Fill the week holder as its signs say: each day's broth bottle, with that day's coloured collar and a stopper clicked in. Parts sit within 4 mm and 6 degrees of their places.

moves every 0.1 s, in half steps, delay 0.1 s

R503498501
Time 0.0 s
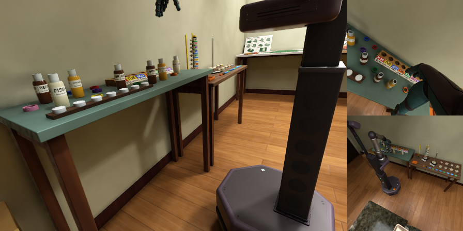C521 R494459467500600500422500562096t515488623i521606624m504606625r487607622l472604602e588357435

B502503501
B506512503
B512524506
R497502497 B518536509
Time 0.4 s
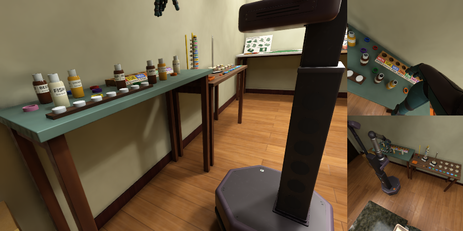C521 R490458464500600500421500562096t515488623i521606624m504606625r487607622l472604602e583357433

B523546512
B527553514
B529557514
B529558515
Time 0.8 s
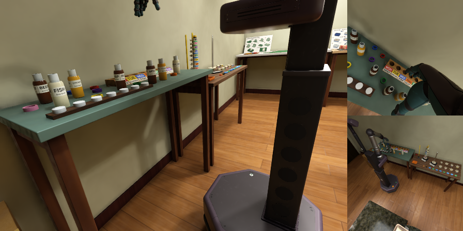C521 R466459449500600500419500559096t515488623i521606624m504606625r487607622l472604602e561357422

B527556514
B525552513
B522545511
B518535510
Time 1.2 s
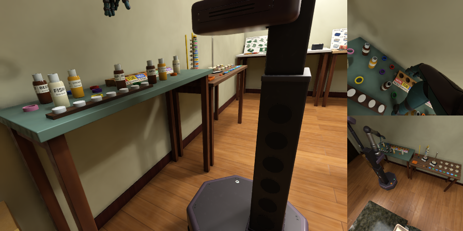C521 R442459433500600500417500555096t515488623i521606624m504606625r487607622l472604602e540357409

B512523507
B506511503
hold
hold
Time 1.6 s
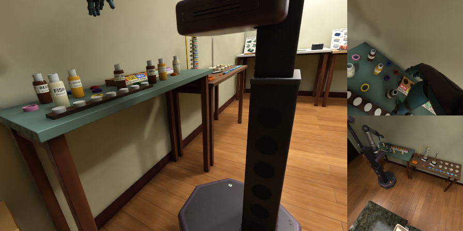C521 R436459428500600500416500554096t515488623i521606624m504606625r487607622l472604602e534357405

hold
hold
hold
hold
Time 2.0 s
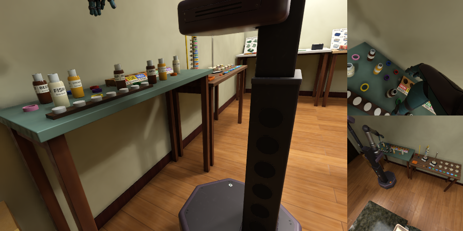C521 R436459428500600500416500554096t515488623i521606624m504606625r487607622l472604602e533357406

hold
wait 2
Ri501500500r500487501l500497502
Ri502500500m501500500r500460494l502476507
Rm502500500r502439468l506444494
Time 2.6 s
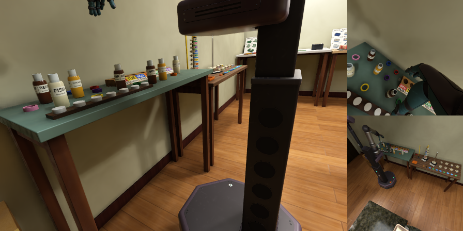C521 R436459428500600500416500554096t515488623i522605624m504606625r487599622l472603603e533357406

Ri502500500m502500500r503448451l507438465
Rr502474452l505460454
Rr501495473l502489463
Rr500500490l500501487
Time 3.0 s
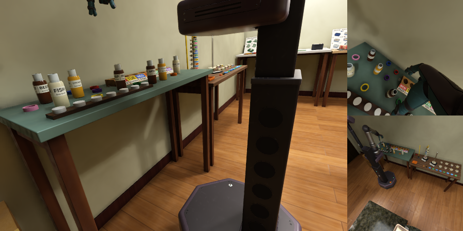C521 R436459428500600500416500554096t515488623i524605624m506606625r490540572l479537569e533357406

Rt500502501i500497501m500498500r500500497l500502494
R501498513t500512501i500485501m500488500
R498496529
R493518554t500514501i500489500m500488500
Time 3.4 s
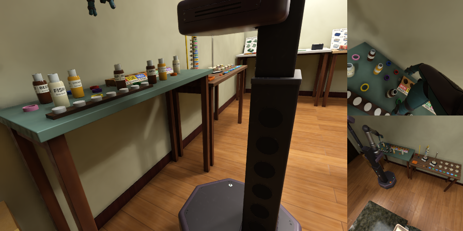C521 R436459429500600500416500554088t515495624i524596626m506600625r490540566l478539560e533357406

R491550576t500512500i500490500m500488500
R490586579t500512500i500496500m500488500
R492608568t500505500i500496500m500494500
R496624545t500504500i500496500m500495500
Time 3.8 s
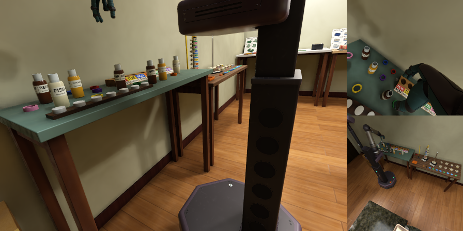C521 R434468441501600500416500554061t515509624i524585626m506585625r490540566l478539559e520359409

R499630526t500505500i500497500
R503628514t499500500i500499500m500499500
R503618507t500506500i500497500m500496500
R502594506t500499500i500499500m500499500
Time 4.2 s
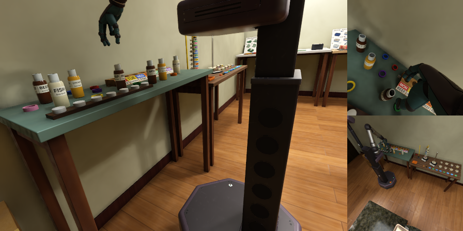C521 R434491446501600499416501554055t515512625i524583626m506582625r490540566l478539559e496368401

R503568503
R503540503t500498500
hold
hold
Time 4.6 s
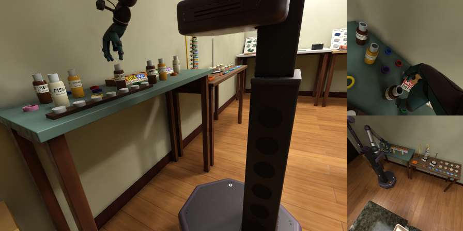C521 R434502446500600500416500554054t515512625i524581626m506581625r490540566l478539559e485376396

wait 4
R504498500
hold
hold
R504498500
hold
hold
R503524501
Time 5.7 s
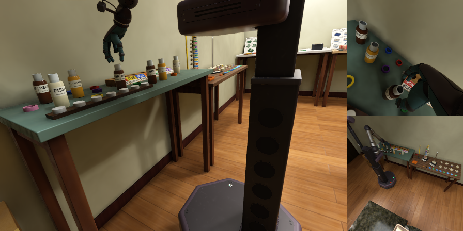C521 R434502446500600500416500554054t515512625i524581626m506581625r490540566l478539559e486376396

R503550503
R503566503
R503564503
R505552502
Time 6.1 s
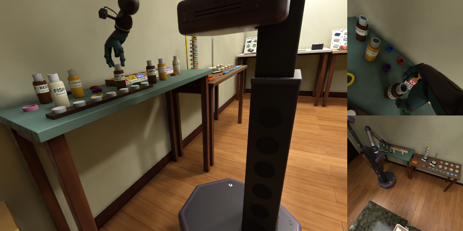C521 R434510446500600500416500554054t515512625i524581626m506581625r490540566l478539559e477384394

R505538502
R504522500
hold
hold
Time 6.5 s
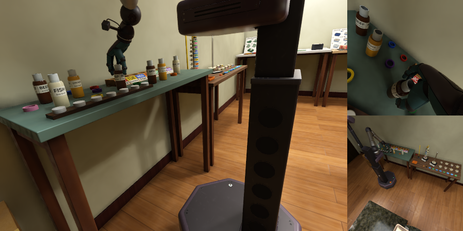C521 R434517446500600500416500554054t515512625i524581626m506581625r490540566l478539559e473389392

hold
R503500501t500506500i500494500m500494500
R503502501t500512500i500488500m500488500
Rt500512500i500488500m500488500
Rt500511500i500494500m500495500
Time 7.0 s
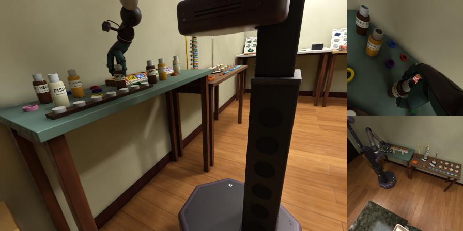C521 R434517446500600500416500554039t515519625i524574626m506573626r490540566l478539559e472390392

Rt500504499i500497499m500499499
R503496501t501512497i499494498m500495498r500501498l501500498
R498480507t502520494i498489497m500490496r500500497
R493462516t502522494m500489496l501500497e524468516
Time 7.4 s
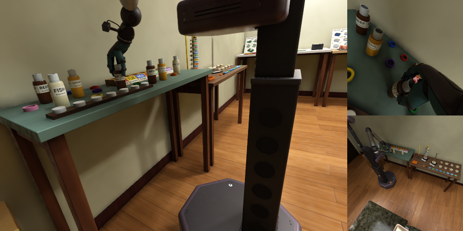C521 R434517447500600500416500554037t515520624i524572625m506572625r490540564l479540558e473389393

R481446540t502522494i499488497m500489496r500500497
R470440566m500489497r500500497l501500498
R458442590l500500498
R453450600r500500497l500500498
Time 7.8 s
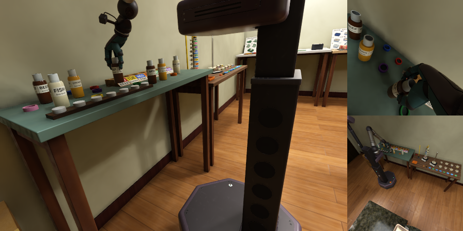C521 R429508456500600500416500554036t515521624i524572625m506571625r490540561l479540555e479381404

R450458603
R450468603r500501497l500501498
R453478598
R457490592501502502500
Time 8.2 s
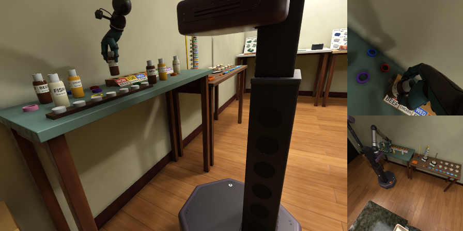C521 R420503473501600500416501554036t515521624i524572625m506571625r490541558l478540553e486379429

R470504570r500501498l500501498
R483514543
R494514517
Rr500502499
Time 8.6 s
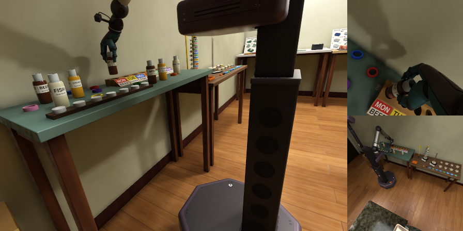C521 R416504483500600500416500555036t515521624i524572625m506571625r490541556l478541551e489383442

hold
hold
hold
R504512500
R504528500
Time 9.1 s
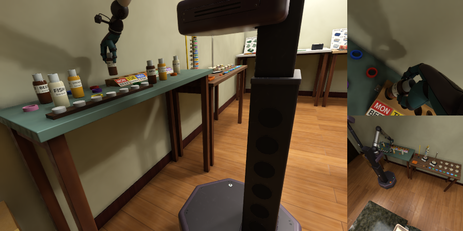C521 R415504483500600500416500555036t515521624i524572625m506571625r490543556l478541551e488384442

R504546499
R502552499
R502546499
R503534501e459530473
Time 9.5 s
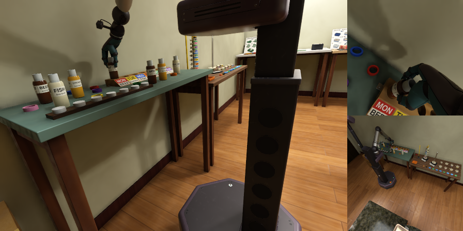C521 R416512482500600500416500555036t515521624i524572625m506571625r490543556l478541551e479389437

R503518501
hold
hold
hold
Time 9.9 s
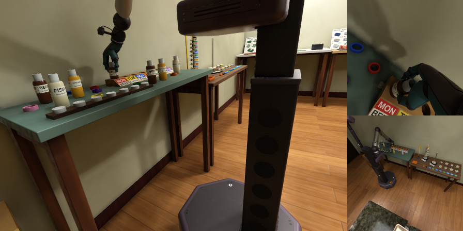C521 R416516483500600500416500555036t515521624i524572625m506571625r490543556l478541551e476391434

hold
hold
R504500499
hold
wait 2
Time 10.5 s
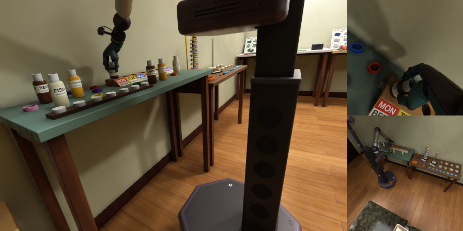C521 R416516482500600500416500555036t515521624i524572625m506571625r490543556l478541551e476392434

hold
Rt501511498i499494499m500494498
R502498499t500501500i500500501m500499500
Rt500498500i500502500m500502500
R502494499t500496500i500504500m500504500
R504478500t500492500i500509500m500510500r500499502l500499501
R506454500t500492500i499508500r500497503l501498503
R522424502t500496500m500506500r500498506l501498505
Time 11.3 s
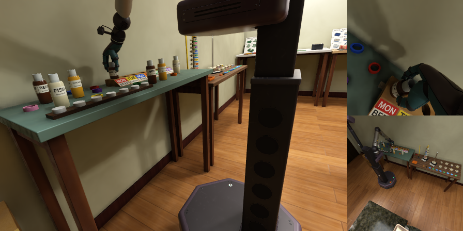C521 R416514482500600500416500555049t515514624i525579626m506578625r490542557l478541552e478389435

R543406505m500501500r500499504
R578416508
R609442509r500500502l500500502
R630472507
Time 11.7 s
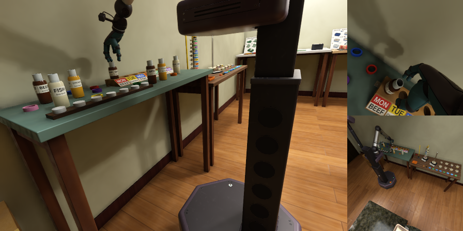C521 R424500484500600501417500555055t515512624i524582626m506582625r490541561l479539556e495377440

R636488507r500500502l500500502
R638496508r500500502
R639498510l500500502
R642502511r500500502e539480495
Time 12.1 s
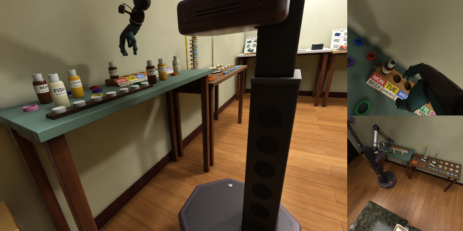C521 R447497485500600501416500555055t515512624i524582626m506581625r490541564l478539558e502371435

R637504510e537484502
R630510509e530492512
R617516508
R586522505
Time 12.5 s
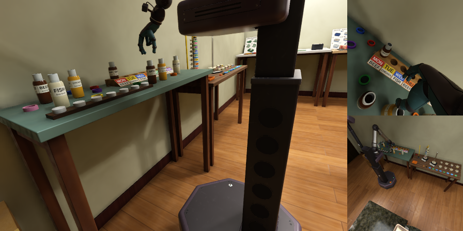C521 R470498487500600500416500555055t515512624i524582626m506581625r490541565l478539559e508369437

R555526504
R526518501
hold
hold
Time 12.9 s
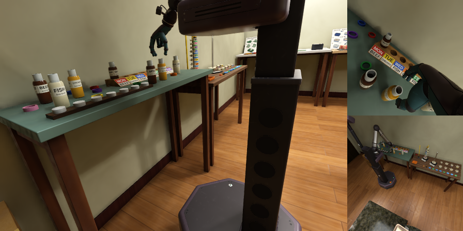C521 R479502488500600500416500555055t515512624i524582626m506581625r490541565l478539559e508370440

R502500499
hold
R502504499
R502526499
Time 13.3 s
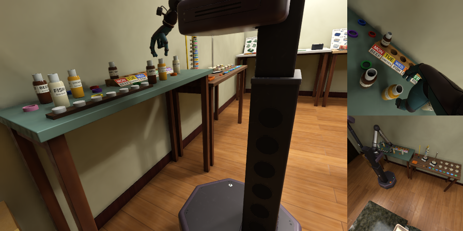C521 R479502488500600500416500555055t515512624i524582626m506581625r490541565l478539559e507370440

R502550499
R502566499
R500564500
R502552499
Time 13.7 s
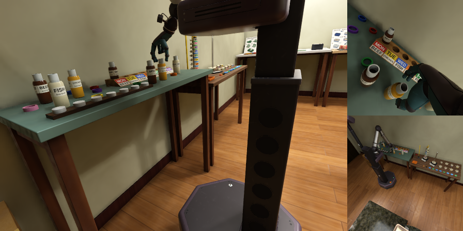C521 R479512488500600500416500555055t515512624i524582626m506581625r490541565l478539559e500378446

R502540499
hold
R502510499
hold
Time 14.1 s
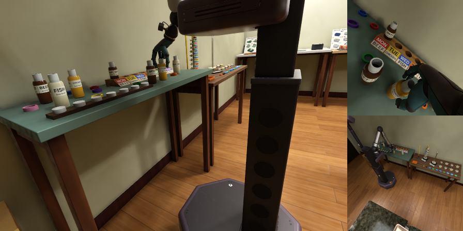C521 R479517488500600500416500555055t515512624i524582626m506581625r490541565l478539559e496382450

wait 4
R499498498
hold
hold
R502500499t500512500i500488500m500488500
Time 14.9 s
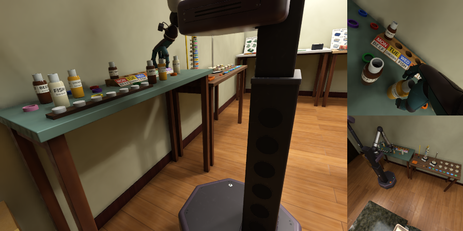C521 R479517488500600500416500555055t515512624i524582626m506581625r490541565l478539559e496382450

R502502499
Rt500512500i500488500m500488500
Rt500499500i500499500m500499500
Rt501507499i499496499m500497499r500500499l501500499
R499498498t501516496i499493498m500493497r500500497l501500497
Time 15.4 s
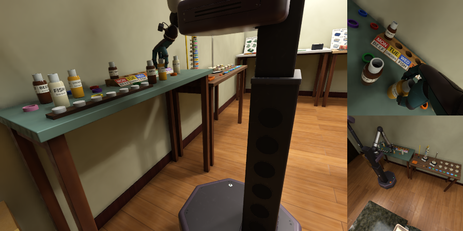C521 R479517488500600500416500555039t515518625i524573626m506572626r490541565l478539559e496382450

R490484502t502522494i499490497m500490496
R474468504t501521495r500500497
R443452509t501522495i499488498m499489497r500500497l501500498
R417448513l501501498
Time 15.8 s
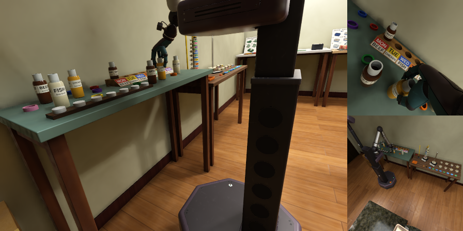C521 R476515488500600500416500555036t515521624i524572625m507571625r491541562l479539557e498379447

R398448519r499500497l501501498
R388454521r499500497l500500498e503488480
R385460519e499496492
R385466519r500501497l500500498e501504508
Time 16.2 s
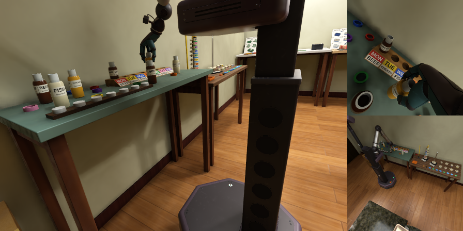C521 R459507491500600500416500555036t515520624i524571626m506571626r490540559l479540554e499376443

R393472518e508510525
R401480517e521518548
R410488516r500501499l500501499e542528580
R417492518e556544598
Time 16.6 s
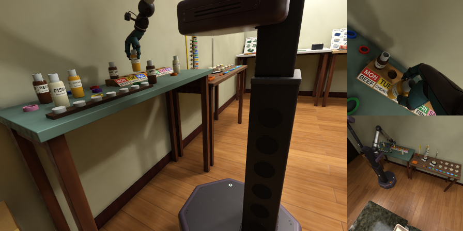C521 R440503494501600500416501555036t515520624i524571626m506571626r490541557l479540552e502379450

R424494519e545550592
R439500513m500489496r499501499l500501499e515544561
R457512506
R477514501
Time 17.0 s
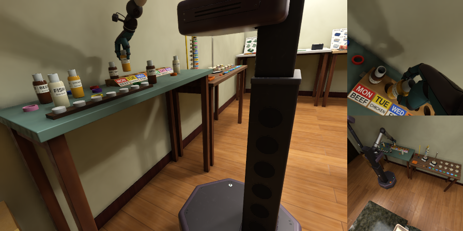C521 R427503497500600500417500555036t515520624i524571626m506571625r490542556l478541551e507386462

hold
hold
hold
R502512499
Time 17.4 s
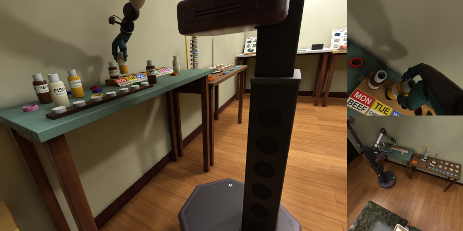C521 R425504497500600500416500555036t515520624i524571626m506571625r489543556l478542551e505387462

R502526499e467510487
R501542497e458518491
R503548497e481532516
R503546497e502540538
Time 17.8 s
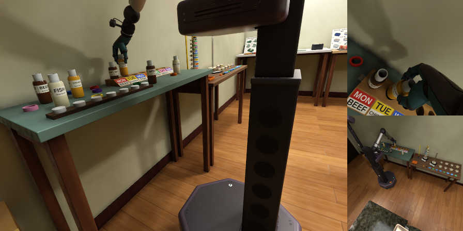C521 R425509497500600500416500555036t515520624i524571626m506571625r489543556l478542551e500390462

R504538500e515540544
R503522501e512528532
hold
hold
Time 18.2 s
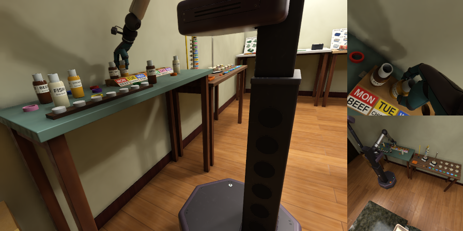C521 R425516497500600500416500555036t515520624i524571626m506571625r489543556l478542551e503395467

hold
Rt502516497i499492498m500493498
R501498497t500505499i500498499m500498499
Rt500499500i500501500m500501500
R502496499t500497500i500503500m500503500
R505480502t500495500i500506500m500506500
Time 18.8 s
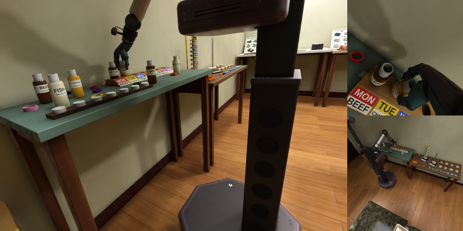C521 R425516497500600500416500555039t515518624i524573626m506572625r489543556l478542551e503395467

R509464505t500491500i500511500m500511500r501497503l500499501
R517452515t500494500i500508500m500508500r500498506l501498505e499460464
R527454524t500497500i499504500m500504500r500499505l500498504e536474499
R534458532t500501500r500500503l501499506e571492532
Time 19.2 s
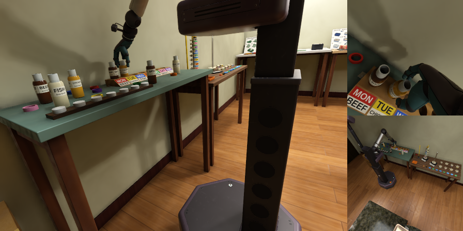C521 R426510499500600500416500555056t515511624i524582626m506582625r490540560l478540554e503389463

R542460537r500501504
R558462550i500499500l501500504
R578466566r500501503
R592474576r500500502
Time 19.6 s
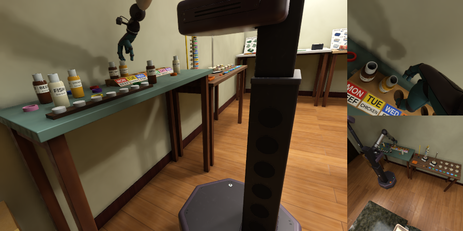C521 R434503506500600500417500555055t515512624i523582626m506582625r490541564l479539559e520390471

R601480576
R604484573r500499501
R608488567e629542529
R610490562e628544520
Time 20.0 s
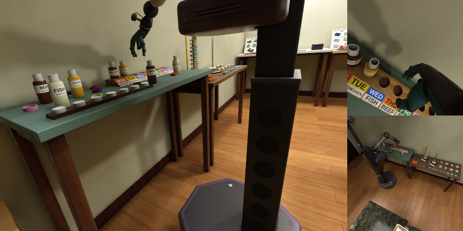C521 R451500520500600500417500555054t515512624i524581626m506582625r490541566l479540559e542395478

R614492556e625546511
R617494551e618544501
R619494546e615544491
R619496539e610542485
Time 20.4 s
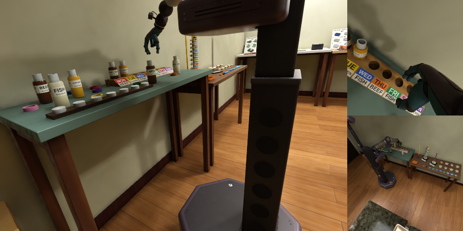C521 R470499530500600500416500555054t515512624i524581626m506582625r490540566l479540559e563402478

R619498535e605542478
R614506528e594542476
R602512520e581542477
R573518512e556534484
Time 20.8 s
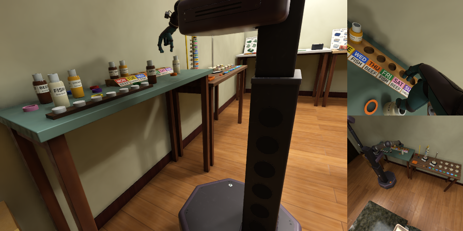C521 R490499536500600500416500555054t515512624i524581626m506582625r490540566l479540559e580410475

R547520505
R520516501
hold
hold
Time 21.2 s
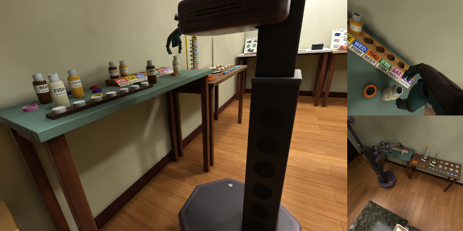C521 R499502537500600500416500555054t515512624i524581626m506582625r490540566l479540559e585413474

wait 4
R499498496
hold
hold
hold
R501524497
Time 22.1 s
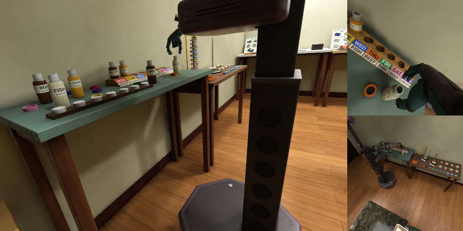C521 R498502537500600500416500555054t515512624i524581626m506582625r490540566l479540559e584413474

R501548497
R501566497
R501564497
R501552497
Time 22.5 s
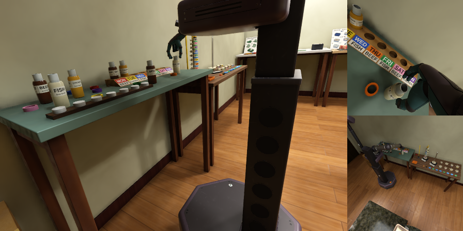C521 R499512537500600500416500555054t515512624i524581626m506582625r490540566l479540559e583417476

R500538496
R500522496
hold
hold
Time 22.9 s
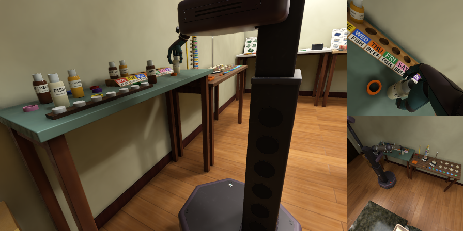C521 R498517537500600500416500555054t515512624i524581626m506582625r490540566l479540559e582419478

hold
Rt500506500i500494500m500494500
R501500497t500512500i500488500m500488500
Rt500512500i500488500m500488500
Rt500511500i500494500m500489500
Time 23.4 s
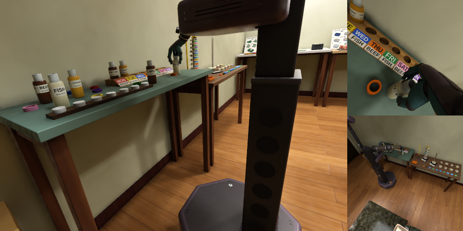C521 R499517537500600500416500555039t515519625i524573626m506573626r490540566l479540559e582419478

Rt501502499m500498499
R499498498t501511497i499494498m500496497r500500498l500500498
R491482495t502519495i499490497m500492496r500500497
R477462490t502522495i499489497m500491497l501500497e490474495
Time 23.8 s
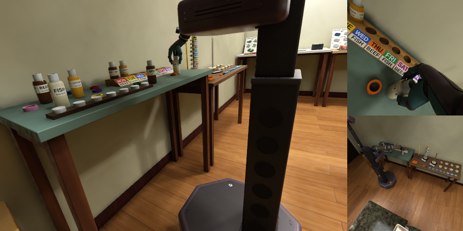C521 R498517537500600500416500555037t515520624i524572625m506572625r490540564l479540558e582419478

R446446476t502522495m500490497r500500497e463448499
R417446464i499489498r500500497l501501498e436436506
R393452456500500500500l500500498e409426510
R384460451r500500497l500500498e394430509
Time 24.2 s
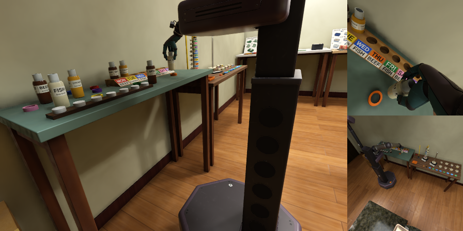C521 R487509533500600500416500555036t515521624i524571625m507572625r490540561l479540555e573409478

R380466451
R381470450r500501497l500501498
R381474450
R381476450
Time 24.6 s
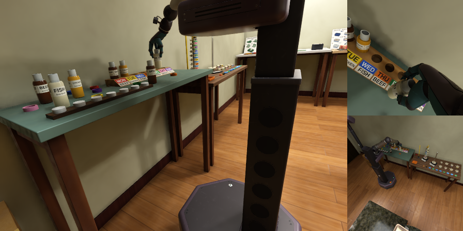C521 R466504524500600500417500555036t515521624i524571625m507572625r490541558l478541553e552398478

R380478451r500501498l500501498
R381482450e384474483
R387490452e393486484
R400500458r499502499
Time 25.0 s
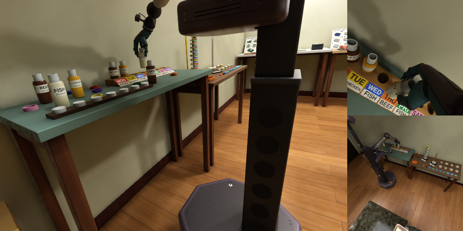C521 R445501516500600500417500555036t515521624i524571625m507572625r490542556l478542551e532393476

R427512468
R456520481
hold
hold
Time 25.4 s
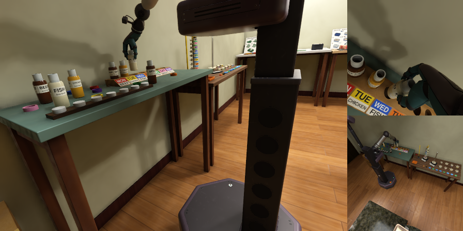C521 R435504512500600500417500555036t515521624i524571625m507572625r490543556l478542551e521393474

R502500499
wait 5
R502498499
hold
hold
R501512497
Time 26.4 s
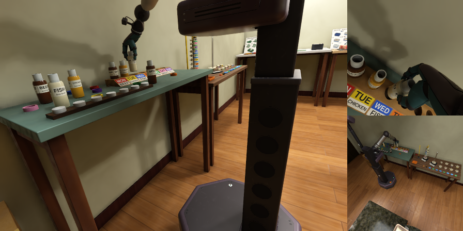C521 R435504512500600500417500555036t515521624i524571625m507572625r490543556l478542551e521393474

R501526497
R501546497
R501554497
R501548497
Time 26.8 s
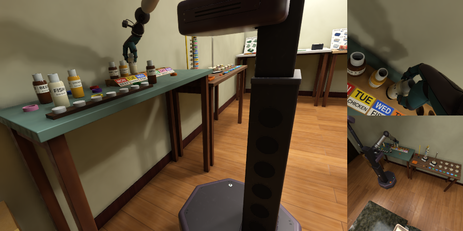C521 R435510512500600500417500555036t515521624i524571625m507572625r490543556l478542551e515395473

R501534497
R504518499
hold
hold
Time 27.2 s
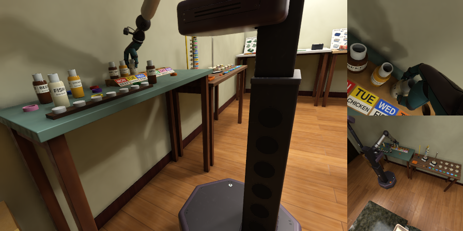C521 R435516512500600500416500555036t515521624i524571625m507572625r490543556l478542551e509396472

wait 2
R501500497t501511498i499494499m500495499
R502498499t500499500i500499500m500499500
Rt500498500i500502500m500502500
R502496499t500496500i500504500m500504500
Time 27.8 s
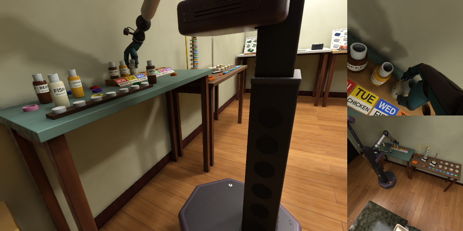C521 R435515512500600500417500555039t515518624i525572626m507573625r490543556l478542551e510396472

R501480497t500493500i500510500m500509500r500499502l500499501
R503460497t500492500i499510500r501496503l500500503e546492512
R509428490t500496500i499506500r500499505l500499503e568476508
R517408478i499501500r500499504l501498506e575458494
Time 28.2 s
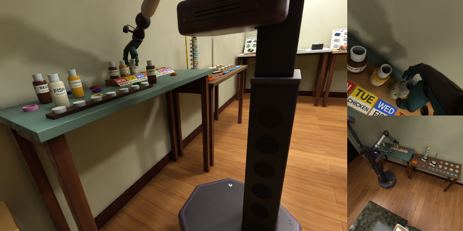C521 R436510512500600500417500555055t515511624i524582626m507581625r490540559l478541553e516394473

R533414453r500502505e552434462
R549440427r500499505l500500503e519420433
R553470421r500499504l500500502e483420414
R548486425e450428401
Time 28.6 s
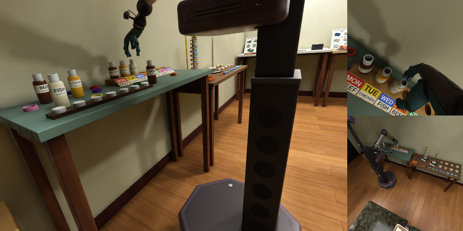C521 R442498502500600500417500555055t515512624i523582626m507582625r490540565l478540558e521381463

R543494436e430442392
R548498430r500500501l501500501e426450387
R558498419e441458388
R567498409e459462396
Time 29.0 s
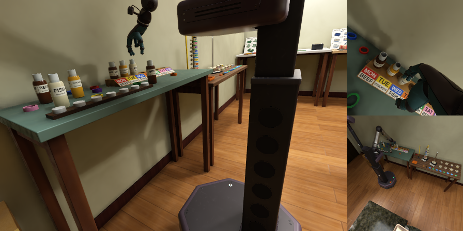C521 R450498490500600500416500555055t515512624i523582626m507582625r490540566l479539559e509372444

R572500403
R570506406
R566514410
R553520428
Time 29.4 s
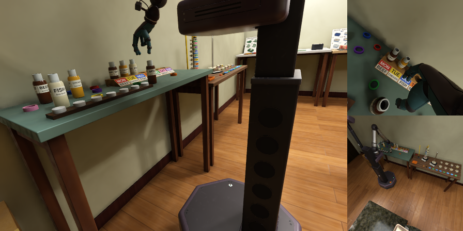C521 R462498474500600500417500555055t515512624i523582626m507582625r490540566l479539560e505367429

R537524451
R520522475
R511514489
R505506496
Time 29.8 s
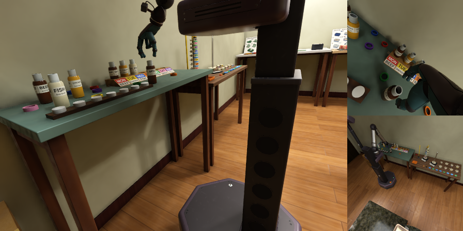C521 R467502467500600500417500555055t515512624i523582626m507582625r490540566l479539560e502368427

hold
hold
R503524501
R503550501
R503568501
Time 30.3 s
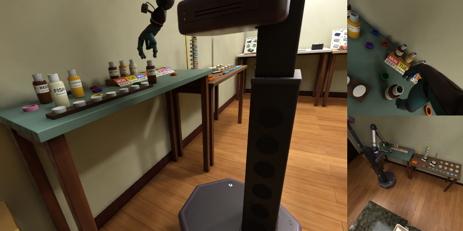C521 R467504467500600500417500555055t515512624i523582626m507582625r490540566l479539560e498371429

R503566501
R503552501
R504538500
R502522499
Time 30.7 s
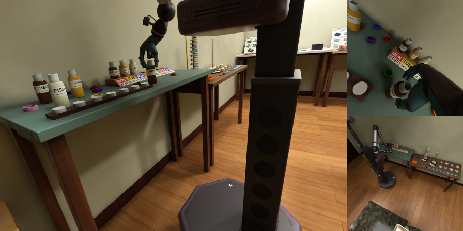C521 R467515468500600500417500555055t515512624i523582626m507582625r490540566l479539560e488379433

hold
R502502499
hold
hold
hold
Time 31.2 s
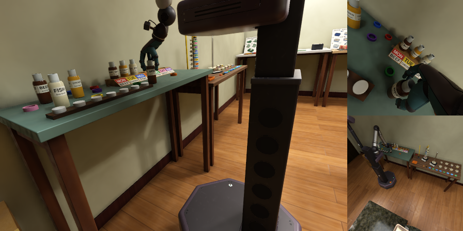C521 R467517467500600500417500555055t515512624i523582626m507582625r490540566l479539560e486381434

R502500499t500506500i500494500m499494500
R502502499t500512500i500488500m499488500
Rt500512500i500488500m500488500
Rt500511500i500494500m500490500
Rt500502499i500497499m500499499
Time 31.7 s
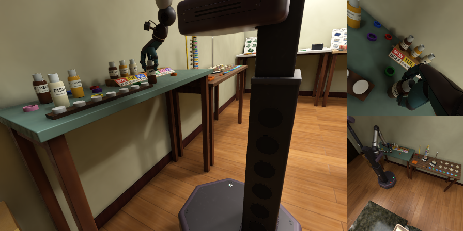C521 R467517467500600500417500555038t515519625i524573626m506572626r490540566l479539560e486381434

R503498501t501511498i499494498m500496498r500500498l500500498
R503486514t502519495i499490497m500492496r500500497
R504470531t502522495i499489498m500491497l501500497
R503460563t502522495i499488498m500490497r500500497
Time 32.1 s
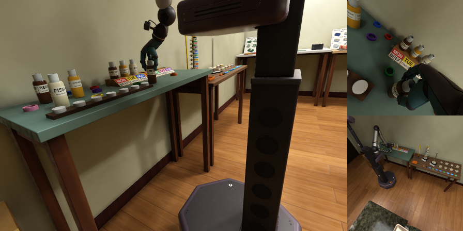C521 R467516469500600500417500555036t515520624i524572625m506571625r490540564l479539557e488379435

R502460592r500500497l501501498e558478537
R497464613l500500498e556488549
R491466620r500500497l500500498
R482466619
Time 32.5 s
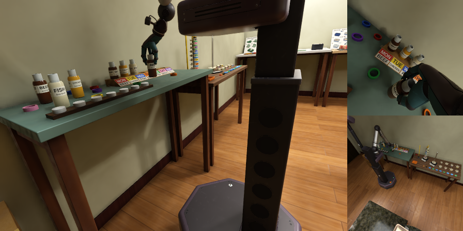C521 R466510486500600500416500555036t515520624i524571626m507571625r490540561l479540555e498376442

R474466615r500501497l500501498
R465466613
R455468610e518520545
R446472607r500501498l500501498e487530533
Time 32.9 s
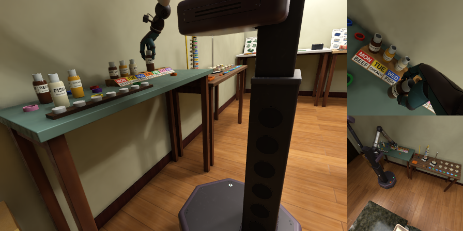C521 R460504506500600500417500555036t515520624i524571626m507571625r490541558l479541553e506378452

R438478600
R436486590
R438496578r499501499
R453508555
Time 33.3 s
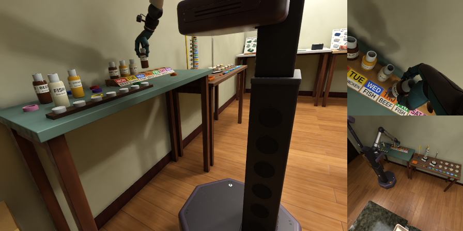C521 R449502523500600500416500555036t515520624i524571626m507571625r490542557l478541551e497386455

R470516533
R486514514
hold
hold
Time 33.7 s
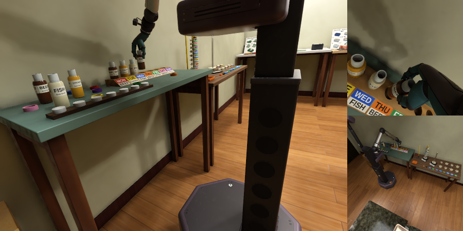C521 R445504527500600500416500555036t515520624i524571626m507571625r490542556l478542551e494390457

hold
R503512497
R503528497
R503546497
R503554497
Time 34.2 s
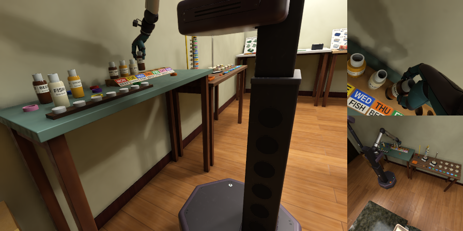C521 R445507527500600500417500555036t515520624i524571626m507571625r490542556l478542551e494392459

R501548497
R502536499e508522525
hold
R502506499
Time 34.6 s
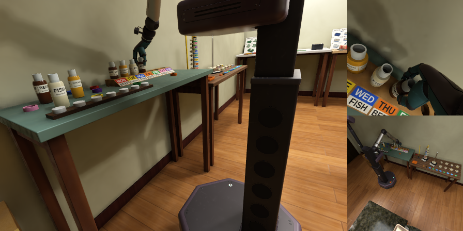C521 R445515527500600500417500555036t515520624i524571626m507571625r490542556l478542551e495396463

hold
hold
Rt501511498i499494499m500495499
R501498497t501500500i500499500m500499500
Rt500498500i500502500m500502500
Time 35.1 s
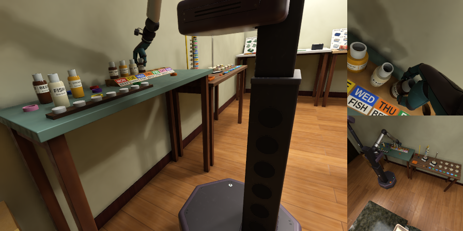C521 R445516527500600500417500555037t515519624i524572626m507572625r490542556l478542551e495396463

R501494497t500496500i500504500m500504500
R500478496t500492500i500511500m500510500r500499502l500499501
R498456490t500492500r501497503l500499504
R486430471t500496500i499506499r500499506l500499503
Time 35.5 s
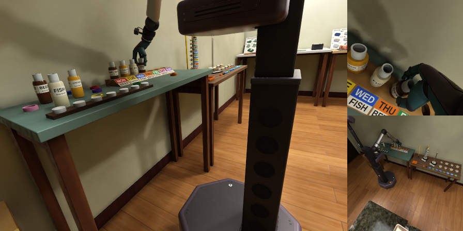C521 R445513526500600500417500555053t515512624i524581626m507580625r490541558l478541552e495394462

R472414446500498500500i499501499l501499505
R457418418500496500500t500501500r500500503
R450436399500496500500t500501500i500499500r500500502l500500503
R445456386500496500500r500500502l500500502e490454426
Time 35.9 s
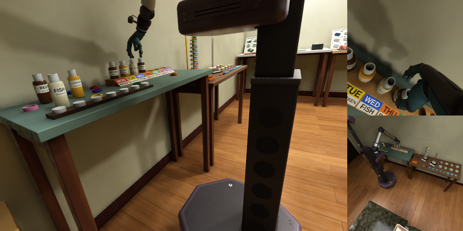C521 R438499515500600500416500554055t515512624i523582625m507582625r490540563l478540557e493384449

R443470383500496500500r500500502e493462432
R444480378500496500500r500500502e491470435
R445486377500494500500r500500502l501500501e490476435
R447490375e488480436
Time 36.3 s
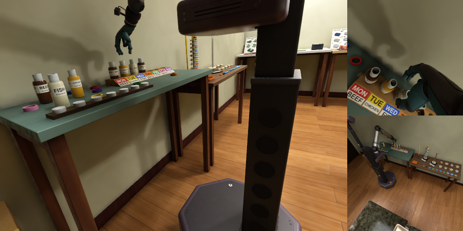C521 R429495494500600500414500552055t515512624i524581625m507582625r490540565l478540559e492378437

R451492375500494500500e486482437
R453496375l500499501e485486435
R455496374500496500500e484490431
R457498373498496501500e480494422
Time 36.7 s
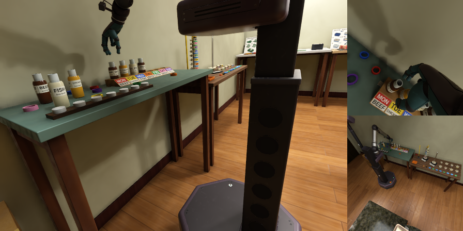C521 R420494473500600501413500549055t515512624i524581625m507582625r490540566l479539560e490375426

R458498372498494501500e476498411
R460500372e473502399
R462500371500494500500e474508384
R466502369e477514371
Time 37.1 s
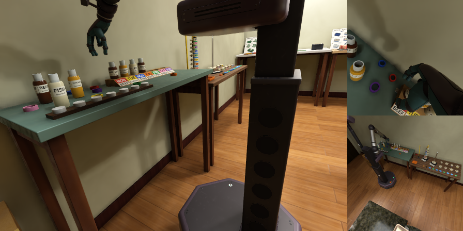C521 R412494451500600500412500547055t515512624i524581625m507582625r490540566l479539560e486375410

R467500371500494500500e484522360
R470502368e490530355
R470502370500494500500e498538353
R473504367e507546353
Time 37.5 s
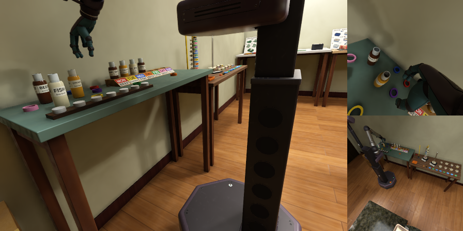C521 R407495428500600500410500544055t515512624i524581625m507582625r490540566l479539560e484379386

R476504368500494500500
R478506367
R480510368500496500500e531574359
R483518375500496500500e533586365
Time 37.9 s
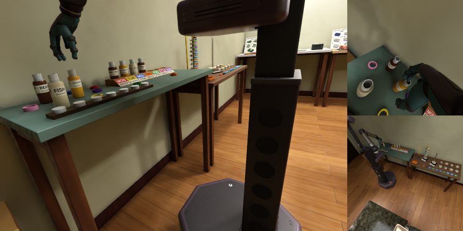C521 R402496405500600500409500542055t515512624i524581625m507582625r490540566l479539560e488389361

R487524389500496500500e532586384
R492528419e519568424
R496528452e507544458
R501520480e500522483
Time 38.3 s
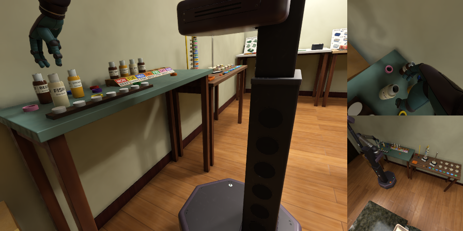C521 R400501389500600500409500540055t515512624i524581625m507582625r490540566l479539560e492401346

Re498510494
hold
hold
hold
hold
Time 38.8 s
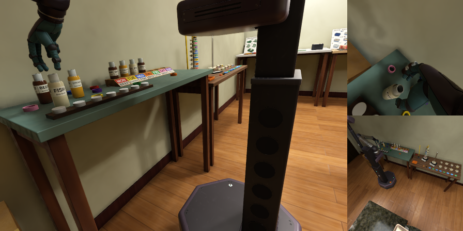C521 R400502389500600500408500540055t515512624i524581625m507582625r490540566l479539560e492402345

hold
hold
R503498503
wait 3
R501524504
R501550504
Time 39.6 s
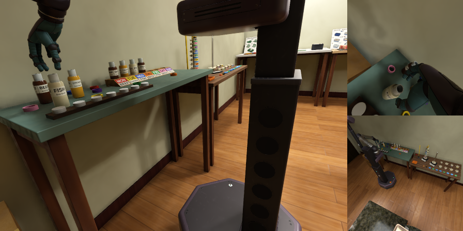C521 R400503389500600500409500540055t515512624i524581625m507582625r490540566l479539560e491402346

R501568504
R501566502
R503552501
R504538500
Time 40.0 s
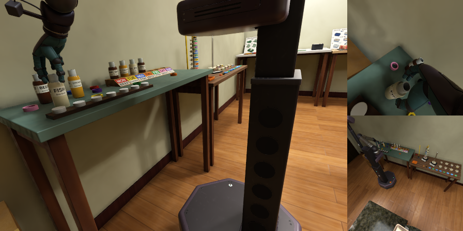C521 R400514389501600500408500540055t515512624i524581625m507582625r490540566l479539560e485406348

R505522502
hold
hold
R503498501
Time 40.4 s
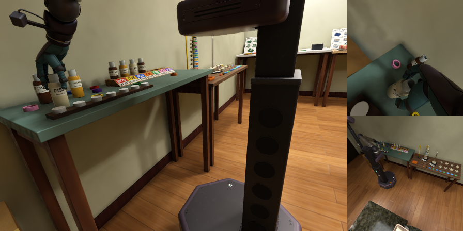C521 R400517389500600500409500540055t515512624i524581625m507582625r490540566l479539560e484406349

hold
Rt500506500i500494500m500494500
R503500501t500512500i500488500m500488500
R503502501t500512500i500488500m500488500
Rt500511500i500490500m500489500
Rt500502500i500499500m499499500
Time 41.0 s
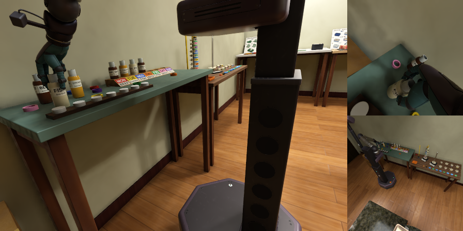C521 R400517389500600500409500540039t515519625i524573626m507572626r490540566l479539560e484406350

Rt501511498i499496499m499496498r500500498l500501498
R504498500t502520495i499492498m499493497r500500497l501500497
R506478509t502522494i499490497m500491496
R511456522t502523494i499487497m500489496r500500497l501501497
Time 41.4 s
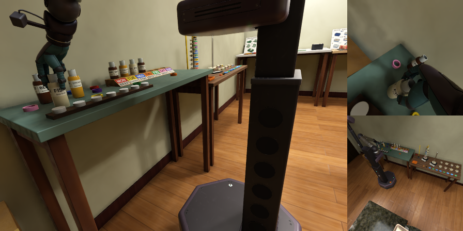C521 R400517389501600500408500540036t515521624i524573625m506572625r490540564l479539558e484406349

R520436552m500488496r500500497l501501497
R533430584500502500500m500489497e503414572
R541434611501504502500r500500497l500500498e495402607
R546444622500504500500e497408617
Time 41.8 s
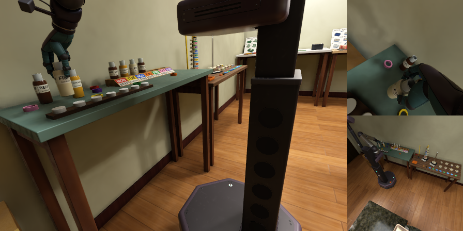C521 R404506401500600500409500541036t515521624i524572625m507571625r490540560l479540555e485393360

R549456625500504500500r500501497l500500498e498440587
R551462624500504500500e499466556
R551466624500504500500r500501498l500501498e496482538
R550466627
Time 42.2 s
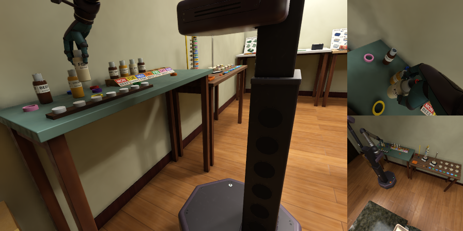C521 R412499422500600500410500544036t515521624i524572625m507571625r490541558l479540553e484384373

R549468629500504500500
R551468630500504500500t503522495r500501499l500501499
R550470628500504500500
R550472628500504500500
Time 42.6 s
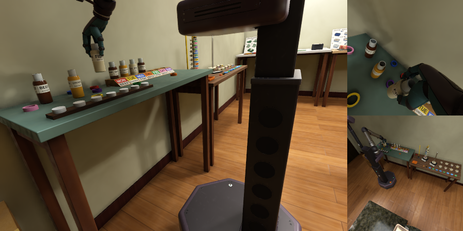C521 R420494445500600500411500546036t515521624i524572625m507571625r490542556l478542551e483381383

R550474628500504500500r499501499
R550474628500504500500
R550474628500504500500e480506568
R550476628500504500500e478512569
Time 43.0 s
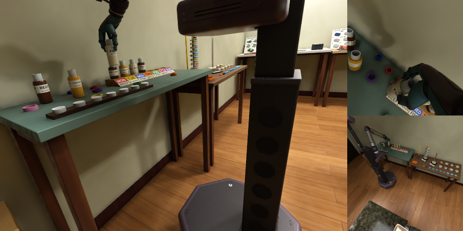C521 R428490467500600500412500548036t516521624i524572625m507571625r490542556l478542551e480381395

R550476628502504499500e478516571
R550478628501506502500e481518578
R550476628501506502500
R551478630
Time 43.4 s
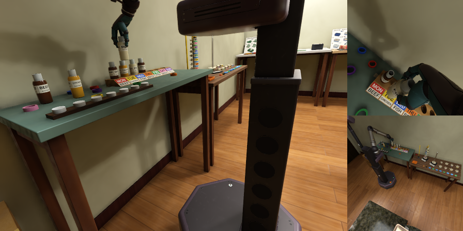C521 R436486489500600500414500550036t516521624i524572625m507571625r490542556l478542551e476384408

R551480630500504500500
R549482631500504500500
R550486628500506500500
R550488628
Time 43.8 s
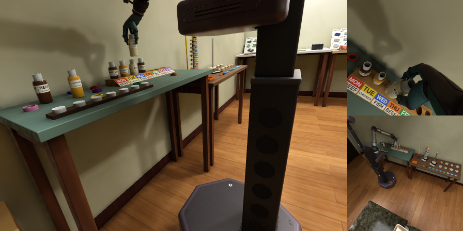C521 R444483512500600500415500552036t516521624i524572625m507571625r490542556l478542551e475388424

R550494628501504502500
R550506627503504501500
R545534615
R538562597500504500500
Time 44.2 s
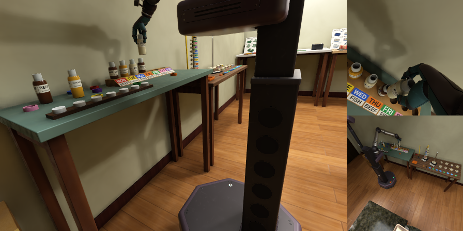C521 R452484533500600500416500554036t516521624i524572625m507571625r490542556l478542551e476396441

R525588563
R513598534
R506586510
R503562501503500501500
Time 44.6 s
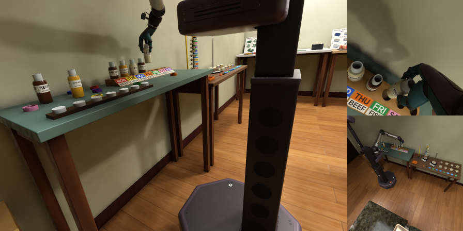C521 R455500542500600499417501555036t516521624i524572625m507571625r490542556l478542551e476407452

R504532499
hold
hold
Rt501523494i498487497r500501500
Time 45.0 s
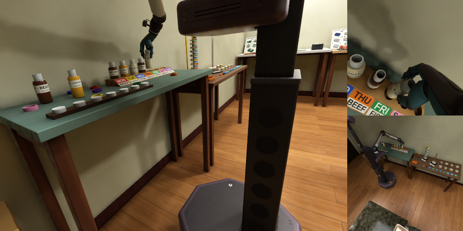C521 R455505542500600500417500555036t516521624i524572625m507571625r490542556l478542551e476409453

hold
hold
hold
R501498497
R500498496
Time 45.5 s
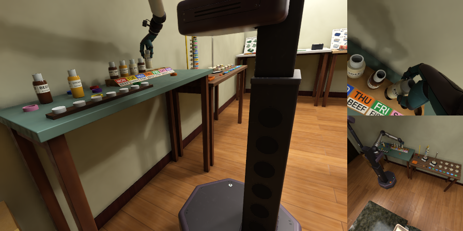C521 R455505542500600500417500555036t515521624i524572625m507571625r490543556l478542551e476409453

hold
hold
hold
hold
R503510501
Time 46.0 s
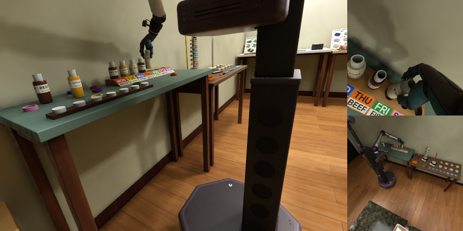C521 R455505542500600500417500555036t515521624i524572625m507571625r490543556l478542551e475409453

R503526501
R503544501
R503552501e492538514
R504548499
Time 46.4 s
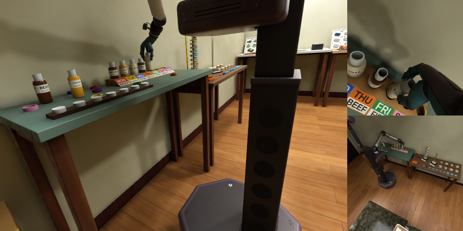C521 R455511542500600500417500555036t515521624i524572625m507571625r490543556l478542551e475413455

R504536499
hold
R502506499
hold
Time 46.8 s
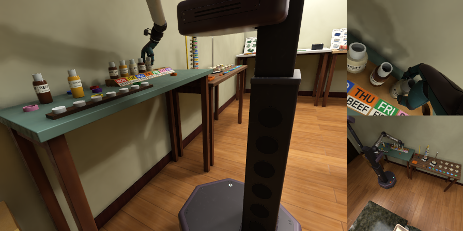C521 R455515542500600500417500555036t515521624i524572625m507571625r490543556l478542551e474416456

hold
Rt501511498i499493499m500495499
R502498499t501500500i500499500m500499500
Rt500498500i500502500m500502500
R501494497t500496500i500504500m500504500
R500478494t500492500i500510500m500510500r500499502l500499501
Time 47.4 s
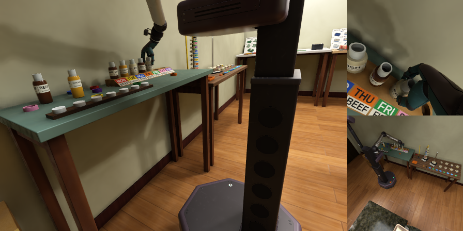C521 R455515542500600500417500555041t515518624i524574625m507573625r490543556l478542551e474416456

R494456485m500509500r500500504l500500503
R478434461t500496500i500505500m500506500r500499505l500499503
R459422434500498500500r500497505l501498506
R440432408500496500500i499499500r500497504
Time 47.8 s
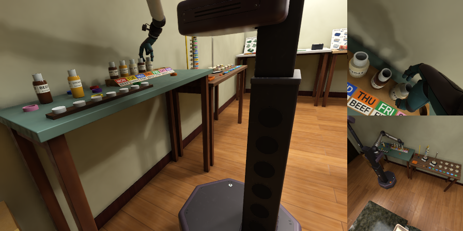C521 R452506537500600500416500555055t515511624i524582625m507582626r490542561l478540555e473408450

R430448394500496500500r500499504l500500503
R428466387500496500500r500500502l500500502
R424474384500494500500r500500502
R423482382r500500502e484468405
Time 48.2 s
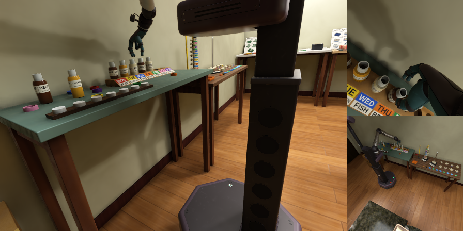C521 R439499518500600501415499553055t515512624i523581626m507582626r490540565l478539559e470399433

R423486382497494499500l501500501e487474406
R426490383e489480407
R426490383500496500500
R426492383500496500500
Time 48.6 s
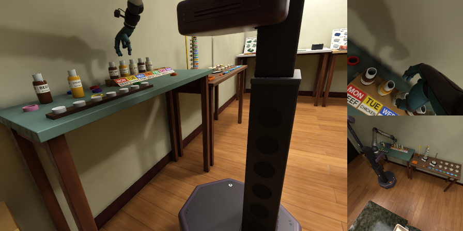C521 R426497498500600500414500551055t515512624i523581625m507582626r490540566l479539560e469394417

R423492382500494500500
R423494382
R423496382500494500500
R426496383
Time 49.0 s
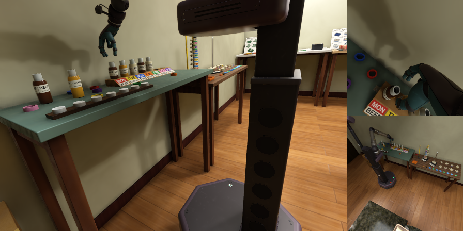C521 R412496477500600500412500548055t515512624i523581626m507582626r490540566l479539560e469392403

R426496383500494500500
R424496384
R424496384498496501500
R424498384499496503500
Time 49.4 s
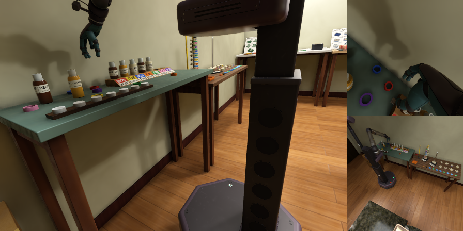C521 R399496457501600500411500546055t515512624i523581626m507582626r490540566l479539560e470394390

R426500383501494502500
R426500383
R426502383500496500500
R424504384500496500500
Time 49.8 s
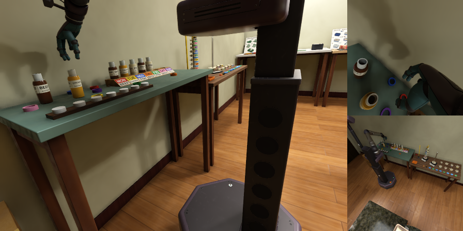C521 R386496437500600500410500543055t515512624i523581626m507582626r490540566l479539560e469401376

R425508386500496500500
R430514392500496500500
R438520402498496501500
R457526429
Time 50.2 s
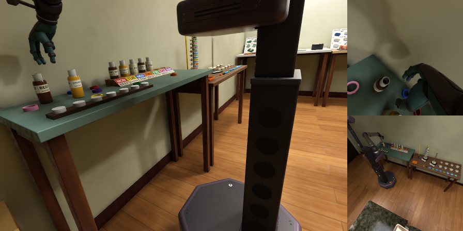C521 R373498418501600500409500541055t515512624i523581626m507582626r490540566l479539560e468413365

R474528456
R490520480
hold
hold
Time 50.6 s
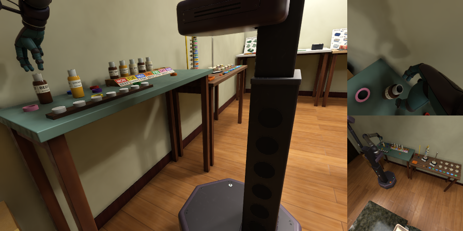C521 R369502412500600500409500540055t515512624i523581626m507582626r490540566l479539560e468418363

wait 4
R505498502
hold
hold
hold
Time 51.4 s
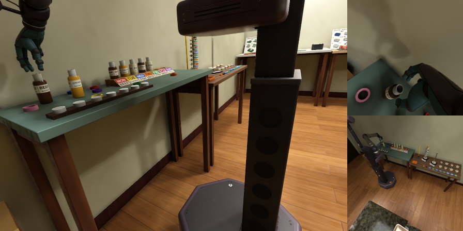C521 R370502412500600500408500540055t515512624i523581626m507582626r490540566l479539560e468418363

R503524501
R501548504
R501566504
R501562502
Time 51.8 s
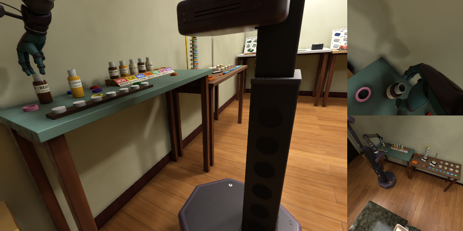C521 R369509412500600500408500540055t515512624i523581625m507582626r490540566l479539560e466421364

R503552501
R504538500
R505522502
R503508501
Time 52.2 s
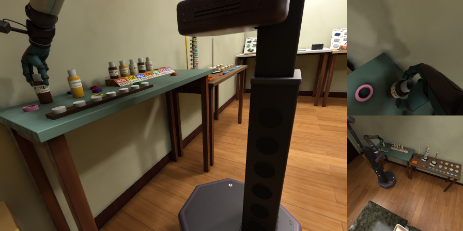C521 R370517413500600500408500540055t515512624i523581626m507582626r490540566l479539560e464425364

hold
hold
hold
Rt500512500i500488500m500488500
R502500499
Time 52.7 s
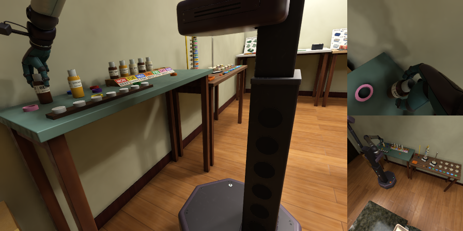C521 R369517413500600500408500540051t515513625i523579626m507580626r490540566l479539560e464426365

Rt500511500i500488500m500487500
Rt500498500i500499500m500497500
R504500500t501508499i500496499m500497499r500500499l500500499
R504496500t502517496i499493498m499494497r500500497l500500497
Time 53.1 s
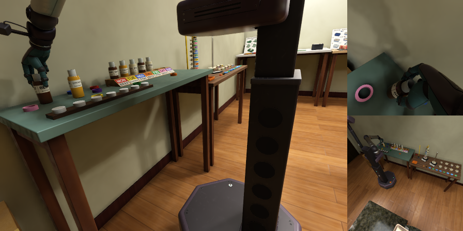C521 R369517412500600500408500540039t514517625i524572626m507571626r490540566l479539559e464426365

R507476506t502525494i499489497m499491496
R510450513t502523494r500500497e506466504
R520422539t502522495i499487497m500489497r500500497l501501498e510440515
R532406565l501501498e511424528
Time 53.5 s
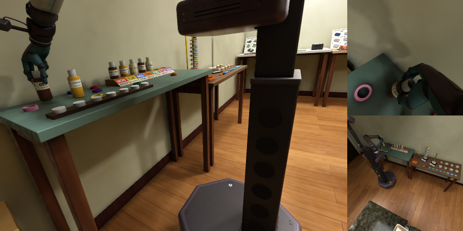C521 R370511414500600500408500540036t515521624i524572625m506571625r490540562l479540556e465421365

R545410592500502500500i498487497r500500497l501501498e510422541
R552422606500504500500r500500497l500500498e507426551
R559438617
R562448620500504500500r500501497l500500498
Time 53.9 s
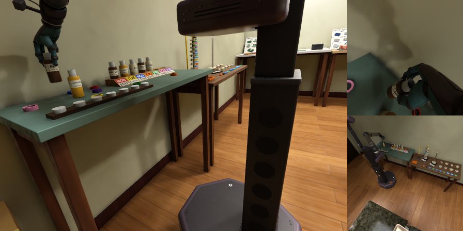C521 R378497431500600500409500542036t515520624i524572625m506570626r490540559l479540554e467407373

R565454621500504500500
R567458622500504500500
R569462621500504500500r500501499l500501499
R572466622500504500500
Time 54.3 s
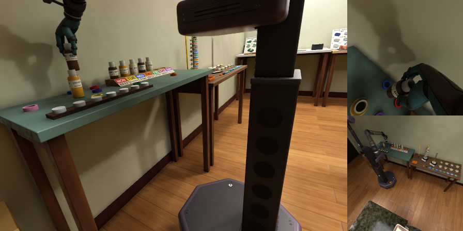C521 R389490452500600500410500544036t515520624i524572625m506570626r490541557l479541552e468398385

R574468622500504500500
R575468621500504500500r499501499l500501499
R577470618500504500500
R577470618502504499500e510476575
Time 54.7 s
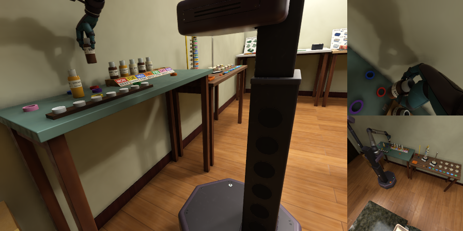C521 R401485473500600500411500546036t515520624i524572625m506570626r490542556l478542551e469393398

R578472617502504499500e511482577
R580472617500504500500
R583474618500504500500
R582474616500504500500
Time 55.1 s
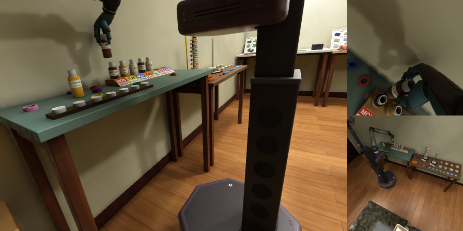C521 R414481493500600500412500548036t515520624i524572625m506570626r489542556l478542551e471390411

R584476615500506500500
R586478615
R588480614501504502500
R590482613501504502500
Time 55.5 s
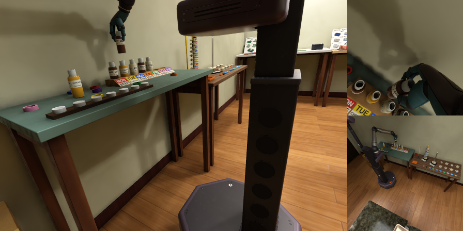C521 R428477513500600500414500550036t515520624i524572625m506570626r489542556l478542551e474390424

R591486610
R593490610500504500500
R592498608500504500500
R594506607500506500500
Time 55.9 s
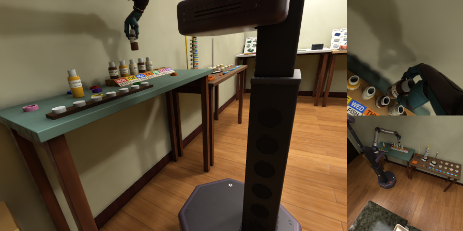C521 R443476533500600500415500552036t515520624i524572625m506570626r489542556l478542551e477393439

R594522603
R592538597500504500500
R580566584
R566590569500504500500
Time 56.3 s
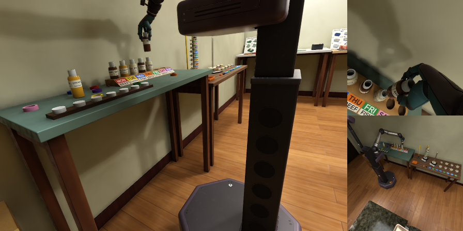C521 R458482550500600500416500554036t515520624i524572625m506570626r489542556l478542551e482400455

R546606546
R529608530503502501500
R515588511
R508562503
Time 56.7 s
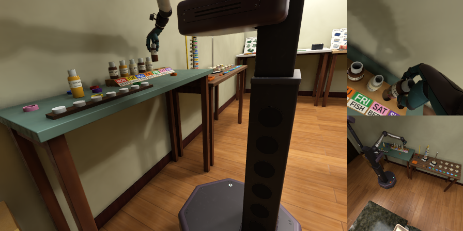C521 R465500557500600500417500555036t515520624i524572625m506570626r489542556l478542551e485411465

R504532499
hold
hold
hold
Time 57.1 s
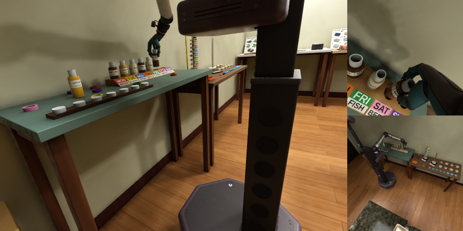C521 R465504557500600500417500555036t515520624i524572625m506570626r489542556l478542551e485413466

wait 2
R500498496
hold
R498498494
R499496496
hold
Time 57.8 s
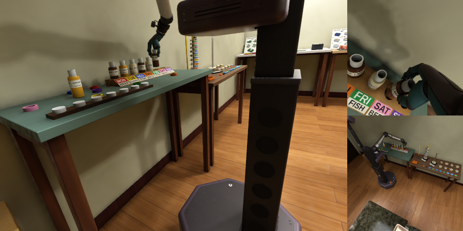C521 R464505557500600500417500555036t515520624i524572625m506570626r489542556l478542551e484413466

Rt501522494i498487497r500501500
hold
R502504499
R504516499
R504534499
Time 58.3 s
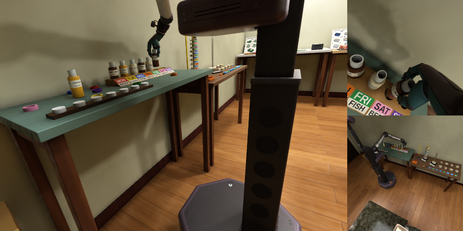C521 R464505557500600500417500555036t514520624i524571625m506570626r490543556l478542551e484414466

R504548499
R504550499500500500500
R504544499
R502528499
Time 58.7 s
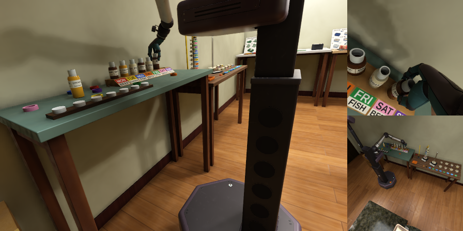C521 R465513557500600500417500555036t514520624i524571625m506570626r490543556l478542551e484418468

R501514497
hold
hold
hold
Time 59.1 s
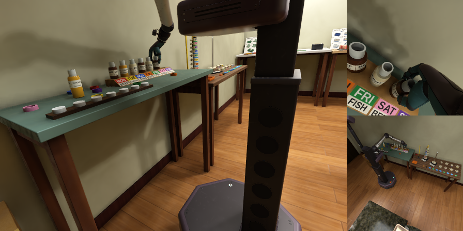C521 R465515557500600500417500555036t514520624i524571625m506570625r490543556l478542551e484419468

R501498497t502518496i499490498m500492497
Rt501507499i500496499m500497499
Rt500499500i500501500m500501500
R501494497t500497500i500503500m500503500
R500478496t500496500i500505500m500505500
R496454491t501492500i500510500m500511500r500500503l500500502
R486428469i500508500m500509500r500499504l501498505
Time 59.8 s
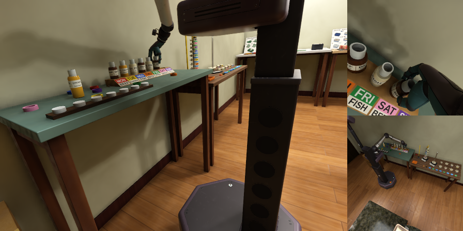C521 R465514556500600500417500555044t514516624i524576625m506575626r490543556l478542551e484417467

R472412444t501497500i500504500m500505500r501497505l501497506
R456418414r500498505l500498503
R446434396r500500504l500500502
R439456384r500501503l500500502
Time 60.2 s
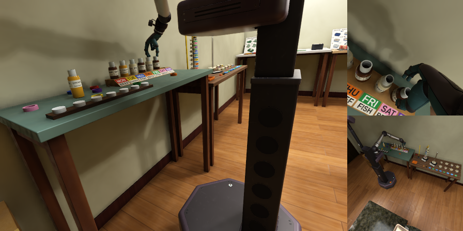C521 R460500547500600500417499555055t515512624i524582625m506582626r490540562l478540556e480404455

R438470380r500500502
R437480379r500500502
R437486379r500499501l501500501
R437490379r500499501
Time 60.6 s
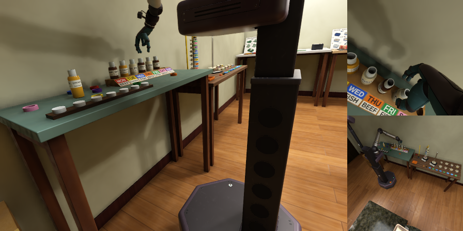C521 R449495526500600501417499555055t515512624i524581625m506582626r490541565l478540558e476394438

R437494379
R437496379l500499501
R437496379
R437498379
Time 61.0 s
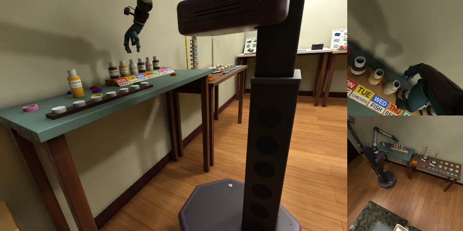C521 R438494505500600500417500555055t515512624i524581625m506582626r490540566l479539559e475388423

R437498379
R437500379e501486416
R437500379e501490416
R437500379
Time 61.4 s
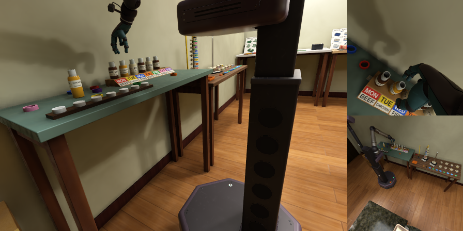C521 R426494484500600500417500555055t515512624i524581625m506582626r490540566l479539560e476384408

R437500379
R437502379
R438502380
R436504381
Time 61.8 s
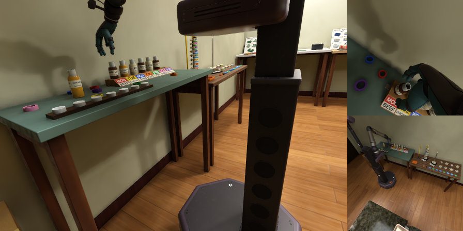C521 R415495463500600500417500555055t515512624i524581625m506582626r490540566l479539560e477384395

R436504381
R438508380
R438510380
R443518387
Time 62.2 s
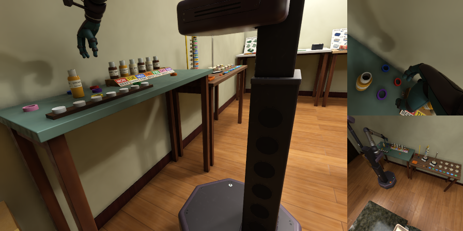C521 R404496443500600500417500555055t515512624i524581625m506582626r490540566l479539560e476391377

R448524400
R463528428
R479528457
R493520481
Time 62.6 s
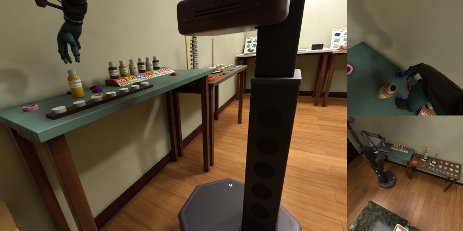C521 R395500426500600501417500555055t515512624i524581625m506582626r490540566l479539560e475401364

hold
hold
hold
hold
hold
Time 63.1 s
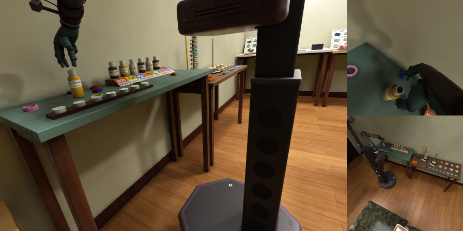C521 R394502425500600500417500555055t515512624i524581625m506582626r490540566l479539560e475402364

R505498502
R506498504
hold
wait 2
R503526501
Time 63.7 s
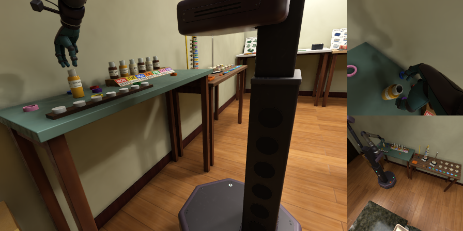C521 R395502425500600500417500555055t515512624i524581625m506582626r490540566l479539560e475401364

R503550501
R503568501e472522526
R503564501e472520528
R503552501e478516526
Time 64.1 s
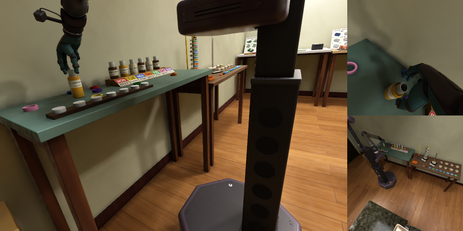C521 R395512425500600500417500555055t515512624i524581625m506582626r490540566l479539560e471404368

R503538501e484512519
R502522499e489510511
Re495506504
hold
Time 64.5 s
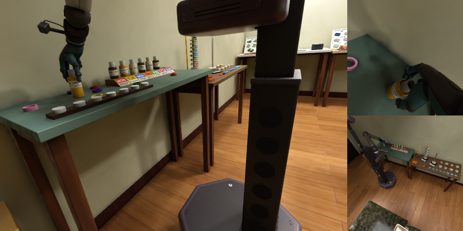C521 R395517425500600500417500555055t515512624i524581625m506582626r490540566l479539560e469406371

hold
R504498500
Rt500506500i500494500m500494500
R504500500t500512500i500488500m500488500
R503502501t500512500i500488500m500487500
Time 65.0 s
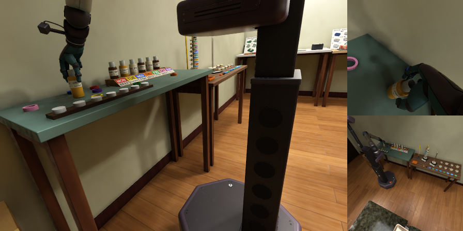C521 R395517425500600500417500555045t515517624i524576626m506576626r490540566l479539560e469406371

Rt500511500m500493500
Rt500502499i499498499m500498499
Rt501511498i499495499m500496498r500501498l500501498
R505498502t502519495i498490497m500491496r500500497l501500497
R513482512t502521495i499489498m500490497l501501497
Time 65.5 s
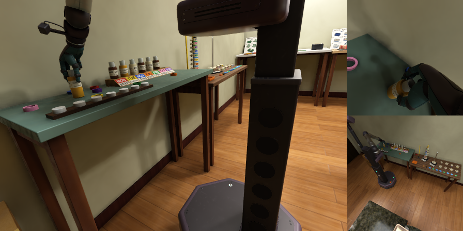C521 R395517425500600500417500555038t515519624i524572626m506572625r490540565l478539559e469406371

R523462525t502522495i499488498m500489497r500500497l501501497
R545442553r500500497
R563434578i498488497l500500498e525410587
R577438599r500500497l500500498e529408602
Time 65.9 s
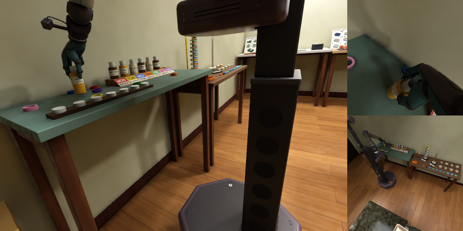C521 R399511431500600500417500555036t515520624i524572626m506571625r490540561l479540555e472396378

R582444605e528430583
R584452609r500501497l500501498e523454558
R584454609e518468545
R583456612e515474548
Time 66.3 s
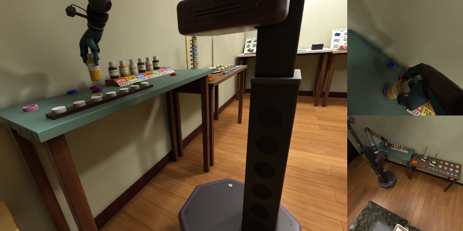C521 R412502449500600500417500555036t515520624i524571625m506571625r490540558l479541553e476385391

R581458612r500501498l500501498e512478553
R580462615e510482558
R578462616e508486564
R576464616r499502499e507490566
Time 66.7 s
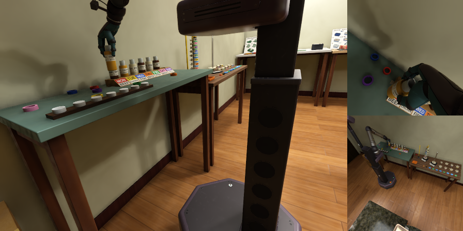C521 R425495468500600500417500555036t515520624i524571625m506571625r490541556l478542551e478382400

R577464618e506494569
R575464619e504500571
R573466620e503506574
R571468620e500512577
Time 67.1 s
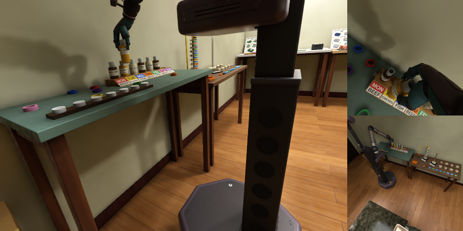C521 R438489489500600500417500555036t515520624i524571625m506571625r490543556l478542551e479381412

R570468623
R568468624
R566470624
R564474625
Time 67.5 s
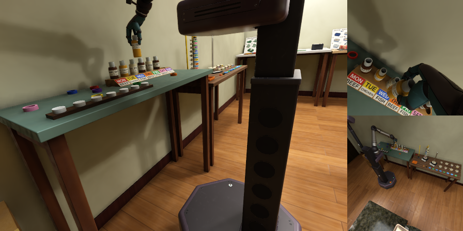C521 R449484510500600500417500555036t515520624i524571625m506571625r490543556l478542551e479384426

R562474626
R561478628
R561480628
R559486629
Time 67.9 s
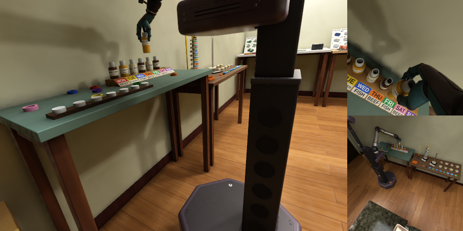C521 R459480532500600500417500555036t515520624i524571625m506571625r490543556l478542551e481391443

R557494628
R554508627
R551524624
R544552612
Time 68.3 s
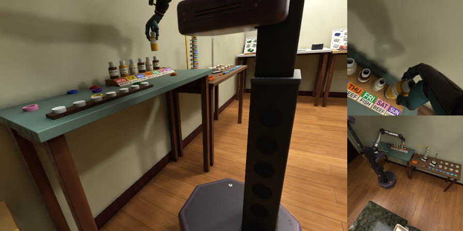C521 R468480554500600500417500555036t515520624i524571625m506571625r490543556l478542551e487402461

R537578595
R526598565
R516604541
R507588517
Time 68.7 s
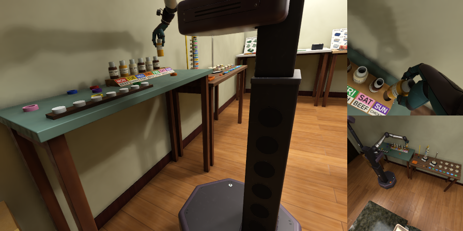C521 R474494570500600499417501555036t515520624i524571625m506571625r490543556l478542551e494417475

R502562506
R500532500
hold
hold
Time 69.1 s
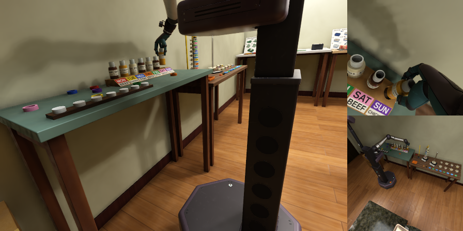C521 R475505572500600500417500555036t515520624i524571625m506571625r490543556l478542551e495423477

R500498496
Rt501522495i499489498
hold
hold
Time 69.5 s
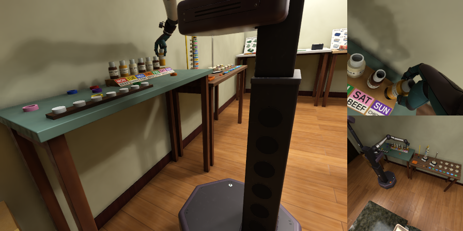C521 R475505572500600500417500555036t515520624i524571626m506571625r490543556l478542551e494422477

hold
R500496496
R500496494
hold
hold
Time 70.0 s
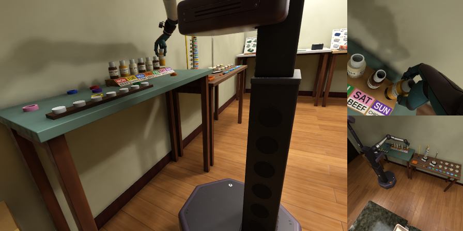C521 R475505571500600500417500555036t515520624i524571626m506571625r490543556l478542551e494422477

hold
R501510497
R501524497
R501544497
R502552499
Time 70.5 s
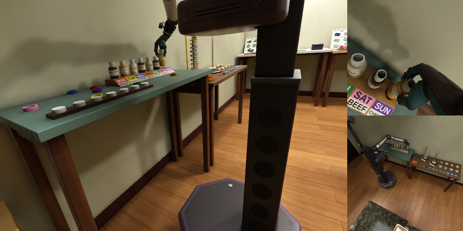C521 R474507571500600500417500555036t515520624i524571626m506571625r490543556l478542551e494424477

R501548497
R499534498
hold
hold
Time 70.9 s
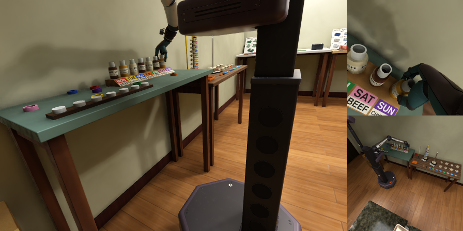C521 R474515571500600500417500555036t515520624i524571626m506571625r490543556l478542551e495428479

R501500497
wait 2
Rt501511498i499494499m500495499
R501498497t501500500i500499500m500499500
Rt500498500i500502500m500502500
R501494497t500496500i500505500m500504500
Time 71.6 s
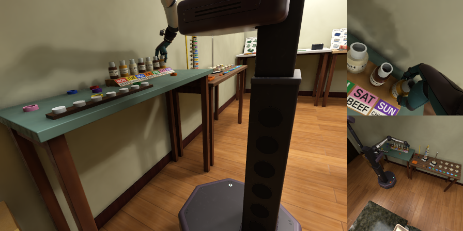C521 R475515572500600500417500555039t515518624i524572626m506572626r490543556l478542551e495428479

R501476497t500493500i500510500m500510500r500499502l500499501
R498454494t500492500r501497503l501497503
R486426480t500497500i499505500r500499505l500499504
R471410458m500501500r500499504l500499503
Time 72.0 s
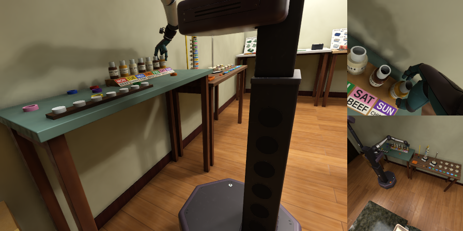C521 R474510571500600500417500555056t515511624i524581626m506581626r490541559l478540553e493424477

R449420430r499501505l500500506
R432442409i500499500r500499505
R422464395
R418474390r500499503
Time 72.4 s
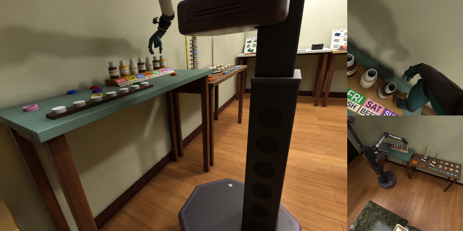C521 R464498557500600500417499555054t515512624i524581626m506581626r490540565l478539559e484411464

R417480388
R417484388
R417488388
R418490390
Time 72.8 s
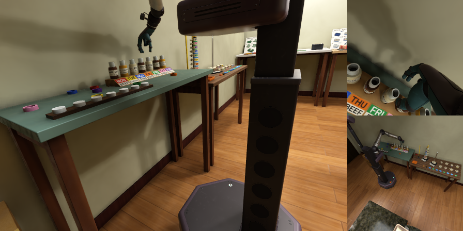C521 R449495539500600500417499555054t515512624i524581626m506581626r490540566l478540559e476402448

R418492390
R418492390
R417494388
R417496388
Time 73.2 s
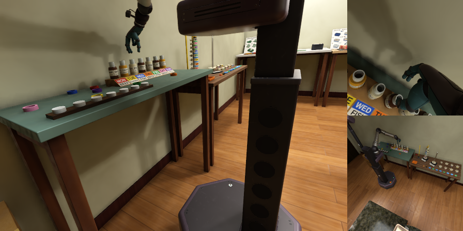C521 R435494520500600500417500555054t515512624i524581626m506581626r490540566l478540559e472396433

R418500390
R420504390
R418506390
R418510390
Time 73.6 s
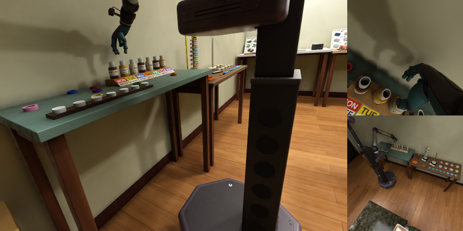C521 R420495501500600500417500555054t515512624i524581626m506581626r490540566l478540559e469394419

R419516392
R422524393
R422534395
R426546398
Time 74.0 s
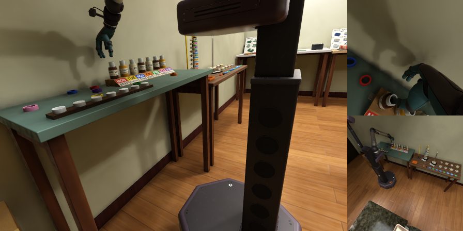C521 R406499482500600500417500555054t515512624i524581626m506581626r490540566l478540559e466397406

R433568410
R444586423
R459600445
R475602463
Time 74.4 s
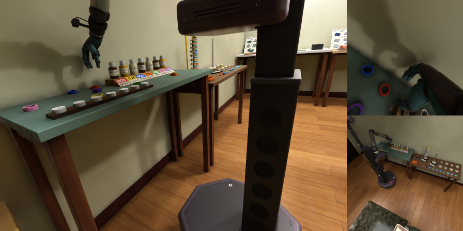C521 R395512468500600500417500555054t515512624i524581626m506581626r490540566l478540559e461406399

R488584481
R497560493e483544505
R502532499
hold
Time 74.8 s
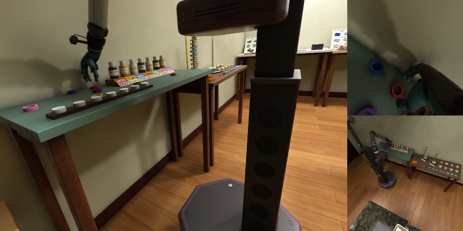C521 R394525465500600500417500555054t515512624i524581626m506581626r490540566l478540559e458414400

hold
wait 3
R503498503
hold
R506500504
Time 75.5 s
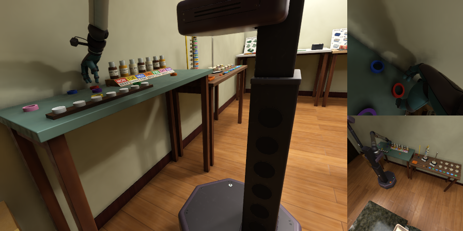C521 R394525465500600500417500555054t515512624i524581626m506581626r490540566l478540559e457414400

R505500502
hold
hold
R502516499
R503532501
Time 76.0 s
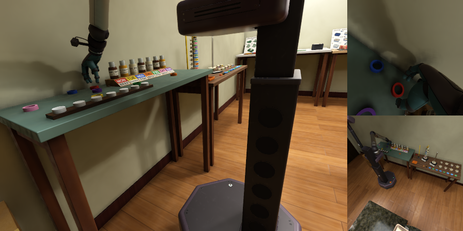C521 R394525466500600500417500555054t515512624i524581626m506581626r490540566l478540559e457415400

R503540501
R503532501
R502518499
hold
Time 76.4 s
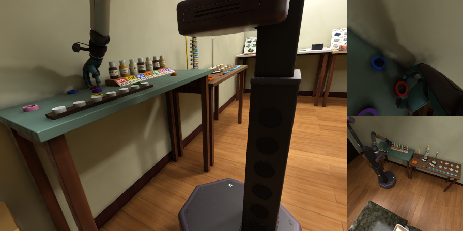C521 R394531466500600500417500555054t515512624i524581626m506581626r490540566l478540559e456419401

hold
hold
R503500501t500506500i500494499m500493499
Rt500512500i500488499m500487499
Rt500512500i500488500m500487500
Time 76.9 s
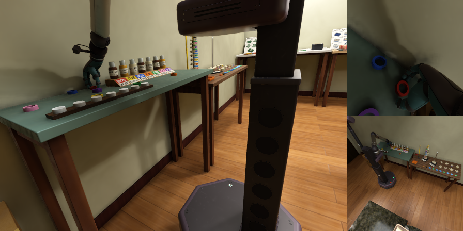C521 R394532466500600500417500555048t515515624i524578625m506577625r490540566l478540559e456420401

Rt500511500i500490500m500493500
Rt501502500i500501500m500500499
R504496500t501509498i499498499m500497498r500500498l501500499
R504478500t502516496i499495498m500494497r500500497l501500497
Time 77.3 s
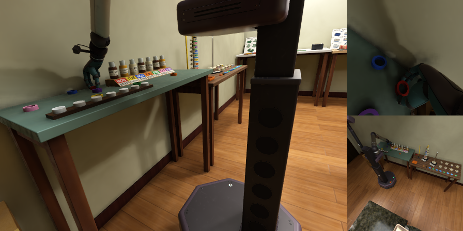C521 R394532466500600500417500555037t515520625i524572626m507571625r490540566l478540559e456420401

R504450500t501517496i499492498m499492498
R509412505t501517496i499490498m499490497r500500497e521438494
R518388512r500500497l501501498e530424488
R536378525l501501498
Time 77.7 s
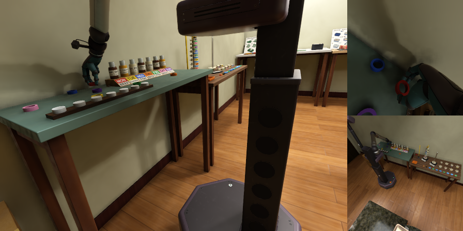C521 R394523466500600500417500555034t515522624i524571625m506571625r490540563l479540556e459410400

R553382537r500500497l500501498
R569394550
R579408559r500501497l500500498
R584434561
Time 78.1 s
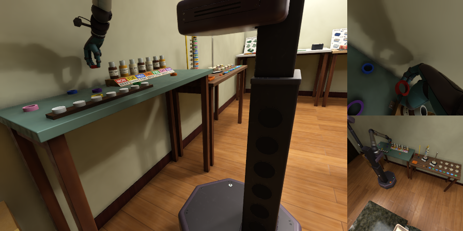C521 R403503473500600500417499555034t515522624i524571625m506570625r490540560l478541554e466396402

R583462558r500501498l500501498
R563494544
R536516527
R514522509r500501499l500500499
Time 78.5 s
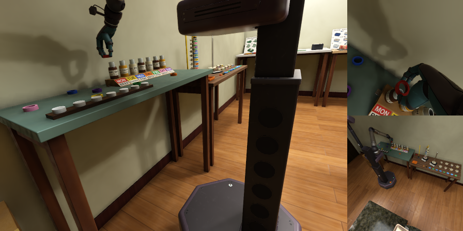C521 R415497482500600500417500555034t515522624i524571625m506570625r490541557l478542552e470391407

hold
hold
R504498500t500517496m501491498r500501499
hold
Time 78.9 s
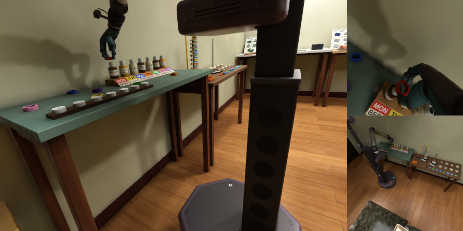C521 R416500482500600500417500555034t515522624i524571625m506570625r490542557l478542551e469392408

hold
R503502501
R503506501
R503510501
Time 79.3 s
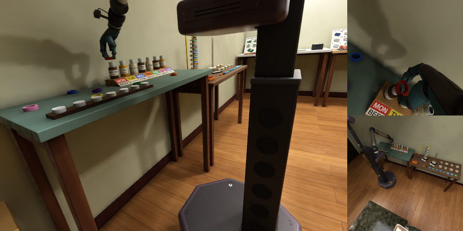C521 R416500482500600500417500555034t514522624i524571625m507571626r490542556l478542551e469392408

R503510501
R502512499
R504512499
R504512500
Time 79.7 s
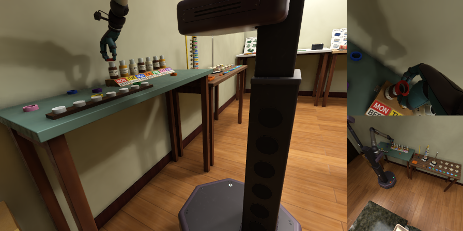C521 R416502482500600500417500555034t514522624i524571625m507571626r490542556l478542551e468393409

R504512500
R503520501
R503528501t502517496r499501500
R503530501
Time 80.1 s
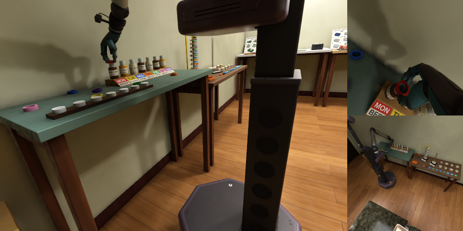C521 R416505482500600500417500555034t514522624i524571625m507571626r490542556l478542551e467395410

R503524501
hold
hold
R504502499
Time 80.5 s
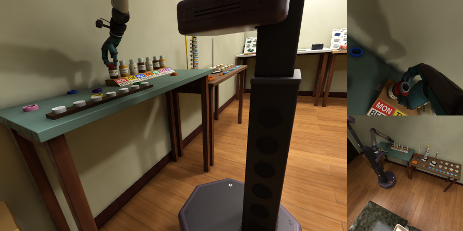C521 R416509483500600500417500555034t515521624i524571625m507570626r489543556l478542551e466397410

hold
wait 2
Re511488523
Re526470550
Re539460571
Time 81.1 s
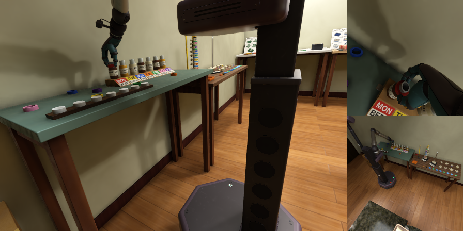C521 R416509482500600500417500555034t514521624i524571625m507570625r489543556l478542551e467395413

Re543462578
Re545468577
Re545474577
Rt503517496m499491497e544480573
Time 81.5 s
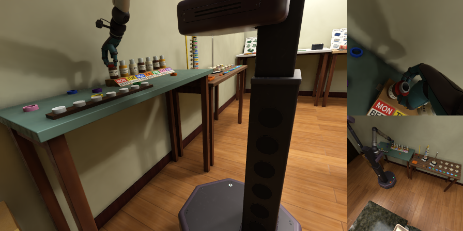C521 R416509482500600500417500555034t515521624i524571625m507570625r489543556l478542551e475389426

Re539486566
Re533492556
hold
Re519498533
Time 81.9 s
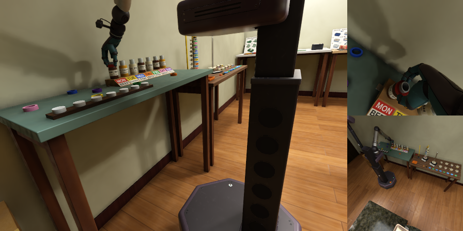C521 R416509482500600500417500555034t516521624i524571625m506570625r489543556l478542551e481387435

hold
Rt501514498i499493499m500493498
R503500501t500505499i499497499m500497499
R502498499t500499500i500501500m500501500
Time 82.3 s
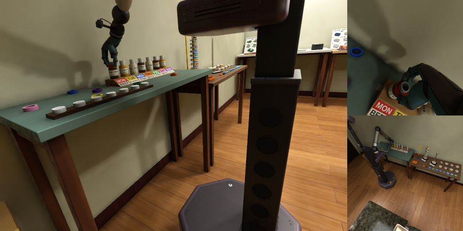C521 R416509482500600500417500555034t516521624i524571625m506570625r489543556l478542551e483386438

Rt500497500i500503500m500503500
R504496499t500496500i500505500m500505500
R504480499t500492500i500509500m500511500r500500503l500500502
R503462492500502500500t499494500m500509500r500498506l500499503
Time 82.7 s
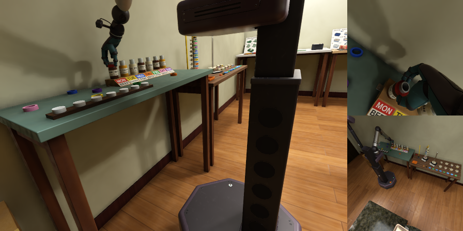C521 R416509482500600500417500555042t516517624i524575625m506574625r489543556l478542551e483386438

R506446465500508500500i500504500m500505500r500499504l501497504
R509444430500514500500r500498506l501498505
R507464403500520500500r501498504l500500503
R507490392500522500500l500500503
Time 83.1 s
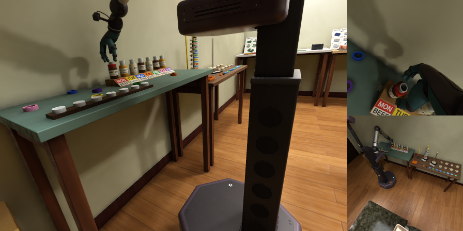C521 R416500475500600500420500559054t515512624i524581625m506581625r490541563l478539556e486379428

R507514388500524500500t500501500r500500502l501500502
R508528385500524500500l501499502
R509536380500524500500
R511542380500524500500
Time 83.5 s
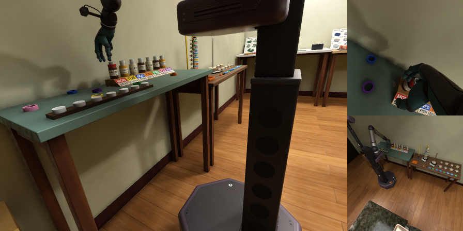C521 R418503456500600500429500570053t515513624i524581625m506581625r490540566l479539559e478382399

R511546380500526500500
R511548380500526500500
R511548380502526499500e506554373
R511548380500524500500e513554385
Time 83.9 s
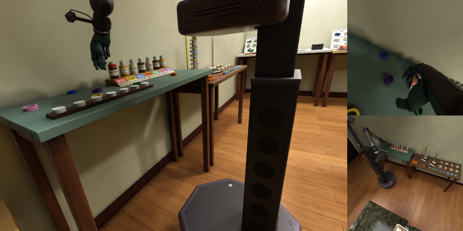C521 R419511435500600500441500580053t515513624i524581625m506581625r490540566l479539559e477390375

R508550385500524500500
R510552393500522500500
R508550417500518500500
R507546446
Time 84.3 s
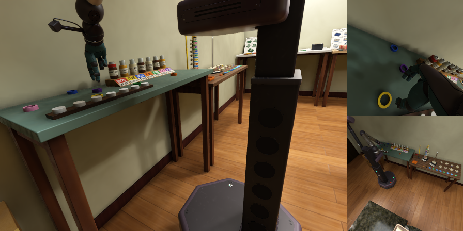C521 R420520416500600500452500588053t515513624i524581625m506581625r490540566l479539559e480400359

R503534475
hold
hold
hold
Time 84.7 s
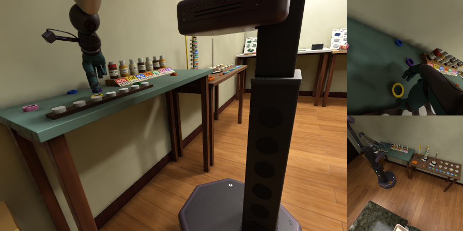C521 R421525411500600500455500589053t515513624i524581625m506581625r490540566l479539559e479404356

hold
R502516499
R502532499
R502540499
R503532501500502500500
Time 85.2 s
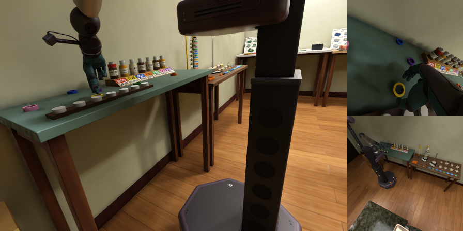C521 R420529411500600500455500589053t515513624i524581625m506581625r490540566l479539559e478407355

R503518501
hold
hold
hold
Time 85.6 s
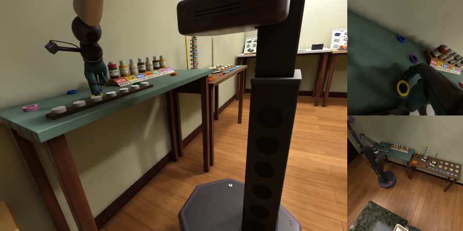C521 R420532411500600500456500590053t515513624i524581625m506581625r490540566l479539559e477410355

R503500501t500506500i500494500m500494500
R503502501t500512500i500488500m500488500
Rt500512500i500488500m500488500
Rt500511500i500490500m500493500
Rt500503499i499500499m500500499
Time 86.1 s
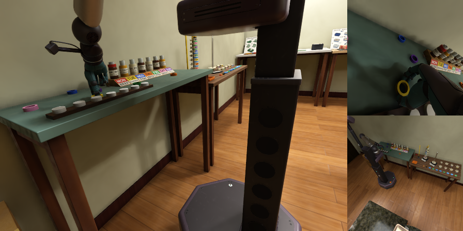C521 R420532411500600500456500590036t515520625i524571626m506571626r490540566l479539559e477410355

R503496501t501510497i499498499m500498498r500500497l500501498
R504480509500498500500t502517495i498494498m500494497l501500497
R503458525500494500500t501515497r500500497l501501497
R505434552500490500500t501515497i499490498m500491498r500500497l501501498
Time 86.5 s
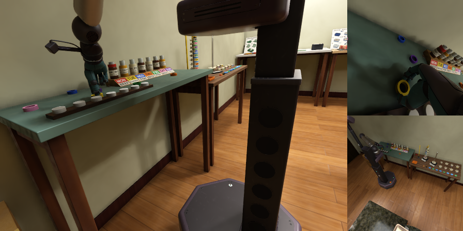C521 R420530412500600500455500589034t515523624i524572625m506572625r490540563l479539557e477407356

R507422579500486500500r500500497l501501498
R509420600500484500500l500500498
R509424610500482500500t501516497r500500497l500500498
R509430617500480500500
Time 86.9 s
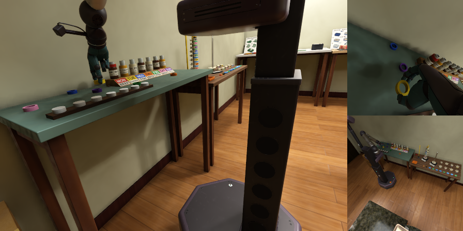C521 R421517427500600500447500585034t515522624i524571625m506571625r490540560l479540554e477395368

R510436619500480500500r500501497l500501498
R511442620501478502500
R512446622501478502500
R510448623501478502500r500501499l500501499
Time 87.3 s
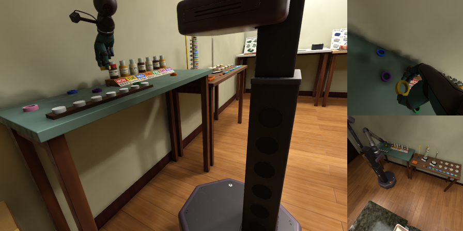C521 R422507448500600500437500577034t515522624i524571625m506571625r490541557l478541552e477385387

R510452623500480500500
R511458620500480500500
R510464614500480500500r500501499l500500499
R509470610498480501500
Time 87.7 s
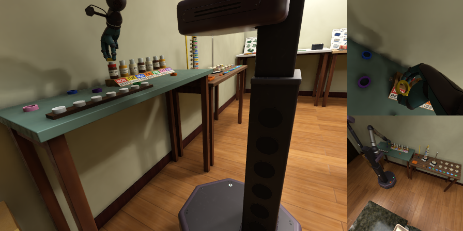C521 R424500468501600500427500569034t515522624i524571625m506571625r490542557l478542551e483377414

R508476608499482503500
R511480610501482502500
R511490610501482502500
R511502603501484502500
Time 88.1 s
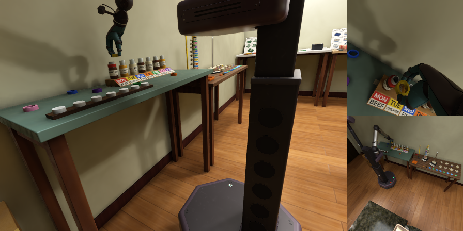C521 R424497486501600500420500560034t515522624i524571625m506571625r490542556l478542551e497377442

R510514580499488503500
R506520549
R504516520
R501508504
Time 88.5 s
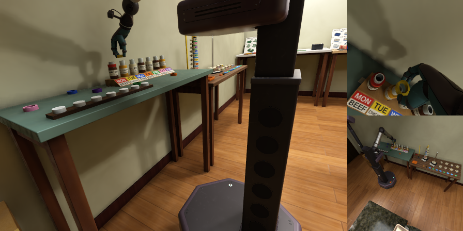C521 R425499497500600500417500555034t515522624i524571625m506571625r490542556l478542551e504383458

R502502499500500500500
hold
hold
R503504497
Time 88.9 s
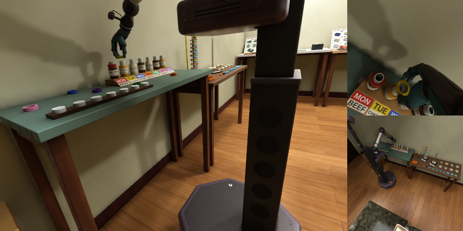C521 R425500497500600500417500555034t515522624i524571625m506571625r490542556l478542551e504384458

R503510497
R503516497
R501516497
R501514497
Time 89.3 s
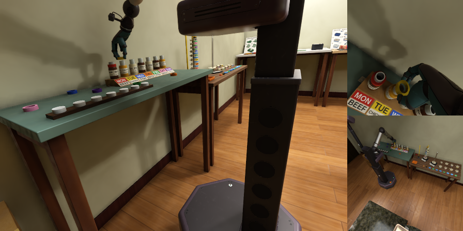C521 R425502497500600500417500555034t515522624i524571625m506571625r490542556l478542551e502384457

R501514497
R502522499
R502530499
R503530501
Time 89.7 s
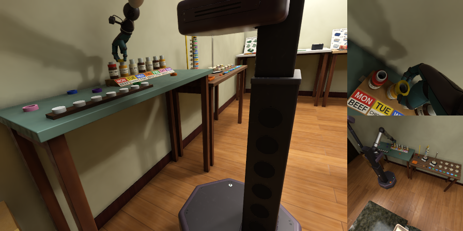C521 R425506497500600500417500555034t515522624i524571625m506571625r490542556l478542551e498386456

R502524499
hold
hold
hold
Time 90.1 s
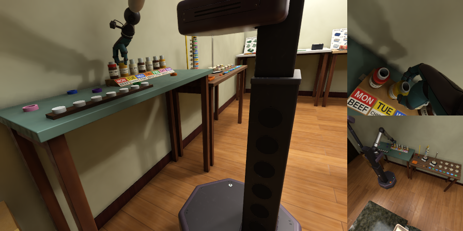C521 R425509497500600500417500555034t515522624i524571625m506571625r490542556l478542551e495387455

hold
hold
R502502499
R501504497
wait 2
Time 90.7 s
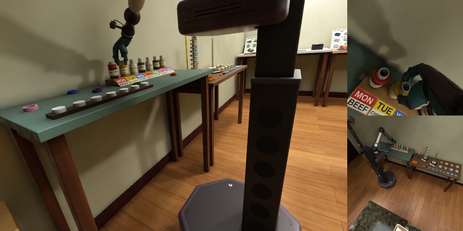C521 R425509497500600500417500555034t515522624i524571625m506571625r490542556l478542551e495387455

hold
R504502499t500508498i499496499m500496499
R504500499t501500500i500500501m500499500
Rt500498500i500502500m500502500
R501496497t500496500i500504500m500504500
R500480496t500492500i500509500m500510500r500499502l500499501
R492458490500504500500t500492500i500509500r500497503l501497503
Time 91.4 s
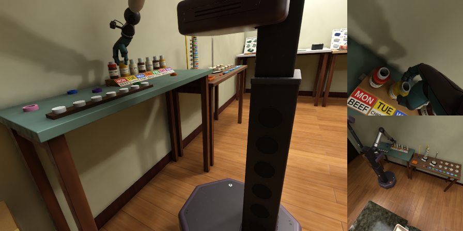C521 R425509497500600500417500555040t515519624i524574625m506574625r490542556l478542551e496387455

R472442472500514500500t500495500i500505500m500506500r500498506l501498505
R447438448500526500500m500501500r500499504
R424460427500538500500r500500503
R413484416500544500500r500500502l500501503
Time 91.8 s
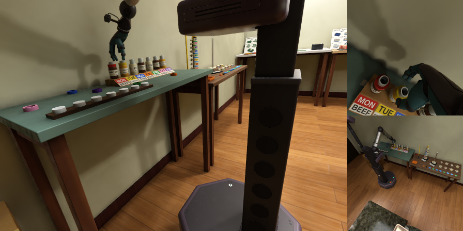C521 R420500492500600499422500563054t515512624i524581625m506581625r490540562l479539555e491382443

R407506412502546499500r500500502e397530369
R407518412502546499500r500500502l500500503
R410528413502546499500r500500502
R410534413501546502500r500500502
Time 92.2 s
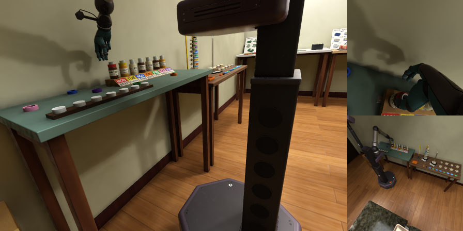C521 R404501477500600500442501582054t515512624i524581625m506581625r490540564l478540558e475388422

R410538413501544502500
R410540413500544500500
R411546417500544500500
R417554419500544500500
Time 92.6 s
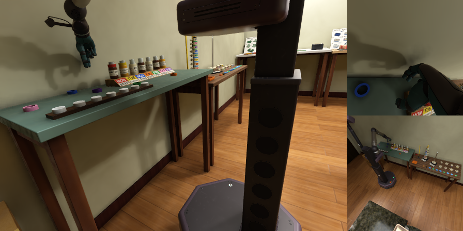C521 R388508462500600500466500594054t515512624i524581625m506581625r490540565l478539559e463402411

R430568431500536500500
R448576445500528500500
R470570469500516500500
R488554485
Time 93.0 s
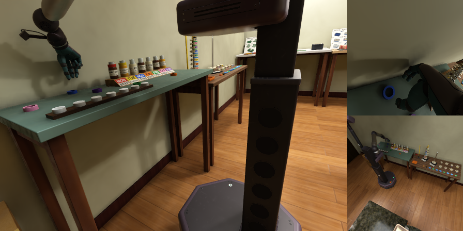C521 R376520450500600500487500599054t515512624i524581625m506581625r490540565l478539559e455422406

R497530497501502502500
hold
hold
hold
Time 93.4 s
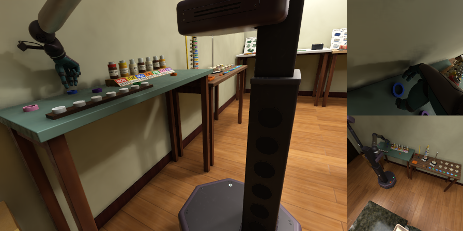C521 R374525449500600500489500599054t515512624i524581625m506581625r490540565l478539559e454426406

hold
hold
hold
R503496501
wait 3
R504514500
R505532502
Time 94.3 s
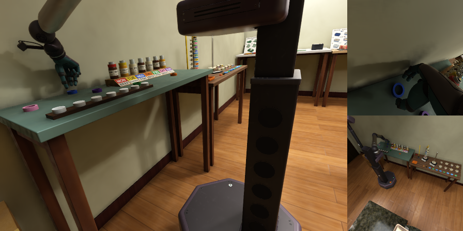C521 R374526449500600500489500599054t515512624i524581625m506581625r490540565l478539559e454426406

R505540502
R503532501
R503518501
hold
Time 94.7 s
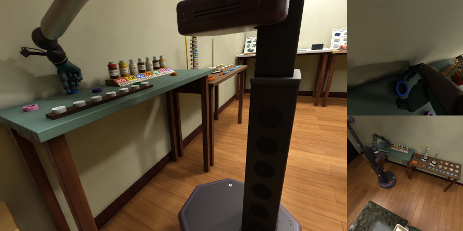C521 R375532449500600500489500599054t515512624i524581625m506581625r490540565l478539559e453431406

hold
hold
R502500499t500506500i500494500m500494500
Rt500512500i500488500m500488500
Rt500512500i500488500m500488500
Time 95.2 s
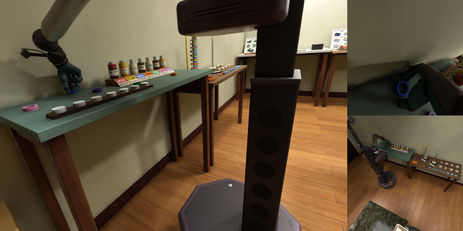C521 R374532449500600500489500599044t515517624i524576625m506575625r490540565l478539559e453431406

R504500500t500511500i500490500
Rt500501500i499499500m500499500
R504496500t501508498i499497499m500497498r500500499l501500499
R508478503t501515496i498494498m500494497r500500497l501500497
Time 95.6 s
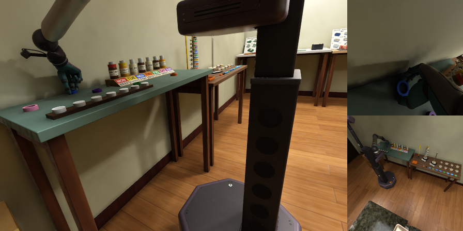C521 R375532449500600500489500599036t515520625i524571626m506571626r490540565l479539559e453431406

R513454510500496500500t501518496i499492498m500493497e507456508
R528426528500490500500t501518496i499490498m500491498r500500497e518418514
R546414546500482500500r500500497l500500498
R561410562500476500500l500500498
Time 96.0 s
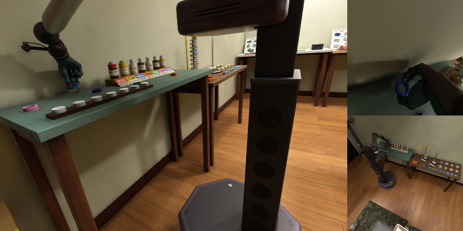C521 R378523453500600500484500599034t515521624i524571625m506570625r491540562l479540556e456419408

R571414571500472500500r500500497l500501498
R577422575500470500500
R580428578500470500500r500501497l500501498
R581434580500468500500
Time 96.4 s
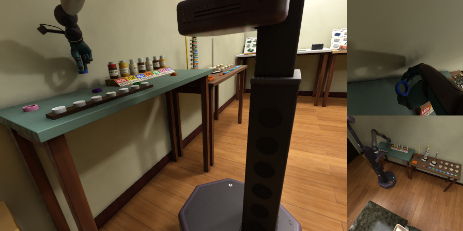C521 R390509465500600500467500594034t515521624i524571625m506570625r491540559l479541554e465400413

R583436581500468500500
R584442583500466500500r499501499l500501498
R587446584500466500500
R588452588500466500500
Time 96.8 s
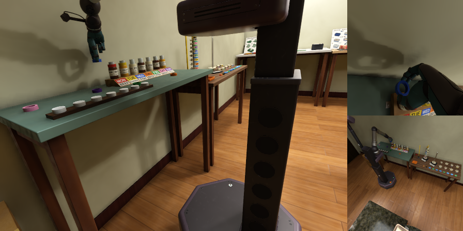C521 R404499480500600500449500586034t515521624i524571625m506570625r490541557l478542551e476387423

R588456588500466500500r500501499
R589462590500466500500
R589468590498464501500
R592480593498462501500
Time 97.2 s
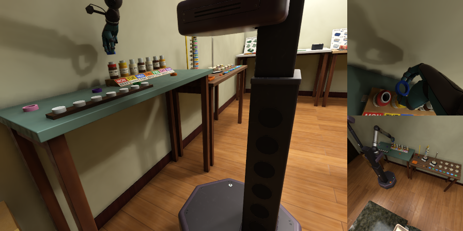C521 R419492495500600500432500574034t515521624i524571625m506570625r490542556l478542551e493379441

R592492591500464500500
R584514583500468500500
R568536568500474500500
R544546545500482500500
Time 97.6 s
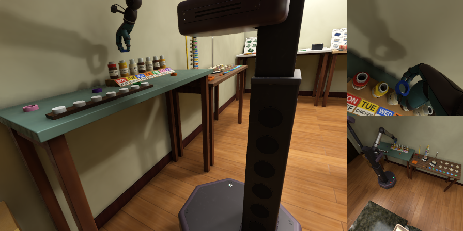C521 R433494509501600500419500559034t515521624i524571625m506570625r490542556l478542551e514383462

R524544523
R509528505
hold
hold
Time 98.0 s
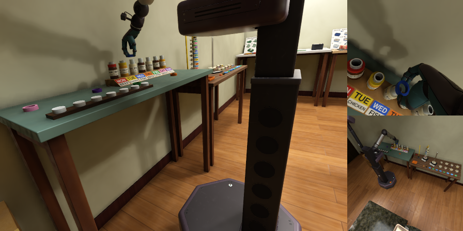C521 R435500512501600500417500555034t515521624i524571625m506570625r490542556l478542551e516388468

hold
R502498499
hold
hold
R501498497
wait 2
R499504496
R499510496
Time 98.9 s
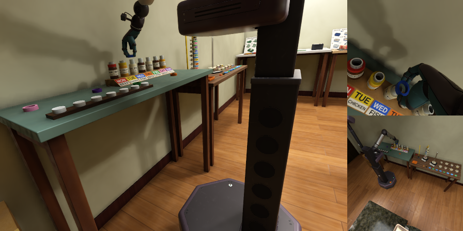C521 R435500512501600500417500556034t515521624i524571625m506570625r490542556l478542551e516387468

R499516496
R501516497
R502514499
R502514499
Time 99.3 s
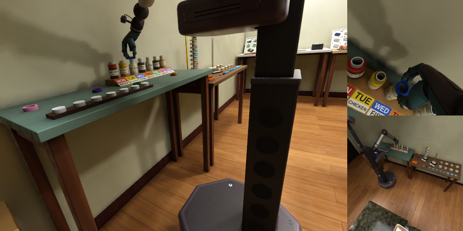C521 R435503512501600500417500556034t515521624i524571625m506570625r490542556l478542551e514389468

R502522499
R502530499
R501530497
R501524497
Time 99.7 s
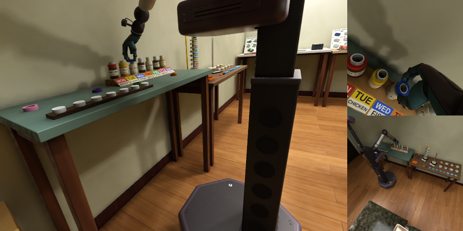C521 R435507512501600500417501555034t515521624i524571625m506570625r490542556l478542551e511391468

R502512499501500502500
R501506497
hold
hold
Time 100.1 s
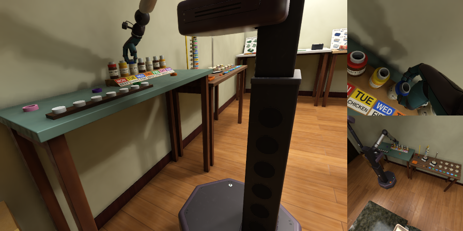C521 R435509512500600500417500555034t515521624i524571625m506570625r490542556l478542551e510391468

R502500499t501513498i499493499m500494498r500501500
Rt500504499i500498499m500498499
R502498499t500499500i500501500m500501500r500499500
R504496499t500497500i500503500m500503500r500499500
R506478498t500496500i500505500m500505500
R513460495t500491500i500510500m500511500r500500503l500498504
R542442488t500494500i500508500m500509500r500499504l500499503
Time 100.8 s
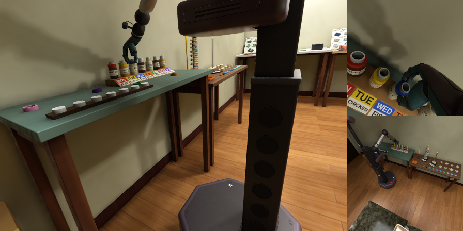C521 R435507512500600500417500556042t515517624i524575625m506574625r490542556l478542551e512390468

R576442481t500497500i500505500m500505500r500499507l501498506
R608468479
R623500484r500500504l500500503
R629530494l500500502
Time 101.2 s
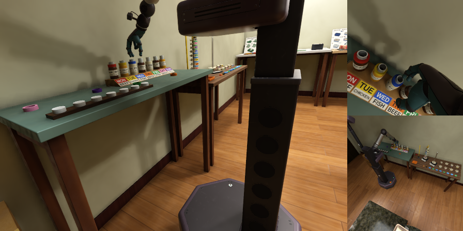C521 R448499509500600501417499556054t515513624i524581625m506581625r490540563l479539557e525382465

R626544504r500500502l500500502
R624552516i500499500
R622554525
R620556537r500500501
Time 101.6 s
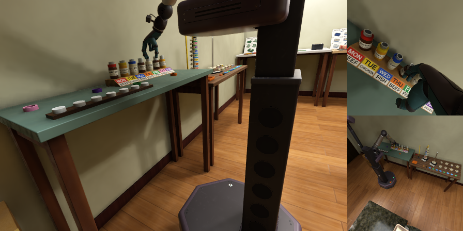C521 R470507510500600500417500556053t515513624i524581625m506581625r490540565l479539559e540385470

R614558543
R600562547
R581564543
R553558531
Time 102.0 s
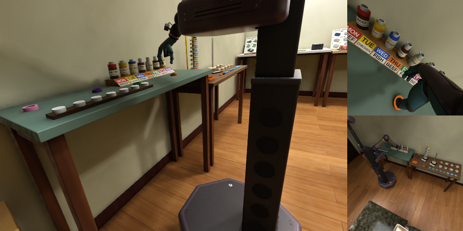C521 R488517518500600500417500555053t515513624i524581625m506581625r490540566l479539559e560398476

R528548517
R510528505
hold
R501502497
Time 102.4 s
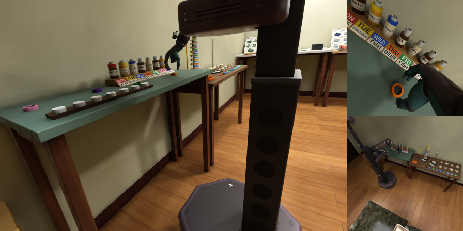C521 R494525521500600500417500555053t515513624i524581625m506581625r490540566l479539559e564404479

hold
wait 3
R499498496
hold
hold
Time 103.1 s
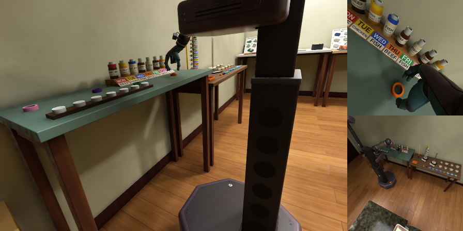C521 R493525521500600500417500555053t515513624i524581625m506581625r490540566l479539559e563404479

hold
R501516497
R500532496
R500540496e471516518
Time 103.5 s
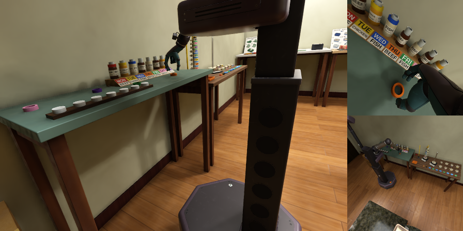C521 R493527521500600500417500556053t515513624i524581625m506581625r490540566l479539559e562405480

R499532498e474512515
Re482508509
R501508497
hold
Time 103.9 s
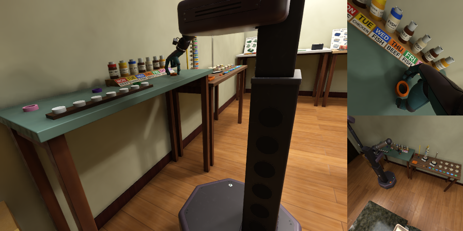C521 R493532521500600500417500556053t515513624i524581625m506581625r490540566l479539559e558406482

hold
hold
R501500497t500512500i500488500m500488500
hold
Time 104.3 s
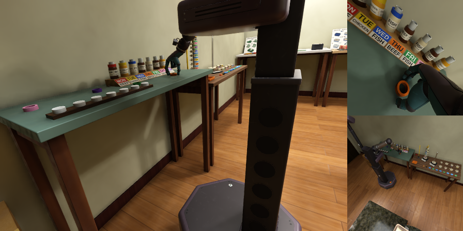C521 R493532521500600500417500555049t515514624i524578626m506579626r490540566l479539559e558406482

Rt500512500i500487500m500488500
R499500498t500499500i499498500m500499500
Rt501506499i499497499m500498499r500500499
R499496498t502514497i499495498m500495498r500500497l500500497
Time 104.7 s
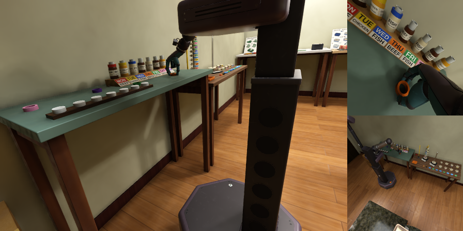C521 R493532521500600500417500555037t514519625i524571626m506571626r490540566l479539559e558406482

R496478500t502519496i499492498m500493497l501500497
R485452500r500500497
R462422502t502518496i499490498m500491497r500500497l501501498
R439404504t501515497i499491498m500492498l500500498
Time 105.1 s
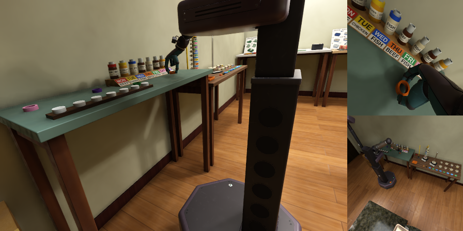C521 R491526521500600500417500556035t515521624i524570625m506571625r490540562l479540556e559403480

R419396508t501512498i499493499m500493499r500500497l500500498
R407400509r500500497l500500498e477466485
R398406508l500501498e466474490
R392414510m500494498r499501497l500501498e455482496
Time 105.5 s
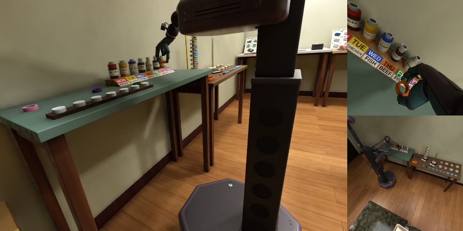C521 R476509523500600500417500555035t515521624i524570626m506571626r491540559l479540553e555396477

R386424510e440486500
R381436510e431496506
R383456509t501513497r500501499l500501499e423506511
R392476510e422516514
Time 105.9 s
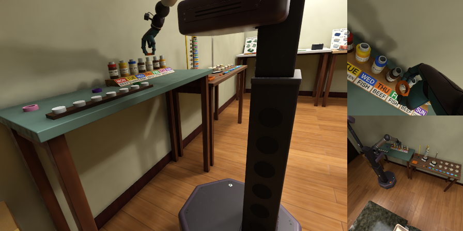C521 R456498525500600500417500555035t515521624i524570626m506571626r490541557l478541552e544395478

R421502507e436520512
R454518503r500501499e455520511
R483520500e475514508
Re489506504
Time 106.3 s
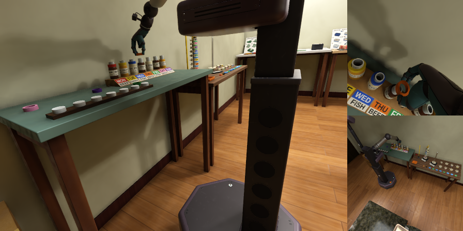C521 R445499526500600500417500555035t515521624i524570626m506571626r490542556l478542551e535398480

hold
hold
hold
R502504499
R501510497
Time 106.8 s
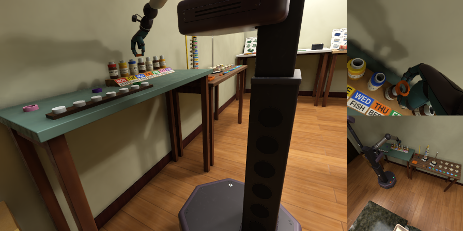C521 R445500526500600500417500555035t515521624i524570626m506571626r490542556l478542551e534398480

R501514497
R501516497
R501514497
R502516499
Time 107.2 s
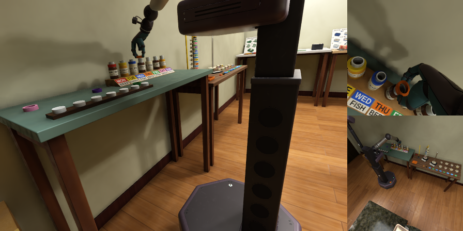C521 R445503526500600500417500555035t515521624i524570626m506571626r490542556l478542551e533399480

R502522499
R501528497
R501528497
R501524497
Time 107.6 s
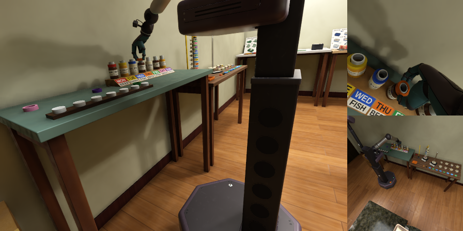C521 R445507526500600500417500555035t515521624i524570626m506571626r490542556l478542551e531401481

R501514497
hold
Rt501514497m500494498
Rt501516497i499492498m500493498
Rt501518497i499491498m500492498
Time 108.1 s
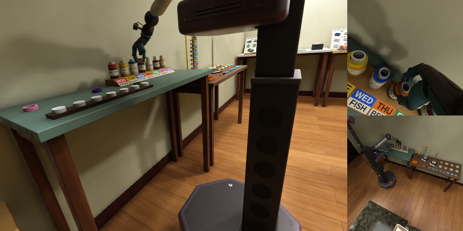C521 R445509526500600500417500555035t514521624i524570626m506571625r490542556l478542551e530402481

Rt501514497i499493498m500494498
R501500497t500505500i500498500m500498500
R501498497t500499500i500502500m500501500
Rt500497500i500504500m500503500
R503496497t500495500i500505500m500505500
R505480496t501491500i499511500m500510500r500500503l500499501
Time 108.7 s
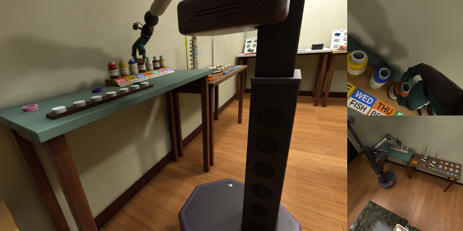C521 R445509526500600500417500555041t514518624i524573626m506574625r490542556l478542551e530402481

R507460491t501494500i500508500m500508500r500499504l501498505
R517442467t501497500m500505500r500498507l500499504
R527438438t500501500i500501500m500501500r500499504l500499503
R537456408t500501500r500500503l500500502
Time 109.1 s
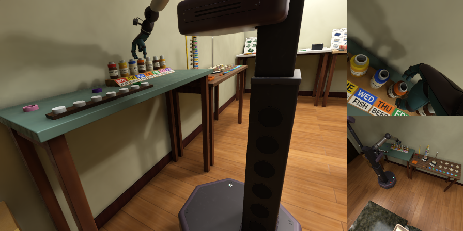C521 R447501522500600500417500556054t515512624i524581626m507581626r490541562l478540555e533394477

R539484390r500500502
R532512380r500500502l500500502
R523526379r500500502
R514532378r500500502l500500502
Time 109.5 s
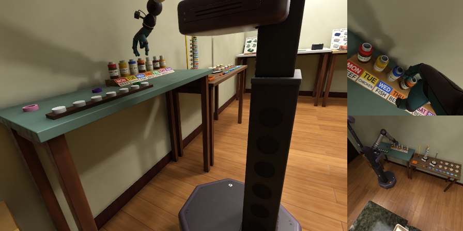C521 R453501503500600500417500555054t515513624i524581626m507581626r490541564l478540558e521379460

R507532381
R500536384r500499501l501500501
R492540387
R483548391l501499501
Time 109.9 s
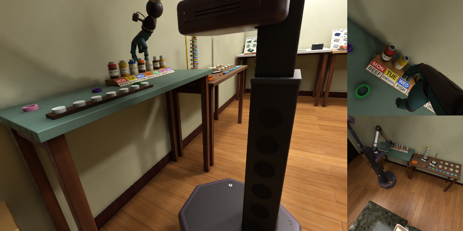C521 R453507483499600500417499556054t515513624i524581626m506581626r490540566l479540559e500375442

R477556397
R477568414
R481576436
R490568463
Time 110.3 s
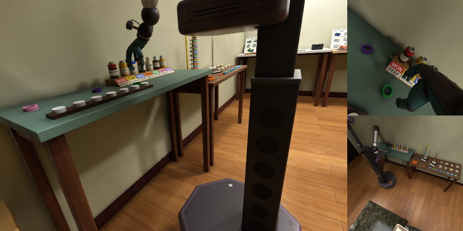C521 R449518467500600500417500556054t515513624i524581626m507581626r490540566l479539560e483382432

R495552483
R500528494
hold
hold
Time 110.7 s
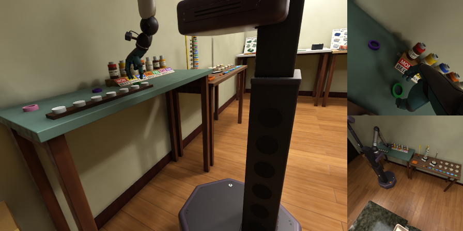C521 R448525465500600500417500556054t515513624i524581626m507581626r490540566l479539560e477388431

hold
hold
hold
R503500501
R503500503
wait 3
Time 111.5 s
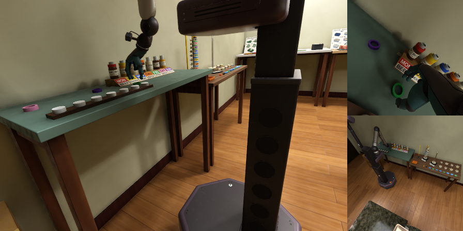C521 R448525465500600500417500555054t515513624i524581626m507581626r490540566l479539560e477389432

R504516500
R504532499
R504540499
R502532499
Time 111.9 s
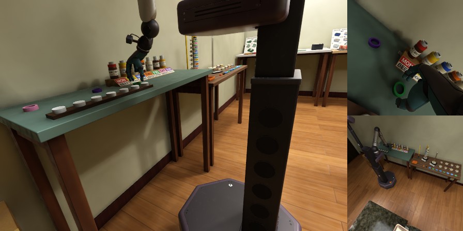C521 R448530465500600500417500556054t515513624i524581626m507581626r490540566l479539560e474392433

R502518499
R503508501
hold
hold
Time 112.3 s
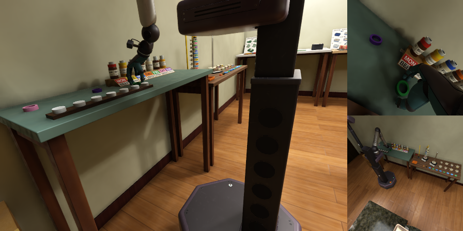C521 R448532465500600500417500555054t515513624i524581626m507581626r490540566l479539560e473395434

hold
R502500499t500506500i500494500m500494500
R502502499t500512500i500488500m500488500
Rt500512500i500488500m500487500
Rt500511500m500492500
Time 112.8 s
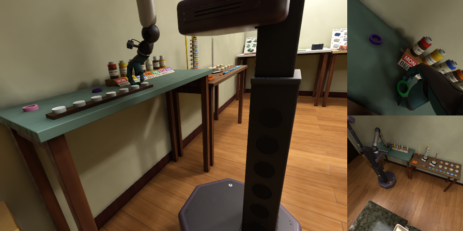C521 R448532465500600500417500555037t515520625i524572626m507572626r490540566l479539560e473395434

Rt500502499i500498499m500499499
R503498501t501509498i499496499m500496498r500500498l500500498
R508480510t501515496i499493498m500493497r500500497l500500497
R513456523t501517496i499491498m499492497l501500497
R523430549t501518496i499490498m499491497r500500497l501501497
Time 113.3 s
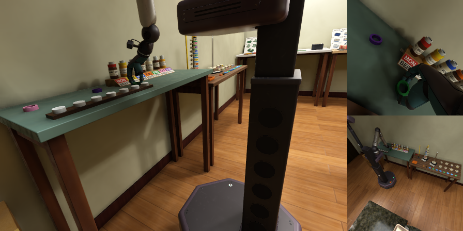C521 R448531466500600500417500555035t515522624i524571625m507571625r490540564l479539558e475393434

R534416575r500500497
R540414596l500500498
R541418609r500500497l500500498
R535426615
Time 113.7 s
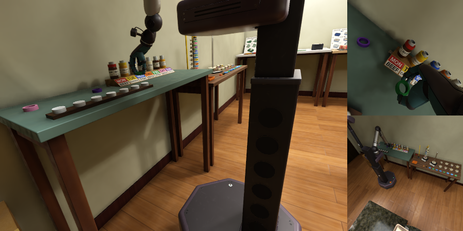C521 R453518478500600500417500555034t515522624i524571625m506571625r490540561l479540555e492381443

R530432615r500501497l500501498
R523448596
R515462571
R509476550r499501498l500501498e565504541
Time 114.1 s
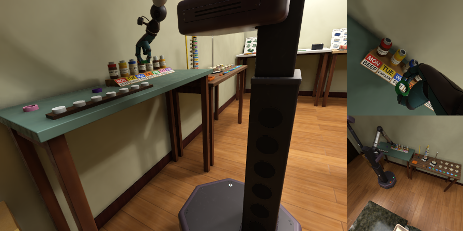C521 R458507497500600500417500556034t515522624i524571625m506571625r491541558l479540553e511377454

R505480541e563508540
R508488536497498499500e581518552
R506486538r500502499e621536573
R506478558501500502500e656564591
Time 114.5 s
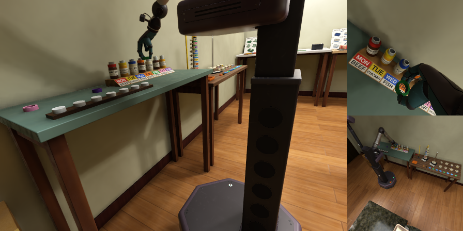C521 R459504504501600499416501555034t515522624i524571625m506571625r490541556l478541551e525380463

R504468576e660584590
R501462590e633590575
R494462605e594596564
R488468617e557598557
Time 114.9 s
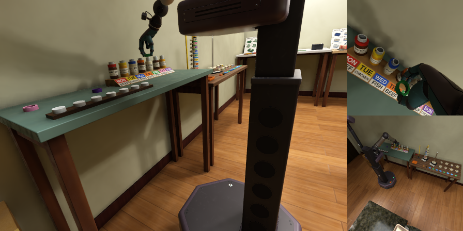C521 R459499517500600500417500555034t515522624i524571625m506571625r490543556l478541551e548394477

R483482621e526600554
R480496613e499594548
R484512584e486574536
R487522550e484550524
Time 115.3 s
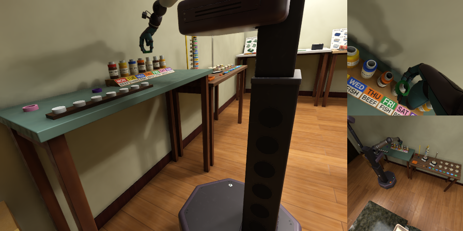C521 R456497538500600499417500555034t515522624i524571625m506571625r490543556l478541551e551411485

R493518520e487526511
R498510505e493510505
Re496504501
hold
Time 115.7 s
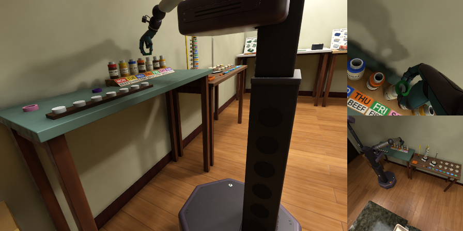C521 R455500542500600499417500555034t515522624i524571625m506571625r490543556l478541551e549414487

R501498497
hold
hold
R500496496
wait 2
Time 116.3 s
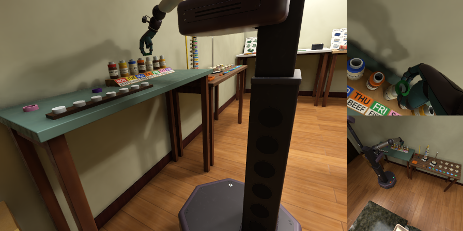C521 R455500542500600500417500555034t515522624i524571625m506571625r490543556l478541551e549414487

hold
R500504496
R500510496
R500516496
R501516497
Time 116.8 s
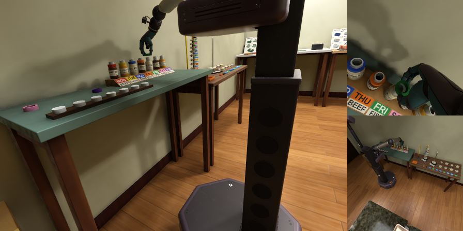C521 R455501542500600500417500555034t515522624i524571625m506571625r490543556l478541551e549414487

R501514497
R501514497i498490498m501492498
R500522496
R501528497
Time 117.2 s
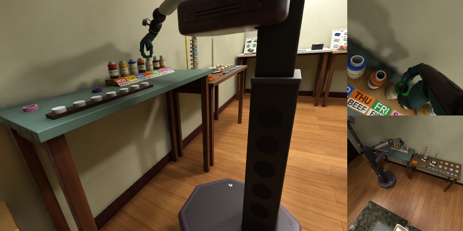C521 R455505542500600500417500555034t515522624i524571626m507571625r490543556l478541551e548416487

R501530497
R499524498
hold
R501504497
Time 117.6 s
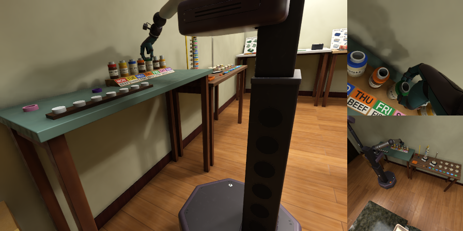C521 R455509542500600500417500555034t515522624i524571626m507571625r490543556l478541551e547418488

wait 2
Rt501509498i499495499m500496499
R501498497t500499500i500499500m500499500
Rt500498500i500502500m500502500
R501494497t500496500i500505500m500504500
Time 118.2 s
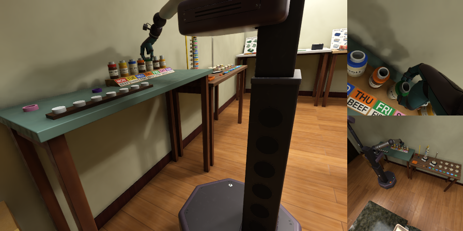C521 R455509542500600500417500555037t515519624i524571626m507572625r490543556l478541551e547417488

R500478494t500492500i500511500m500510500r500499502l500499501e504494499
R495456487m500509500r500497503l500498505e503476492
R481432462t500496500i500505500m500506500r500498506e495448483
R463422433m500501500r500499504e480424471
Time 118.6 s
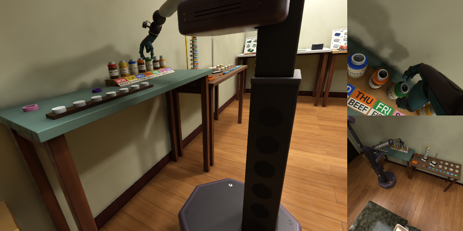C521 R454503540500600500417500555054t514512624i524581626m507581625r490540559l478539555e548414487

R447436403e460414464
R438458387r500501504l501500502e443414460
R435480379e427420456
R435492377e416426451
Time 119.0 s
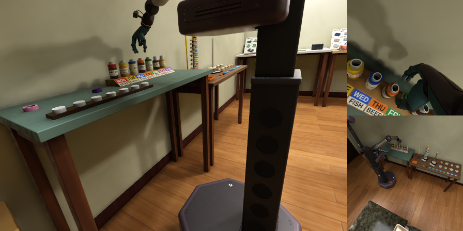C521 R444495522500600500417500555053t514513624i524581626m507581625r490541564l479539557e540399480

R434500376r500500502l500500502e408432446
R434504376r500499501e402440442
R434508376l500500502e399450439
R434510376e402462437
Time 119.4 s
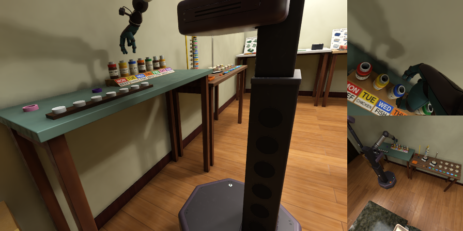C521 R432496501500600500416500555053t514513624i524581626m507581625r490541566l478539559e523388470

R434512376e409474443
R434512376e416488451
R435514377e424498461
R433516380e427508468
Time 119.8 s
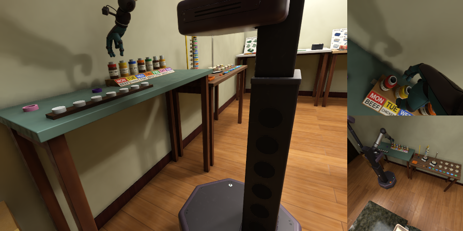C521 R421498480500600500416500555053t514513624i524581626m507581625r490540566l478539560e509384461

R435516379e429516472
R435518377e429522472
R435518377e427526468
R435518377e426530465
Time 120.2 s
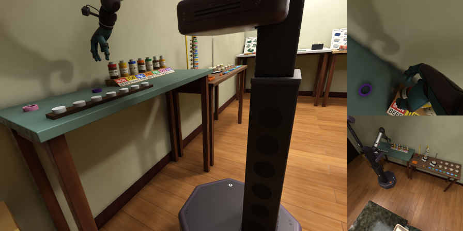C521 R409501459500600500417500555053t514513624i524581626m507581625r490540566l478539560e496387456

R435518379e425532463
R435518379e424536459
R435520379e422540455
R435520379500500500500e425544450
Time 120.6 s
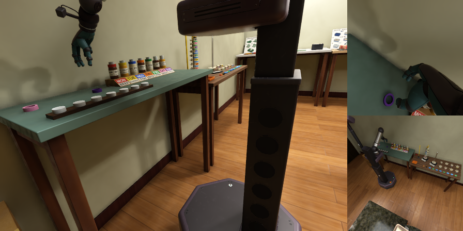C521 R398505438500600500417500555053t514513624i524581626m507581625r490540566l478539560e484393449

R435522379e425548446
R436524381e427554441
R436526381e430556437
R439530382e432562432
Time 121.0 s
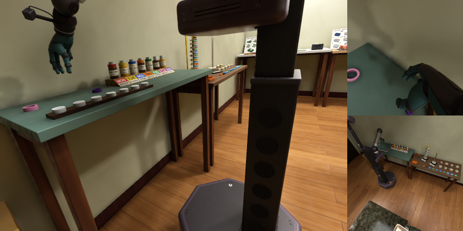C521 R386509418500600500417500555053t514513624i524581626m507581625r490540566l478539560e471401439

R439534382e435566427
R440542386e438574423
R445552397e444578423
R456558414e453580430
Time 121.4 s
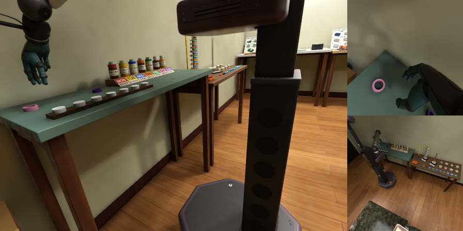C521 R375516398500600500417500555053t514513624i524581626m507581625r490540566l478539560e460413426

R471556443
R485544467
R496526489
hold
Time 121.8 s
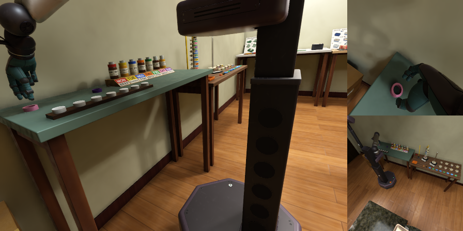C521 R371525390500600500417500555053t514513624i524581626m507581625r490540566l478539560e456422419

R503502501
hold
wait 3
R505498502
hold
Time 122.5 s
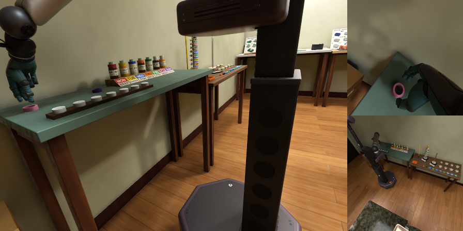C521 R371525390500600500417500555053t514513624i524581626m507581625r490540566l478539560e456423419

R503498503
hold
hold
R503516501
R501532502
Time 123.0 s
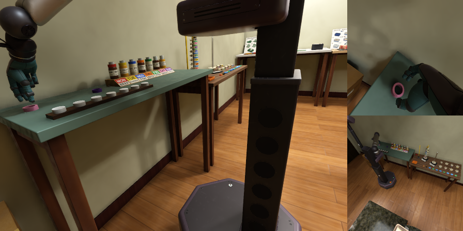C521 R371525390500600500417500555053t514513624i524581626m507581625r490540566l478539560e456423419

R503538501
R503532501
R503516501
R503508501
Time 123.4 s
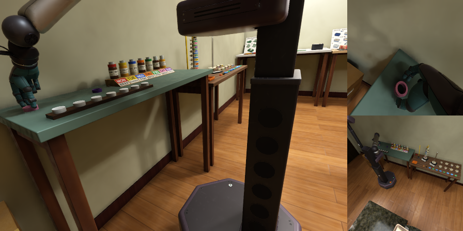C521 R371531391500600500417500555053t514513624i524581626m507581625r490540566l478539560e455427418

hold
hold
hold
Rt501506500i500494500m500494500
R503500501t501512500i500488500m500488500
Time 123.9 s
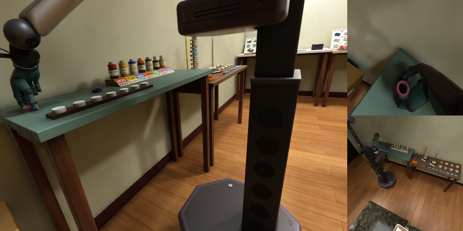C521 R371532391500600500417500555053t514513624i524581626m507581625r490540566l478539560e455427418

Rt500512500i500488500m500488500
Rt500511500i500494500
Rt500501499m499498499
R504496500t501508498i499495499m499496498r500500499l500500498
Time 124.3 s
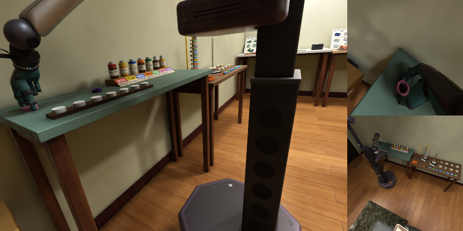C521 R371532391500600500417500555036t515520625i524572626m507572626r490540566l478539560e455427418

R508480510t501515496i499492498m499493497r500500497l501500497
R515456522t501518496i499491497m500492497e510468526
R531438552t501518496i499490497m500491497r500500497l501501497
R549430580i499491498r500500497
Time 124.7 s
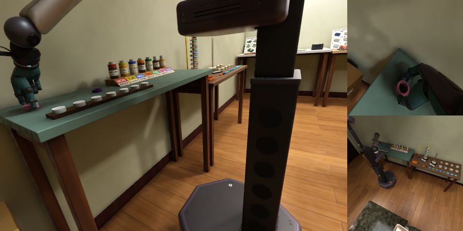C521 R372528393500600500417500555035t515521624i524570625m506571625r490540563l479539557e457422422

R562434602m500491498l500500498
R567438611r500500497l500500498e557420581
R569446615e563428578
R570450617r500501497l500501498e568434574
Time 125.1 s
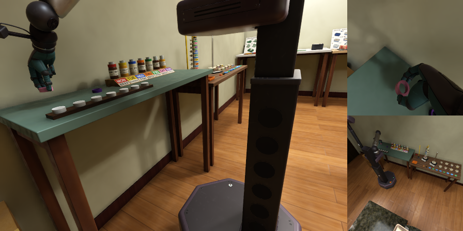C521 R382517410500600500417500555034t515521624i524570625m506571625r490540560l479540554e466407435

R570454617e569438565
R570456619e574440561
R570460619t502518496r499501498l500501498e576444556
R571462620e576450552
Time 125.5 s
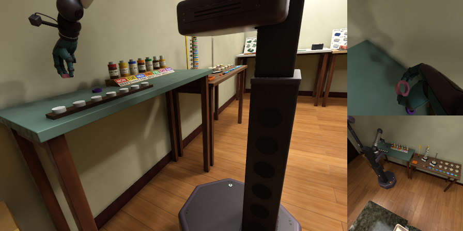C521 R393510430500600500417500555034t515521624i524570625m506571625r490541558l479541553e479396446

R570464619e578454547
R571464620r500502499e579458542
R571466620e579462536
R573468620e577464532
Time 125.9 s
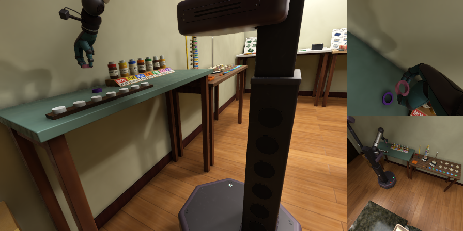C521 R405504450500600500417500555034t515521624i524570625m506571625r490543556l478542551e492388453

R573470620e576470528
R571470620e573474527
R572472622e570480526
R571474620e571486528
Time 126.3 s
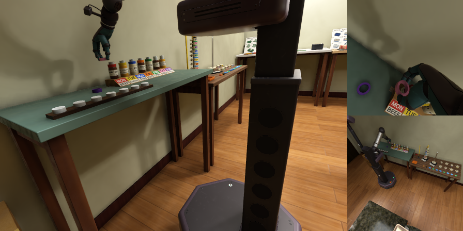C521 R417499471500600500417500555034t515521624i524570625m506571625r490543556l478542551e505383458

R572476622e574496535
R573478620e583510547
R574478622e594522558
R572480622e600536564
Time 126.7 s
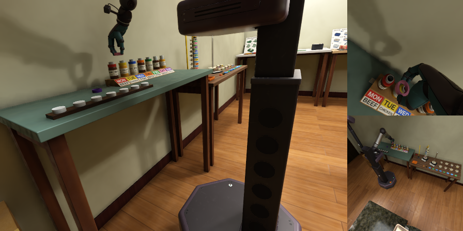C521 R428495492500600500417500555034t515521624i524570625m506571625r490543556l478542551e519384465

R572482622e605548564
R571484620e604558562
R573486620e599566556
R574488622e591570550
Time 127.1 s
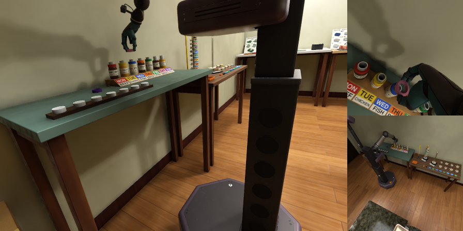C521 R440492514500600500417500555034t515521624i524570625m506571625r490543556l478542551e537393476

R574492622e581574543
R572494622e569578539
R571502620e557582536
R570510619e545582532
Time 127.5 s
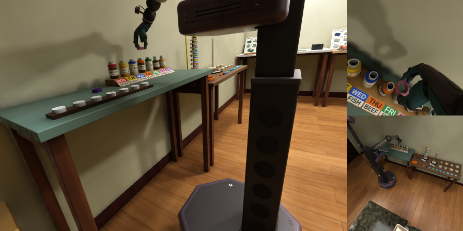C521 R453491535500600499417500555034t515521624i524570625m506571625r490543556l478542551e550406483

R566526607e531582529
R556538592e518578525
R539544562e508566520
R522540534
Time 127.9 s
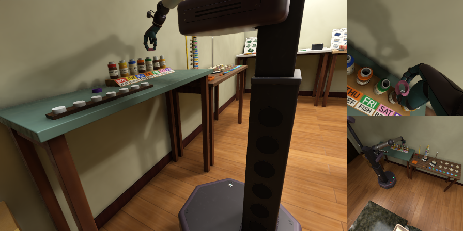C521 R463495553500600499417500555034t515521624i524570625m506571625r490543556l478542551e554420488

R509526512
hold
hold
hold
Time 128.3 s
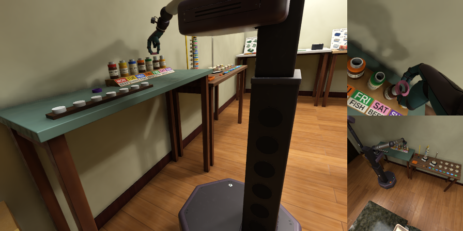C521 R465500557500600500417500555034t515521624i524570625m506571625r490543556l478542551e554423489

hold
hold
R499496496
R498496494
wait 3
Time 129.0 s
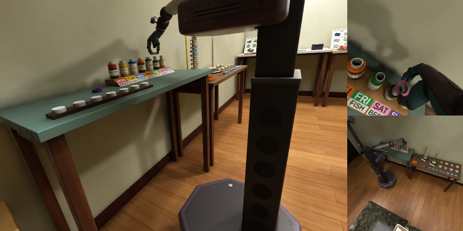C521 R465500556500600500417500555034t515521624i524570625m506571625r490543556l478542551e554422489

R501504497
R501510497
R501516497
R501516497
R501514497
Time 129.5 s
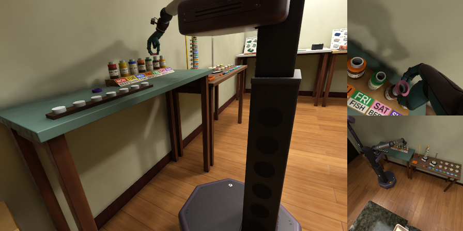C521 R465502556500600500417500555034t515521624i524570625m506571625r490543556l478542551e554423489

R501514497
R501522497
R501528497
R501530497
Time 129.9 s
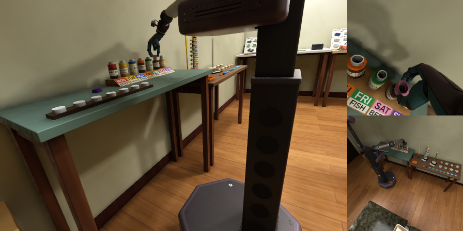C521 R465505556500600500417500555034t515521624i524570625m506571625r490543556l478542551e553425490

R501522497
R500514496
hold
hold
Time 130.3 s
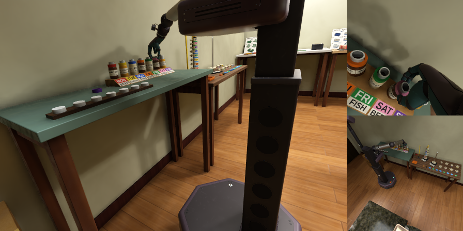C521 R465509556500600500417500555034t515521624i524570625m506571625r490543556l478542551e553427490

hold
R501500497t501509498i499495499m500495498
R501498497t500501500i500500501m500499500
Rt500498500i500502500m500502500
R500494496t500496500i500504500m500504500
R500478494t500492500i500510499m500511500r500499502l500499501
R497458486t500492500r500496504l501497503
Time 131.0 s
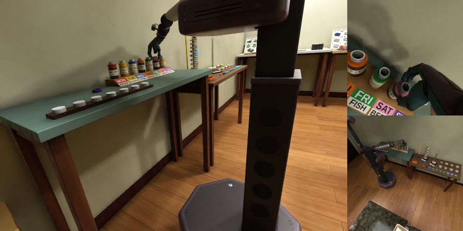C521 R465508556500600500417500555044t515516624i524575625m507575625r490543556l478541551e553426490

R483434462t500496500m500506500r500499505l501498505
R467424431r500499503e496426480
R449436404t500501500r500501505l500500502e485414474
R441456388l500501503e471412470
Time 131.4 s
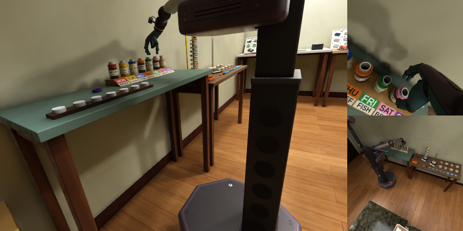C521 R460497547500600500417500555054t515512624i524581625m507581625r490541561l479539556e553415487

R438476380e455414468
R436486377r500500502l500500503e443416464
R436494377e433420460
R436498377r500499501e420422456
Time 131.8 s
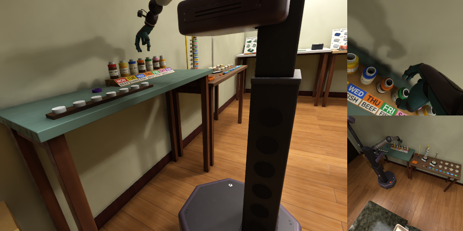C521 R449494527500600500417500555054t515512624i524581625m507581625r490541565l478539559e544400480

R436500377r500499501e411426449
R436502377e401430440
R436504377e396436431
R436506377e392444427
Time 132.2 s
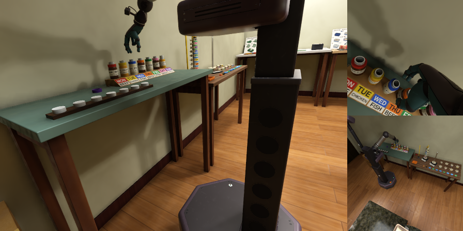C521 R438495506500600500417500555054t515513624i524581625m507581625r490540566l478539559e527387470

R436508377e395454423
R436510377e403468428
R439512378e416482440
R439514378e429496457
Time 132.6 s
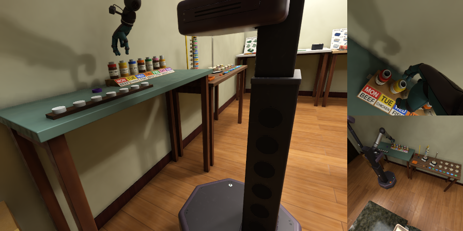C521 R427497485500600500416500555054t515513624i524581625m507581625r490540566l478539559e511380458

R440518380e436508469
R438524380e436520478
R439532382e433530483
R440542386
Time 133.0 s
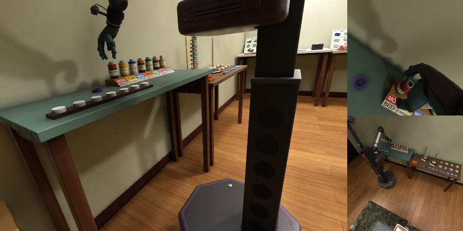C521 R416501464500600500417500555054t515513624i524581625m507581625r490540566l478539559e500383453

R446558395
R453576407
R465592428
R477596453
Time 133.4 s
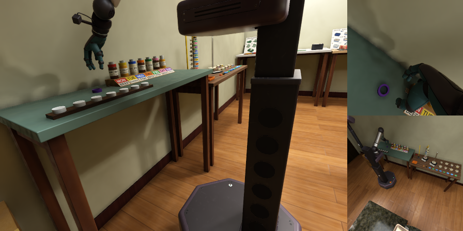C521 R407513447500600500417500555054t515513624i524581625m507581625r490540566l478539559e486393452

R490582476
R498560490
R503532497
hold
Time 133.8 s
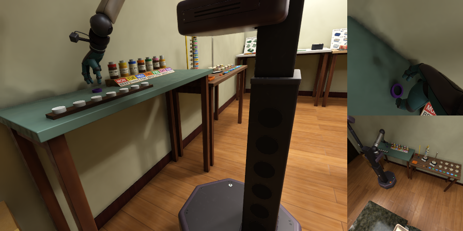C521 R406525444500600500417500555054t515513624i524581625m507581625r490540566l478539559e479403453

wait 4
R503500501
R503500503
hold
hold
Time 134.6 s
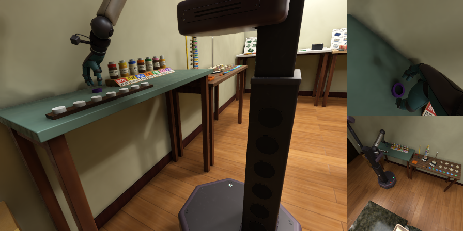C521 R406525444500600500417500555054t515513624i524581625m507581625r490540566l478539559e479403454

hold
R503516501
R503532501
R503540501
R503532501
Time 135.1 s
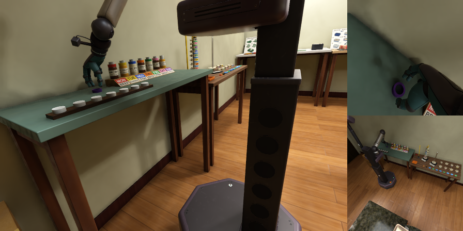C521 R406529445500600500417500555054t515513624i524581625m507581625r490540566l478539559e478407455

hold
hold
R503500501
hold
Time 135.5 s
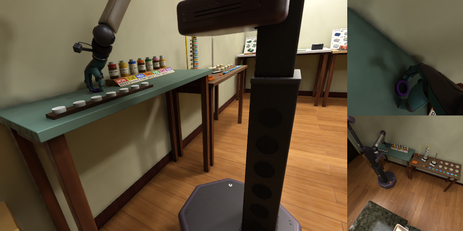C521 R406532445500600500417500555054t515513624i524581625m507581625r490540566l478539559e477409455

hold
R502500499t500512500i499488500m500488500
R502502499
Rt500511500i500488500m500488500
Rt500501500i500501500m500498500
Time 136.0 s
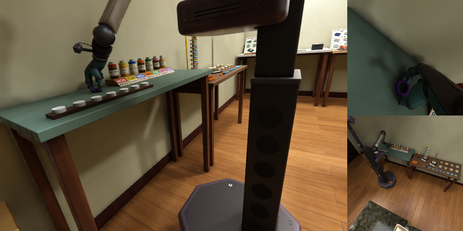C521 R406532445500600500417500555036t515520625i524572625m507572626r490540566l478539559e477409455

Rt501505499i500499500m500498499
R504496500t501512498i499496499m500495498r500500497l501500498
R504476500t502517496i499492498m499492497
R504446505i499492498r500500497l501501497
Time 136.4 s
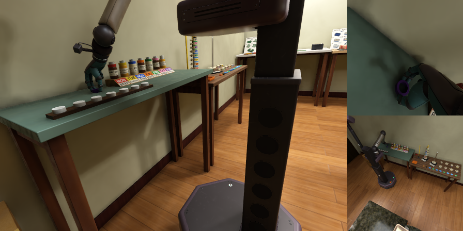C521 R406532445500600500417500555035t515522624i524572625m506571625r490540564l479539558e477408455

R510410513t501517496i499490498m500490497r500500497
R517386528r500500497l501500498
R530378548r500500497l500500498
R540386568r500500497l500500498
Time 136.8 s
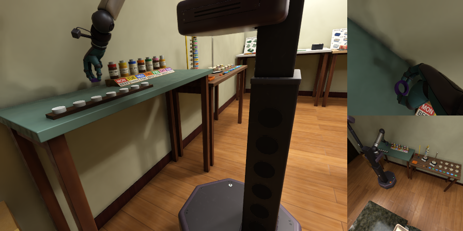C521 R408515449500600500417500555024t516528623i524568624m506567624r490540561l479540555e486394453

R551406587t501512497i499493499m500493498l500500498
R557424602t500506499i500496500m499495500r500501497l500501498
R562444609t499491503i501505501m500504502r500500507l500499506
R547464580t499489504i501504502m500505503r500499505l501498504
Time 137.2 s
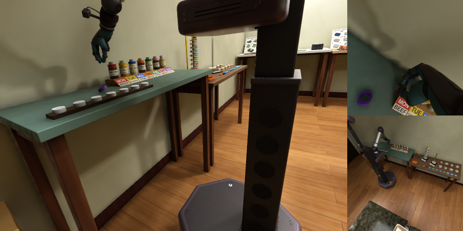C521 R417500465500600500417500555007t516539621i523561624m506560623r491540559l479540554e500382452

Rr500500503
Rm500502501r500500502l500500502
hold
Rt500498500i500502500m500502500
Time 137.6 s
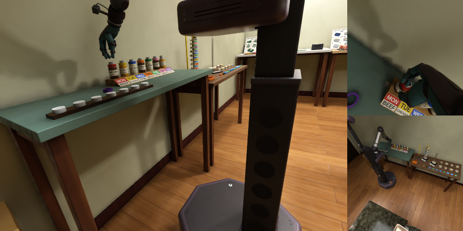C521 R420499470500600500417500555021t515529624i524565625m506565625r491540564l479539559e503380452

R503498486t500486500i500514500m500514500r499500502
R503498469t500484500i500515500m500515500
R500516440t500487500i500512500
R499546416m500505500
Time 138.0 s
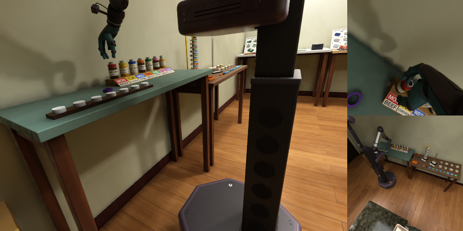C521 R420499466500600500417500555049t515515624i524579626m506579625r490540566l479539559e502380451

R500574401
R501590399
R501590405
R501588414
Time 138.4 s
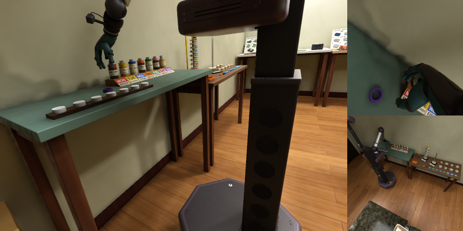C521 R420513449500600500417500555053t515513624i524580626m506581625r490540566l479539559e493389455

R501574437
R502560463
R503536486
R503518497
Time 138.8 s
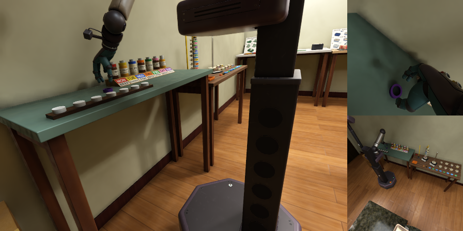C521 R419524441500600500417500555053t515513624i524580626m506581625r490540566l479539559e485399457

hold
hold
hold
R503516501
R503534503
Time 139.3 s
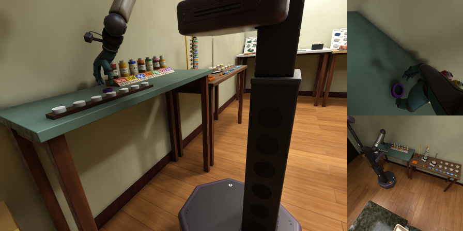C521 R419525441500600500417500555053t515513624i524580626m506581625r490540566l479539559e484401457

R503542503
R503534501
R502520499
R504508499
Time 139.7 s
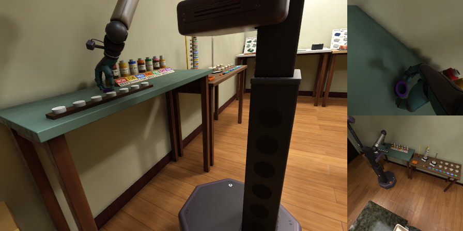C521 R420532441500600500417500555053t515513624i524580626m506581625r490540566l479539559e482407459

hold
hold
R503500501t500508500i500494500m500494500
Rt500514500i500488500m500488500
R502502499i500488500m500488500
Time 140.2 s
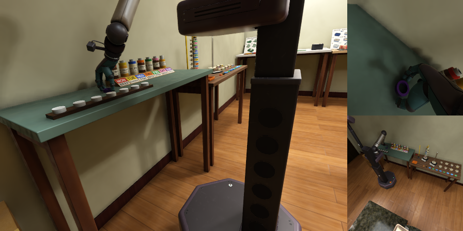C521 R420532441500600500417500555046t515516624i524578626m506578625r490540566l479539559e482407460

Rt500501500i500499500m500499500
R502500499t501506499i499498499m500499499r500501498l500500499
R503496501t501514497i499495498m500497498r500500497l501500497
R509480512t501517496i499492498m500493497
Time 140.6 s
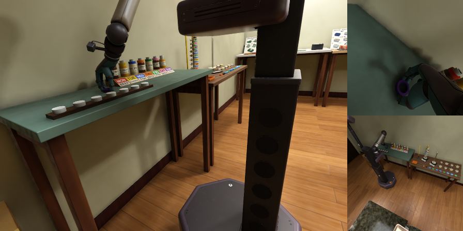C521 R420532441500600500417500555036t515521624i524573626m506573625r490540565l478539559e482407460

R519460527r500500497l501501497
R538440552t501516496i499490498m500492498r500500497l501501497
R555432575
R566430597r500500497l500500498
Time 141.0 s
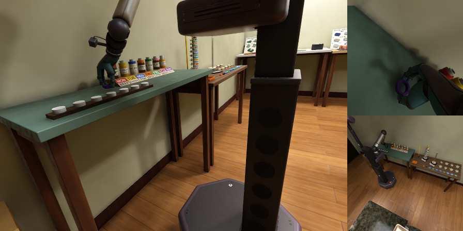C521 R423526446500600500417500555034t515523624i524573625m506572625r490540561l479540555e490399461

R570434606
R569440610r500501497l500500498e592436505
R569446610e587444498
R568450613e582452496
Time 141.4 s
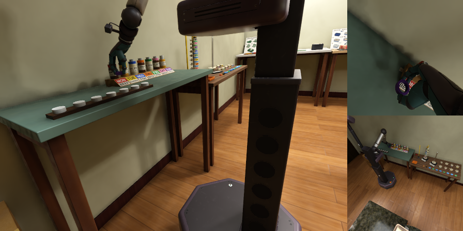C521 R434515465500600500417500555034t515523624i524573625m506572625r490540559l479540553e507387463

R567452616t502516496r500501498l500501499e576460496
R564454619e566466493
R562456620
R560460620r500502499l500501499
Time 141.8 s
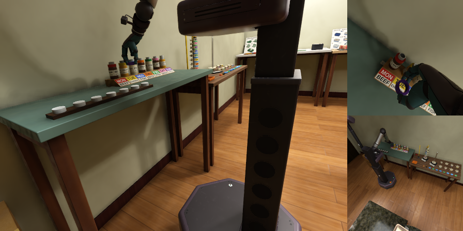C521 R445507485500600500417500555034t515523624i524573625m506572625r490541557l478541552e519381462

R558460621
R557462624
R555464624
R553468625
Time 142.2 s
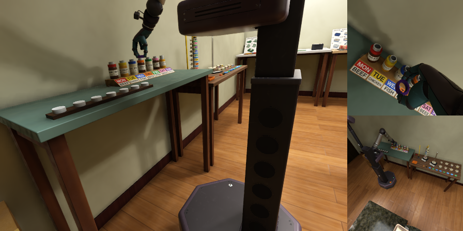C521 R455500506500600500417500555034t515523624i524573625m506572625r490543556l478542551e525379462

R550470627
R549472629
R547474630
R545476631
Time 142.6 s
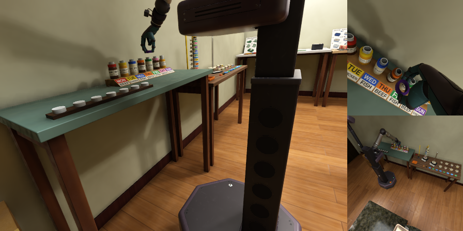C521 R463495528500600500417500555034t515523624i524573625m506572625r490543556l478542551e523382465

R542478629
R539484631
R537490632
R532498625
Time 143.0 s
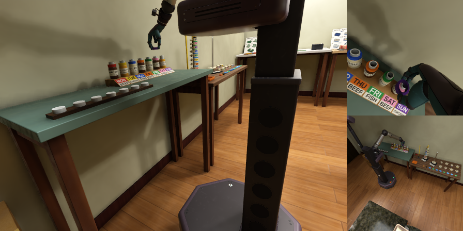C521 R470492551500600499417500555034t515523624i524573625m506572625r490543556l478542551e521392473

R528506614
R520516583
R513520551
R507516523
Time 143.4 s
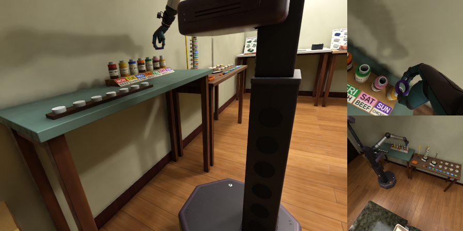C521 R474494570500600499417501555034t515523624i524573625m506572625r490543556l478542551e519405481

hold
hold
hold
hold
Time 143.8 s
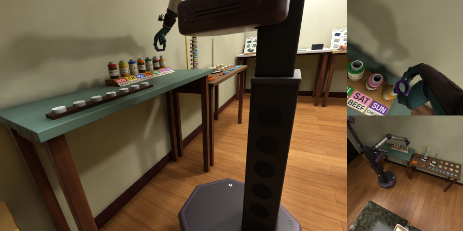C521 R475496572500600500417500555034t515523624i524573625m506572625r490543556l478542551e519407482

hold
hold
R498496494
R497496493
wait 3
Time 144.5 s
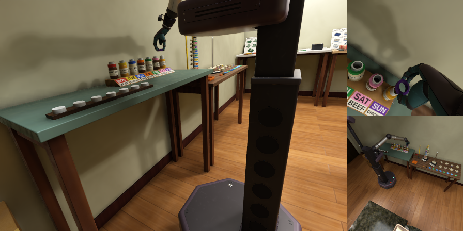C521 R474495571500600500417500555034t515523624i524573625m506572625r490543556l478542551e519406481

R503520497
R506538498
R506542498
R502528499
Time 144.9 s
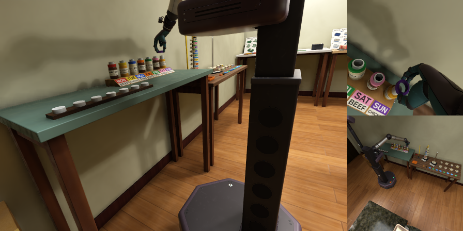C521 R475500571500600500417500555034t515523624i524573625m506572625r490543556l478542551e519409483

R501516497
R501510497
R501510497
R501512497
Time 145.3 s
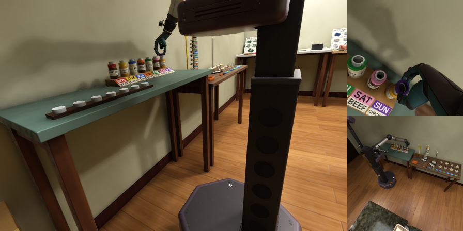C521 R475503571500600500417500555034t515523624i524573625m506572625r490543556l478542551e519410483

R501520497
R501526497
R501528497
R501522497
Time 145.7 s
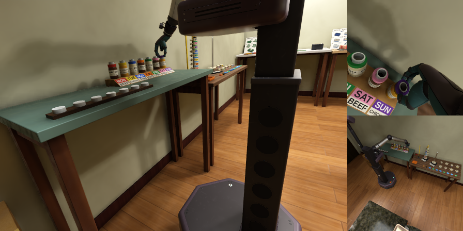C521 R475507571500600500417500555034t515523624i524573625m506572625r490543556l478542551e519413484

R500514496
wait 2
R501498497t500512498i499493499m500494499
Rt500504500i500497500m500498500
Rt500499500i500501500m500501500
R500494496t500497500i500503500m500503500
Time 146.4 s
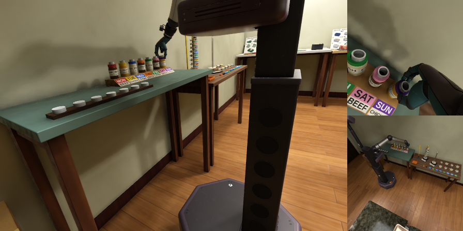C521 R475509571500600500417500555036t515522624i524573626m506572625r490543556l478542551e519414485

R499478492t500495500i500505500m500505500
R496456484t500491500i500508500m500509500r500500503l501498504
R487436456t500493500i500505500m500506500r500499504l500499503e500430468
R476426423t500496500r500498507l501498506e500404451
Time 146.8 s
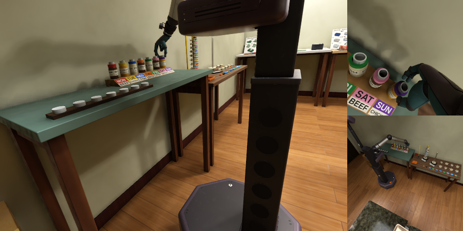C521 R474504569500600500417500555051t515514624i524580625m506580625r490542558l478540553e519408482

R466438391r500499504l500499503e499392436
R461456373r499501503l500500503e495400433
R458478366r500500502l500500502e496416435
R460490365r500500502l501499502e500428440
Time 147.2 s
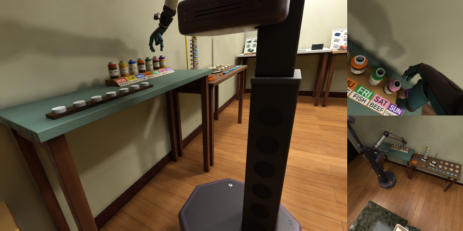C521 R468495550500600500417500555053t515513624i524581625m506581625r490542563l478540557e519390471

R457498364l501499502e501440444
R459502363r500499501e504448449
R459504363r500499501e503456454
R459506363r500499501e506462461
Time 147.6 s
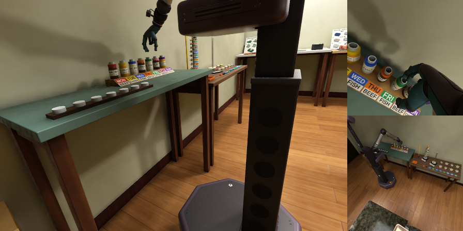C521 R461495526500600500417500555053t515513624i524581625m506581625r490541565l479539559e520381462

R458508366
R458512366r500500501
R460512365
R460514365
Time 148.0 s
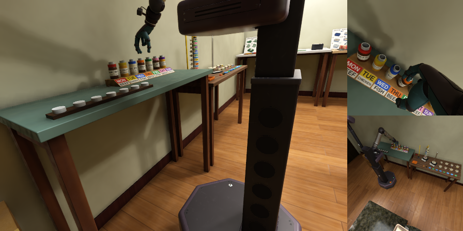C521 R453497503500600500417500555053t515513624i524581625m506581625r490540566l479539559e522376458

R460512365e509500501
R461514367e494504502
R460514365e478506500
R458514366e468508500
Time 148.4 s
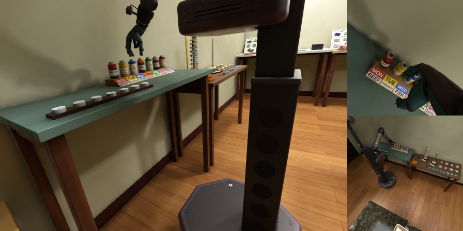C521 R446500480500600500417500555053t515513624i524581625m506581625r490540566l479539559e522376458

R458514366e456512498
R460514365e444514494
R460516365e434516491
R461516367
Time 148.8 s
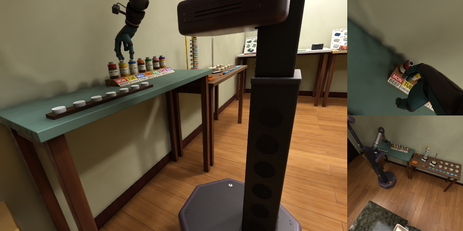C521 R439502457500600500417500555053t515513624i524581625m506581625r490540566l479539559e514379457

R459516368
R461516367
R461516367
R461518367
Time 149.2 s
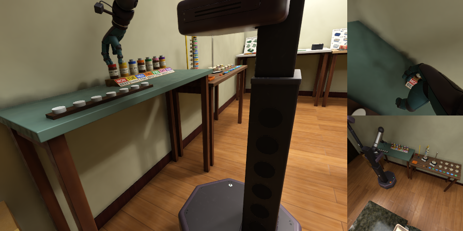C521 R432505435500600500417500555053t515513624i524581625m506581625r490540566l479539559e499383454

R461518367
R461518367
R461518367
R461520367
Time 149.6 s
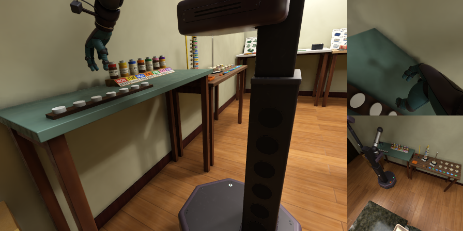C521 R425509412500600500417500555053t515513624i524581625m506581625r490540566l479539559e484390445

R461522367
R461524369e421556426
R460526372e427560423
R461528373e432562419
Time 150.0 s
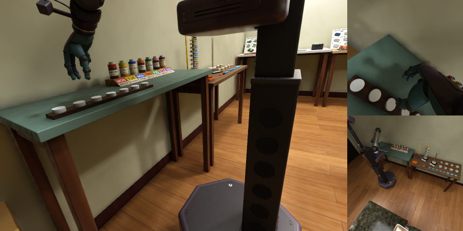C521 R418513389500600500417500555053t515513624i524581625m506581625r490540566l479539559e470399432

R464532381e439562416
R469536394e448564422
R478538423
R488534453
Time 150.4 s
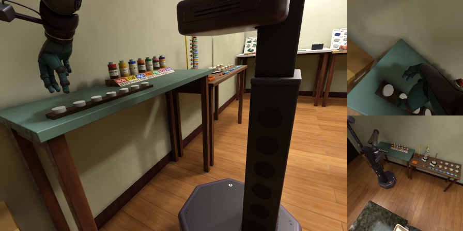C521 R412519370500600500417500555053t515513624i524581625m506581625r490540566l479539559e461409419

R496522480
hold
hold
hold
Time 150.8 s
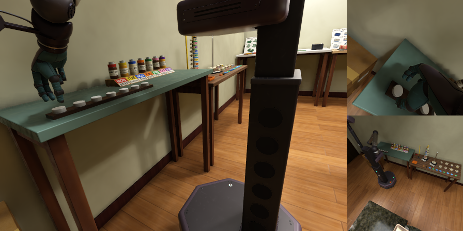C521 R411522367500600500417500555053t515513624i524581625m506581625r490540566l479539559e459412417

hold
hold
hold
R505498502
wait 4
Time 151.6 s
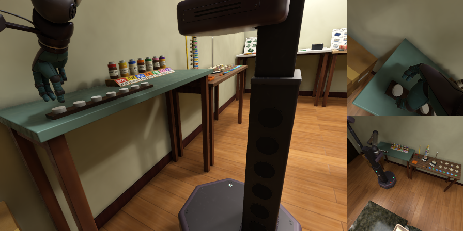C521 R411522368500600500417500555053t515513624i524581625m506581625r490540566l479539559e459412417

R503516501t500502500i499499500m500499500
R503532501t500508499i499496499m500496499r500500499l500500499
R503540501t500503500i500499500m500499500r499500500l500501500
R503534501t500509499i500495500m500495499r500500498l500501499
Rt500501500i500499500m500499500r500500501l500500501
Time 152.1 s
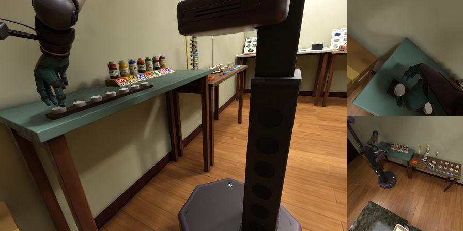C521 R411527368500600500417500555046t515518624i524578625m506578625r490540566l479539559e457416416

R503508501t500508499i500495499m500496499r500500499l500500499
Rt500496501i500501500m500500501r500500501l500500501
hold
Ri500502501
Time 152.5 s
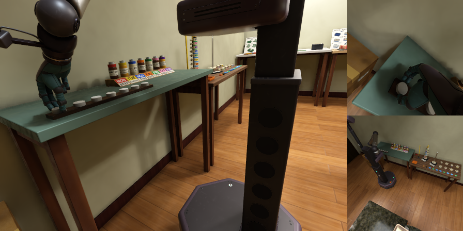C521 R411529368500600500417500555040t515521624i524576625m506576625r490540565l478539559e457417415

Rt500506500i500494500m500494500
R503500501t500513500i500488500m500487500
Rt500513500i500488500
Rt500502499i500497500m500498499
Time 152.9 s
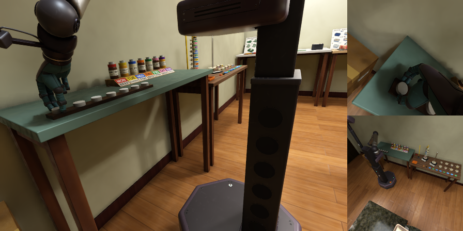C521 R411529368500600500417500555029t515525625i524569625m507569626r490540566l478539560e457417415

Rt501506498m500499498r500500499l501500499
Rt501514495i499497498m499496497r500500497l501500497
R503496501t502518495i499494498m499493497
R503478507i499493498r500500497
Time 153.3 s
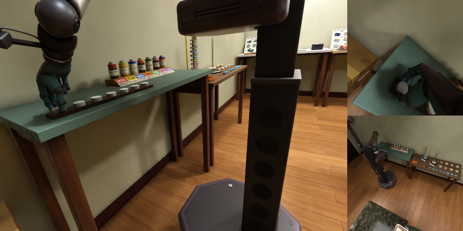C521 R411529368500600500417500555027t515527624i524569625m506569625r490540564l479540558e457417415

R504454520t501516496i499490498m500491497r500500497l501500498
R503436552l501500498e528448549
R508430585r500500497l500500498e541438572
R508436613r500500497l500500498e551436585
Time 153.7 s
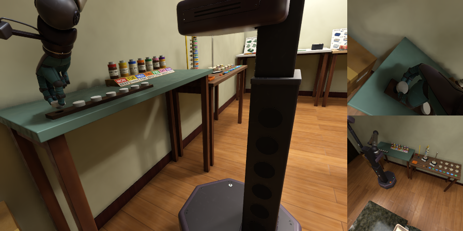C521 R411522373500600500417500555026t516527624i524568625m506568625r490540561l479540555e461409422

R509446626e560438586
R510452629m500492498r500501497l500501498e565444582
R509456632e567448577
R509456632e571450571
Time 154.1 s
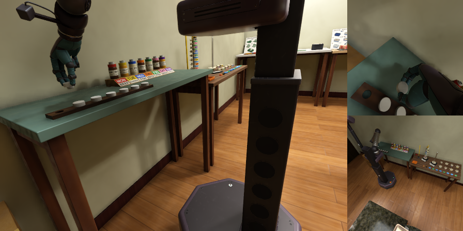C521 R412513394500600500417500555026t515527624i524568625m506568625r490541558l479540553e472399437

R509458632t500517495r499501499l500501499e573452566
R509458632e575456559
R509458632e577460554
R509458632r500501499l500501499
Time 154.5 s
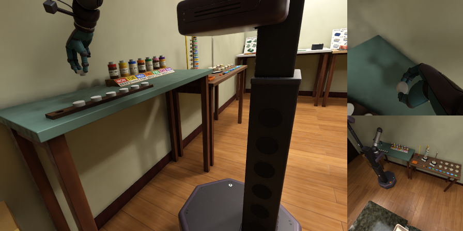C521 R413506416500600500417500555026t515527624i524568625m506568625r490542557l478541552e485390448

R509460632
R510462634
R510462634
R510464634
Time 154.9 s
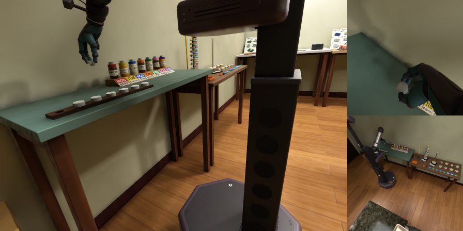C521 R414499439500600500417500555026t515527624i524568625m506568625r490542556l478542551e497385454

R510466634e556492534
R508472636e551502538
R508480634e544512541
R509492627e536520542
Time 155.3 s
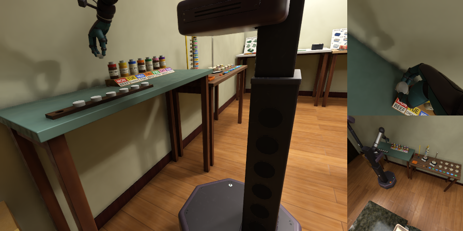C521 R415494462500600500417500555026t515527624i524568625m506568625r490542556l478542551e507384460

R508504613e525528542
R507518583
R505524550
R502520521
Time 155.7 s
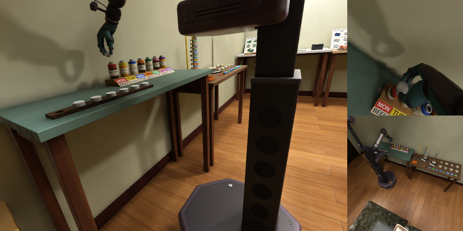C521 R416495481500600500417500555026t514527624i524568625m506568625r490542556l478542551e510389466

Rt502517496r500501500
R502502499
hold
hold
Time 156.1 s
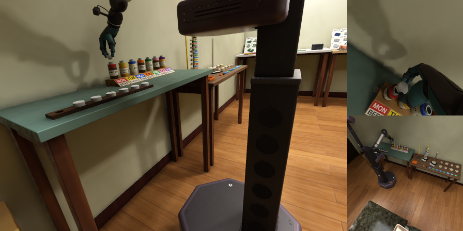C521 R416497482500600500417500555026t515527624i524568625m506568625r490543556l478542551e509390467

hold
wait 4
R503504497t503527490i498486496m500487495
R505508496t505538483i497480493m499481492l501499500
R505512496
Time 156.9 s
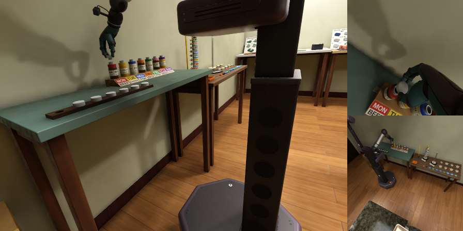C521 R416498482500600500417500555025t515528624i524568625m506568625r490543556l478542551e509390466

R504514499t505539482i497478492m499479491
R502516499i497477492
R502516499
R502514499
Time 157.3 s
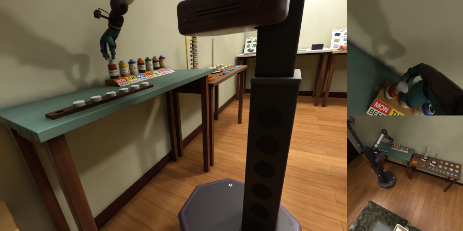C521 R416501482500600500417500555025t515528624i523568625m505567625r490543556l478541551e508391467

R502512499
hold
hold
hold
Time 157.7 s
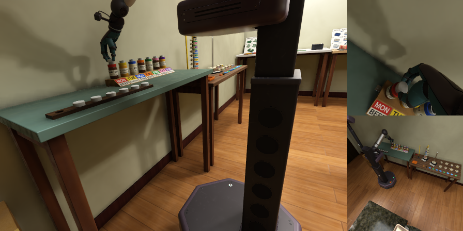C521 R416502482500600500417500555025t516528624i523568625m505567625r490543556l478541551e507392467

R502508499
R502512499
R502518499t503539482i498478492
R502522499
R504522499
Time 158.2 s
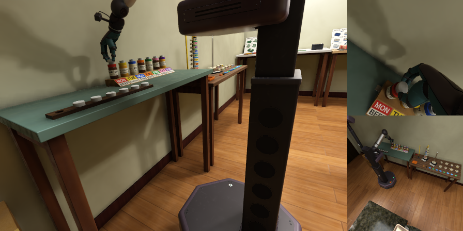C521 R416503482499600500417499555024t515528624i523568625m505567625r490543556l478541551e506392467

Rt505540481i498480493
hold
hold
R502526499
R502530499
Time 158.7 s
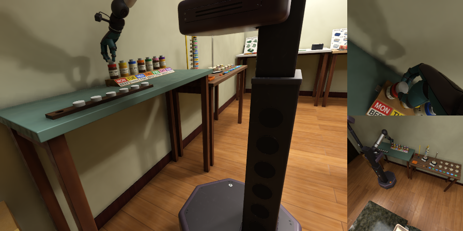C521 R416503482499600500417499555024t515527624i523567625m505567625r490543556l478541551e506392467

hold
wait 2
R504534499
R504538499
hold
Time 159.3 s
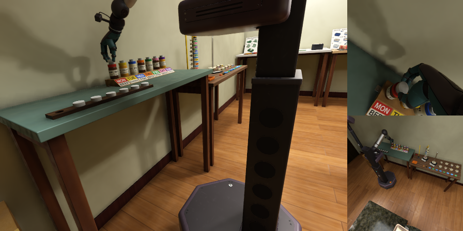C521 R416503482499600501417498555025t515527624i523567625m505566624r490543556l478541551e506393467

hold
hold
R504522499
R504506499
R502488499e511492500
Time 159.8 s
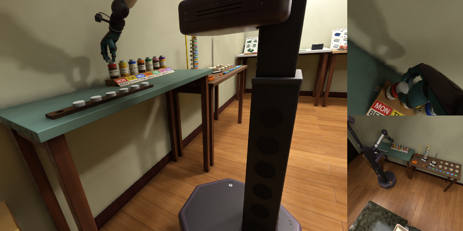C521 R416503482499600501417499555025t515527624i523567625m505567624r490543556l478541551e506392467

R502474499
R502474499
R504478499
hold
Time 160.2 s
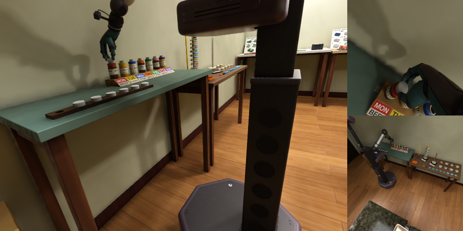C521 R416500482500600500417500555024t515528624i523567625m505567625r490543556l478541551e508390467

hold
hold
R503510501t504537484i498481494m501482492
R503522501t503532487i498484495m501484493
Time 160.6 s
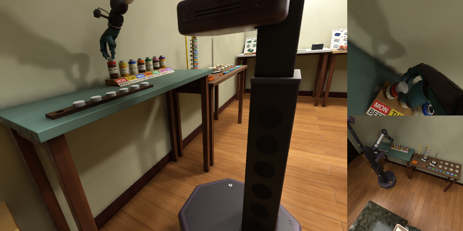C521 R416500482500600500417500555025t515527624i524567625m505567625r490543556l478541551e508390467

R503522501t503529490i498486496m500486495
Rt502526491i498487496m500487495
Rt502524492i498488497m500488495
Rt502523493i499489497m500489496
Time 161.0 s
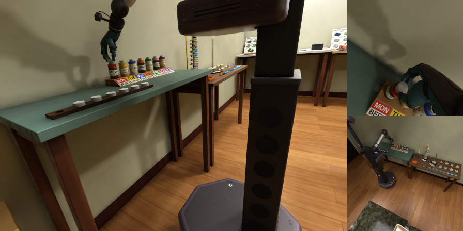C521 R416503482500600500417500555025t515527624i524568625m506567625r490543556l478541551e507392467

Rt502522493
Rt501517496i499492498m500492497
Rt500506499i499497500m500497499
R502498499t500499500i500501500m500501500
Rt500497500i500503500m500503500
R502496499t500496500i500505500m500505500
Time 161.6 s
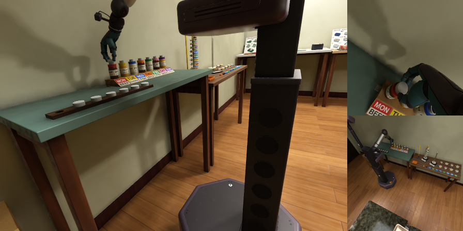C521 R416502482500600500417500555030t515524624i524569625m506569625r490543556l478541551e507392467

R503482490t500490500i499511500m500510500r500498503l500500503
R503466475t500492500i500507500m500508500r500497504l500499503
R504462438t500495500i500503500m500504500r500499505l501498506
R505470403r500499503l500499504e494466462
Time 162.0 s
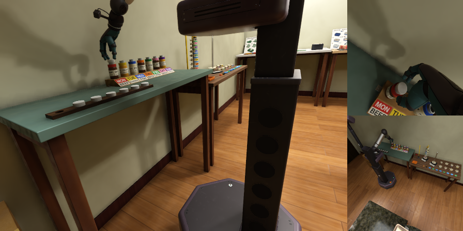C521 R416498479500600500417500555046t515516624i524578625m506577625r490541560l478540554e508388465

R506488377t500501500l500500503e480474461
R506504369r500500502l500500502e471484464
R506516367r500500502e460494469
R506524367e453504473
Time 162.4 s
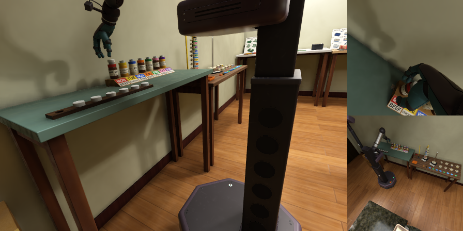C521 R417498457500600500417500555045t515517624i524577625m506577625r490541563l478540558e504384458

R504528369r500500502l500500501e447514476
R506530369r500500502
R507532370r500500502
R507532370r500500502
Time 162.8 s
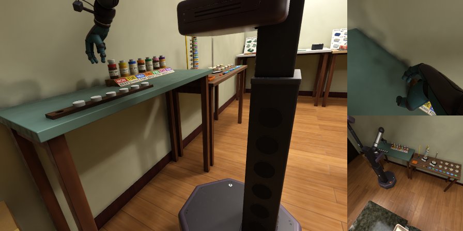C521 R418503435500600500417500555045t515517624i524577625m506577625r490540565l478540559e494387453

R505534371l501499501
R505534371
R505534371
R507534370e425546446
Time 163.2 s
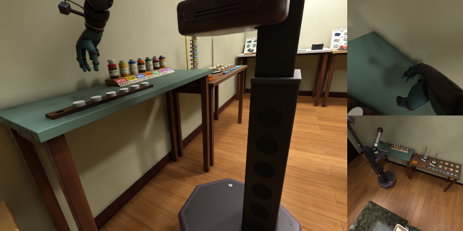C521 R418509412500600500417500555045t515517624i524577625m506577625r490540566l479539560e482392445

R508534372e425550439
R508536372e429552433
R507538381e434552429
R506542395
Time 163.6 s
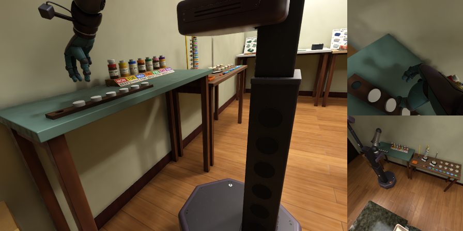C521 R419515390500600500417500555045t515517624i524577625m506577625r490540566l479539560e469401434

R506540427
R505534457
R504522483
hold
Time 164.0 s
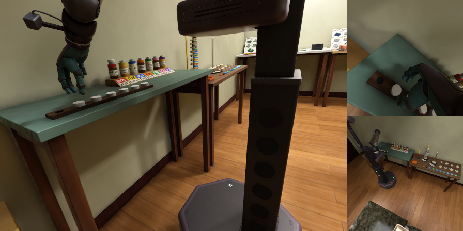C521 R420522380500600500417500555045t515517624i524577625m506577625r490540566l479539560e463408427

R502502499
hold
hold
R501516502
R501532502
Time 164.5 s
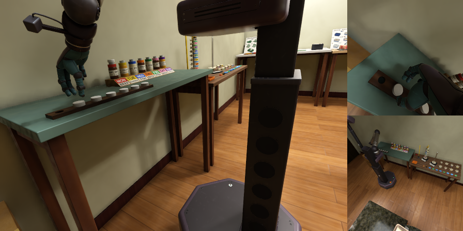C521 R419523380500600500417500555045t515517624i524577625m506577625r490540566l479539560e463408427

R501540502
R500534500
R502520499
hold
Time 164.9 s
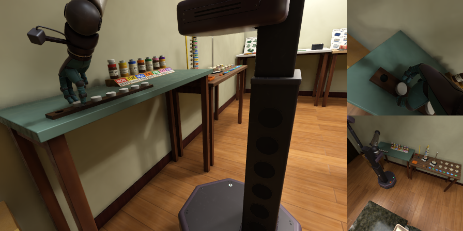C521 R419529380500600500417500555045t515517624i524577625m506577625r490540566l479539560e460413425

hold
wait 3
R503498503
hold
hold
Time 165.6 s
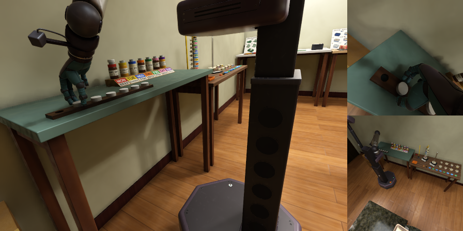C521 R419529380500600500417500555045t515517624i524577625m506577625r490540566l479539560e460413425

hold
R503498501
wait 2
R503500501t500512500i500488500m500488500
hold
R503502501t500512500i500487500m500488500
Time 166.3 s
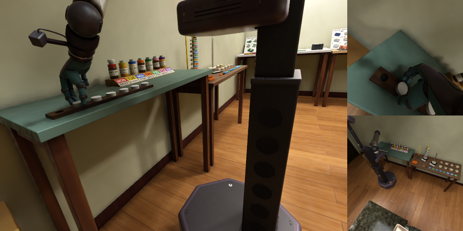C521 R419529381500600500417500555029t515524625i524569626m506568626r490540566l479539560e460413426

Rt500502499i499498499m500499499
Rt501510497i499496498m500498498r500500498l500501498
R503496501t502518495i498494498m500495497r500500497l501500497
R503476507t502518495i499492498
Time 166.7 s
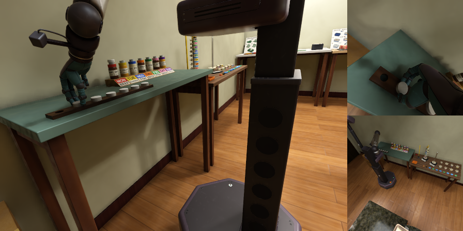C521 R419530381500600500417500555027t515526624i524568625m506567625r490540565l479539558e460413425

R504454520t501518495i499490497m500492497r500500497l501500497e520466524
R506436554i499488497m500491497r500500497e541446549
R507430590l500500497e559434567
R509434617i498489497r500500497l500500498e571428577
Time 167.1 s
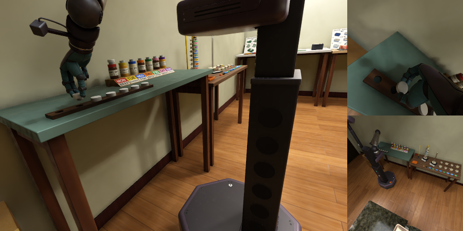C521 R419521388500600500417500555026t515526624i524568625m506567625r490540561l479539555e466405432

R510442629e578432579
R511448633t502518495r500500497l500501498e582438573
R511454633e586444565
R512454635e588446555
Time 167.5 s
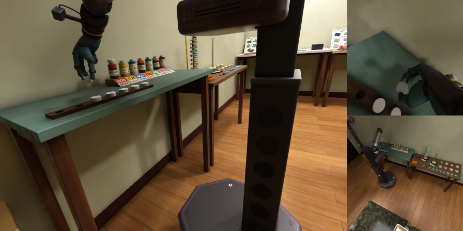C521 R421511410500600500417500555026t515526624i524568625m506567625r491540558l479540553e480394445

R510454636r499501498l500501499e590450548
R510454636
R510456636
R510456636m500492498r500502499l500501499
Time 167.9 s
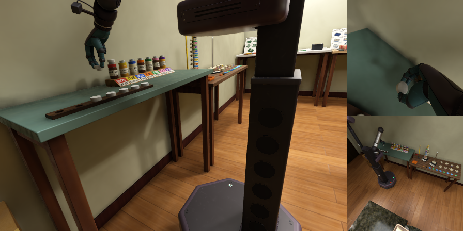C521 R422504434500600500417500555026t515526624i524568625m506567625r490541557l478541552e495386453

R510456636
R510456636
R510458636
R511462637e552488516
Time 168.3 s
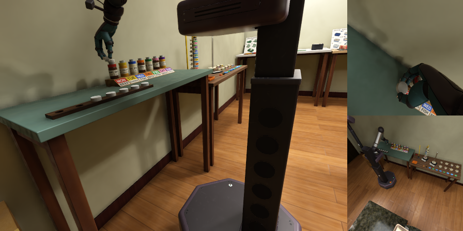C521 R423497457500600500417500555026t515526624i524568625m506567625r490542556l478542551e507380455

R511466637e546498525
R510472640e542512537
R511480637e541526549
R510498629e535542557
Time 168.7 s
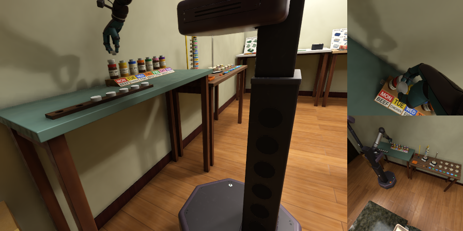C521 R424492481500600500417500555026t515526624i524568625m506567625r490542556l478542551e515381461

R510514614e526550561
R507528579e509546546
R503532546e496532529
R502524516e490518513
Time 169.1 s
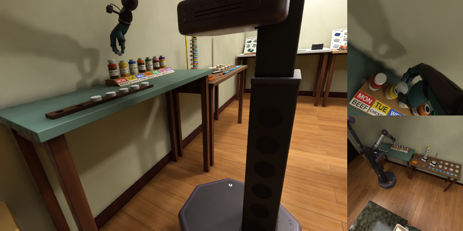C521 R426496497500600499417500555026t515526624i524568625m506567625r490543556l478542551e518389469

R501512504
hold
hold
hold
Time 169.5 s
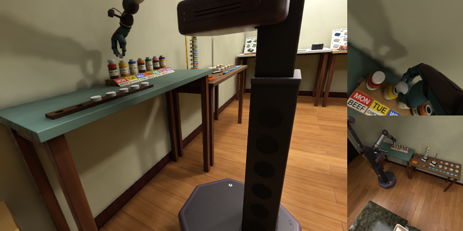C521 R426498497500600500417500555026t515526624i524568625m506567625r490542556l478542551e517389470

hold
hold
R501498497
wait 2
R501502497t503528490i498485495m499487494l500500501
R503506497t504538483i497479493m499482492
R503512497t505539482m499481491
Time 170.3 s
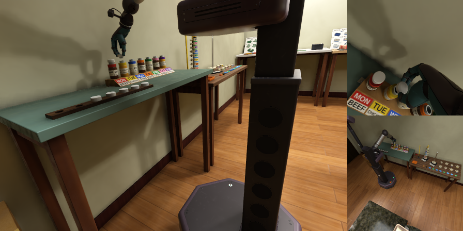C521 R425498497500600500417500555025t515527624i524567625m505566625r490543556l478542551e517389470

R503514497t505539482i497478492
R501516497l501500499
R502516499i497477492
R502514499
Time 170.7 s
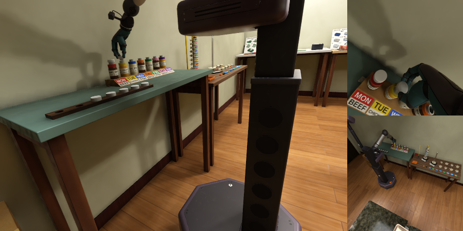C521 R426501497500600500417500555024t516528624i524568625m505566625r490543556l478542551e515390470

R502512499
hold
hold
hold
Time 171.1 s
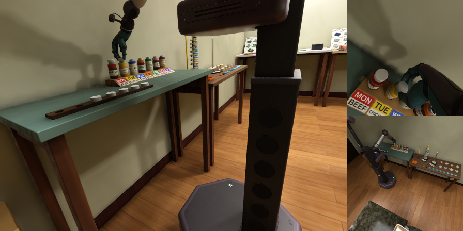C521 R426502497500600500417500555024t516528624i524568625m505566625r490543556l478542551e514391470

R502508499
R502514499
R502522499t503538483
R502530499
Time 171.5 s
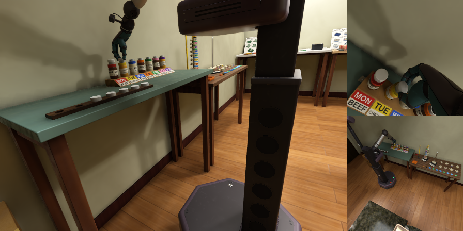C521 R425503497499600500417499555024t516528624i524568625m504566625r490543556l478542551e513391470

R502534499
R504538499t505539482i497478492
R504538499
hold
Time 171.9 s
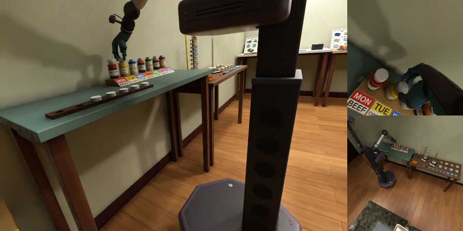C521 R425503497498600501417498555024t515527624i523567625m504566624r490543556l478542551e512391469

hold
hold
R504520499
R504504499
R504488499
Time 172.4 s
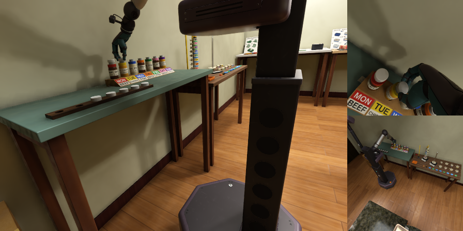C521 R425503497499600501417499555024t515527624i523567625m504566624r490543556l478542551e512391469

R504474499
R504472499
hold
hold
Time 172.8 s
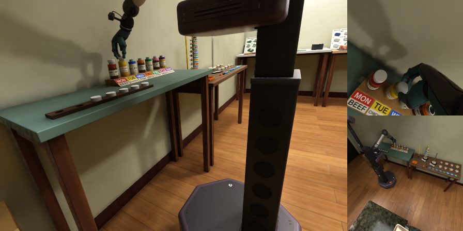C521 R425500497500600500417500555024t515527624i523567625m504566624r490543556l478542551e515389469

hold
hold
R500510500t504534486i498482494m501484493e496510506
R502522499t503530489i498484495m501487495e488514507
R502522499t502527491i499485496m501488496
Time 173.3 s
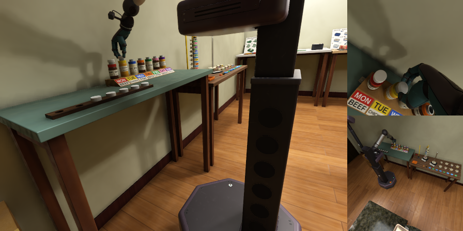C521 R425501497500600500417500555025t515527624i523567625m505566625r490543556l478542551e514390469

Rt502524492i499487496m501489496
Rt502523493i498487497m501489496
R502500499t502522494i498488497m500490496
Rt502521494i498489497
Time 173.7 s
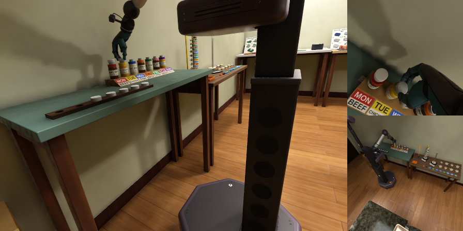C521 R425503497500600500417500555026t515526624i524567626m506566625r490543556l478542551e513391469

Rt502516496i499492498m500493498
Rt501505498i499497499m500498499
R502498499t500499500i500501500m500501500
Rt500497500i500503500m500503500
R501494497t500496500i500505500m500505500
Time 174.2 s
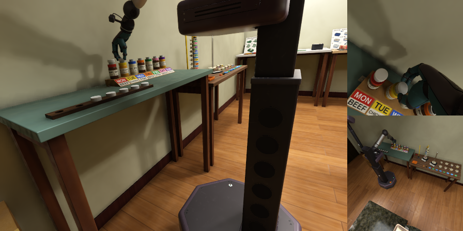C521 R425503497500600500417500555030t515524624i524569626m506568625r490543556l478542551e513391469

R503480490t500491500i500510500m501511500r500500503l500498504
R502462478t500493500i500507500m500508500r500499504l500499503
R503452443t500496500r500498507l501498506
R503458404r500499504l500499504e495446444
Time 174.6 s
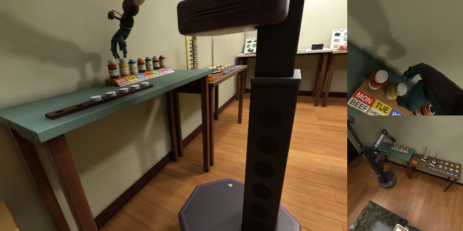C521 R426498494500600500417500555046t515516624i524577626m506577625r490541560l478540554e515387467

R505476376r500501504l500500503e481448435
R504496363r500500502l500500502e474462444
R503512361r500500502e471480460
R503522361e469494476
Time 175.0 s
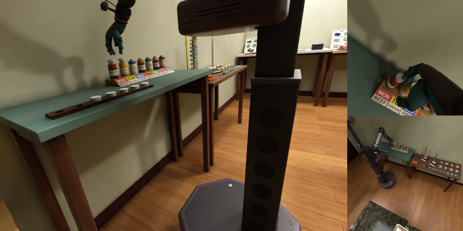C521 R426495472500600500417500555046t515516624i524577626m506577625r490541564l478540558e511379457

R504528363r500499501l500500501e464506486
R504530363r500499501e456514492
R504532363
R504534363r500500501
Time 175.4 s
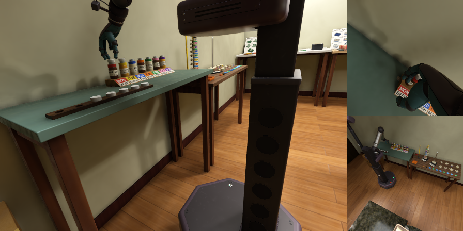C521 R426501448500600500417500555046t515516624i524577626m506577625r490540565l478539559e504381454

R504534363
R505536365
R505536365
R505536365
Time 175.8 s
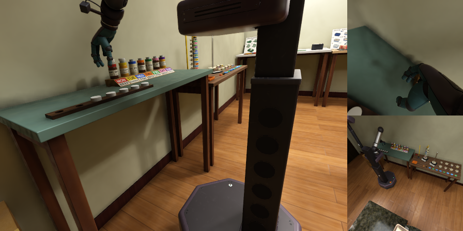C521 R427507425500600500417500555046t515516624i524577626m506577625r490540566l478540559e492386450

R505538365
R506540369
R506546379
R505550397
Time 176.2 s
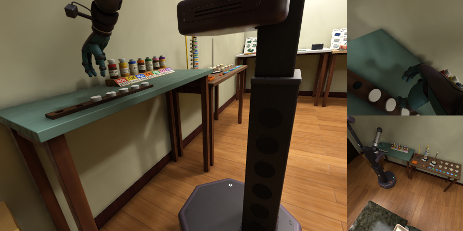C521 R427514402500600500417500555046t515516624i524577626m506577625r490540566l478540559e477395441

R505550429
R504544460
hold
R503512497
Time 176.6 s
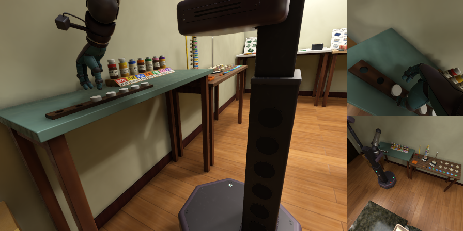C521 R428522393500600500417500555046t515516624i524577626m506577625r490540566l478540559e468403435

hold
hold
R502498499
R502502499
R501516502
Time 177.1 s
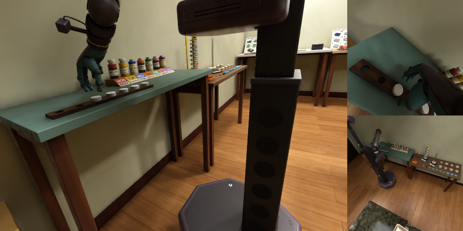C521 R428522393500600500417500555046t515516624i524577626m506577625r490540566l478540559e468404435

R501532502
R501538502
R503532501
R501518502
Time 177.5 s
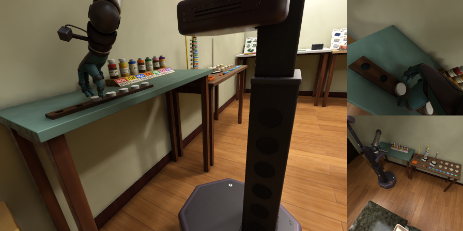C521 R427528393500600500417500555046t515516624i524577626m506577625r490540566l478540559e465408434

hold
hold
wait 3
Re500506506
R503498503
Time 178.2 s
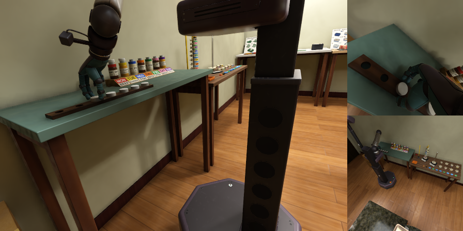C521 R427529393500600500417500555046t515516624i524577626m506577625r490540566l478540559e465409434

hold
hold
hold
R504500499t500506500i499493500m500495500
R504502499t500512500i499487500m500488500
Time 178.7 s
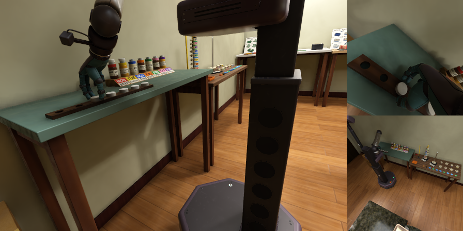C521 R427529393500600500417500555046t515516624i524577626m506577625r490540566l478540559e465410435

Rt500512500i500487500
R503500501t500510500i500494500m500489500
Rt500499500m501500500
R503496503t501507498i499495498m500498498r500500499
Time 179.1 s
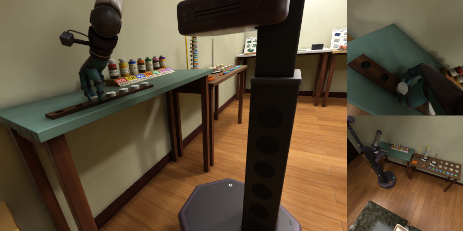C521 R427529393500600500417500555028t515524625i524567626m506566626r490540566l478540559e465410435

R503480507t501514496i499491497m500495497r500500497l501500498
R503458518t502520494i499490497m500492497
R505438550t502519495r500500497l501501497
R508432581t502519495i498489497r500500497
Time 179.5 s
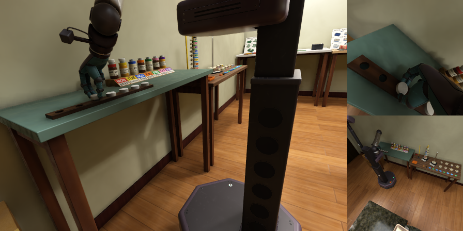C521 R427525395500600500417500555026t515525624i524566625m506566625r490540563l479540557e468404437

R512436607t502518495m499492497l500500498
R513446620r500500497l500500498
R512452624
R510456625r500500497l500501498
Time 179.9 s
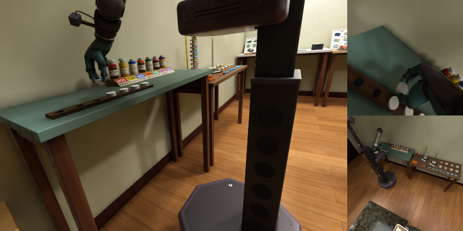C521 R429515413500600500417500555026t515525624i524566626m506566625r490540560l479540555e483392447

R512458624
R512458624r500501497l500501498
R513458626
R511458627
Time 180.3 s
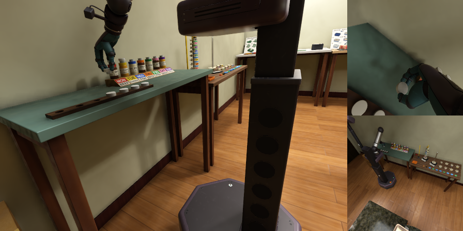C521 R430508434500600500417500555026t515525624i524566626m506566625r490541557l478541552e498384453

R511460627r499501499l500501499
R511460627
R511460627
R512460624
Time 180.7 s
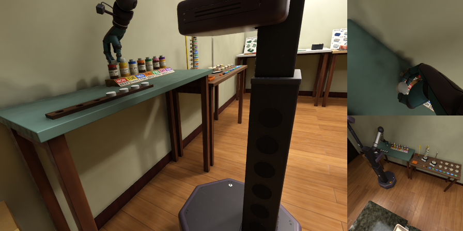C521 R432501456500600500417500555026t515525624i524566626m506566625r490542556l478542551e509378454

R512462624
R512464624
R511466627e517496506
R510470625e542518546
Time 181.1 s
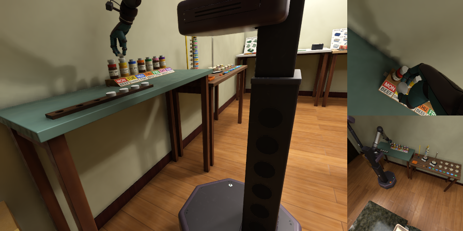C521 R433495477500600499417501555026t515525624i524566626m506566625r490542556l478542551e513375452

R511476627e568544585
R514484628e578562600
R513500620e564572593
R510516608e546572579
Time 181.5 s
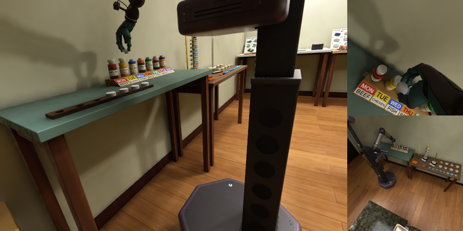C521 R435492499500600500417500556026t515525624i524566626m506566625r490542556l478542551e524384467

R506528575e519560555
R504532543e502540532
R502524516e494520513
Re493508505
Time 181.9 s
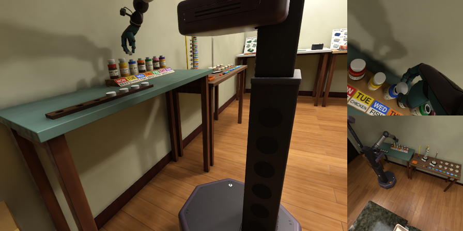C521 R436496512500600499417500555026t515525624i524566626m506566625r490542556l478542551e527392474

hold
hold
hold
hold
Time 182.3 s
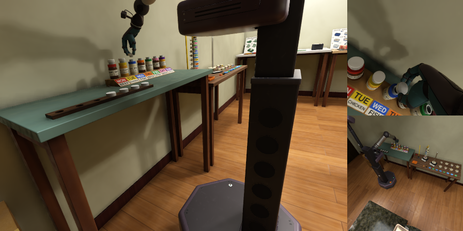C521 R435497512500600500417500555026t515525624i524566626m506566625r490542556l478542551e527392475

hold
R501498497
R500498496
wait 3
R501502497
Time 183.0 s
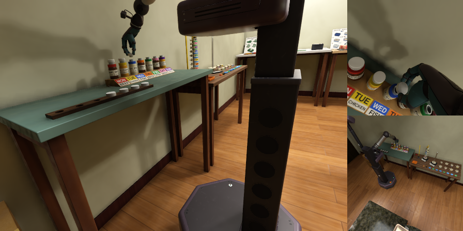C521 R435497512500600500417500555026t515525624i524566626m506566625r490542556l478542551e526392474

R504506499t504529490i497483495m500488496r500501500l501499500
R503512497t505539483i497477492m500483493
R501514497t505540482m500482492
R501516497t505540482i496476491m500481492
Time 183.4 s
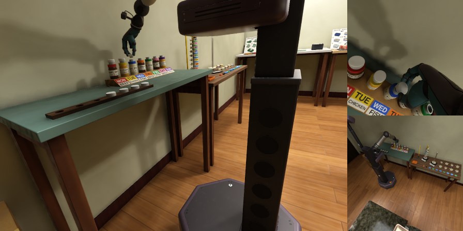C521 R436499512500600500417500555024t515526624i525566626m506566625r490543556l478542551e525392474

R502516499
R502514499
R502512499
hold
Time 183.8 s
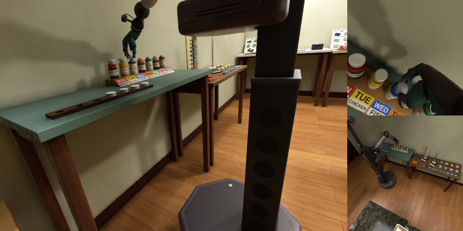C521 R436502512500600500417500555025t515526624i523566626m507566625r490543556l479542551e523393474

hold
hold
R501508497
R501514497
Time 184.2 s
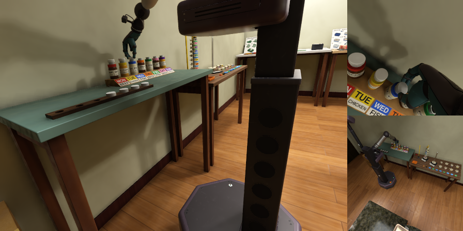C521 R436502512500600500417500555025t515526624i523566626m507566625r490543556l479542551e523393474

R501522497
R501530497
R502536499
R504540499
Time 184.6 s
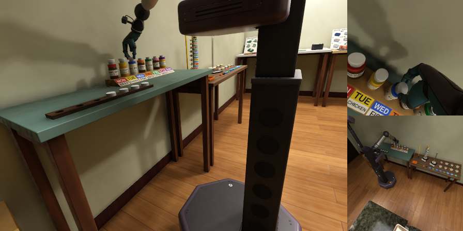C521 R435503512499600501417499555025t515525624i522566626m507565625r490543556l479542551e521393474

hold
hold
hold
R506522498e500510506
R506506498e511506506
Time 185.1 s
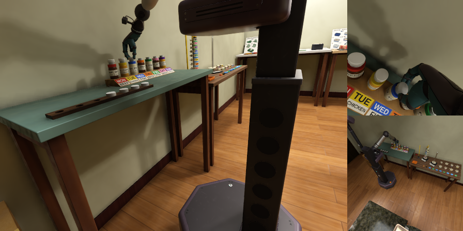C521 R435503512498600501417498555025t515525624i522565625m507565624r490543556l479542551e521393474

R504488499e521500505
R504474499e522494502
R503474497e518494502
R503478497
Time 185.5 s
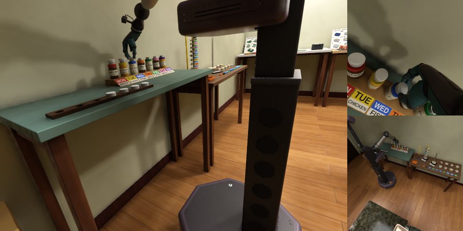C521 R435501512500600500417500555025t515525624i522566626m507565625r490543556l479542551e524393474

hold
hold
hold
R500510500t504538484i498479492m498482491r500501499l500500499
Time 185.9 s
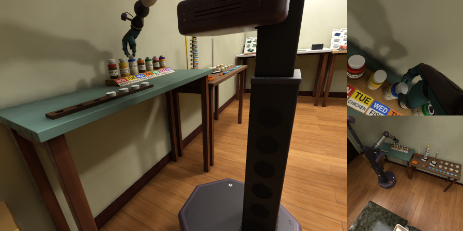C521 R435500512500600500417500555025t515525624i522566626m507565625r490543556l479542551e525393475

R500520500t504533488i499481494m498485493
R500520500t503529490i499483494m499487494
Rt503526491i499485495m500489495
Rt502524493m501490496
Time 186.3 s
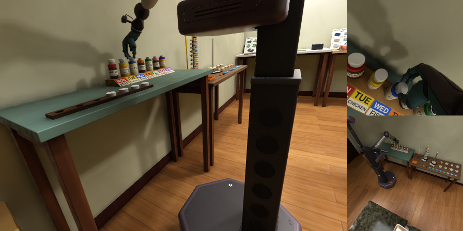C521 R435502512500600500417500555025t515525624i524566626m506565625r490543556l478542550e523394475

Rt502523493i498486496
Rt502522494i498487496m500491496
Rt502522494m500491497
Rt502516496i498491497m500494497
Rt501506499i499497499m500498499
R501496497t500499500i500501500m500501500
Rt500497500i500503500m500503500
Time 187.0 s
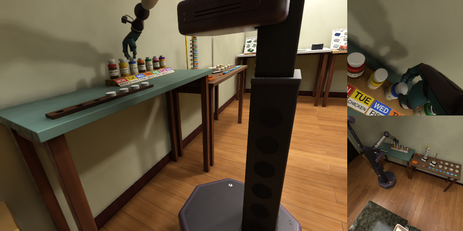C521 R435503512500600500417500555027t514524624i524566626m506566625r490543556l478542550e523394475

R501494497t500495500i500505500m500505500
R501478491t500491500i500512500m500511500r500498504l501498502
R502462478t501494500i499509500l500498505
R503452441t501498500m500506501r500498507l500499504
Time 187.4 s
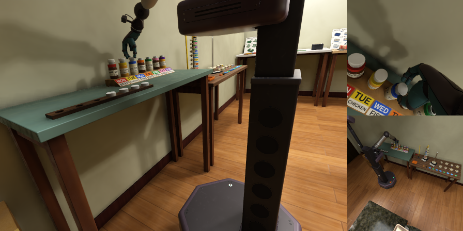C521 R435501512500600500417500555042t514517624i525574626m506574625r490542557l478540551e524392474

R502458402m500501500r500500504l500499506
R500474384r500500503e448420406
R500492384i500499500r500500502l501499504e429430397
R502504396r500500502e425446396
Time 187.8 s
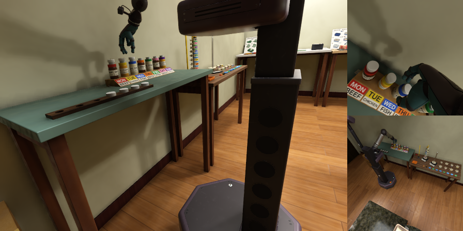C521 R435494497500600500417500555045t515517624i524577626m506577625r490541563l478539558e517379459

R504510406r500500502e450466427
R503514415
R503516421r500499501
R503518415r500499501
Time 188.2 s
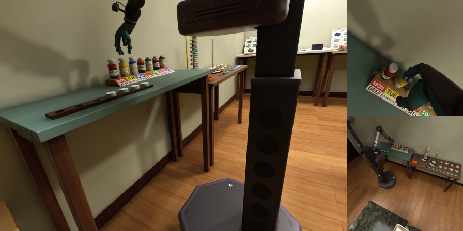C521 R435496480500600500417500555045t515517624i524576626m506577625r490541565l479539559e513375452

R502522392
R501528373
R502532362e467520509
R502534362
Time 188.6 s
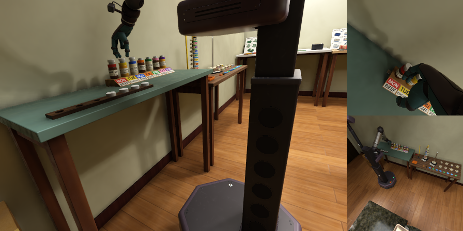C521 R436500462500600500417500555045t515517624i524576626m506577625r490540566l479539559e512378455

R501536360
R502536362
R503536361
R503536361
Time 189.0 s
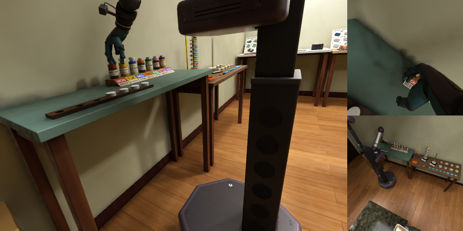C521 R435507438500600500417500555045t515517624i524576626m506577625r490540566l479539559e500383454

R503538361
R503544370
R503550381
R503552409
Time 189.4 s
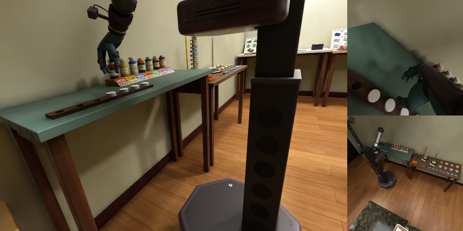C521 R436514415500600500417500555045t515517624i524576626m506577625r490540566l479539559e483393448

R503548443
R502536473
hold
R502506499
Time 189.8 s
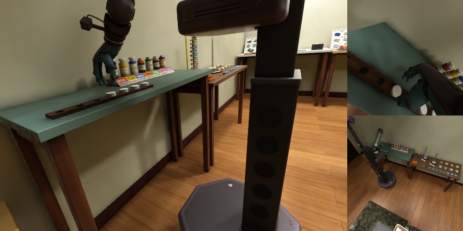C521 R436521405500600500417500555045t515517624i524576626m506577625r490540566l479539559e475401445

hold
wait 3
R503500503
hold
hold
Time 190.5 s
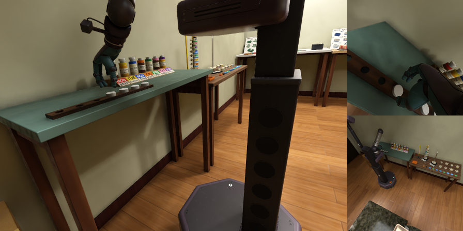C521 R436522405500600500417500555045t515517624i524576626m506577625r490540566l479539559e475401445

hold
R504516500
R505532502
R505540502
R503534501
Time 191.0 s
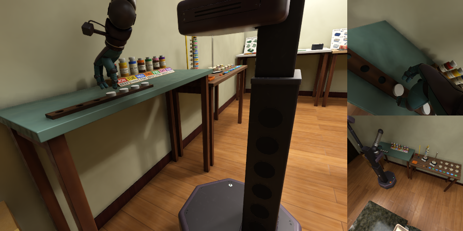C521 R436525405500600500417500555045t515517624i524576626m506577625r490540566l479539559e472405445

R503520501
hold
hold
hold
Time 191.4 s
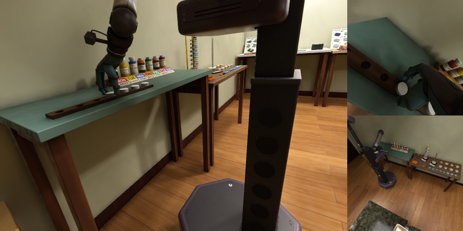C521 R436529405500600500417500555045t515517624i524576626m506577625r490540566l479539559e471408445

R503500501t500506500i500493500m500494500
Rt500512500i500487500m500488500
R503502501t500512500i500487500
Rt500511500i500494500m500490500
Rt500501499m500499500
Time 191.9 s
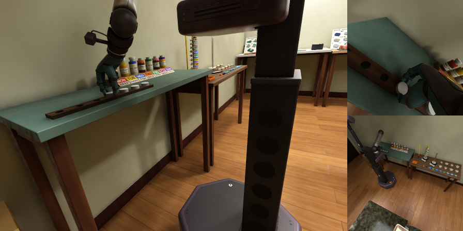C521 R436529406500600500417500555028t515524625i524567626m506567625r490540566l479539559e471408445

R504496500t501508498i499494498m500497499r500500499l500501499
R504478505t501515495i499491497m500494497r500500497l501500498
R504454516t502520494i498489496m499492496l501500497
R505432545i498490497r500500497l501500497
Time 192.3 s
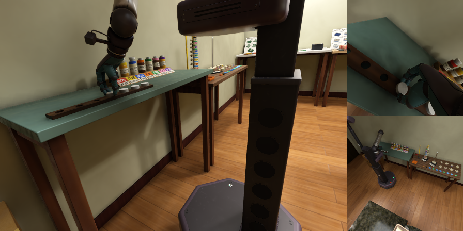C521 R436528406500600500417500555027t515525624i524566626m507566625r490540564l479539558e473405446

R508424576t502520495i498489497m499492497r500500497
R511430605r500500497l500500497
R514440617i499488497r500500497l500500498
R514450623
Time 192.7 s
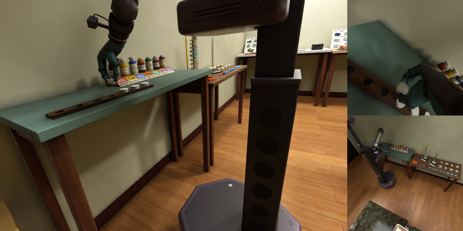C521 R437516419500600500417500555025t515526624i524566626m505566625r490540560l479539555e488391452

R513456626r500501497l500501498
R512458629
R513460630
R513460630
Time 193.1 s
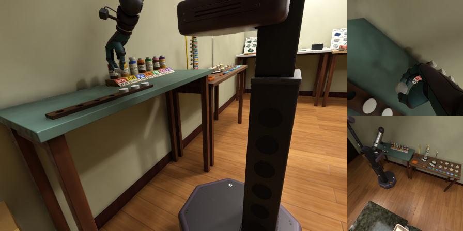C521 R439508441500600500417500555025t515526624i525566626m505565625r490541557l479540552e505382456

R513460630m501493498r499501499l500501499
R513462630e553468488
R512462629
R512462629r500502499l500501499
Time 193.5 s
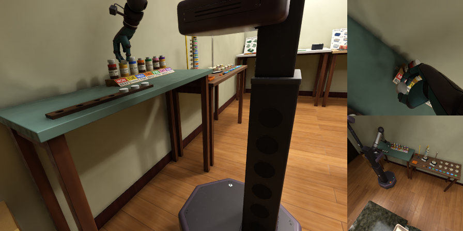C521 R440502463500600500417500555025t515526624i525566626m506566625r490542557l478541551e515376455

R512462629
R513466630
R513466630
R513468630e443500464
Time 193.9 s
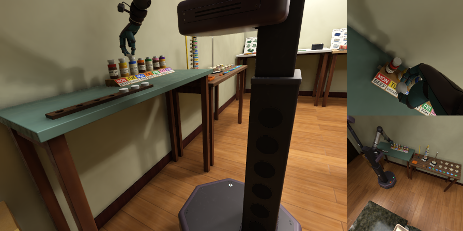C521 R442496486500600499417500555025t515526624i525566626m506566625r490543556l478542551e513373449

R510468629e446512483
R513478632
R515488632
R514504623
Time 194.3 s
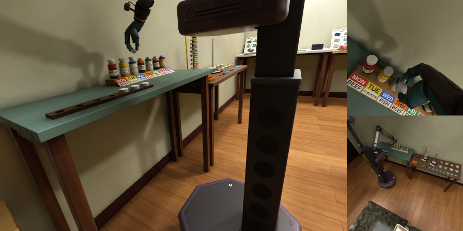C521 R443492508500600500417500555025t515526624i525566626m506566625r490543556l478542551e505377449

R512518607
R510530574t503519495i497487496
R506534543e499534541
R502524516
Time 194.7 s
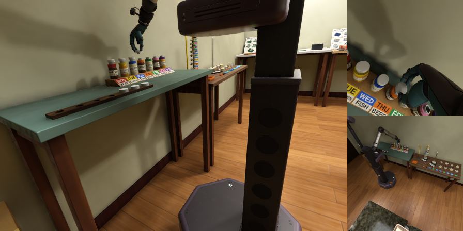C521 R445495526500600499417500555025t515526624i525566626m506566625r490543556l478542551e502384457

hold
R502502499
hold
hold
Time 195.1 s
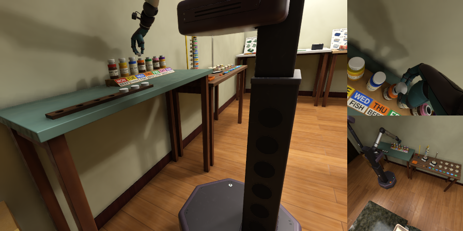C521 R445497527500600500417500555025t515526624i524566626m506565625r490543556l478542551e502385459

hold
hold
R501498497
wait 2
R502502499t504529490i497482494m499488495r500500501l500500501
R502506499t505540483i496476491m499482492
R502512499t505540482
R502514499t505541481i496475490m500481491r500500499l501500500
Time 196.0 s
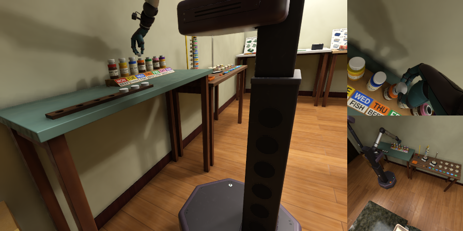C521 R445498527500600500417500555024t515526624i525566626m506565625r490543557l478542551e502386459

R502516499
R502516499
R502514499
R502512499
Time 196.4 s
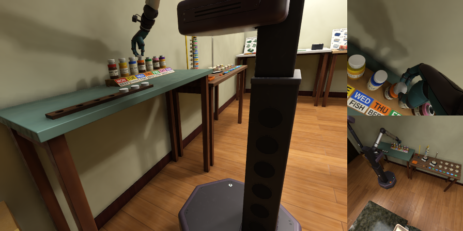C521 R445501527500600500417500555024t514527624i527565626m507565625r490543556l478542551e503387461

hold
Rt508540481
hold
hold
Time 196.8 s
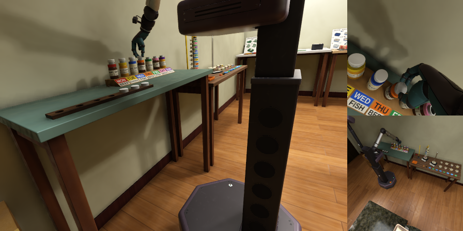C521 R445502527500600500417500555024t515526624i527565626m508565625r490543556l478542551e503388461

R501508497
R501514497
R501524497
R503532497
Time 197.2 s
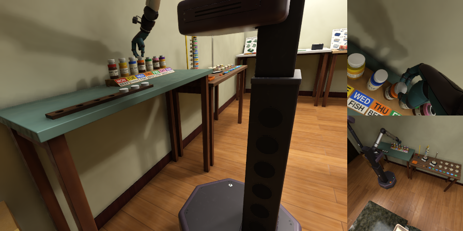C521 R445502527499600500417499555024t515526624i527565626m508565625r490543556l478542551e503388462

R503536497
R502540495t504541482i494478492
hold
hold
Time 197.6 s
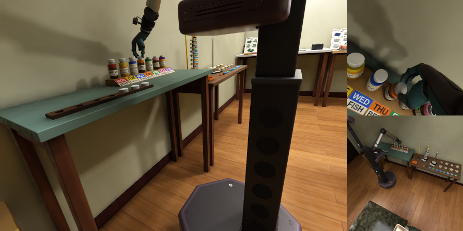C521 R445503527499600501417498555024t515525624i526564625m507564624r490543556l478542551e503389463

hold
R505522496
R505504496
R503488497e497490488
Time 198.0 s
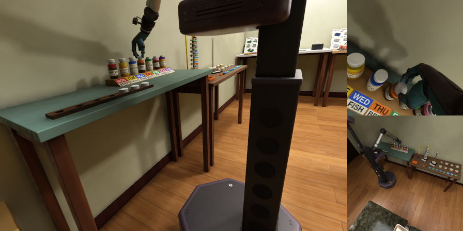C521 R445502527499600501417499555024t514526624i525565625m507565624r490543556l478542551e503389462

R503474497
R503472497
hold
hold
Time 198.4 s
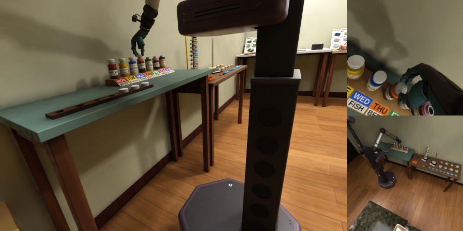C521 R445499527500600500417500555024t513526624i525565626m507565625r490543556l478542551e503386460

hold
R502496499
R502498499t507538484i495479492m498482491
R503510501t506533488i496481494m498484493
R501524504t506529490i496483494m499486494
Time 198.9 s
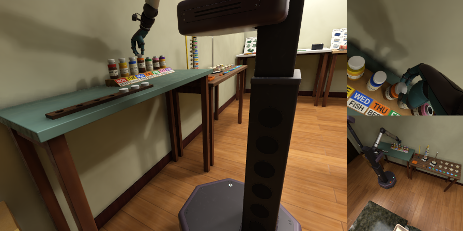C521 R445499527500600500417500555024t514526624i524565626m505565625r490543556l478542551e503386460

R501524504t505526492i497484495m500488495
Rt503524492i497485495
Rt502523493m500490496
Rt502523494i498486496
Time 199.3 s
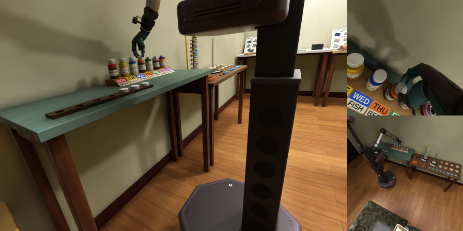C521 R445502528500600500417500555025t515525624i524565626m505564625r490543556l478542551e502388461

Rt502522494i498487496m500491497
Rt501517496i498490498m500494498
Rt500506499i499497499m500498499
R501500497t500499500i500501500m500501500
Rt500497500i500503500m500503500
R501496497t500496499i500505500m500505500
R501480491t500491499i500513499m500513500r500498504l501498502
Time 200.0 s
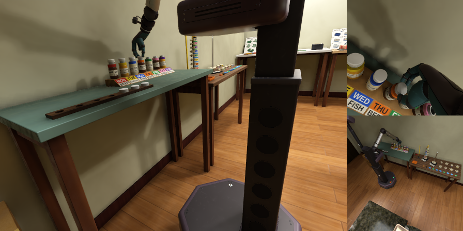C521 R445502528500600500417500555030t515522625i525567626m505566625r490543556l478542551e502388461

R501464480i499510499m501510500r500499503l501497503
R502454445t500497500i499506499r500498507l500498506
R502458411i499500500l500499504e520444447
R501472382r500500504e531442447
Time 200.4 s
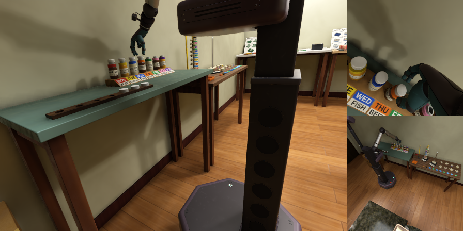C521 R445497523500600500417500555047t515515624i524578625m506577625r490541561l479539556e504382455

R501490371r500500502l500500502e538452461
R502508368r500500502e550466485
R502520368t500501500l500500502e569484518
R502526368r500500502e581504548
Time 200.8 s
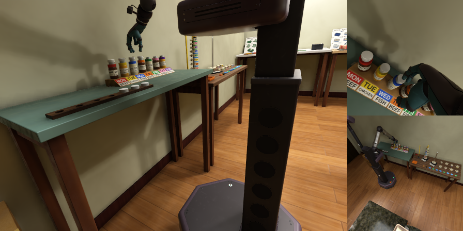C521 R445495501500600500417500555046t515516624i524577625m506577625r490541565l478539558e513375452

R500526369e573518555
R498526370
R498528370
R498528370
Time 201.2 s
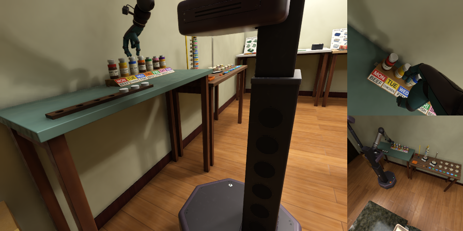C521 R445500479500600500417500555045t515517624i524577625m506577625r490541566l478539559e522378460

R500530369
R501532371
R499534371e439534515
R499534371
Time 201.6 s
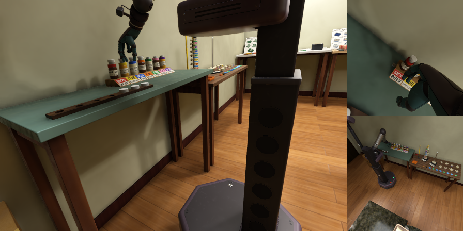C521 R445505456500600500417500555045t515517624i524577625m506577625r490541566l478539559e517384465

R501534371
R501536371
R502538374
R501544383
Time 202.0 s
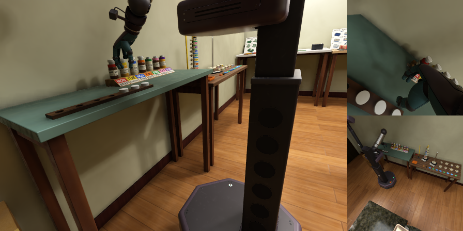C521 R444512434500600500417500555045t515517624i524577625m506577625r490541566l478539559e501393464

R502550400
R502548433
R502542463
R502526484
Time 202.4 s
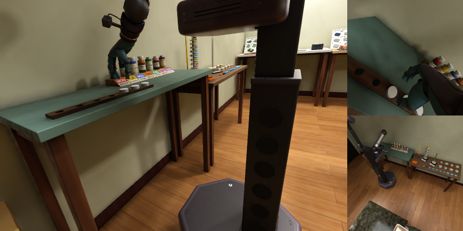C521 R444520419500600500417500555045t515517624i524577625m506577625r490541566l478539559e486404462

R502512495
hold
hold
hold
hold
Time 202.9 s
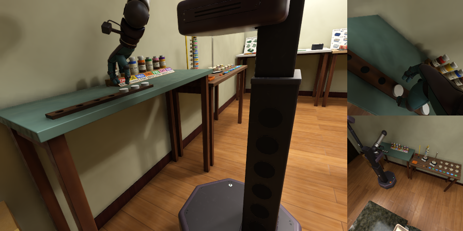C521 R444522417500600500417500555045t515517624i524577625m506577625r490541566l478539559e485406462

hold
R503498503
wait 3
R502500499
hold
R502502499
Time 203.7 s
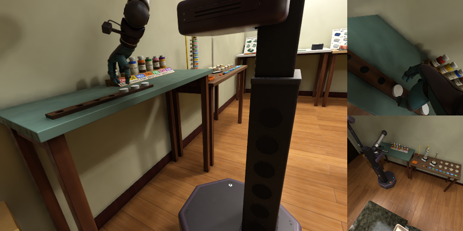C521 R444522418500600500417500555045t515517624i524577625m506577625r490541566l478539559e485406462

R504516500
R504532500
R504538500
R502534499
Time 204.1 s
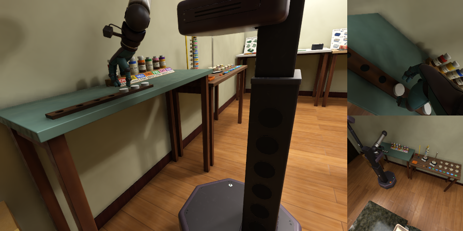C521 R445527418500600500417500555045t515517624i524577625m506577625r490541566l478539559e483410462

hold
hold
hold
R504500500
hold
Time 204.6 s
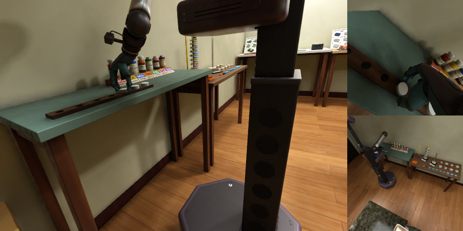C521 R445529418500600500417500555045t515517624i524577625m506577625r490541566l478539559e482412463

R503500501t500505500i500494500m500495500
R503500501t500512500i500488500m500489500
R503502501i500488500m500489500
Rt500510500i500490500m500489500
Rt500499500i500499500m500501500
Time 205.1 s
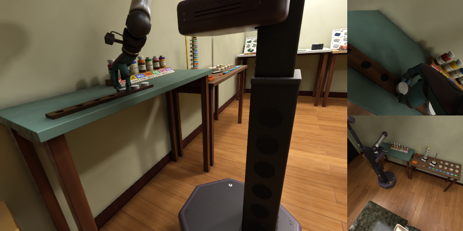C521 R445529418500600500417500555028t514524625i524567626m506567626r490541566l478539559e482413463

Rt501507499i499497499m500498499r500500499
R503498501t502515496i499494498m500496498r500500497l501501498
R502478506t502519494i499491497m500492497
R502454516t502518495r500500497l501501497
R505432545t502518495i498488497m499490497r500500497
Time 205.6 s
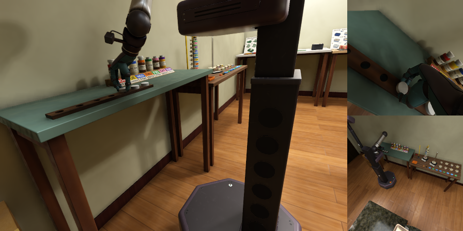C521 R445527419500600500417500555026t515526624i524567625m507567625r490541563l479540557e484409463

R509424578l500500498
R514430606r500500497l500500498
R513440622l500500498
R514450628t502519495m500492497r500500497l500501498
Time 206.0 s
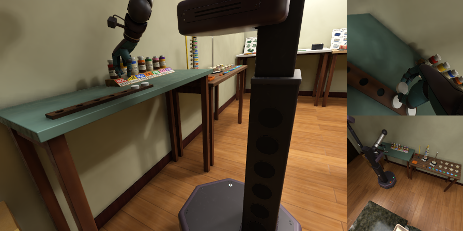C521 R446515434500600500417500555026t515526624i524567626m506566625r490541560l479540554e502394466

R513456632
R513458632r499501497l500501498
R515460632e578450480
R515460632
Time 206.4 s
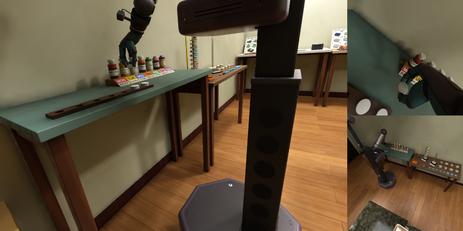C521 R448508457500600500417500555007t516538621i523559624m506561623r490541557l478541552e519384465

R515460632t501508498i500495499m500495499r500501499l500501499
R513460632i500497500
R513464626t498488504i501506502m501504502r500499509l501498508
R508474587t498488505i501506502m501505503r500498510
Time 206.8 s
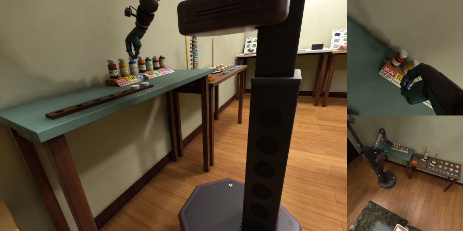C521 R450501480500600500417500555000t517542620i523556624m506557623r490542558l478541553e526378461

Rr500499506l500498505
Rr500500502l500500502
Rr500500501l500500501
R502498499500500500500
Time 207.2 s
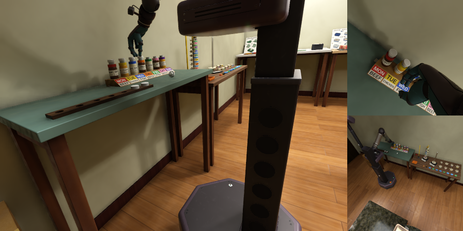C521 R450500485500600500417500555014t515532625i524561625m507562625r490540565l479539559e526377459

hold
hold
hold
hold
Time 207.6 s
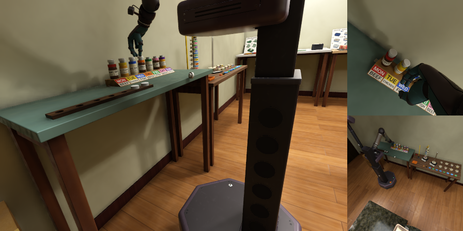C521 R450500485500600499417500555015t515532625i524561625m507562625r490540566l479539560e525377459

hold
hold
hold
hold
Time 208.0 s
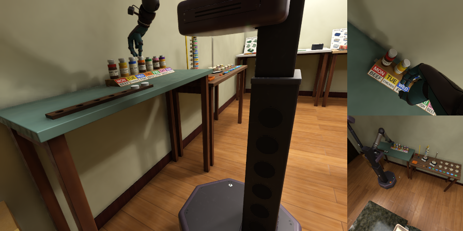C521 R450500485500600499417500555015t515532625i524561625m507562625r490540566l479539560e525377459

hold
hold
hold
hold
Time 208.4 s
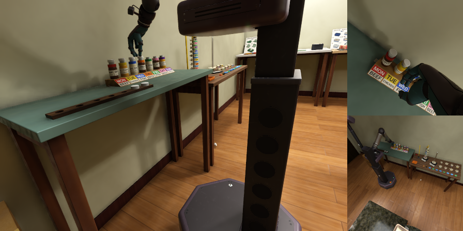C521 R450500485500600499417500555015t515532625i524561625m507562625r490540566l479539560e525377459

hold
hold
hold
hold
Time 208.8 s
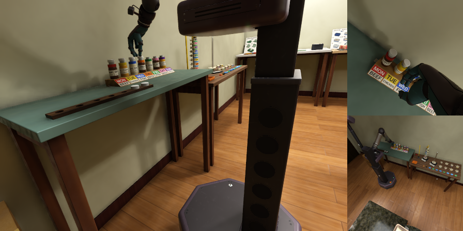C521 R450500485500600499417500555015t515532625i524561625m507562625r490540566l479539560e525377459

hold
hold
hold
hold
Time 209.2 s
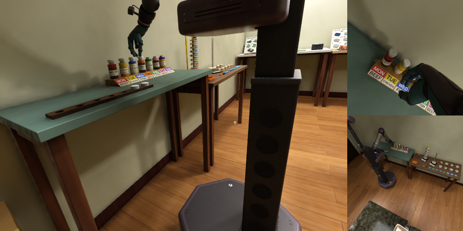C521 R450500485500600499417500555015t515532625i524561625m507562625r490540566l479539560e525377459

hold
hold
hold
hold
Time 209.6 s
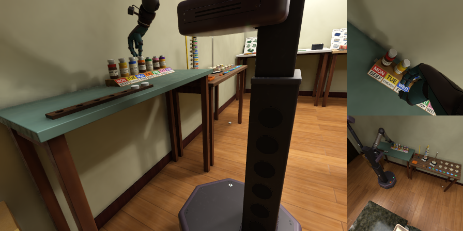C521 R450500485500600499417500555015t515532625i524561625m507562625r490540566l479539560e525377459

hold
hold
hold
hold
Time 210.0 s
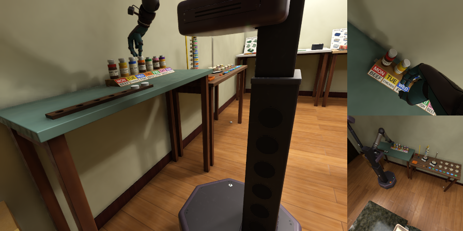C521 R450500485500600499417500555015t515532625i524561625m507562625r490540566l479539560e525377459

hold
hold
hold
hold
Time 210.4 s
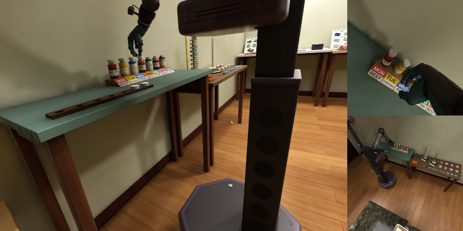C521 R450500485500600499417500555015t515532625i524561625m507562625r490540566l479539560e525377459

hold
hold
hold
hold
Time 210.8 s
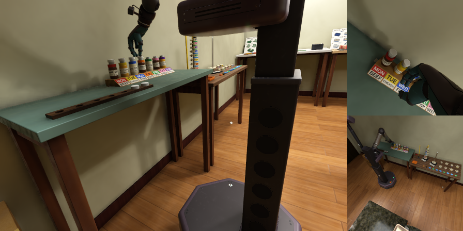C521 R450500485500600499417500555015t515532625i524561625m507562625r490540566l479539560e525377459

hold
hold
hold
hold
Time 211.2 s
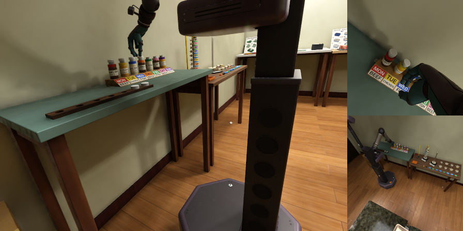C521 R450500485500600499417500555015t515532625i524561625m507562625r490540566l479539560e525377459

R502488484t500490499i500511500m500510500
R504480462t500485499i500516500m500515500
R506488427t500486500
R507510398t500492500i500507500
R507532381e499524530
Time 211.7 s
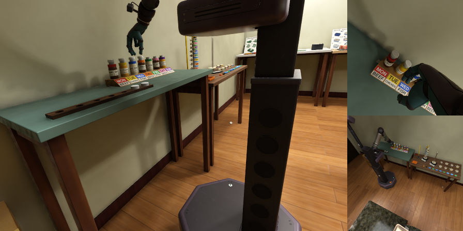C521 R451498478500600500417500555042t515518624i524576625m507576625r490540566l479539560e527375457

R507544377e479538540
R507548377
R507552377
R507554377
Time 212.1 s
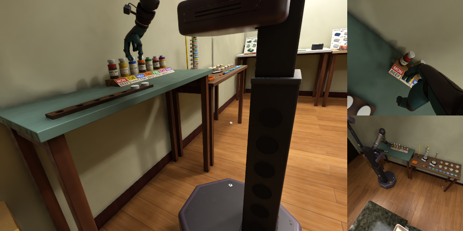C521 R452505457500600500417500555045t515517624i524577625m507577625r490540566l479539560e522382464

R506556379
R508556389
R507556403
R506552433502500499500e415572508
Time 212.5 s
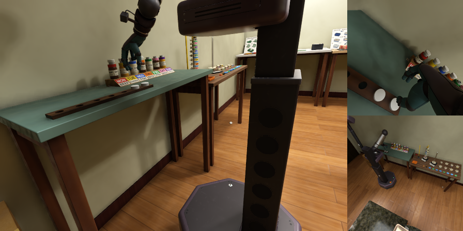C521 R453515437500600500417500555045t515517624i524577625m507577625r490540566l479539560e506396470

R504544462
R505526485
R504512494
hold
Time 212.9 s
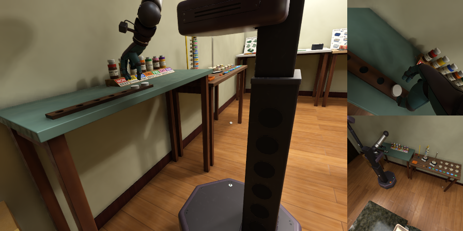C521 R453522430500600500417500555045t515517624i524577625m507577625r490540566l479539560e498404471

hold
hold
R501516502
R499534503
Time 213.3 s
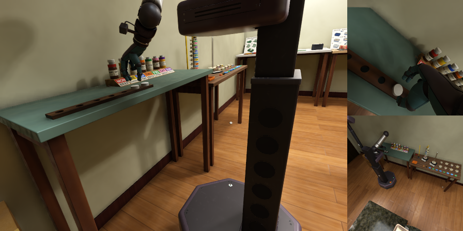C521 R453523430500600500417500555045t515517624i524577625m507577625r490540566l479539560e498404471

R499542503
R501534502
R502520499
hold
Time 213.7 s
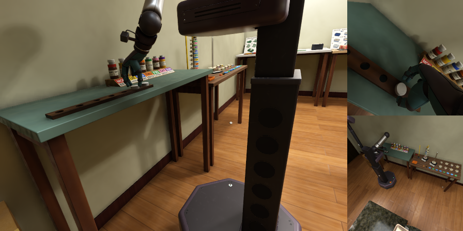C521 R453529430500600500417500555045t515517624i524577625m507577625r490540566l479539560e495411473

R502502499
hold
hold
R502502499t500512500i500488500m500488500
R502506499
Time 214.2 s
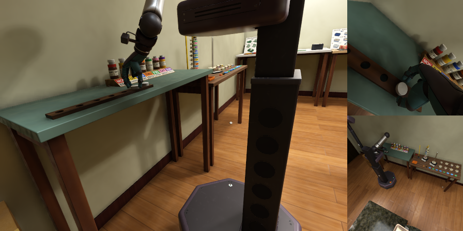C521 R453529430500600500417500555041t515519624i524575625m507575625r490540566l479539560e495412473

Rt500512500i500488500m500488500
Rt501500500i500500499m499501500
Rt501508498i499498499m499499499r500500499l500500499
R503500501t502515495i499495498m499496497r500500497l500500497
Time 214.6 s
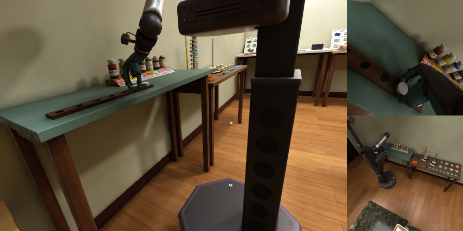C521 R453530430500600500417500555029t515524625i524568625m506568625r490540566l479539560e495412473

R503478507t502518495i499492498m500493497l501500497
R503454518r500500497
R503432551t501517495i499489497m500491497r500500497l501501498
R504428582t501516496l501500498
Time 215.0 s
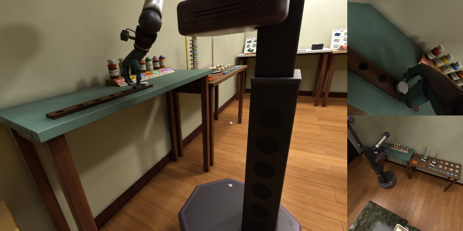C521 R453524434500600500417500555026t515526624i524568625m506568625r490540562l479540556e500405473

R506434609r500500497l500500498
R505442623t501517496i498490498r500500497l500500498e604414481
R505448627e593426474
R503452628r500501497l500501498e576438470
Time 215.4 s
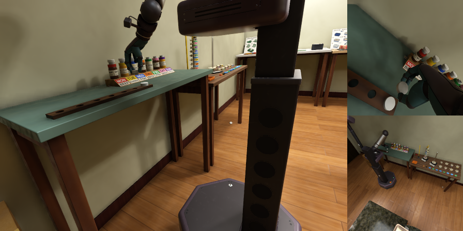C521 R453513453500600500416500555026t515526624i524567625m506567625r490540559l479540554e518389470

R505454627e560448468
R506456629e545456467
R506456629r500501499l500501498e530462467
R506456629e513468467
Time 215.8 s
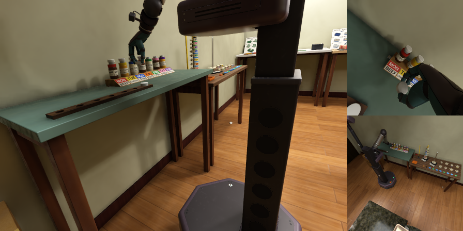C521 R454506476501600500417500555026t515526624i524567625m506567625r490541557l478541552e527381464

R505454627e496472467
R505456627t501518495m500493498r499502499e479476468
R503456628e463484472
R504460630e456494481
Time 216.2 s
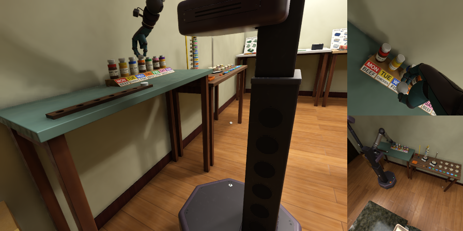C521 R454499498500600500417500555026t514526624i524567625m506567625r490543556l478542551e525377459

R504460630
R504466632
R504472632
R504482632
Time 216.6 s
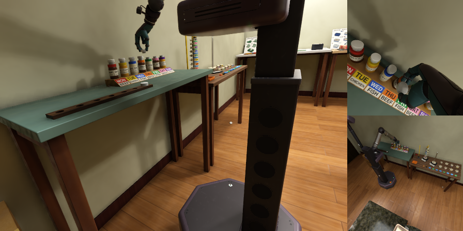C521 R454493521500600500417500555026t514526624i524567625m506567625r490543556l478542551e517379459

R505498623e478554547
R506516607
R506530575
R503532542
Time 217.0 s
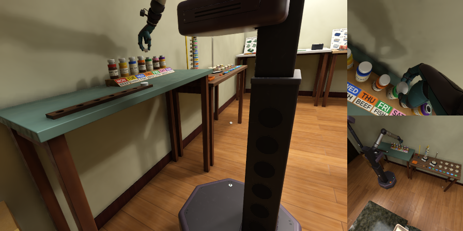C521 R455495540501600500416501555026t514526624i524567625m506567625r490543556l478542551e513388467

R501522514
R501510502
hold
hold
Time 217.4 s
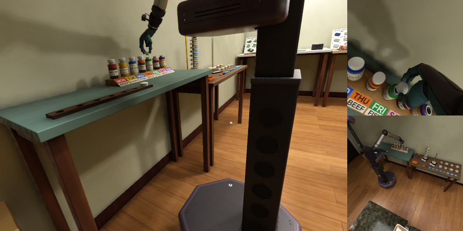C521 R455498542500600500417500555026t514526624i524567625m506567625r490543556l478542551e513391469

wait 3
R500498496
hold
hold
R499498498
hold
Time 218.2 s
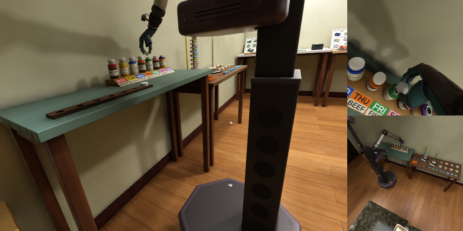C521 R455498542500600500417500555026t514526624i524567625m506567625r490543556l478542551e513391469

hold
R504504499t503528490i498485495m500487495r500500501l500500501
R504510499t505538483i497479492m499482492
R504514499t505539483
R504516499t505539482i497478492m499480492r500500499
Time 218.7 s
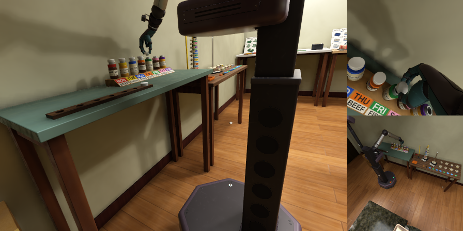C521 R455499542500600500417500555025t514527624i523567625m506567625r490543557l478542551e513392470

R502516499i498477492
R501514497l501500499
R501512497
R501510497
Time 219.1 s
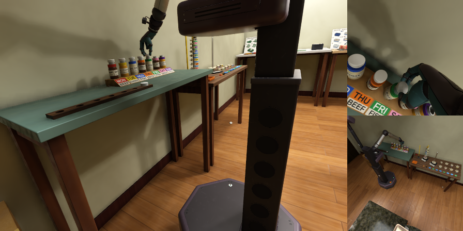C521 R455502542500600500417500555024t514527624i525567625m506567625r490543556l478542551e513393471

hold
hold
hold
R502508499
R502516499
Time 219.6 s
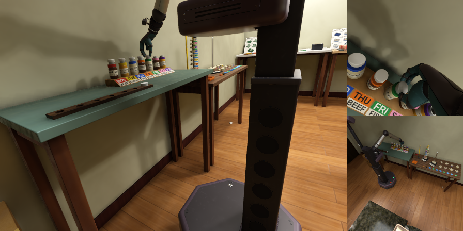C521 R455503542500600500417500555024t513527624i526566625m506567625r490543556l478542551e513394471

R502524499
R503532497t507539482i495478492
R503538497
R503542497i496480493m499481491e508524520
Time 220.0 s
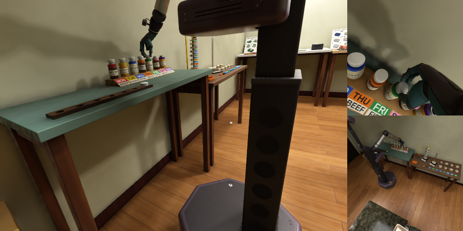C521 R455503542500600501417499555024t513526624i525565625m506566625r490543556l478542551e513394472

hold
hold
hold
R503540497
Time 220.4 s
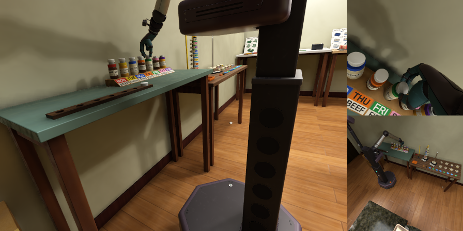C521 R455504542499600501417498555024t513526624i525565625m506565624r490543556l478542551e514395473

R503540497497500499500
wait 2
R503522497
R503506497
R503488497
R503474497
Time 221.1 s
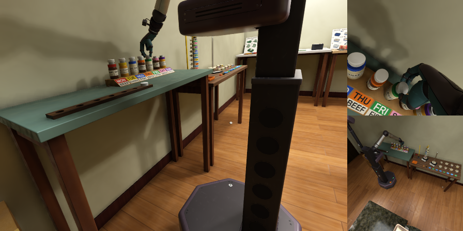C521 R455503542500600500417500555024t513526624i525565625m506566625r490543556l478542551e513394472

R502472499
hold
hold
R501496497
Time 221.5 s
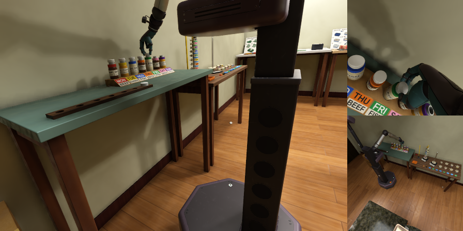C521 R455500542500600500417500555024t514526624i525566625m506566625r490543556l478542551e513392470

R501496497
R501498497t505537485i496481494m499482492
R501510497t505532488i497484495m499485493
R503522497t504528490i497486495m499486494
R503522497t504525492i498487496m499487495
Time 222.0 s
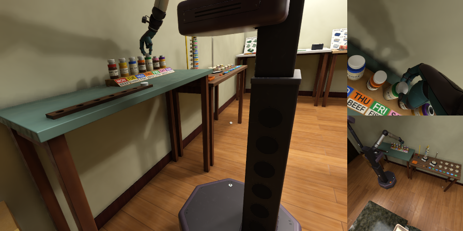C521 R455501542500600500417500555025t514526624i525566625m506566625r490543556l478542551e513393471

Rt503523493m500488495
Rt503522494i498488497m500489496
Rt502522494i498489497m500490496
Rt502521494i498490497
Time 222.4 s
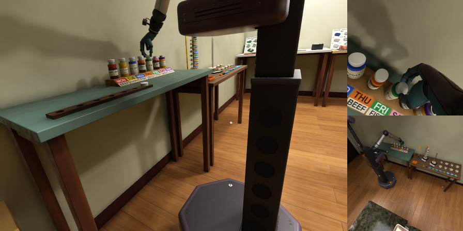C521 R455503542500600500417500555026t513525624i524566625m506566625r490543556l478542551e513393471

R501502497t502516496i498493498m500493497
R501500497t501505499i499497499m500497499
R501498497t500499500i500501500m500501500
Rt500497500i501503500m500503500
R501496497t500496500i501505500m500505500
R502480493t501491500i500511500m500511500r500498504l500499503
R503462480t501493500i499508500m500509500r500499504e505472479
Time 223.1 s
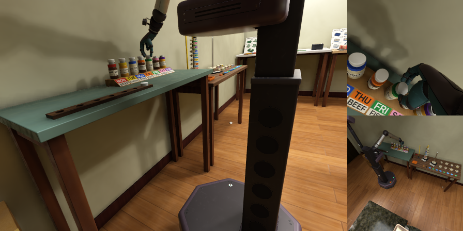C521 R455503542500600500417500555034t513521624i525570625m506570625r490543556l478542551e513393471

R504452445t501497500m500505500r500498507l501498506e513450463
R507456409t501500500l500499503e523436450
R509474380t501501500r500500504e530436450
R509494370r500500502l500500502e537446458
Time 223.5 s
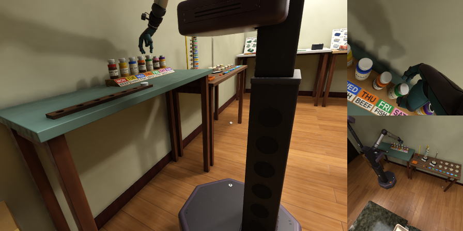C521 R456496532500600500417499555046t514516624i524577625m506577625r490540563l478540556e517383463

R509514365r500500502e543462472
R510524367r500500502e551476487
R510530367r500500502l501500502
R511532369e561504519
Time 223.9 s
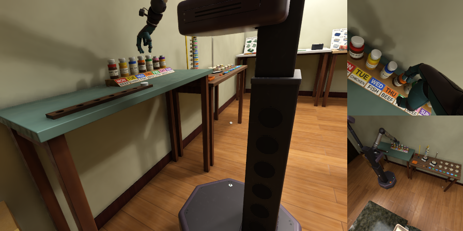C521 R457498509500600501417499555045t515516624i524577625m506577625r490541565l478540558e526378460

R511534369e556516527
R509534370e545524532
R507534370e533530534
R509534370
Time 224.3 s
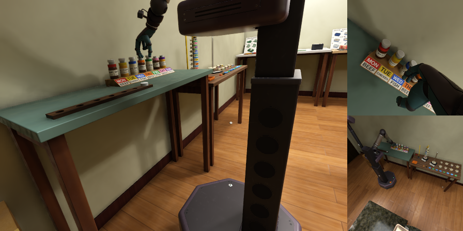C521 R459504487500600501417500555045t515516624i524577625m506577625r490541566l479539559e535381466

R509536370
R509536370
R509540370e459554542
R509542374
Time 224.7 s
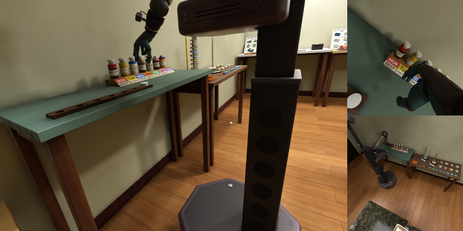C521 R460510465500600501417500555045t515516624i524577625m506577625r490541566l479539559e533389473

R508548383
R508552400
R507550431
R504542462
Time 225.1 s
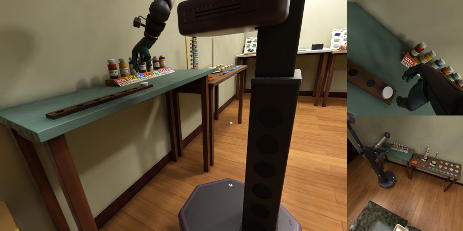C521 R461518446500600500417500555045t515516624i524577625m506577625r490541566l479539559e521403480

R502526484
hold
hold
R502500499
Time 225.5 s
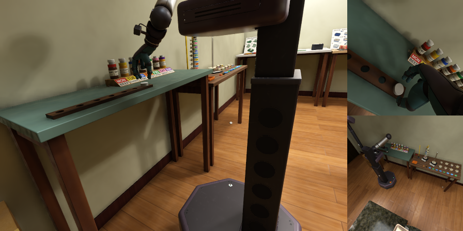C521 R461523442500600500417500555045t515516624i524577625m506577625r490541566l479539559e518408482

hold
hold
hold
R503500501
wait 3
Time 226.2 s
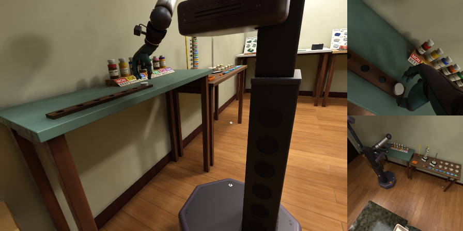C521 R462523443500600500417500555045t515516624i524577625m506577625r490541566l479539559e518408482

R499516503
R497532503
R497538503
R499532503
R502518499
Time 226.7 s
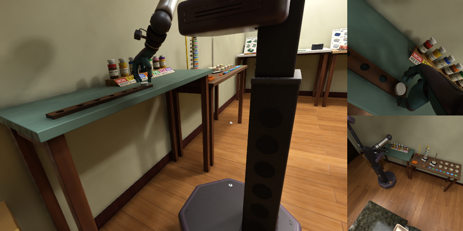C521 R461528443500600500417500555045t515516624i524577625m506577625r490541566l479539559e516414484

hold
hold
hold
R500500500t500506500i500494500m500494500
R500502500t500512500i500488500m500488500
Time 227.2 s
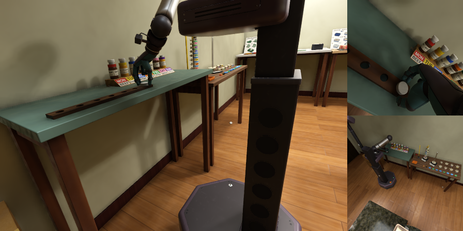C521 R461530443500600500417500555045t515517624i524577625m506577625r490541566l479539559e516415484

Rt500512500i500488500m500488500
Rt500511500m500490500
Rt500500499i500499500m500498500
R503498501t501508498i499497499m500496498r500500499
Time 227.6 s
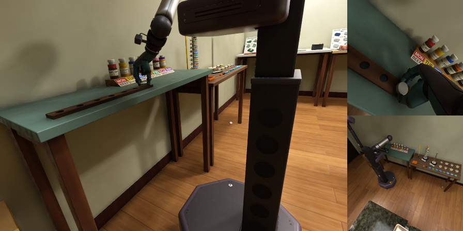C521 R461530443500600500417500555030t515523625i524566626m506568627r490541566l479539559e516415484

R502480506t502515496i499494498m500493497r500500497l500500497
R503456518t502521495i499491498m500491496e525438482
R505436550i499491497m499490496r500500497
R507430583i498490497m499488495r500500497l501501498
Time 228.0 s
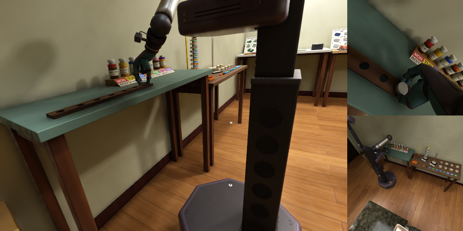C521 R461526445500600500417500555028t515524624i524566626m507569626r490541564l479540557e520407482

R506434609i498490497l501501498
R508440624r500500497l501501498
R506448629r500500497l500500498
R506452631e544434453
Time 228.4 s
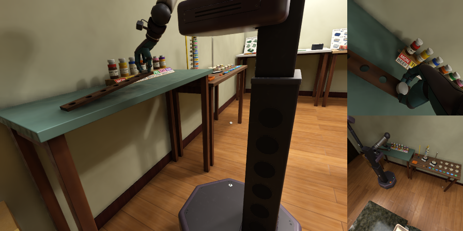C521 R462515464500600500417500555028t514524624i524566625m506568626r490541561l479541554e534391475

R506452629t503519495m500493498r500501497l500500498
R507452628
R507454628
R507454628r500501498l500501499
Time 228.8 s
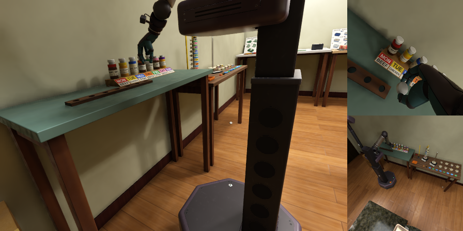C521 R462507486500600500417500555026t515525624i524566625m506566625r490541557l479541552e537383467

R506454629
R506454629
R506456629e447492484
R506458629e443504492
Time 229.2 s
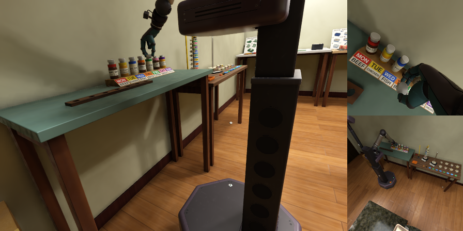C521 R463500509500600500417500555026t515525624i524566625m506566625r490542556l478541551e530379463

R506462631e446516506
R507466633e453528518
R507472633e461540532
R509480632e460552540
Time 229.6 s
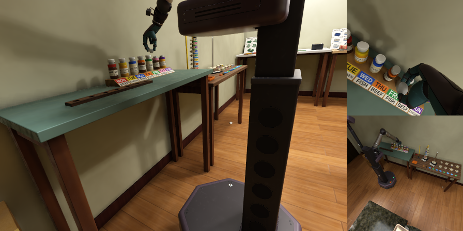C521 R464494532500600500417500555026t515525624i524566625m506566625r490542556l478541551e522383465

R508498624e460564546
R506514607e468572549
R503528574e481564544
R502532542e493546531
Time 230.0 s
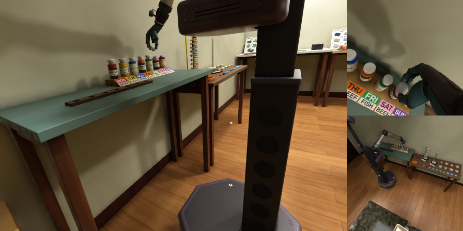C521 R464494553500600500417500555026t515525624i524566625m506566625r490542556l478541551e516394473

R502522516
R501510504
hold
hold
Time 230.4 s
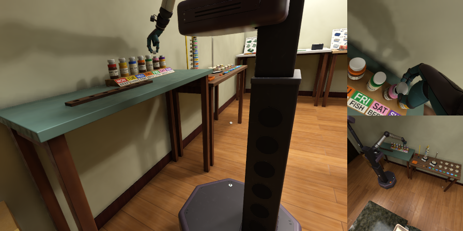C521 R465498556500600500417500555026t515525624i524566625m506566625r490542556l478541551e516397475

hold
hold
R500496496
hold
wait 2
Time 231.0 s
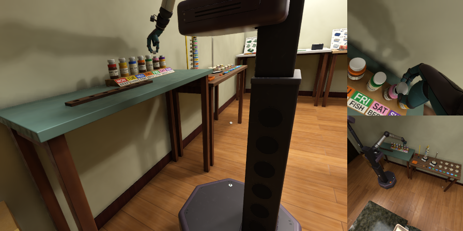C521 R465497556500600500417500555026t515525624i524566625m506566625r490542556l478541551e516397475

R501506497t502524493i498487496m500492497r499501500
R502512499t504536485i497481493m500486494
R502516499t505541482i497478492m500483493
R502516499i497477492m499482493
R501514497i497477491
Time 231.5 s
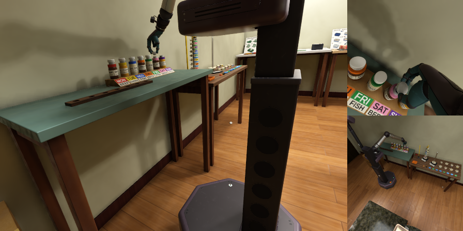C521 R465500556500600500417500555025t515526624i524566625m507566625r490543556l478542551e516398476

R501514497t505540482m499481492
R501512497i496476491m500482492
R501512497
hold
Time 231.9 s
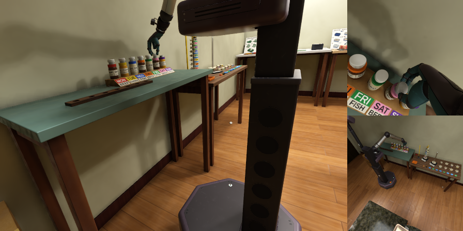C521 R465502556500600500417500555025t515526624i524566626m506565625r490543556l478542551e516400477

hold
hold
R501508497
R501516497
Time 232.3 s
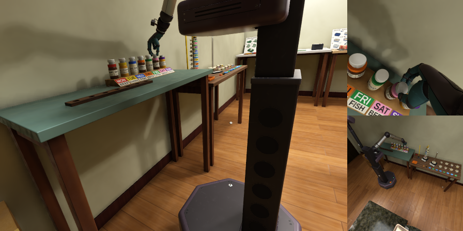C521 R465503556500600501417499555025t515526624i524566626m506565625r490543556l478542551e516400477

R503526497
R503532497
R503538497
R503544497i497478492m500481492
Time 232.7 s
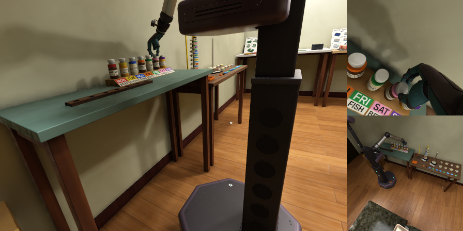C521 R464503557499600502417498555025t514525624i524566625m506565624r490543556l478542551e516401477

hold
hold
hold
R502524495e504508505
R504506494e504498499
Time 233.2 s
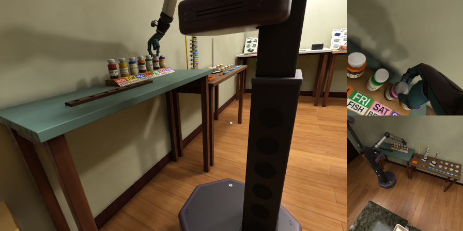C521 R464504557499600502417498556025t515525624i524565625m507564624r490543556l478542551e516401478

R502488495e504488494
R503474497
R503472497
R503476497
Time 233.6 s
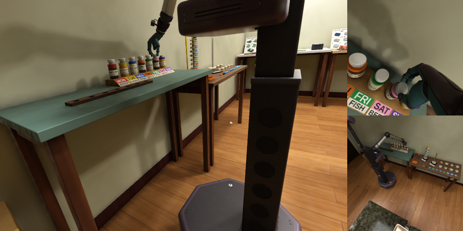C521 R465502557500600500417500555025t514525624i524565625m507565625r490543556l478542551e516399476

hold
hold
hold
R500510500t505535486i497482494m498484492
R501522502t504531489i497484495m498486494
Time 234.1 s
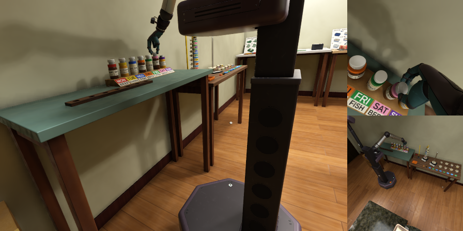C521 R465500556500600500417500555025t514525624i524565625m507565625r490543556l478542551e516398476

R501522502t504528490i497485495m499487494
Rt503526492i498486496m500489495
R501500497t503524493i498487496m500490496
Rt502523493i498488496
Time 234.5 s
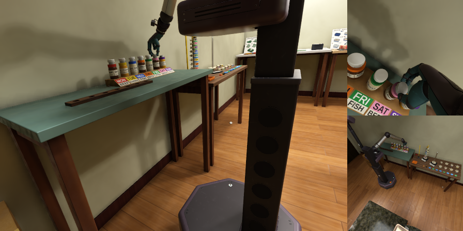C521 R465503557500600500417500555025t515525624i524566626m506565625r490543556l478542551e516400477

Rt502522494m500491497
Rt501517496i499491498m500493498
Rt500506499i500497499m500498499
R501498497t500499500i500501500m500501500
Rt500497500i500504500m500503500
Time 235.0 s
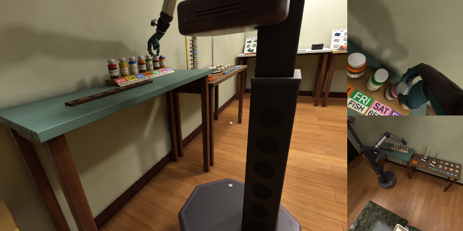C521 R465503557500600500417500555028t515523625i524566625m506565625r490543556l478542551e516400477

R501494497t500496499i500505500m500505500
R501478491t500486499i500517500m500518500r500499502l500499501
R501458480t500484500i500518500m500520500r500498506l501498505
R498444445t500488500m501515500r500499504l500499504
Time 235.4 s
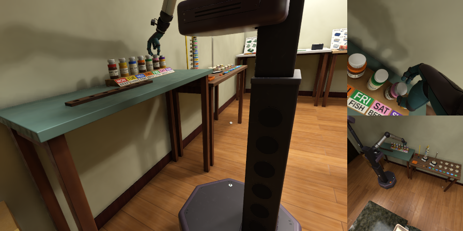C521 R465500556500600500417500555054t515511624i524581626m506580625r490541558l478540553e516398476

R496444409t500496500r500499503l500499503e514420443
R490462377i499501500r500500502l500500502e520416436
R489482363e523426439
R486502360r500500502l501500502e520442447
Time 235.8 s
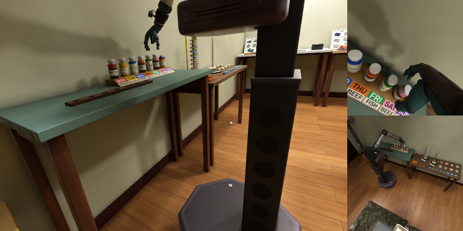C521 R463493538500600501417499555064t515507624i524587626m506586625r490541562l478540557e519384466

R484514360r500500502e522454457
R480520362r500500502l500500502e527466470
R478524362r500500502l500500502e532478483
R476528363
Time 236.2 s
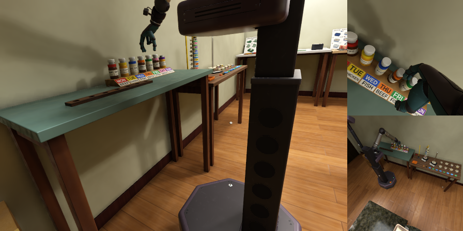C521 R460496515500600501417499555064t515507624i523586626m507586625r490541565l478540559e524377460

R473532365
R469532366r500499501e532516526
R467532367
R463532368500502500500
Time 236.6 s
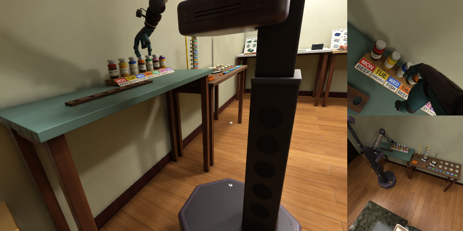C521 R455502492500600501417500555064t515507624i523586626m507586625r490540566l478539559e530379463

R460534370e474536532
R458534371e453538529
R456536371e437542525
R452536373e422546520
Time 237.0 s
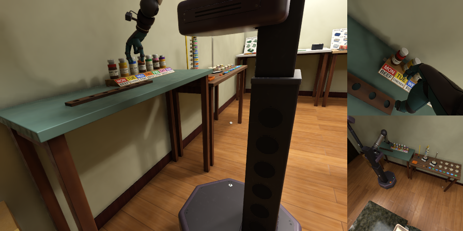C521 R448508469500600501417500556064t515507624i523586626m507586625r490540566l478540559e524386468

R450536373e409552514
R447538375e397556506
R446544379e390562498
R449552391
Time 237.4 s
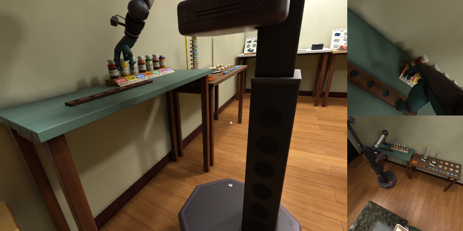C521 R438515448500600501417500556064t515507624i523586626m507586625r490540566l478540559e507395470

R456558410
R471556438
R485546467
R497528486
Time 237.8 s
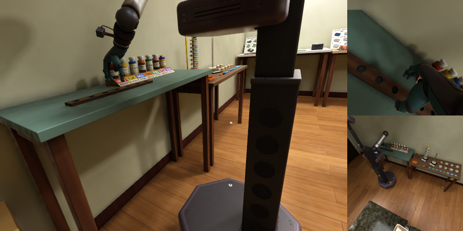C521 R432524435500600501417500556064t515507624i523586626m507586625r490540566l478540559e493407469

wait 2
R503500501
hold
R503500501
hold
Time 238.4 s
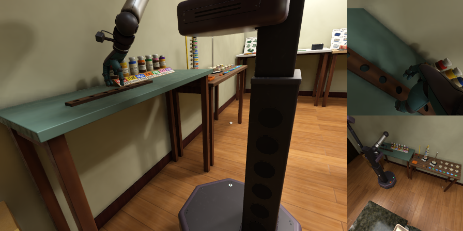C521 R432526435500600501417500556064t515507624i523586626m507586625r490540566l478540559e492409469

R504500500
hold
R503500503
R503500501
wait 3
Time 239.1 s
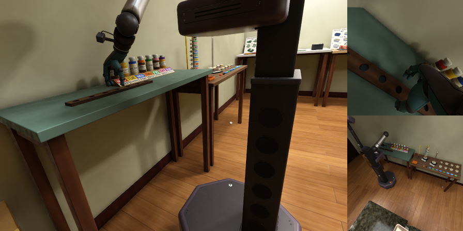C521 R432526435500600501417500556064t515507624i523586626m507586625r490540566l478540559e492409469

R502514499
R502528499
R502534499
R502528499
R502516499
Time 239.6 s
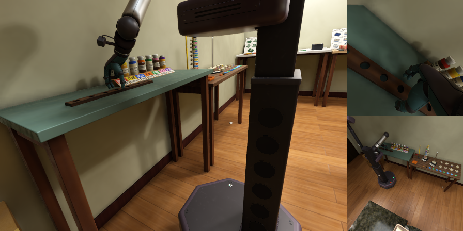C521 R432531435500600500417500556064t515507624i523586626m507586625r490540566l478540559e490413470

hold
hold
hold
R503500501t500507500i500495500m500494500
R503502501t500513500i500489500m500488500
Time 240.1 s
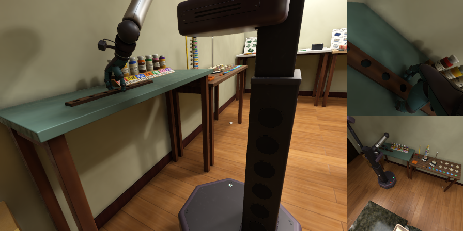C521 R432532435500600501417500556064t515507624i523586626m507586625r490540566l478540559e489414470

Rt500513500i500489500m500488500
Rt500511500i500488500m500488500
Rt500499500i500500499m500501500
Rt501505499i500499499m500498499r500500498l501500499
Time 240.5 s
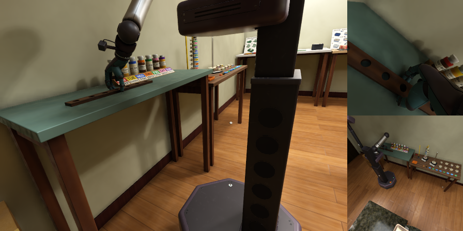C521 R432532435500600501417500556042t515518624i524575626m507575626r490540566l478540559e489415470

Rt501512498i500497499m499496498r500500497l501500497
R502498499t501515497i499494499m499494498
R501494497t501516497i499491499m500491498r500500497
R502490493t501516497i499491499m500490498r500500497l501500498
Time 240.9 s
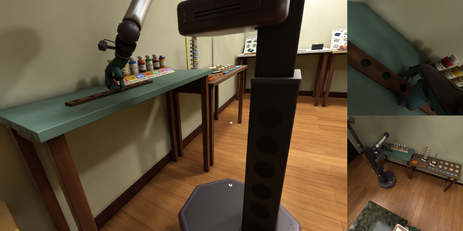C521 R432533435500600500417500556041t515519624i523576625m506576625r490540563l479540557e489415470

R505486474l501501498
R508486454r500500497l500500498
R511488429l500500498
R512492409r500501497l500500498
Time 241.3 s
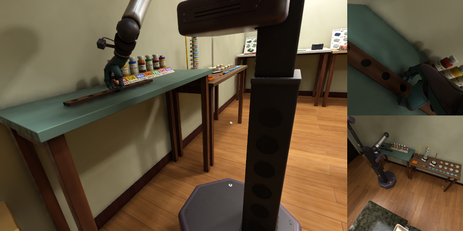C521 R433531431500600501417500556041t515519624i523575625m506575625r490540560l479540555e487414468

R514496398
R514500398r500501498l500501498
R512504411
R511508429
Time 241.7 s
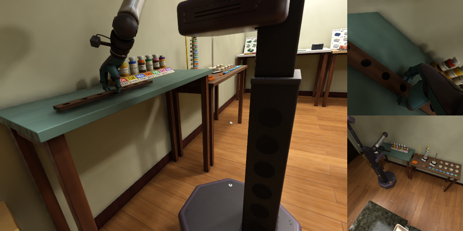C521 R435530414500600501417500556041t515519624i523575625m506575625r490541558l478541552e477418460

R508510454r500501499l500501499
R507510474
R505506490
Rr500502499
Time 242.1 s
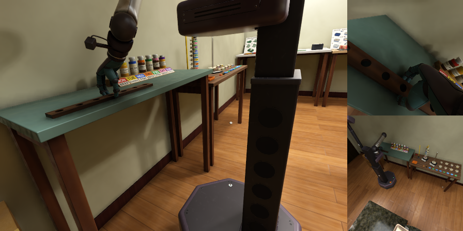C521 R436532406500600501417500556041t515519624i523575625m506575625r490541557l478542551e472422456

R502500499
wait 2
Rt500508499i500496500m500496499
R503496501t500499500i500499500m500499500
Rt500498500i500502500m500502500
R503494501t500496500i500504500m500504500
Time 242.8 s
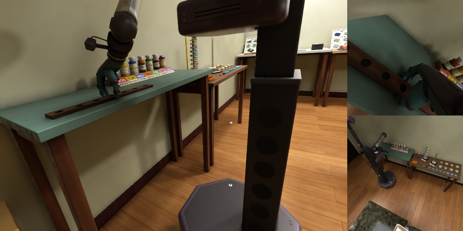C521 R436532405500600501417500556043t515517624i523575625m506575625r490543556l478542551e472422456

R503476501t500492500i500510500m500510500r500499502l500499501
R505454502t500492500i500508500m500508500r500496504l501497503
R513420512t500495500i500505500r500499505l500499504
R526400528r500499503l500499503
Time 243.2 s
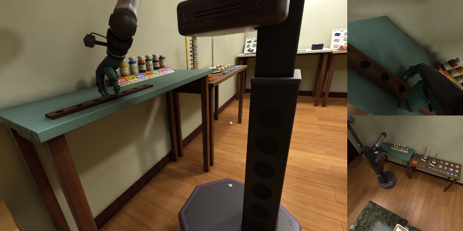C521 R436528406500600501417500556059t515510624i523584625m506584625r490541558l478540553e475416457

R545400553r499501505l500500502e595402540
R565420578l500500503e617410551
R580444593e629424555
R585460602r500500502l500500503
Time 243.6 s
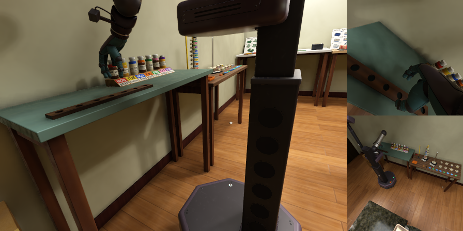C521 R443512415500600501417500556060t515509624i523584625m506584625r490541564l478540557e493400464

R588470603l501500502
R589476605497502499500
R591480606497504497500r500499501l501500501
R591484606494506496500
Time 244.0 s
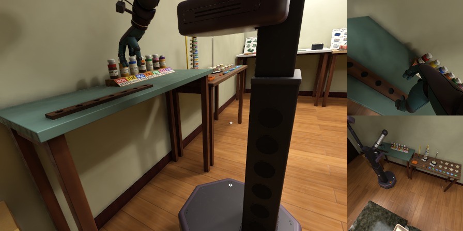C521 R458507433500600500417500557060t515509624i523584625m506584625r490541565l479540559e519389470

R591486606494508496500
R589488607493508494500
R590488609493510492500
R590488609491512493500e591444430
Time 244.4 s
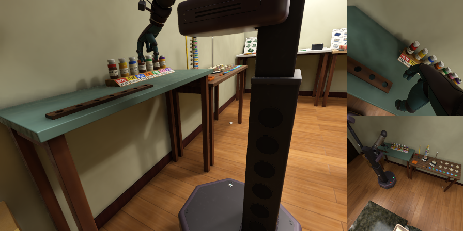C521 R473505451503600496420505560060t515509624i523584625m506584625r490540566l479540559e544380464

R589488607491514493500
R590488604488514492500
R590490604487514490500
R591490606487514490500
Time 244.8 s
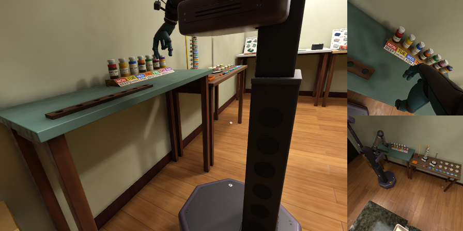C521 R489503470508599489425513565060t515509624i523584625m506584625r490540566l479540559e551371452

R589490605487514490500
R589488605487516490500e415480471
R590488604487518490500e424494493
R599490603487518488500e443508514
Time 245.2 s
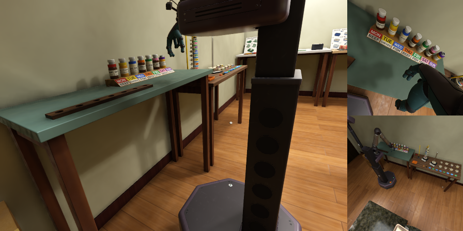C521 R504501488512597481432522570060t515509624i523584625m506584625r490540566l479540559e539367446

R603492599486518486500e455518528
R605494596486518486500e457526538
R607494591485520484500
R608494589484520487500e459540555
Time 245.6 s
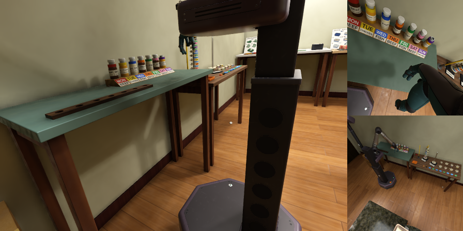C521 R521500505516594471442533575060t515509624i523584625m506584625r490540566l479540559e531371452

R614494582484520487500e467546558
R618496576484520487500e473554562
R624498563486518486500e484556562
R629500550486518486500e502554559
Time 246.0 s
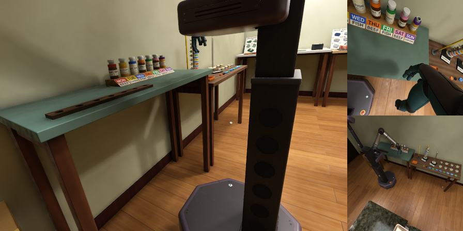C521 R541499519519589460454544577060t515509624i523584625m506584625r490540566l479540559e526380463

R633500532487516488500e513552555
R638502517487514490500e522550550
R637502500491510493500
R639504486493508494500
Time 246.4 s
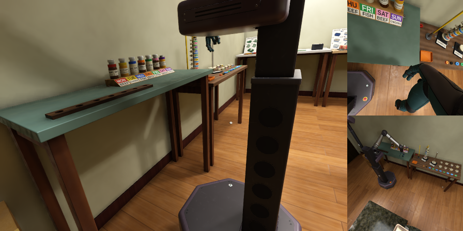C521 R563499525521584451465554577060t515509624i523584625m506584625r490540566l479540559e530388472

R637504472496506495500
R634506464496506495500e567516517
R631506457
R630506453
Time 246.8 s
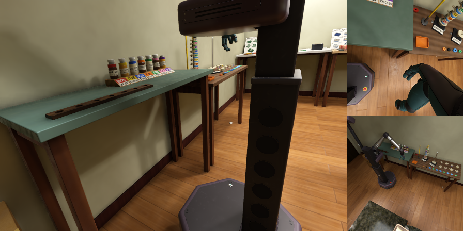C521 R587500521521582447469557576060t515509624i523584625m506584625r490540566l479540559e541392475

R631506451
R628506450e582516500
R620506451e580516496
R606506454e573516495
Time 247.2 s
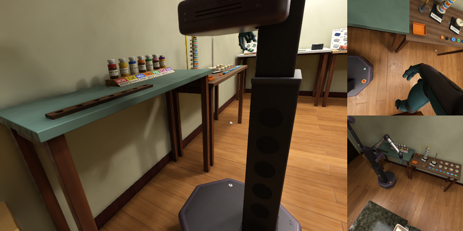C521 R609501513521582447470557576060t515509624i523584625m506584625r490540566l479540559e554394476

R580504464e554516496
R553502477
R527500487
R510500494
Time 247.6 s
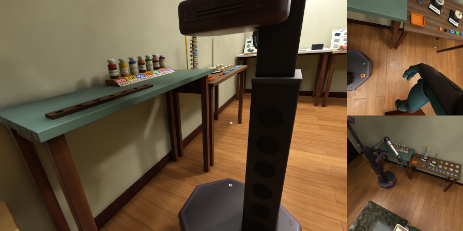C521 R623502507521582447470557576060t515509624i523584625m506584625r490540566l479540559e562396475

hold
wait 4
R497498497
R494498496
hold
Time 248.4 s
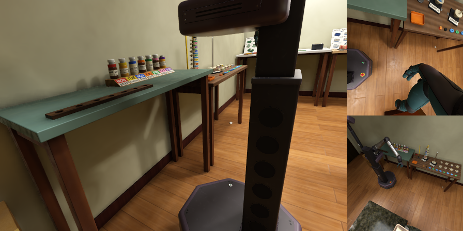C521 R624503507521582447470557576060t515509624i523584625m506584625r490540566l479540559e562396475

hold
hold
hold
B500498500
B500493500
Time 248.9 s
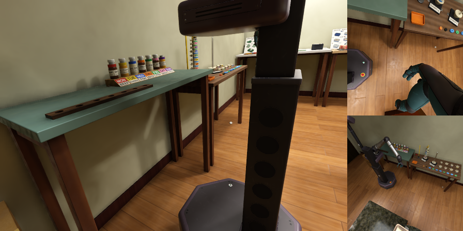C521 R623502507521582447470557576060t515509624i523584625m506584625r490540566l479540559e562396475

B499488500
B499482500
B499477500
B499472500
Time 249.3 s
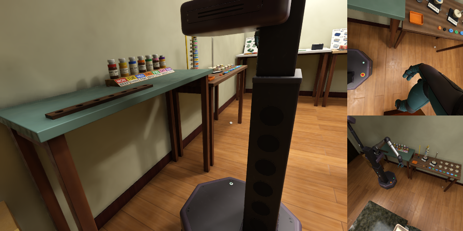C521 R626502511521582447470557576060t515509624i523584625m506584625r490540566l479540559e566396481

B498467500
B498463500
B498458500
B498454500
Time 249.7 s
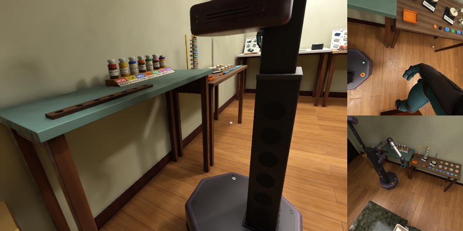C521 R635502523521582447470557576060t515509624i523584625m506584625r490540566l479540559e574396493

B498450500
B498446500
B497442500
B497439500
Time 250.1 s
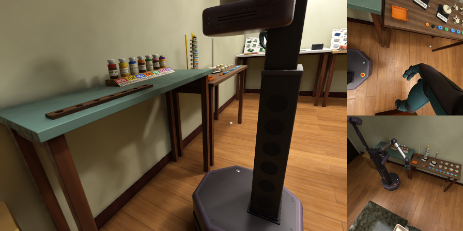C521 R647502540521582447470557576060t515509624i523584625m506584625r490540566l479540559e587396511

B497437500
B497434500
R499498498 B497432500
B497430500
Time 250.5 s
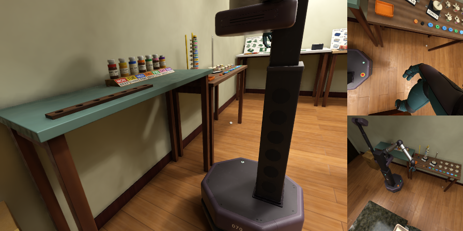C521 R663502562521582447470557576060t515509624i523584625m506584625r490540566l479540559e604396534

B497429500
B497428500
B497428500
B496427499
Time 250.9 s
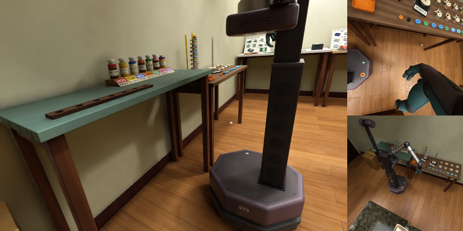C521 R681502587521582447470557576060t515509624i523584625m506584625r490540566l479540559e621396558

B496427499
B496428500
B497429500
B497431500
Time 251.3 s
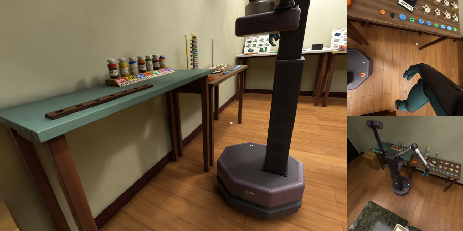C521 R699502612521582447470557576060t515509624i523584625m506584625r490540566l479540559e639396583

B497433500
B497435500
B497437500
B497439500
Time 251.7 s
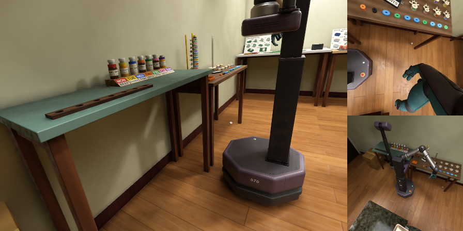C521 R715502634521582447470557576060t515509624i523584625m506584625r490540566l479540559e655396605

B498443500
B498446500
B498451500
B498454500
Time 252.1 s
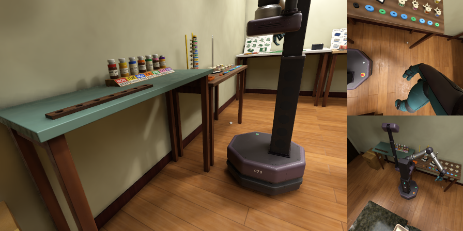C521 R729502654521582447470557576060t515509624i523584625m506584625r490540566l479540559e668396624

B498459500
B498463500
B498468500
B499473500
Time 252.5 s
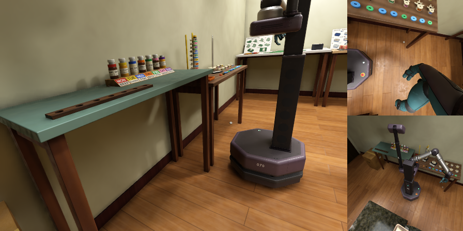C521 R739502667521582447470557576060t515509624i523584625m506584625r490540566l479540559e678396637

B499478500
B499483500
B499489500
B500494500
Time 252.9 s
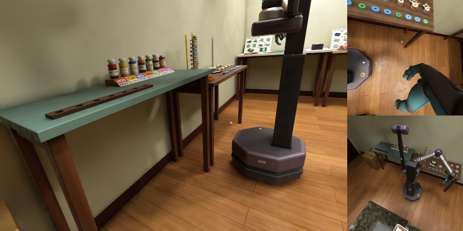C521 R744502675521582447470557576060t515509624i523584625m506584625r490540566l479540559e682396643

hold
hold
hold
hold
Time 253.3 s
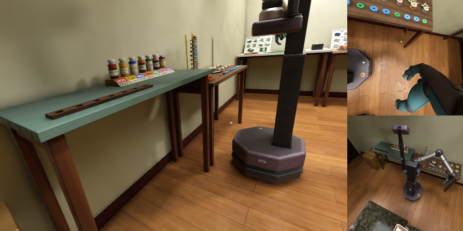C521 R744502675521582447470557576060t515509624i523584625m506584625r490540566l479540559e682396644

hold
B500494500
B499484500
B499472500
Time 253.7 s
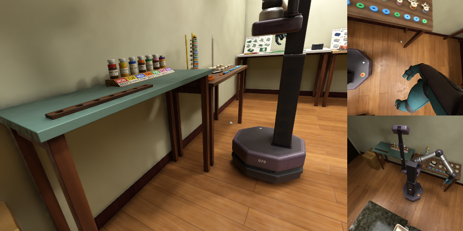C521 R745502676521582447470557577060t515509624i523584625m506584625r490540566l479540559e684396646

B499462501
B499453501
B498445501
B498440500
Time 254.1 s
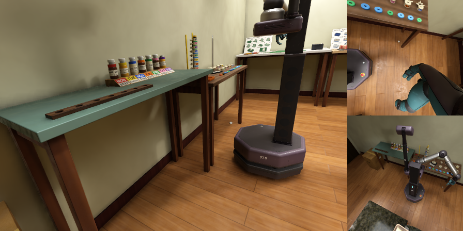C521 R754502690521582447470557576060t515509624i523584625m506584625r490540566l479540559e694396661

B498437501
B498436501
B497437501
B497441501
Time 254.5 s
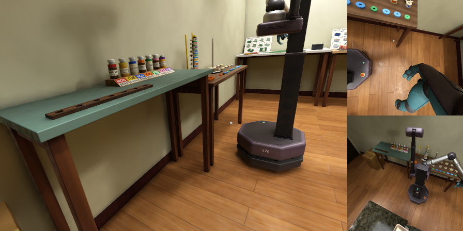C521 R769502712521582447470557576060t515509624i523584625m506584625r490540566l479540559e710396683

B498446501
B499453500
B499462500
B499473500
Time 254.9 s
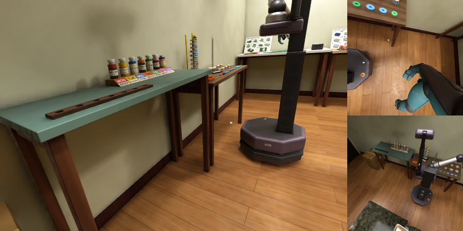C521 R782503730521582447470557576060t515509624i523584625m506584625r490540566l479540559e721396700

B499484501
hold
hold
hold
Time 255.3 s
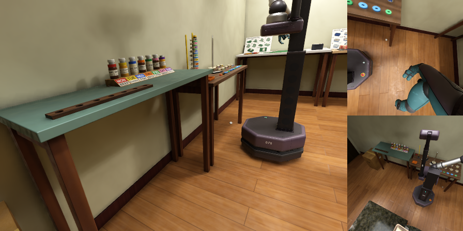C521 R785502735521582447469557576060t515509624i523584625m506584625r490540566l479540559e723396703

hold
hold
hold
hold
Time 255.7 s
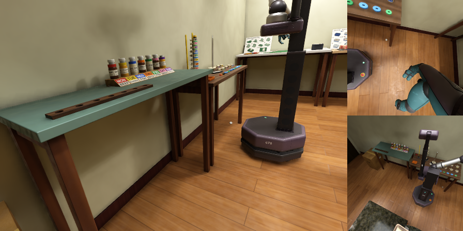C521 R785502735521582447469557576060t515509624i523584625m506584625r490540566l479540559e723396703

hold
R499500498
R499504498
R499510498e500512500
R499518498e500520500
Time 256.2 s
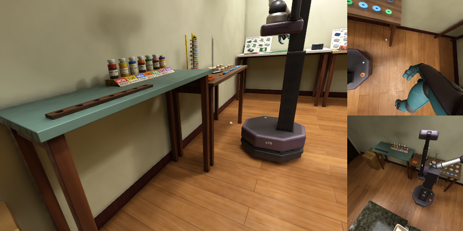C521 R785503735521582447469557576060t515509624i523584625m506584625r490540566l479540559e723397703

R499526498e500530500
R499534498e500536500
R499542498e500544500
R499550498e501552502
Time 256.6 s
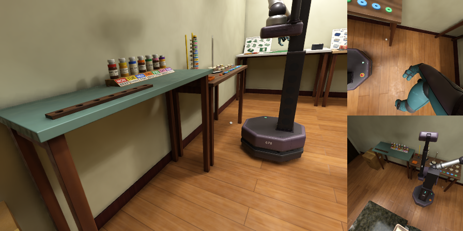C521 R785509735521582447469557576060t515509624i523584625m506584625r490540566l479540559e723403703

R499556498e501556502
R499560498e501558504
R499556498e501556502
R499554498e501554502
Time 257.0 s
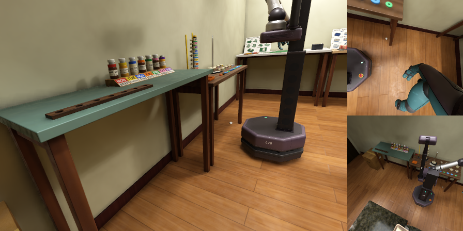C521 R785519735521582447469557576060t515509624i523584625m506584625r490540566l479540559e724412704

R499550498e500552500
R499550498e500552500
R497550499e500552500
R499550498e500552500
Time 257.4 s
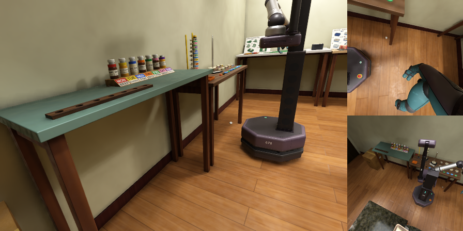C521 R785528735521582447469557576060t515509624i523584625m506584625r490540566l479540559e724421704

R499548498e500552500
R499550498e502554499
R500554500e502556499
R500556500e503556501
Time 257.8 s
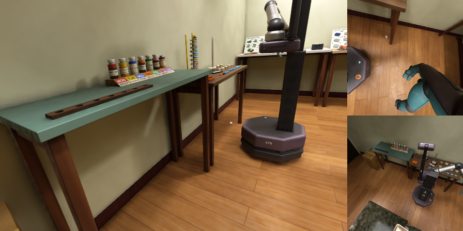C521 R785537735521582447469557576060t515509624i523584625m506584625r490540566l479540559e724430703

R499550498e500552500
R499550498e500552500
R499550498e500552500
R499550498e500552500
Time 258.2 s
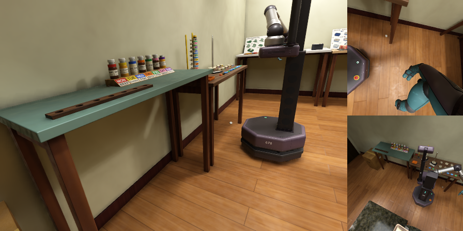C521 R785546735521582447469557576060t515509624i523584625m506584625r490540566l479540559e724439704

R499550498e500552500
R499552498e500554500
R499552498e500554500
R499554498e501554502
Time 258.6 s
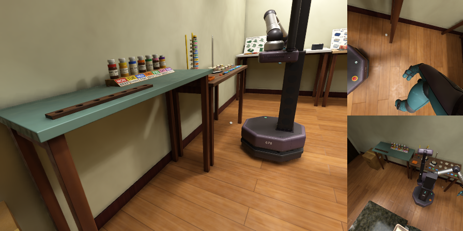C521 R785556735521582447469557576060t515509624i523584625m506584625r490540566l479540559e724449704

R499548498e500550500
R499550498e500552500
R499552498e500554500
R497552499e500554500
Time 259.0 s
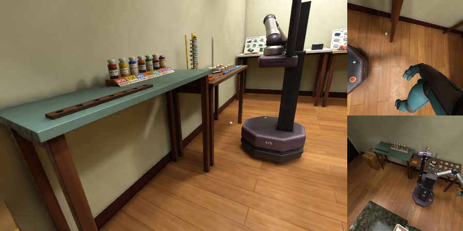C521 R785564735521582447469557576060t515509624i523584625m506584625r490540566l479540559e724458704

R500552500e500554500
R500550500e500554500
R500552500e500554500
R499550498e500554500
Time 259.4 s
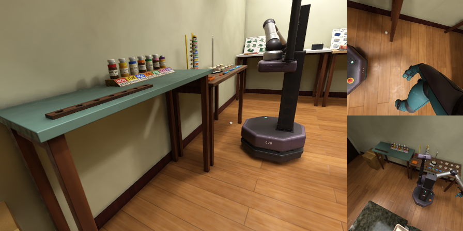C521 R785574735521582447469557576060t515509624i523584625m506584625r490540566l479540559e724467704

R499552498e500554500
R499552498e500554500
R499554498e500554500
R499554498e500554500
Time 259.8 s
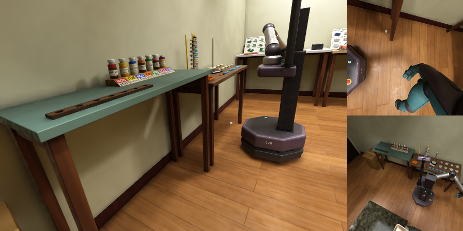C521 R785583735521582447469557576060t515509624i523584625m506584625r490540566l479540559e724476704

R499552498e500554500
R499552498e500554500
R500550500e500554500
R500548500e499552498
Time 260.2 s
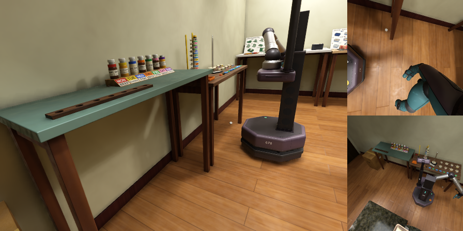C521 R785592735521582447469557576060t515509624i523584625m506584625r490540566l479540559e724485704

R500542500e499548496
R499534498e499540496
R499526498e499530498
R499518498e498520501
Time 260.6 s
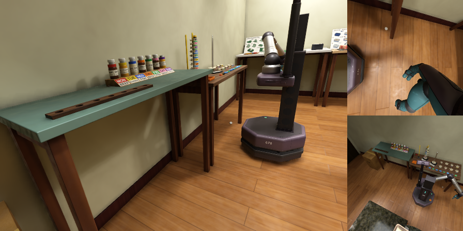C521 R785599735521582447470557576060t515509624i523584625m506584625r490540566l479540559e723492703

hold
hold
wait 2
R497504499
R499508498e500510500
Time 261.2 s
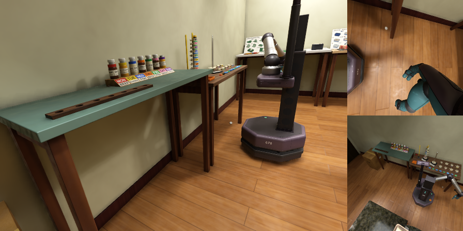C521 R785600735521582447469557576060t515509624i523584625m506584625r490540566l479540559e723494703

R499516498e500518500
R499524498e502528499
R500532500e502534499
R500540500e500542500
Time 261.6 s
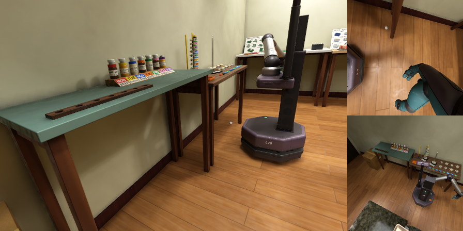C521 R785603735521582447469557576060t515509624i523584625m506584625r490540566l479540559e723498703

R500548500e501550502
R499556498e501554502
R499562498e501558504
R499558498e501556502
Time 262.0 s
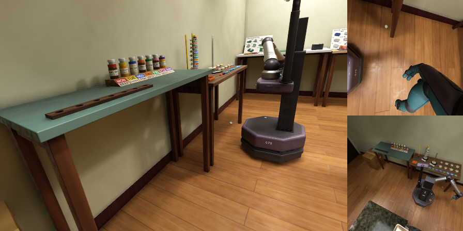C521 R785612735521582447469557576060t515509624i523584625m506584625r490540566l479540559e724507703

R499554498e501554502
R500550500e500552500
R500550500e500552500
R500550500e500552500
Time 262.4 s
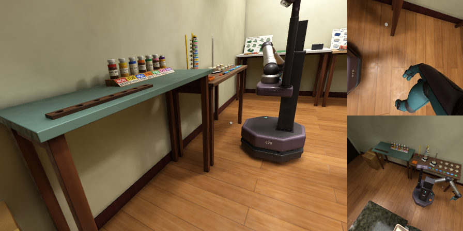C521 R785621735521582447469557576060t515509624i523584625m506584625r490540566l479540559e724516704

R499552498e500552500
R499550498e500550500
R499548498e500550500
R500548500e500550500
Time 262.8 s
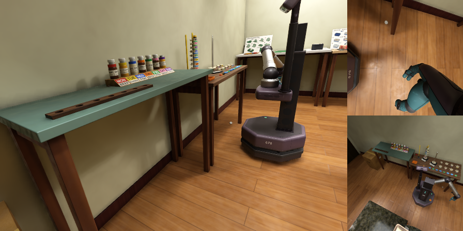C521 R785631735521582447469557576060t515509624i523584625m506584625r490540566l479540559e724525704

R500548500e500550500
R500548500e500550500
R499548498e500550500
R499548498e500550500
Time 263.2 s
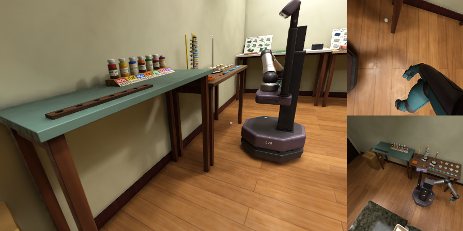C521 R785639735521582447469557576060t515509624i523584625m506584625r490540566l479540559e724533704

R499548498e500550500
R500548500e500550500
R500550500e500550500
R500550500e500550500
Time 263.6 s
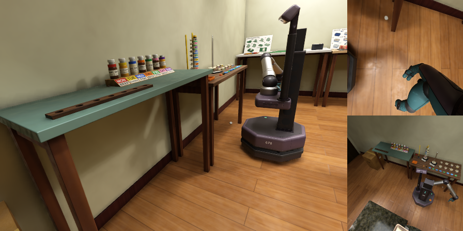C521 R785647735521582447469557576060t515509624i523584625m506584625r490540566l479540559e724542704

R500550500e500550500
R500548500e500550500
R499548498e500550500
R499548498e500550500
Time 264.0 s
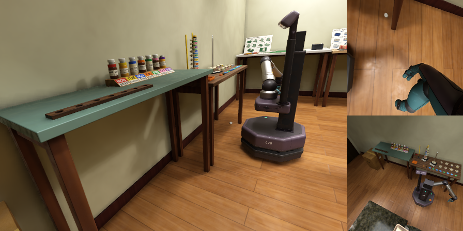C521 R785656735521582447469557576060t515509624i523584625m506584625r490540566l479540559e724550704

R499546498e500550500
R500550500e500552500
R500552500e500554500
R500554500e500554500
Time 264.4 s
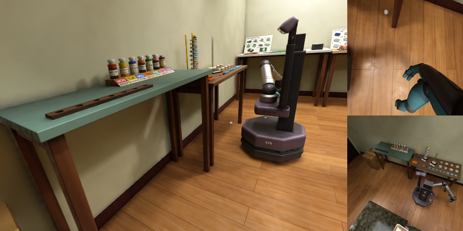C521 R785665735521582447469557576060t515509624i523584625m506584625r490540566l479540559e724559704

R500550500e500552500
R500548500e500550500
R499548498e500550500
R499548498e500550500
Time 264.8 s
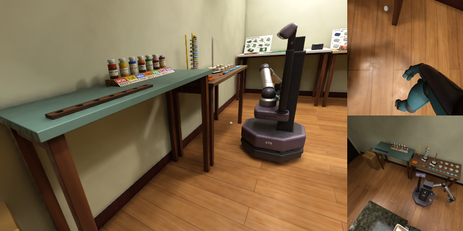C521 R785674735521582447469557576060t515509624i523584625m506584625r490540566l479540559e724568704

R499550498e500550500
R498550501e500550500
R500548500e500550500
R500548500e500550500
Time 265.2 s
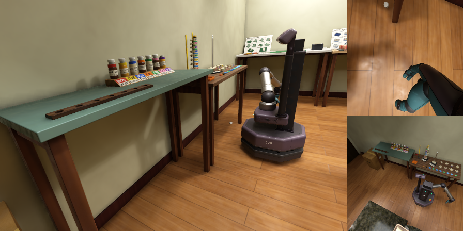C521 R785683735521582447469557576060t515509624i523584625m506584625r490540566l479540559e724577704

R500546500e500550500
R500548500e500550500
R500546500e499548498
R500540500e499546496
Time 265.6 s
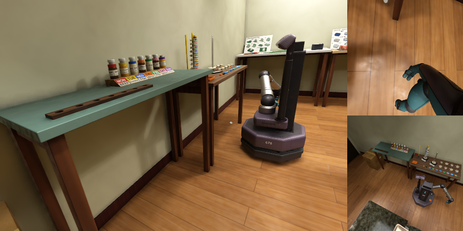C521 R785691735521582447469557576060t515509624i523584625m506584625r490540566l479540559e724585704

R499534498e499540496
R499524498e499530496
R499516498e500520500
R500508500
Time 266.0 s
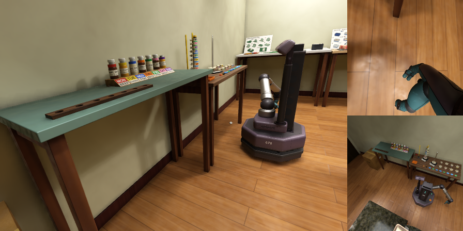C521 R785697735521582447470557576060t515509624i523584625m506584625r490540566l479540559e723591703

hold
hold
hold
R476500505
R450500509
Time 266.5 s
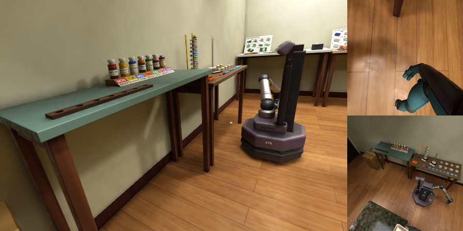C521 R785697735521582447469557576060t515509624i523584625m506584625r490540566l479540559e723591703

R412500517504502500500
R386502521509504501500e435464487
R367504522516510502500e432454475
R360508516521512505500e439448466
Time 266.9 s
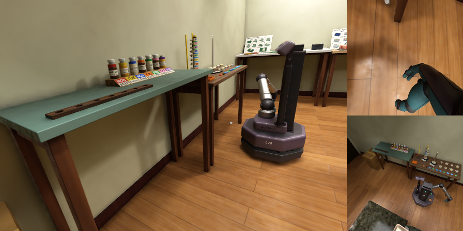C521 R770698738520584449470555578060t515509624i523584625m506584625r490540566l479540559e713586701

R361514507529518508500
R361522501536520509500
R362528494540522508500
R369532489538522509500e526450445
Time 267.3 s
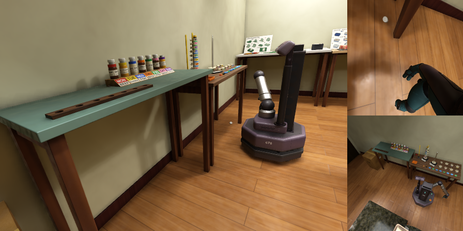C521 R745701740512592463477539589060t515509624i523584625m506585625r490540566l479540559e706576693

R396526487530518505500
R428520487521512505500
R450514492514508503500
R457512493512506502500e544496485
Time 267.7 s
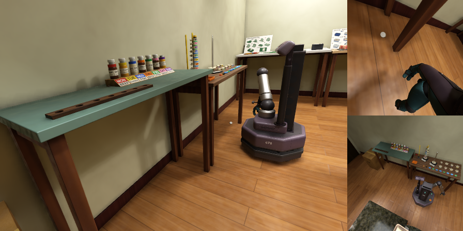C521 R728706739506598479485522596060t515509624i523584625m506585625r490540566l479540559e714571687

R457512493510506503500
R454514492510506503500
R441520493512508504500
R424524493517510504500
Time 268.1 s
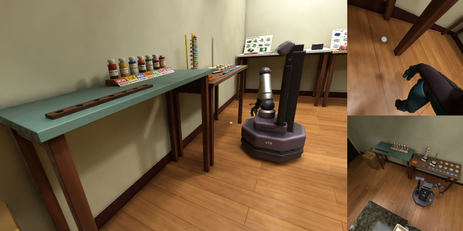C521 R720708738503599484488516598060t515509624i523584625m506585625r490540566l479540559e711572688

R412528494520512503500
R396532498520512503500e359540530
R383538503520510501500e358548521
R375544515515508500500e366554514
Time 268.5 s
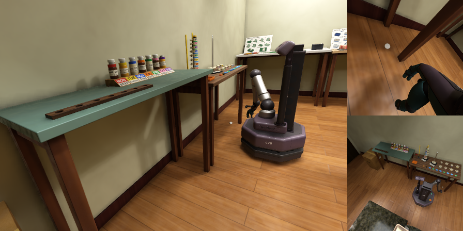C521 R704713737501600494494506600060t515509624i523584625m506585625r490540566l479540559e687578694

R376546529509506501500e374556507
R386544555
R399542581
R419538605
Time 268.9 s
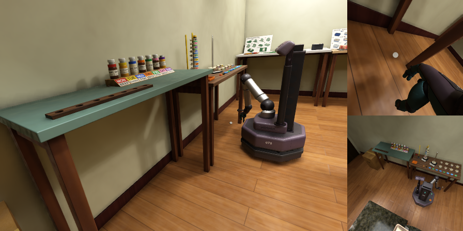C521 R683721743500600500497501600060t515509624i523584625m506585625r490540566l479540559e669587695

R435534618
R450528629
R459526630
R465524625
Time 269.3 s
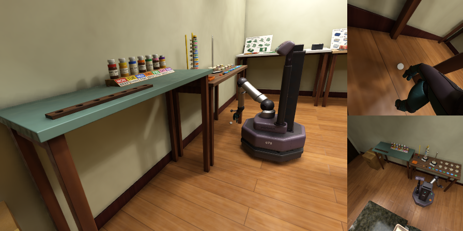C521 R672727764500600499497501600060t515509624i523584625m506585625r490540566l479540559e667597701

R471520612
R478514586
R487508559
R493504531
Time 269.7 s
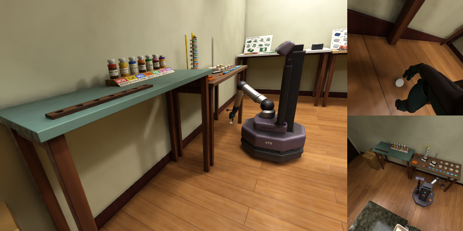C521 R667731782500600499497501600060t515509624i523584625m506585625r490540566l479540559e669606707

hold
hold
hold
hold
hold
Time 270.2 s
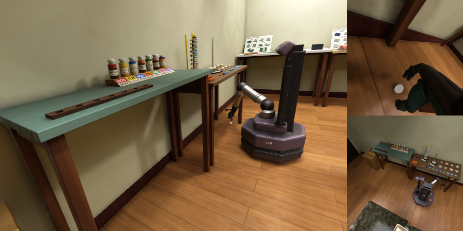C521 R666731785500600500497500600060t515509624i523584625m506585625r490540566l479540559e669607708

hold
R501496502
hold
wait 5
Re508498503
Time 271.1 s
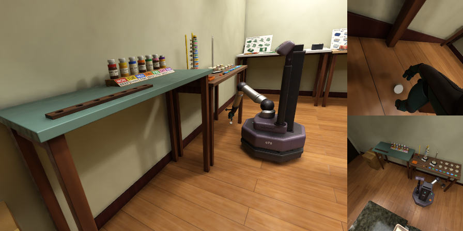C521 R666731785500600500497500600060t515509624i523584625m506585625r490540566l479540559e670607708

hold
Rt500503500i500498500m500498500
R499500496503504503500t500506500i500495500m500495500
R498500494506512504500e490500495
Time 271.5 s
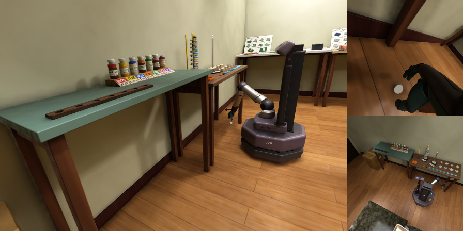C521 R666731785500600500498500600056t515511624i523582625m506583625r490540566l479540559e671606708

R499500492508522510500t500502500i500499500m500499500e477502490
R502500493511532513500t501507500i500497500m500497500r500500499l500500499
R506500493515538518500t500501500i500499500m500499500r501500500l500499500
R504500494517540517500t500506499i500496499m500496499r500500499l500500499
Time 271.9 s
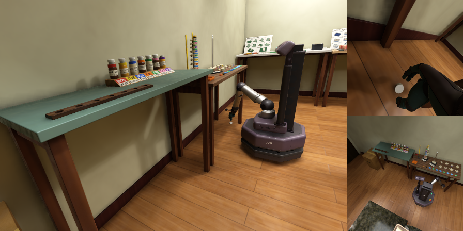C521 R666732784493600507514494599047t515517624i523579626m506579625r490540566l479539559e665607706

R506500493518542519500t500497500i501500500m500499500r500500501l500500501
R506502493515542518500i500501500m500501500
R506504493515542518500m500501501
R504502494515542518500m500501500
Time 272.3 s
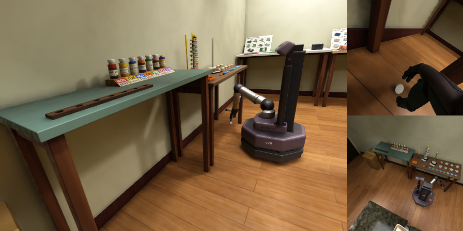C521 R667732783486597519539488591049t515515624i524579625m506579625r490540566l478539560e657610702

R504502494515542518500
R506502493517542517500
R506504493517540517500
R506504493515540518500e459532477
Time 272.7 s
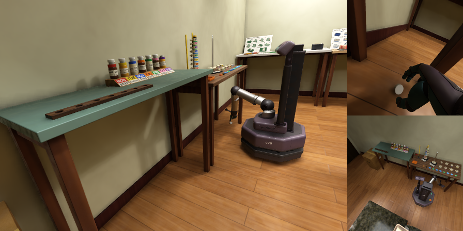C521 R667732783482593532562485577049t515515624i523579625m506579625r490540566l478539560e648616698

R504504494516542519500e466526479
R504504494516542519500
R504506494515542518500
R506506493515542518500
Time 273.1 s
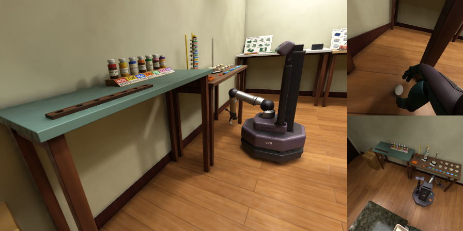C521 R668733782481587546580487558049t515515624i523579625m506579625r490540566l478539560e643620695

R506506493515542518500
R504504494517542517500
R505506496517542517500
R503508497515542518500
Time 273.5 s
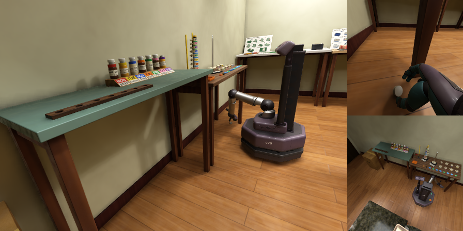C521 R669734782486580558593491535049t515515624i523579625m506579625r490540566l478539560e643622695

R504510499515540518500
R502512499513536516500
R501516502511528513500
R500522506507518508500
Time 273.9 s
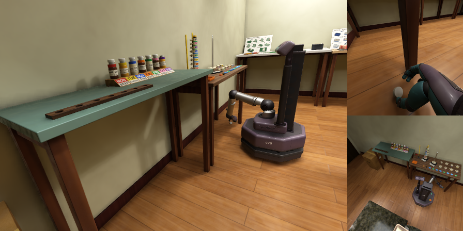C521 R670736782492574567599499514049t515515624i523579625m506579625r490540566l478539560e645624698

R498518507
R500512504501502502500
hold
hold
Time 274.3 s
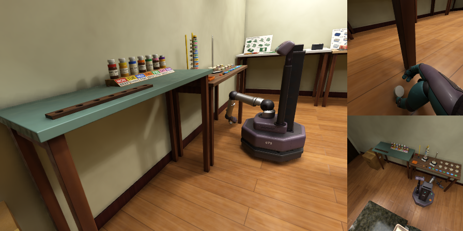C521 R670739783493573568599500510049t515515624i523579625m506579625r490540566l478539560e646627699

hold
R499518509
R497536519
R499544524
R498534522
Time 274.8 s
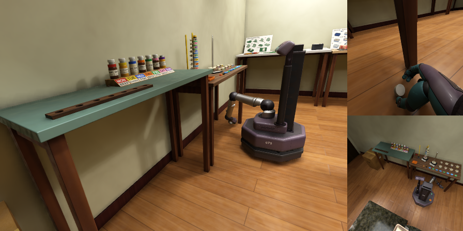C521 R669743786493573568599500510049t515515624i523579625m506579625r490540566l478539560e647632701

R499520513
hold
hold
hold
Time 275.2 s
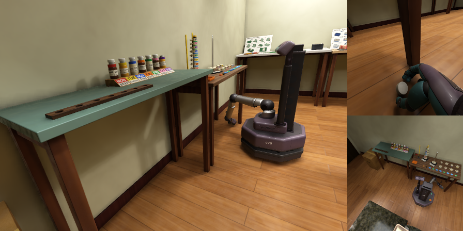C521 R669746787493573568599500510049t515515624i523579625m506579625r490540566l478539560e649635702

R499502503t500506500i500494500m500494500
R500504504t500512500i500488500m500488500
R500506504t500512500i500488500m500488500
Rt500511500i500488500m500488500
Rt500503500i501500500m500495500
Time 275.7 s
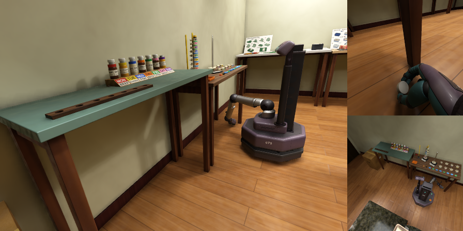C521 R669747788493573568599500510029t515524625i524568626m507568626r490540566l478539560e649636703

Rt500503499i500498499m500499499r500500499l501500499
Rt501511497i499496498m499497498r500500497l501500498
Rt501518495i498491498m499493497l501500497
Rt501518495m499492497r500500497
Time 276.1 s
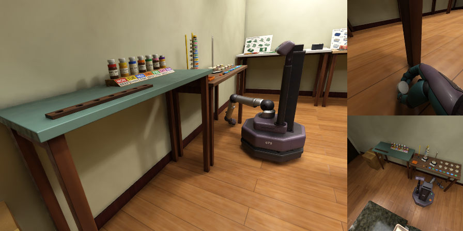C521 R669747788493573568599500510027t515525624i524568625m506568625r490540564l479539558e649636703

R499496496t501518495i499489498m500490497r500500497l501500497
R499486481i499489497r500500497
R499468460r500500497l500500498e471464475
R503444432t501512497i499492498m500493498r500500497l500500498
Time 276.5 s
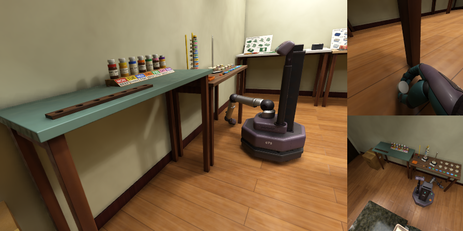C521 R669745785493573568599500510026t515526624i524567625m507567625r490540561l479539555e647634701

R510426410l500500498
R529420398499494496500t502513497i499493498m499494498r500501497l500501498
R546424403495486493500t502515496i498492498m499493497l500501498
R562440422491474488500t502517496i498491498m499492497
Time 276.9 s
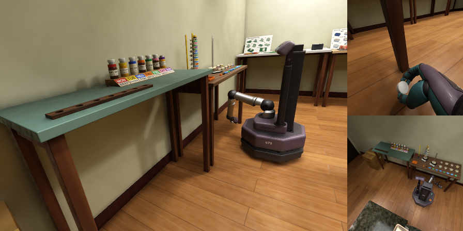C521 R673733769492573567599499514027t515525624i524567625m506567625r490540558l479540553e639619690

R568454443488466485500t502519495i498490497m500491497r500501499l500501499
R570468460485462482500t502516496i499491498m500493498l500501499
R569476468484460481500t502513497i499493498m500495498r500501499
R567480474484460481500t502515497i499492498m500494498r499501499
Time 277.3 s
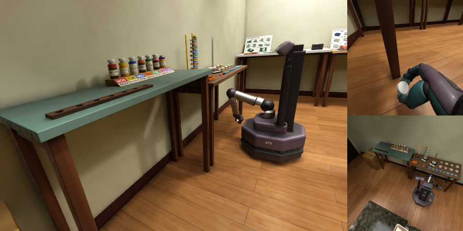C521 R684726761486580559593491535027t515525624i524567625m506566625r490541557l478541551e636614685

R562482478485458482500t501513497i499493498
R558484479485456482500r499502499
R558484484486456482500
R558486484486456482500
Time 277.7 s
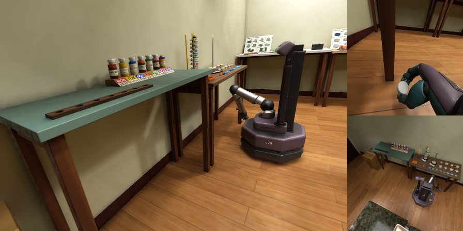C521 R695723757482586547580486558027t516525624i524567625m506566625r490543556l478542551e648607694

R556486484485458482500
R558486484485458482500
R559484485485458482500
R559484487485456482500
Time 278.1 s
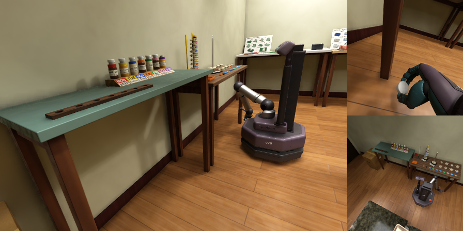C521 R705721754481592534562484577027t516525624i524567625m506566625r489543556l478542551e661602701

R559484487485456482500e568478525
R559484487485458482500e564480520
R562482488486458482500e562482516
R563480490486458482500e565478513
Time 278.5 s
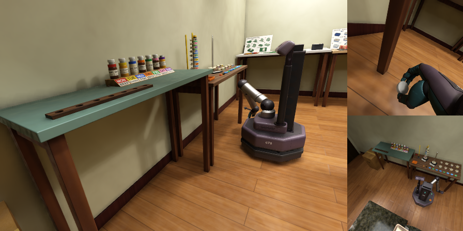C521 R715719751484596521539486591027t516525624i524567625m506566625r489543556l478542551e672599705

R567476491486458482500e564478509
R570474492485458482500e564478505
R578468495485458482500e563478503
R590460499485458484500e567476502
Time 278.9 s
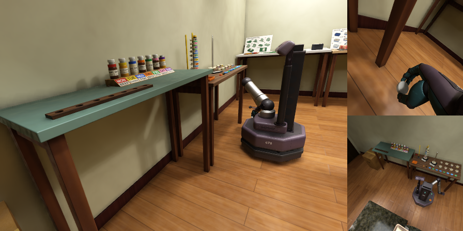C521 R727715750491599510513492599027t516525624i524567625m506566625r489543556l478542551e683595706

R604450502487460484500e569478501
R614440507488468485500e570480498
R620434511491476488500e568486497
R622428516493486494500e566490498
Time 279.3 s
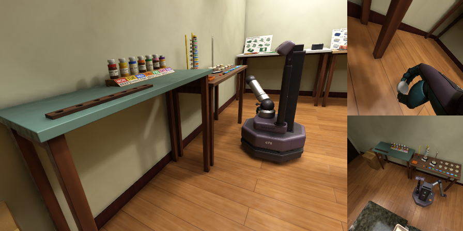C521 R746706751499600502492498600027t516525624i524567625m506566625r489543556l478542551e695591706

R621430517497492497500
R612432518
R601438516
R578452512
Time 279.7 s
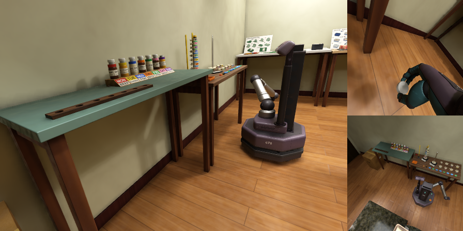C521 R766694754500600500489500599027t516525624i524567625m506566625r489543556l478542551e705591706

R553468509
R527482504
hold
hold
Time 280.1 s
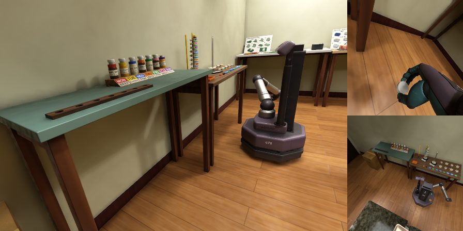C521 R773690755500600500489500599027t516525624i524567625m506566625r489543556l478542551e709591706

hold
R498500501
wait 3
R498500501t500513497m500495498
hold
hold
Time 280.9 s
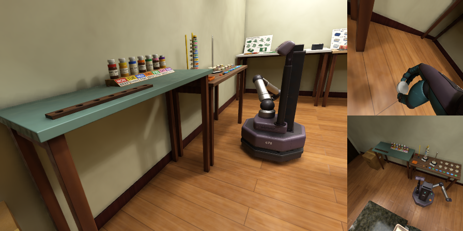C521 R773690755500600500489500599027t515525624i524567625m506567625r489543556l478542551e709591706

hold
R500494500e501496502
R500486500e501488502
R500476500e500478500
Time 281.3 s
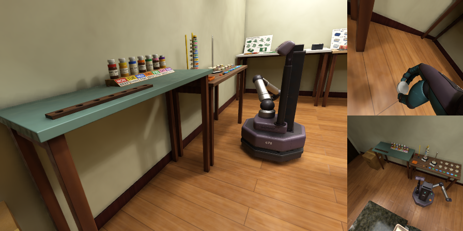C521 R773690755500600500489500599027t515525624i524567625m506567625r489543556l478542551e709591706

R499468498e500470500
R499460498e500462500
R499452498e500454500
R500446500e500450500
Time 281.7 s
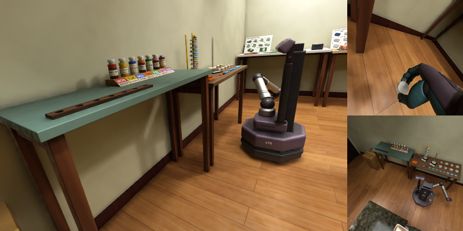C521 R773684755500600500489500599027t515525624i524567625m506567625r489543556l478542551e709584706

R500438500e499446498
R500436500e499444498
R500438500e499444498
R500444500e500448500
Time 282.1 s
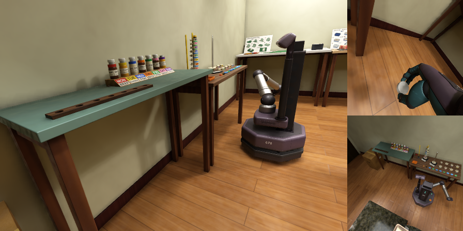C521 R773674755500600500489500599027t515525624i524567625m506567625r489543556l478542551e709575706

R500448500e500450500
R499448498e500450500
R499448498e500450500
R499448498e501450502
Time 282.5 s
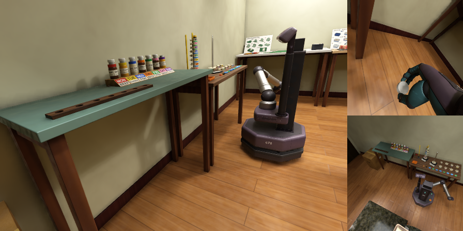C521 R773665755500600500489500599027t515525624i524567625m506567625r489543556l478542551e708566706

R500448500e503448501
R502446499e503446501
R502444499e502446499
R500444500e500448500
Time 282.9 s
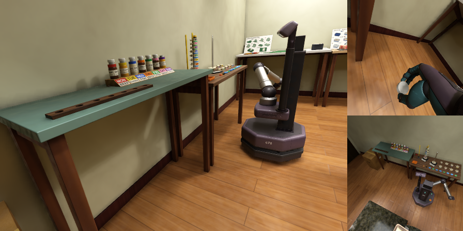C521 R773656755500600500489500599027t515525624i524567625m506567625r489543556l478542551e709557706

R500446500e500448500
R500448500e501448502
R499446498e501446502
R499442498e500444500
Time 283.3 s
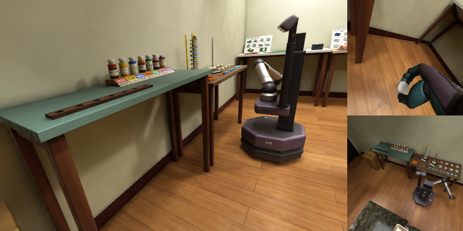C521 R773647755500600500489500599027t515525624i524567625m506567625r489543556l478542551e709548706

R499444498e500446500
R499446498e500448500
R500446500e500448500
R500446500e500448500
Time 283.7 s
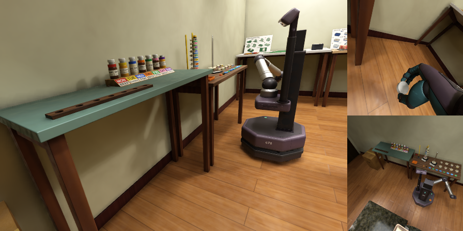C521 R773637755500600500489500599027t515525624i524567625m506567625r489543556l478542551e709538706

R500446500e500448500
R499446498e500448500
R499448498t502513497i499492498e500448500
R499446498e500448500
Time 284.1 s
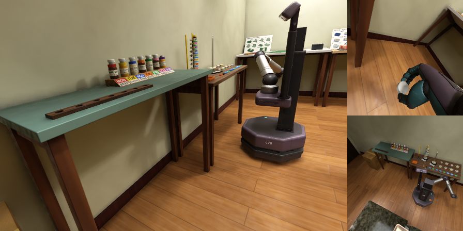C521 R773628755500600500489500599027t515525624i524567625m506567625r489543556l478542551e709529706

R500448500e500450500
R500450500e501452502
R500446500e500448500
R499446498e500448500
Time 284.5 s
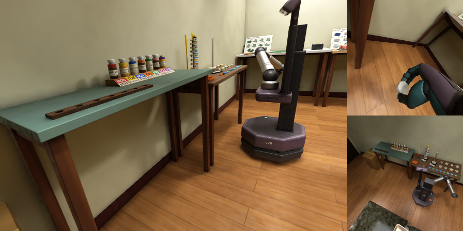C521 R773620755500600500489500599027t515525624i524567625m506567625r489543556l478542551e709521706

R499446498e502448499
R499448498e500450500
R499450498e503450501
R499448498e501448502
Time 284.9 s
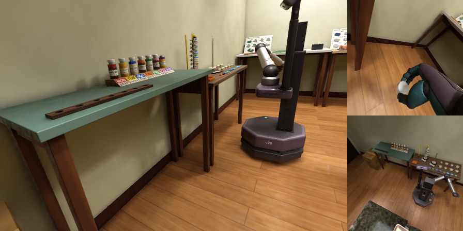C521 R773611755500600500489500599027t515525624i524567625m506567625r489543556l478542551e708512706

R499446498e501446502
R500442500e500444500
R500444500e500446500
R500448500e503450501
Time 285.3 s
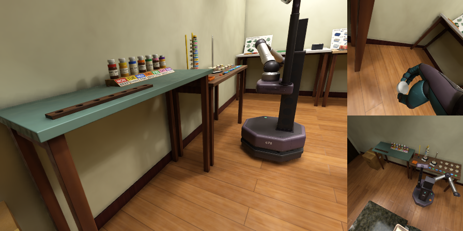C521 R773601755500600500489500599027t515525624i524567625m506567625r489543556l478542551e709502706

R499456498e503454503
R499464498e503462503
R499474498e503472503
R499482498e501482502
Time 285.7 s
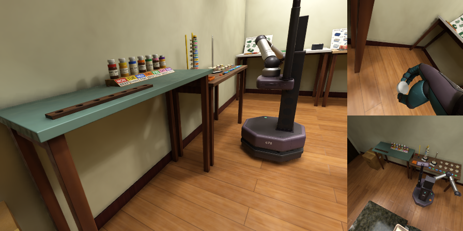C521 R773594755500600500489500599027t515525624i524567625m506567625r489543556l478542551e709495706

hold
hold
hold
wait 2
R500492500
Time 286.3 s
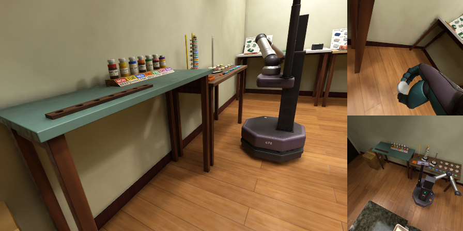C521 R773593755500600500489500599027t515525624i524567625m506567625r489543556l478542551e709494706

R500484500e502486499
R500474500e502476499
R499466498e503466501
R499460498e501460502
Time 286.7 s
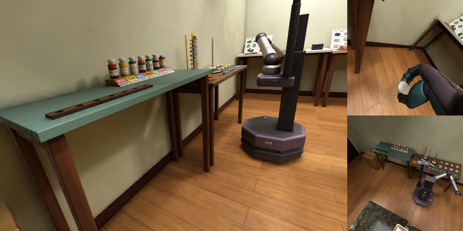C521 R773589755500600500489500599027t515525624i524567625m506567625r489543556l478542551e709491706

R499452498e501454502
R499444498e500448500
R499436498e499444498
R499432498e499440496
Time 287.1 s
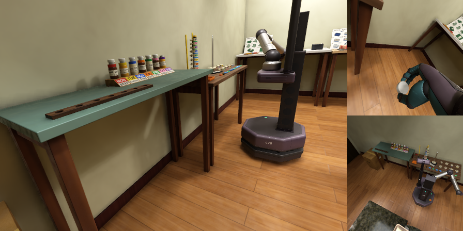C521 R773580755500600500489500599027t515525624i524567625m506567625r489543556l478542551e709482706

R499436498e499442496
R499442498e499446498
R499446498e500450500
R500446500e500450500
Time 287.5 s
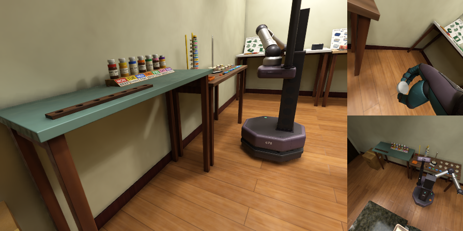C521 R773570755500600500489500599027t515525624i524567625m506567625r489543556l478542551e708472705

R500450500e503450501
R501448497e503450501
R501450497e503450501
R499446498e500448500
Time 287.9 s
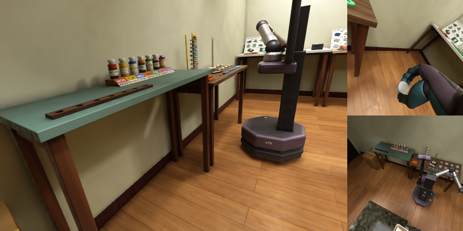C521 R773561755500600500489500599027t515525624i524567625m506567625r489543556l478542551e709464706

R499448498e500448500
R499444498e500448500
R499446498e500448500
R499446498e500448500
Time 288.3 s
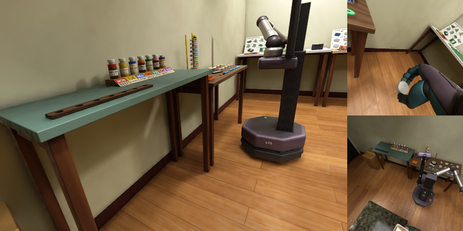C521 R773552755500600500489500599027t515525624i524567625m506567625r489543556l478542551e709454706

R499448498e501450502
R499446498e500448500
R499446498e500448500
R499446498e500448500
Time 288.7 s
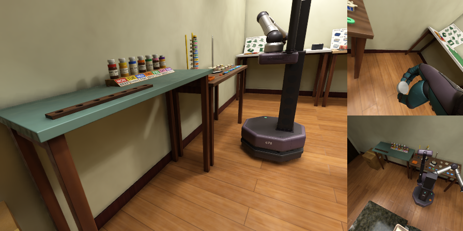C521 R773543755500600500489500599027t515525624i524567625m506567625r489543556l478542551e709445706

R499448498e501450502
R499446498e500448500
R499446498e500448500
R499446498e502448499
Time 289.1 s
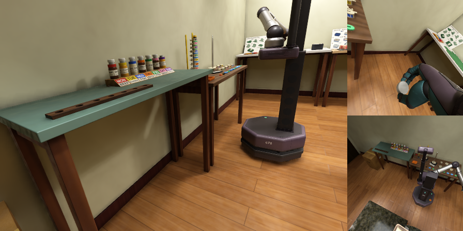C521 R773534755500600500489500599027t515525624i524567625m506567625r489543556l478542551e708437706

R499450498e503450501
R500448500e503450501
R500446500e500448500
R499446498e500450500
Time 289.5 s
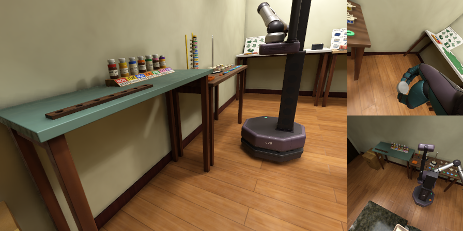C521 R773526755500600500489500599027t515525624i524567625m506567625r489543556l478542551e709428706

R499448498e500450500
R499448498e500450500
R499448498e501450502
R499446498e501448502
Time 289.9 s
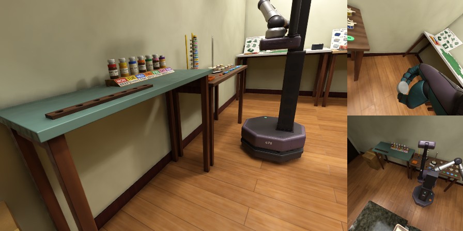C521 R773517755500600500489500599027t515525624i524567625m506567625r489543556l478542551e709419706

R499444498e500446500
R499446498e500448500
R499446498e500448500
R499446498e501448502
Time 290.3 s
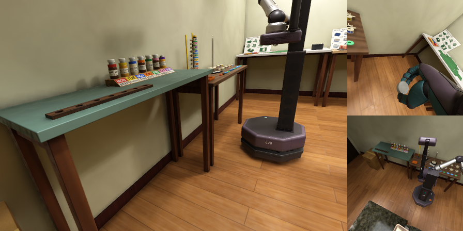C521 R773508755500600500489500599027t515525624i524567625m506567625r489543556l478542551e708410706

R499446498e503448501
R499450498e503450501
R501456497e503454503
R501464497e503460503
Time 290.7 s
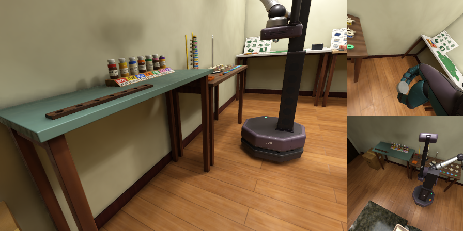C521 R773499755500600500489500599027t515525624i524567625m506567625r489543556l478542551e709401706

R499472498e503470503
R499480498e501480502
hold
hold
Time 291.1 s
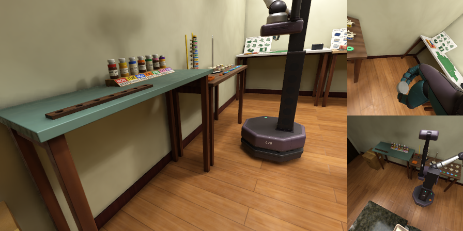C521 R773495755500600500489500599027t515525624i524567625m506567625r489543556l478542551e709397706

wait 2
B500502500
B500506500
B501512500
B501517500
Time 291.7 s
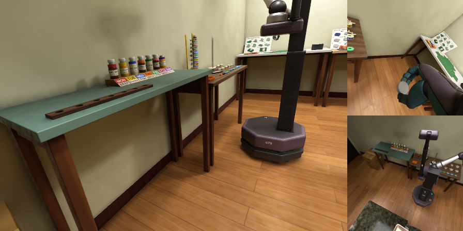C521 R772495754500600500489500599027t515525624i524567625m506567625r489543556l478542551e708397704

B501521500
B501526501
B502531501
B502535501
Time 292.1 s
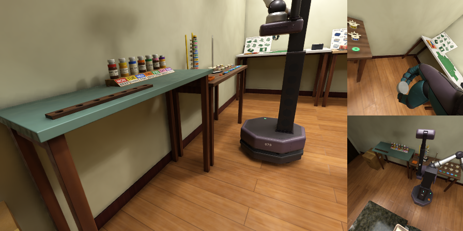C521 R767495747500600500489500599027t515525624i524567625m506567625r489543556l478542551e701397696

B502539500
B502543500
B503547501
B503551501
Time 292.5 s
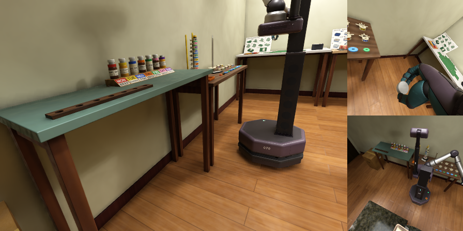C521 R757495733500600500489500599027t515525624i524567625m506567625r489543556l478542551e691397681

B503555501
B503559501
R499498496 B503562501
B503564501
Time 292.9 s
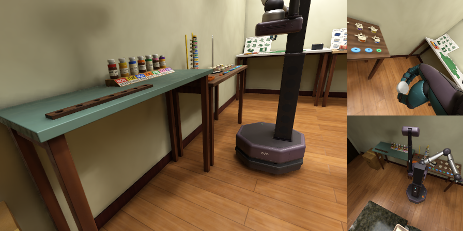C521 R742495714500600500488500599027t515525624i524567625m506567625r489543556l478542551e676397661

B503567501
B504569501
B504572501
B504573501
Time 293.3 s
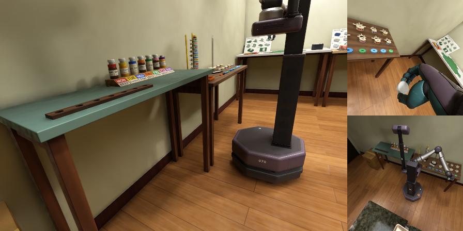C521 R726495691500600500488500599027t515525624i524567625m506567625r489543556l478542551e660397638

B504575501
B504576501
B504577501
B504578501
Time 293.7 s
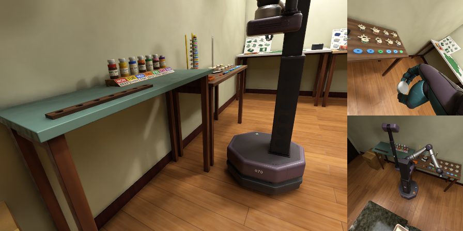C521 R707495665500600500488500599027t515525624i524567625m506567625r489543556l478542551e641397612

B504578501
B504578501
B504577501
B504577501
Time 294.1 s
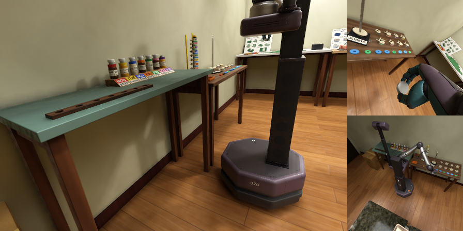C521 R688495638500600500487500599027t515525624i524567625m506567625r489543556l478542551e622397585

B504576502
B504574502
B504572501
B504571501
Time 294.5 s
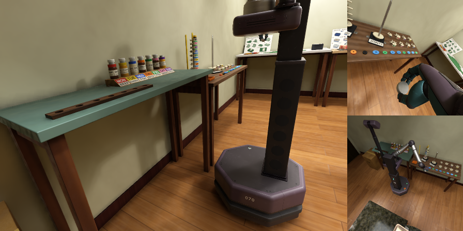C521 R669495612500600500487500599027t515525624i524567625m506567625r489543556l478542551e604397559

B503569501
B503566501
B503563501
B503561501
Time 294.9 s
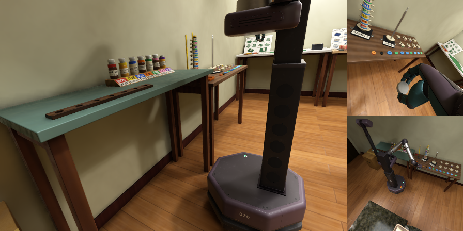C521 R652495589500600500487500599027t515525624i524567625m506567625r489543556l478542551e588397536

B503558501
B503554500
B503550500
B503546501
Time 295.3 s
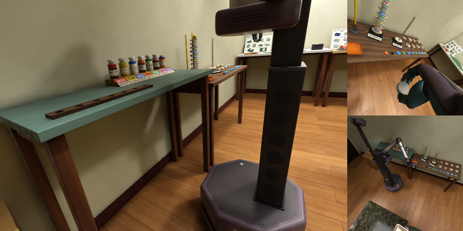C521 R639495569500600500487500599027t515525624i524567625m506567625r489543556l478542551e574397516

B502542501
B502537501
B502533500
B502529500
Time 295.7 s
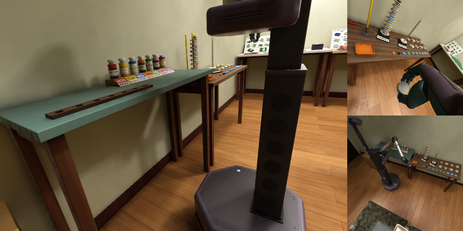C521 R629495555500600500486500599027t515525624i524567625m506567625r489543556l478542551e565397503

B501524500
B501519501
B501514501
B500510500
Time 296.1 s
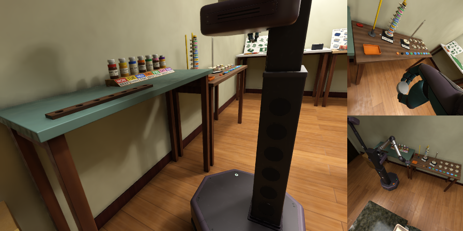C521 R623495547500600500486500599027t515525624i524567625m506567625r489543556l478542551e560397496

hold
hold
hold
hold
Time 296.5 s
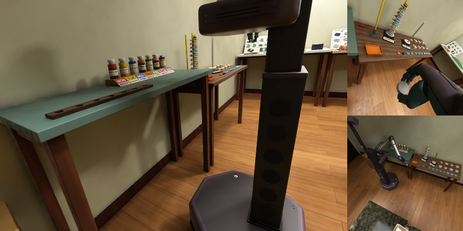C521 R622495546500600500486500599027t515525624i524567625m506567625r489543556l478542551e560397495

hold
hold
R483484500500498500500
R463470504500494500500
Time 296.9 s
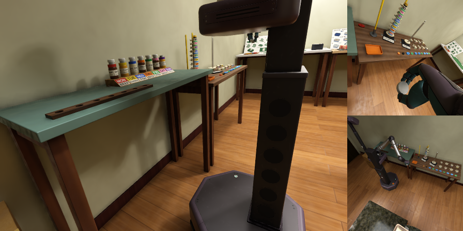C521 R622495546500600500486500599027t515525624i524567625m506567625r489543556l478542551e559396495

R425462512500488500500
R394466516500482500500
R371476521500478500500
R362482522500478500500
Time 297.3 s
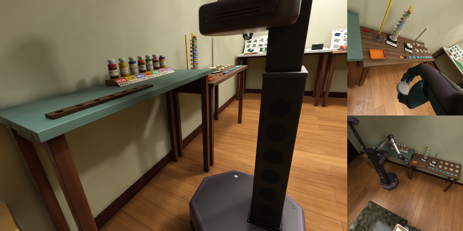C521 R609490548500600500479500598027t515525624i524567625m506567625r489543556l478542551e550390490

R361488523500478500500
R361490523500478500500
R360494521500476500500
R358494521500476500500
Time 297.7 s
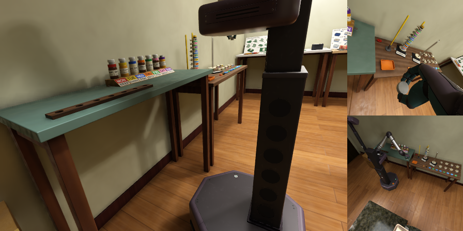C521 R585488552500600500466500594027t515525624i524567625m506567625r489543556l478542551e537386485

R360496521500476500500
R361496523501478502500
R361496523501478502500
R361496523501476502500
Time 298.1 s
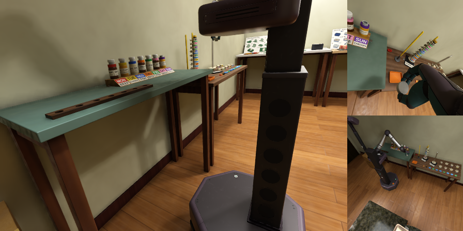C521 R561487556500600500453500588027t515525624i524567625m506567625r489543556l478542551e528385480

R361496523500476500500
R362498522500476500500
R361498523500478500500
R362498522500478500500
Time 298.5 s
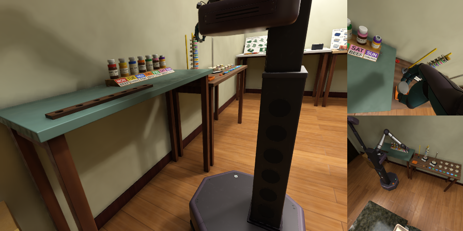C521 R537487560500600500441500581027t515525624i524567625m506567625r489543556l478542551e519386477

R361498523502478499500
R361500523503476501500
R361500523501476502500
R362502522501476502500
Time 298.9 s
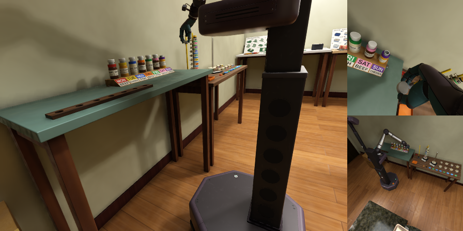C521 R513487565500600500431500572027t515525624i524567625m506567625r489543556l478542551e512390475

R362504522500478500500
R364508521500478500500
R371514521500480500500
R384520518501482502500
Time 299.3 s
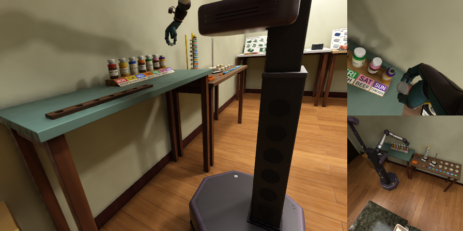C521 R489488569501600500422501562027t515525624i524567625m506567625r489543556l478542551e505398477

R416526511501486502500t502514497i498491498
R449528507
R479520502501496502500t502516495i498490497m501494498
R494510500t501513497i499492498m501495499
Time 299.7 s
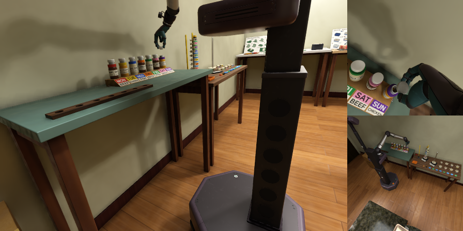C521 R475493571500600500417500556027t516525624i523567626m506567625r489543556l478542551e502404479

hold
hold
hold
hold
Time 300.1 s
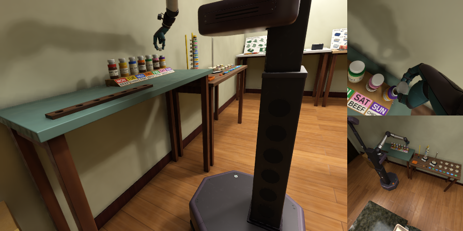C521 R474494571500600500417500555027t516525624i523567625m507567626r489543556l478542551e502405479

hold
R505496496
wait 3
R502498499
hold
R502500499t501516496i499491498m499494498
R504518500t502525492i498486496m499490496r500500501
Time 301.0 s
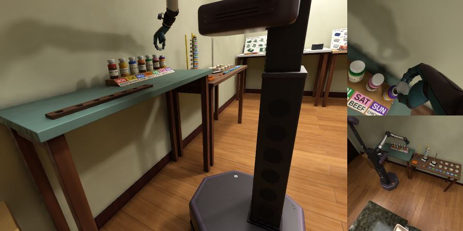C521 R474494571500600500417500555027t516525624i523567625m507567626r489543556l478542551e502404479

R505536502t503530490i498484495m499487495
R505542502t503530489i498483494m499486494
R503532501r500500499
R502522499
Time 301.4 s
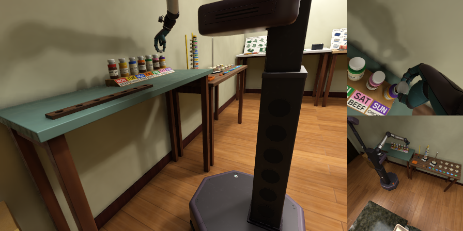C521 R475499571500600500417500555026t515526624i524567625m506566625r490543557l478542551e502407481

R502516499
R503514497
R501512497
R501508497
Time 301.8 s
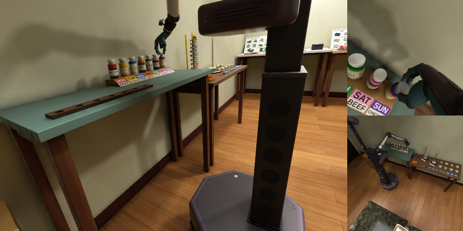C521 R475502572500600500417500555025t515526624i524567625m506566625r490543556l478541551e502409482

hold
hold
hold
R502506499
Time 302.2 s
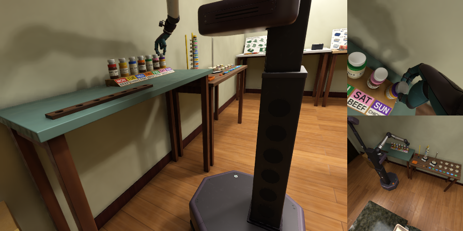C521 R475503572500600500417500555025t515526624i524567625m506566625r490543556l478541551e502409482

R502516499
R501524497
R503532497499500498500t504534487i497481494m500485494
R503538497t504538484i497480493m500484493
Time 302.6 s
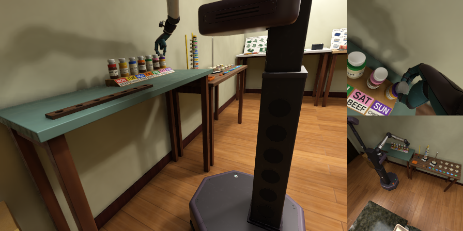C521 R475504572499600501417499556025t515525624i524566625m506565624r490543556l478541551e502410482

R503540497t505541482i497479493m499481492
R503542497
hold
hold
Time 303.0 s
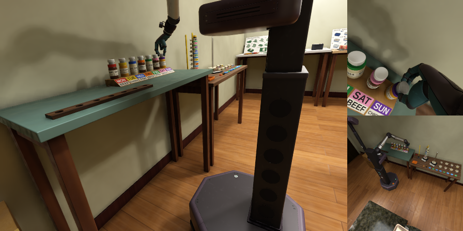C521 R475504572499600501417499556025t515526624i523566625m505565624r490543556l478541551e502411483

hold
R503522497
R503504497
R503488497
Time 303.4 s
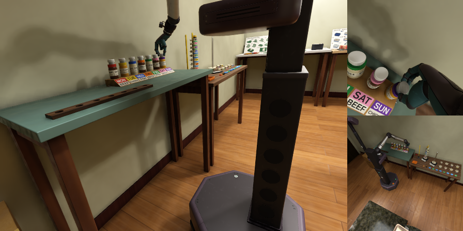C521 R475504572500600500417500555025t515526624i523566625m505565624r490543556l478541551e501410482

R504474499
R504472499
Rt504537485i498480493m501483492
Rt503530489i499484495m501486494
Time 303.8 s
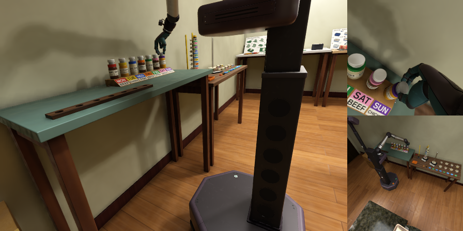C521 R475501572500600500417500556025t515526624i523567625m505565625r490543556l478541551e501408481

Rt503529490
Rt503533487i497482494m499484493
Rt504536485i497481493m499483492
R501508497t504533487i497483494m499484493
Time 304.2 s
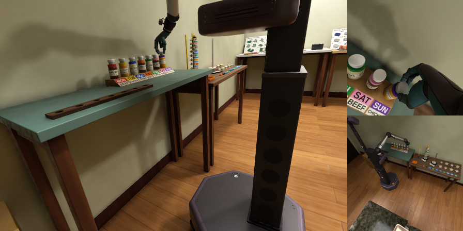C521 R475501572500600500417500555025t515526624i524566625m506565625r490543556l478541551e502408481

R501520497t503529490i498485495m500486494
R501520497t503526491i497487496m500488495
Rt503524492
Rt503523493i498488497m500489496
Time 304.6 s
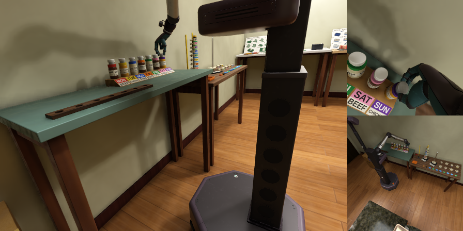C521 R475504572500600500417500555026t515525624i524567625m506565625r490543556l478541551e501410482

Rt502522494i499489497m500490496
Rt502521494
R501498497t501516496i499492498m500493497
Rt500506499i499497499m500497499
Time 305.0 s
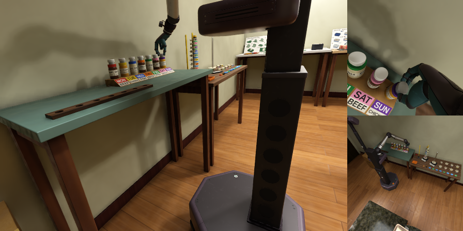C521 R475504571500600500417500555027t515524624i524567625m506566625r490543556l478541551e501410482

R501496497t500499500i500501500m500501500
Rt500497500i500504500m500503500
R501494497t500496499i500505500m500505500
R505480491t500485500i499517500m500517500r500498504l500500503
R515462483t500486500i499515500m500517500r500499504l500499503
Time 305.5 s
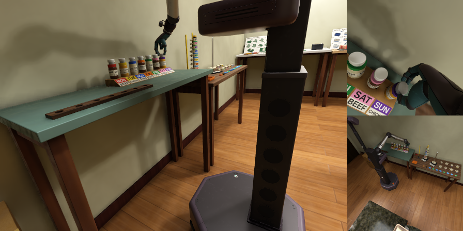C521 R475503571500600500417500555040t515518624i524574626m506573625r490543557l478541551e501409481

R533438463t500490500i500511500m500512500r500498507l501498506
R551422443t500497500i500503500r500500504l500499504
R564418428r500500503l500500503
R571428418r500500502l500500502
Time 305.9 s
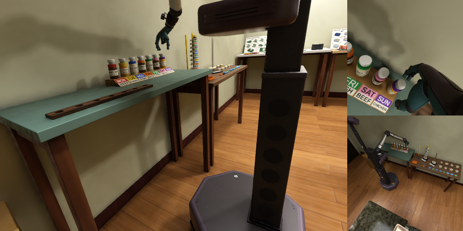C521 R482491564500600500417500556061t515509624i524585626m506584625r490541563l478540557e503396474

R575448417t500501500r500500502
R570466421
R554492440r500500502l501500501e527456470
R534510461r500499501
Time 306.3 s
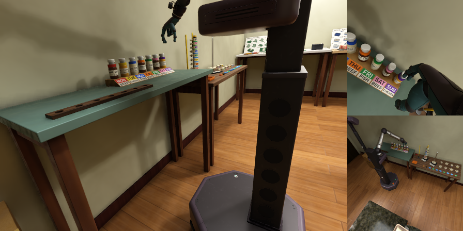C521 R494484551500600500417500556060t515509624i524585626m506584625r490541565l478540558e508384465

R517516483r500499501
Rl500499501
hold
hold
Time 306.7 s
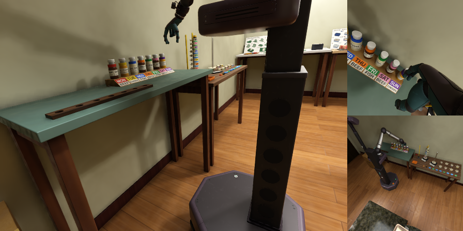C521 R496486549500600500417500555060t515509624i524585626m506584625r490540566l478539560e510384465

hold
hold
hold
hold
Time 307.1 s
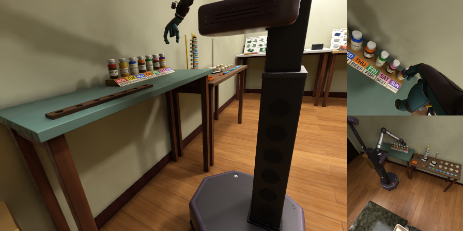C521 R496486549500600500417500555060t515509624i524585626m506584625r490540566l478539560e509384465

hold
hold
hold
hold
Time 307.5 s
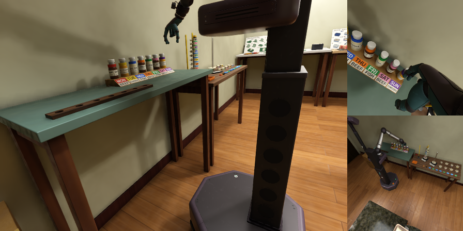C521 R496486549500600500417500555060t515509624i524585626m506584625r490540566l478539560e509384465

done
